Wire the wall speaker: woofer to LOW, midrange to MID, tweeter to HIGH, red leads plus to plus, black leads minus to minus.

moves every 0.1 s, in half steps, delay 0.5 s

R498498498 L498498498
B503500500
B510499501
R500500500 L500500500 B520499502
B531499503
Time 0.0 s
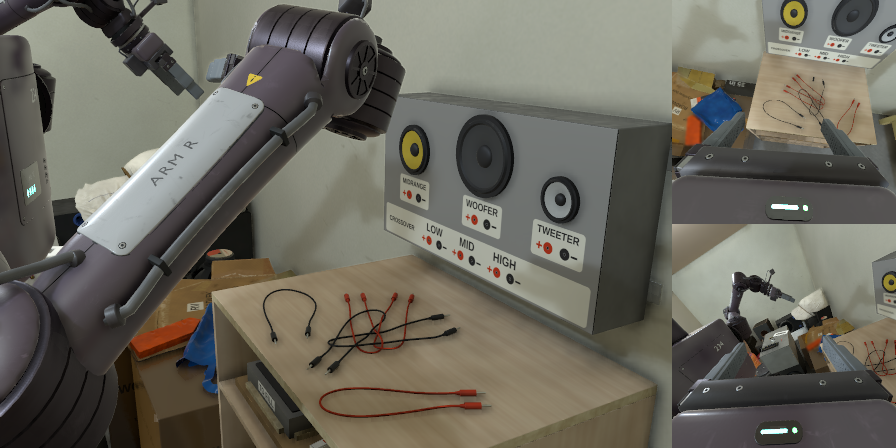C517 R478513430454507588584535541110e454543322 L429525551560573533550498413110e321506529

B539498504
B545498505
B549498505
B550498505
B549498505
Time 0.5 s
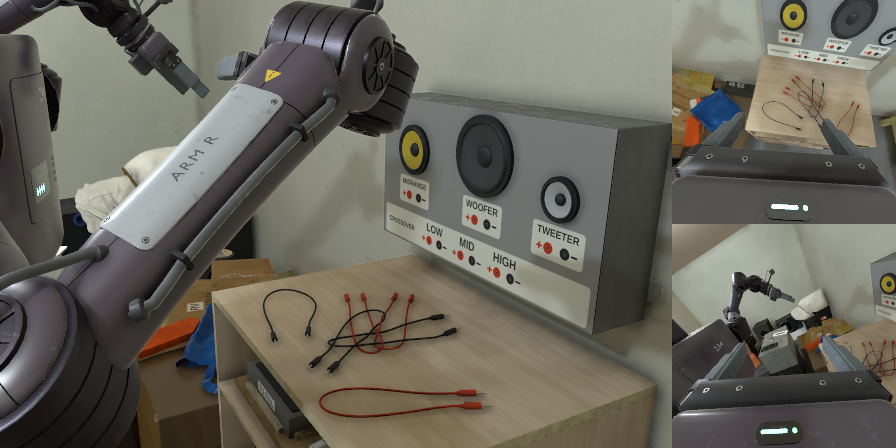C517 R482513431454507588584535541110e459543323 L433524552560573533550498414110e326506530

R492498498 B547498505
B542498504
B536498504
B527499503
B518499502
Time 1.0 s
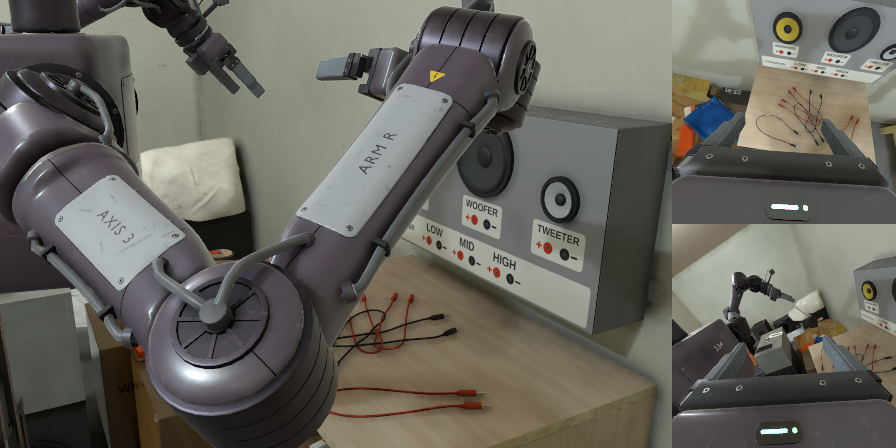C517 R510514438452507587583535543110e485543330 L458525558559573534552498415110e348506534

B508500500
hold
hold
hold
hold
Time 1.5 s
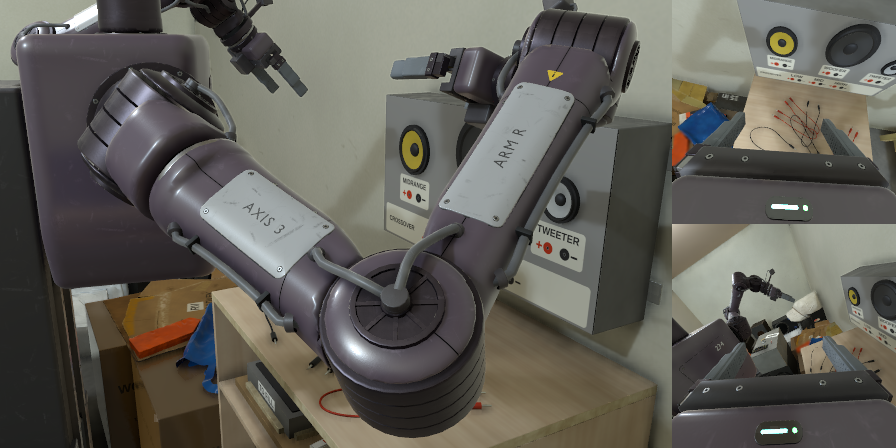C517 R529514444451507587582535544110e508543335 L476525563558573535553499415110e367506537

hold
hold
hold
hold
hold
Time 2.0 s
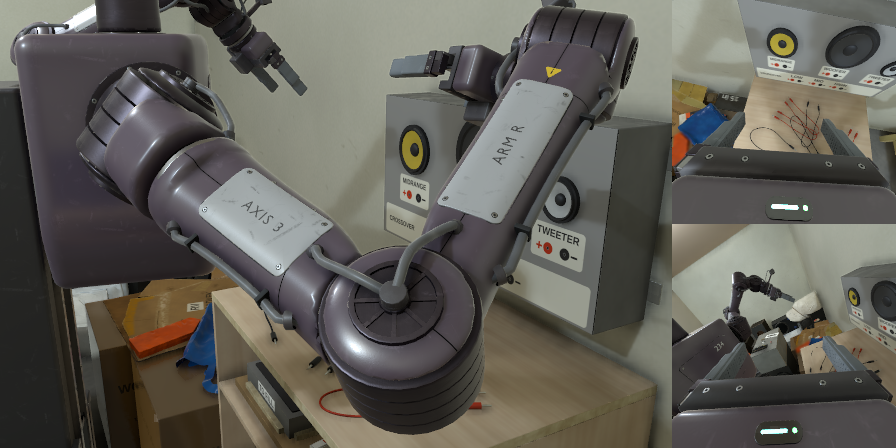C517 R528513444451507587583535544110e509543336 L475524563558573535553498415110e369506538

hold
R500506500e502506502 L500506500e504504504
R500518500e502518502 L500518500e502516502
R498524498e502526502 L498524498e502524502
R496518498e502520500 L496518498e502518502
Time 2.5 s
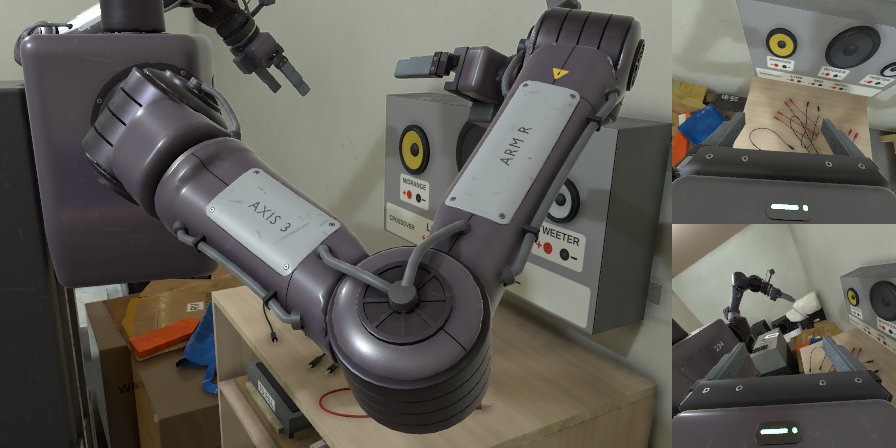C517 R529513444451507587583535544110e510543336 L476524564558573535553498415110e369506538

hold
R496498498 L496498498
hold
hold
hold
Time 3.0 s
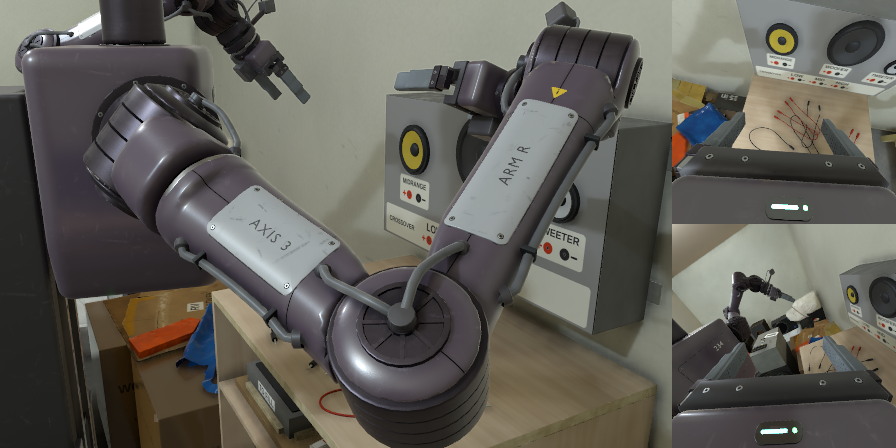C517 R530518444451507587583535544110e510547336 L477529564558573535553498415110e369509538

R501500486 L510506494492496496460e502490498
R506500468 L525516489482488493460e506478502
R511498444 L543530480467478488460e525480523
R516500423 L563544471455470484500e546492548
R523500405 L580556466445464483500e563504567
R523500401 L582560462443462485460
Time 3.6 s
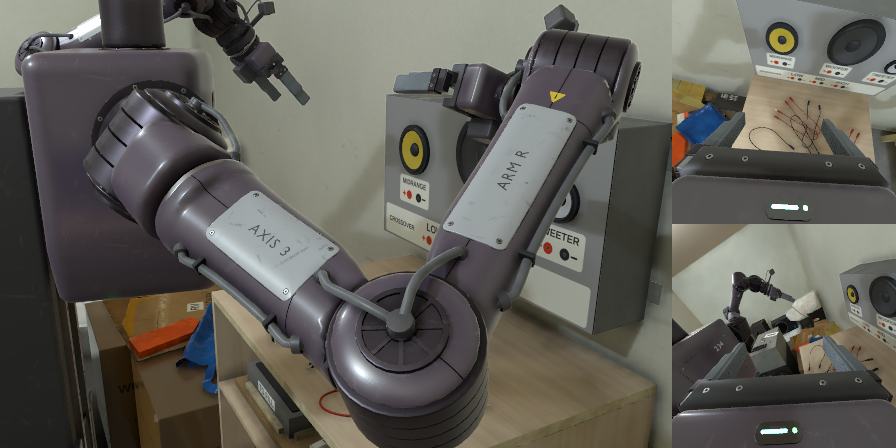C517 R529518444451507587583535544110e510548336 L476529564558573535553498415110e369510538

R516500423 L562548467456470490460
R508498448 L535530476472480495460
R502498460 L523522481480484497465
R502498462 L523520483482484497500
R504500464 L525522483480486499500
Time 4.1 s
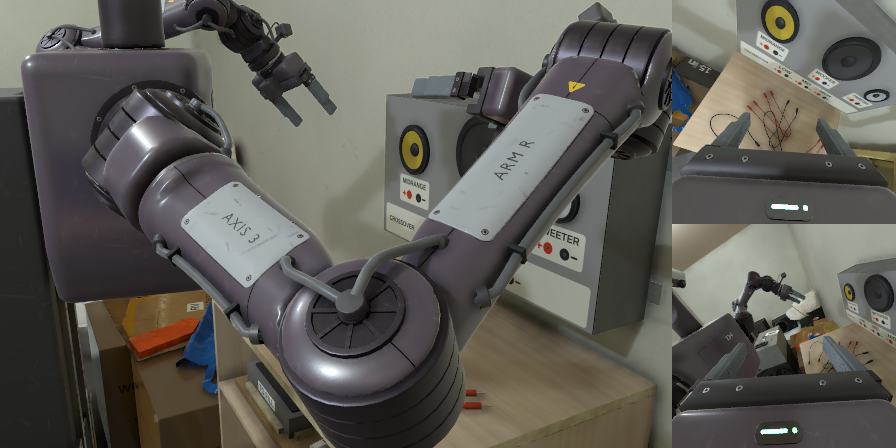C517 R534518427451507587583535544110e503541327 L491539558561576523568465436088e378507547

R506500468 L525522483482488499500
R505498474 L523520485486488499500
R501498480 L517516487486488499500
R499498482 L513516487488490499500
R499498482 L513516485488490499500
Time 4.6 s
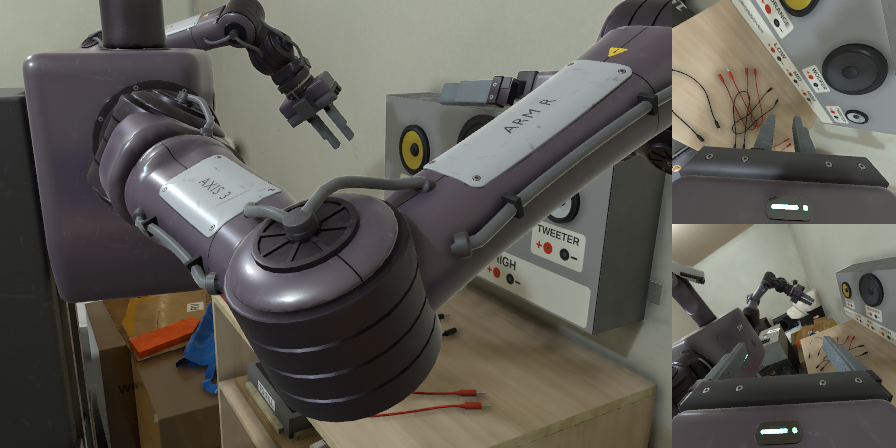C517 R538518411451507587583535544110e498530322 L504549552562578513576446465024e390510557

R501500480 L515516487488490501500
R503500480 L515516487488490501500
R503500480 L517516487488490499500
R503500480 L517518485488490499500
R503500476 L529536469478480503500
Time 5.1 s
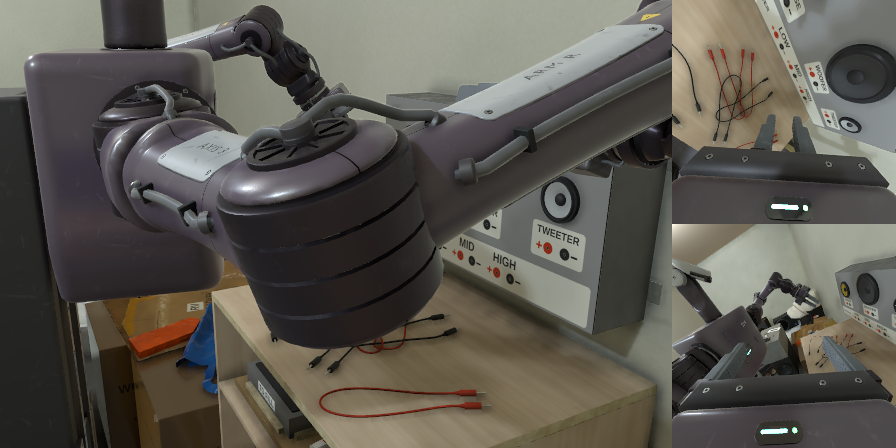C517 R540518404451506587583535544110e497520322 L510554548561579509579441482024e398513562

R503500472 L550560448464466506500
R503500480 L561576435458458508500e621582514
L559580433459456510500e610574501
L551578430463454512500e602550493
L544578426465454512500e595530486
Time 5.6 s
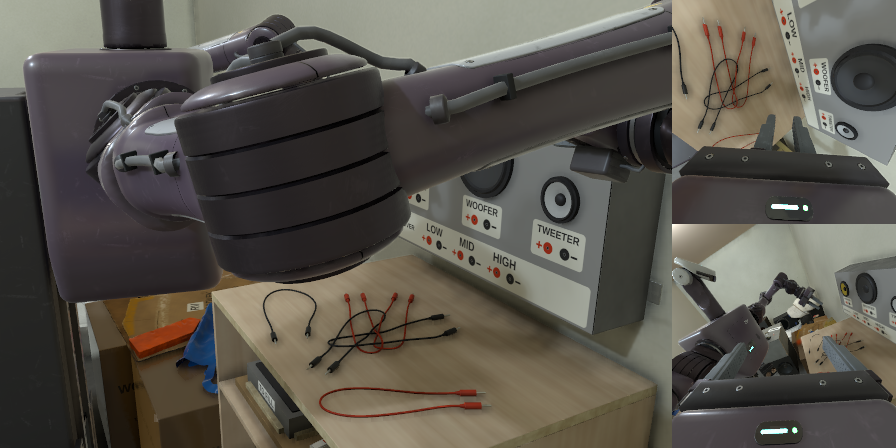C517 R542518399451507587583535544110e493512320 L515559544560580505580440497024e406518566

L540580426469454513500e591524480
L535584428471452513500e590534470
L533588427475448513500e588546462
L529592427477446511500
L525592429480446509500
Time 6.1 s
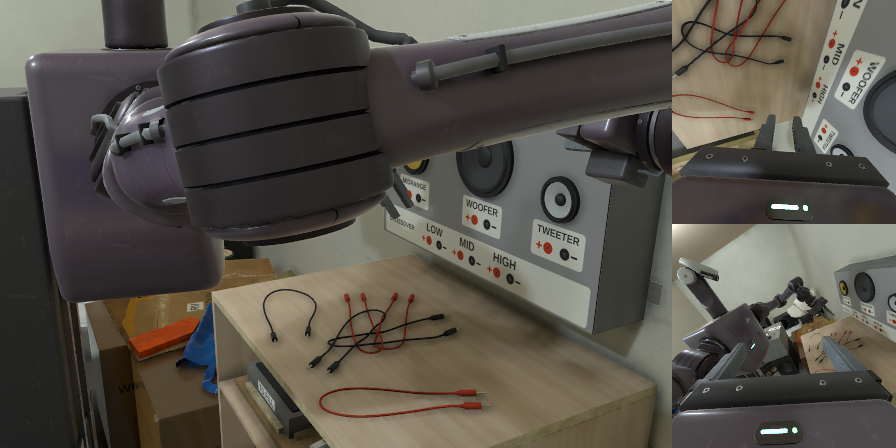C517 R543518395451507587583535544110e491509320 L531579527553585497575455548024e434536569

L523592431482446507500
L519588439484452503500
L516580449488460499500
L514568459490472498500
L514558465490482496500
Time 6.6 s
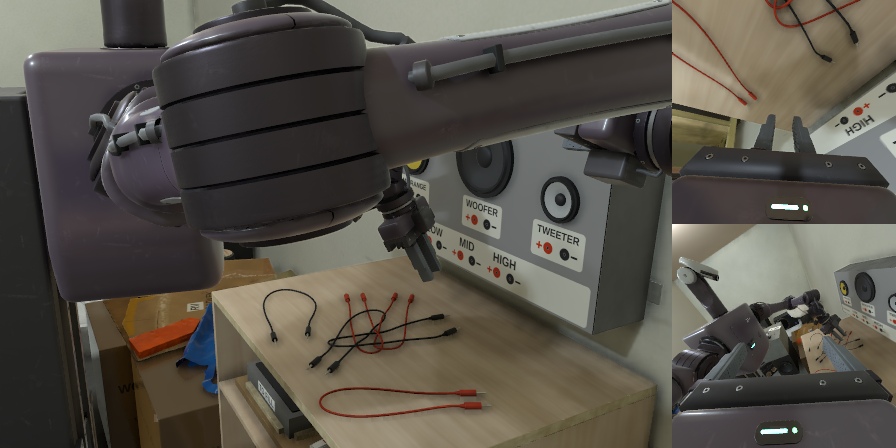C517 R543518395451507587583535544110e491509320 L542604507545589497546480586024e458546560

L513550473490488494500
L511542478492492496500
L507530484494496498500
L502516490496498498500
L498508496498498498500
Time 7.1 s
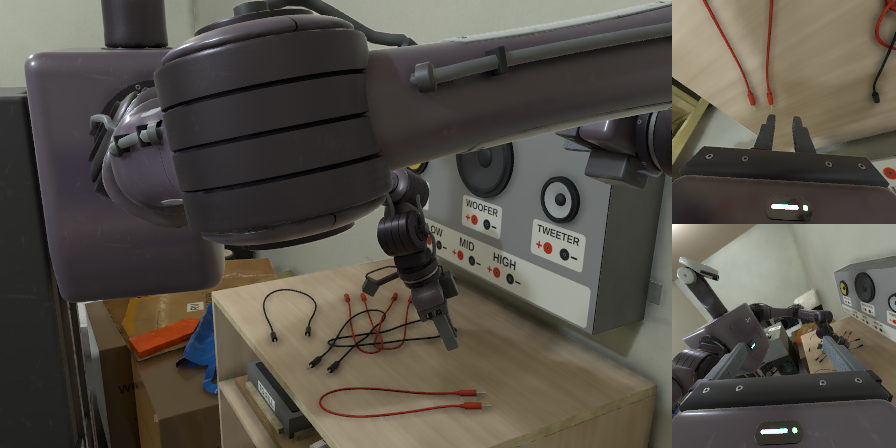C517 R543518395451507587583535544110e491509320 L549627491542591503508493599024e470560546

L498502500
hold
hold
hold
hold
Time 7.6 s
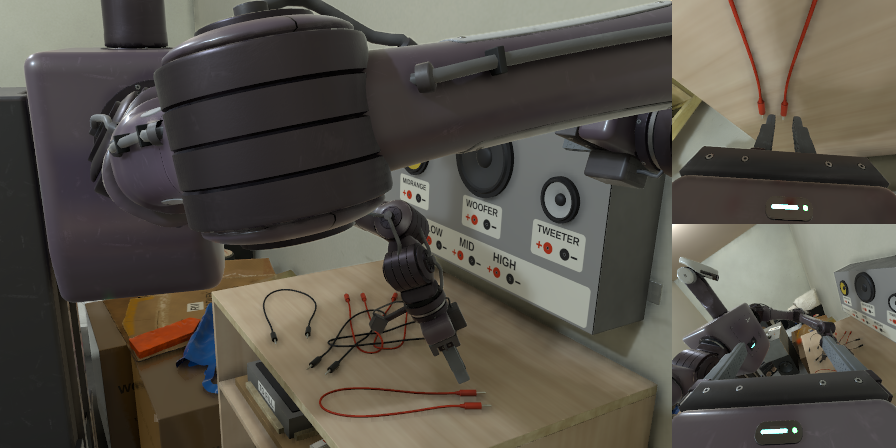C517 R543518395451507587583535544110e491509320 L552638485545590500500499600024e470566542

hold
R494498500
R492496502 L496496502
hold
L498498502
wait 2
L500506502
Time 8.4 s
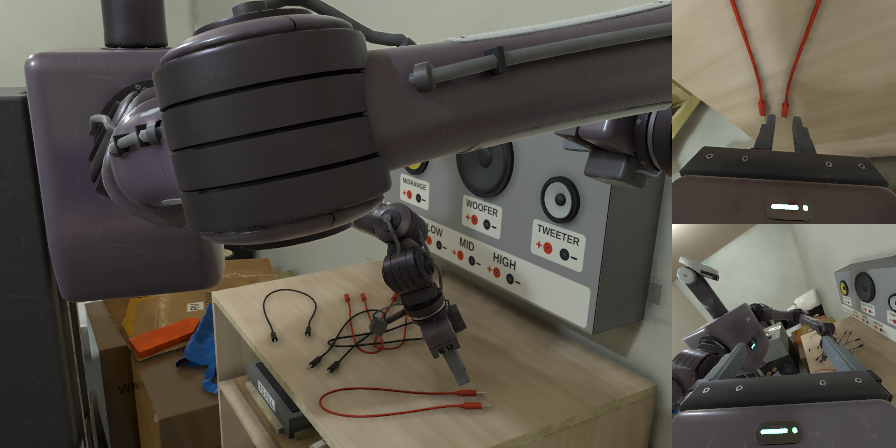C517 R543518395451507587583535544110e491509320 L552638485545589500500500600024e470566542

L504518502
L508528502
L510532502498498498500
L508528502
L502516500500500500500
L498506500
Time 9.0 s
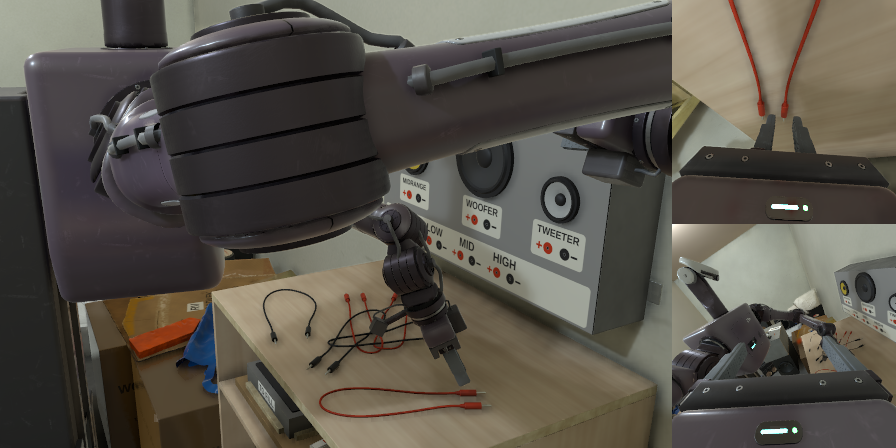C517 R543518395451507587583535544110e490509320 L552639485545589501500499600024e470566542

hold
L498498502
L498498502500500500476
hold
hold
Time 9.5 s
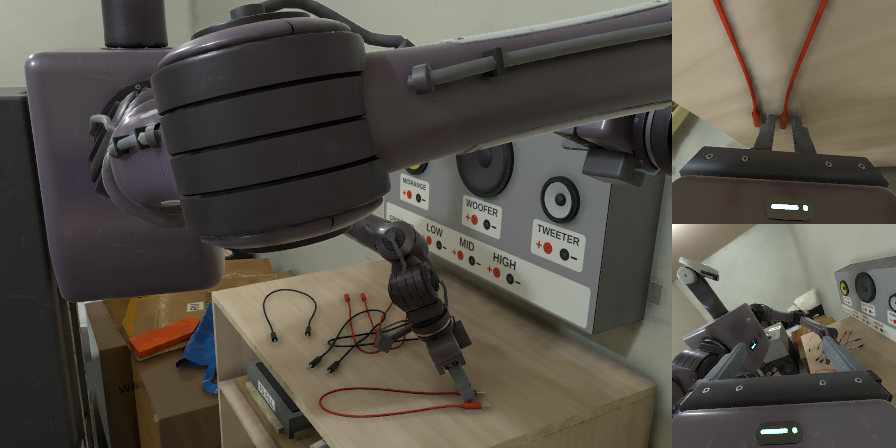C517 R543517395451507587583535544110e490509320 L555646485545589500499500600024e470568540

hold
hold
hold
hold
hold
L498488504
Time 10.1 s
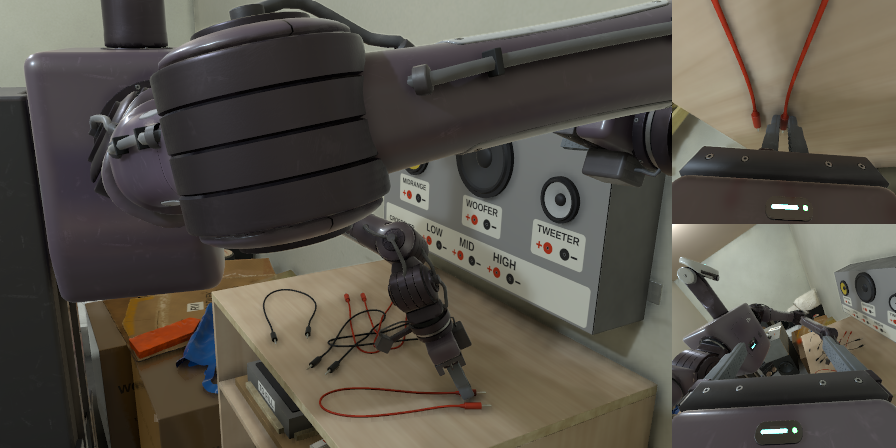C517 R543518395451507587583535544110e490509320 L555646485545589501499500600011e470568540

L500474508500498500500
L499456516
L499440524500496500500
L500428540500490500500
L501422556500484502500e505472520
L502424576500480502500e503466524
L505430596500474502500e497468526
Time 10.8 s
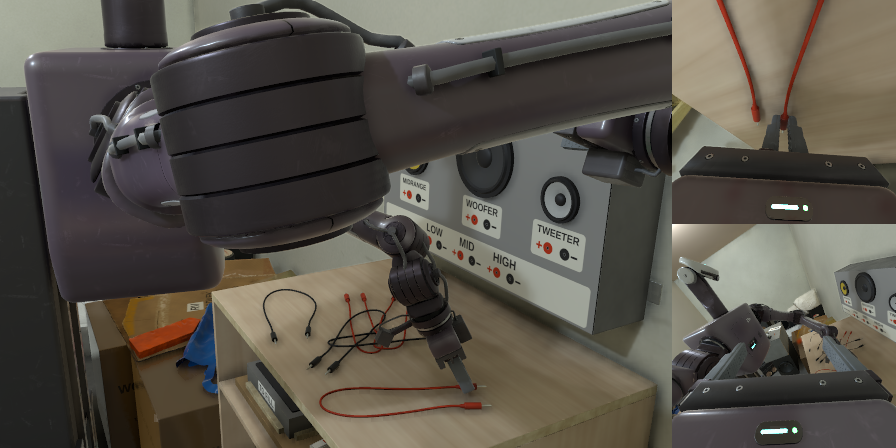C517 R543518395451507587583535544110e490509320 L555642486545589501498500600011e470567541

L505438608500470502500e491470528
L505448612500468500500e489470525
L509462609500470500500
L515476599500474500500
L526490579502480498500
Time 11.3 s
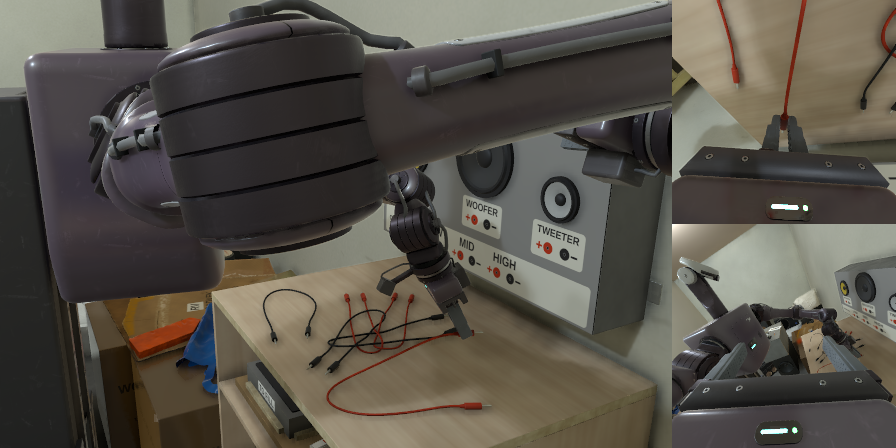C517 R543518395451507587583535544110e490509320 L555623502544589507485500599011e469561547

L537500562502486498500
L542506540
L539510526500496498500
L527506515
L514502509
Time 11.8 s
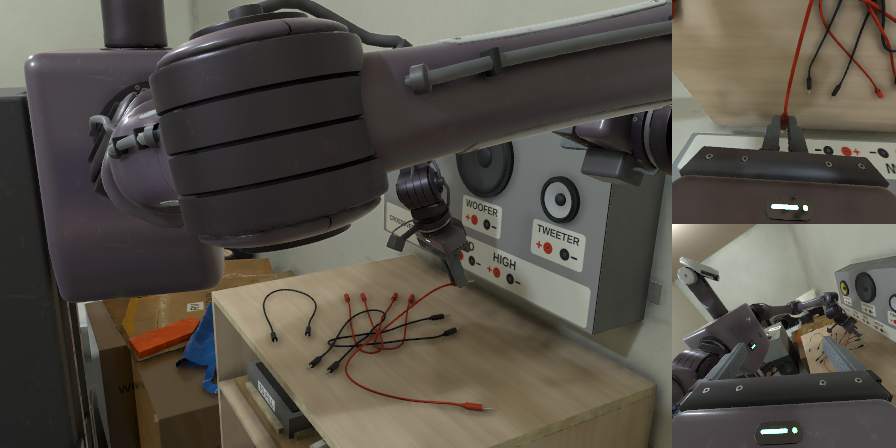C517 R542517395451507587583535544110e490509320 L558612530540590518459500591011e465554554

L504500504
L500500502
hold
hold
L498500502
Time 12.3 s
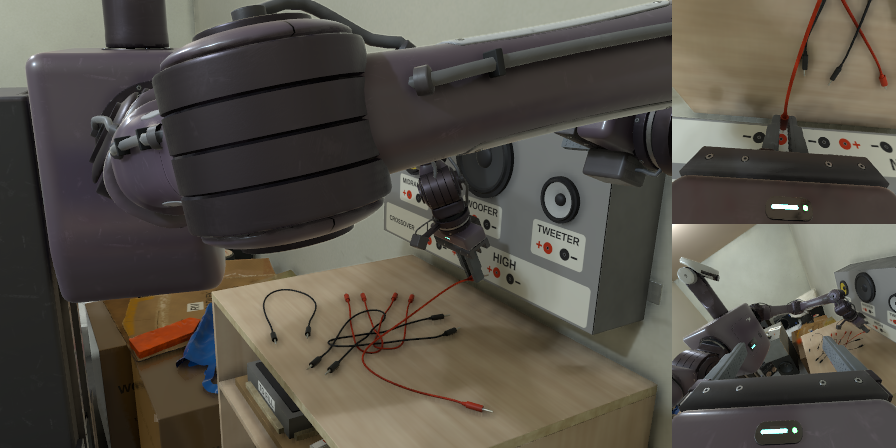C517 R543518395451507587583535544110e490509320 L568614539540589521454500589011e469553551

hold
hold
hold
hold
L502496502
L506494504
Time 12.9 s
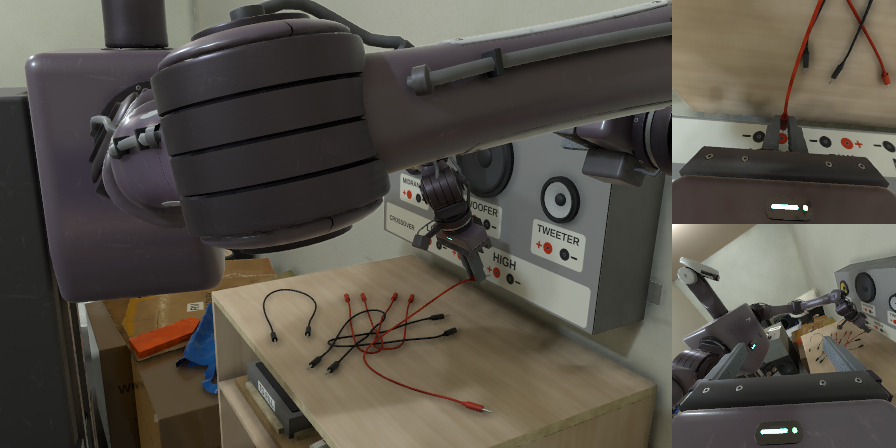C517 R543518395451507587583535544110e490509320 L569614539540589521454500589011e470553551

L510494506
L510494506
L510496506
L510498508
L510498508
L510498506502500498500
L512498507
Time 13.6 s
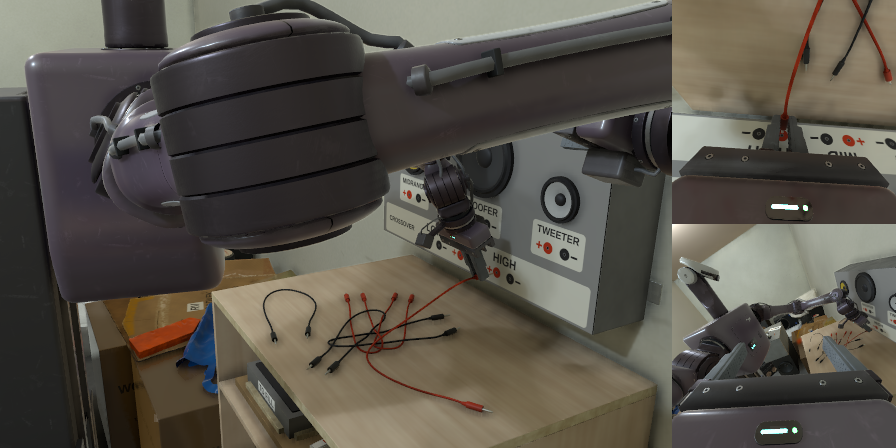C517 R543517395451507587583535544110e490509320 L571614540540589521454500589011e471553550

L514498509
L514498509
L514498509500500496500
L518498511
R500500502 L521498513
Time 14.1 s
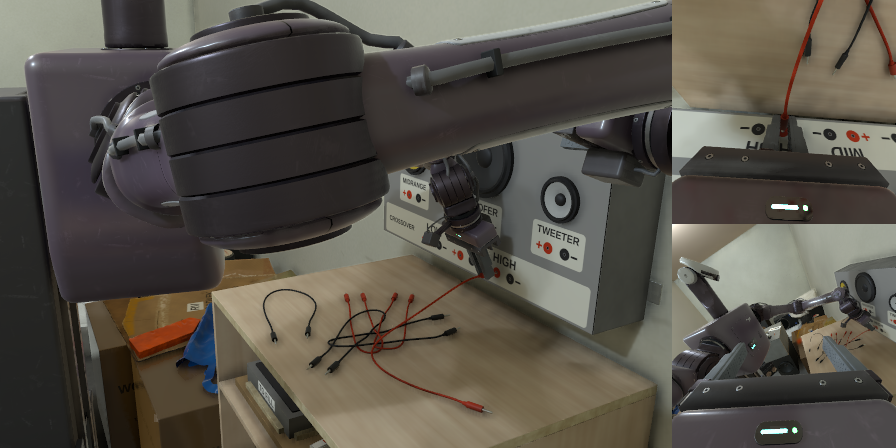C517 R542517395451507587583535544110e490509320 L574614542540589521454500589011e473552549

L519498513
L521498513502498494500
hold
L521498513
hold
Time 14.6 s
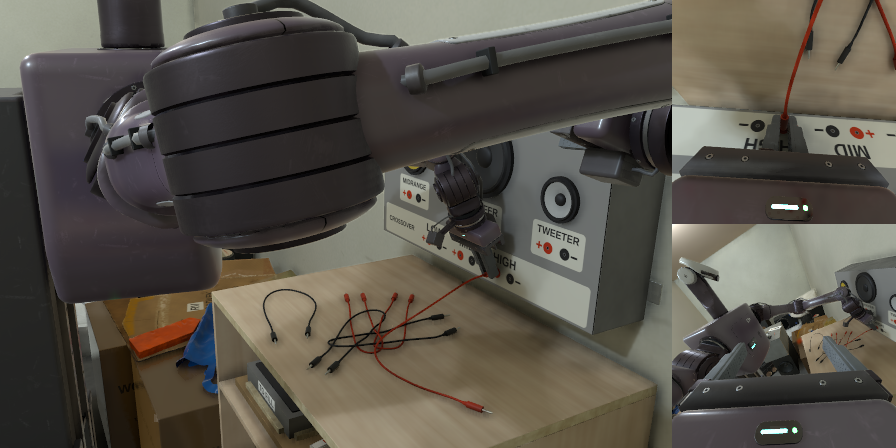C517 R542517394451507587583535544110e491509320 L576614543540589521455500589011e475551547

hold
L510498508500498494500
L502498504500498496500
L496498500500500498500
L490498498
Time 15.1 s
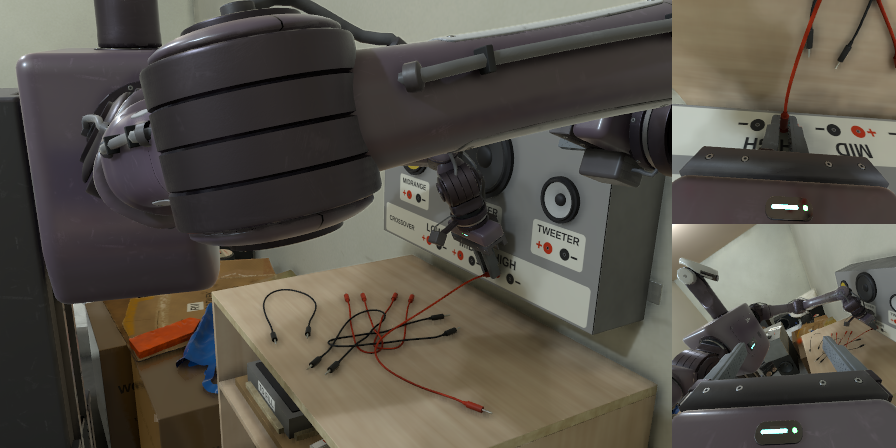C517 R542517394451507587583535544110e491509320 L577614543540589521455499589011e477551546

L490498498498500500500
hold
L490498498500500500500
hold
hold
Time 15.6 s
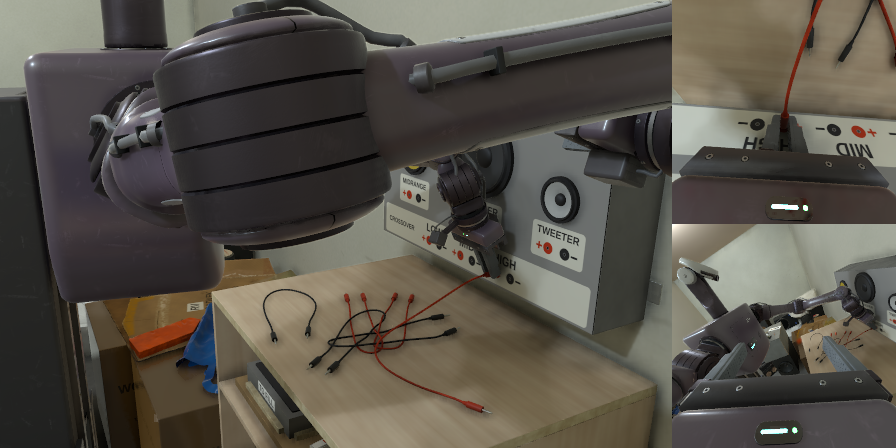C517 R543518395451507587582535544110e491509320 L577614543540589521454499589011e476551547

L494498500500500502511
L498498500500500500500
L498498502
hold
hold
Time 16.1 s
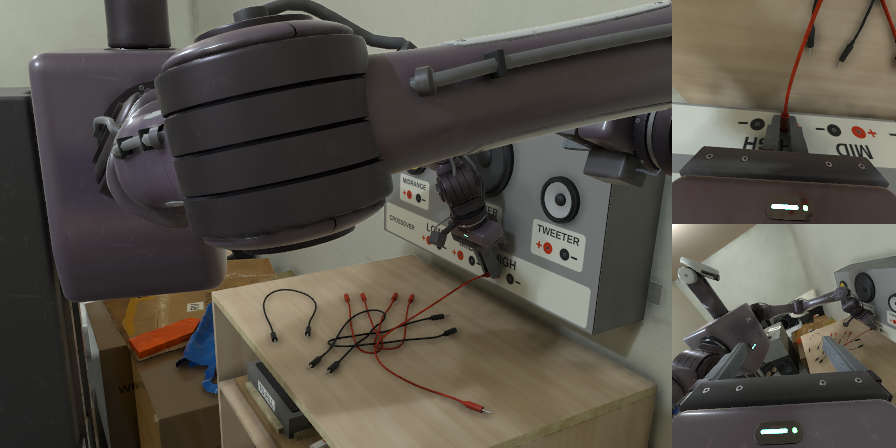C517 R543518395451507587583535544110e490509319 L577614543541589521454500589011e475552548

hold
hold
hold
hold
hold
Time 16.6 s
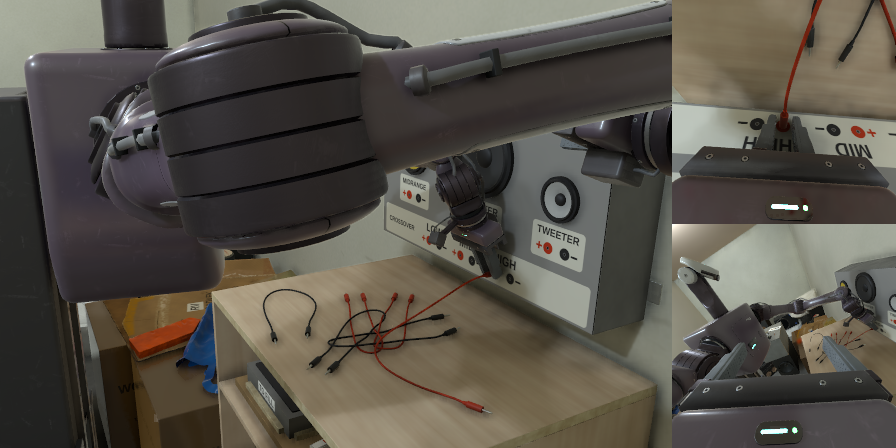C517 R542518395451507587583535544110e490509320 L577614543541589521454500589021e475552547

hold
L490492498
L480482493500502500500
L469470487500504500500e491490514
L459462476500506502503
L454468456500516504500
L455482436500528504500
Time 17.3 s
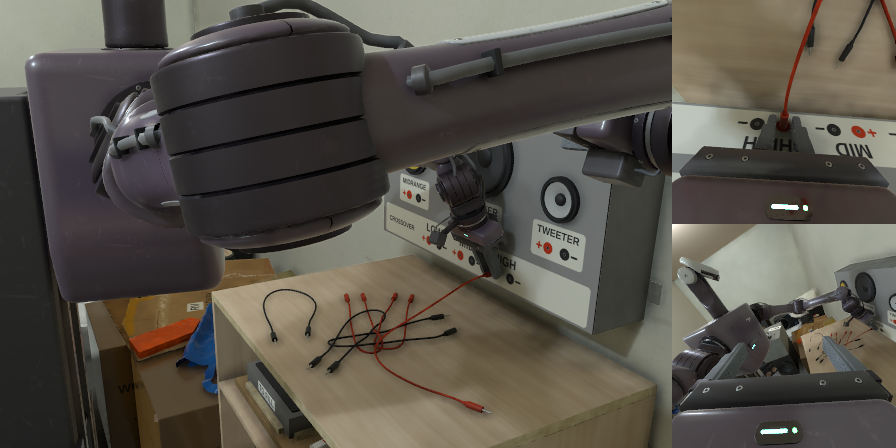C517 R543518395451507587583535544110e490509320 L577614543540589521454500589022e475551547

L458506414500542506500
L463526398500554506500
L467538386500560504500
L469540384500562500500
L467542384500562496500
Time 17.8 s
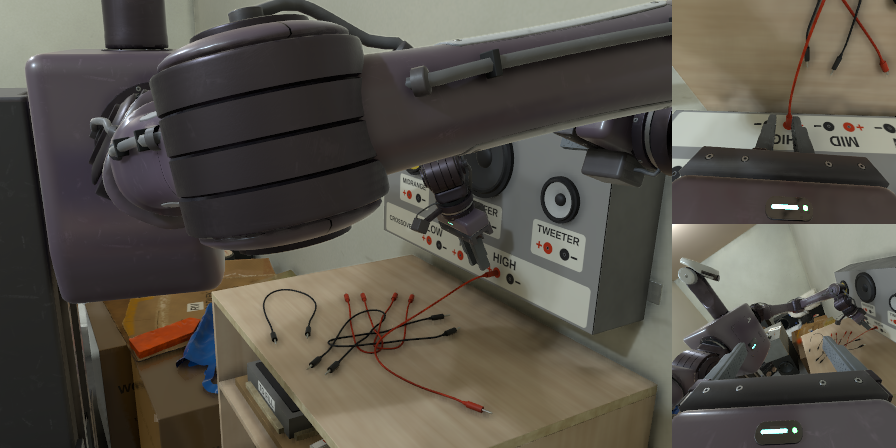C517 R542517395451507587583535544110e490509320 L568606535541590517463499593022e472550551

L467540390498560494500e496520490
L471544403498552494500e499520488
L476548419496542492500e497522488
L483552441494532492500
L486552457492522494500
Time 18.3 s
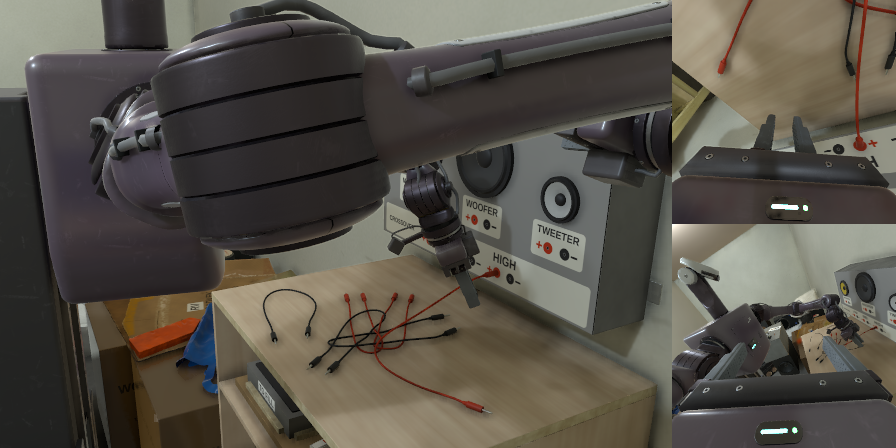C517 R543518395451507587583535544110e490509320 L560614505542591496516498599025e469555550

L489550469492516496500
L491544476492512496500
L493530484494508496500
L494516492496504498500
L496506496498502500500
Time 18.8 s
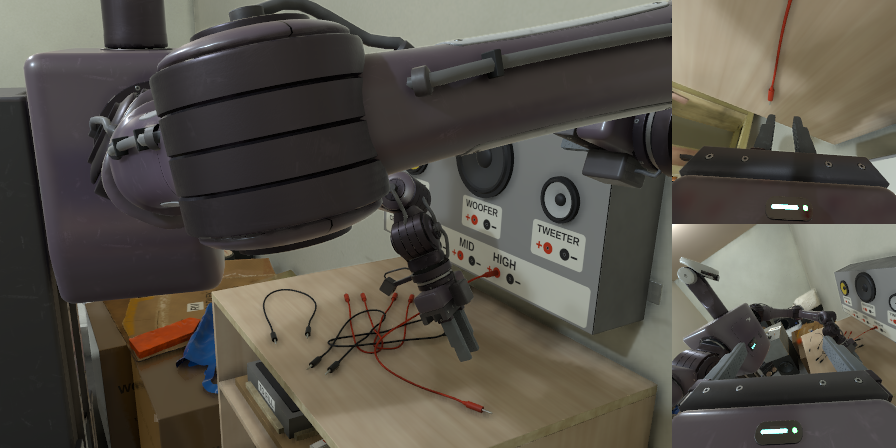C517 R543518395451507587583535544110e490509320 L554628482542587476554497584025e467562548

L498502498
hold
hold
hold
L500510500
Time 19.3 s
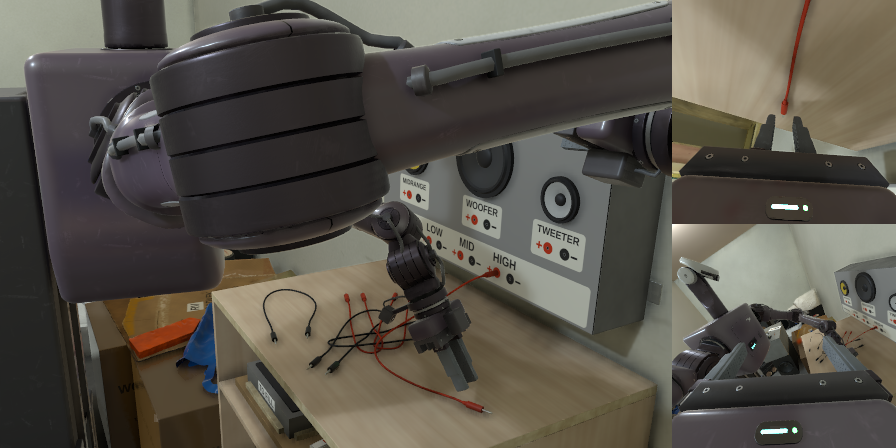C517 R543518395451507587583535544110e490509320 L553637477542585468561500579025e465566546

L504522496
L506532492
L508534492
L504526496
L502512498500500498500
L500504500
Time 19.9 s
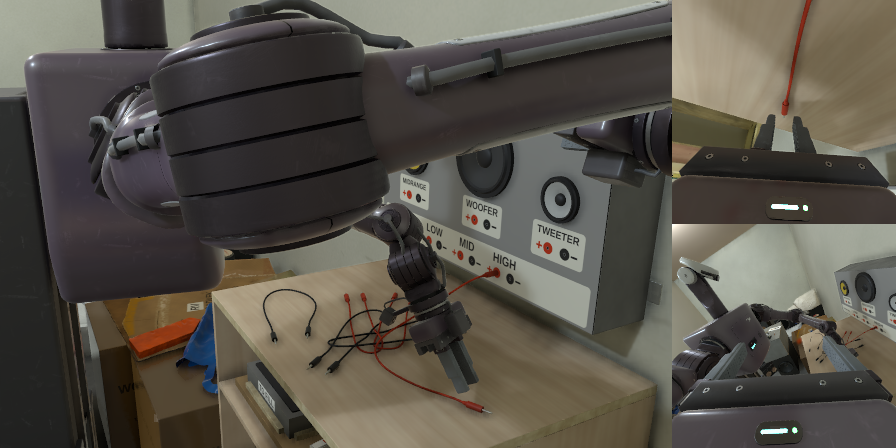C517 R542518395451507587583535544110e490509320 L553638476542585468561500579025e465567545

L498500502
hold
L498498502500500500475
hold
hold
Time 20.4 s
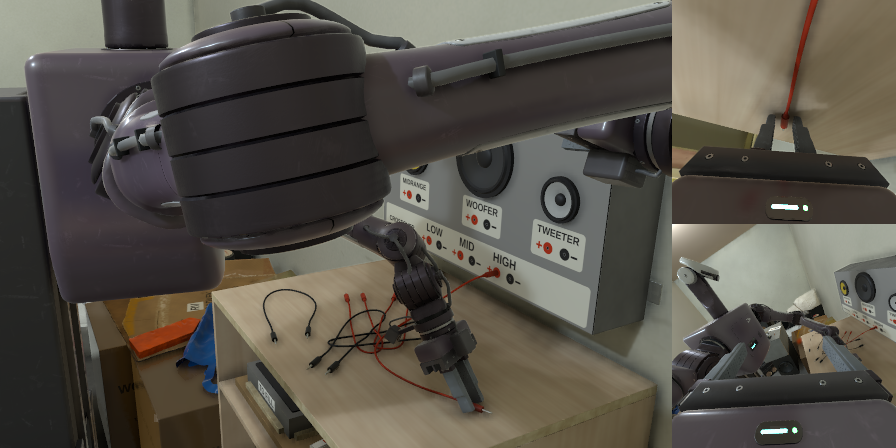C517 R543518395451507587583535544110e490509320 L555646474542585468561500579025e467569542

hold
hold
hold
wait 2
L498490504
L500478506500498500500
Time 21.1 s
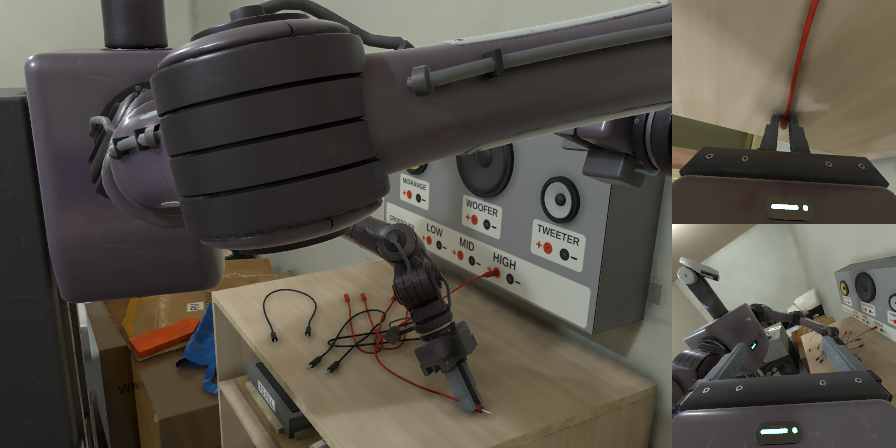C517 R543518395451507587583535544110e490509320 L555646475542585468561500579011e467569542

L502458508500496502500
L504440510500494502500
L505424516502488504500
L509414522502480506500e520470509
L515406531502470506500e528464505
L520400539504460506500
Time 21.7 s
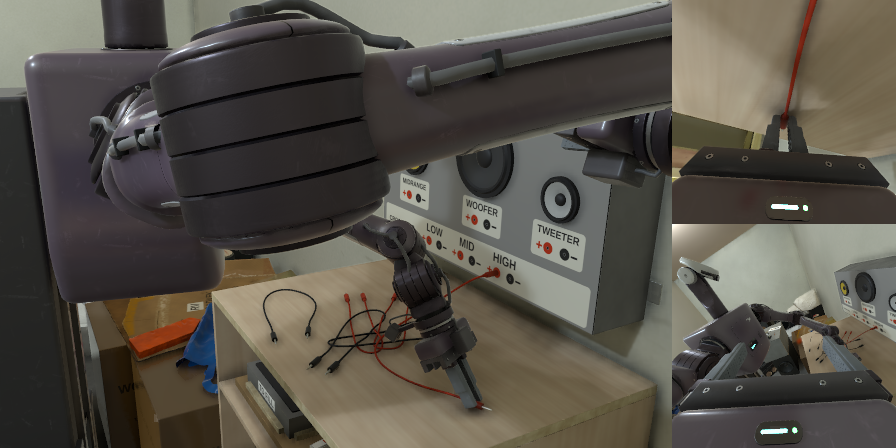C517 R543518395451507587583535544110e490509320 L556644475542585468561500580010e467569542

L524396545504452508500
L528396549504444506500e551448484
L531404558504436502500e555422491
L533414564504430498500e553408490
L539432566502432494500e545412486
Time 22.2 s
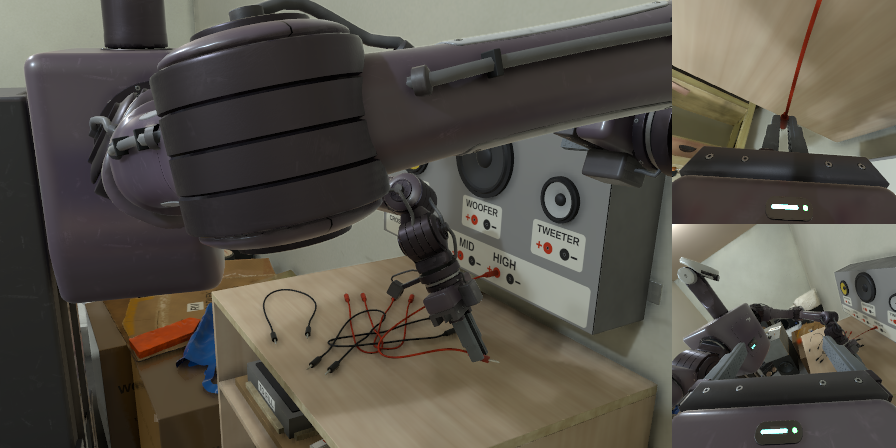C517 R543518395451507587583535544110e490509320 L558623480543587476547501588010e470562545

L543452564502438492500e539420478
L545474556502454492500e529438479
L548490544500470492500e521454481
L545502532500482494500e519474479
L537506524500492496500
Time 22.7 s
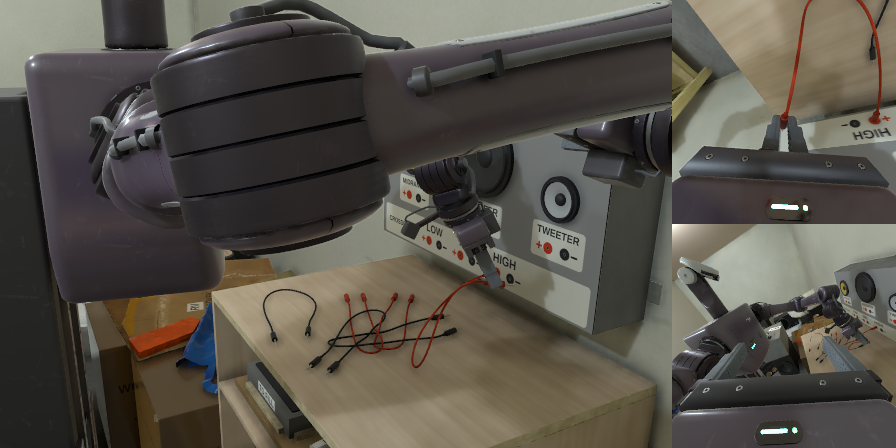C517 R543518395451507587583535544110e490509320 L567596495546588504493499600011e482545544

L523508515500496498500
L512502509
L504502504
hold
hold
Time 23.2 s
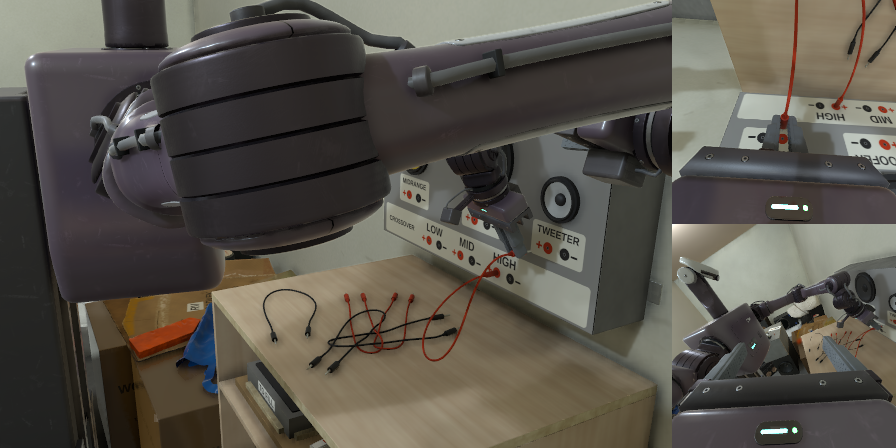C517 R543518395451507587583535544110e490510320 L580590509547585523456500590011e489529539

hold
hold
hold
hold
L498498502
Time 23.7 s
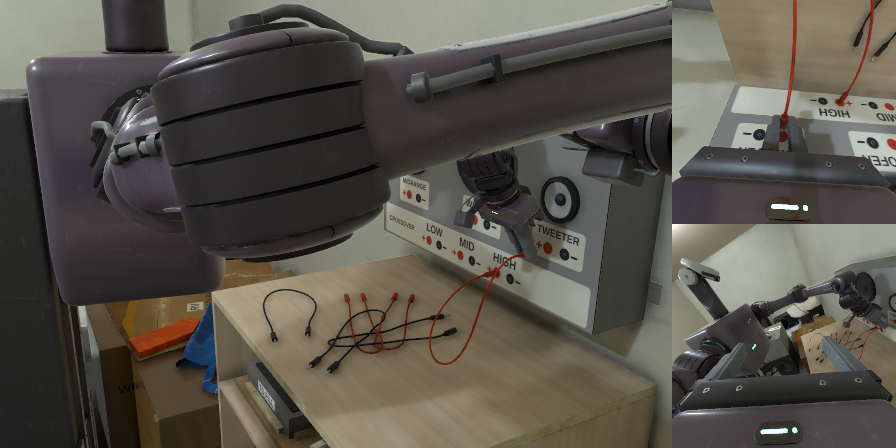C517 R542518395451507587583535544110e490510320 L584592511547585524454500589011e491530537

L502496504
L506492506
L508492506
L510494508
L510498508
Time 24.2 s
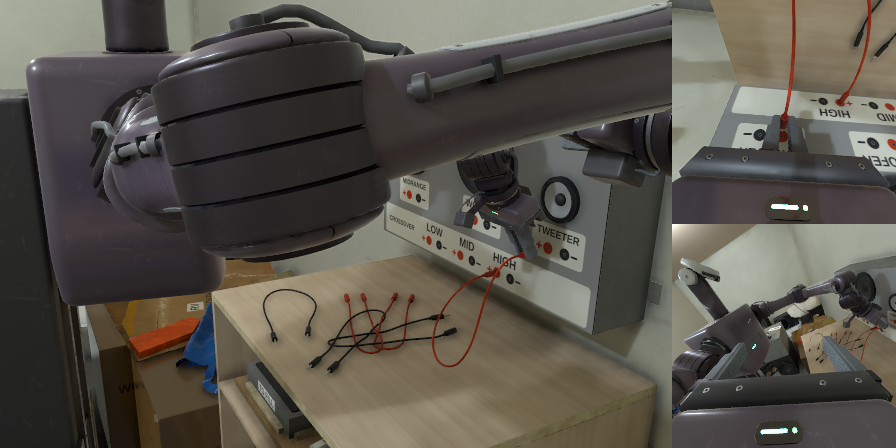C517 R543518395451507587583535544110e490510320 L584592511547585524454500589011e491530537

L510498508
L508500506500500498500
L510498506
L510498508
L514498509
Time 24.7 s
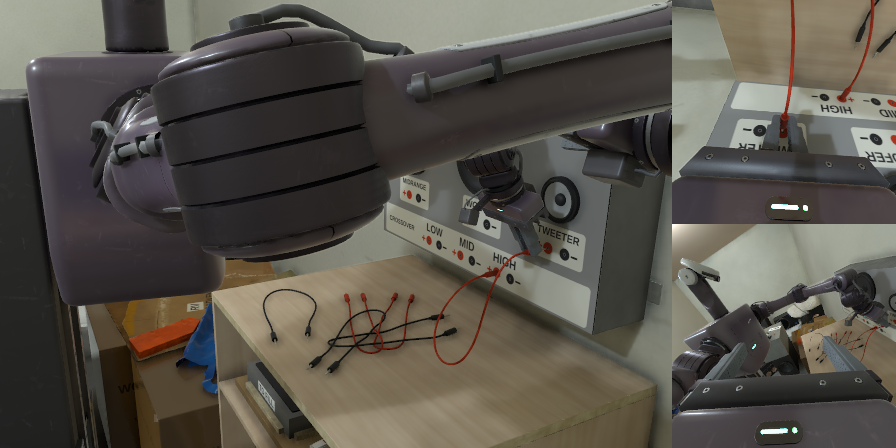C517 R543518395451507587583535544110e490510320 L586591512547585524454500589011e491529536

L514498509
L514498511502500496500
L517498513
L521498513
L521498513
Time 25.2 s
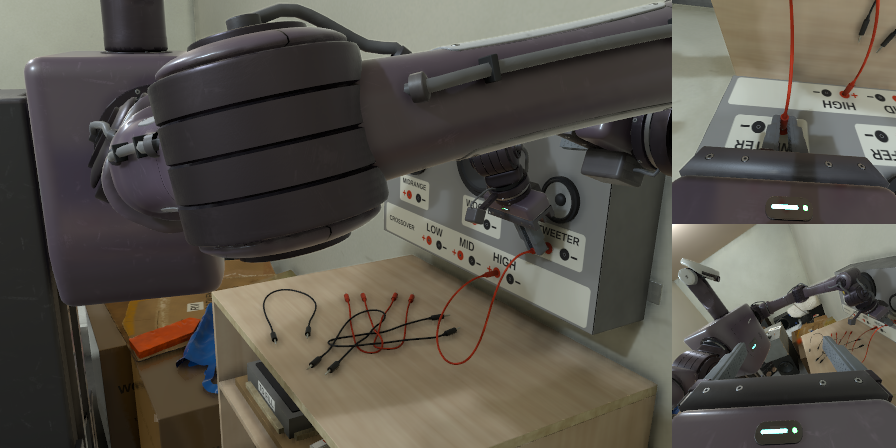C517 R542517395451507587583535544110e490510320 L589591514547585524454500589010e492529535

L523498515
hold
hold
hold
hold
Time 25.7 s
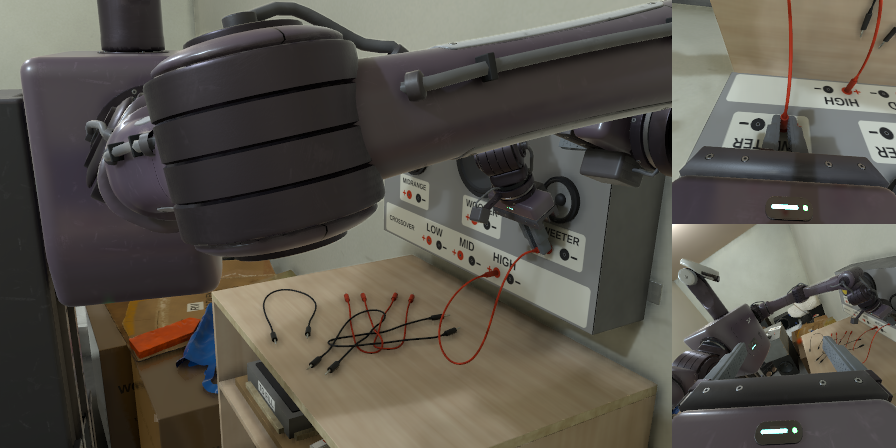C517 R542517394451507587583535544110e491510320 L591591515547585524455499589011e494529533

L510498508
L504498506500498494500
L496498502500500498500
L490498498
hold
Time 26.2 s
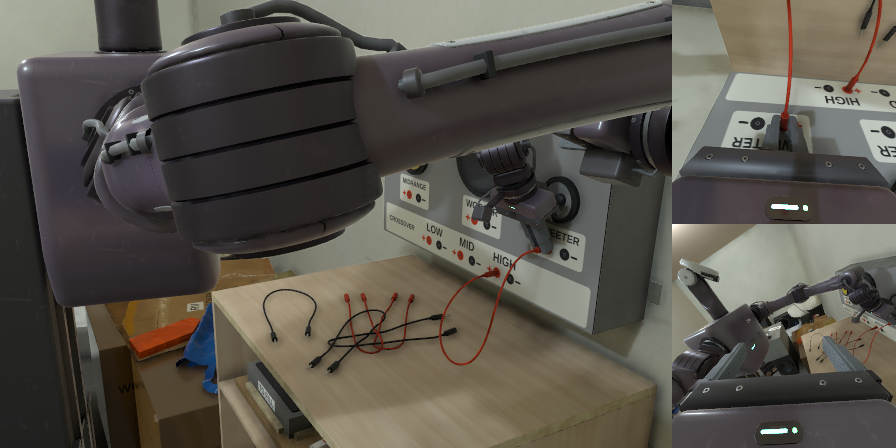C517 R542517394451507587583535544110e491510320 L592591515546585524455499589011e494529532

L490498498498500500500
hold
hold
L494498500500500500511
L498498502
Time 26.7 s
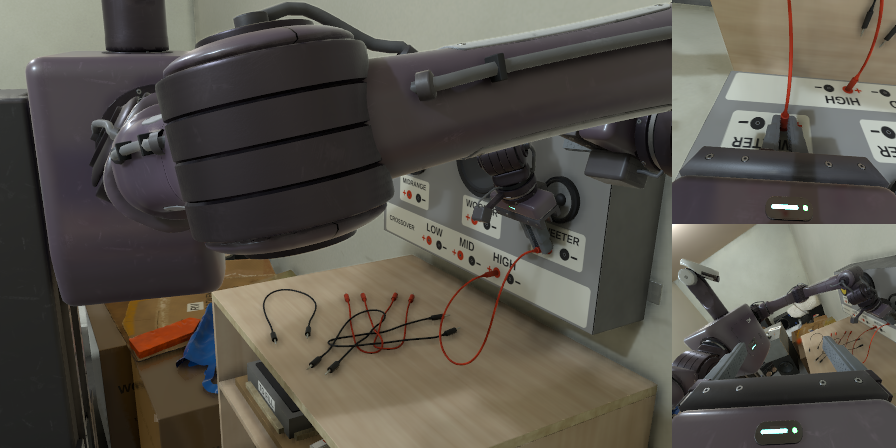C517 R543518395451507587582535544110e491510320 L592591515547585524454499589010e494529533

hold
hold
hold
hold
hold
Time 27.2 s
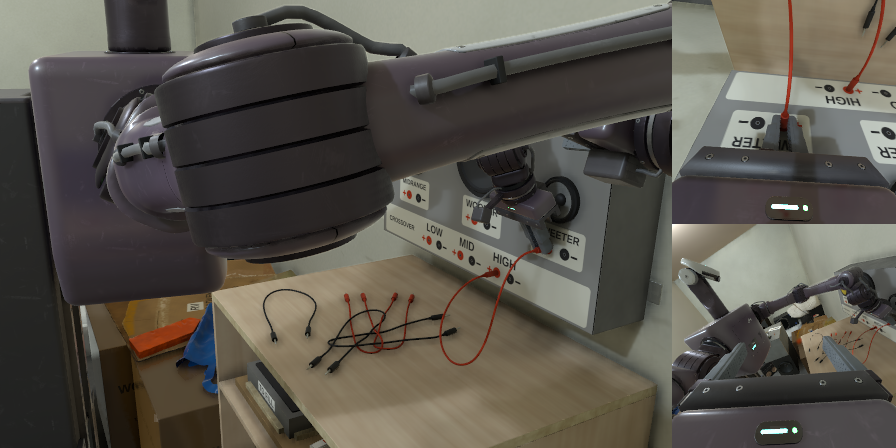C517 R543518395451507587583535544110e490510319 L592591515547585524454500589010e493529534

hold
hold
hold
L490492500
L482482495500502500500
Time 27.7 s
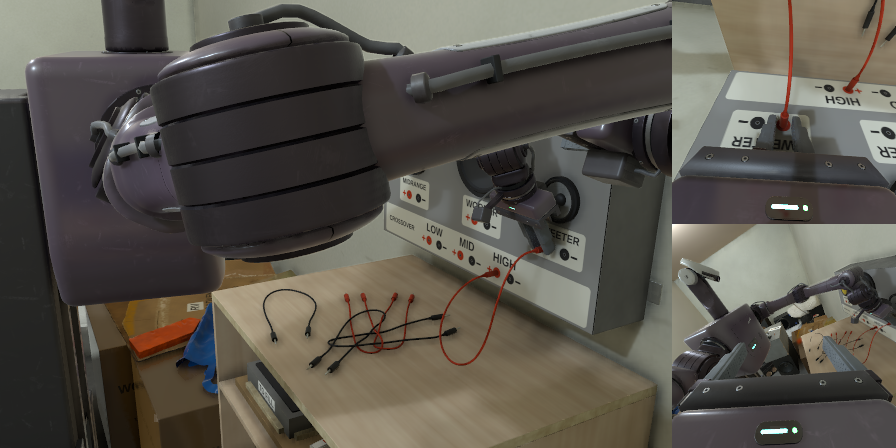C517 R543518395451507587583535544110e490510320 L592591515547585524454500589021e493529533

L470470491500504502500
L457464488502508504505e491480514
L440470493504518508500e483470529
L426484502505528514500e472458539
L411508518507542520500e457458552
L402530531511554525500e443460559
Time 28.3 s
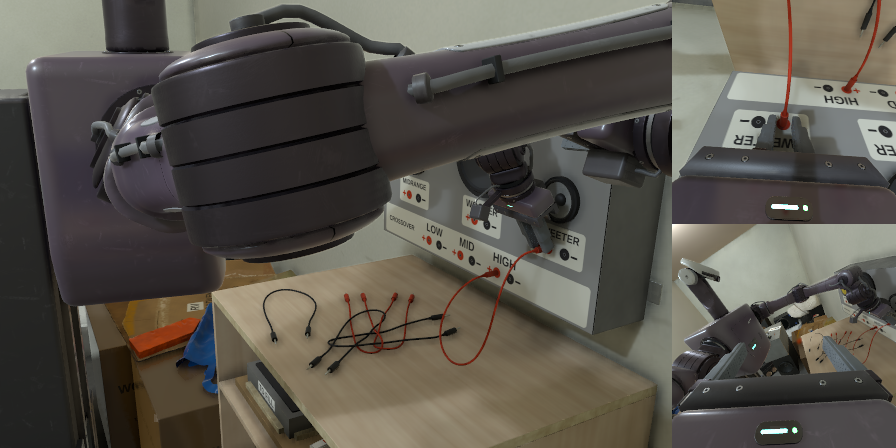C517 R543518395451507587583535544110e490510320 L590589514547585524455500589021e493529535

L396546541509562524500e433474563
L394552543507566524500e429498561
L394554543505568522500e425514557
L394552543503570520500e419516552
L394550543501570516500e422516542
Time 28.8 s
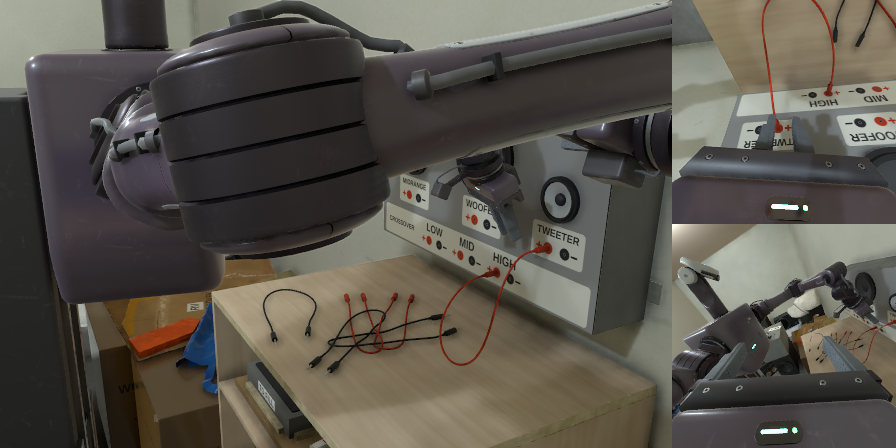C517 R543518394451507587583535544110e490510320 L574584513543589518476492597027e485520545

L396550541499570514500e418520538
L394554543497572512500e416526532
L394552543496572508500e419522522
L396550543494572506500e425514516
L398550541492572504500
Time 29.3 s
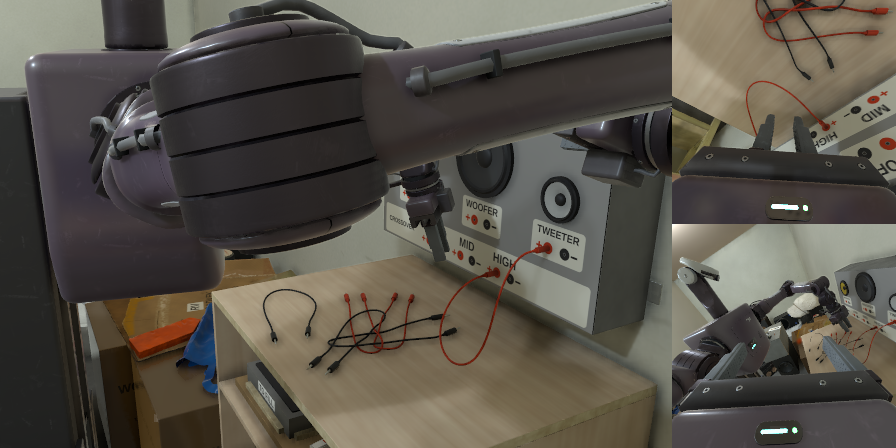C517 R543518395451507587583535544110e490509320 L545598524529596501540487591026e463519561

L402552539490566502500
L412550534488558501500
L427548529486548501500
L441546523486538503500
L449546520486530503500
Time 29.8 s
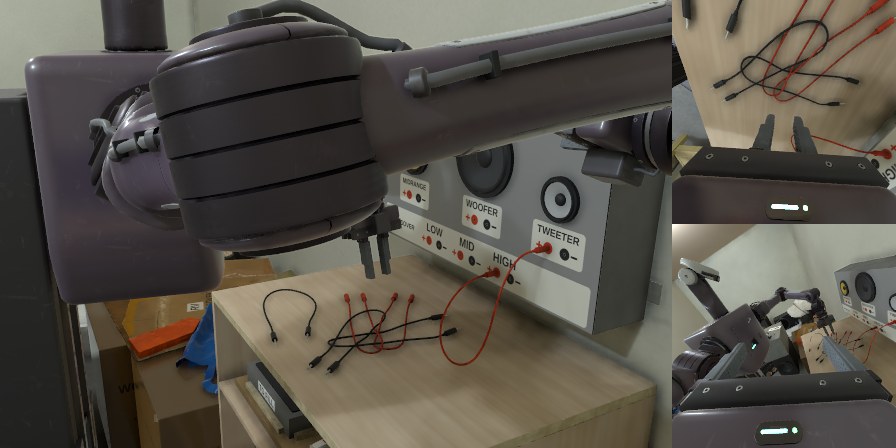C517 R542517395451507587583535544110e490509320 L516612535514597483589495546026e439524569

L455544518486524503500
L459542516486522503500
L467534512488518503500
L476522507492512502500
L486512503496506500500
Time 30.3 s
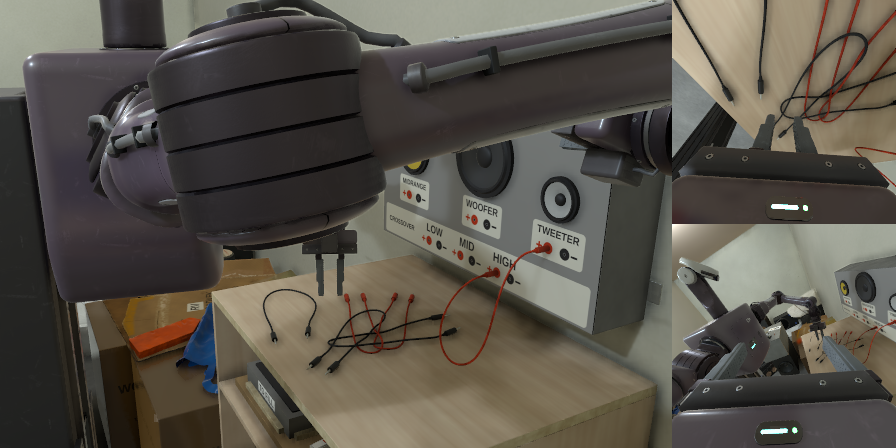C517 R542518395451507587583535544110e491509320 L494626543500594467600499497026e428527570

L492506502498502500500
L494502500498502500500
L496500500
hold
hold
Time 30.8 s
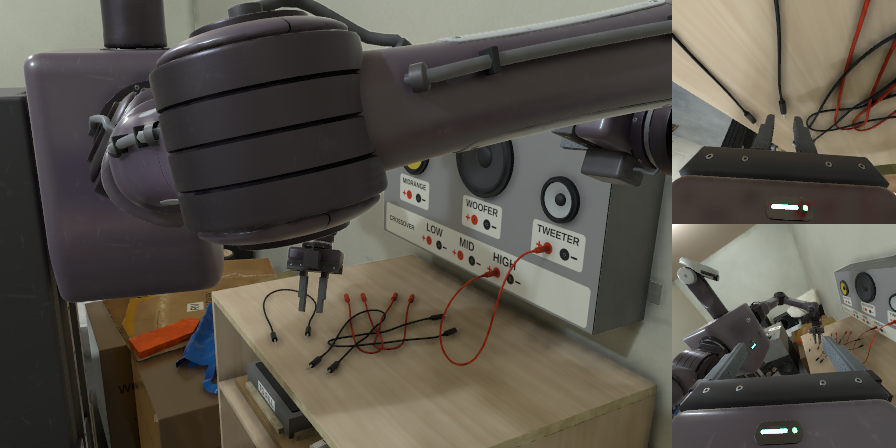C517 R542518395451507587583535544110e491509320 L485636547490590457598500479026e431529570

hold
hold
L500500498
hold
L498498498
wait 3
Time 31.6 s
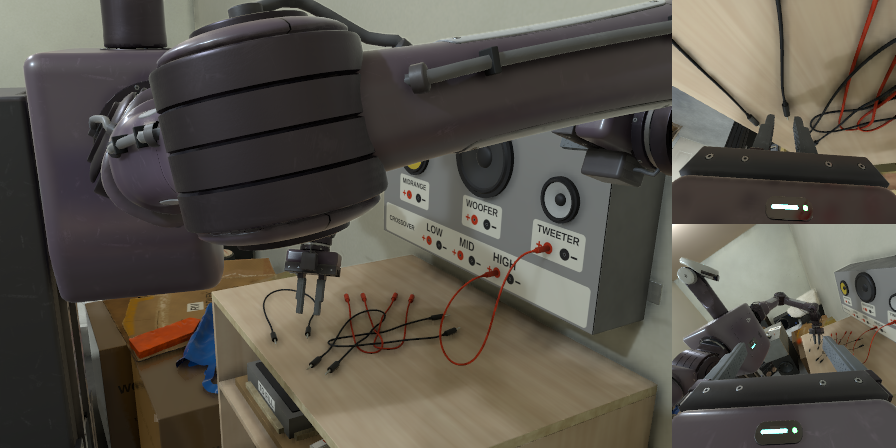C517 R542518395451507587583535544110e491509320 L484638547490589455597500477026e431530570

L498510496
L496524492
L495532488
L495534488
L496526492
L496514496
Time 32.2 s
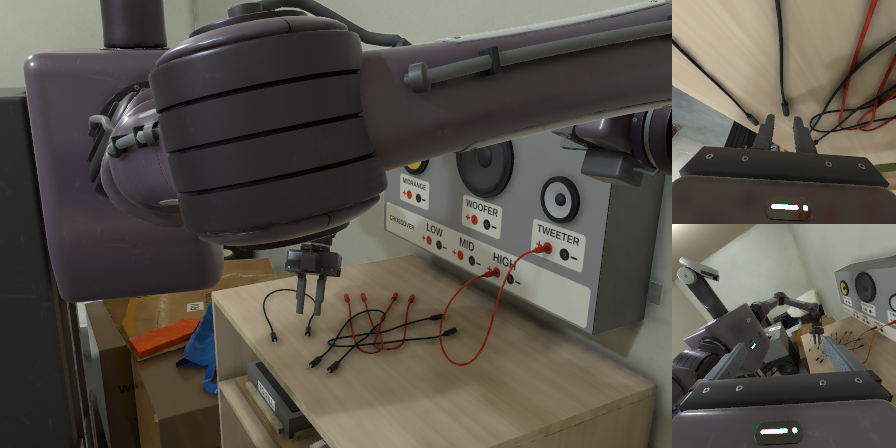C517 R542518395451507587583535544110e491509320 L484638547490589455597500477026e431530570

hold
L498500500
L500500500500500500473
hold
hold
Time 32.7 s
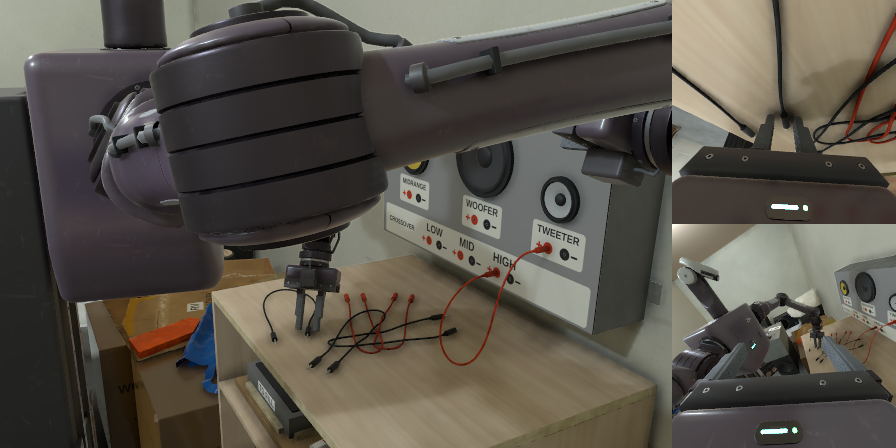C517 R543518395451507587583535544110e491509320 L483646544490589455597500477026e435532569

L498500500
hold
hold
hold
hold
L502490498502496500500
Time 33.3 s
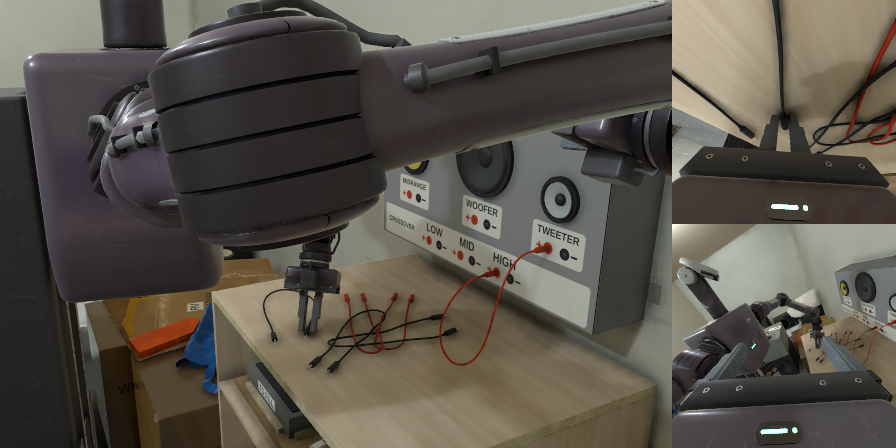C517 R542518395451507587583535544110e491509320 L483646544490589455597500477011e435533569

L506478496504494502500
L516462495504492502500
L528446493506486502500e498480502
L544436492510474504500
L558434493514462507500
L576440494518446509500
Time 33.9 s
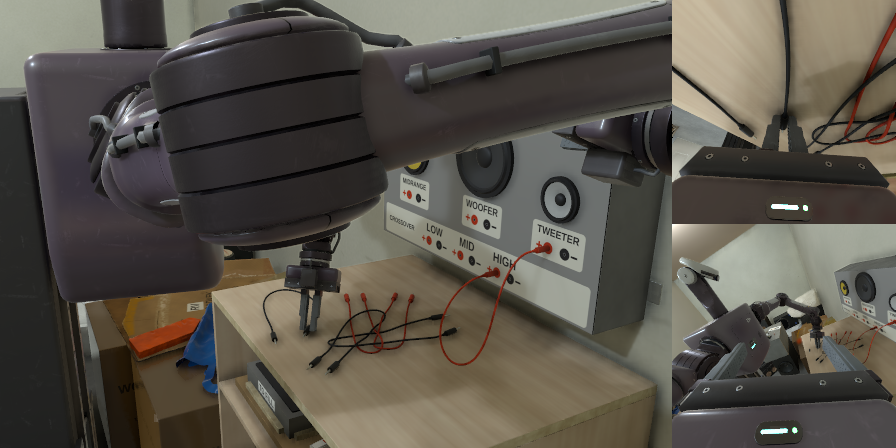C517 R542518395451507587583535544110e490509320 L484645544490589456598500479011e434532569

L594448496522432507500
L604454499524420505500
L610454497522412501500
L611454491518410497500e563488489
L607456483514410493500
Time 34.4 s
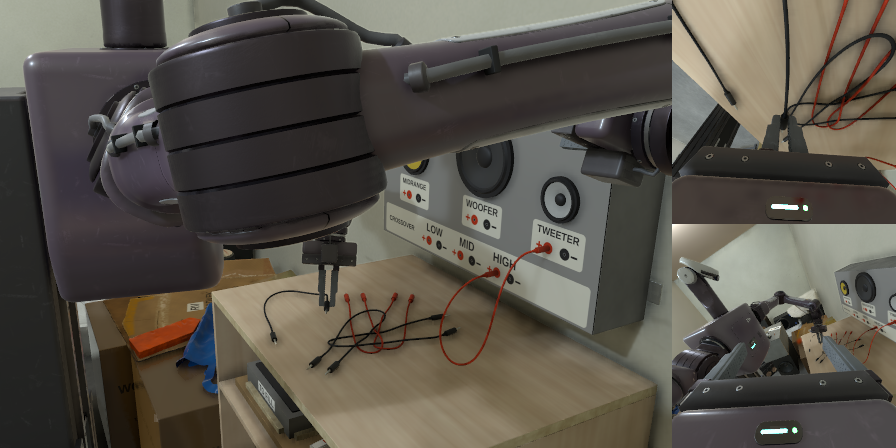C517 R542518395451507587583535544110e491509320 L496629543496593463600506504011e433528570

L604456469511410488500
L600460455507408484500
L599468447503410480500
L597478443499414476500e588506454
L588492452497424476500e582508450
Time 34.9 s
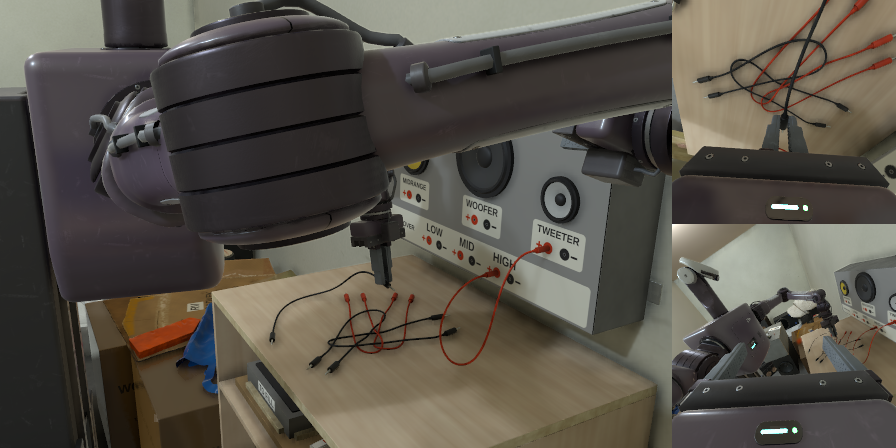C517 R543518395451507587583535544110e490509320 L526617542514598486567501574011e445526568

L580504468495436476500e568516451
L567514489495454482500
L556518507497470486500
L543520516498482490500
L535518518498490494500
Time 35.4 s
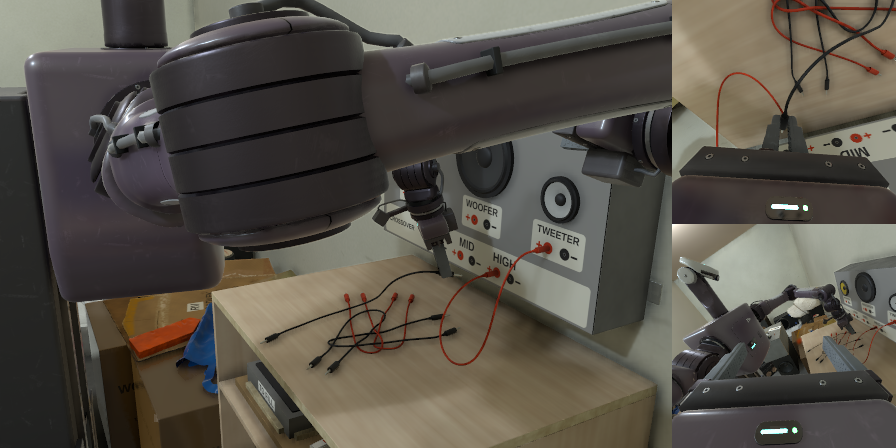C517 R543518395451507587583535544110e490509320 L554608529533594510489493599011e466526560

L523512515498494496500
L512506509
L504502504
L500500502500500500500
L498500502
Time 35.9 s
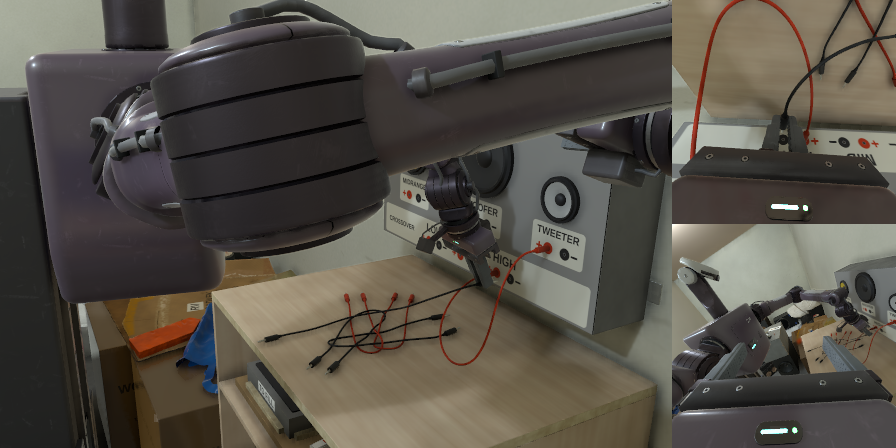C517 R543518395451507587583535544110e490510320 L571613529540589520456499590011e479531550

hold
hold
hold
hold
hold
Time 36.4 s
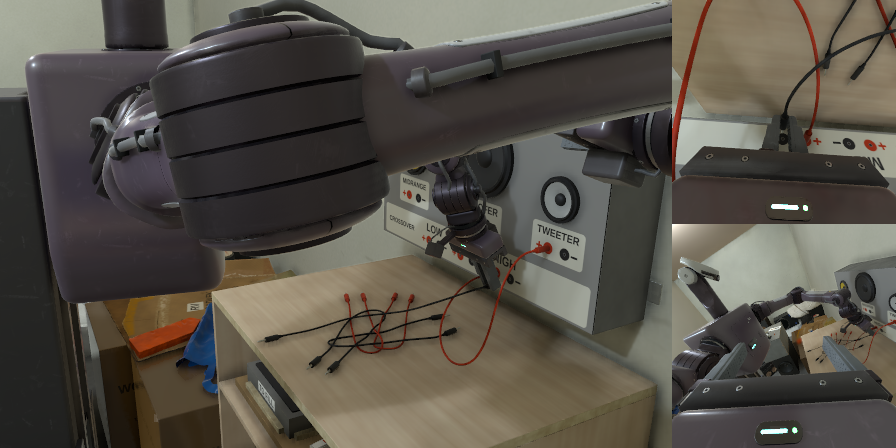C517 R543518395451507587583535544110e490509320 L574615530541589521455500589011e481532548

L496498504
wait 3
L500496504
L506492506500498500500
L510492506
L510494506
L510496508500500498500
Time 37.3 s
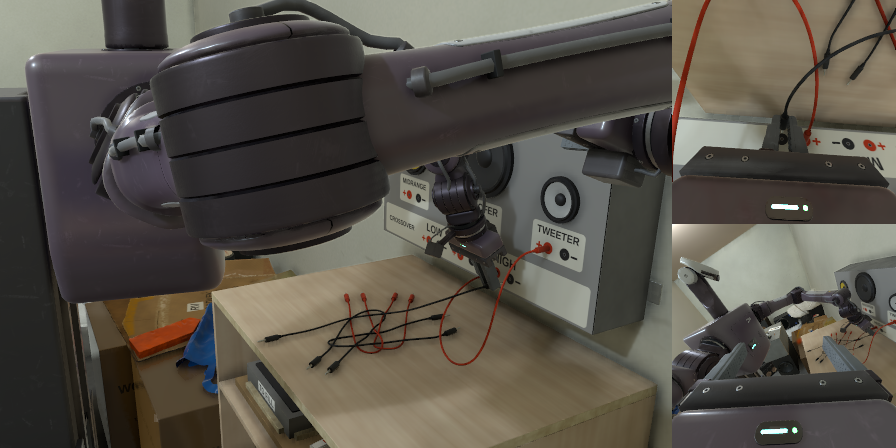C517 R543518395451507587583535544110e490509320 L574615531541589521455500589011e481532548

L510498508
L508500508
L508498506502500498500
L510498508
L514498511
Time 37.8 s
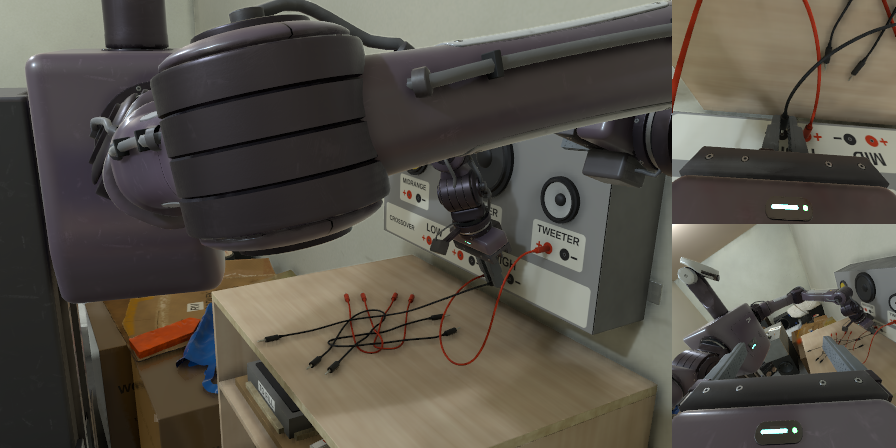C517 R543518395451507587583535544110e490509320 L577614532540589521454500589011e482532547

L516498511
L514498511
L517500513500500496500
L521500515e508496490
L521500515502498494500
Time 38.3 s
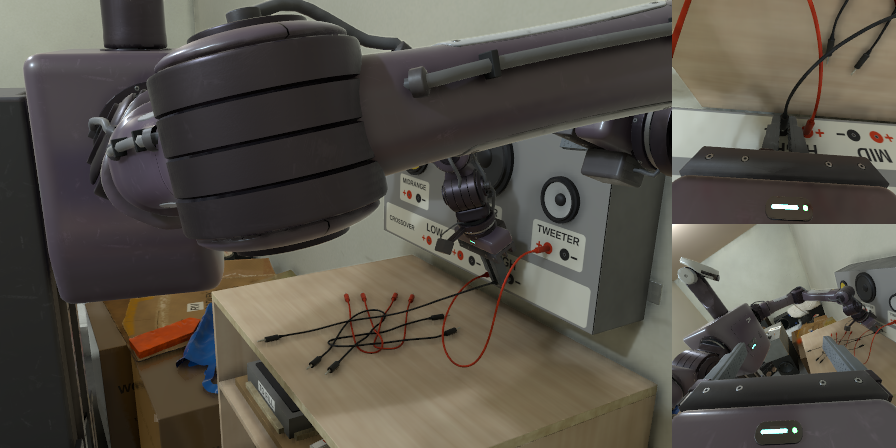C517 R542518395451507587583535544110e490509320 L579614533541589522454500589011e483532546

L521500515
hold
L521500515
hold
hold
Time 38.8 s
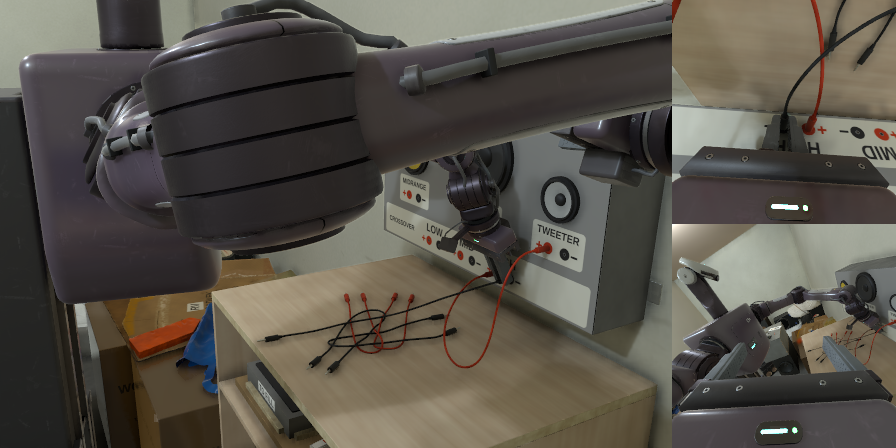C517 R542517394451507587583535544110e491509320 L581614534541589521455500589011e485532544

L512498511500498494500
L506498506500498496500
L498498502500500498500
L494498500
L492498498500500500500
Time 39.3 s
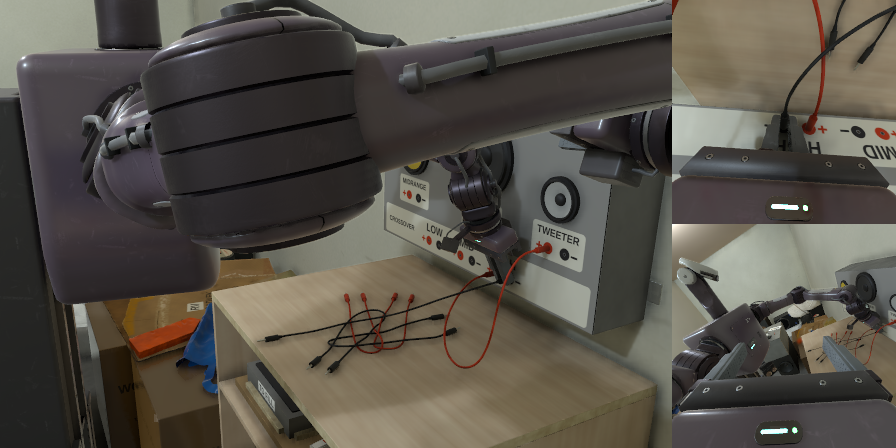C517 R542517394451507587583535544110e491509320 L581614534540589521455499589011e486532543

hold
hold
hold
L496500500500500500511
hold
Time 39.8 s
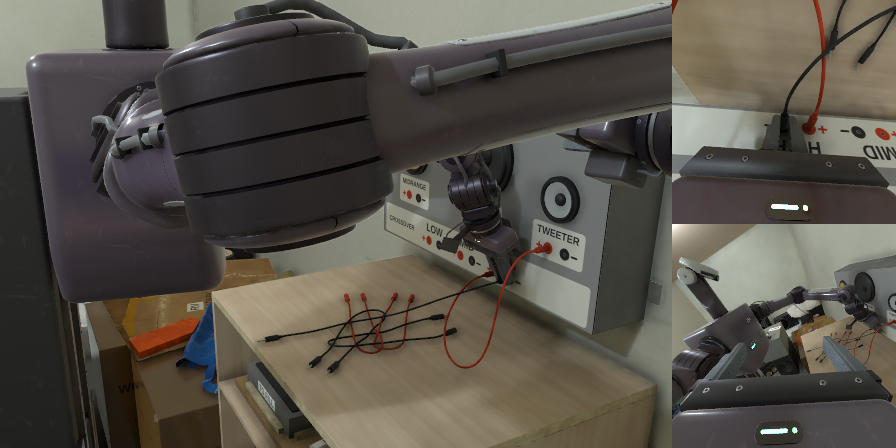C517 R543518395451507587582535544110e491509320 L582614534541589521454500589010e485532544

L496500502
hold
hold
L498498502
hold
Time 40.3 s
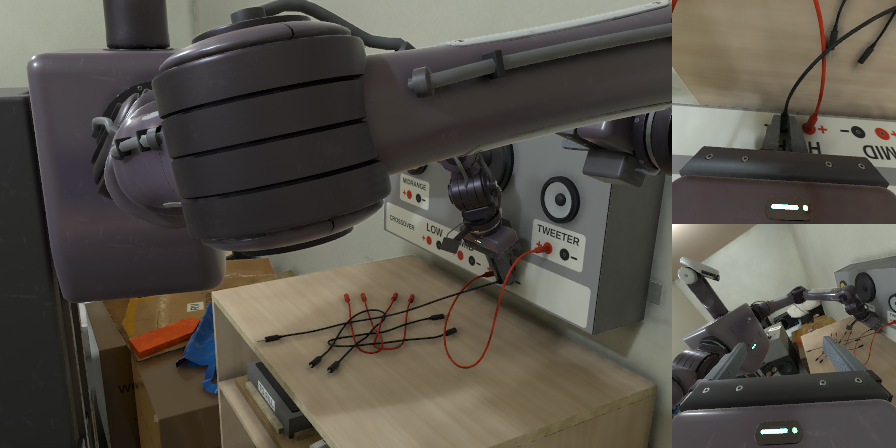C517 R543518395451507587583535544110e490509320 L582614534541589522454499589010e485532544

hold
hold
hold
L490490498500502500500
L480480493500504502500
L467468488502506504500
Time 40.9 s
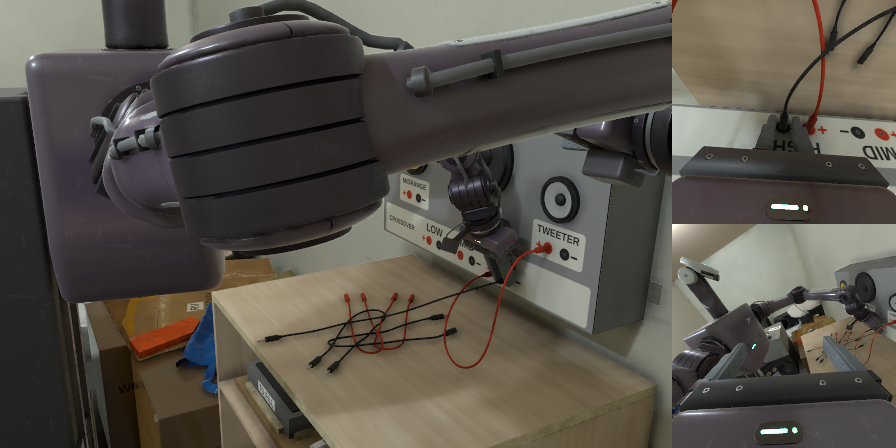C517 R543518395451507587583535544110e490509320 L581614534540589521454499589021e485532544

L451460484506512506505
L435464487509528514500
Re506496504 L420476492515546523500e477470523
L408494500519566531500e475470525
L400512505520582537500e471480525
L395520511518592539500e471488525
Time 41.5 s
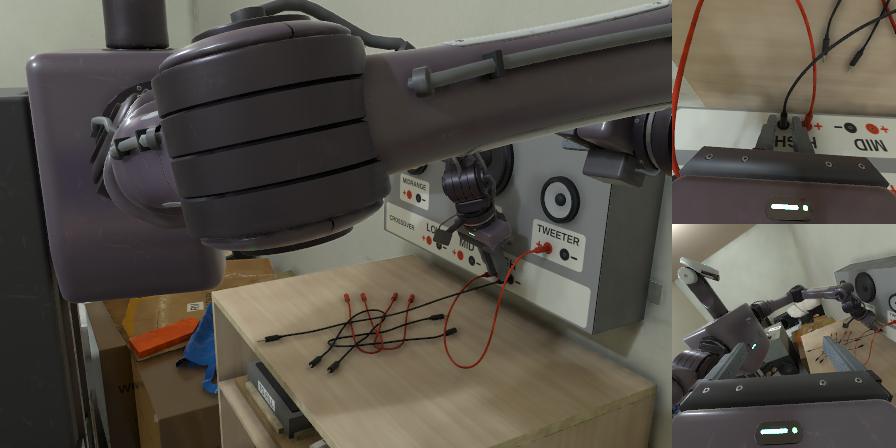C517 R543518395451507587583535544110e490509320 L576609532539590521458497591021e483530547

L393522513514596541500e469488523
L393522513510598539500e467490522
L393522511506598536500e469484519
L395522511502598534500e469476517
L395522511496600534500e471484515
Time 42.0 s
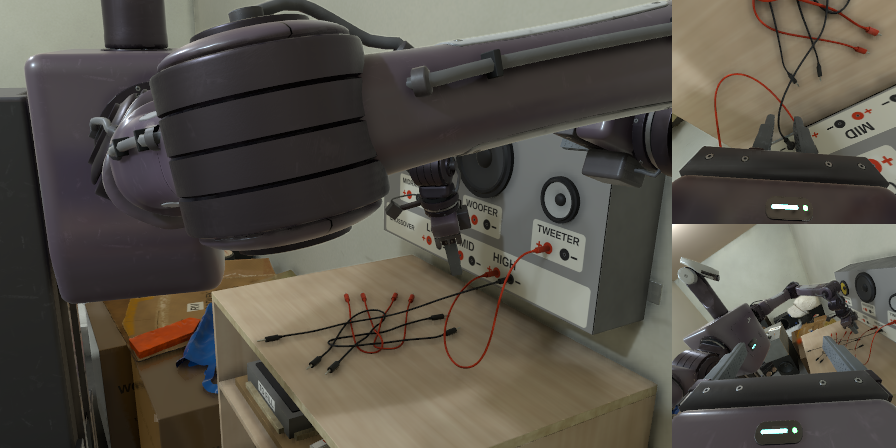C517 R542518395451507587583535544110e490509320 L553607530526595516517479596027e474523554

L393522511492600534500e471494515
L393522511487600531500e469500515
L395522511483600529500e465504516
L397520511479598527500e467504514
L399522511475594525500e469506513
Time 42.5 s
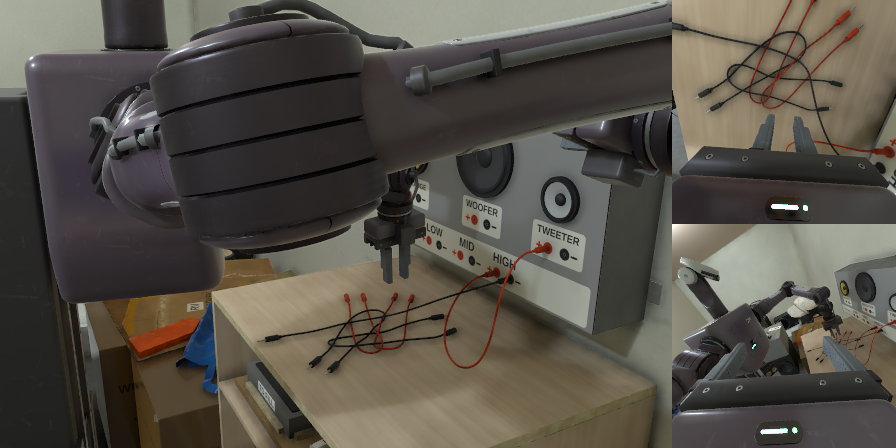C517 R542518395451507587583535544110e490509320 L525613533503600509592494539027e464518561

L405526510471586525500e478510509
L418532508471572523500e494512502
L432538507473558521500
L442544505475546521500
L448546506477536519500
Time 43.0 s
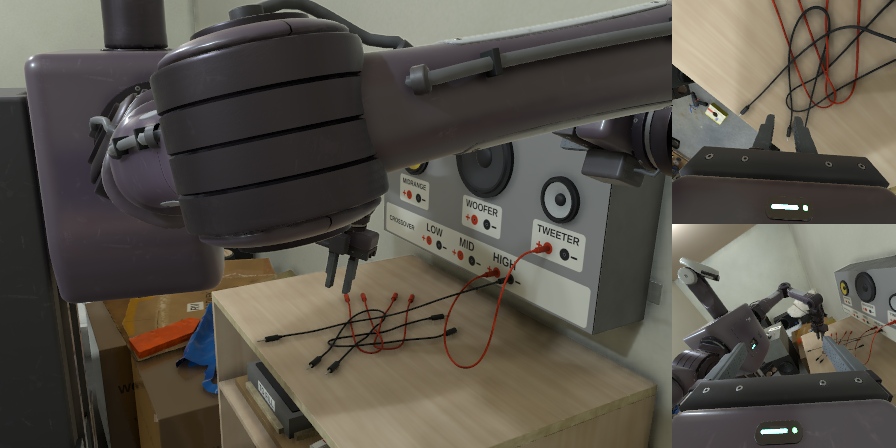C517 R542517395451507587583535544110e490509320 L496619535480598501583518448027e454518565

L454542504479530517500
L460538504481526515500
L472528503488516509500
L484516501494508506500
L490506500496504502500
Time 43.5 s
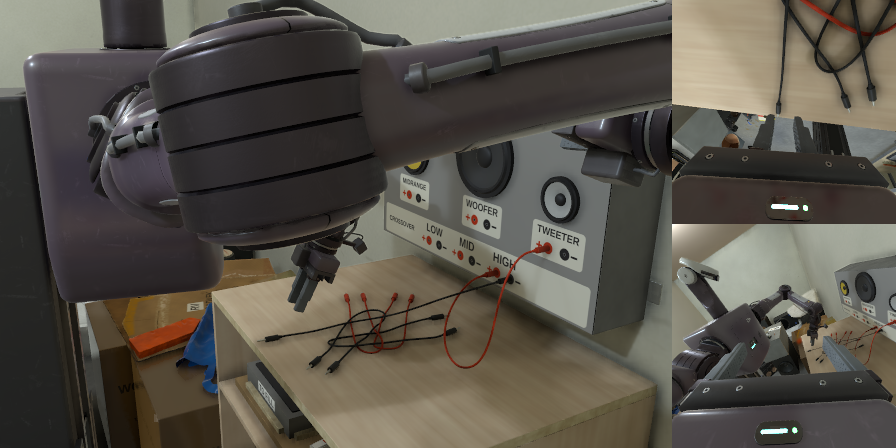C517 R542518395451507587583535544110e491509320 L476629536459591493536510407026e451522566

L494502500498504500500
L496500502500502500500
hold
hold
hold
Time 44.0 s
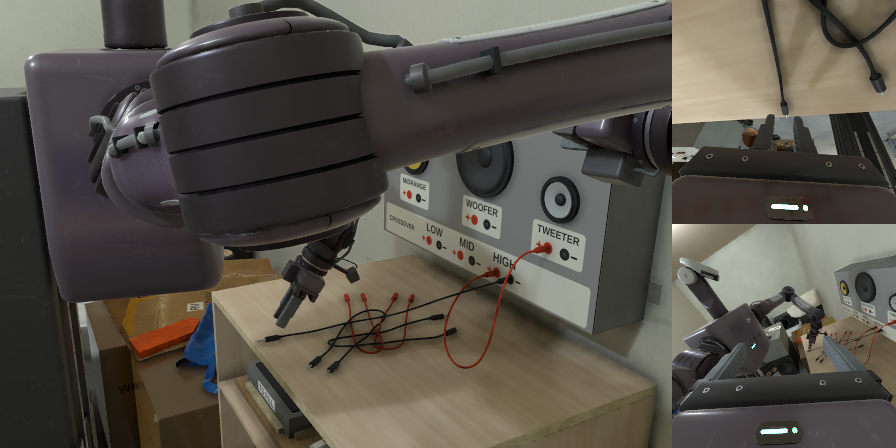C517 R542518395451507587583535544110e490509320 L469637537448585490520501402026e456526565

hold
hold
L500500498
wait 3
L496502502500486498507
L496504502500468496500
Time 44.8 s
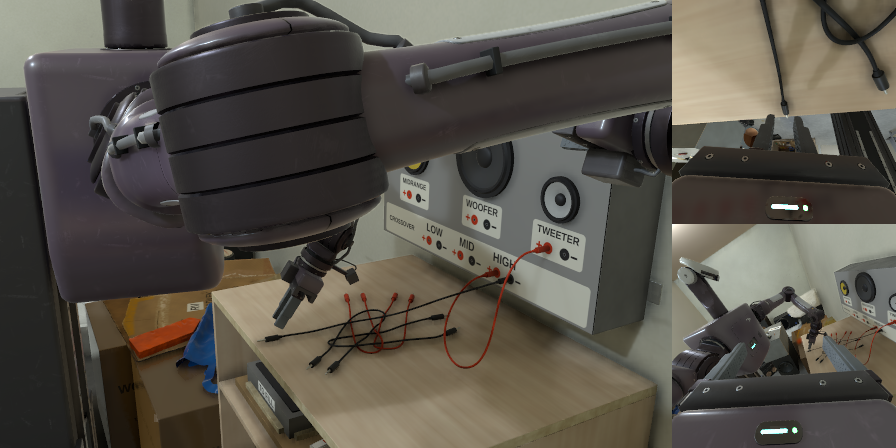C517 R542518395451507587583535544110e490509320 L469638537448585490519500402026e456527565

L494508502500448496500
L492510502500432498500
L490516502500434500500
L490520498498446502500e454518508
L490524494498466504500e480522503
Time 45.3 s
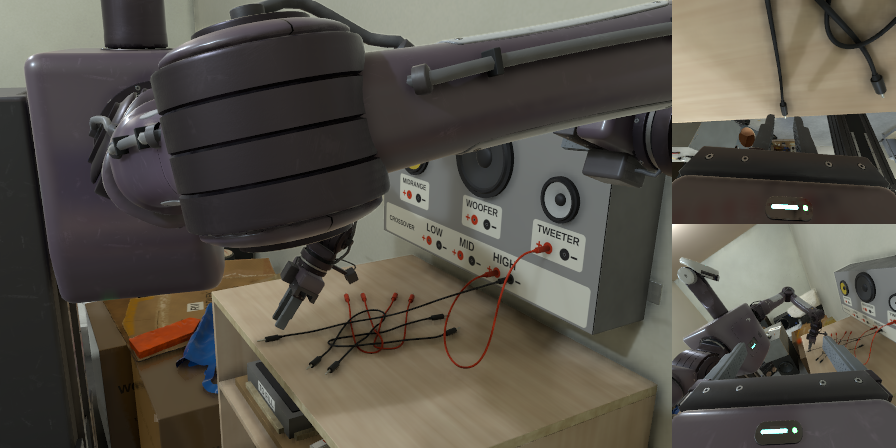C517 R543518395451507587583535544110e490509320 L469638537449585487526500403026e455527565

L492524494498486502500
L496518494
L496510496500500500466
hold
hold
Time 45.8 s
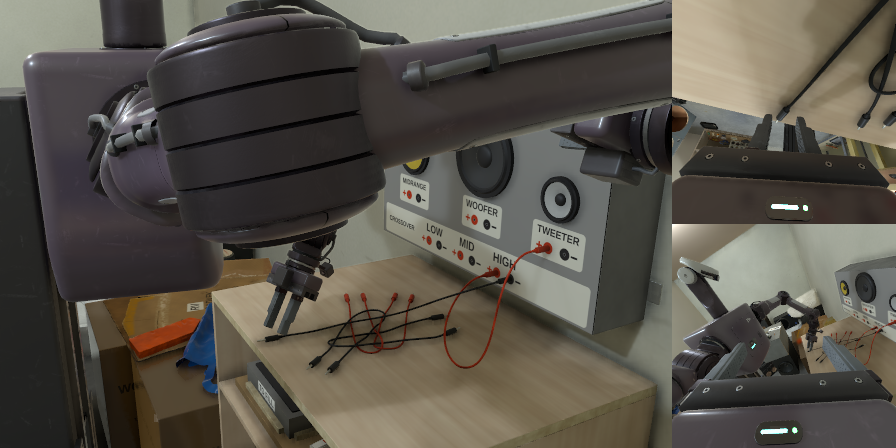C517 R542517395451507587583535544110e490509320 L467642537464585462572500431033e440530569

hold
hold
hold
hold
hold
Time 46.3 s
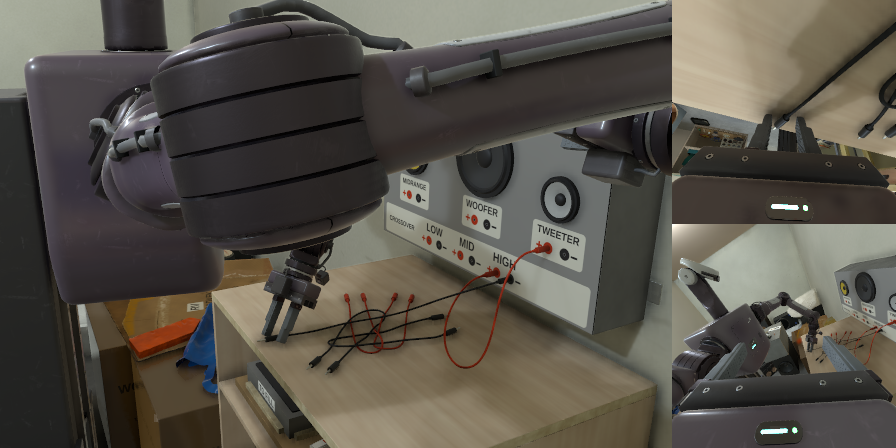C517 R542518395451507587583535544110e491510320 L466646536464585460574500433034e440532569

hold
hold
L502490498502498500500
L510478494504496500500
L522462491506492500500
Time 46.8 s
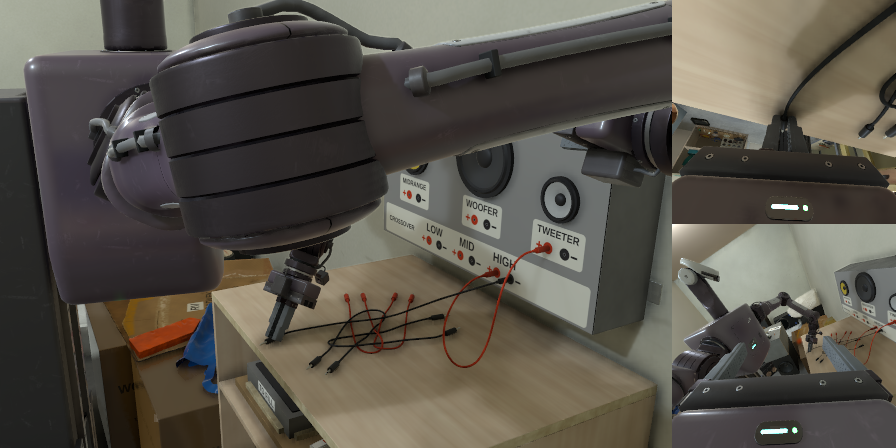C517 R542518395451507587583535544110e491510320 L466646536464585461574500433010e440532569

L531446487508486500500
L543434484512480501500
L553428478516472501500
L567428471522460501500
L580432468528448501500
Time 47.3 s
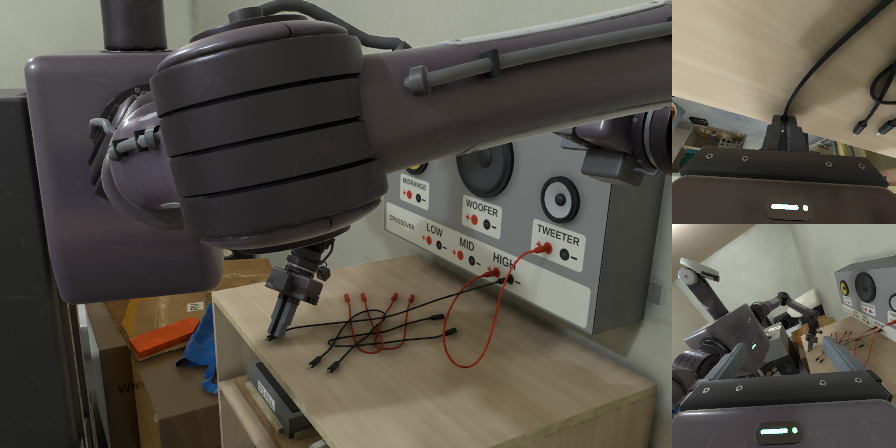C517 R542518395451507587583535544110e491510320 L468643535465585461576502435010e439532569

L592436462532436500500
L600436461532428498500e553478490
L602436459530424495500e565474483
L604438459526420491500e567464481
L602440459523420487500e571450471
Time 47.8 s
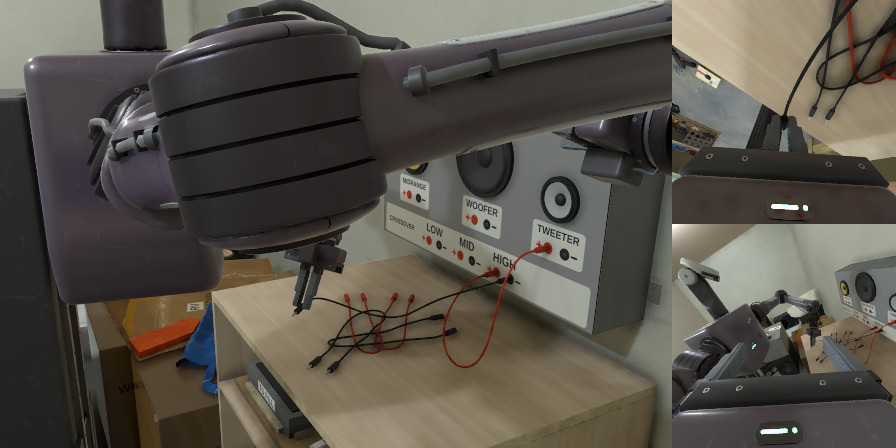C517 R542517395451507587583535544110e491510320 L483624529475591467591511460010e437527569

L604440459519418485500e576452464
L606448459515418483500e578460456
L610456457511416478500e581460446
L612466457507416476500e581474440
L614472455503416472500e581490434
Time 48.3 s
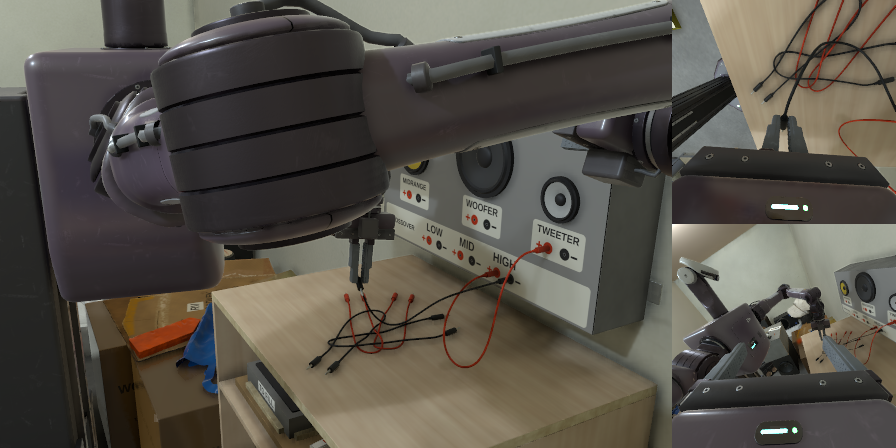C517 R543518395451507587583535544110e491509320 L512607519496599484595509531010e451521566

L614474455500416468500e577500430
L614476457496418466500e572506425
L610478463492424466500e564512425
L601482471490434465500e553514428
L589492488491448472500e541520440
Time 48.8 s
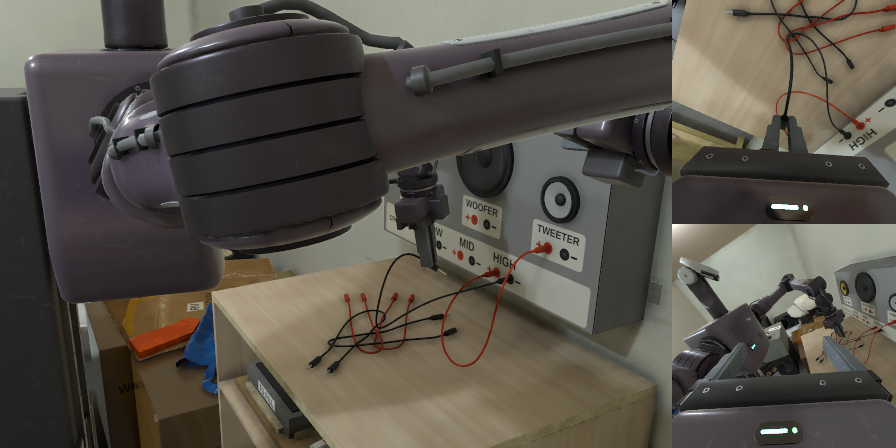C517 R543518395451507587583535544110e490509320 L543595508520598503544489589010e472509554

L574502505491462478500e532530455
L559508519493474484500
L543512526496484490500
L527510521498490494500
L513506513498494496500
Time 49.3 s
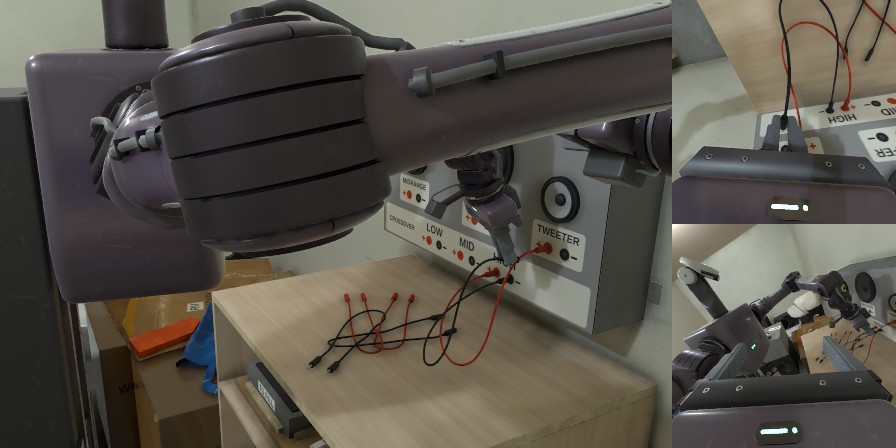C517 R543518394451507587583535544110e490509320 L574589497541589520473491596010e491510534

L504502506
L500500504
hold
hold
hold
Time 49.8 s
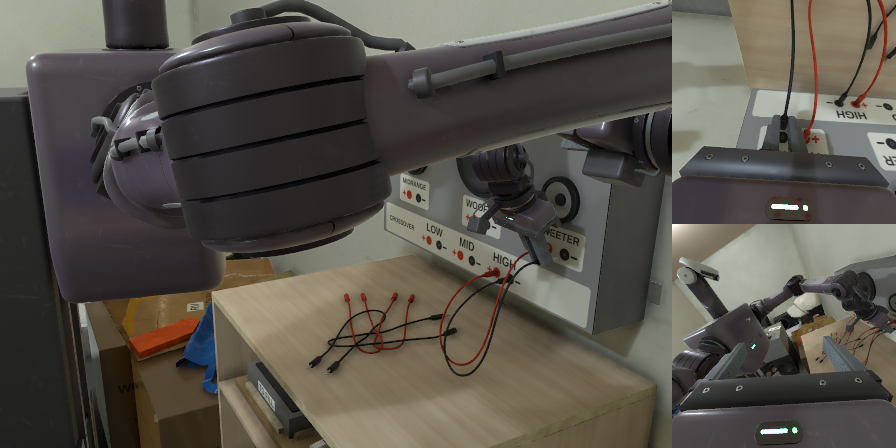C517 R543518395451507587583535544110e490510320 L588592502547585524455499589010e496516527

hold
hold
L494498504
hold
hold
hold
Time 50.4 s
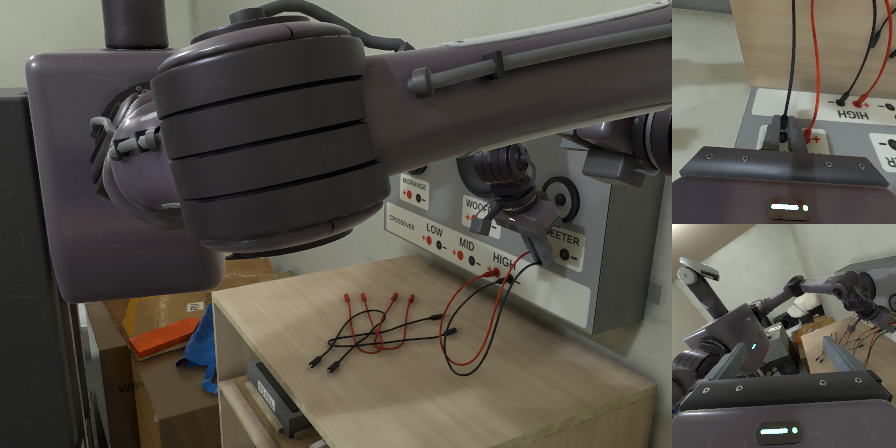C517 R543518395451507587583535544110e490509320 L588592502547585524454500589010e496516527

hold
L500494502
L504492504
L508492506500500498500
L510494508
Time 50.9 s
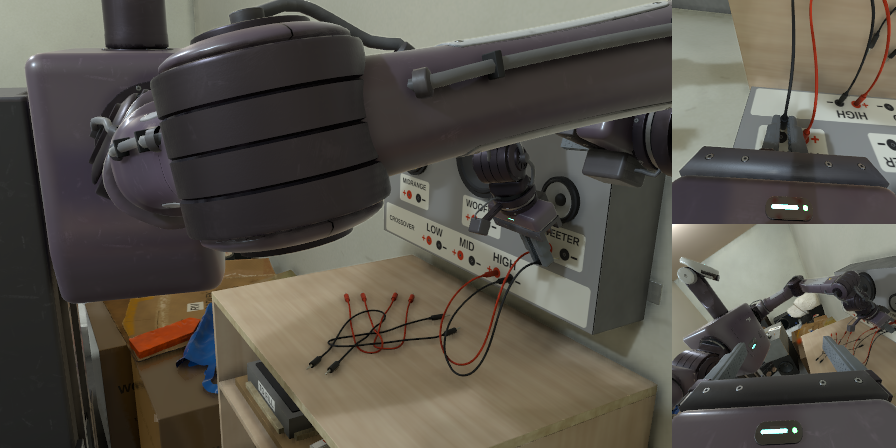C517 R543518395451507587583535544110e490509320 L588592502547585524454500589010e496516527

L508498508
L508500508
L510498508500500498500
L510498508
L510498508
L512498511
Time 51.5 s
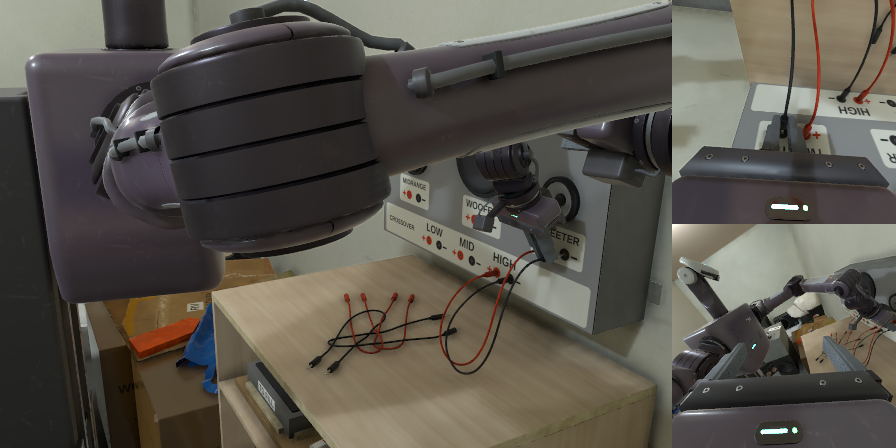C517 R543518395451507587583535544110e490509320 L590591503547585524454500589010e496516527

L514498511502498496500
L516498511
L517498513
L521498515500500496500
L521500515
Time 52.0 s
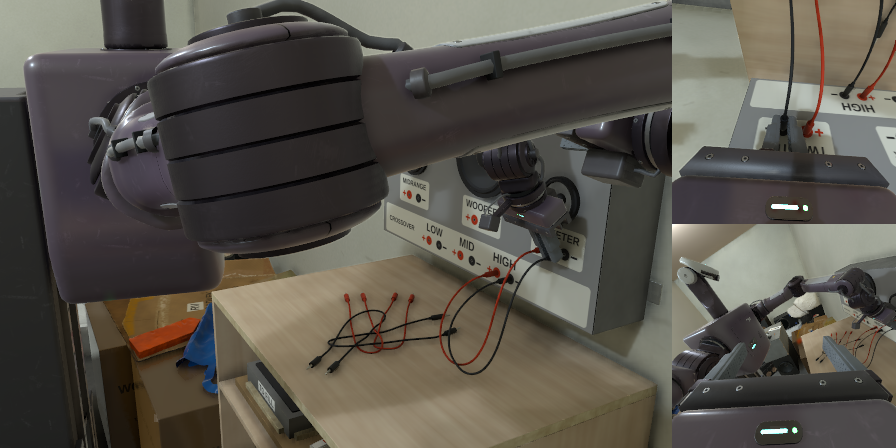C517 R542518394451507587583535544110e490509320 L593591505548584524455500589010e497517525

L521500515
L521500515
hold
hold
L517498513
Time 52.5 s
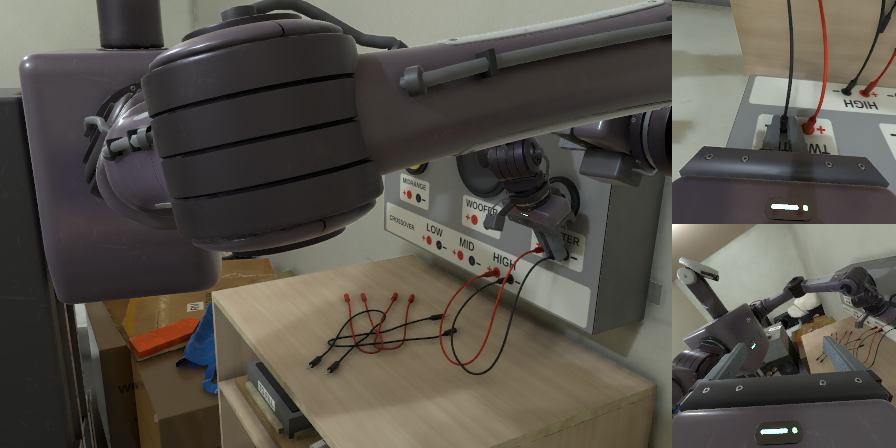C517 R542517394451507587583535544110e491509320 L595591505547585525454500589010e498517523

hold
L515498513
hold
L510498510
L504498506
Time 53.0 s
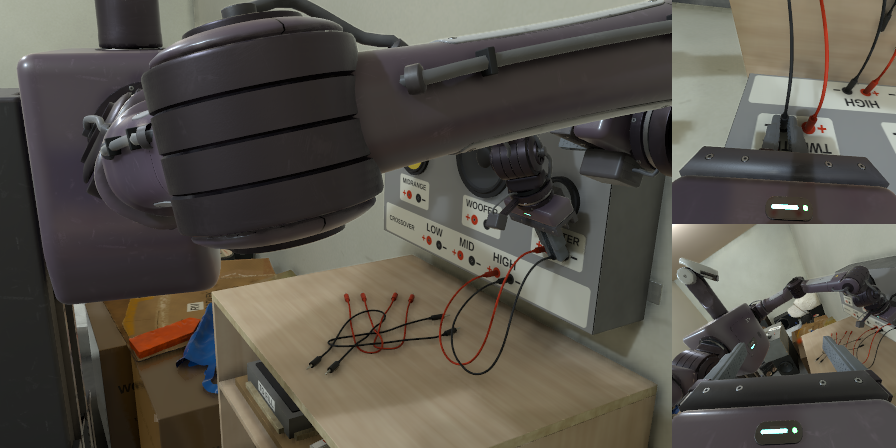C517 R542517394451507587583535544110e491509320 L596591506547585525454500589010e499518522

L496498502500500498500
L492498500
L490498500
hold
hold
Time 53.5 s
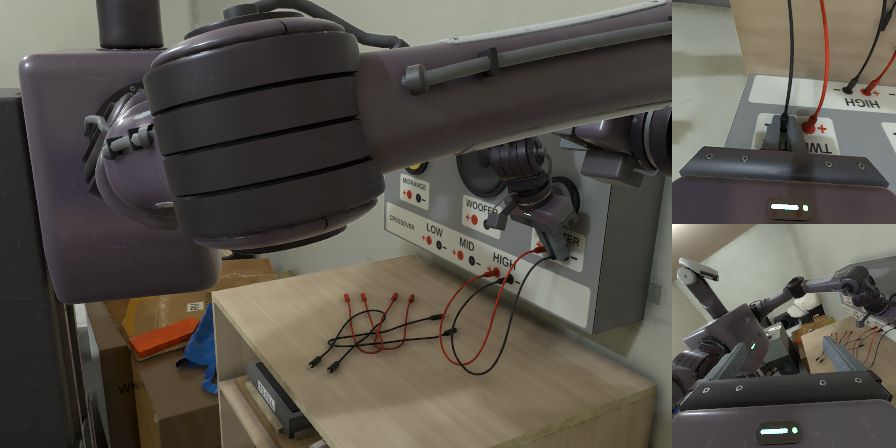C517 R542518394451507587583535544110e491509320 L596591506547585525454500589010e499518522

L490498500498500502500
hold
hold
L494498502500500500512
L496498502
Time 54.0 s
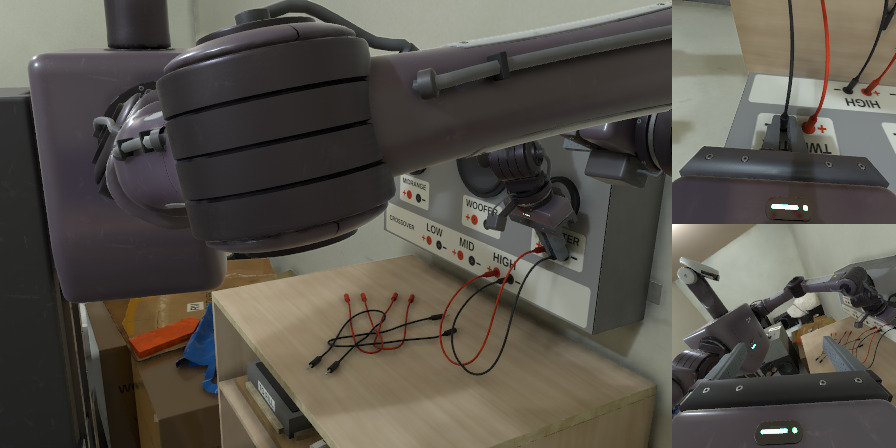C517 R543518395451507587583535544110e490510320 L596591506548584525454500589010e498517524

hold
hold
hold
hold
L498500502
hold
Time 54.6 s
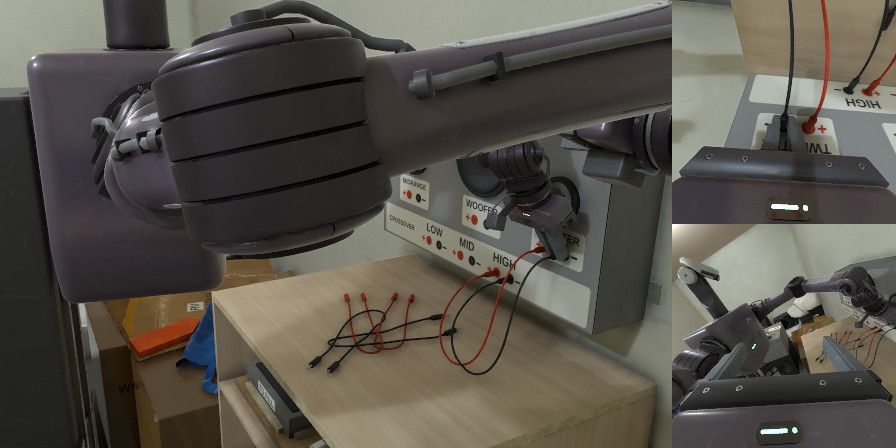C517 R542518395451507587583535544110e490510319 L596591506548584524455501589010e498518524

hold
hold
L490490500
L482482497e498488502
L470472491500502500500e494476508
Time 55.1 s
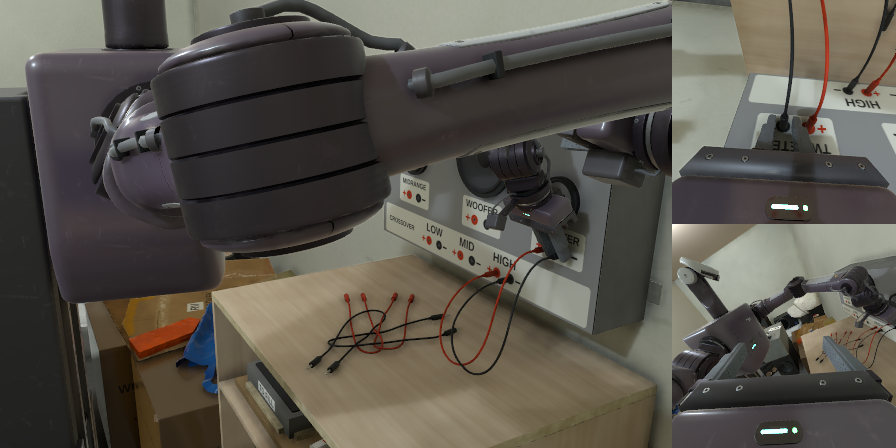C517 R543518395451507587583535544110e490509320 L596591506548584524454500589022e498518524

L459464484504506502500e489474512
L445462475510518508500
L433472471513532515500
L424490464521550521500
L418504462527564527500
L412516460531576531500e492462494
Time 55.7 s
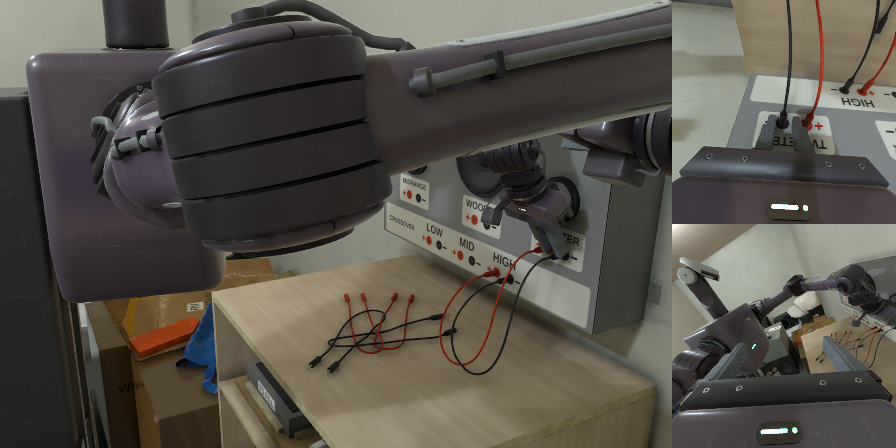C517 R543518395451507587583535544110e490509320 L593588505548584524455500589022e497514526

L412520460530582533500e493456488
L420518464527576529500e494470492
L431516471519564525500
L451512480513546519500
L471508489507530512500
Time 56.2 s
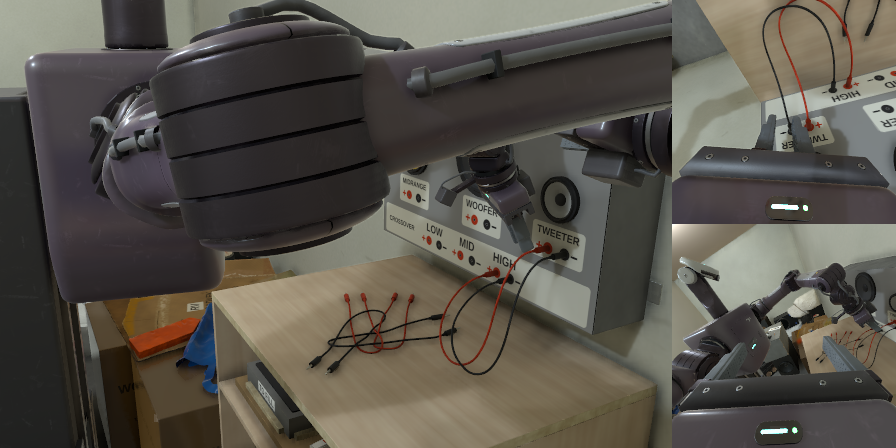C517 R542518395451507587583535544110e490509320 L575583495543588521492481598022e493508531

L484502495
hold
L498498500500500500500
hold
hold
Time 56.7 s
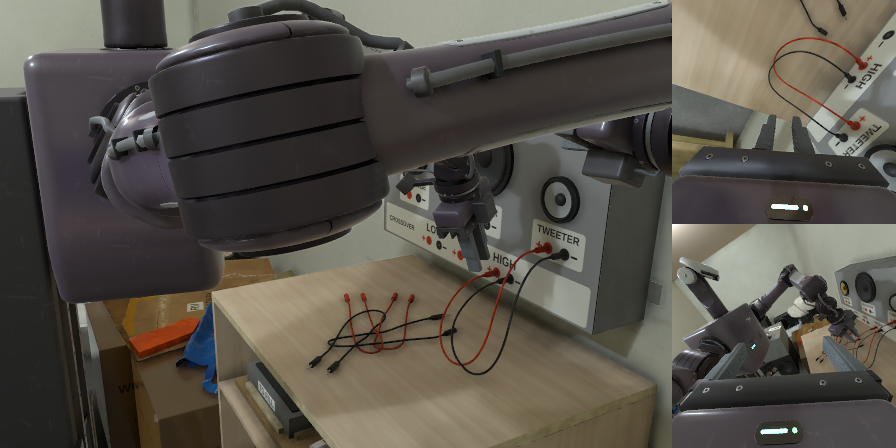C517 R542518395451507587583535544110e490509320 L556587486532593516557467575022e491500530

B500501501
B499509506
B497524516
B494539527
B492548534
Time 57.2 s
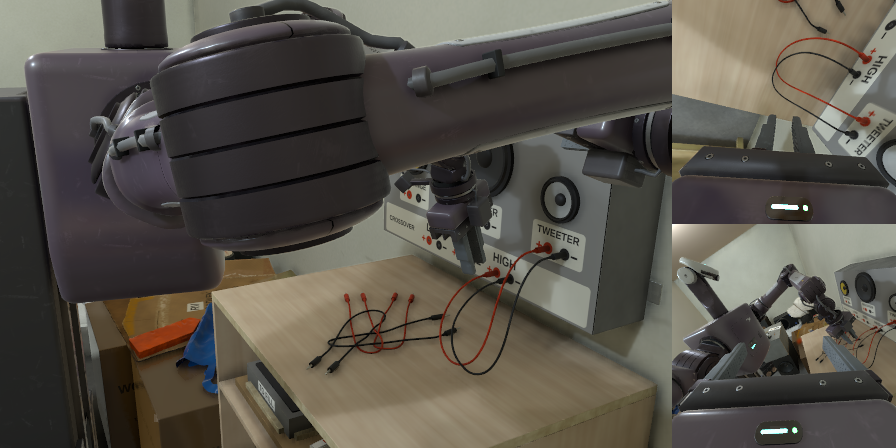C517 R543518395451507587583535544110e490509320 L554588485530594516563468571022e491500530

B491549535
B493544531
B495532522
B497516511
B499508506
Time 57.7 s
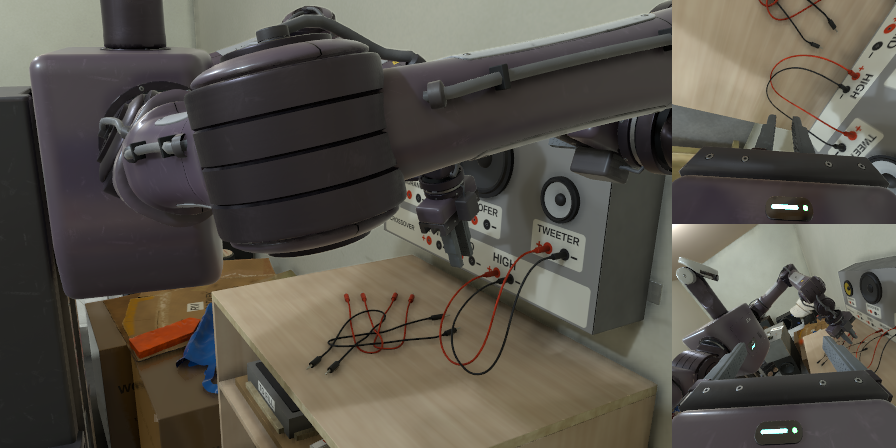C517 R542518406447506585580535548110e492510331 L549588497529594518560467573022e482500542

B500516512
B500532523
B500546533
L482500533 B500552536
B500549533
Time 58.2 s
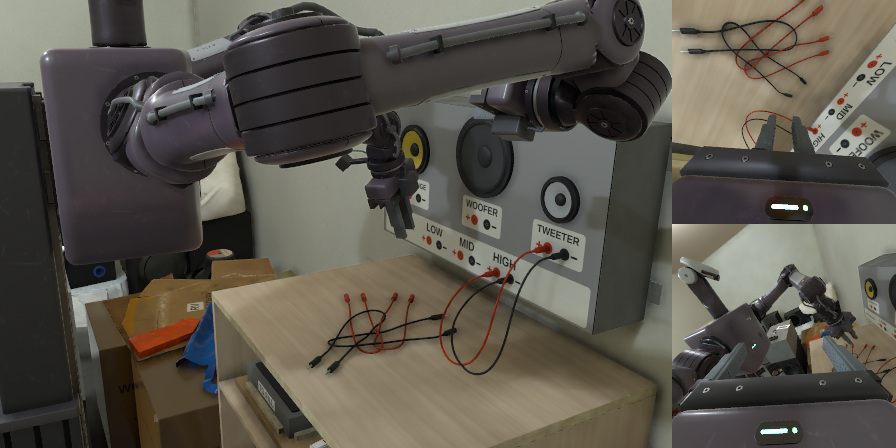C517 R532517441439507579575535556110e493509357 L531588531528594519552468579022e463500564

B499538525
B499521514
B500508507
B502512510
B505527521
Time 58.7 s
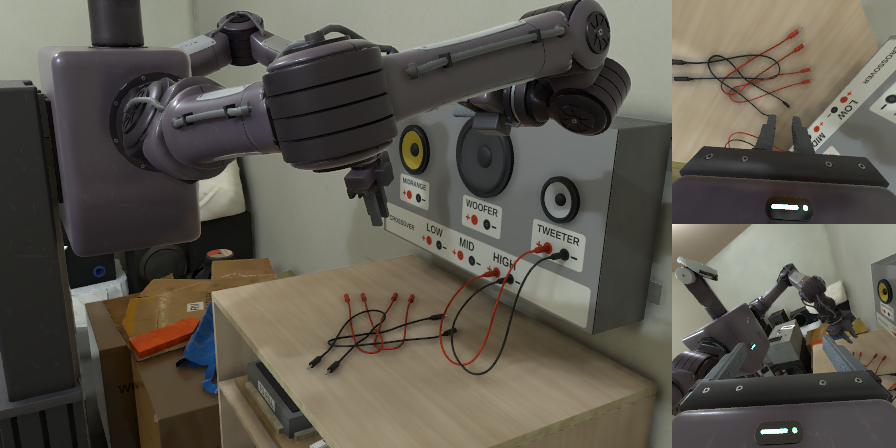C517 R528518466432507573570535562110e495510381 L518588557526594522544468584022e445500586

B507543531
B507551537
B507551536
B506541529
B503525518
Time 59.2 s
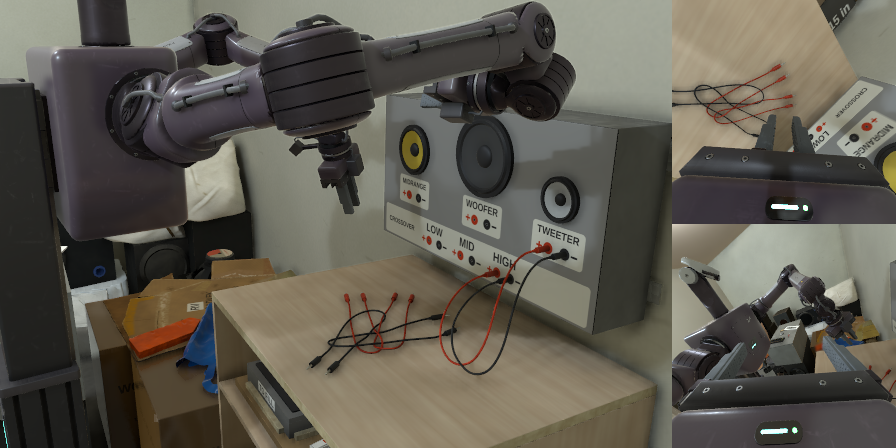C517 R523518483427506568566534567110e494509398 L507587572524594525539467586022e433500598

hold
hold
hold
hold
hold
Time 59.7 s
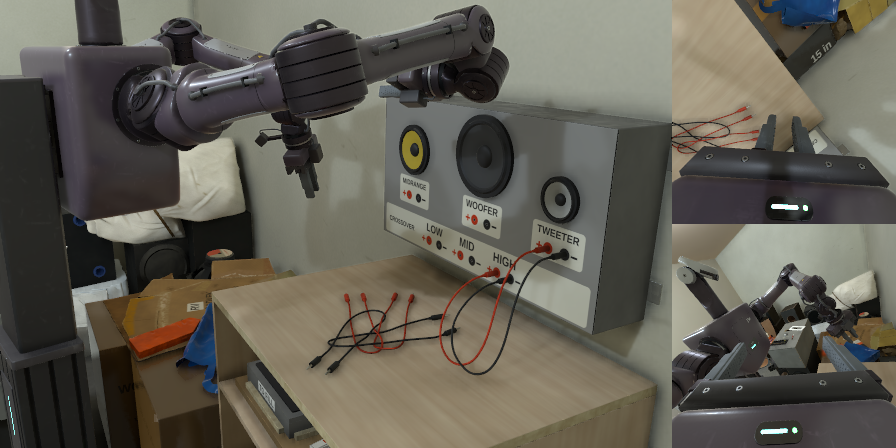C517 R508517527419508558557536574110e494510433 L483588614522594526528469591022e408500625

hold
hold
hold
hold
hold
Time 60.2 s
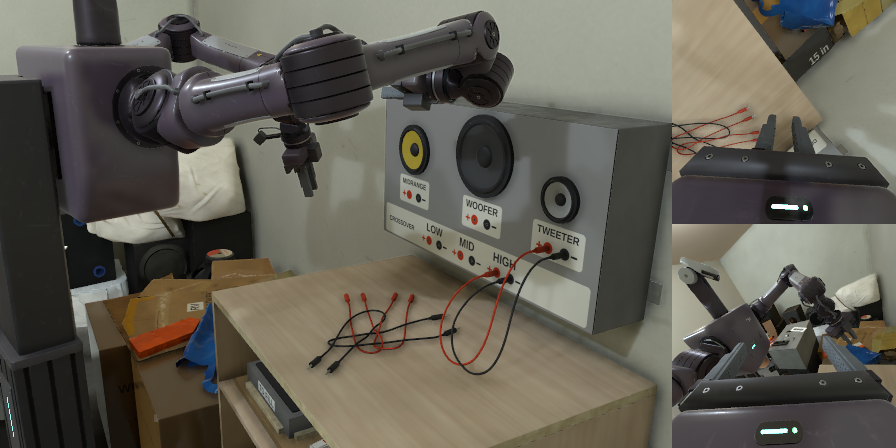C517 R511518523419506558556535575110e494509435 L484588610521594528528467590022e407500626

R498508504490502502460 L485502511500502500500e492490502
R497520514476504507460 L467506524500504500500e478484509
R501540524457508512460 L444510541500506502500e455488524
R507558530441514517500 L425514555500510504500e436498537
R512572537427522523460 L411518566502512504500e416514548
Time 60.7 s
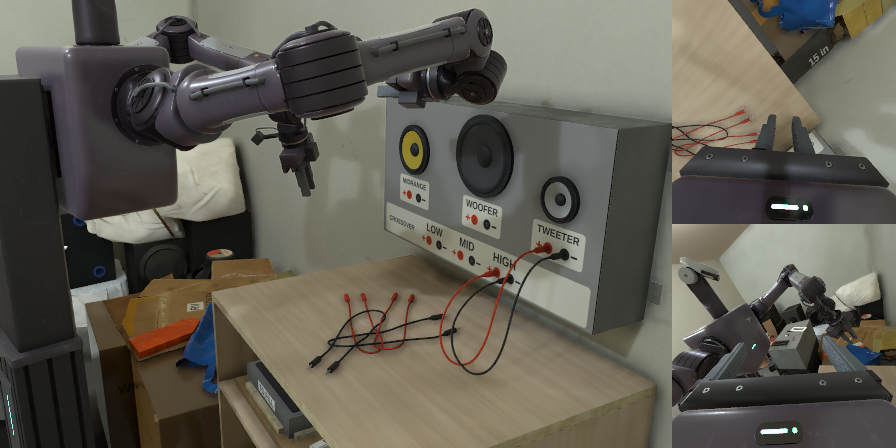C517 R510518525419507558556535575110e494509435 L482588612521594527527468591022e406500626

R516582541421530524460 L402520573502514504500
R516588541419536526460 L398522575502514504500
R516586541421542526460 L398520575502514504500
R516586541423550526463 L398520575502514504500
R516586541427556527500 L400520573502514504500
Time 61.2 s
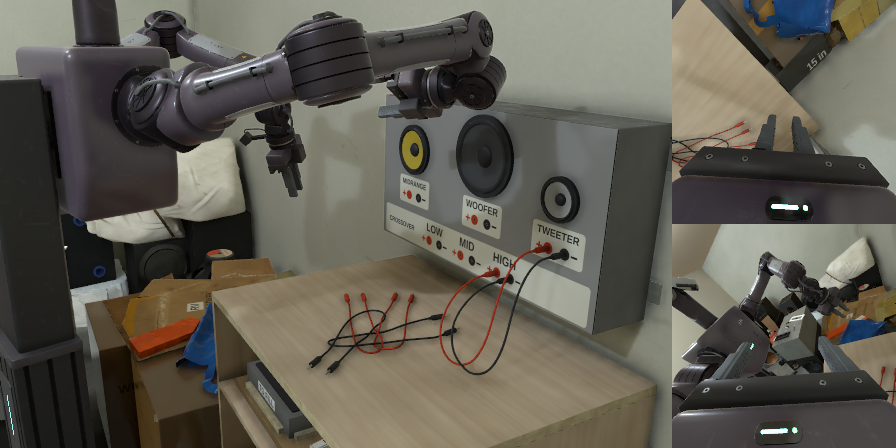C517 R511526529421518559556560556091e496505440 L472590620521594526532468589022e395497631

R516586541431560527500e511512515 L409518568502514504500e394550503
R518586543435564525500e513508519 L421516558502512504500e410548496
R520588543441570525500e513512523 L442512545500508504500
R520588543447574524500 L465508526500504502500
R520586541451578524500 L483502511502502502500
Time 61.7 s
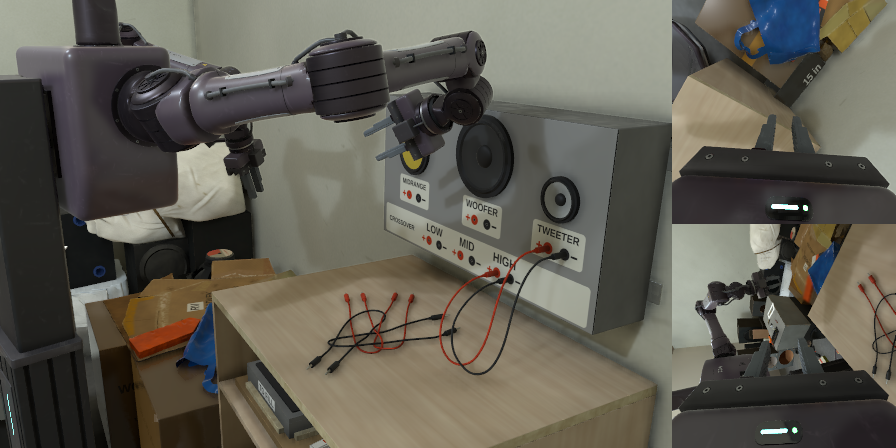C517 R516550541435547560543588477032e501512445 L445596640521595525545468583022e363505641

R518586539455582522500
R518586541461584520500 L498498498
R518588543467588520500
R518588543473590519500e520518553
R518586541479590515500
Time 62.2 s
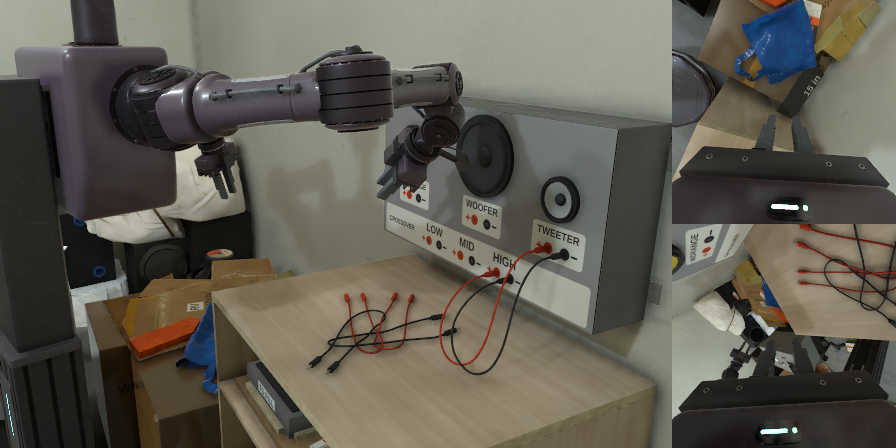C517 R521575553459571558488559420024e504516450 L426600654520595523554469579022e341514639

R518584541487590513500
R516584539493588512500
R514578537500576510500
R510572535504558508500
R506566534508538508500e502536550
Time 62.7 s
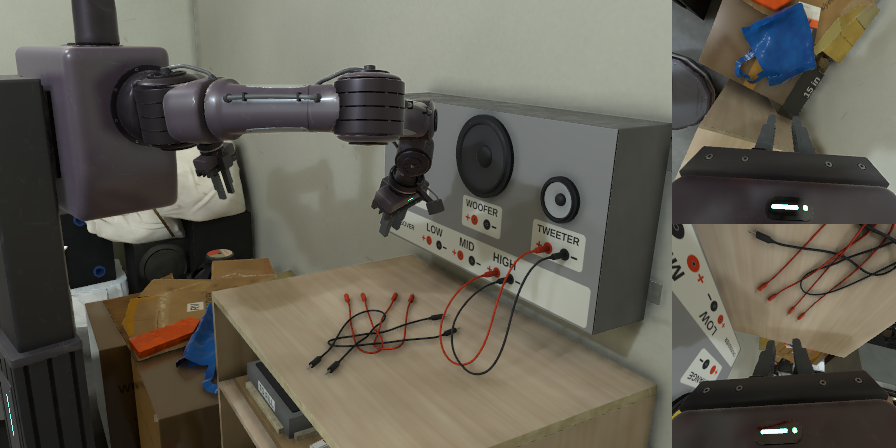C517 R527600565487585551420521444024e509522461 L425600654520595524554469578022e340515639

R502562532510522508500
R501554526510512506500
R499546522510506504500
R499530516508502502500
R500516508506500502500
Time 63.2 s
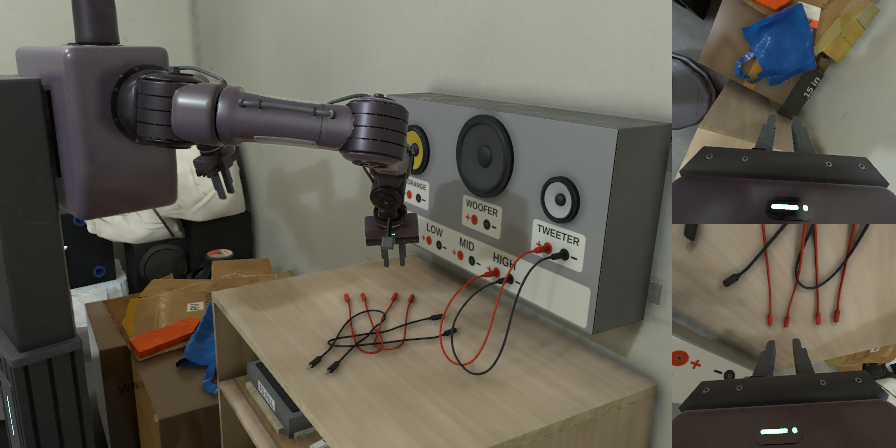C517 R531622576513588545401508513024e511533475 L425600654520595524554469578022e340514639

R500506504
R498504500
hold
hold
hold
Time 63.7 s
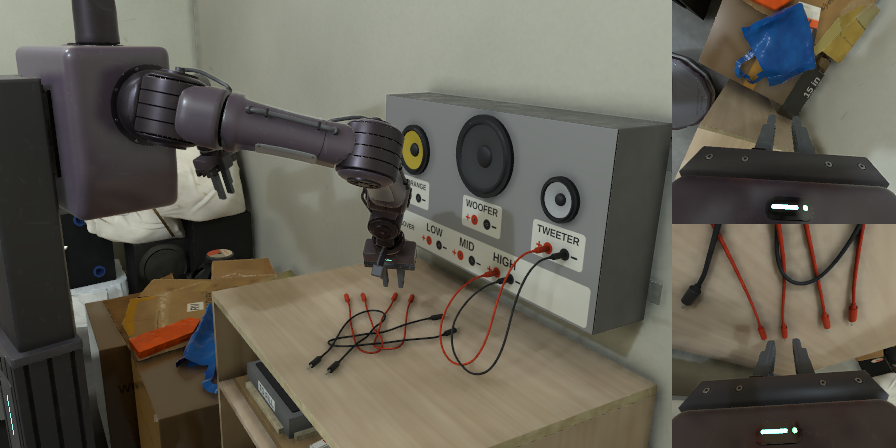C517 R532636583514585550403501525024e510542482 L425600654520595524554469578022e340515639

hold
hold
R502498498 L500498496
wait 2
L500498498
hold
R498500498
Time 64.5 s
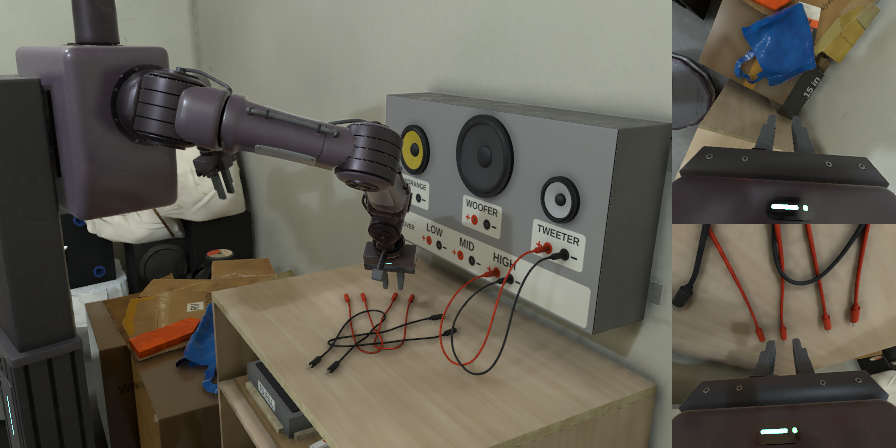C517 R532638584513585551403500525024e510543483 L425600654520595524554469578022e340514639

R500508502500502500500
R502520506
R503530512500502500500
R503534512
R502526508
R500512502
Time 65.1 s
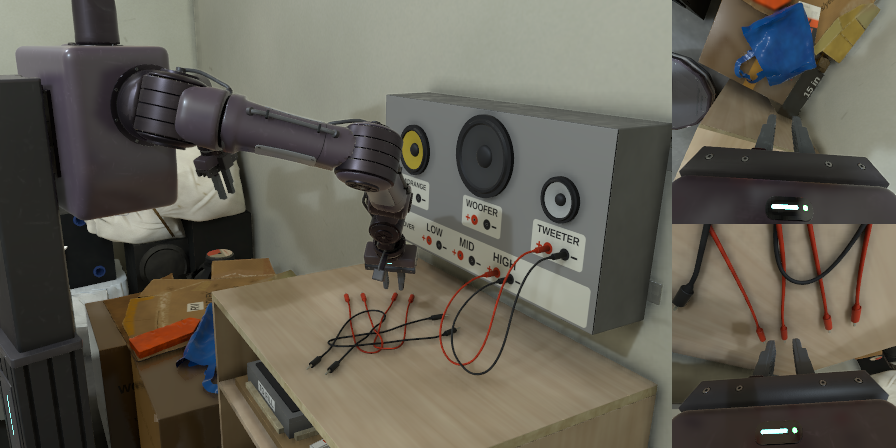C517 R532638584513585551403500525024e510543483 L426600654520595524554469578022e341514639

hold
hold
R500498498500502500476
hold
hold
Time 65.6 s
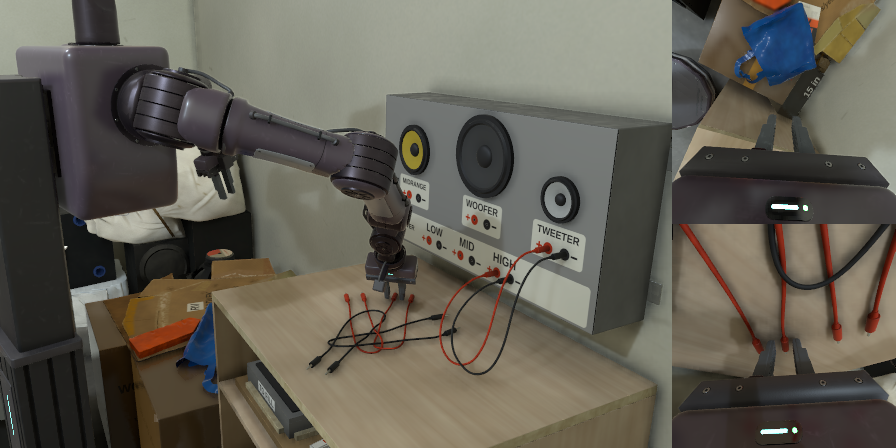C517 R533645588514585551403500526024e509547488 L426600654520595524554469578022e341514639

hold
hold
hold
hold
hold
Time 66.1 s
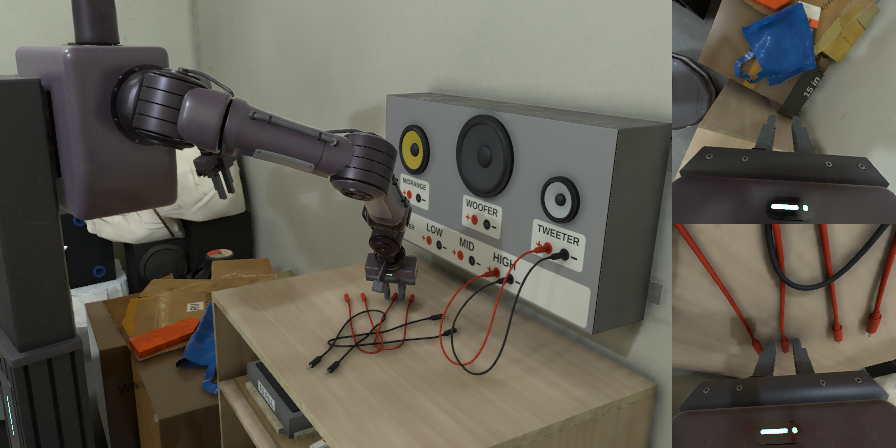C517 R533646588514585551404500527024e508547489 L426600654520595524554469578022e341514639

R498488498
R496474498
R494452500500504500500e508472496
R490434502500506500500
R486414507498512502500
R479402511496520502500
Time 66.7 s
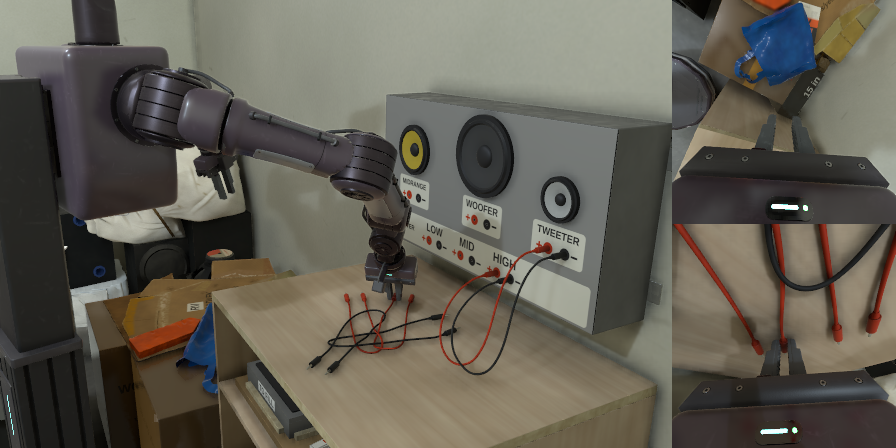C517 R533646588514585551404500527010e508547489 L426600654520595524554469578022e341514639

R475392515496528502500
R471388519496536502500e504458532
R469386527496544502500e501454558
R470388537496552502500e496460582
R480404545498556500500e485464603
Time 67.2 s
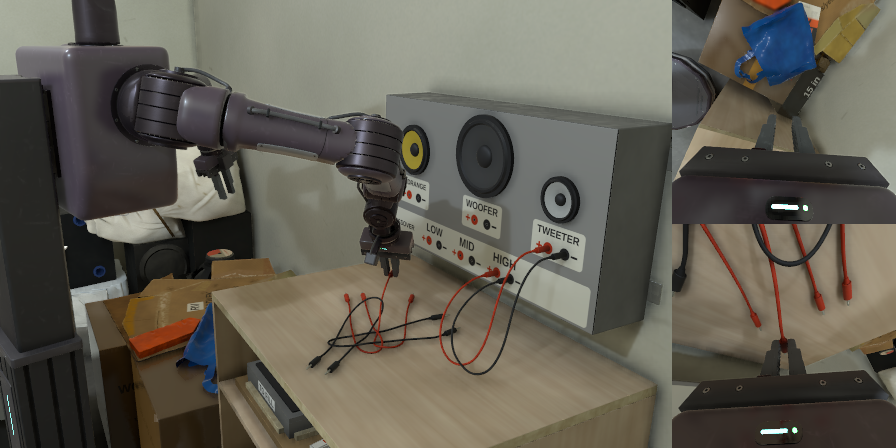C517 R530628589517586549406499534010e511540486 L426600654520595524554469578022e341514639

R494422552502558496500e475464613
R512450549502548494500e467476601
R526476541502534496500
R537496530502518498500
R541504520502508498500
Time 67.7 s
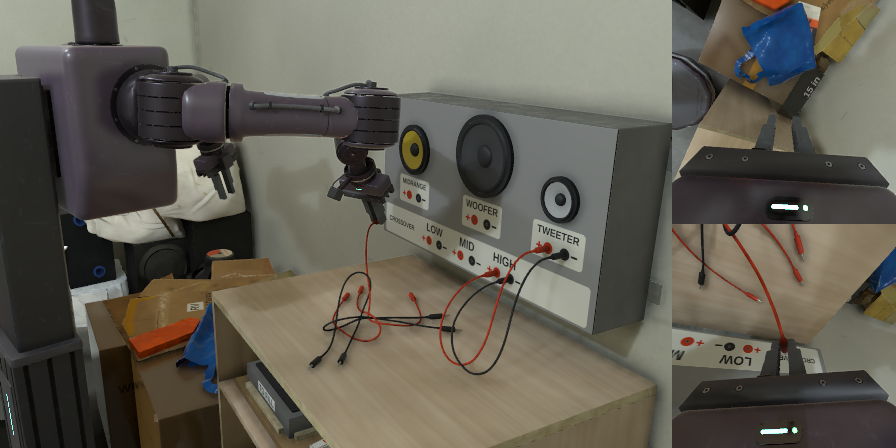C517 R523599596533587536427500568010e511529495 L426600654520595524554469578022e341514639

R532508510
R516504505502502498500
R506500502
R502500500
hold
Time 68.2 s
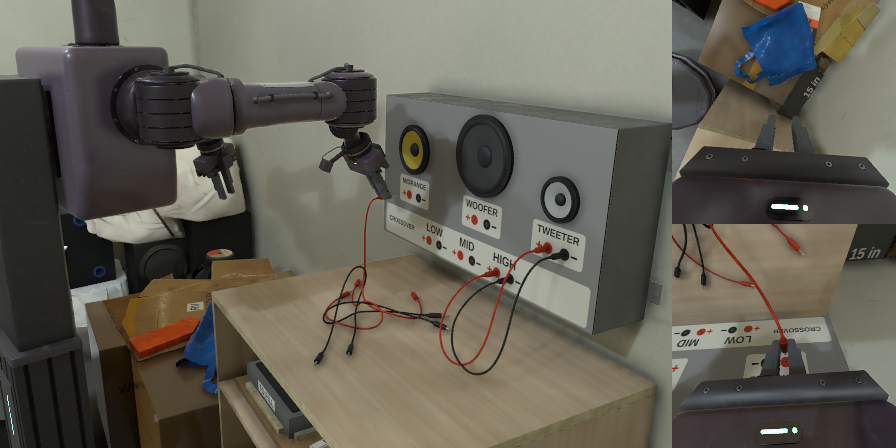C517 R529590609546586524453501588010e504524518 L426600654520595524554469578022e341514639

hold
hold
hold
hold
R502494498
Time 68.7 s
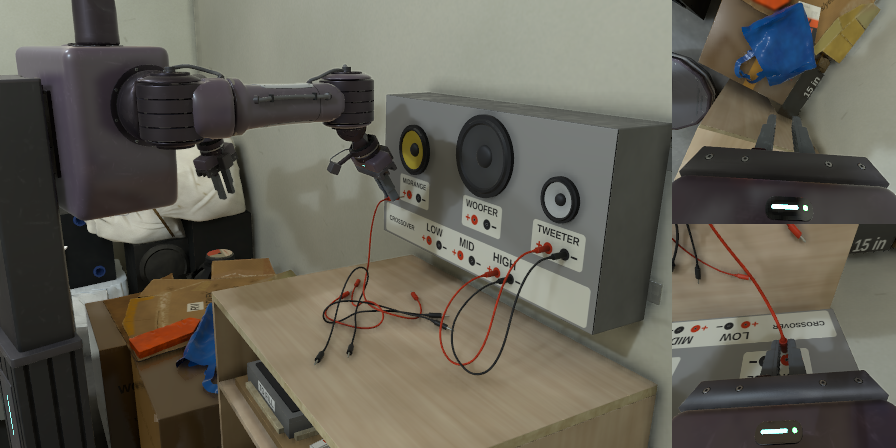C517 R533592610547585524454500589010e502525520 L426600654520595524554469578022e341514639

R508492502
R510494502
R512496503
R512496503
R512496503
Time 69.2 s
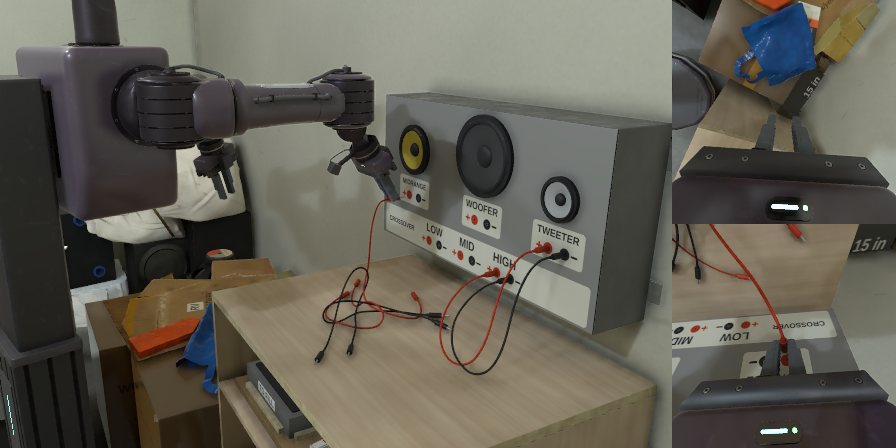C517 R533592610547585524454500589010e502525520 L426600654520595524554469578022e341514639

R512498503
R514498503502500498500
R512498503
R516498503
R516498503
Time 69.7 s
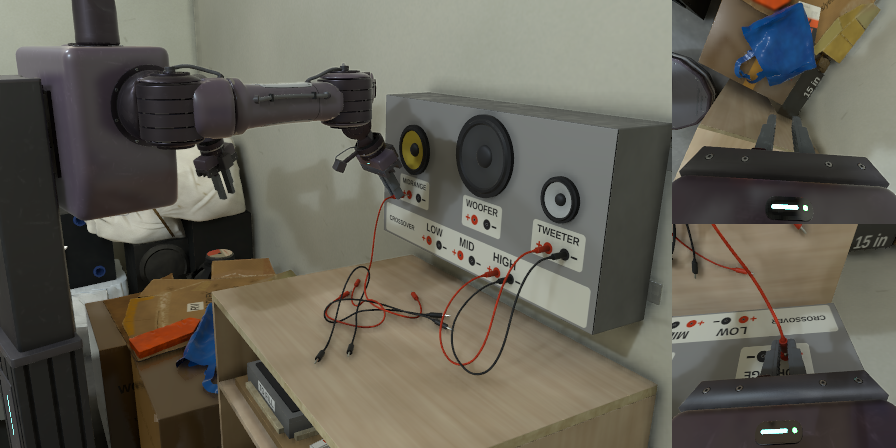C517 R536591612547585524454500589010e502524521 L426600654520595524554469578022e341514639

R516498503502502496500
R522498505
R526498507
R524500507
R526498507
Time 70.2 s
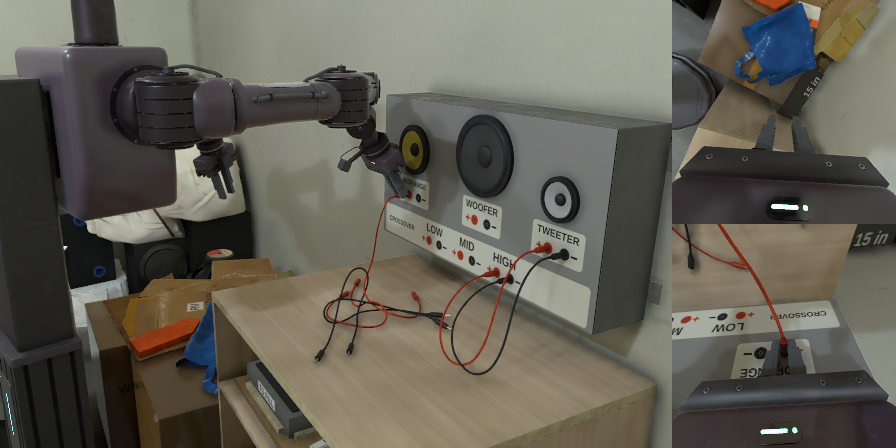C517 R539591614547585524453500589010e501524523 L425600654520595524554469578022e341514639

hold
R524500507504500494500
R522500505
hold
hold
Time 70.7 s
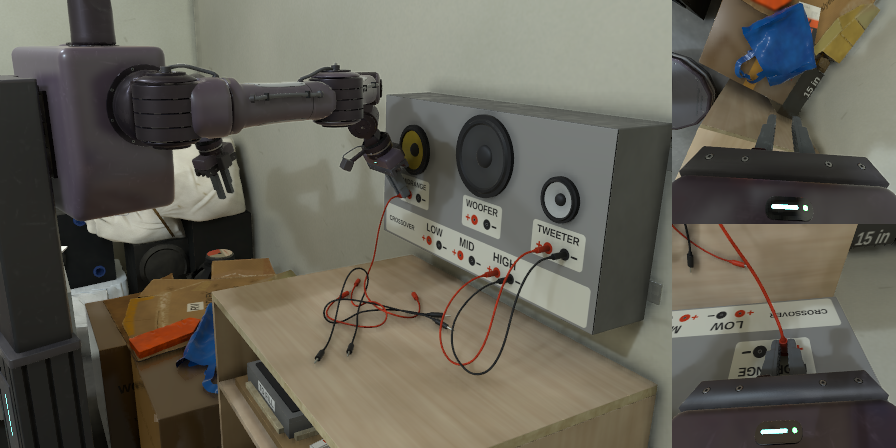C517 R540591614547585524454501589010e499525525 L425600654520595524554469578022e341514639

R514498501
R506498498502502498500
R500498494
R494498492502500500500
R492498492
hold
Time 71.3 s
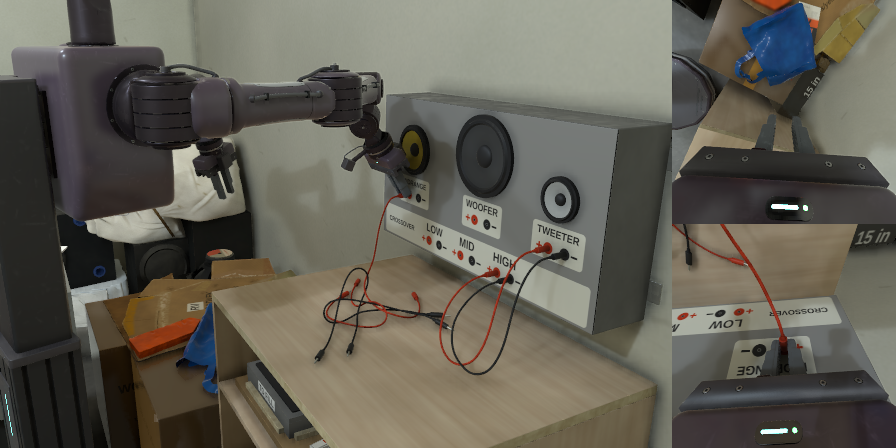C517 R540591615547585524454501589010e499525525 L425600654520595524554469578022e342514639

hold
R496498494500500500512
R500498496
hold
hold
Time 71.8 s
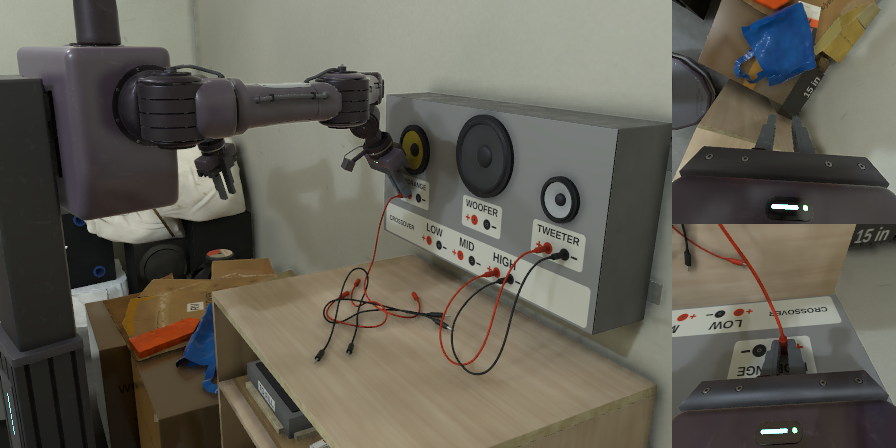C517 R541591615547585524454500589010e500525523 L426601654519595524554469578022e341514639

hold
R500498496
hold
hold
hold
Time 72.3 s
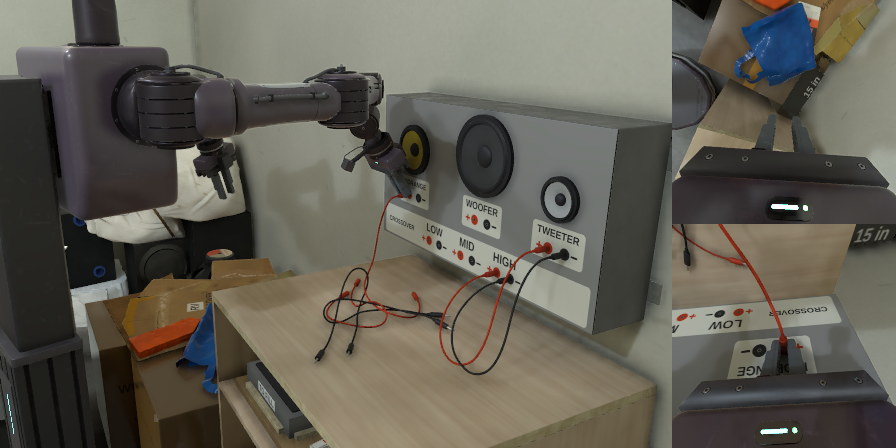C517 R541591615547585525454499589010e500525523 L425600654520595524554469578022e341515639

hold
R492492494
R484484489
R475472483e504482492
R467464472500502500511
R468474460
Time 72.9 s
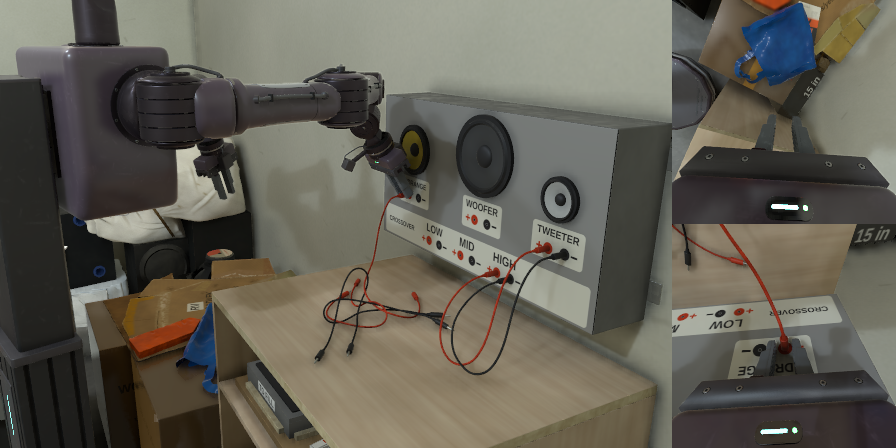C517 R541590615547585524454500589022e500525524 L426600654520595524554469578022e341514639

R474496449500504502500
R489526433500508502500
R502554422500508500500
R512572414500508500500
R514578413500510502500
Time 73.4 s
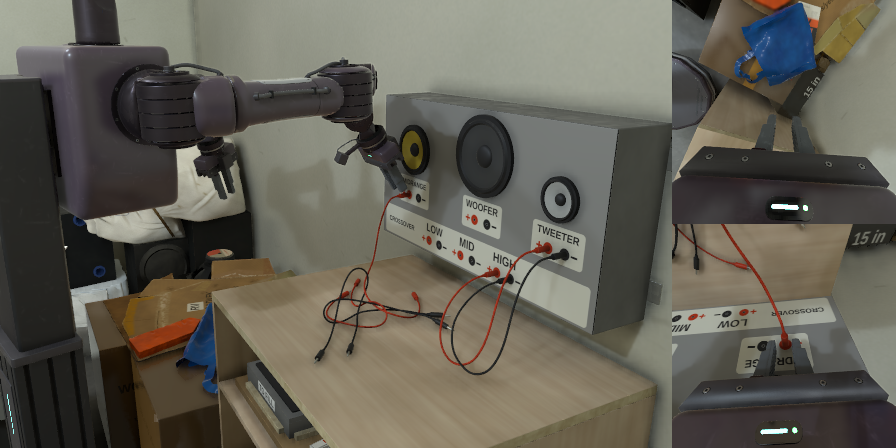C517 R536585612547585524455500589022e502521520 L426600654520595524554469578022e341514639

R514582411500510502500e513536435
R514582413502510500500e509532432
R516578417502510500500e505530436
R518576423500508500500e501528446
R521572437500508500500e498526460
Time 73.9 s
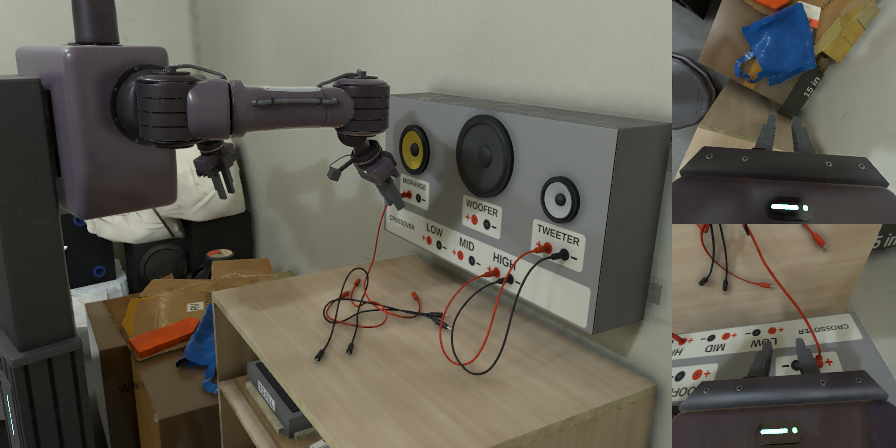C517 R534594594548585522460499592033e509527505 L426600654520595524554469578022e341514639

R526566453500506500500e497520476
R531558469500504500500
R531554481498502498500
R529546487498502498500
R525538489
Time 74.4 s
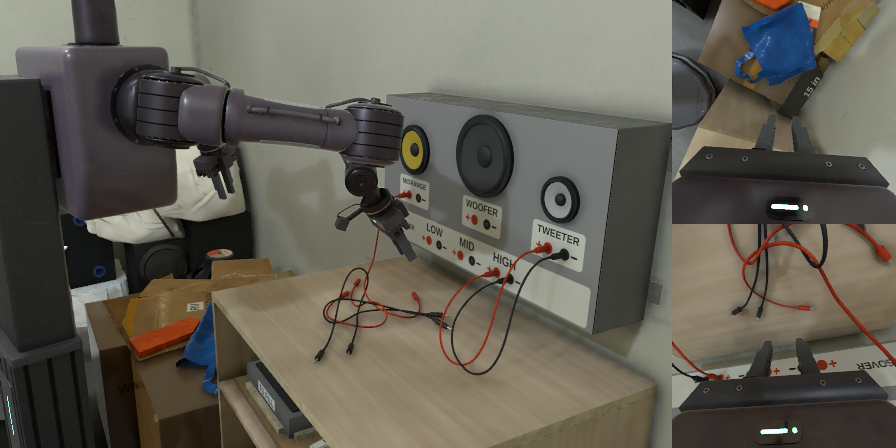C517 R539617571549585517469499595033e511536487 L426600654520595524554469578022e341514639

R516524493500502500500
R508514494
R504506498
R502502498
R500500498
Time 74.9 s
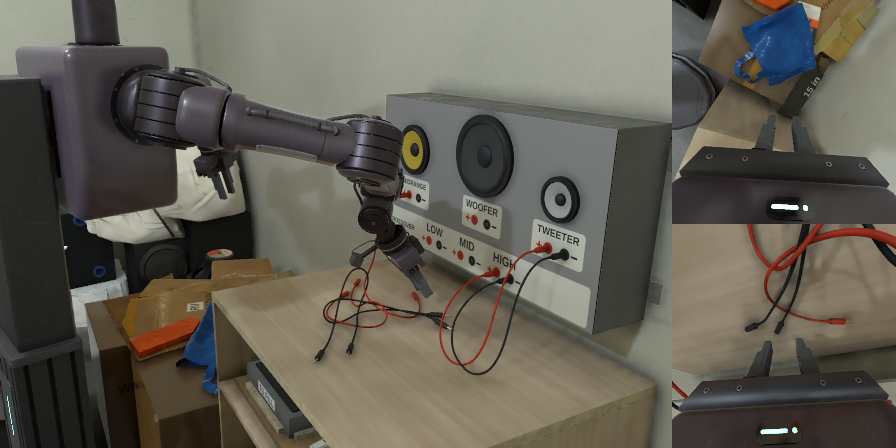C517 R548633563551585514473500596033e510541484 L426600654520595524554469578022e341514639

hold
hold
hold
R502508500
R508520500
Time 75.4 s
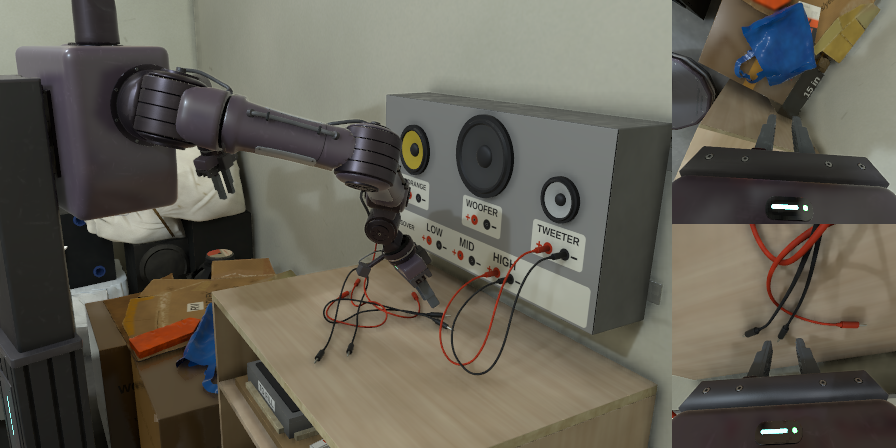C517 R551638563551585514474500597033e510543485 L426600654520595524554469578022e341514639

R510532500
R512534503e495514524
R508524500e497508522
R504510500
R500504498
R498500498
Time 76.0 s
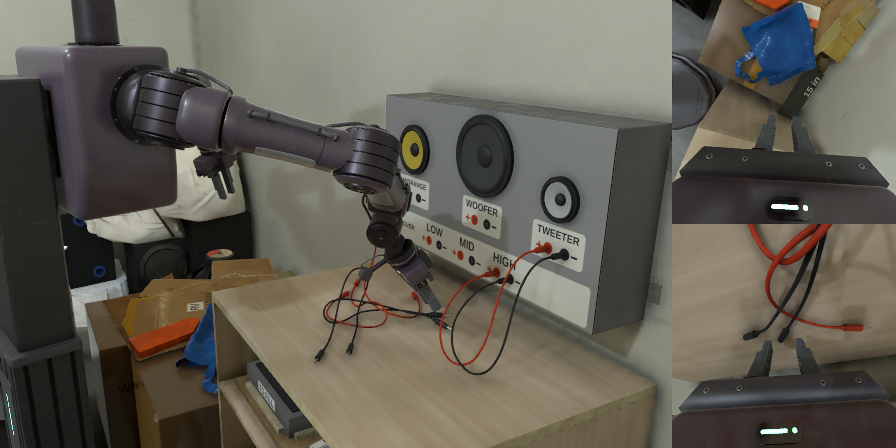C517 R552641563551585514474500597033e510544486 L426600654520595524554469578022e341514639

hold
R498498498500500500467
hold
hold
hold
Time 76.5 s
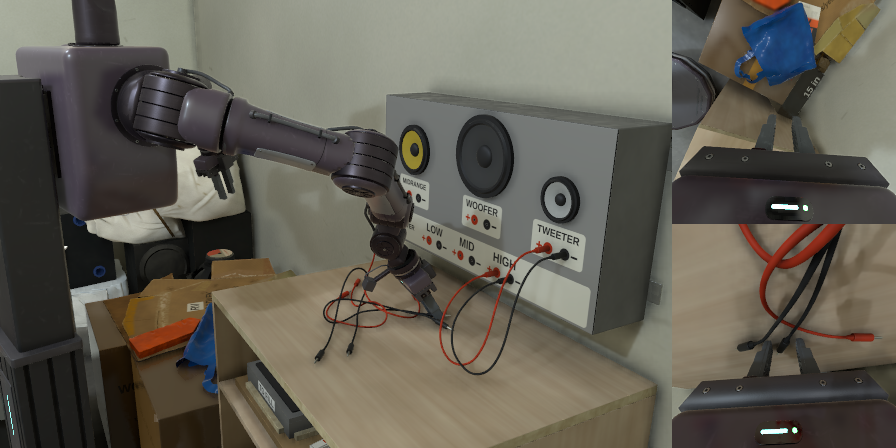C517 R554646564551585514474500596033e509546489 L426600654520595524554469578022e341515639

hold
hold
hold
hold
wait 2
R494490498
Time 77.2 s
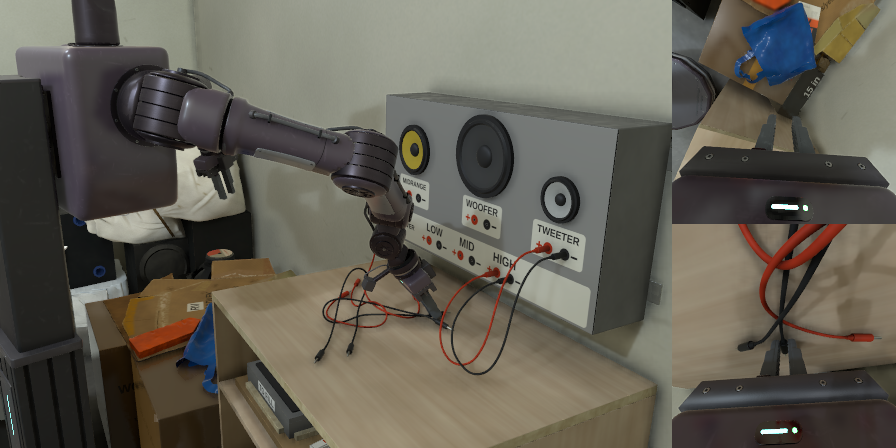C517 R553646564551585514474500596011e509546489 L426600654520595524554469578022e341515639

R488478497
R480458497
R470442499
R462428502500498500500
R457416510500496500500e506470494
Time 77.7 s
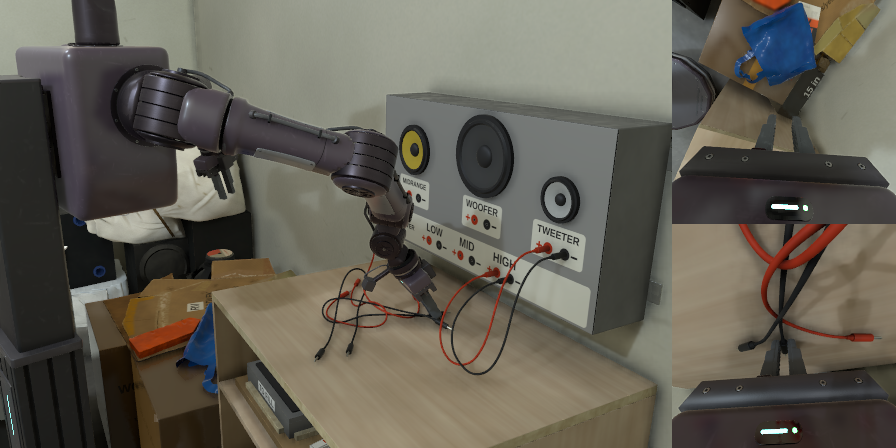C517 R553646563551585514474500596010e509546489 L426600654520595524554469578022e341515639

R455408520500496500500e508464508
R454402532500494500500e505466522
R454398544500492502500e504464534
R455396554498490502500
R455402564498488500500
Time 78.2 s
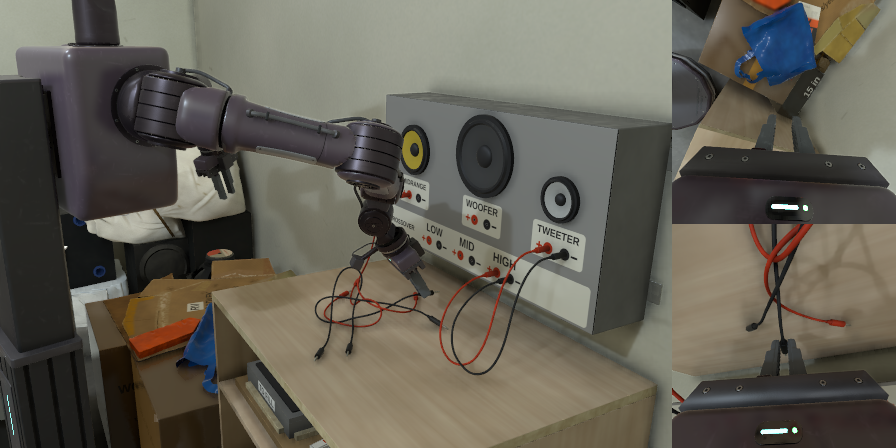C517 R546631564551585515472500596010e510542484 L426600654520595524554469578022e341515639

R456412574500488500500e495456570
R468430581500488500500e490450578
R482448579500488500500e485464571
R503470568500490500500e483480557
R524488551502492500500
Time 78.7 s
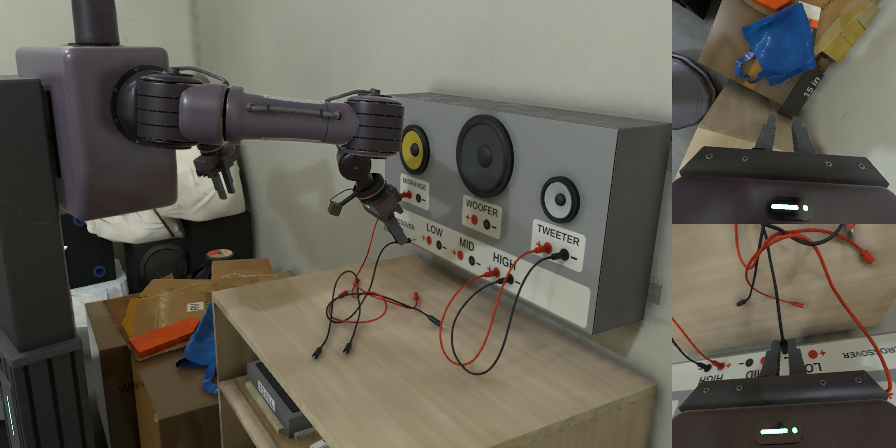C517 R533604575549585518465500594010e512532489 L426600654520595524554469578022e341515639

R536500534
R539508520
R529508511
R516504505
R506500500
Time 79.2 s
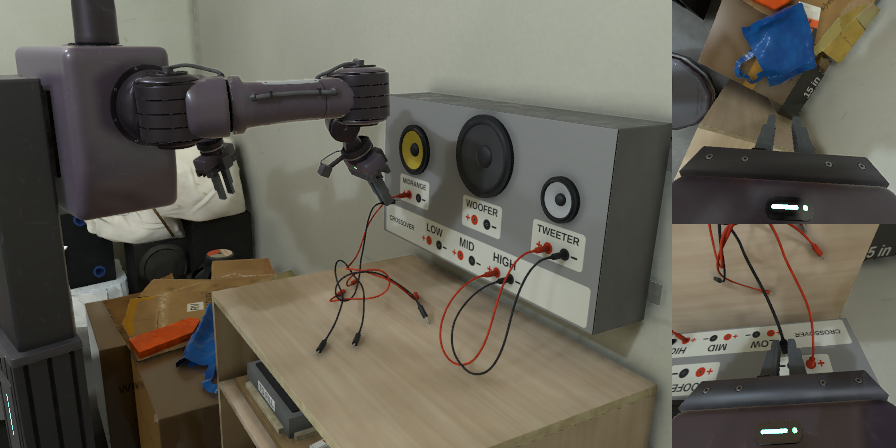C517 R529590596547585523455501590010e508522507 L425601654520595524554469578022e341514639

R502500498
hold
hold
hold
hold
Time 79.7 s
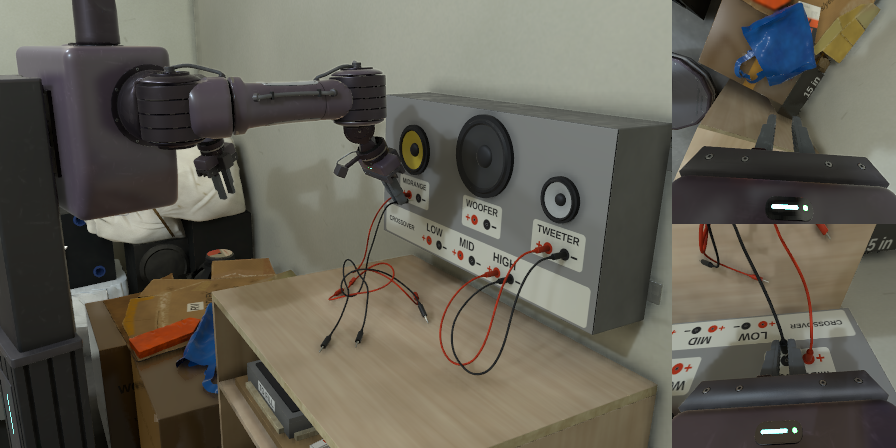C517 R536591601547585524454500589010e507523511 L426600654520595524554469578022e341514639

R504494498
R508492500
R510494502
R510496504
R512498503
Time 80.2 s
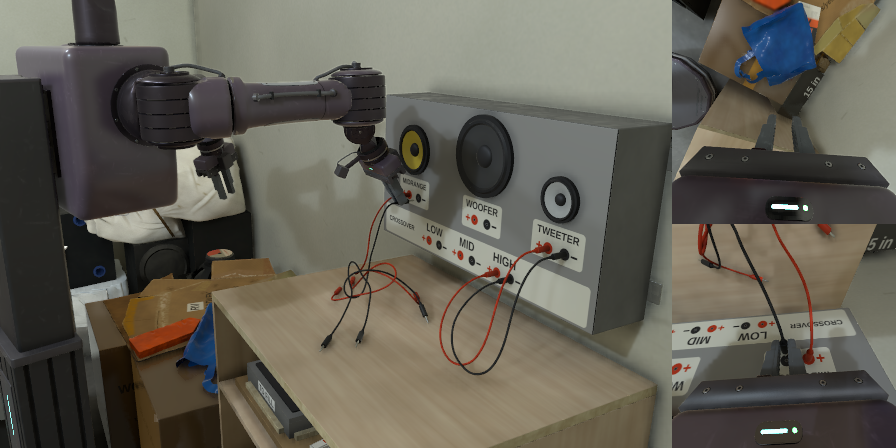C517 R537592602547585524454500589010e507523511 L426600654520595524554469578022e341514639

R512498503
R512498503500500498500
R510498502
R514498503
R516498505502500498500
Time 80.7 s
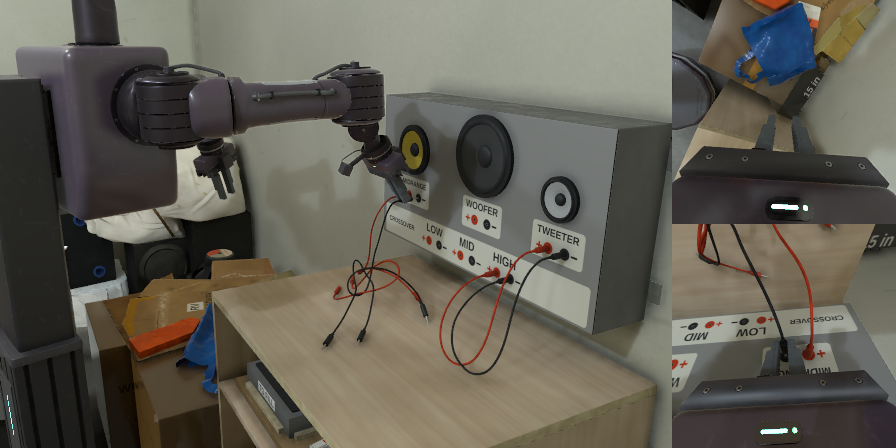C517 R539591603547585524454500589010e506523512 L426600654520595524554469578022e341514639

R516498505
R518498505
R522498507502500496500
R524498507
R522498507
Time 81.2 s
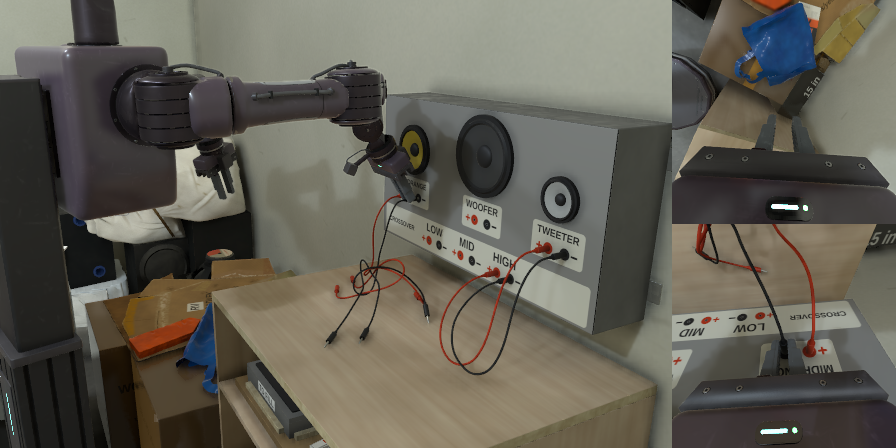C517 R542591604547585524454500589010e505523514 L425600654520595524554469578022e341514639

R526498507
hold
R524498507506502494500
hold
hold
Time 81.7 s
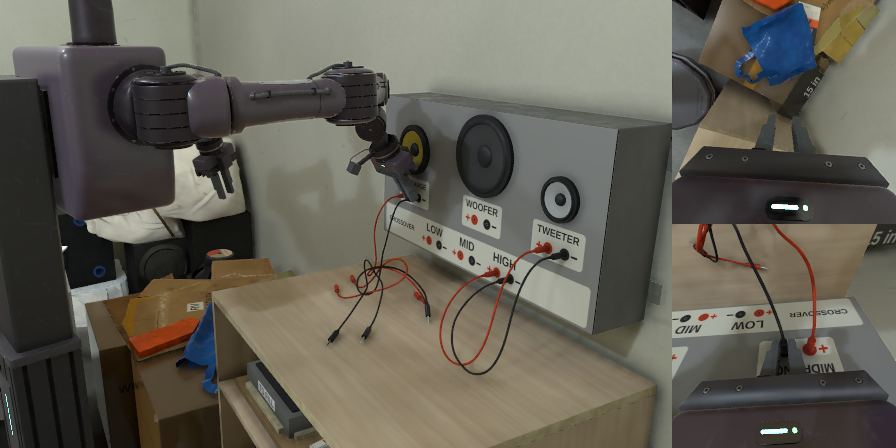C517 R544591605547585524454501589011e504523516 L425600654520595524554469578022e341514639

R512498501502500496500
R506498498502502498500
R498498496
R494498494502500500500
R492498492
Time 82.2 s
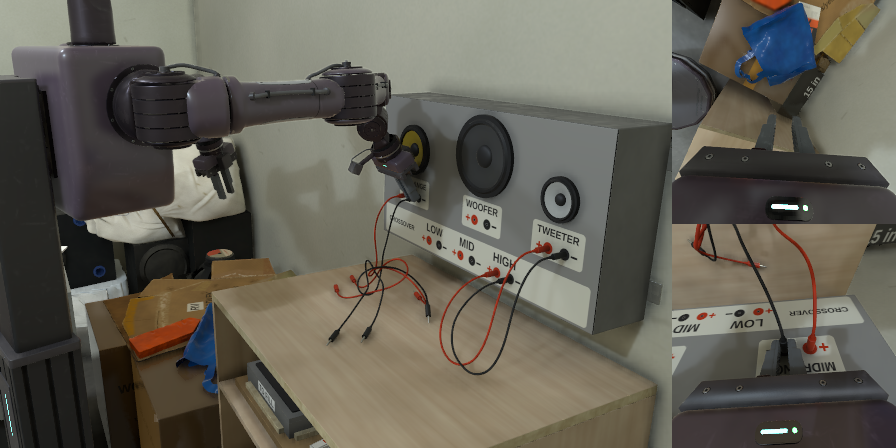C517 R544591606547585524454500589011e504523516 L425600654520595524554469578022e342514639

hold
hold
R496498496500500500511
R500498496
hold
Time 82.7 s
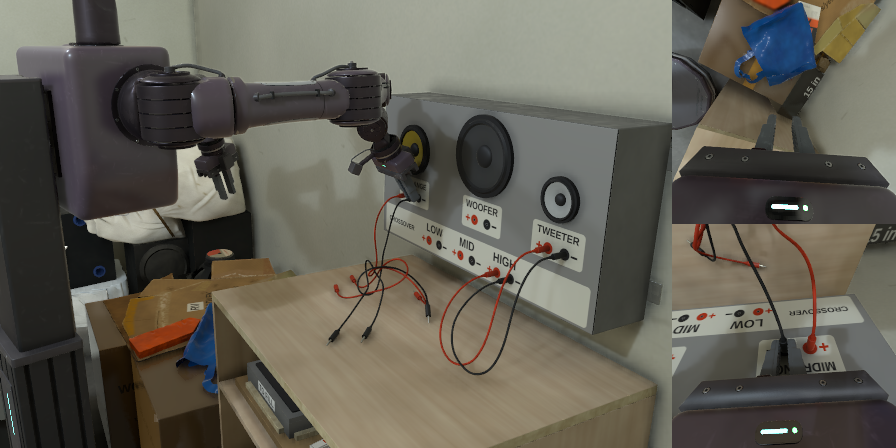C517 R544591606547585524454500589011e505523515 L426601654519595524554469578022e341514639

R500498496
hold
hold
hold
hold
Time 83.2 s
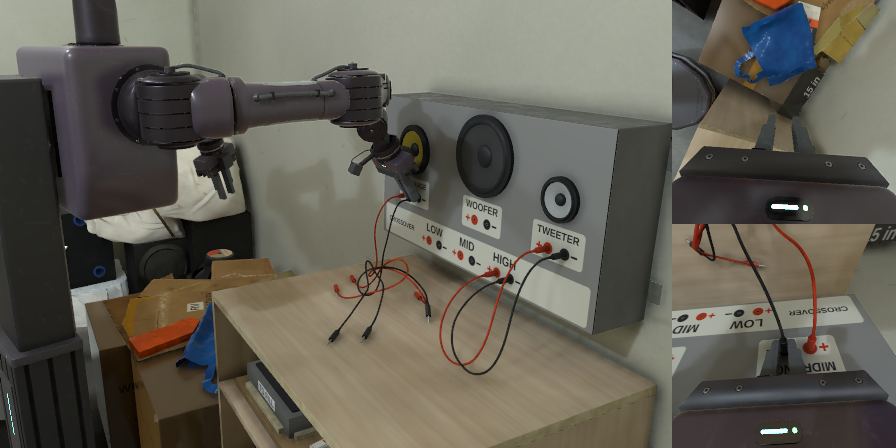C517 R544591606547585525454500589011e505523515 L426600654520595524554469578022e341514639

R492490494
R484482489
R473470485500498500500e502480492
R459462482500494502508
R444466491496486504500
R434478505494476504500
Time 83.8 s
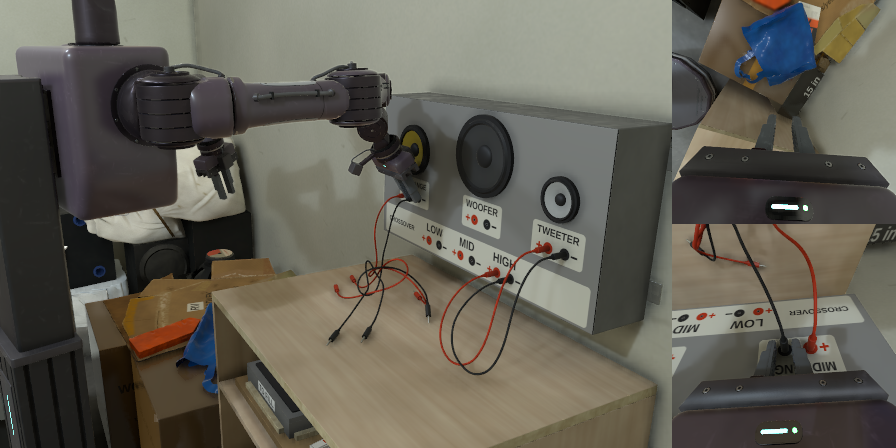C517 R544591606547585525454500589022e505523515 L426600654520595524554469578022e341514639

R425496528492462506500
R420518544492452508500
R422538546492448508500
R430554541494448506500
R447572526498452504500e500532510
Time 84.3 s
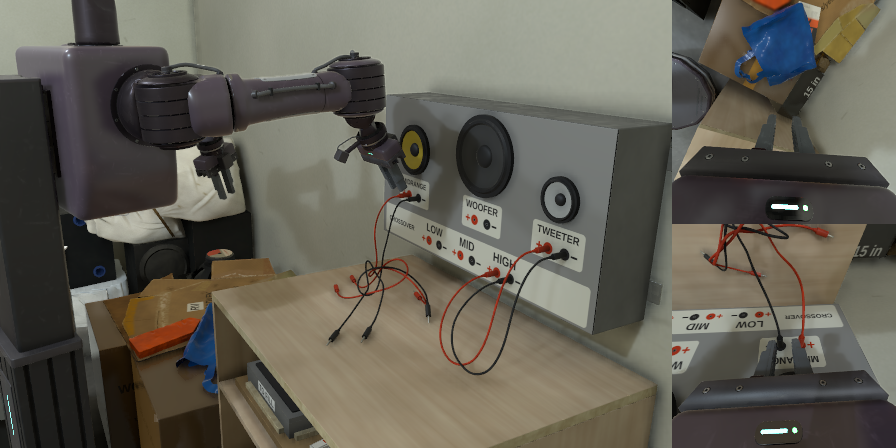C517 R534583603544586527447501585022e506519511 L426600654520595524554469578022e341514639

R459586510500456504500e504538494
R470596501502462502500e502546492
R476604497504466502500e500550492
R484598493504470502500
R492588492502476500500
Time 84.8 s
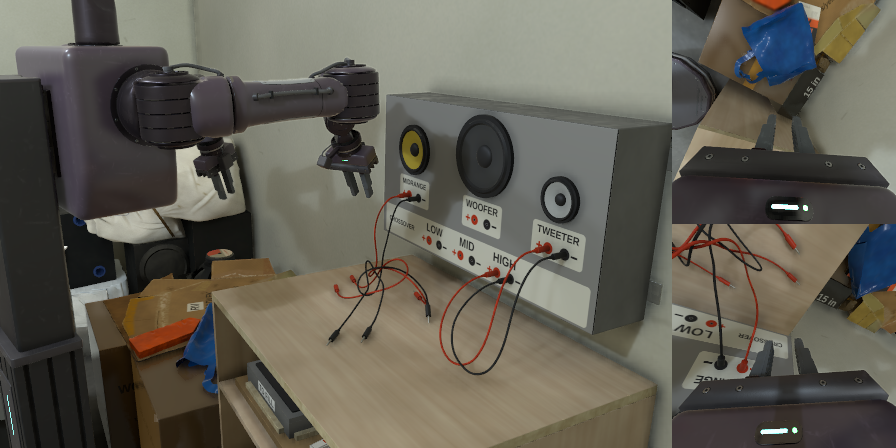C517 R513592615524590536415502552030e504522516 L426600654520595524554469578022e341514639

R500576492502484498500
R506566492504488500500
R508556490502490500500
R508546490502494500500
R506532494502496500500e494512510
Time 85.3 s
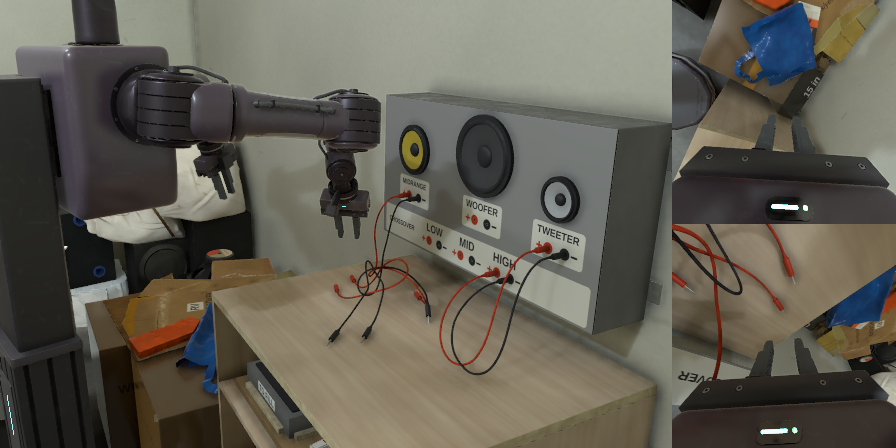C517 R507619615509590543402500522030e505534514 L426600654520595524554469578022e341514639

R504518494
R500504498
R498502496
hold
R500498496
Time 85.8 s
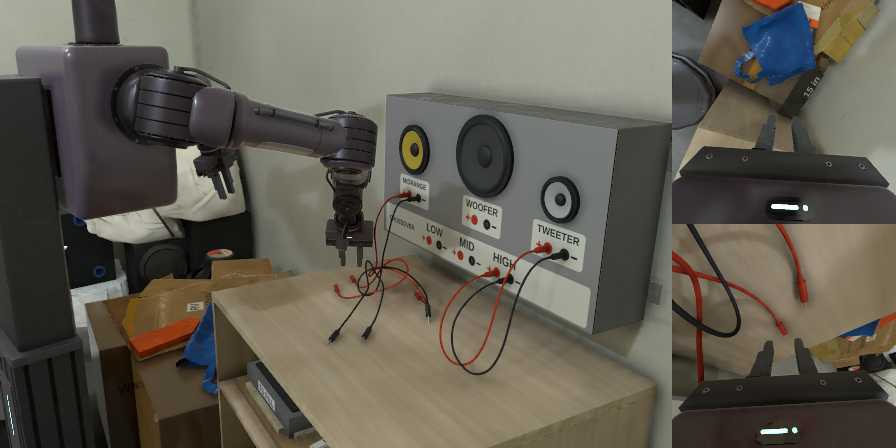C517 R508636614505589545401500512030e503543513 L426600654520595524554469578022e341514639

hold
hold
R500508502
R500522506
R500532508
R502534508
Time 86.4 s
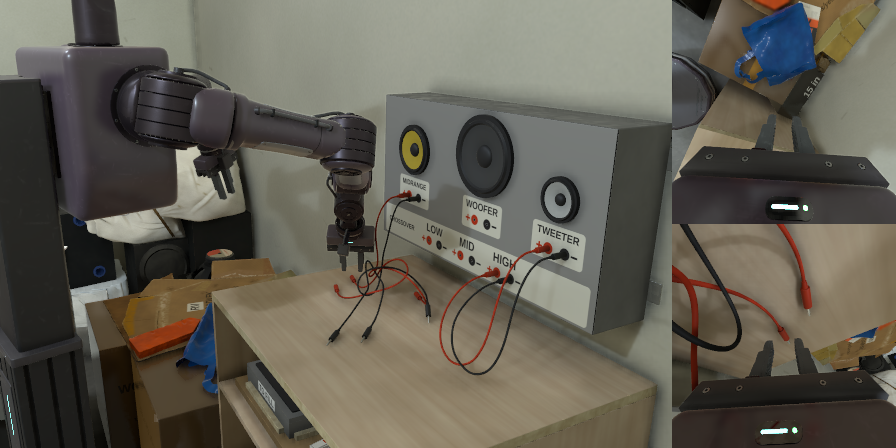C517 R509638614505589545401500511030e503543514 L426600654520595524554469578022e341515639

R502524506
R500514500
hold
hold
R500498498500502500470
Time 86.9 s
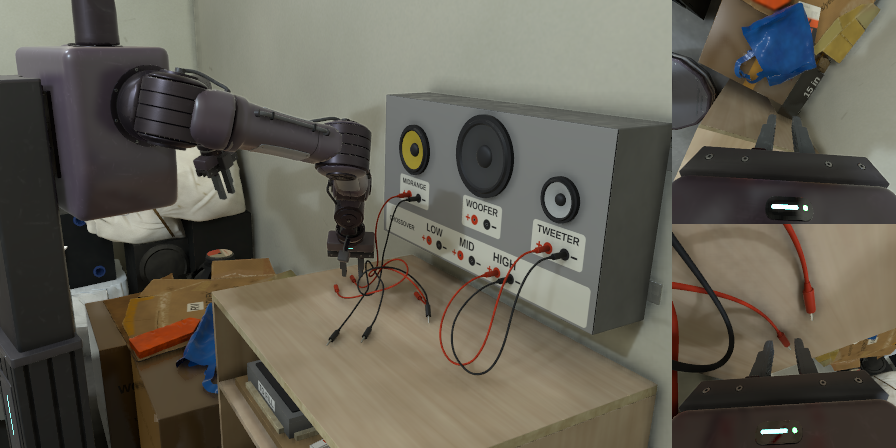C517 R509643616505589545401500511030e501546516 L426600654520595524554469578022e341515639

R500498498
hold
hold
hold
hold
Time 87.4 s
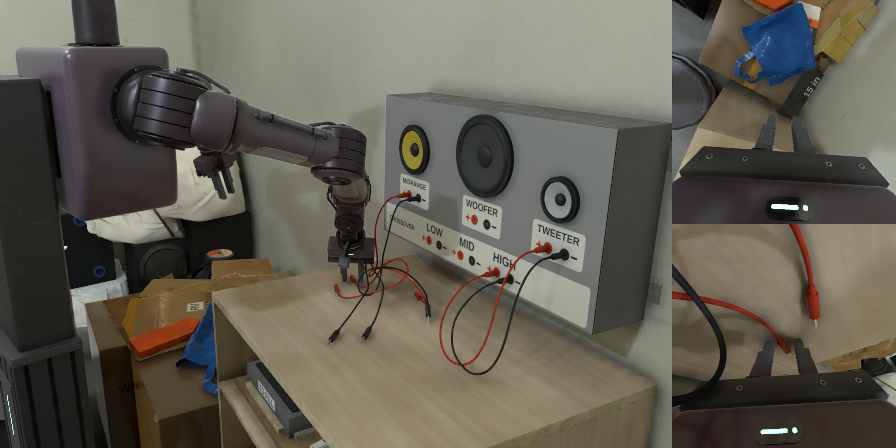C517 R509646616505589545401500512030e499548518 L426600654520595524554469578022e341515639

hold
hold
R498488496
R498474494500502500500
R500452494500504500500
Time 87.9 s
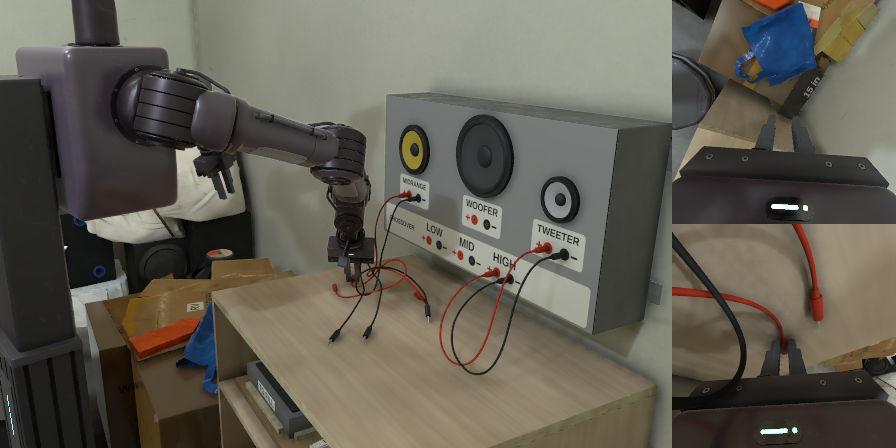C517 R509646617505589545401500512011e499548518 L426600654520595524554469578022e341515639

R500434492502506502500
R500420490502510502500e519460483
R502410490502510504500e519452483
R503406486502512504500
R505404482502516504500
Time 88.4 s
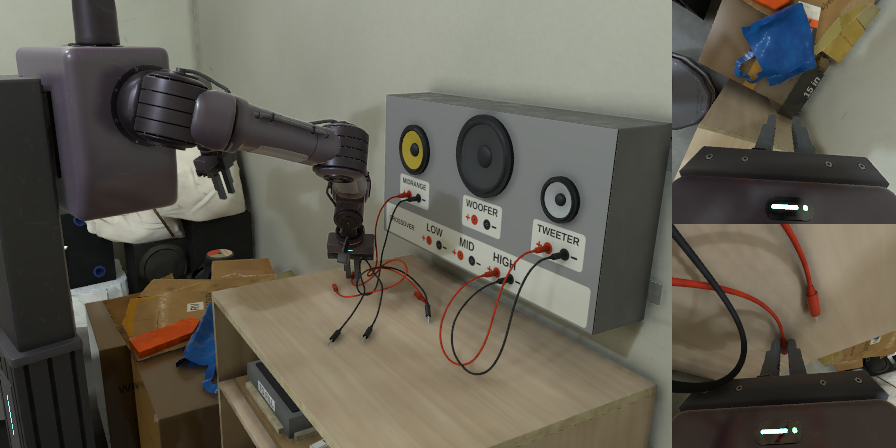C517 R509642616506589545401500513011e500547517 L426600654520595524554469578022e341515639

R509400476502520506500
R511396473502522506500
R512398469504524506500e511460471
R514402465504526508500e512460469
R520414455506532510500e510468462
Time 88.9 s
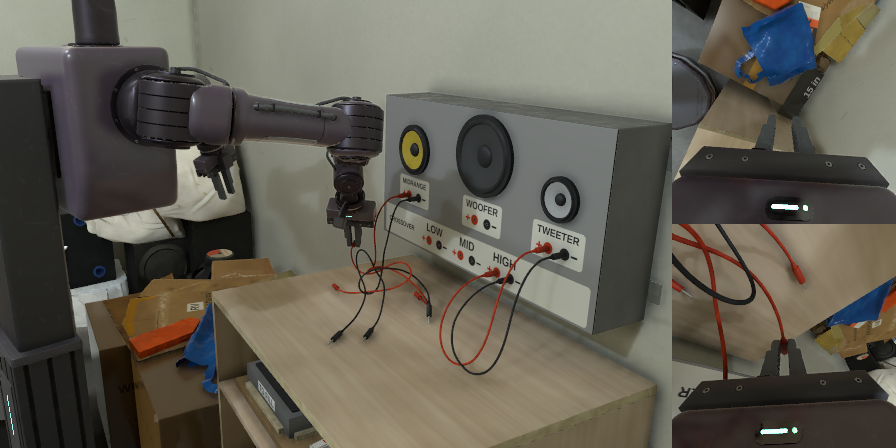C517 R510619614508588546403497523011e506536511 L426600654520595524554469578022e341515639

R525432441508536510500e510482448
R533456429509542512500e509496436
R540482420511546515500e507508426
R540512420511544513500e504520424
R539538428512540511500e497524432
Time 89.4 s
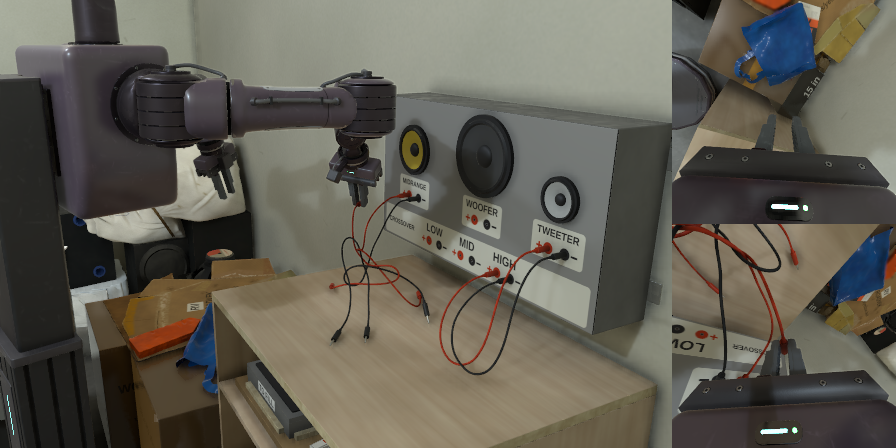C517 R514592606513588546411489545011e510526501 L426600654520595524554469578022e341514639

R537560448510532510500
R531576469508526508500
R530582495506520506500
R529578515506512504500
R533564528504506500500
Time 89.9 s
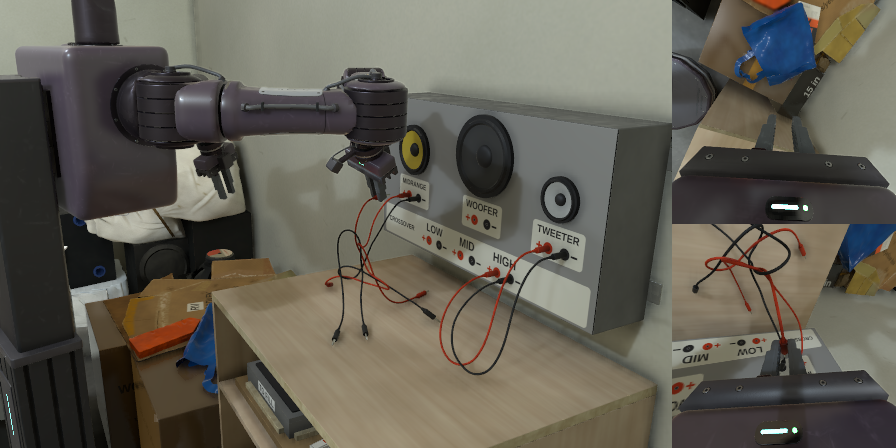C517 R524587587522585548438475574011e512525481 L426600654520595524554469578022e341514639

R537548530502504500500
R537530528e502506546
R533518524e500504538
R525508517e499506530
R514504509
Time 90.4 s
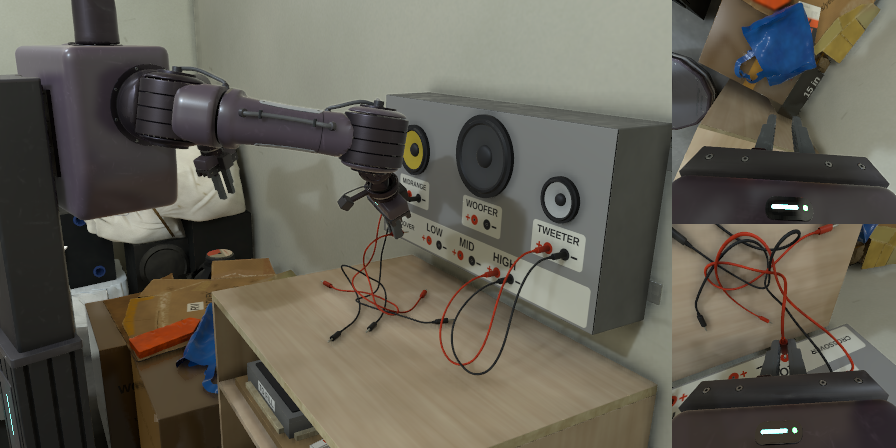C517 R533607584526584548456466583011e511535476 L426600654520595524554469578022e341514639

R506500502
R502498500
hold
hold
hold
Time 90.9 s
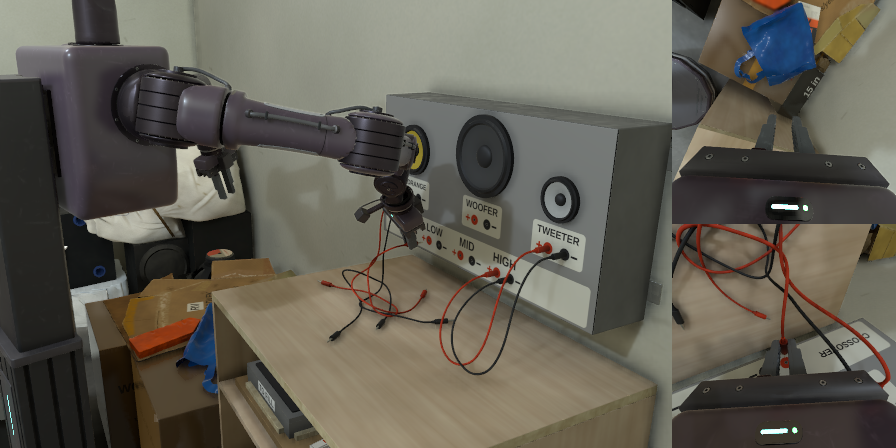C517 R542614591526584548457466584011e511538485 L426600654520595524554469578022e341514639

R504496498
R508494498
R510494500
R512496503
R512496505500500498500
R510498504
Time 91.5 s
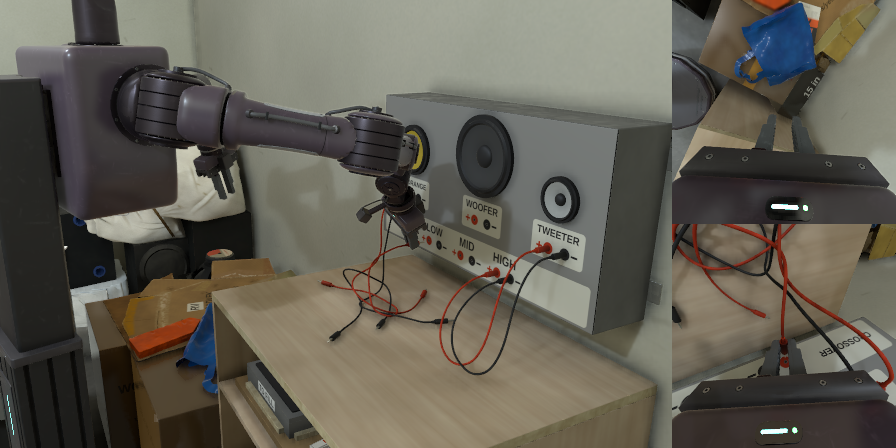C517 R543614592526584548457466583011e511538486 L426600654520595524554469578022e341514639

R510498502
R512498503
R514498505502502498500
R516498505 L500498498
R516498505
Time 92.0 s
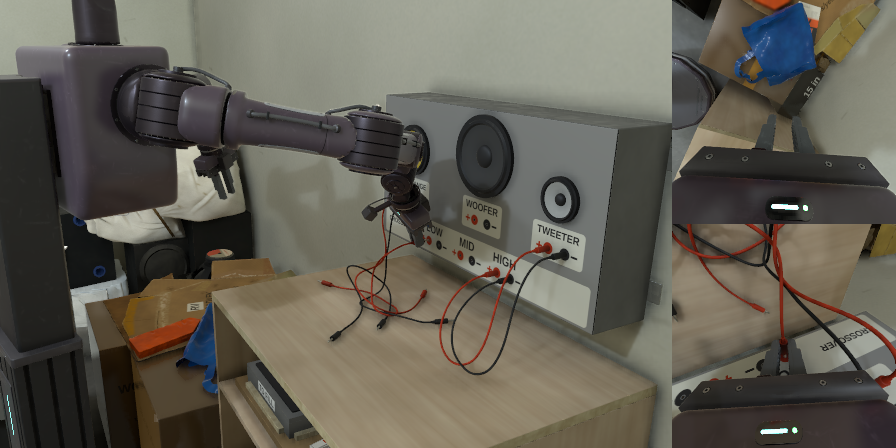C517 R546614593527584548457466583011e511538488 L426600654520595524554469578022e341514639

R518498507
R522498509502502496500
R526498509
R524498509
R526498509
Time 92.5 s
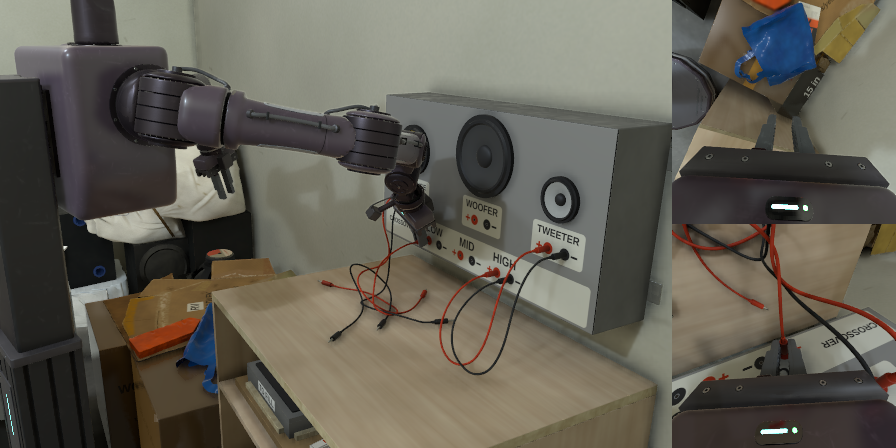C517 R548614594527584548457466583011e511538490 L426600654520595524554469578022e341514639

R527498511
hold
hold
hold
R514496503
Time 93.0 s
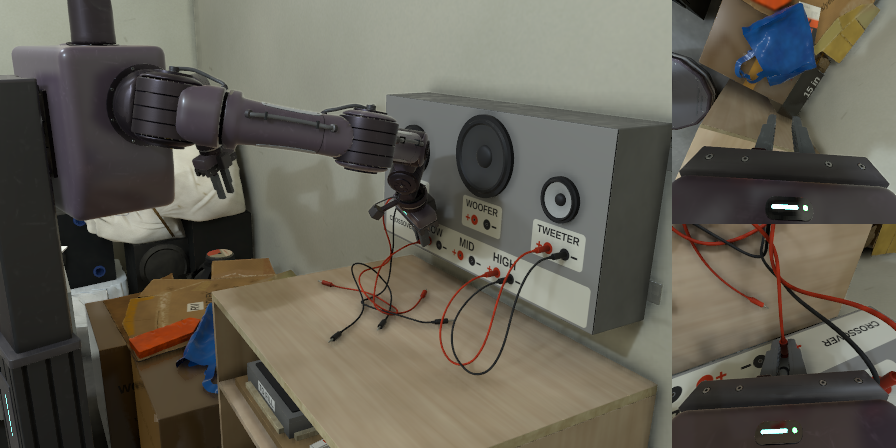C517 R549614595526584547457466584011e510538492 L425600654520595524554469578022e341514639

R506498500504502496500
R498498496502502498500
R492498494
R490498494500500500500
hold
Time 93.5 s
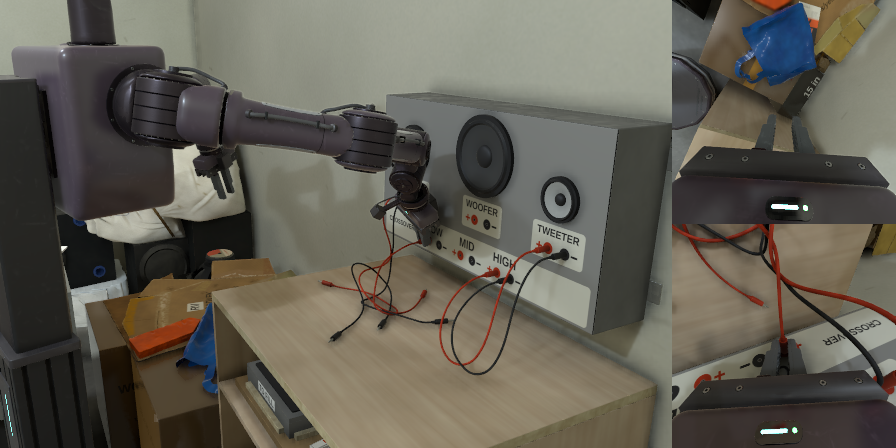C517 R550614595526584547457466584011e510538493 L425600654520595524554469578022e342514639

hold
hold
R496498496500500500511
R500498498
hold
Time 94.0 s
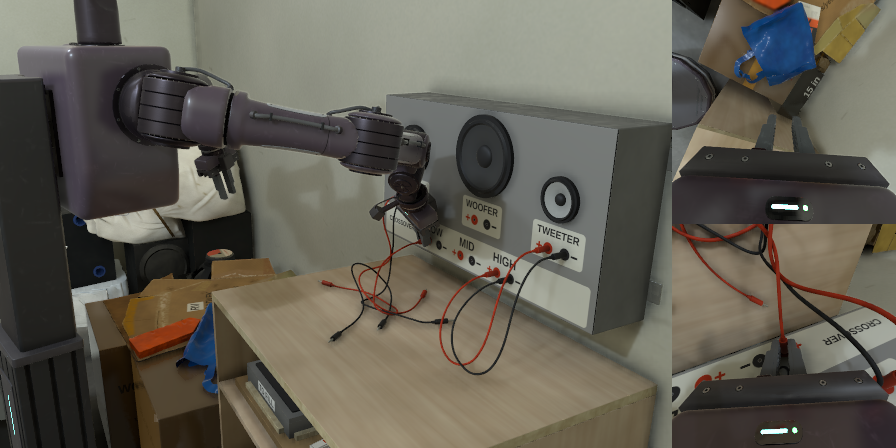C517 R550614595527584548457466584011e511538491 L426600654519595524554469578022e341514639

hold
hold
hold
hold
hold
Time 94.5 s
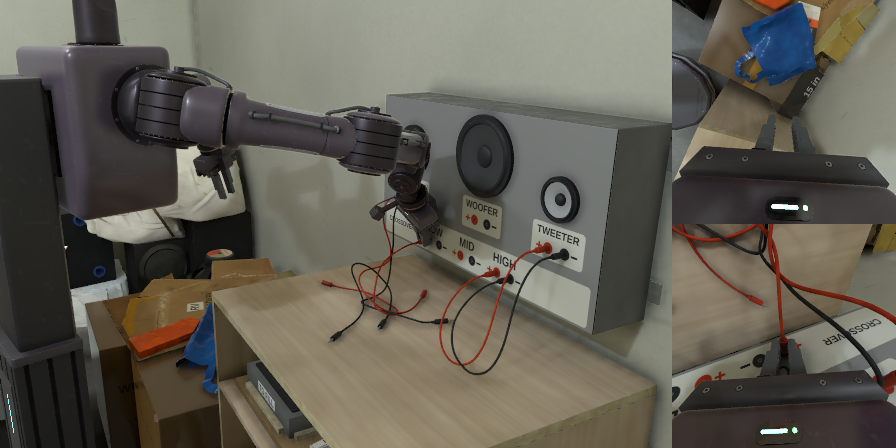C517 R550614595527584548457466584011e510538491 L426600654520595524554469578022e340514639

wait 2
R494492492e502490500
R487484485
R477472473500498498500
R468464460498496496505
R467470444498488492500
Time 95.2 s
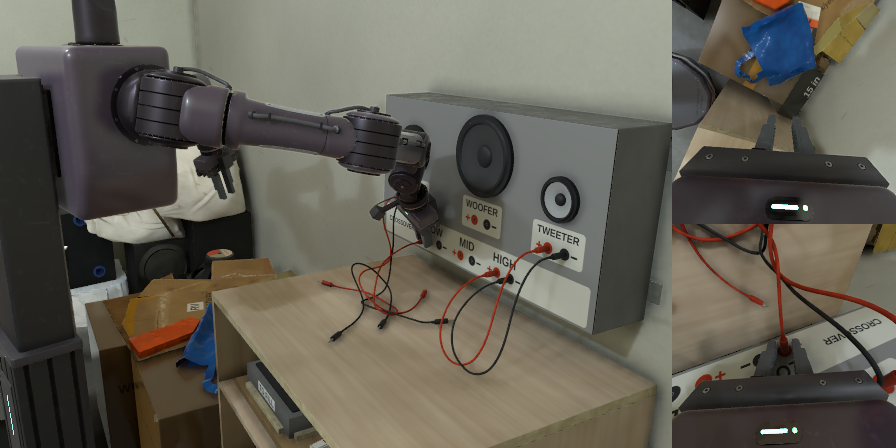C517 R550614595527584548457466584022e510538491 L426600654520595524554469578022e341514639

R467486432497478488500
R477516427493468480500
R489546433491460474500
R502570454489460471500e492512466
R511580476491462472500e496516496
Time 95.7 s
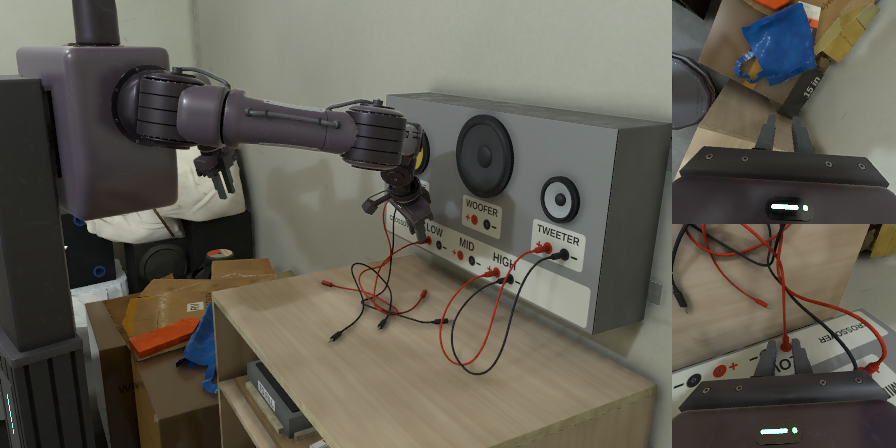C517 R545608589528583548454468583022e512535484 L426600654520595524554469578022e341515639

R516578503493470478500e501524524
R517568525495478484500e504528546
R516552541496486490500
R516538549498492494500
R514528547498496496500
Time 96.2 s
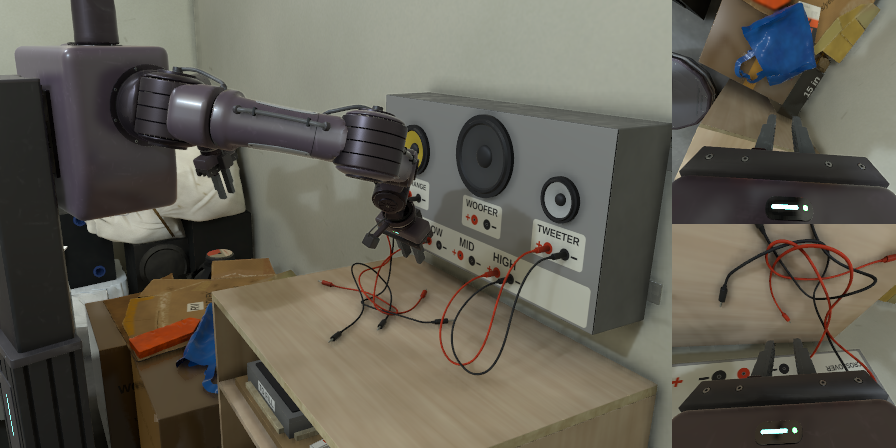C517 R542618573530581551424487564027e510536467 L426600654520595524554469578022e341514639

R512522541498498496500
R507514526500498498500
R503508514
R504502504
R500500502
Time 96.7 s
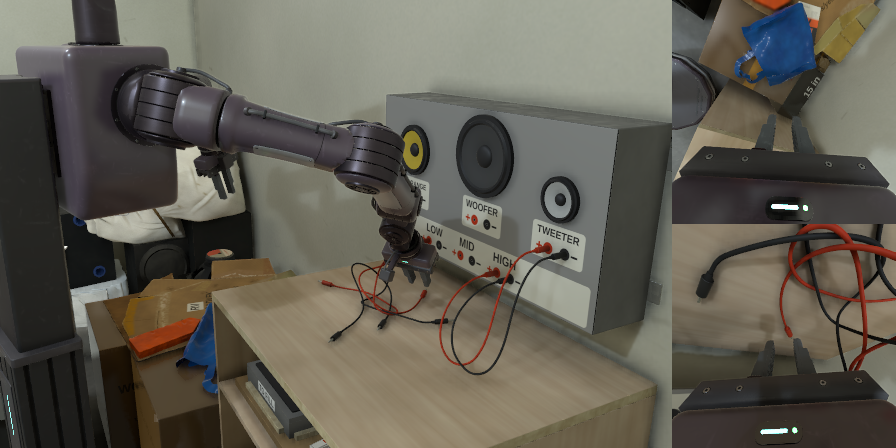C517 R547634582530579553414498551027e510542478 L426600654520595524554469578022e341514639

hold
hold
hold
R502508502500490498497
R504520508500480500500
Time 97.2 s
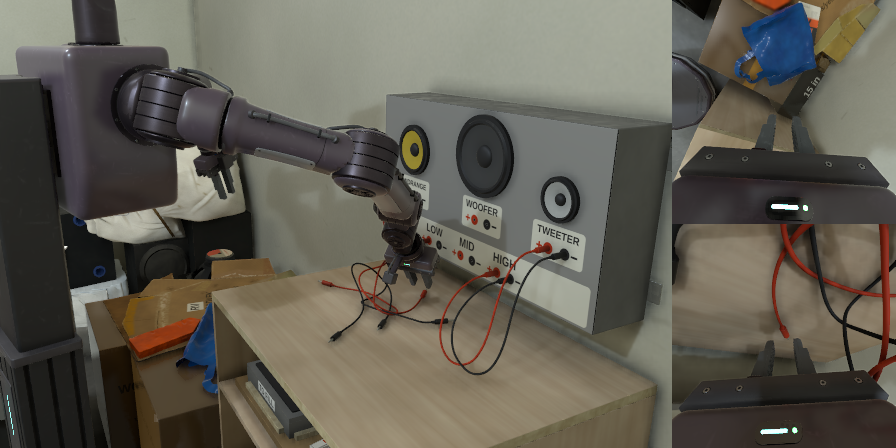C517 R549637588531579553413500550027e509546486 L426600654520595524554469578022e341514639

R505532512500476500500
R505534512500476500500
R504524508500484500500
R502508502
R498502498
hold
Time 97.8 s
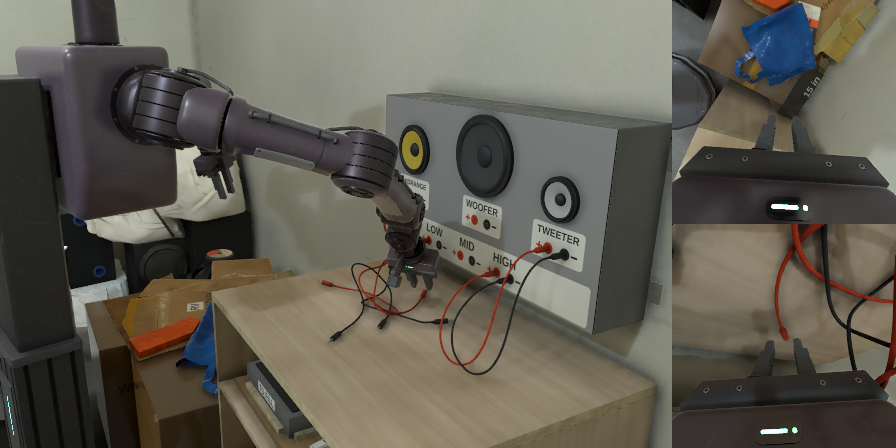C517 R549640589527579555410500544027e509547489 L426600654520595524554469578022e341514639

hold
R498500498500500500476
hold
hold
hold
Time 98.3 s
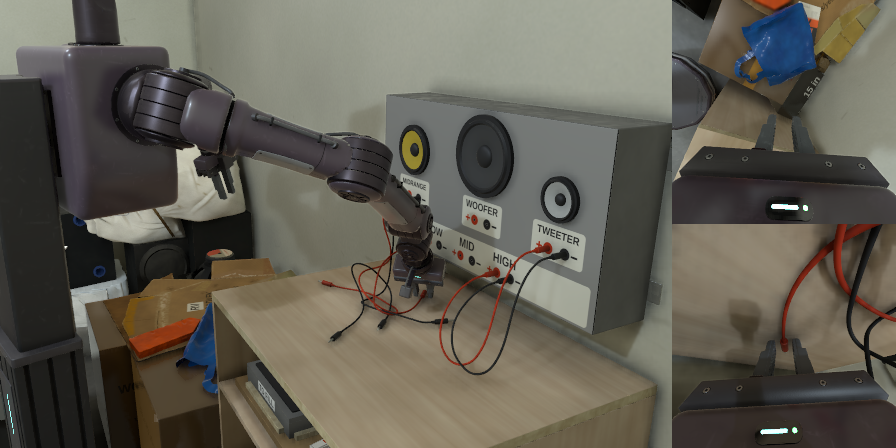C517 R550646592520579558405500533024e507550494 L426600654520595524554469578022e341514639

hold
hold
hold
hold
R497492488
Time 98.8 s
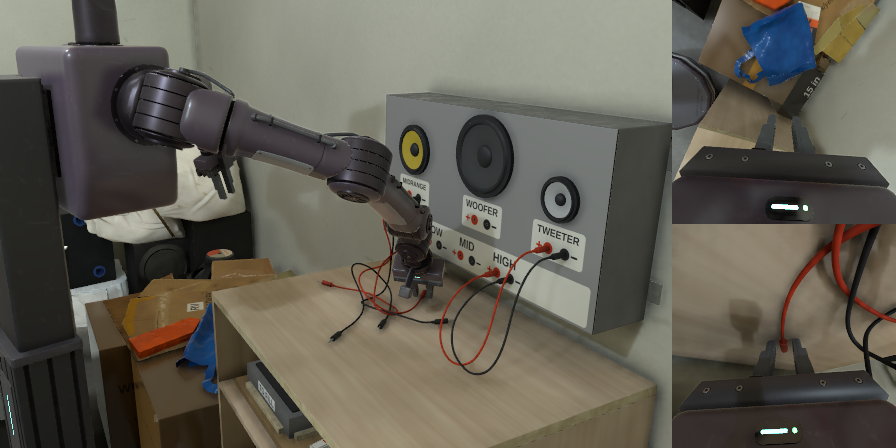C517 R550646592520579558405500533021e507550494 L426600654520595524554469578022e341514639

R491484476500502500500
R484472457500506500500e512474457
R477460443498510500500
R467450430498518502500
R462446424496528504500
R462438424496540504500
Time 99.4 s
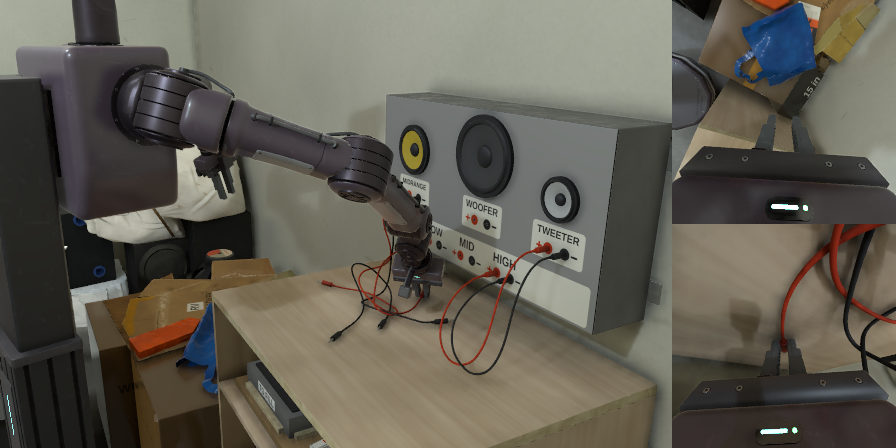C517 R550645590520579558406500533011e507549493 L426600654520595524554469578022e341514639

R471434433496548502500
R495428444498554500500e499472470
R520426457500556498500
R543438478502548496500
R556454495502538496500
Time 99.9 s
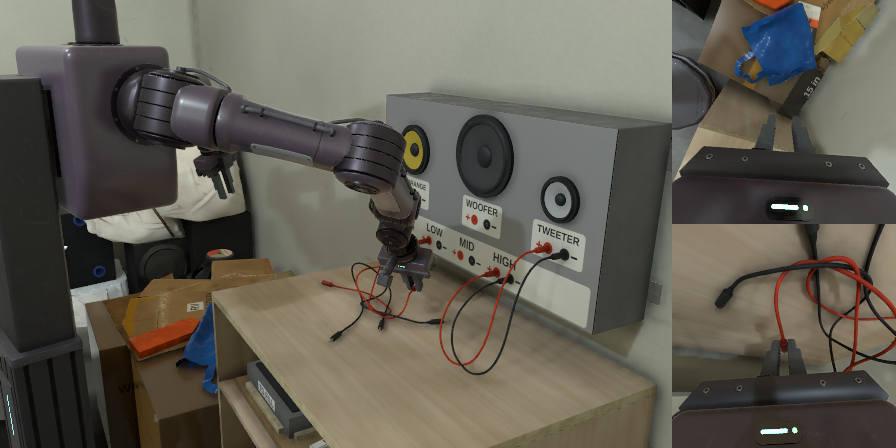C517 R542633573529581551413500550011e510541473 L426600654520595524554469578022e341514639

R556478507502526496500
R545496514502514498500
R529504511500506498500
R518500507
R508500502
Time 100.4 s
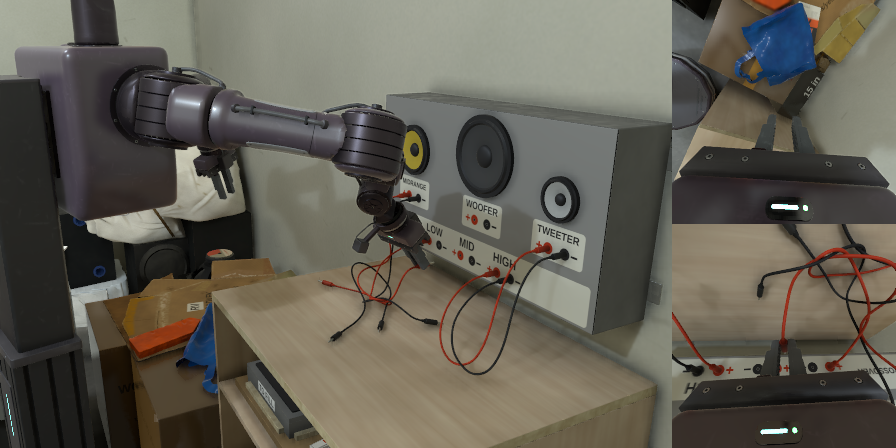C517 R546615562550580533445500584011e510535465 L426600654520595524554469578022e341514639

R502500500502500500500
R500500498
hold
hold
hold
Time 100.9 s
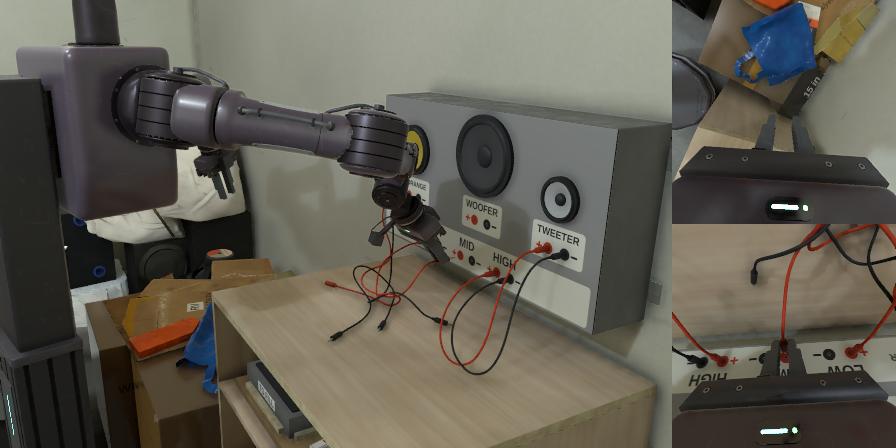C517 R556614565555579528454501589011e511536472 L426600654520595524554469578022e341514639

R504494500
R508492502
R510494504
R510496504
R512496505
R512498505
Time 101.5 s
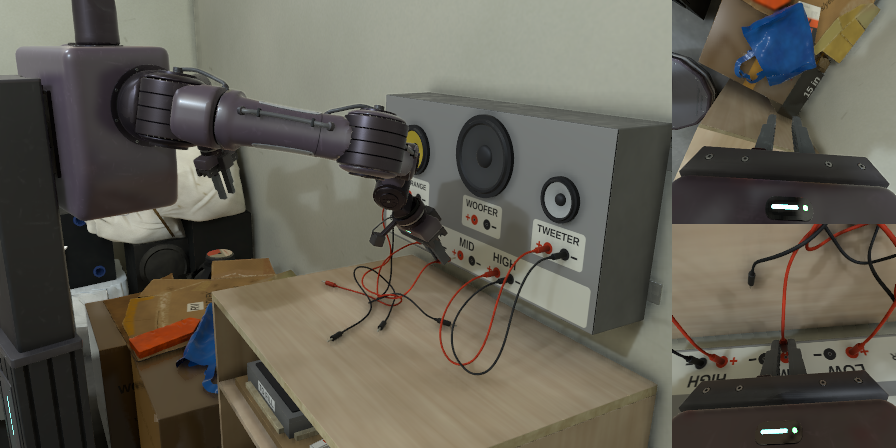C517 R556614565555579528454500589011e511536472 L426600654520595524554469578022e341514639

R510498504500502498500
R512498505e503496518
R514498505
R516498505502500498500
R516498505
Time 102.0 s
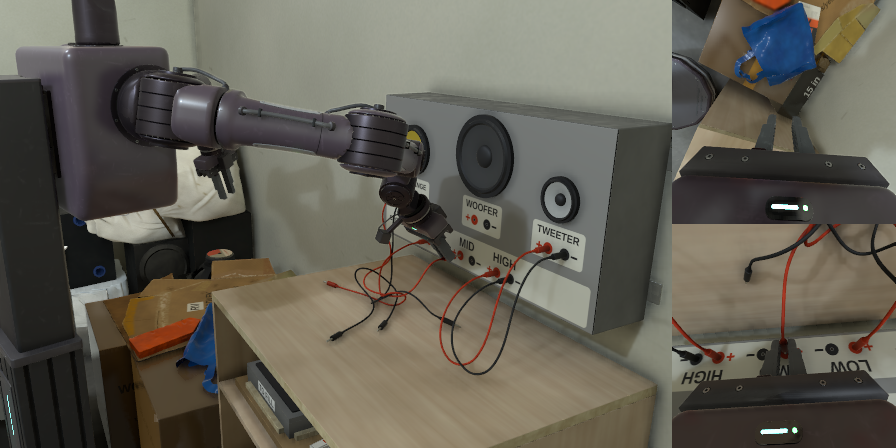C517 R559613567554579529454500589011e511536474 L426600654520595524554469578022e341514639

R518498507
R522498509
R524498509502500496500
R524498509
R528498509504502494500
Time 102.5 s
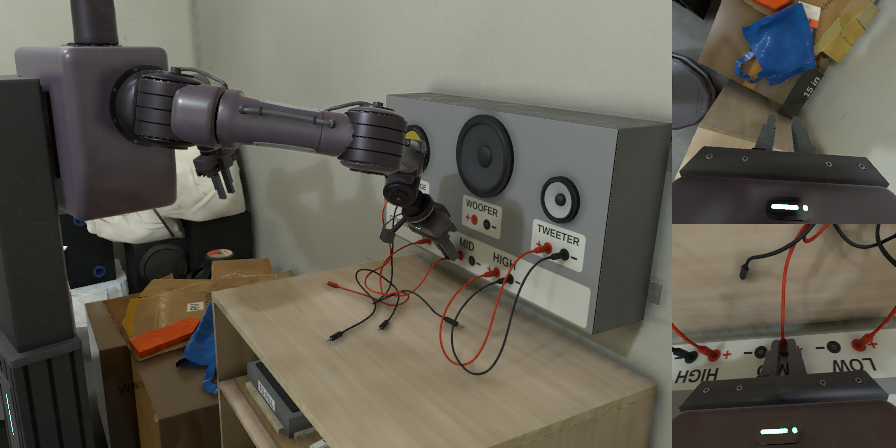C517 R562613568555579528454500589011e511535476 L426600654520595524554469578022e341514639

hold
R526498509
hold
hold
R514498503504500496500
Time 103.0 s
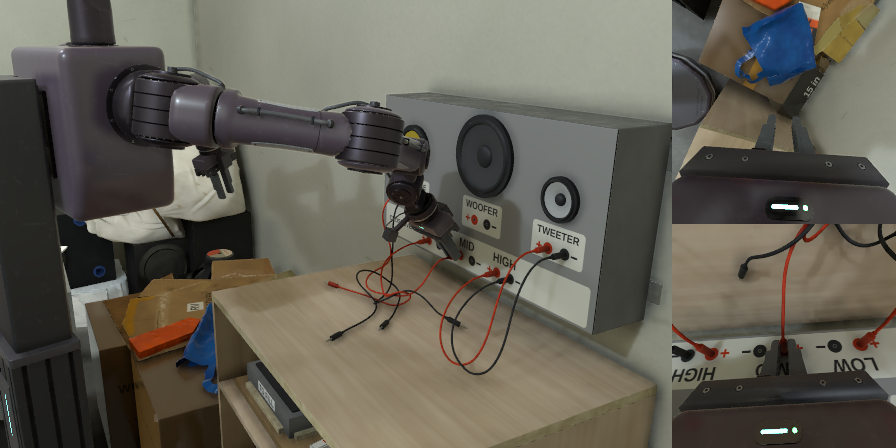C517 R563613568554579528453501589011e511536478 L425600654520595524554469578022e341514639

R506498500502500498500
R498496498
R492496496502500500500
R490496496
hold
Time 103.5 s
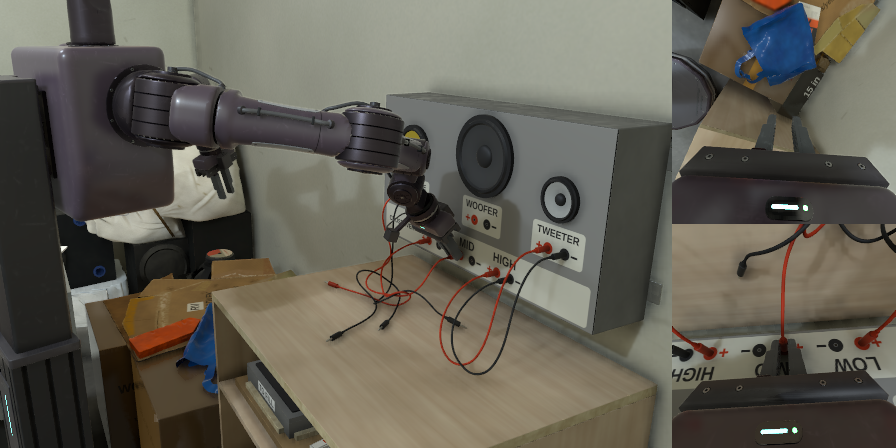C517 R564614569555579528454501589011e511536479 L425600654520595524554469578022e342514639

R490496496500500500500
hold
R492496496500500500511
R494498498
R498498498
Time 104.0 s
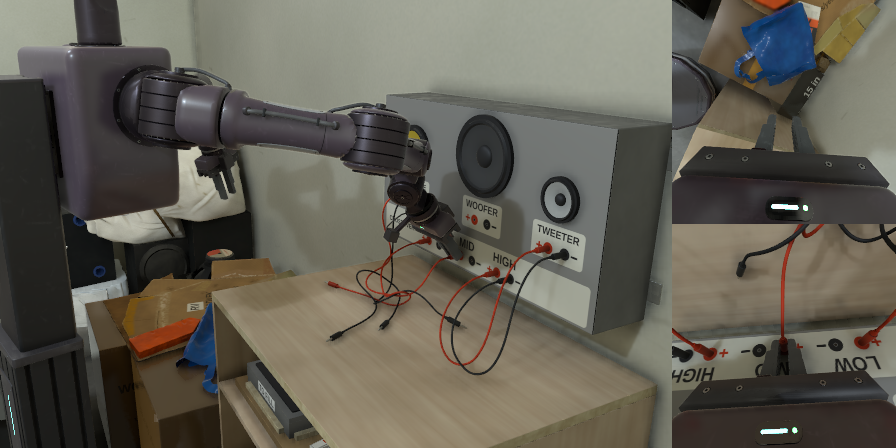C517 R564614569555579528454500589011e511536477 L426600654519595524554469578022e341514639

R500498498
hold
hold
hold
R498498498
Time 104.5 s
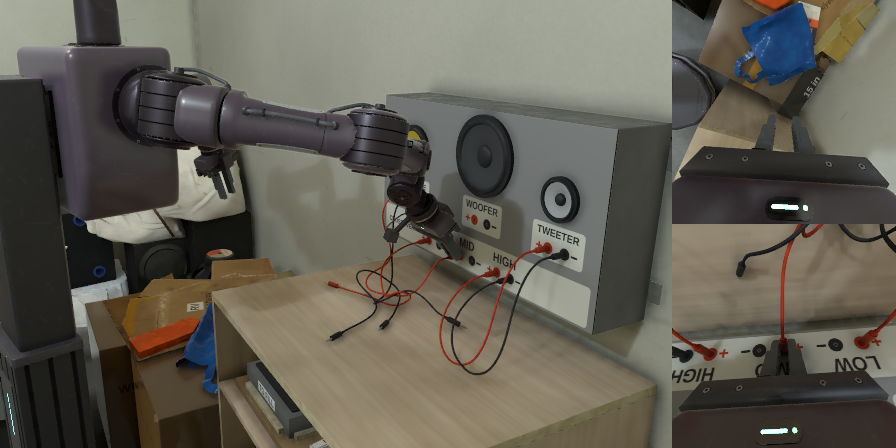C517 R563614569555579528454500589018e511536477 L426600654520595524554469578022e340515639

hold
hold
hold
R492492496
R484482491
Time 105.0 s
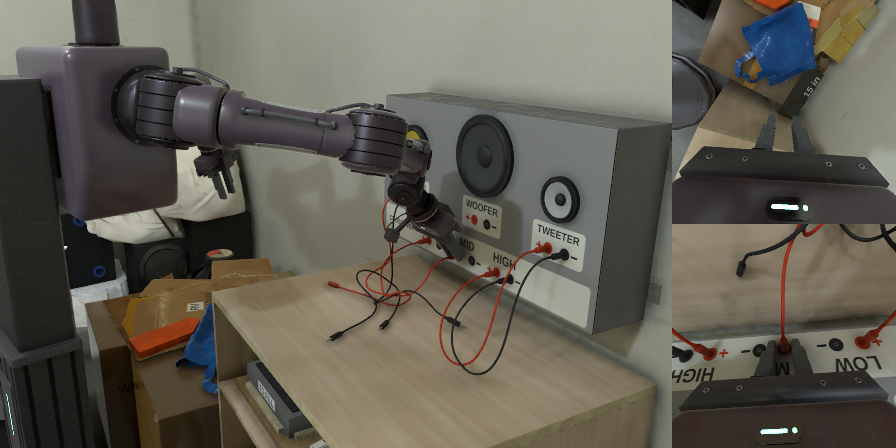C517 R564614569555579528454500589022e511536477 L426600654520595524554469578022e341514639

R473470483
R463464472500502504511e499482478
R462474458498508510500e499480482
R468494446495514516500e499490484
R483524437491518524500
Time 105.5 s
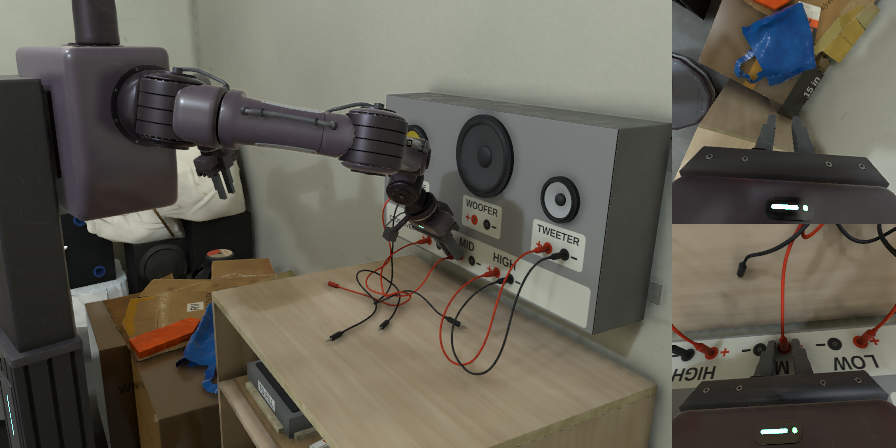C517 R563612569555579528454500589022e511536477 L426600654520595524554469578022e341514639

R495548438491520526500
R502562450493518522500
R508566466493514518500
R511564486495510512500
R512562499498506506500
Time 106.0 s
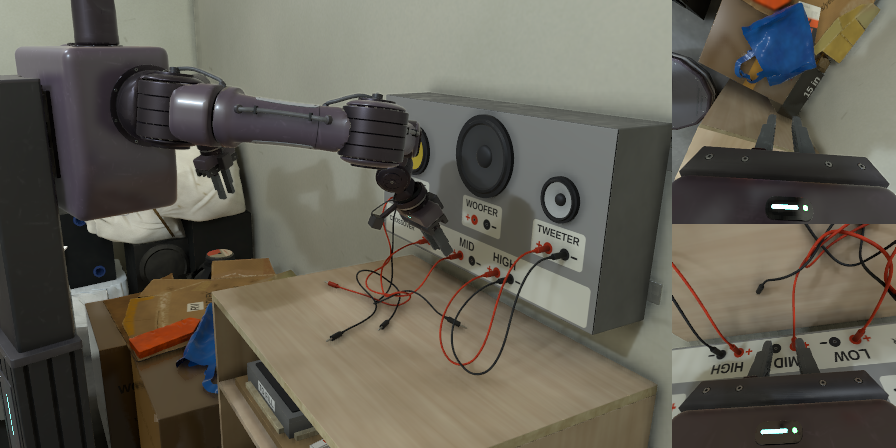C517 R555608558549584522461499592033e511532470 L426600654520595524554469578022e341515639

R510556502498504504500
R508548502498504502500
R506532502
R502518500
R500506500500500502500
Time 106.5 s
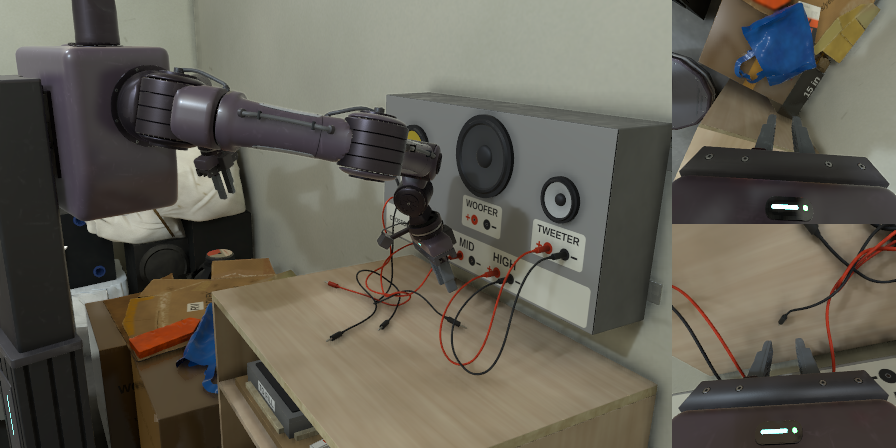C517 R557625549537592511474499597033e511537472 L426600654520595524554469578022e341515639

R500502498e501496514
R500500498
hold
hold
hold
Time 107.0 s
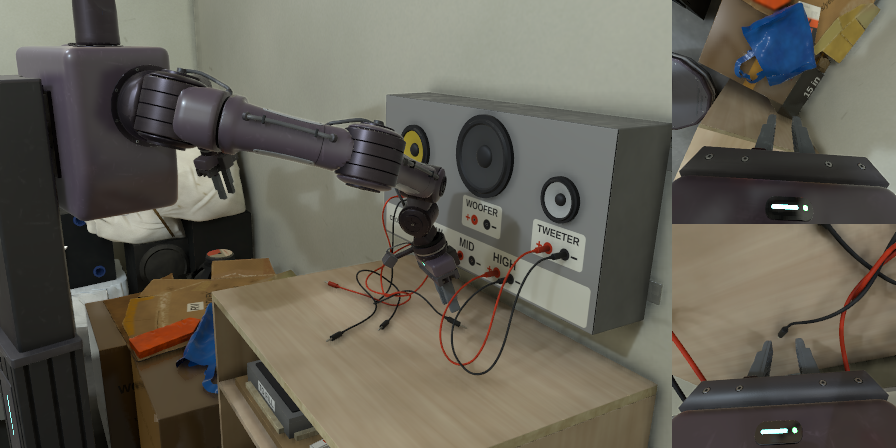C517 R559635550535593508476500597033e510542478 L426600654520595524554469578022e341515639

R500510500
R504522500500502498500
R506532500
R508536500
R504528500
R500512500
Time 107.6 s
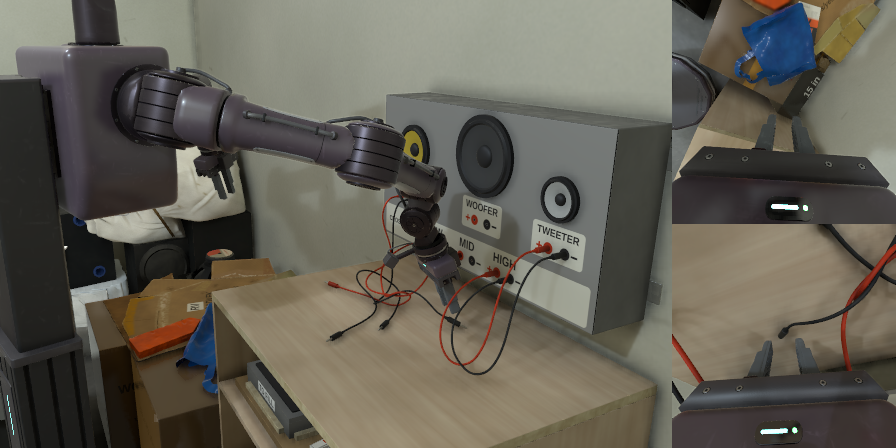C517 R559635550535593508476500597033e510541479 L426600654520595524554469578022e341514639

R498504498
hold
hold
R500498498500500500467
hold
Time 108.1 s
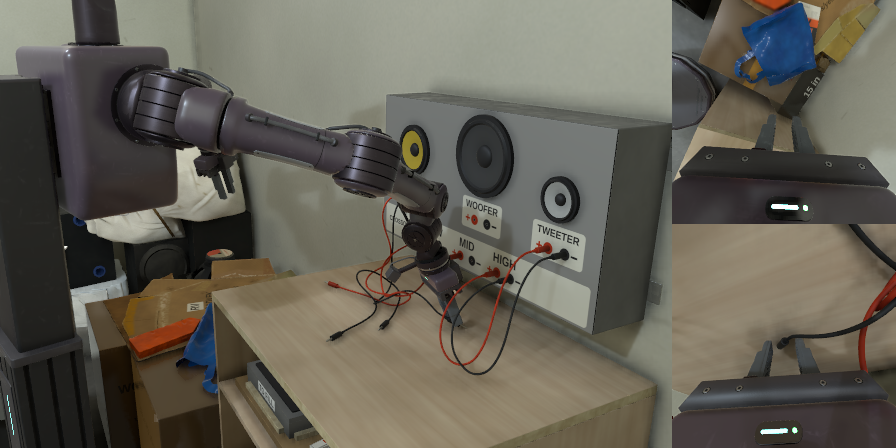C517 R561643551535593508477500597033e509545483 L426600654520595524554469578022e341514639

hold
hold
hold
hold
hold
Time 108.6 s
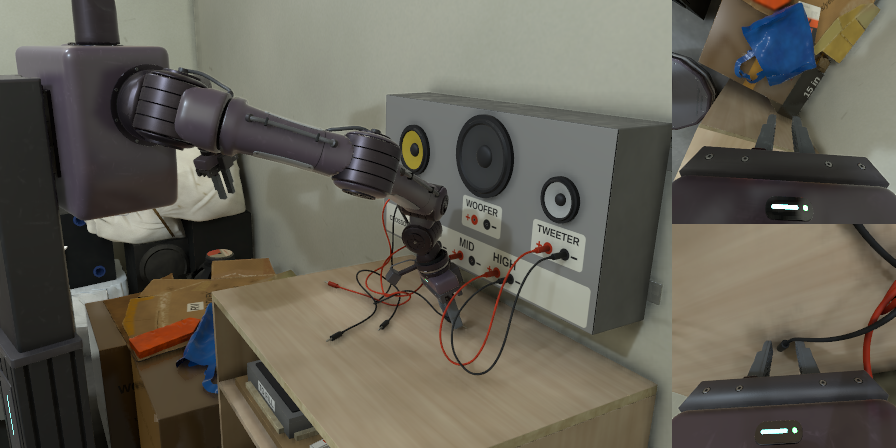C517 R561644550535593508477500597033e509546483 L426600654520595524554469578022e341514639

hold
R494486496502500498500
R488472493504498496500
R482450491504492490500
R476428491507488482500e501468438
R472410497511482473500e497460428
R474404505514478467500
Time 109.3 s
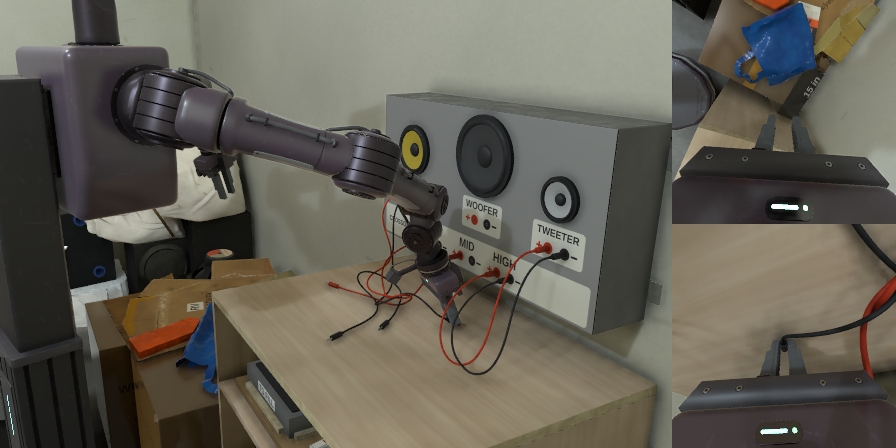C517 R561644551535593508477500597011e509546483 L426600654520595524554469578022e341514639

R487414513512480467500
R507434522510484468500
R525464527505488478500
R533488524503492486500
R527498515
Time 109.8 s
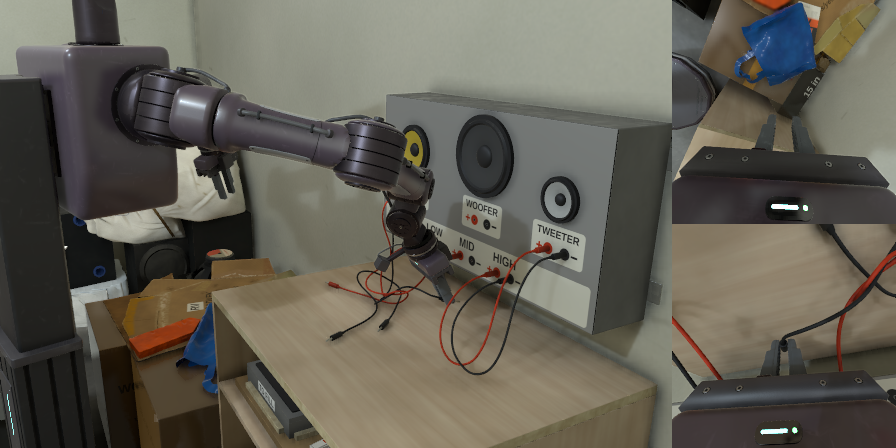C517 R556629549547587518468498595011e510538468 L426600654520595524554469578022e341514639

R516502507502498498500
R506500502
R500500500
hold
hold
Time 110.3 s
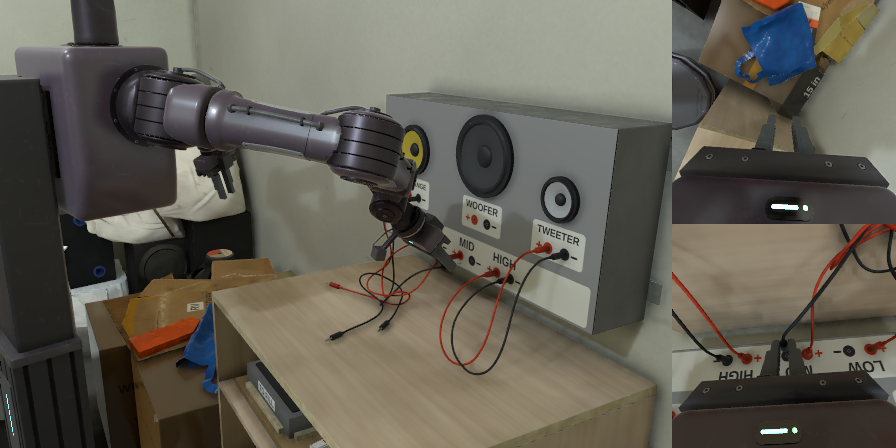C517 R559614555562572531455500589011e508535461 L426600654520595524554469578022e341514639

hold
hold
hold
hold
hold
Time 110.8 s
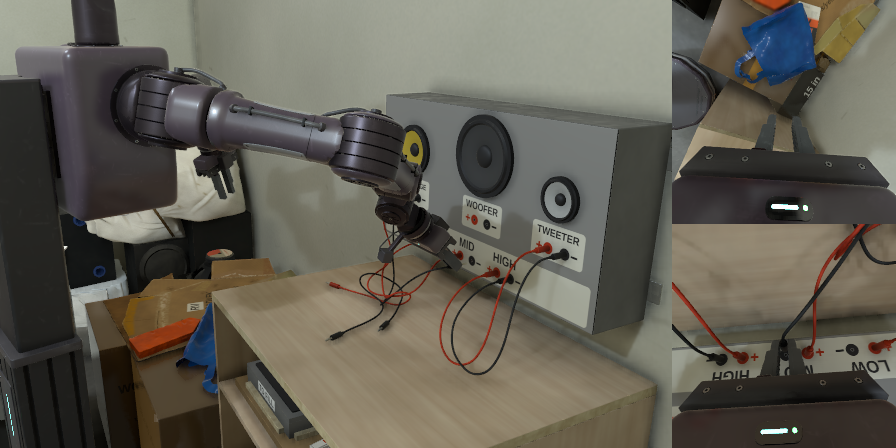C517 R561615557563571532454500589011e509536462 L426600654520595524554469578022e341514639

R502496500
R508494502
R510494504500500498500
R510496504
R512496505e505496516
R512498505
R510498504
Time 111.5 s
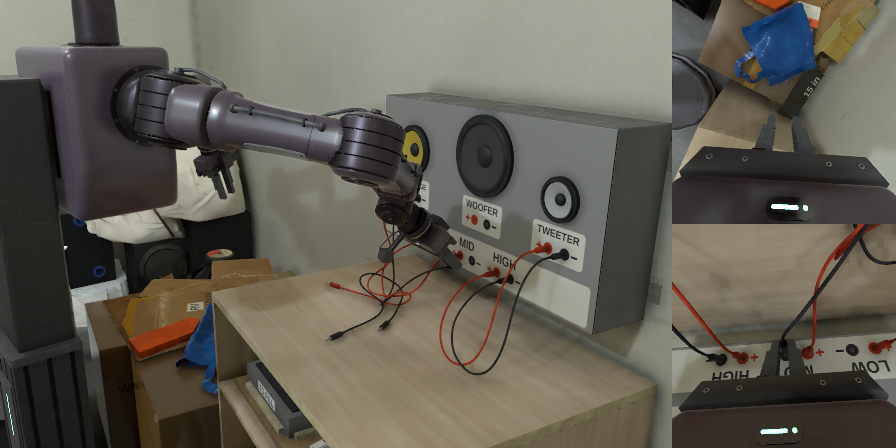C517 R562615557563571532454500589011e509536462 L426600654520595524554469578022e341514639

R510500504502500498500
R514498507
R514498507
R514498507500500498500
R516498507
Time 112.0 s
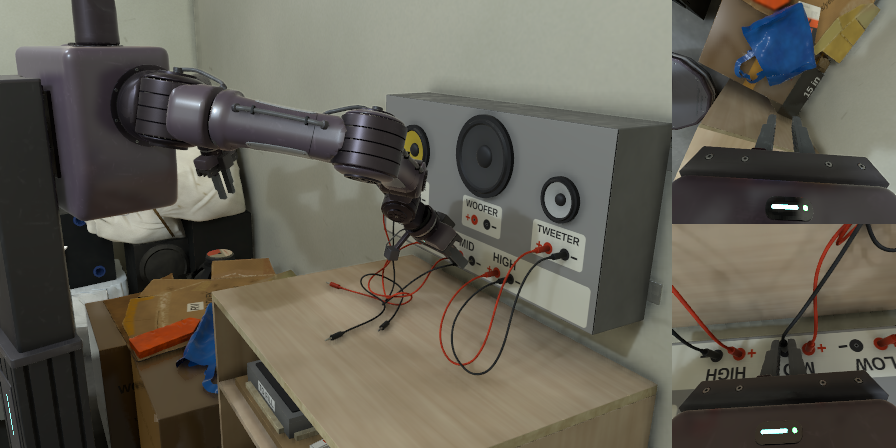C517 R565614558563570532454500589011e509535464 L426600654520595524554469578022e341514639

R520498509
R524498511
R522498509
R525498511504500496500
hold
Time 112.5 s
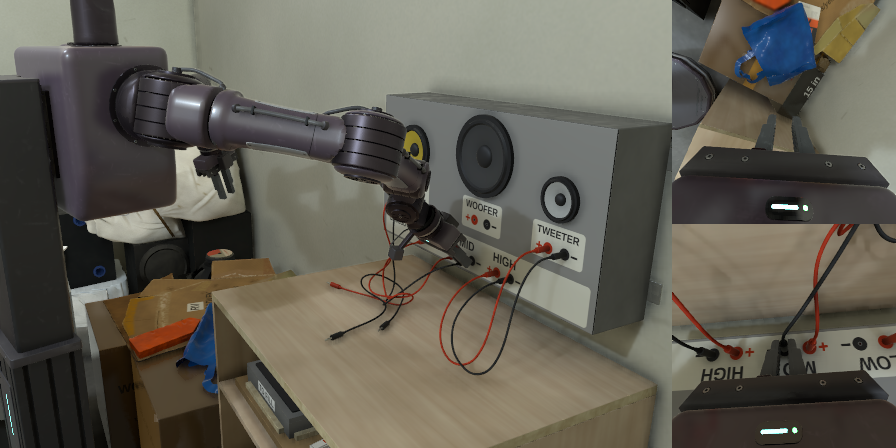C517 R567614560564570532454500589011e510536466 L426600654520595524554469578022e341514639

R525498511
hold
R520498509
R516498507
R510498504502500498500
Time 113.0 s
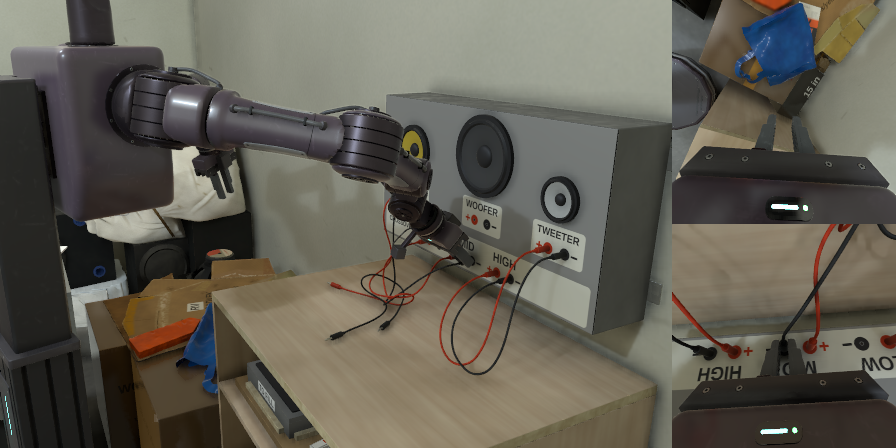C517 R568614560563571532454501589011e510536468 L425600653520595524554469578022e341514639

R504498502
R496498498502500500500
R490498496502500502500
R488498495
hold
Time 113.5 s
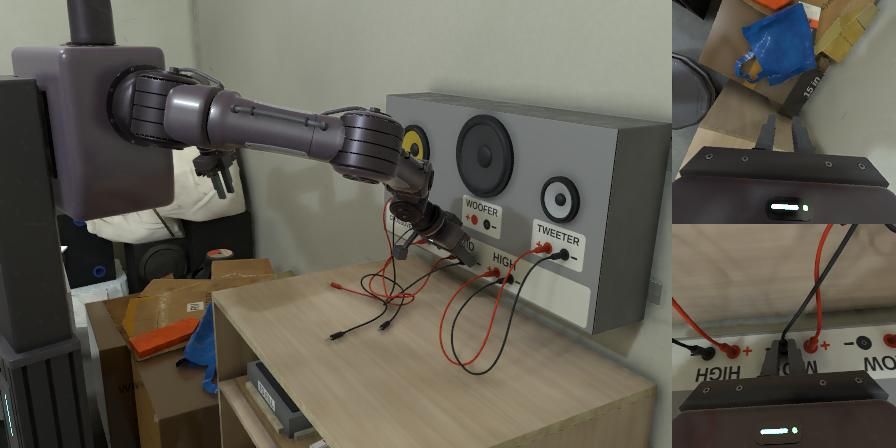C517 R569614561564570532454501589011e510537468 L425600654520595524554469578022e342514639

hold
R494498498498500500511
R498498500500500500500
hold
hold
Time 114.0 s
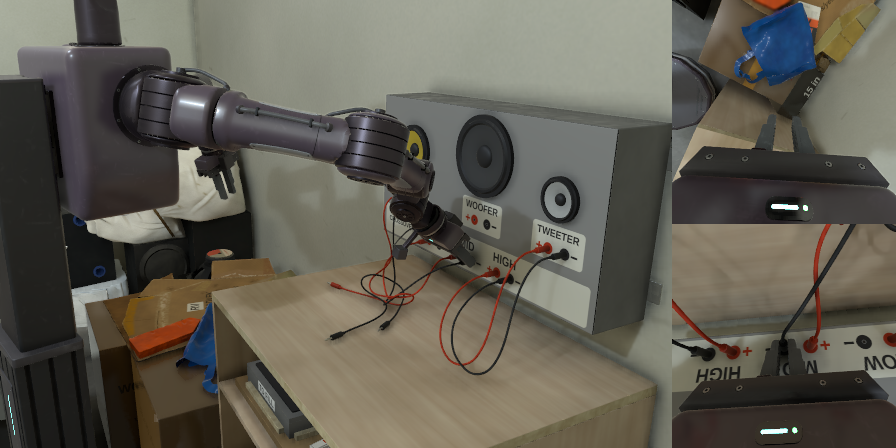C517 R569614561564570533455500589011e510536467 L426600654519595524554469578022e341514639

hold
hold
hold
hold
hold
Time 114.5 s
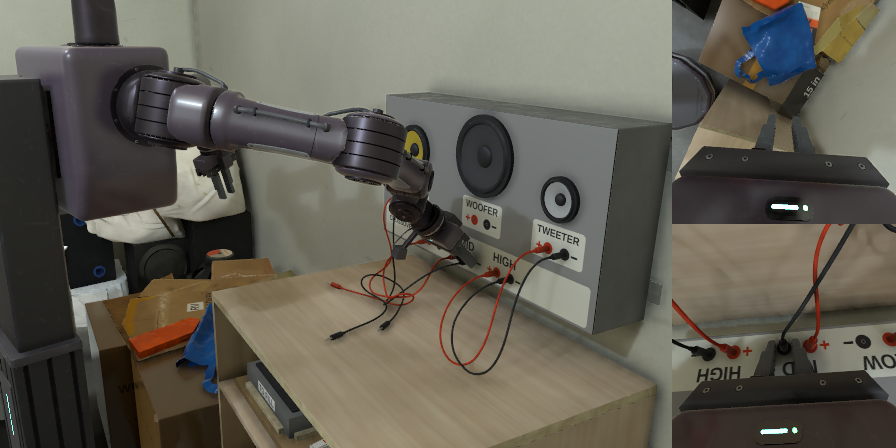C517 R569614561564570533455500589022e510537467 L426600654520595524554469578022e341515639

R492490496
R484482491498498500500
R473470485494494500500e499482488
R459460480488490499503e499476482
R447458475478482499500e497476486
R439462475466470498500
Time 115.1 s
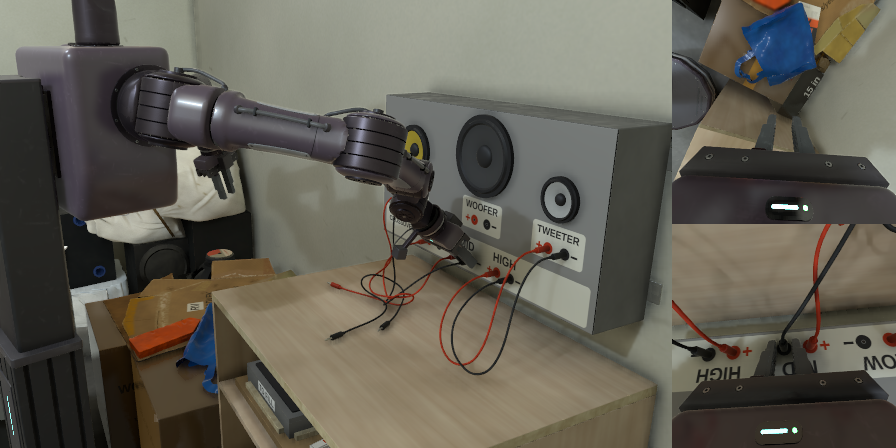C517 R569614561564570533455500589022e510537467 L426600654520595524554469578022e341514639

R431472475452454500500
R427482475442442503500
R427488477438432505500
R429494479436424507500e510472533
R435500481440418509500e510474537 Le504502502
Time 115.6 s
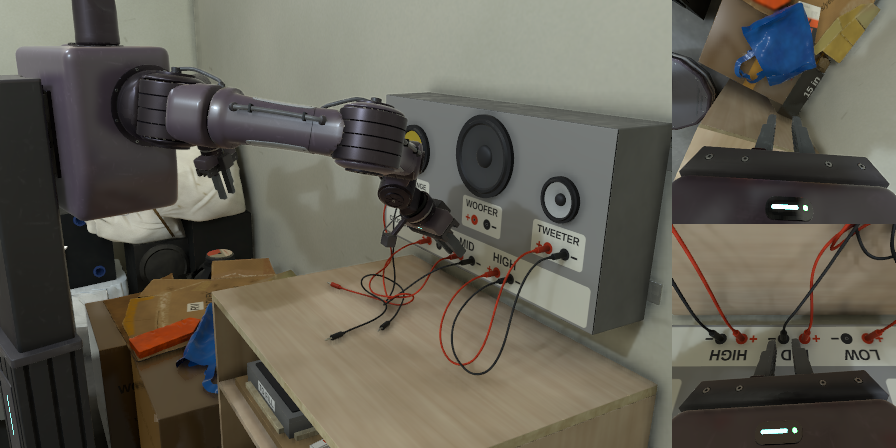C517 R560606556561573531447508585022e509532461 L426600654520595524554469578022e341514639

R443506485443416513500e510474543
R451514488447414516500e508466546
R460516492451412518500e507456558
R464520492457412522500e503456558
R466520494461410526500e501464560
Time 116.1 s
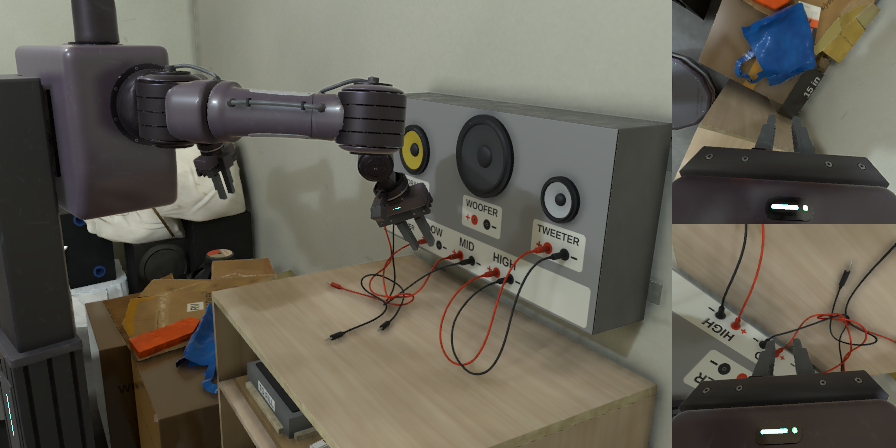C517 R542601550546587519413539529025e510525464 L426600654519595524554469578022e341513639

R468522494467408528500e501482558
R468524494473408531500e501494556
R472530495476408533500
R480534499480408537500
R488542503486410541500
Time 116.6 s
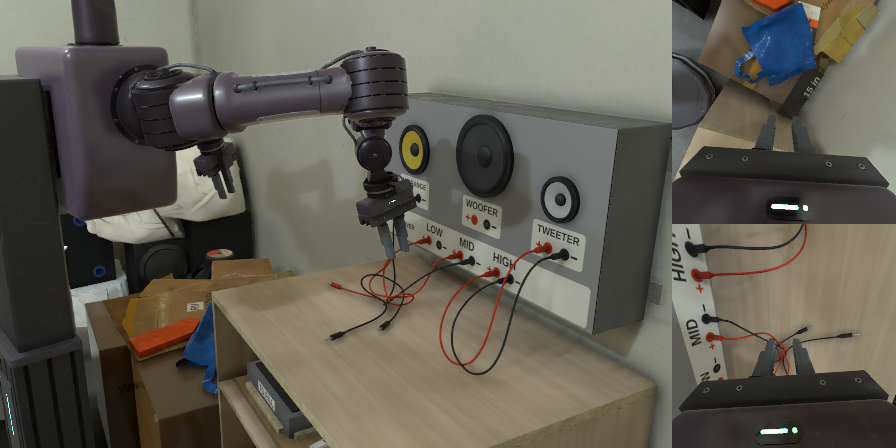C517 R529605547522597502423519440025e511515475 L426600654520595524554469578022e341515639

R494548506492410544500
R498552506496418542500
R504552508498428538500
R510554510501444530500
R513552513503460524500
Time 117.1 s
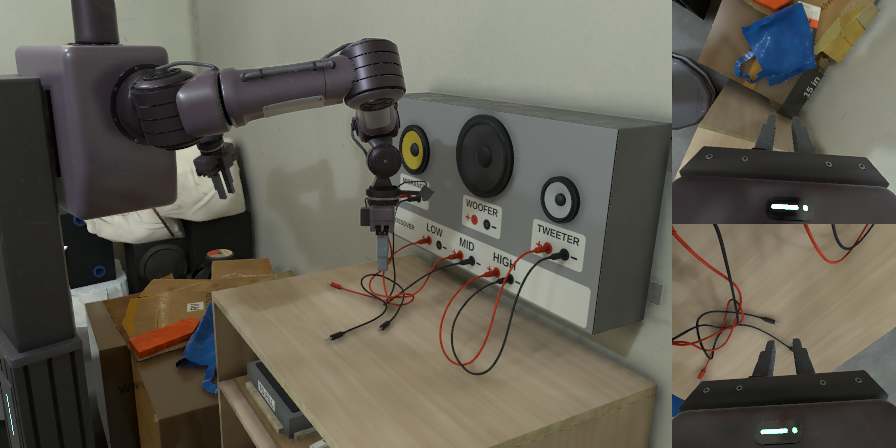C517 R522613546498599484498484401025e511513491 L426600654520595524554469578022e341515639

R515548513503476514500e460556574
R515540513504486508500
R512528507502492504500
R506516502
R500506498e483528515
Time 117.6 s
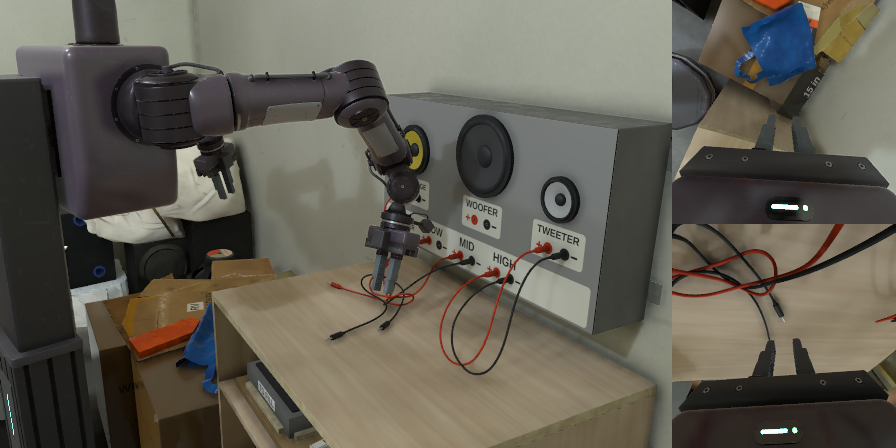C517 R522627549478593470567492426025e505523515 L426600654520595524554469578022e341515639

R498502496502498500500e489524512
Re492518508
hold
hold
hold
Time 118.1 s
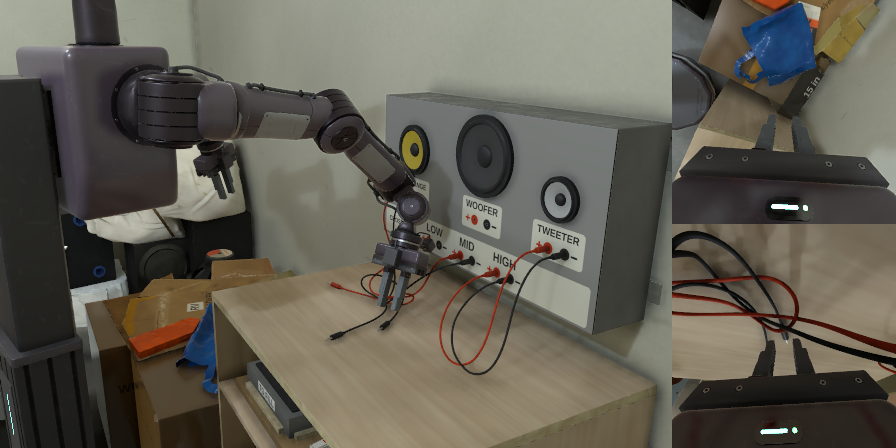C517 R526637553474591468577500436025e496535528 L426600654520595524554469578022e341515639

hold
R496498492
hold
R496496492
hold
R496498494
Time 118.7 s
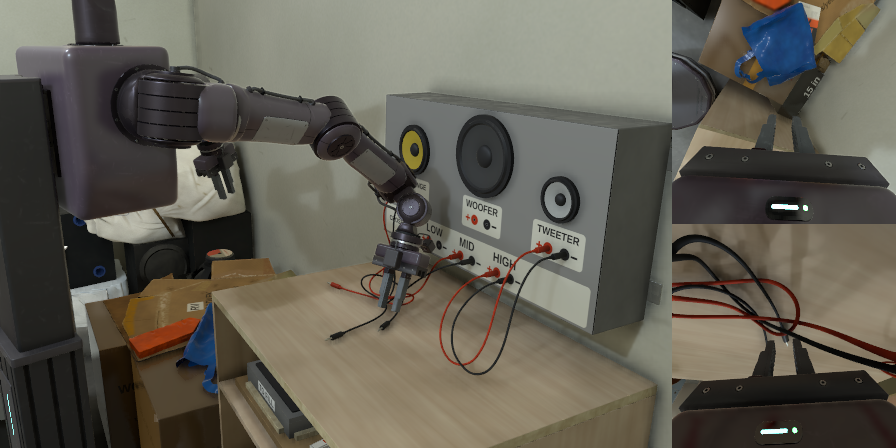C517 R526638553474591468578500437025e495538528 L426600654520595524554469578022e341515639

hold
R494504494
R492514490
R491526488
R491534486
R491530488
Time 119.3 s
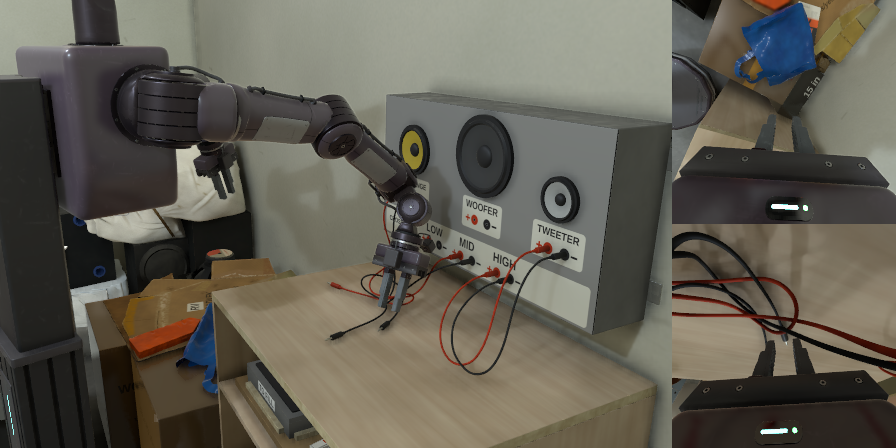C517 R526638553474591468578500437025e496537528 L426600654520595524554469578022e341515639

R492520490
R496508494
hold
hold
R496498496500502500475
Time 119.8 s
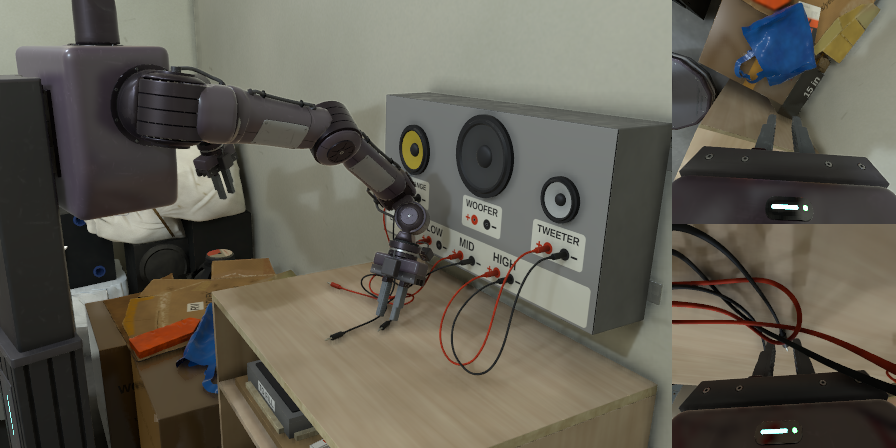C517 R525643551474591468578500437025e495541527 L426600654520595524554469578022e341515639

hold
R496498494
hold
hold
hold
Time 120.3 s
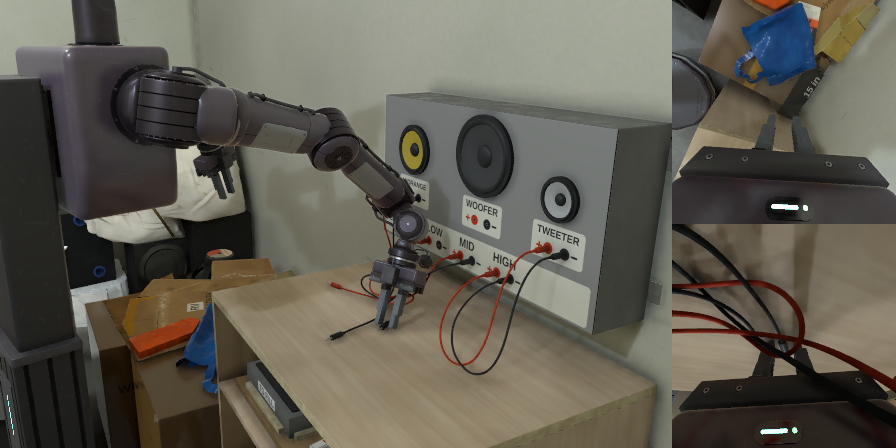C517 R524646551474591468578500437025e495543527 L426600654520595524554469578022e341515639

hold
hold
R494488494500502498500
R490476492498506496500
R486456491496516492500
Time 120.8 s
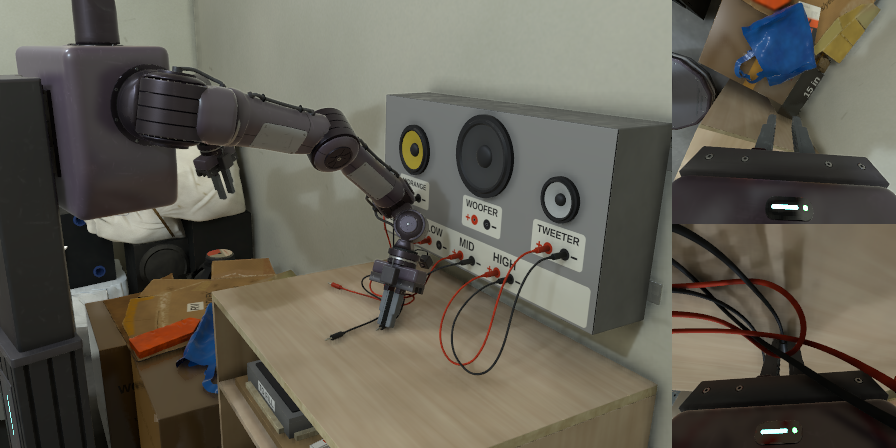C517 R524646551474591468577500436010e494543527 L426600654520595524554469578022e341515639

R484438493497526488500
R484428495497542480500
R482430499495558472500e533438441
R484436505496574466500e523444447
R488442509498588462500e519462445
R489446512500594462500e512466453
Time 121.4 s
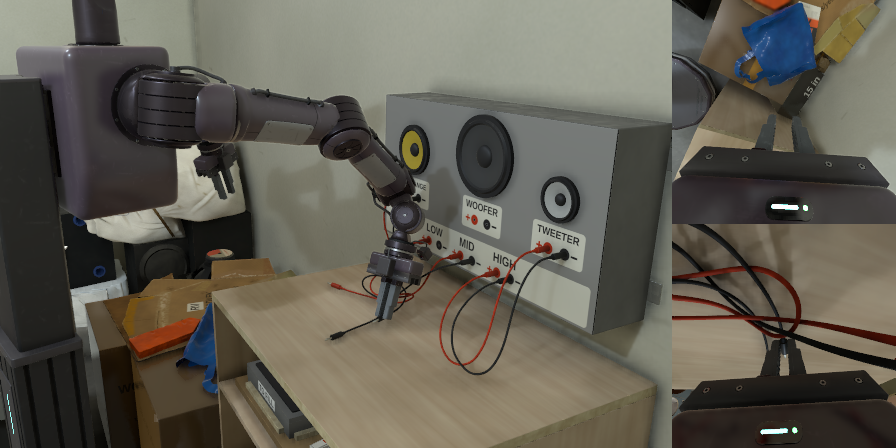C517 R523639550476592469571495430010e499537522 L426600654520595524554469578022e341515639

R493448514504596462500e506460466
R497456516508598466500e503470472
R501462520512598469500e499470486
R507470522513598473500e498482490
R511474527517598475500e500496492
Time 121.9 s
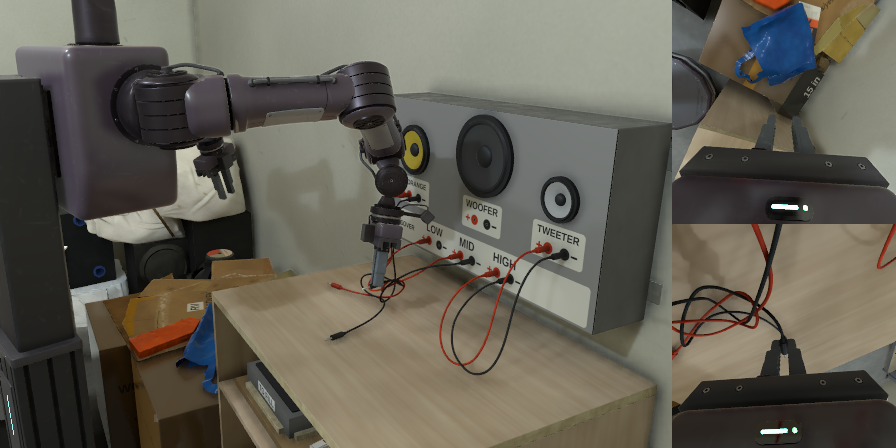C517 R519622552488597480509481402010e509521504 L426600654520595524554469578022e341515639

R513478529521600477500
R513478529525598479500
R519482527529598481500
R527488529533598486500
R536498534537598488500e502518500
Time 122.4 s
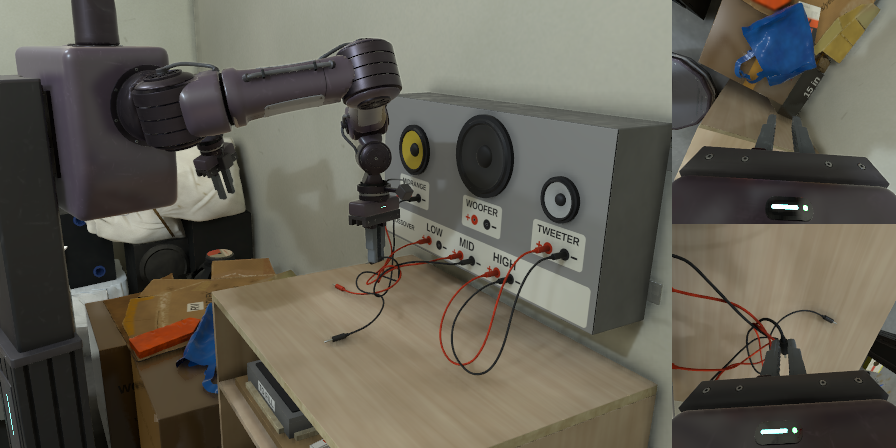C517 R520611558505600493424499435010e510513496 L426600654520595524554469578022e341515639

R544504536539596490500
R546508536538586494500
R548512534536572496500
R551516530528554497500
R549520526520536497500
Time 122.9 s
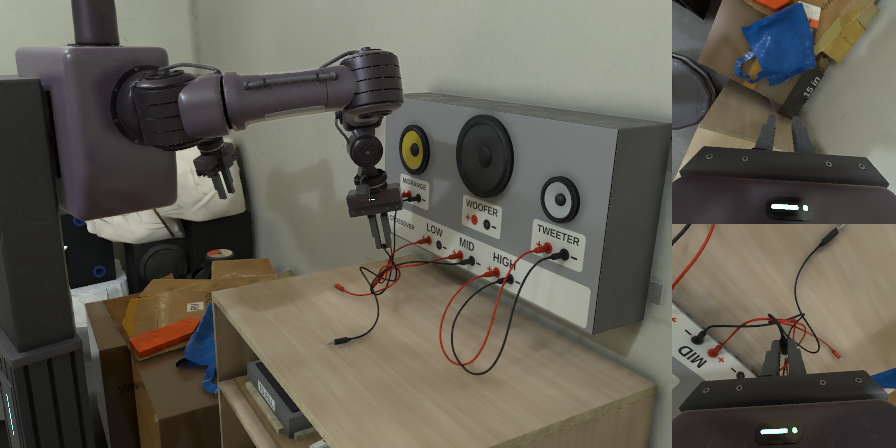C517 R525607567522597507405520525010e511516492 L426600654520595524554469578022e341515639

R545520524514522499500
R537518520508514498500
R525512511506508498500
R514506505504504500500
R506500500502502500500
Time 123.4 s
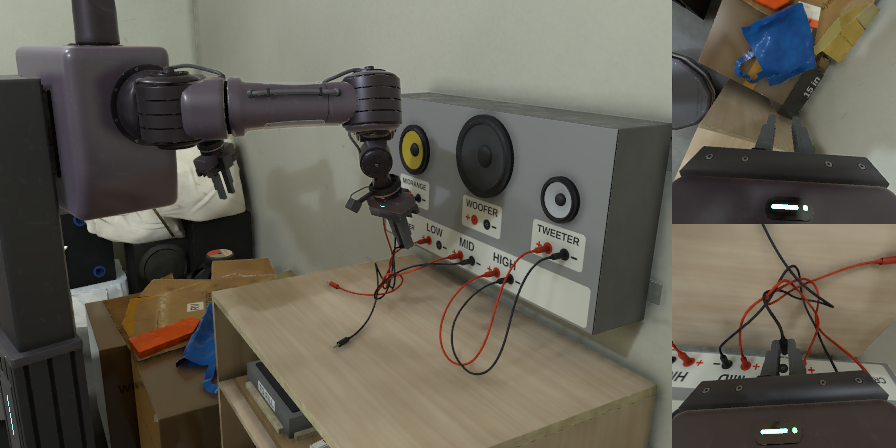C517 R539611577535592517445506583010e511523494 L426600654520595524554469578022e341515639

R502500500
hold
hold
hold
hold
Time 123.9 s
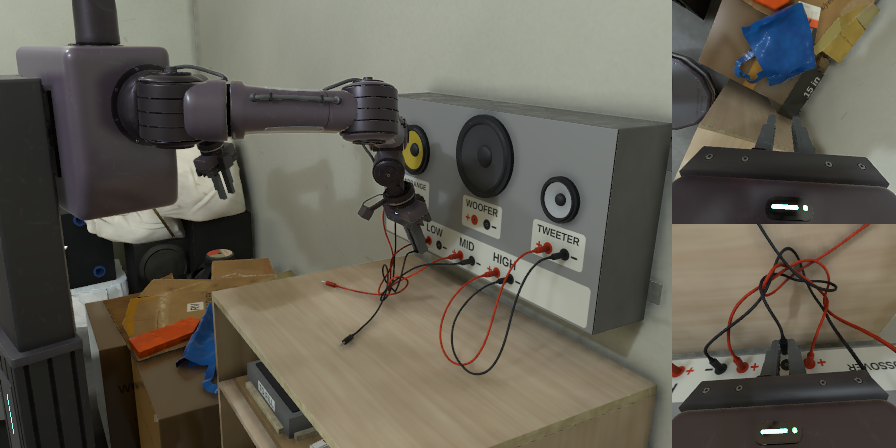C517 R547615582537591519454500589010e511528498 L426600654520595524554469578022e341515639

hold
R500498498
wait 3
R504496500500502500500
R508492502
R510492504
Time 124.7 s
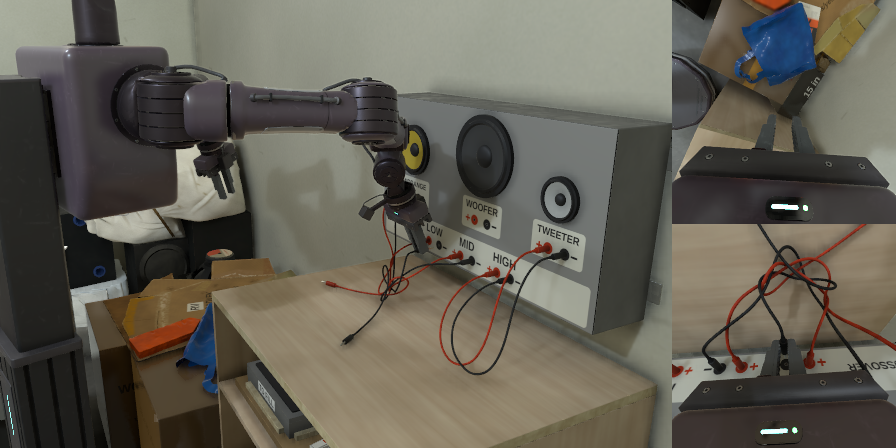C517 R547615582537591519454500589010e510528499 L426600654520595524554469578022e341515639

R510494504
R512496503
R512498503502500498500
R512498503
R512498505
R512498505
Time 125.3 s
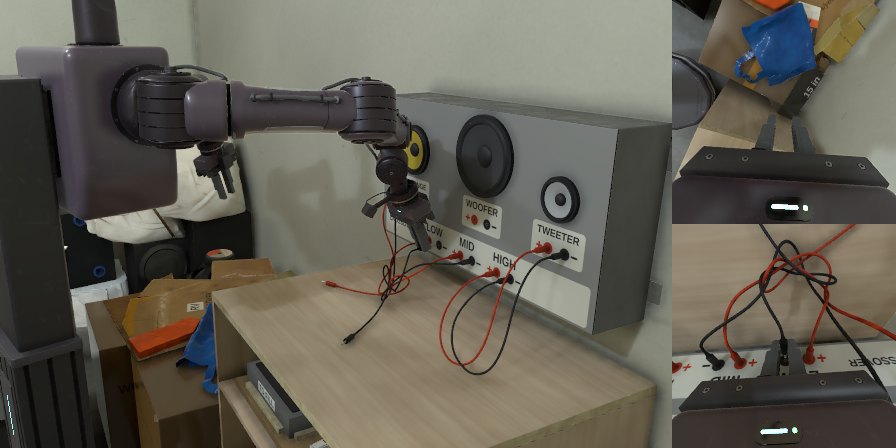C517 R549614584537591518455500589010e510528500 L426600654520595524554469578022e341515639

R514498505
R516498505502500498500
R516498507502500496500
R520498507
R524498509
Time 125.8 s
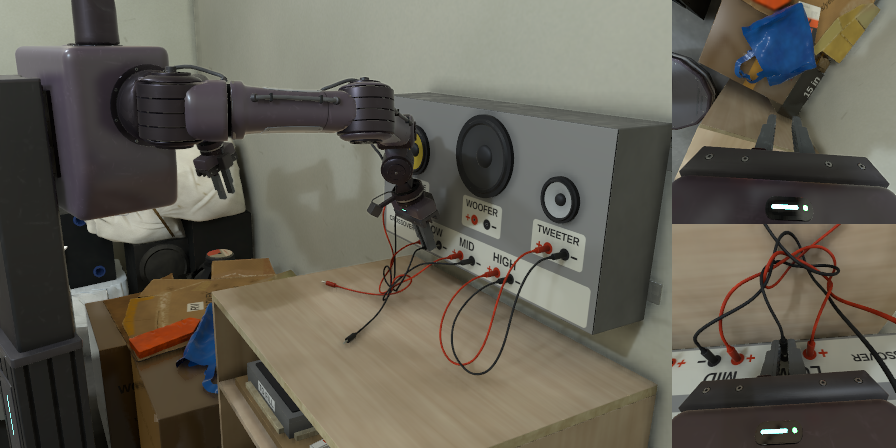C517 R552614585537591519455500589010e510528502 L426600654520595524554469578022e341515639

R524498509
R526498509
hold
hold
R524498509
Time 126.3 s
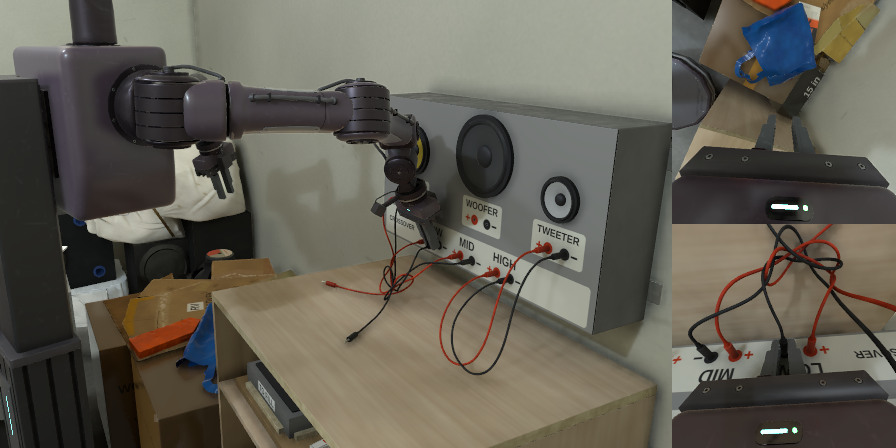C517 R554614586538591519454501589010e509529505 L425600654520595524554469578022e341515639

hold
R520498507
R512498505
R504498500504500496500
R496498496502500498500
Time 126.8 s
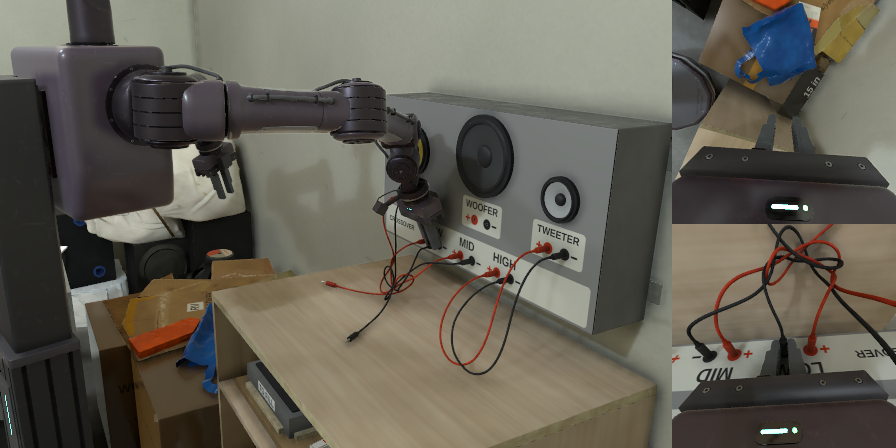C517 R555614586537591518454501589011e508529506 L425600654520595524554469578022e341515639

R490498494502500500500
R488498493
R488498493
hold
hold
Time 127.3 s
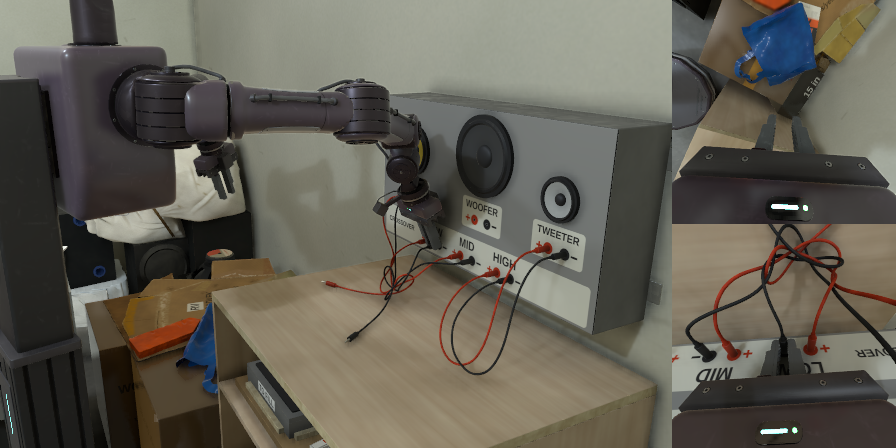C517 R555614586537591519454501589010e509529505 L426600654520595524554469578022e341515639

R494498496500500500512
R498498498
hold
hold
R500500498
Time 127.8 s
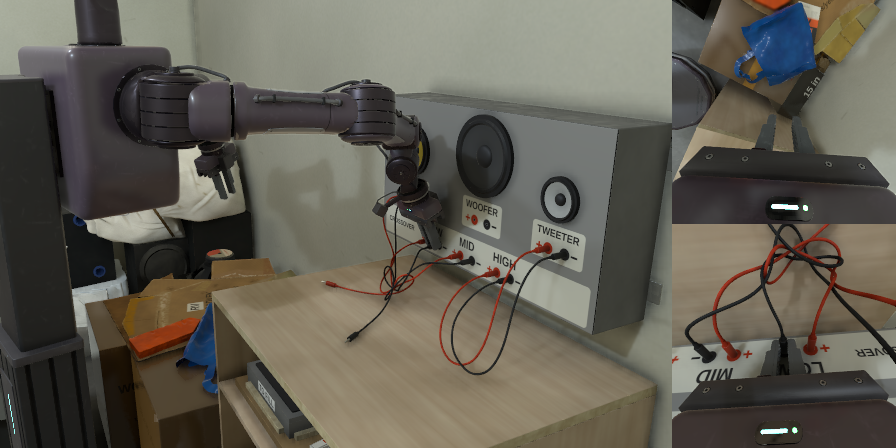C517 R555614586538591520455500589010e509529503 L426600654519595524554469578022e340515639

hold
hold
hold
hold
hold
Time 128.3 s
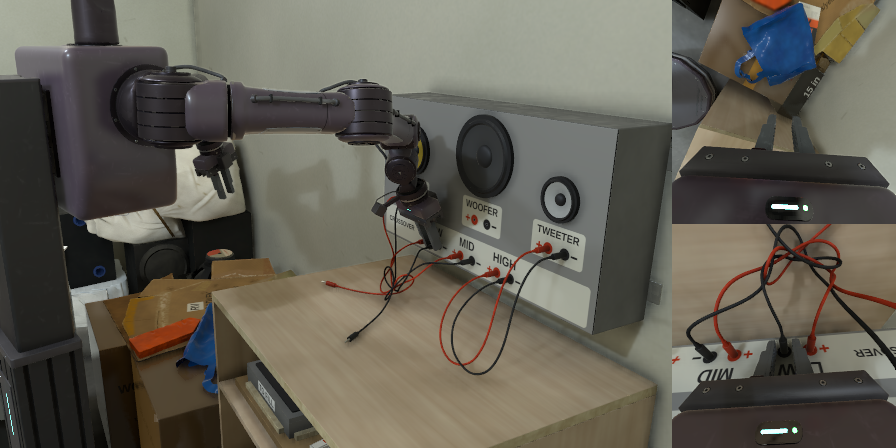C517 R554614586538590519455500589022e509529504 L425600654520595524554469578022e340515639

hold
R494492494
R484482489498498500500e502486496
R473468483496494500500e505478488
R461460476494490500506e505476480
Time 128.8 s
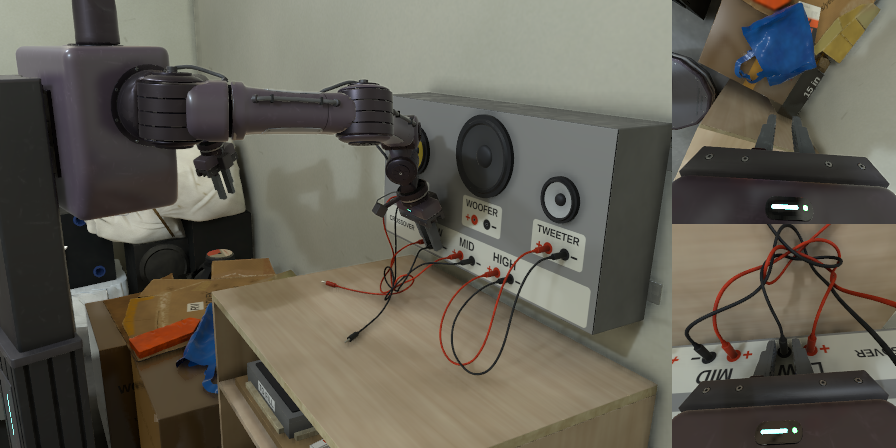C517 R555614586538591519455500589022e509529504 L426600654520595524554469578022e341515639

R451458468486476501500e505472480
R444464459478460505500e503470480
R440474453470442509500e501468482
R438486447463426510500
R441494443463416512500
R441500441463410516500e496466494
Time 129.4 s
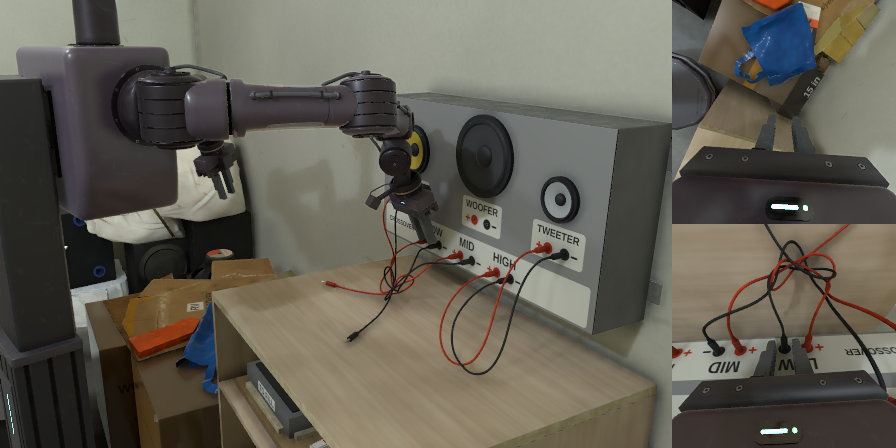C517 R549608583537591519451502587022e510525500 L426600654520595524554469578022e341515639

R445506443467406518500e492450504
R448510448471406521500e492458510
R454516448475406525500e494474510
R458522450481404527500
R462524452485404529500
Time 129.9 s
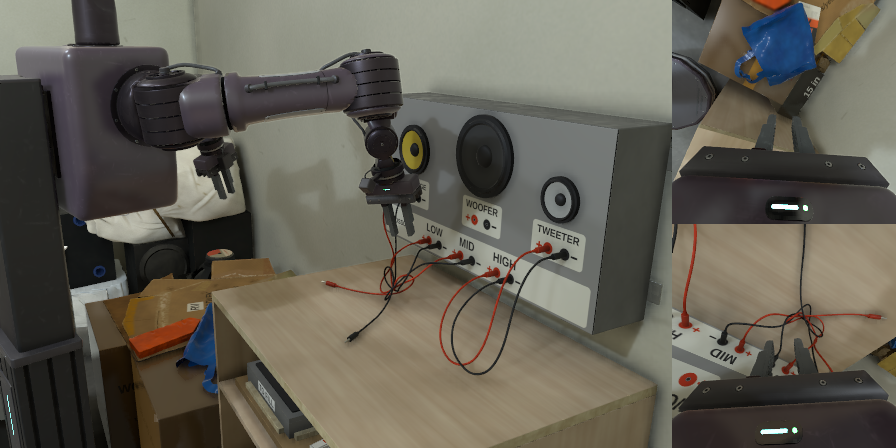C517 R533602571523597509411517542028e511517493 L426600654520595524554469578022e341515639

R462524452488406533500
R464528456492406536500
R468534460498408538500
R474540465502410540500
R477546469506410542500
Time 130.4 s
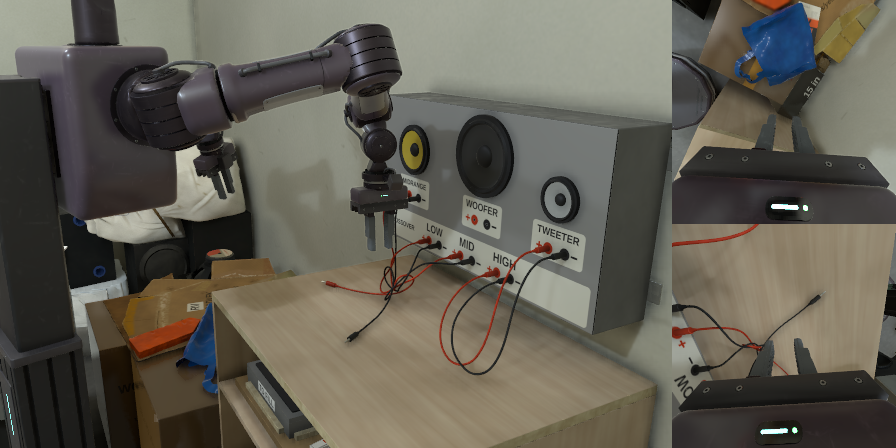C517 R520606556501600494412498452028e510507493 L426600654520595524554469578022e341515639

R481548473510414545500
R485550475512422543500e494540548
R491552482512436537500
R495554488513450531500
R500552494509466520500e486554543
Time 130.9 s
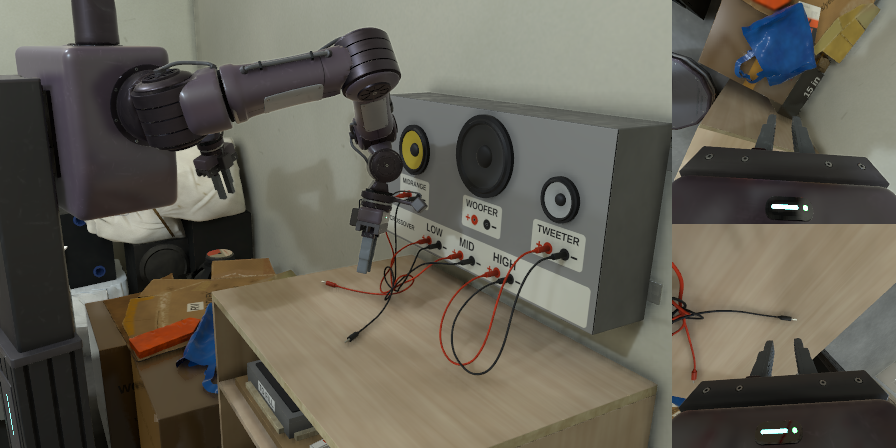C517 R512615545479595479486475404028e509510498 L426600654520595524554469578022e341515639

R502546498505478512500e486554537
R502532500504488508500e487540527
R502518498504494504500e493528516 Le506496500
R500506496
R500502496
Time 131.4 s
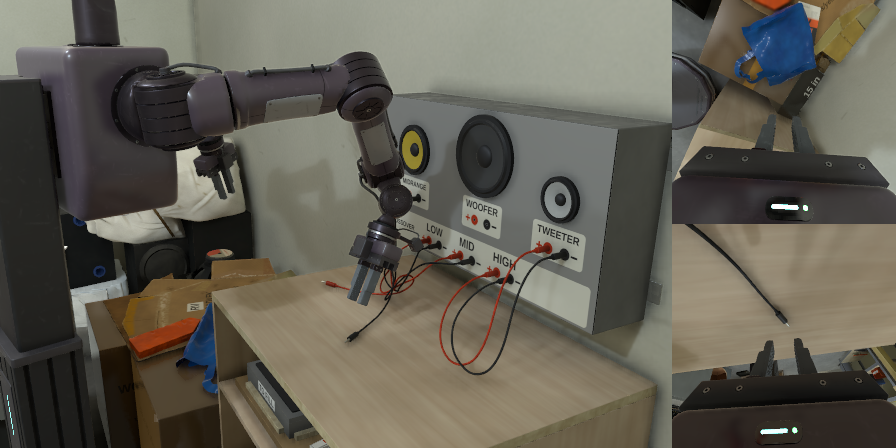C517 R509629540462587467555493417028e507520510 L426600654520595524554469578022e341515639

R498504496500500500500
R498500498
hold
hold
hold
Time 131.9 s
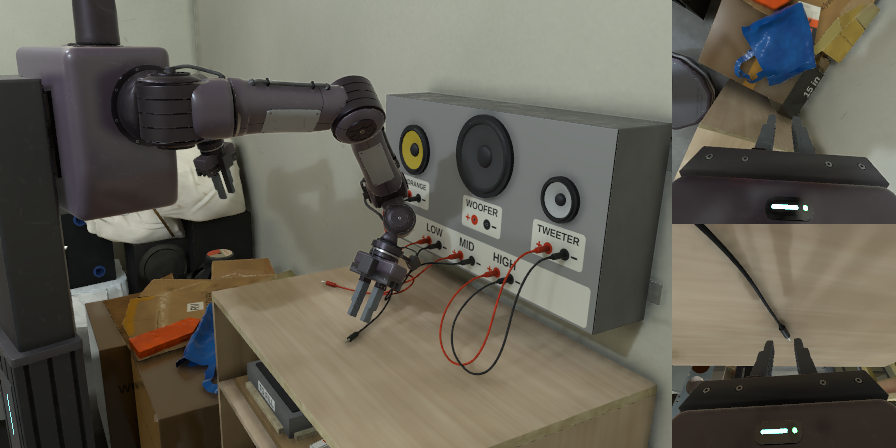C517 R509637540460585466565500424028e505528515 L426600654520595524554469578022e341514639

R496510494500498500500
R492522490
R489530487500498500500
R489532487500498500500
R490526492e494530504
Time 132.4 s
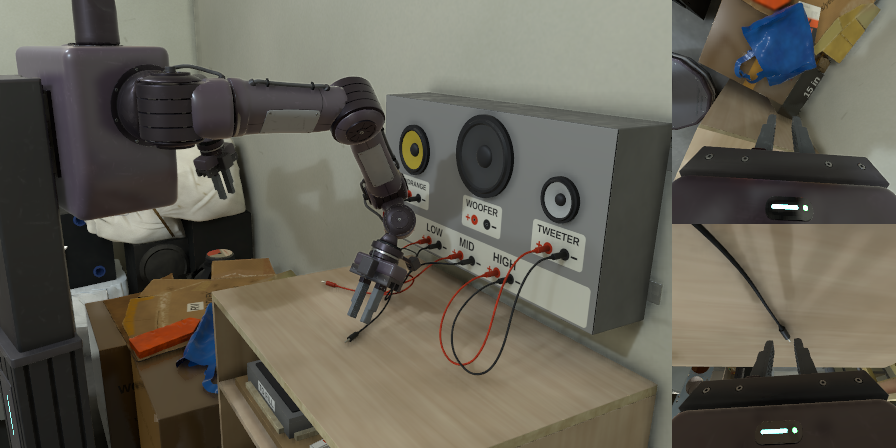C517 R509638540460585465565500424028e505529515 L426600654520595524554469578022e341514639

R494514494e496524502
Re498516504
hold
hold
R498498498502500500472
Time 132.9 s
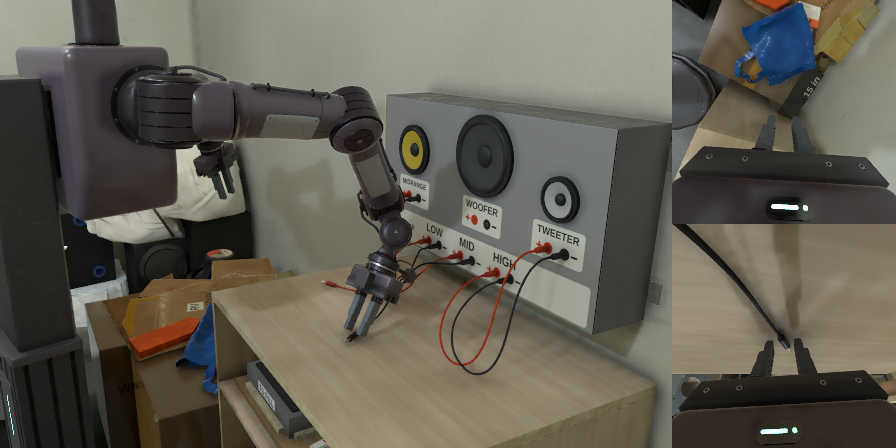C517 R507645538460585464566500425028e504533515 L426600654520595524554469578022e341514639

hold
hold
hold
hold
hold
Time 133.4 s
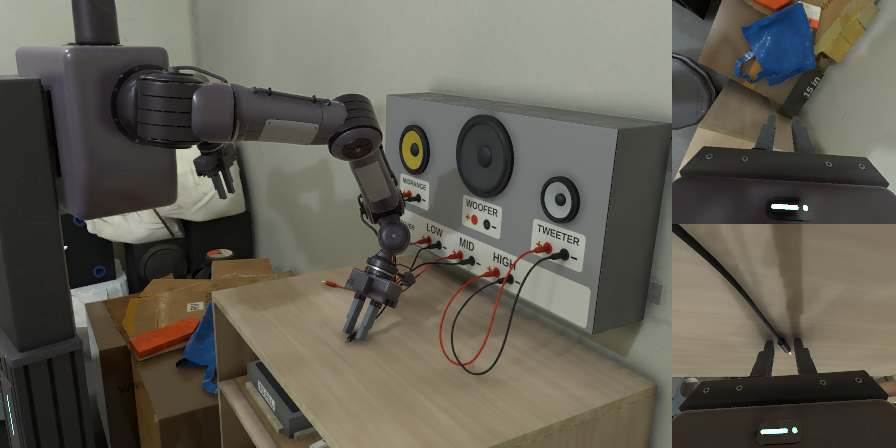C517 R507646538460585464566500425028e504536515 L426600654520595524554469578022e341514639

hold
hold
R500490496498502498500
R502476494498506494500
R506458492497516488500
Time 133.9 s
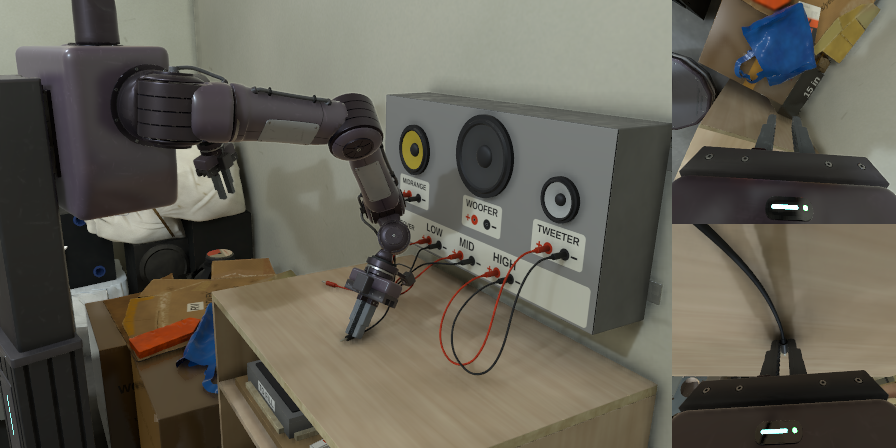C517 R507646538460585465566500425011e504535514 L426600654520595524554469578022e341514639

R510442490495526484500
R514430491493538476500
R518426491490554465500
R523428489490570457500
R527432489492582454500e507456428
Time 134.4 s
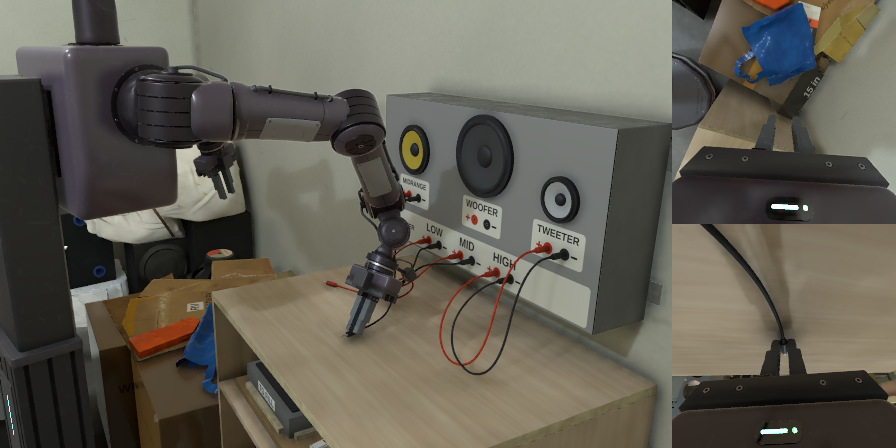C517 R507642538462586465563497423011e505534513 L426600654520595524554469578022e341514639

R529432489496588456500e501450434
R526434491500590458500e497460436
R530436493504594458500e495474436
R534440494508594462500e491470443
R538444498514594467500e488470449
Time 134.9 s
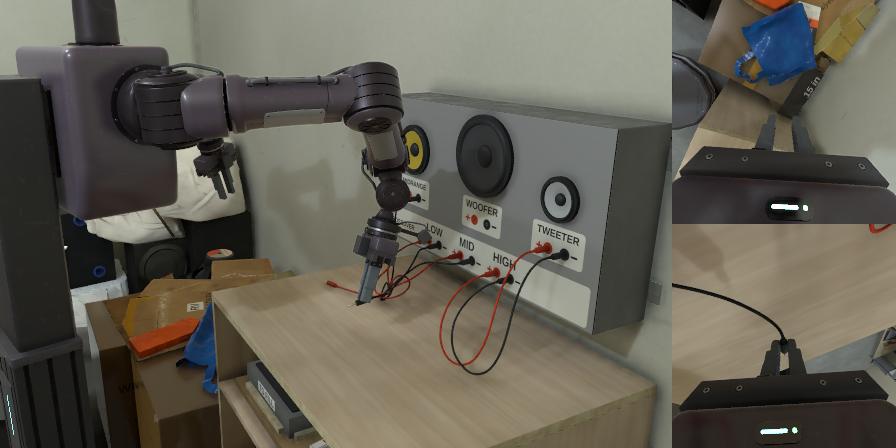C517 R513624536476594475514478403011e511521494 L426600654520595524554469578022e341514639

R540446500519596469500e488484453
R544448500523596471500
R546450500527594473500
R550454504533594478500
R554460509539592482500
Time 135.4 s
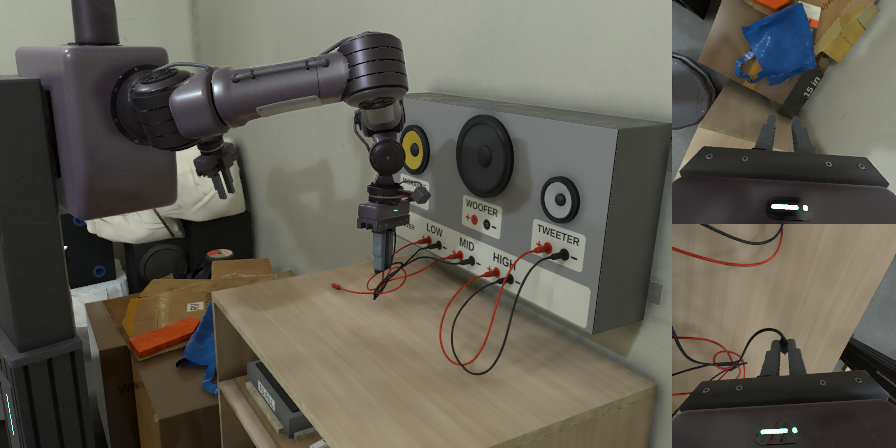C517 R522606535499600491429493430011e511510475 L426600654520595524554469578022e341514639

R560468511543592484500e493508476
R565476513545588486500e495508482
R567484517545576490500e500518492
R565492519540562492500
R561502521530546495500
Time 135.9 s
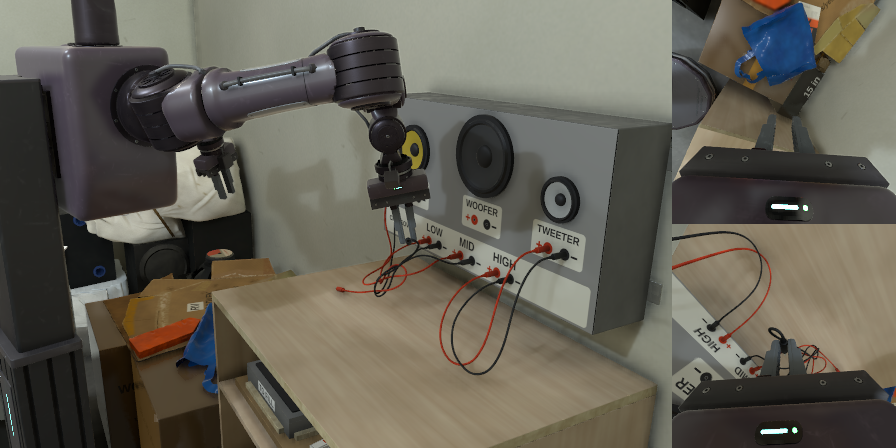C517 R535593536523597508404522515011e508510461 L426600654520595524554469578022e341515639

R557508523522530497500
R549510522516518497500
R539510518510512498500
R525508511506508498500
R514504507
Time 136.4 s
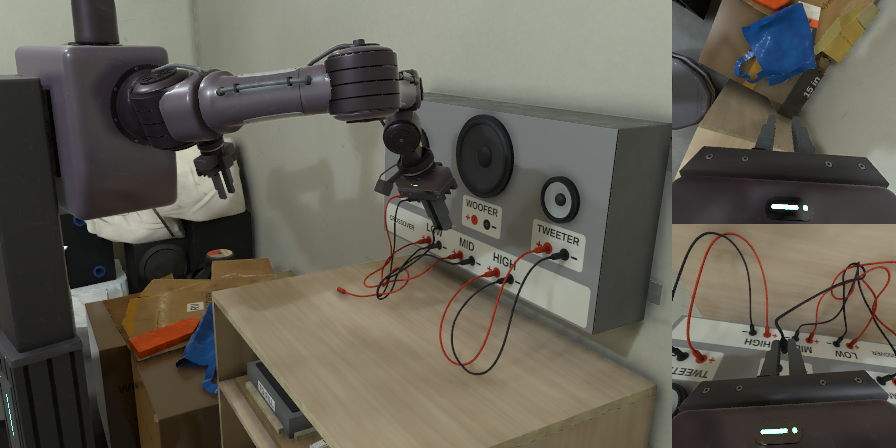C517 R553589542543588521441509580011e506514455 L426600654520595524554469578022e341514639

R504500502
R502498500500500500500
hold
hold
hold
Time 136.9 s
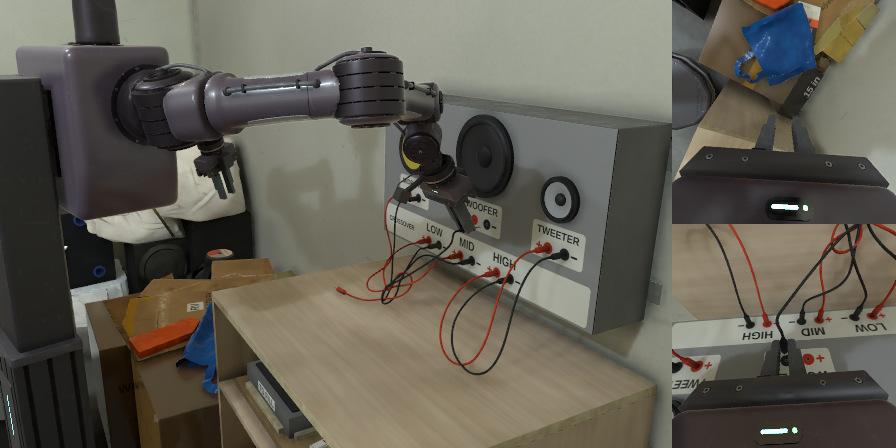C517 R564592547547585524454500589011e509516460 L426600654520595524554469578022e341514639

hold
hold
R496498500
hold
R498498500
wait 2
R502494500
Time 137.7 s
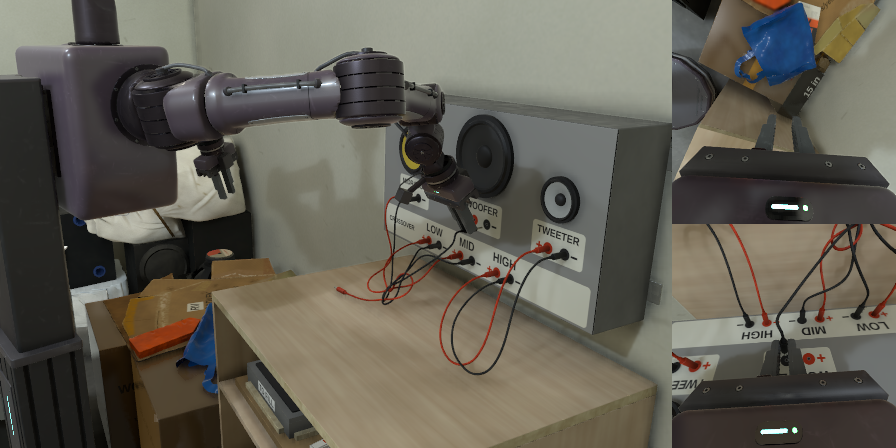C517 R565592547547585524454500589011e509516461 L426600654520595524554469578022e341514639

R508492502
R510492504
R510496504
R510498504
R512498505502502498500
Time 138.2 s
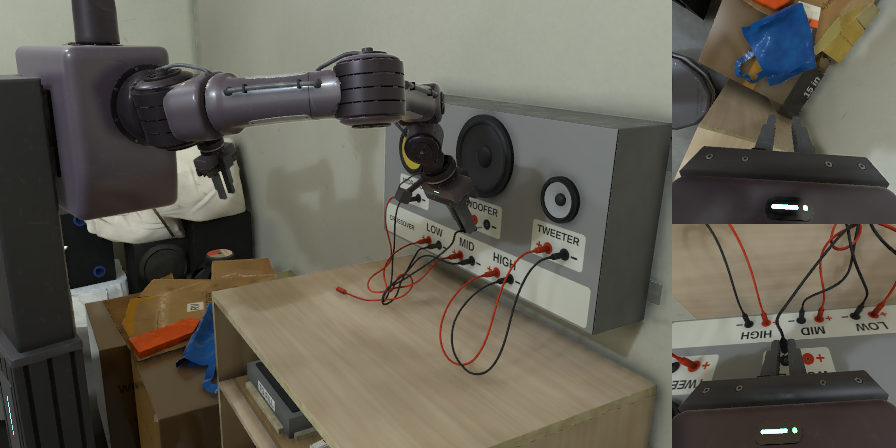C517 R565592548547585524454500589011e509516462 L426600654520595524554469578022e341514639

R512498505
R510498504
R512498505
R516498505
R516498507
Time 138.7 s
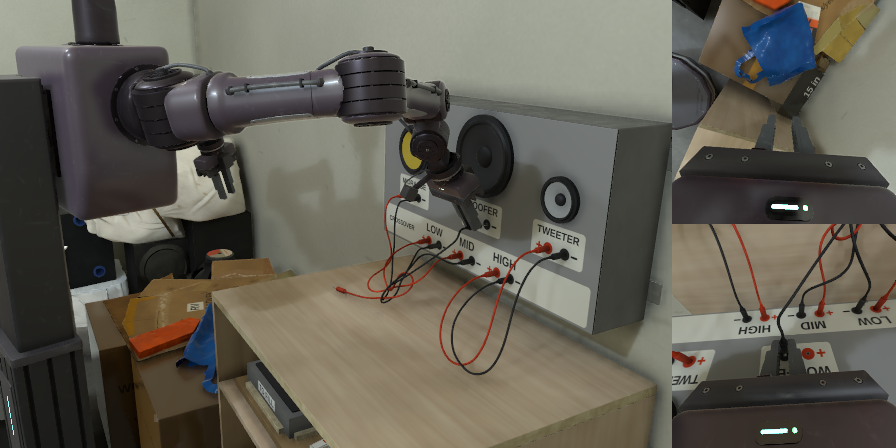C517 R568591549547585524454500589011e509516464 L426600654520595524554469578022e341514639

R516498507502500496500e503494516
R520498509
R522498509
R524498509502500496500
R525498511
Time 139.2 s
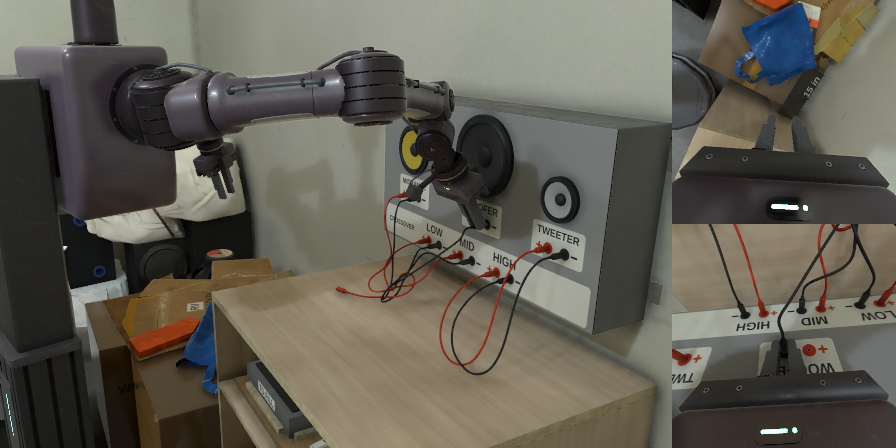C517 R571591551547585524454500589011e510516466 L426600654520595524554469578022e341514639

R527498511
hold
R522498509
hold
R518498507
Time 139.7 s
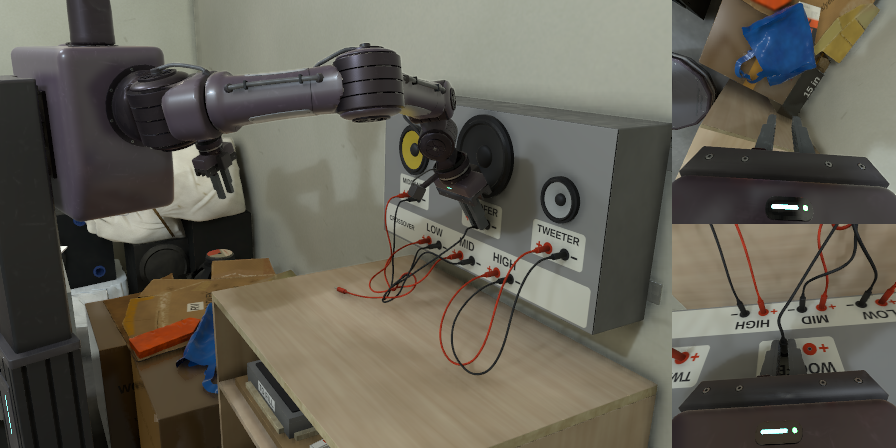C517 R572591551547585524454501589011e510515469 L425600654520595524554469578022e341514639

R512498505
R504498502504500496500
R496498498502500498500
R490498496502500500500
R488498495
hold
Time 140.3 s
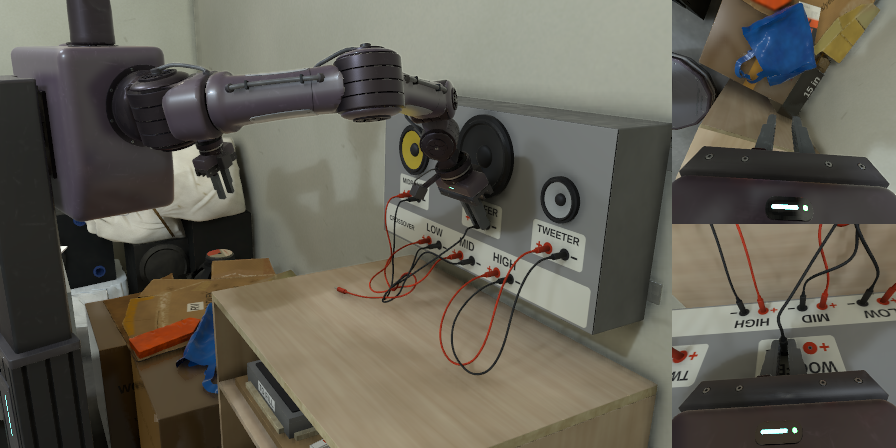C517 R573591551547585523454501589011e511515470 L425600654520595524554469578022e342514639

hold
hold
R494498498500500500511
R496498500
R498498500
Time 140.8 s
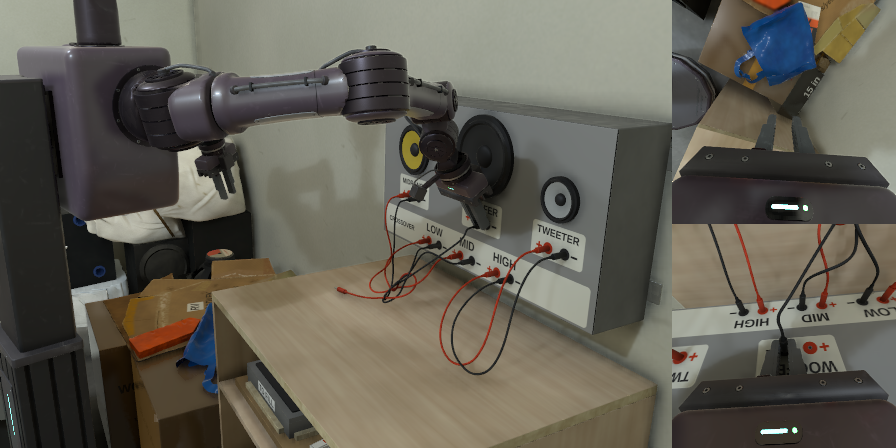C517 R573591551548585524455500589011e510515467 L426600654519595524554469578022e341515639

hold
R500500498
hold
hold
hold
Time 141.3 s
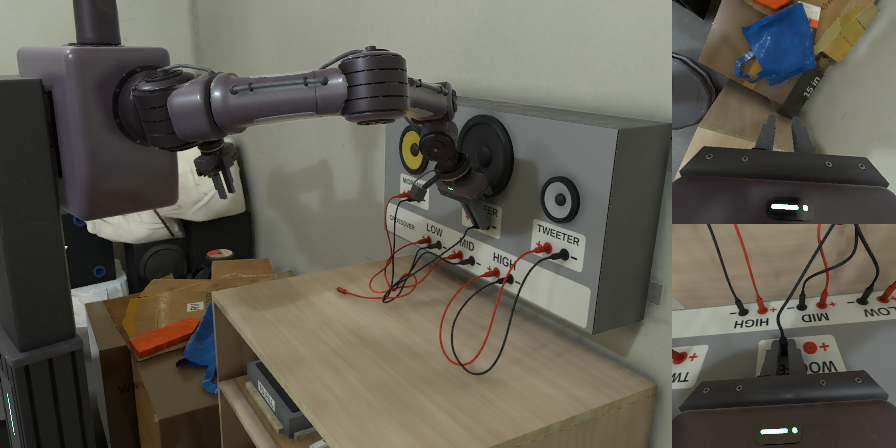C517 R572591551548584525455500589017e510515467 L426600654520595524554469578022e341515639

R490490494
R482480491
R471468487500498500500
R457462484498494502509
R440466491496486504500
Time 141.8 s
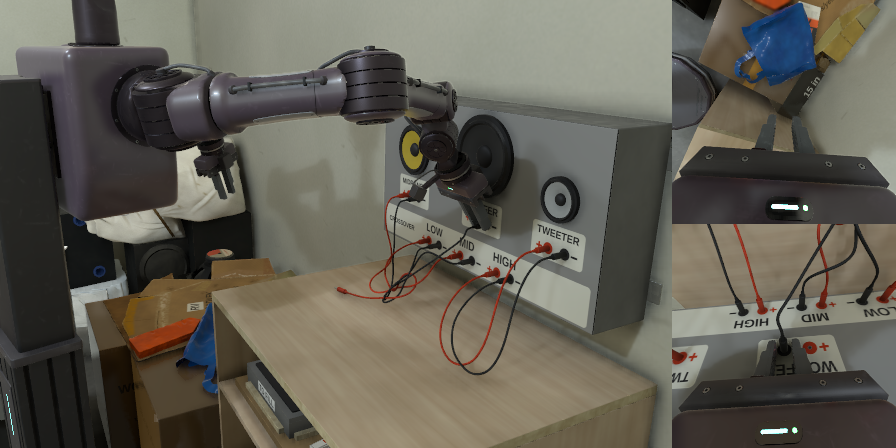C517 R573591552548585524455500589022e510516467 L426600654520595524554469578022e341515639

R428478507494478504500e494486490
R417496526492470506500e500488504
R410514542492462508500e505496518
R406526550492456508500e507500522
R405530554494454508500e509502528
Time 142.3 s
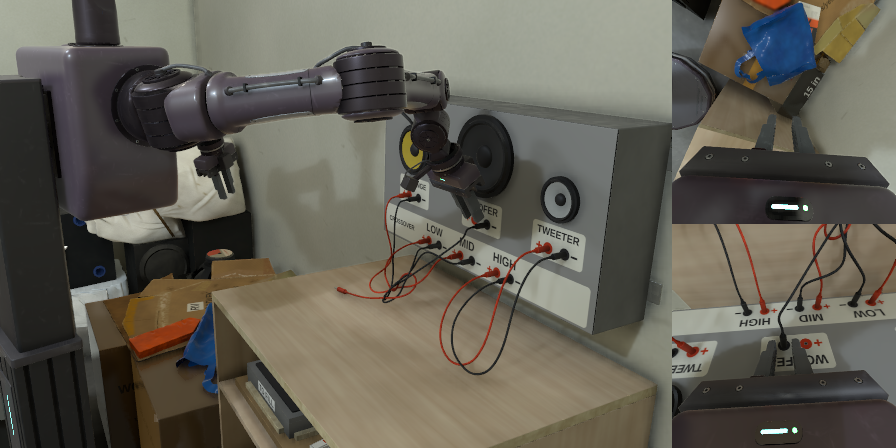C517 R567585549547585525453500588022e509514462 L426600654520595524554469578022e341515639

R409538556496452508500e510506535
R415546556498450506500e510508537
R423556558500450504500
R429564561504450504500
R433568561506450504500
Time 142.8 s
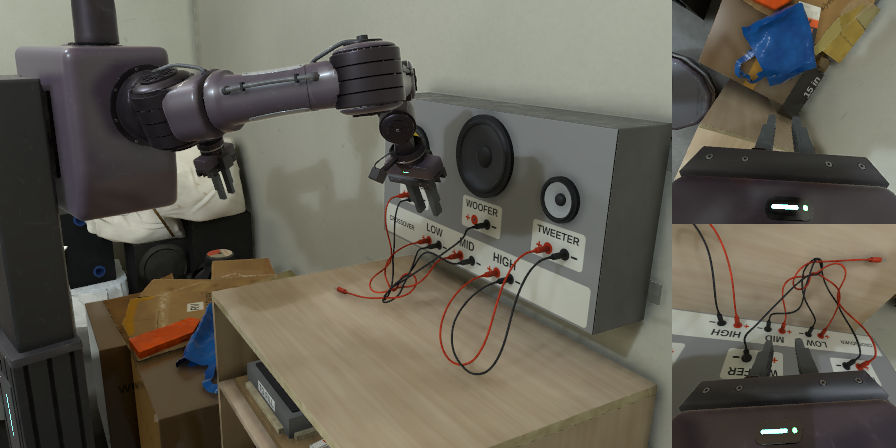C517 R544585557533589531428503569031e509512462 L426600654519595524554469578022e341514639

R437570561508450502500
R441570557508452500500e507530554
R450568550510458498500e504530552
R462564540510468498500e502532548
R475564531508476500500
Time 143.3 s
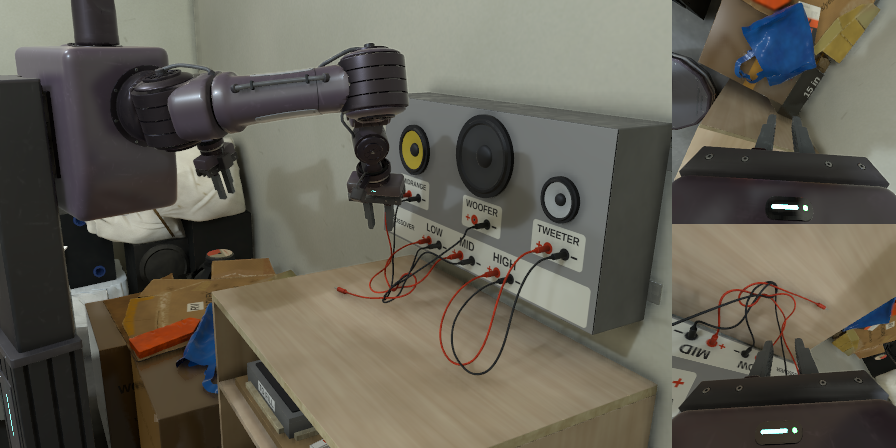C517 R521600573512591540404500529031e511516473 L426600654520595524554469578022e341515639

R487560525508482498500
R491560518506484498500
R495554516504488500500
R495546514504490500500
R496532508
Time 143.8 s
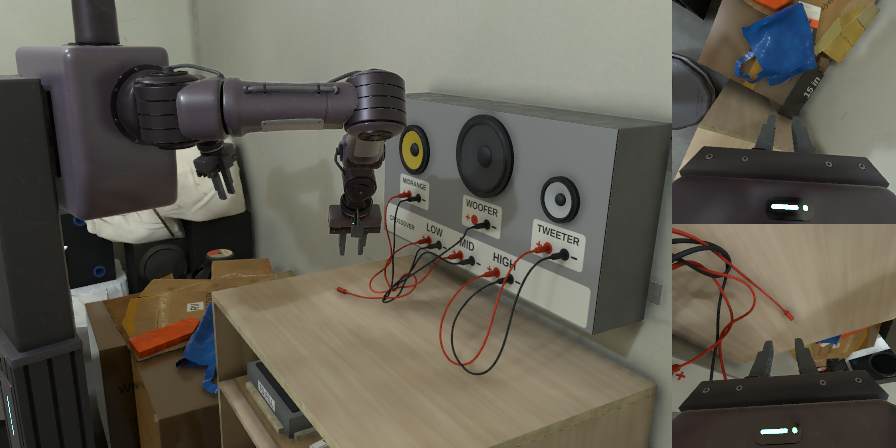C517 R506619588493588548401498487031e512525487 L426601654519595524554469578022e341515639

R498516502502496498500
R500506500
R498502498
R498500498
hold
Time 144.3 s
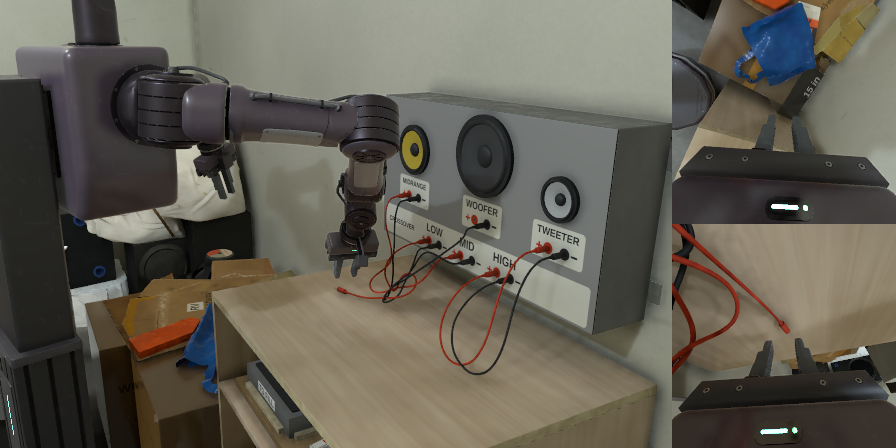C517 R503635594485585550404499473031e511534495 L426600654520595524554469578022e341514639

hold
hold
hold
hold
R500498496
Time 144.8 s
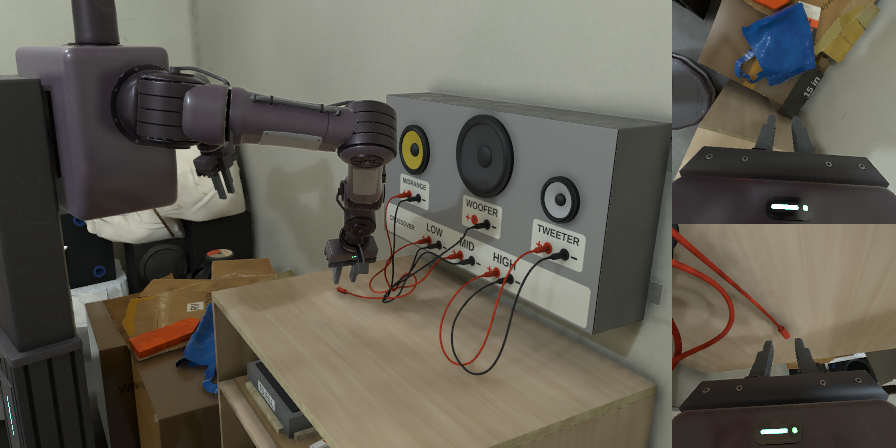C517 R503638595485585551404500471031e510536496 L426600654520595524554469578022e341514639

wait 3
R500508502498500498500
R498520506494502496500
R496530510492504496500e490510544
R498532510492504494500
R498524506
R498512500
R500504498500500500500
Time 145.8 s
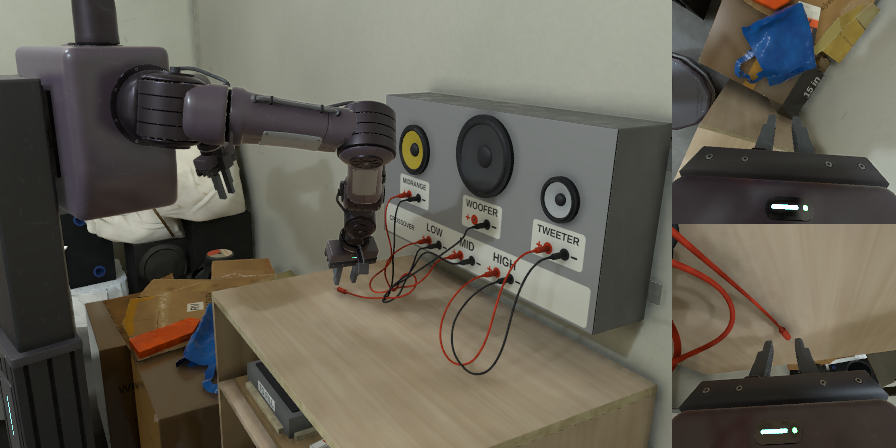C517 R503639595486586550404501471031e510536497 L426600654520595524554469578022e341514639

hold
hold
R500498498500500500469
hold
hold
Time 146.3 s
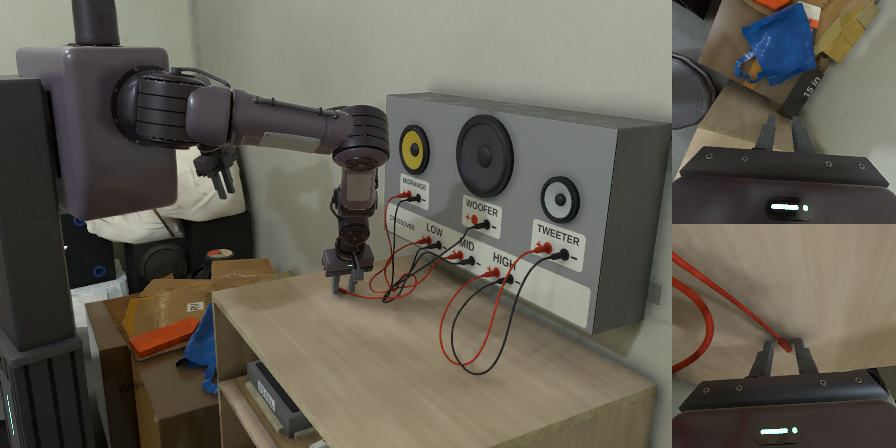C517 R503646597490588546404503473031e508539504 L426600654520595524554469578022e341515639

hold
hold
hold
hold
hold
hold
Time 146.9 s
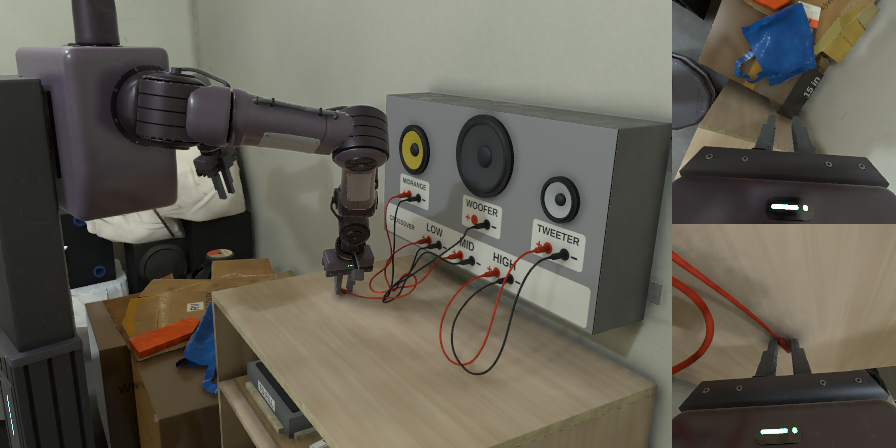C517 R503646597490588546404503473012e508539504 L426600654520595524554469578022e341515639

R496488494500502500500
R495476488500504500500
R493458482498506500500
R491442474496510502500
R496424466496518500500
R502414460496524500500e510454460
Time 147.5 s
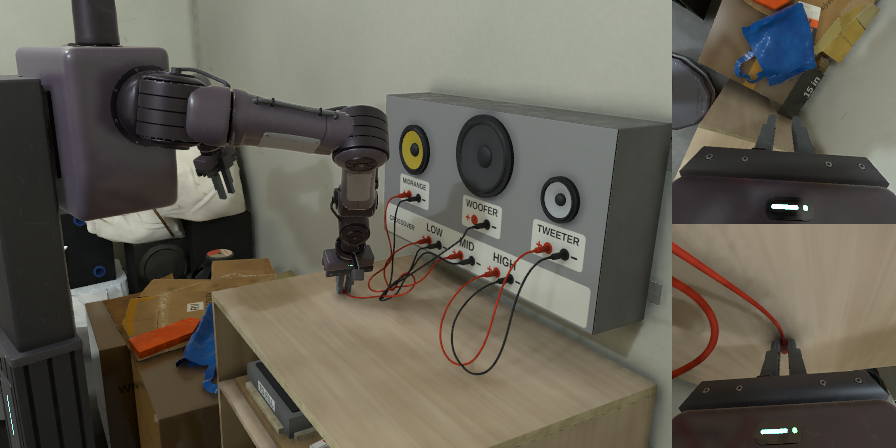C517 R502645597490588546404503473011e508539504 L426600654520595524554469578022e341515639

R510410456494528502500e508448458 Le506498502
R516410455494532502500e504452458 Le506508502
R524416449494538500500e502462456
R533416447496540500500e498460456
R541426442496544500500 Le504494500
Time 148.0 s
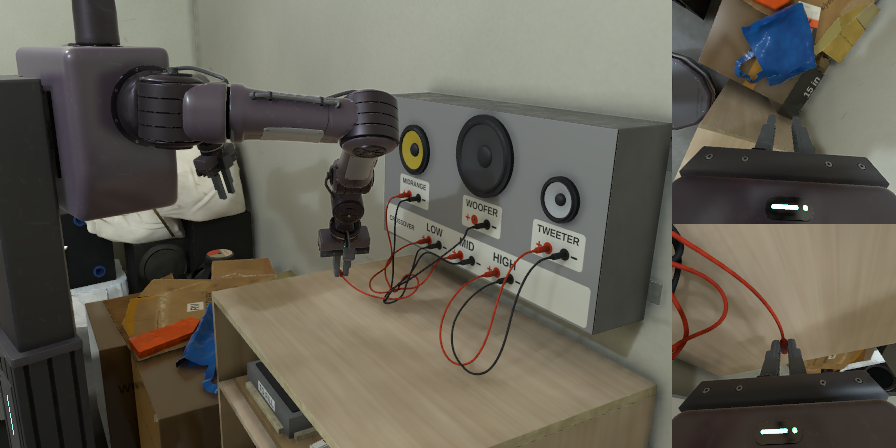C517 R501630591495589544401502485011e511532496 L426600654520595524554469578022e341515639

R551434438498546498500
R557438437500548496500
R563446435500550496500
R569452437504550496500
R575460441506548494500
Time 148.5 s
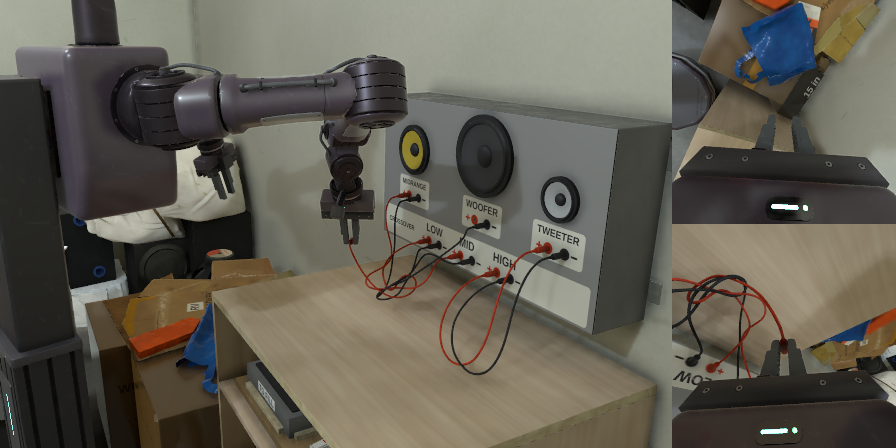C517 R508607578509591540402502519011e512519482 L426601654520595524554469578022e341515639

R581472448508548494500e493496474
R586482454508546494500e495496482
R584492464508540494500e498504492
R579498476508532492500e502508502
R570504491506522494500e504506510
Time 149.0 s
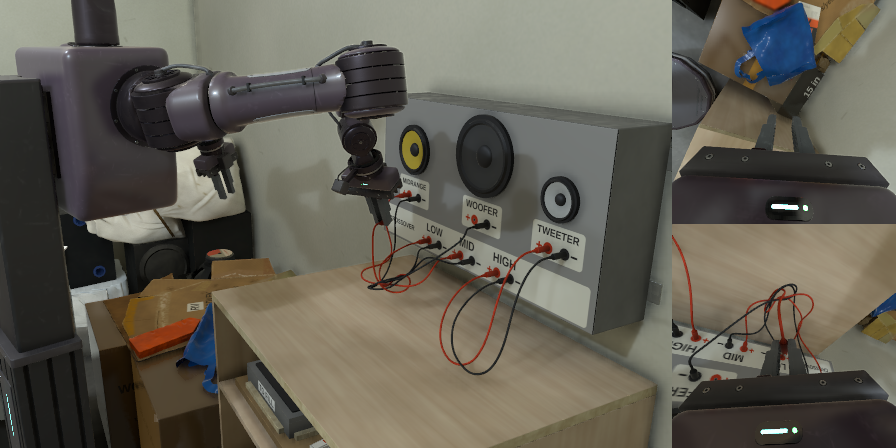C517 R526592562529590533421504561011e510514468 L426600654520595524554469578022e341514639

R560512505504512496500e507506522
R550514510502508498500e509504530
R539512512502504498500
R526508509502502498500
R514504503
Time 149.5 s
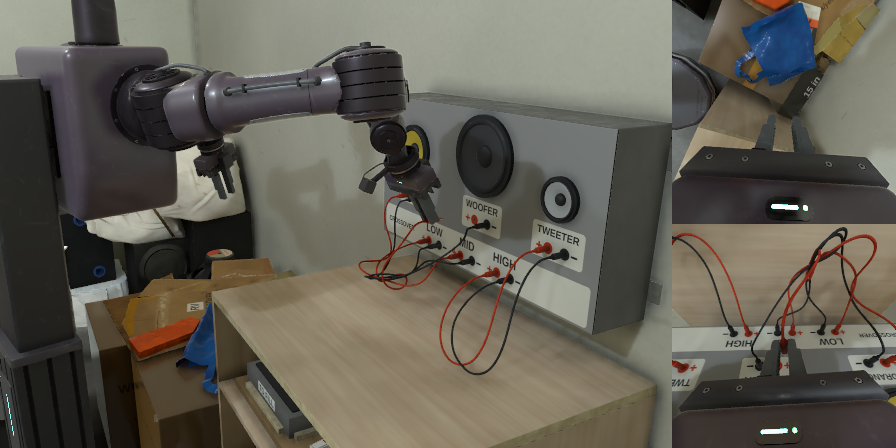C517 R549589553545586525449501586011e509514462 L426600654520595524554469578022e341514639

R506500500
hold
R500498500
hold
hold
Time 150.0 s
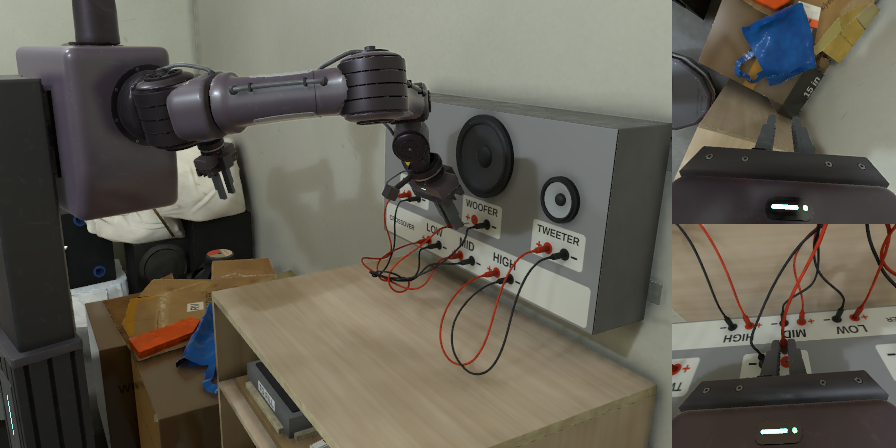C517 R560592556547585525454500589011e510516468 L426600654520595524554469578022e341514639

hold
R502496500
R506492502
R508492502
R510494504
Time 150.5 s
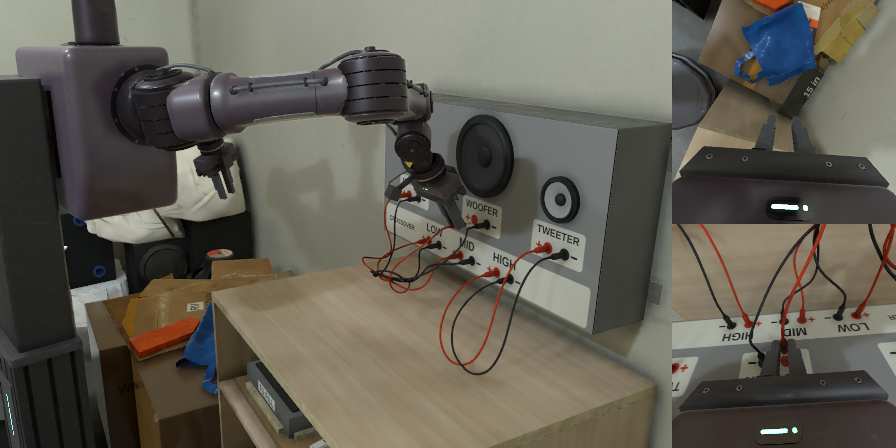C517 R561592556547585525454500589011e510516468 L426600654520595524554469578022e341514639

R512498505
R512498505500502498500
R512498503
R512498505
R516498505502500498500
R518498507
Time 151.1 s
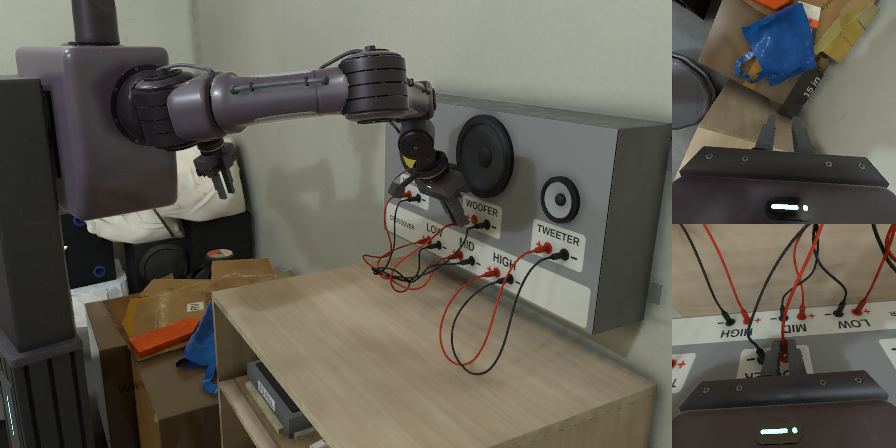C517 R563591557547585525454500589011e511516470 L426600654520595524554469578022e341514639

R520500507
R522500507502500496500
R528500509
R531500512504502494500
R531500512
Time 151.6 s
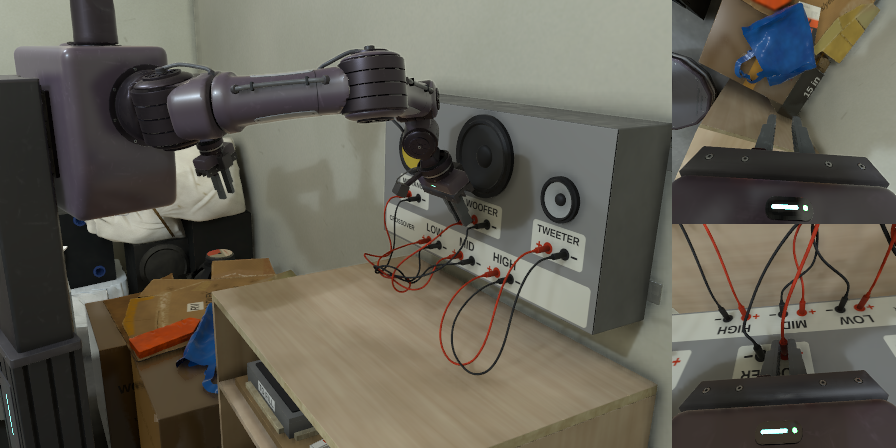C517 R565591559548585524454500589011e511516472 L425600654520595524554469578022e341514639

R526500509
hold
hold
hold
R516498505
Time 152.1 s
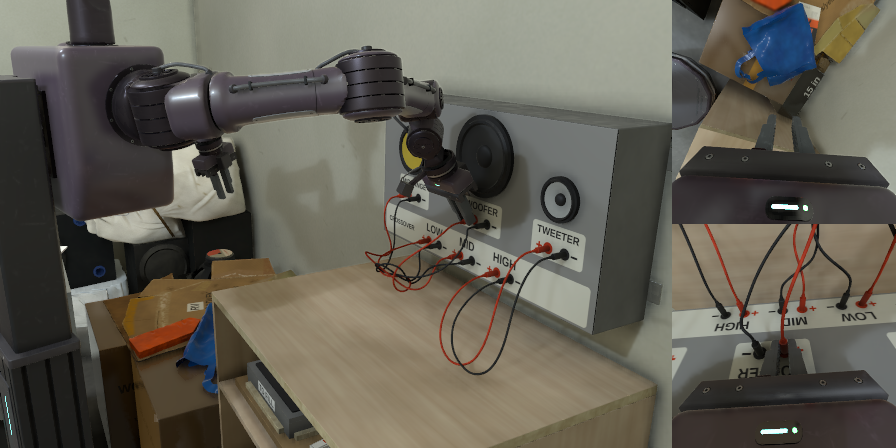C517 R568591560548585524454500589011e511516475 L425600654520595524554469578022e342514639

R506498500502500496500
R498498496502500498500
R490498494502500500500e498494492
R490498492
R490498494
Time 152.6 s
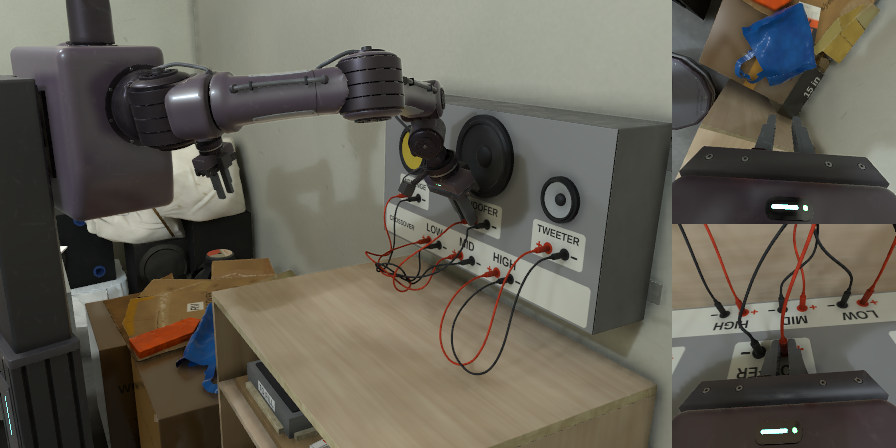C517 R568591560547585524454500589011e511516476 L425600654520595524554469578022e342514639

hold
R490498494
R490498494500500500511
R494498496
R498498496
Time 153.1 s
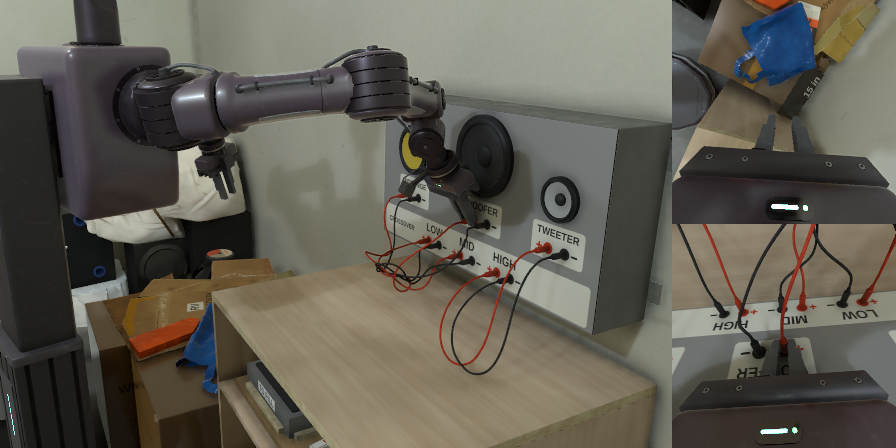C517 R568591560547584525454500589011e511515473 L426600654519595524554469578022e341514639

R500498496
hold
hold
hold
R498500500
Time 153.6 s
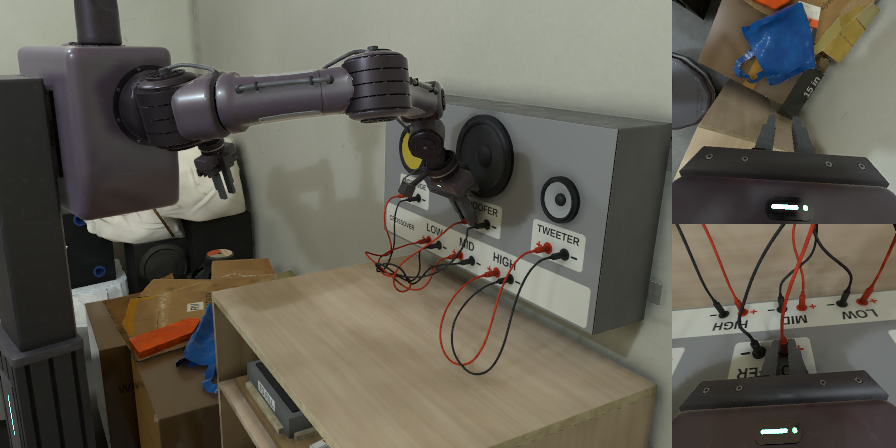C517 R568591560548584525454499589011e511515473 L426600654520595524554469578022e341514639

hold
hold
hold
R490490494
R482480489
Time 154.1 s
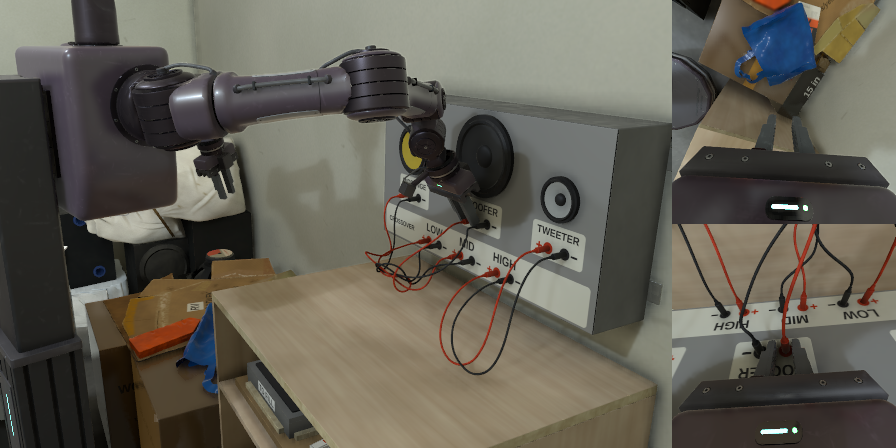C517 R568591560547584525454500589022e511516474 L426600654520595524554469578022e341514639

R467466482
R451456474498498502538
R433456467494494504500
R418468458490488506500e488482463
R408482454486484507500
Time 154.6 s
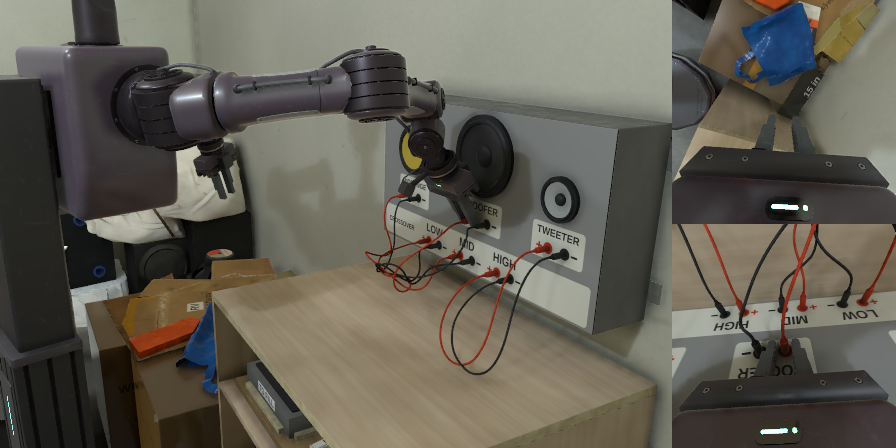C517 R568591560547584525454500589022e511515473 L426600654520595524554469578022e341514639

R402492451484482509500
R404500453483480511500
R416500458486482509500e489484481
R437502467490486508500e488472489
R459500478492490506500e492474496
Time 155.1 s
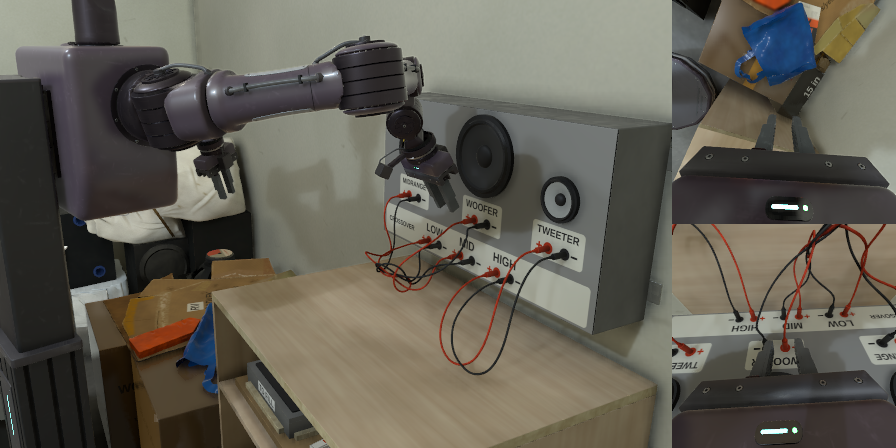C517 R553581552545586524450502586036e509512463 L426600654520595524554469578022e341514639

R478500489e498486502
hold
hold
hold
hold
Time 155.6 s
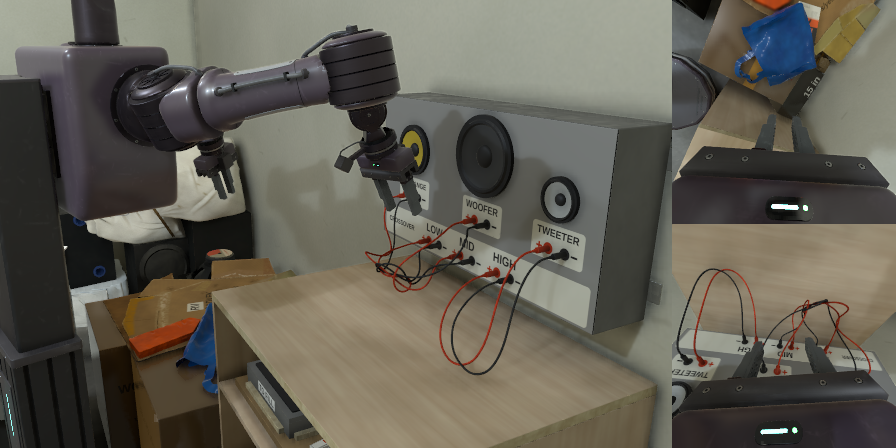C517 R531580540535592519436509576060e505508455 L426600654520595524554469578022e341514639

hold
hold
hold
hold
hold
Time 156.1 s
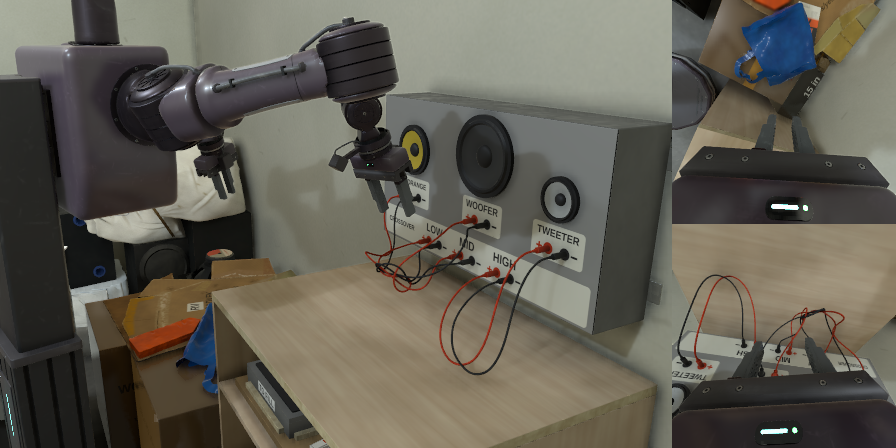C517 R528580539533593517434510575060e505507455 L426600654519595524554469578022e341514639

hold
hold
hold
hold
hold
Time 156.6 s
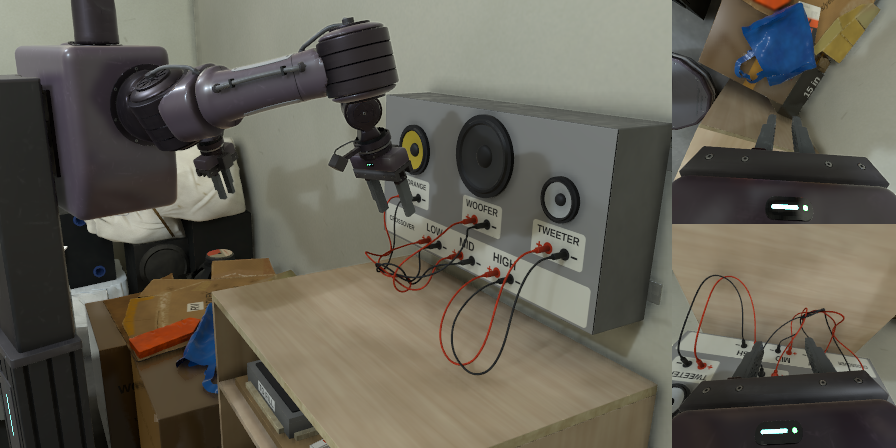C517 R528580539533593517434509575060e505507455 L426600654520595524554469578022e341514639

hold
hold
hold
hold
hold
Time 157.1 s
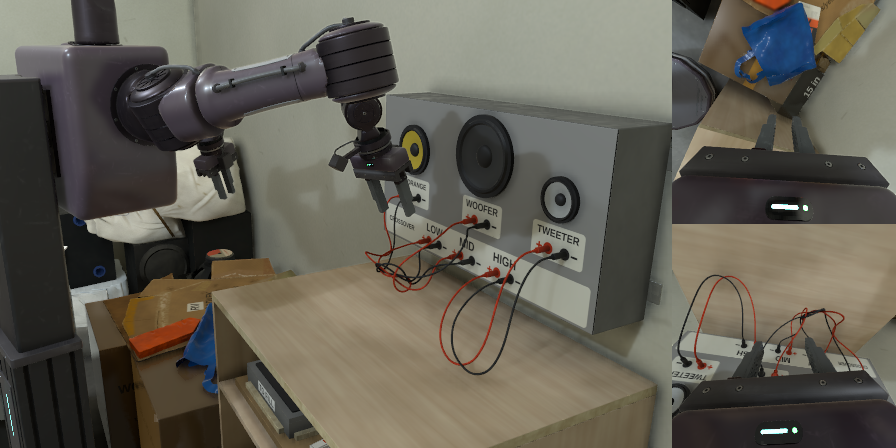C517 R528580539533593517434509575060e505507455 L426600654520595524554469578022e341514639

done
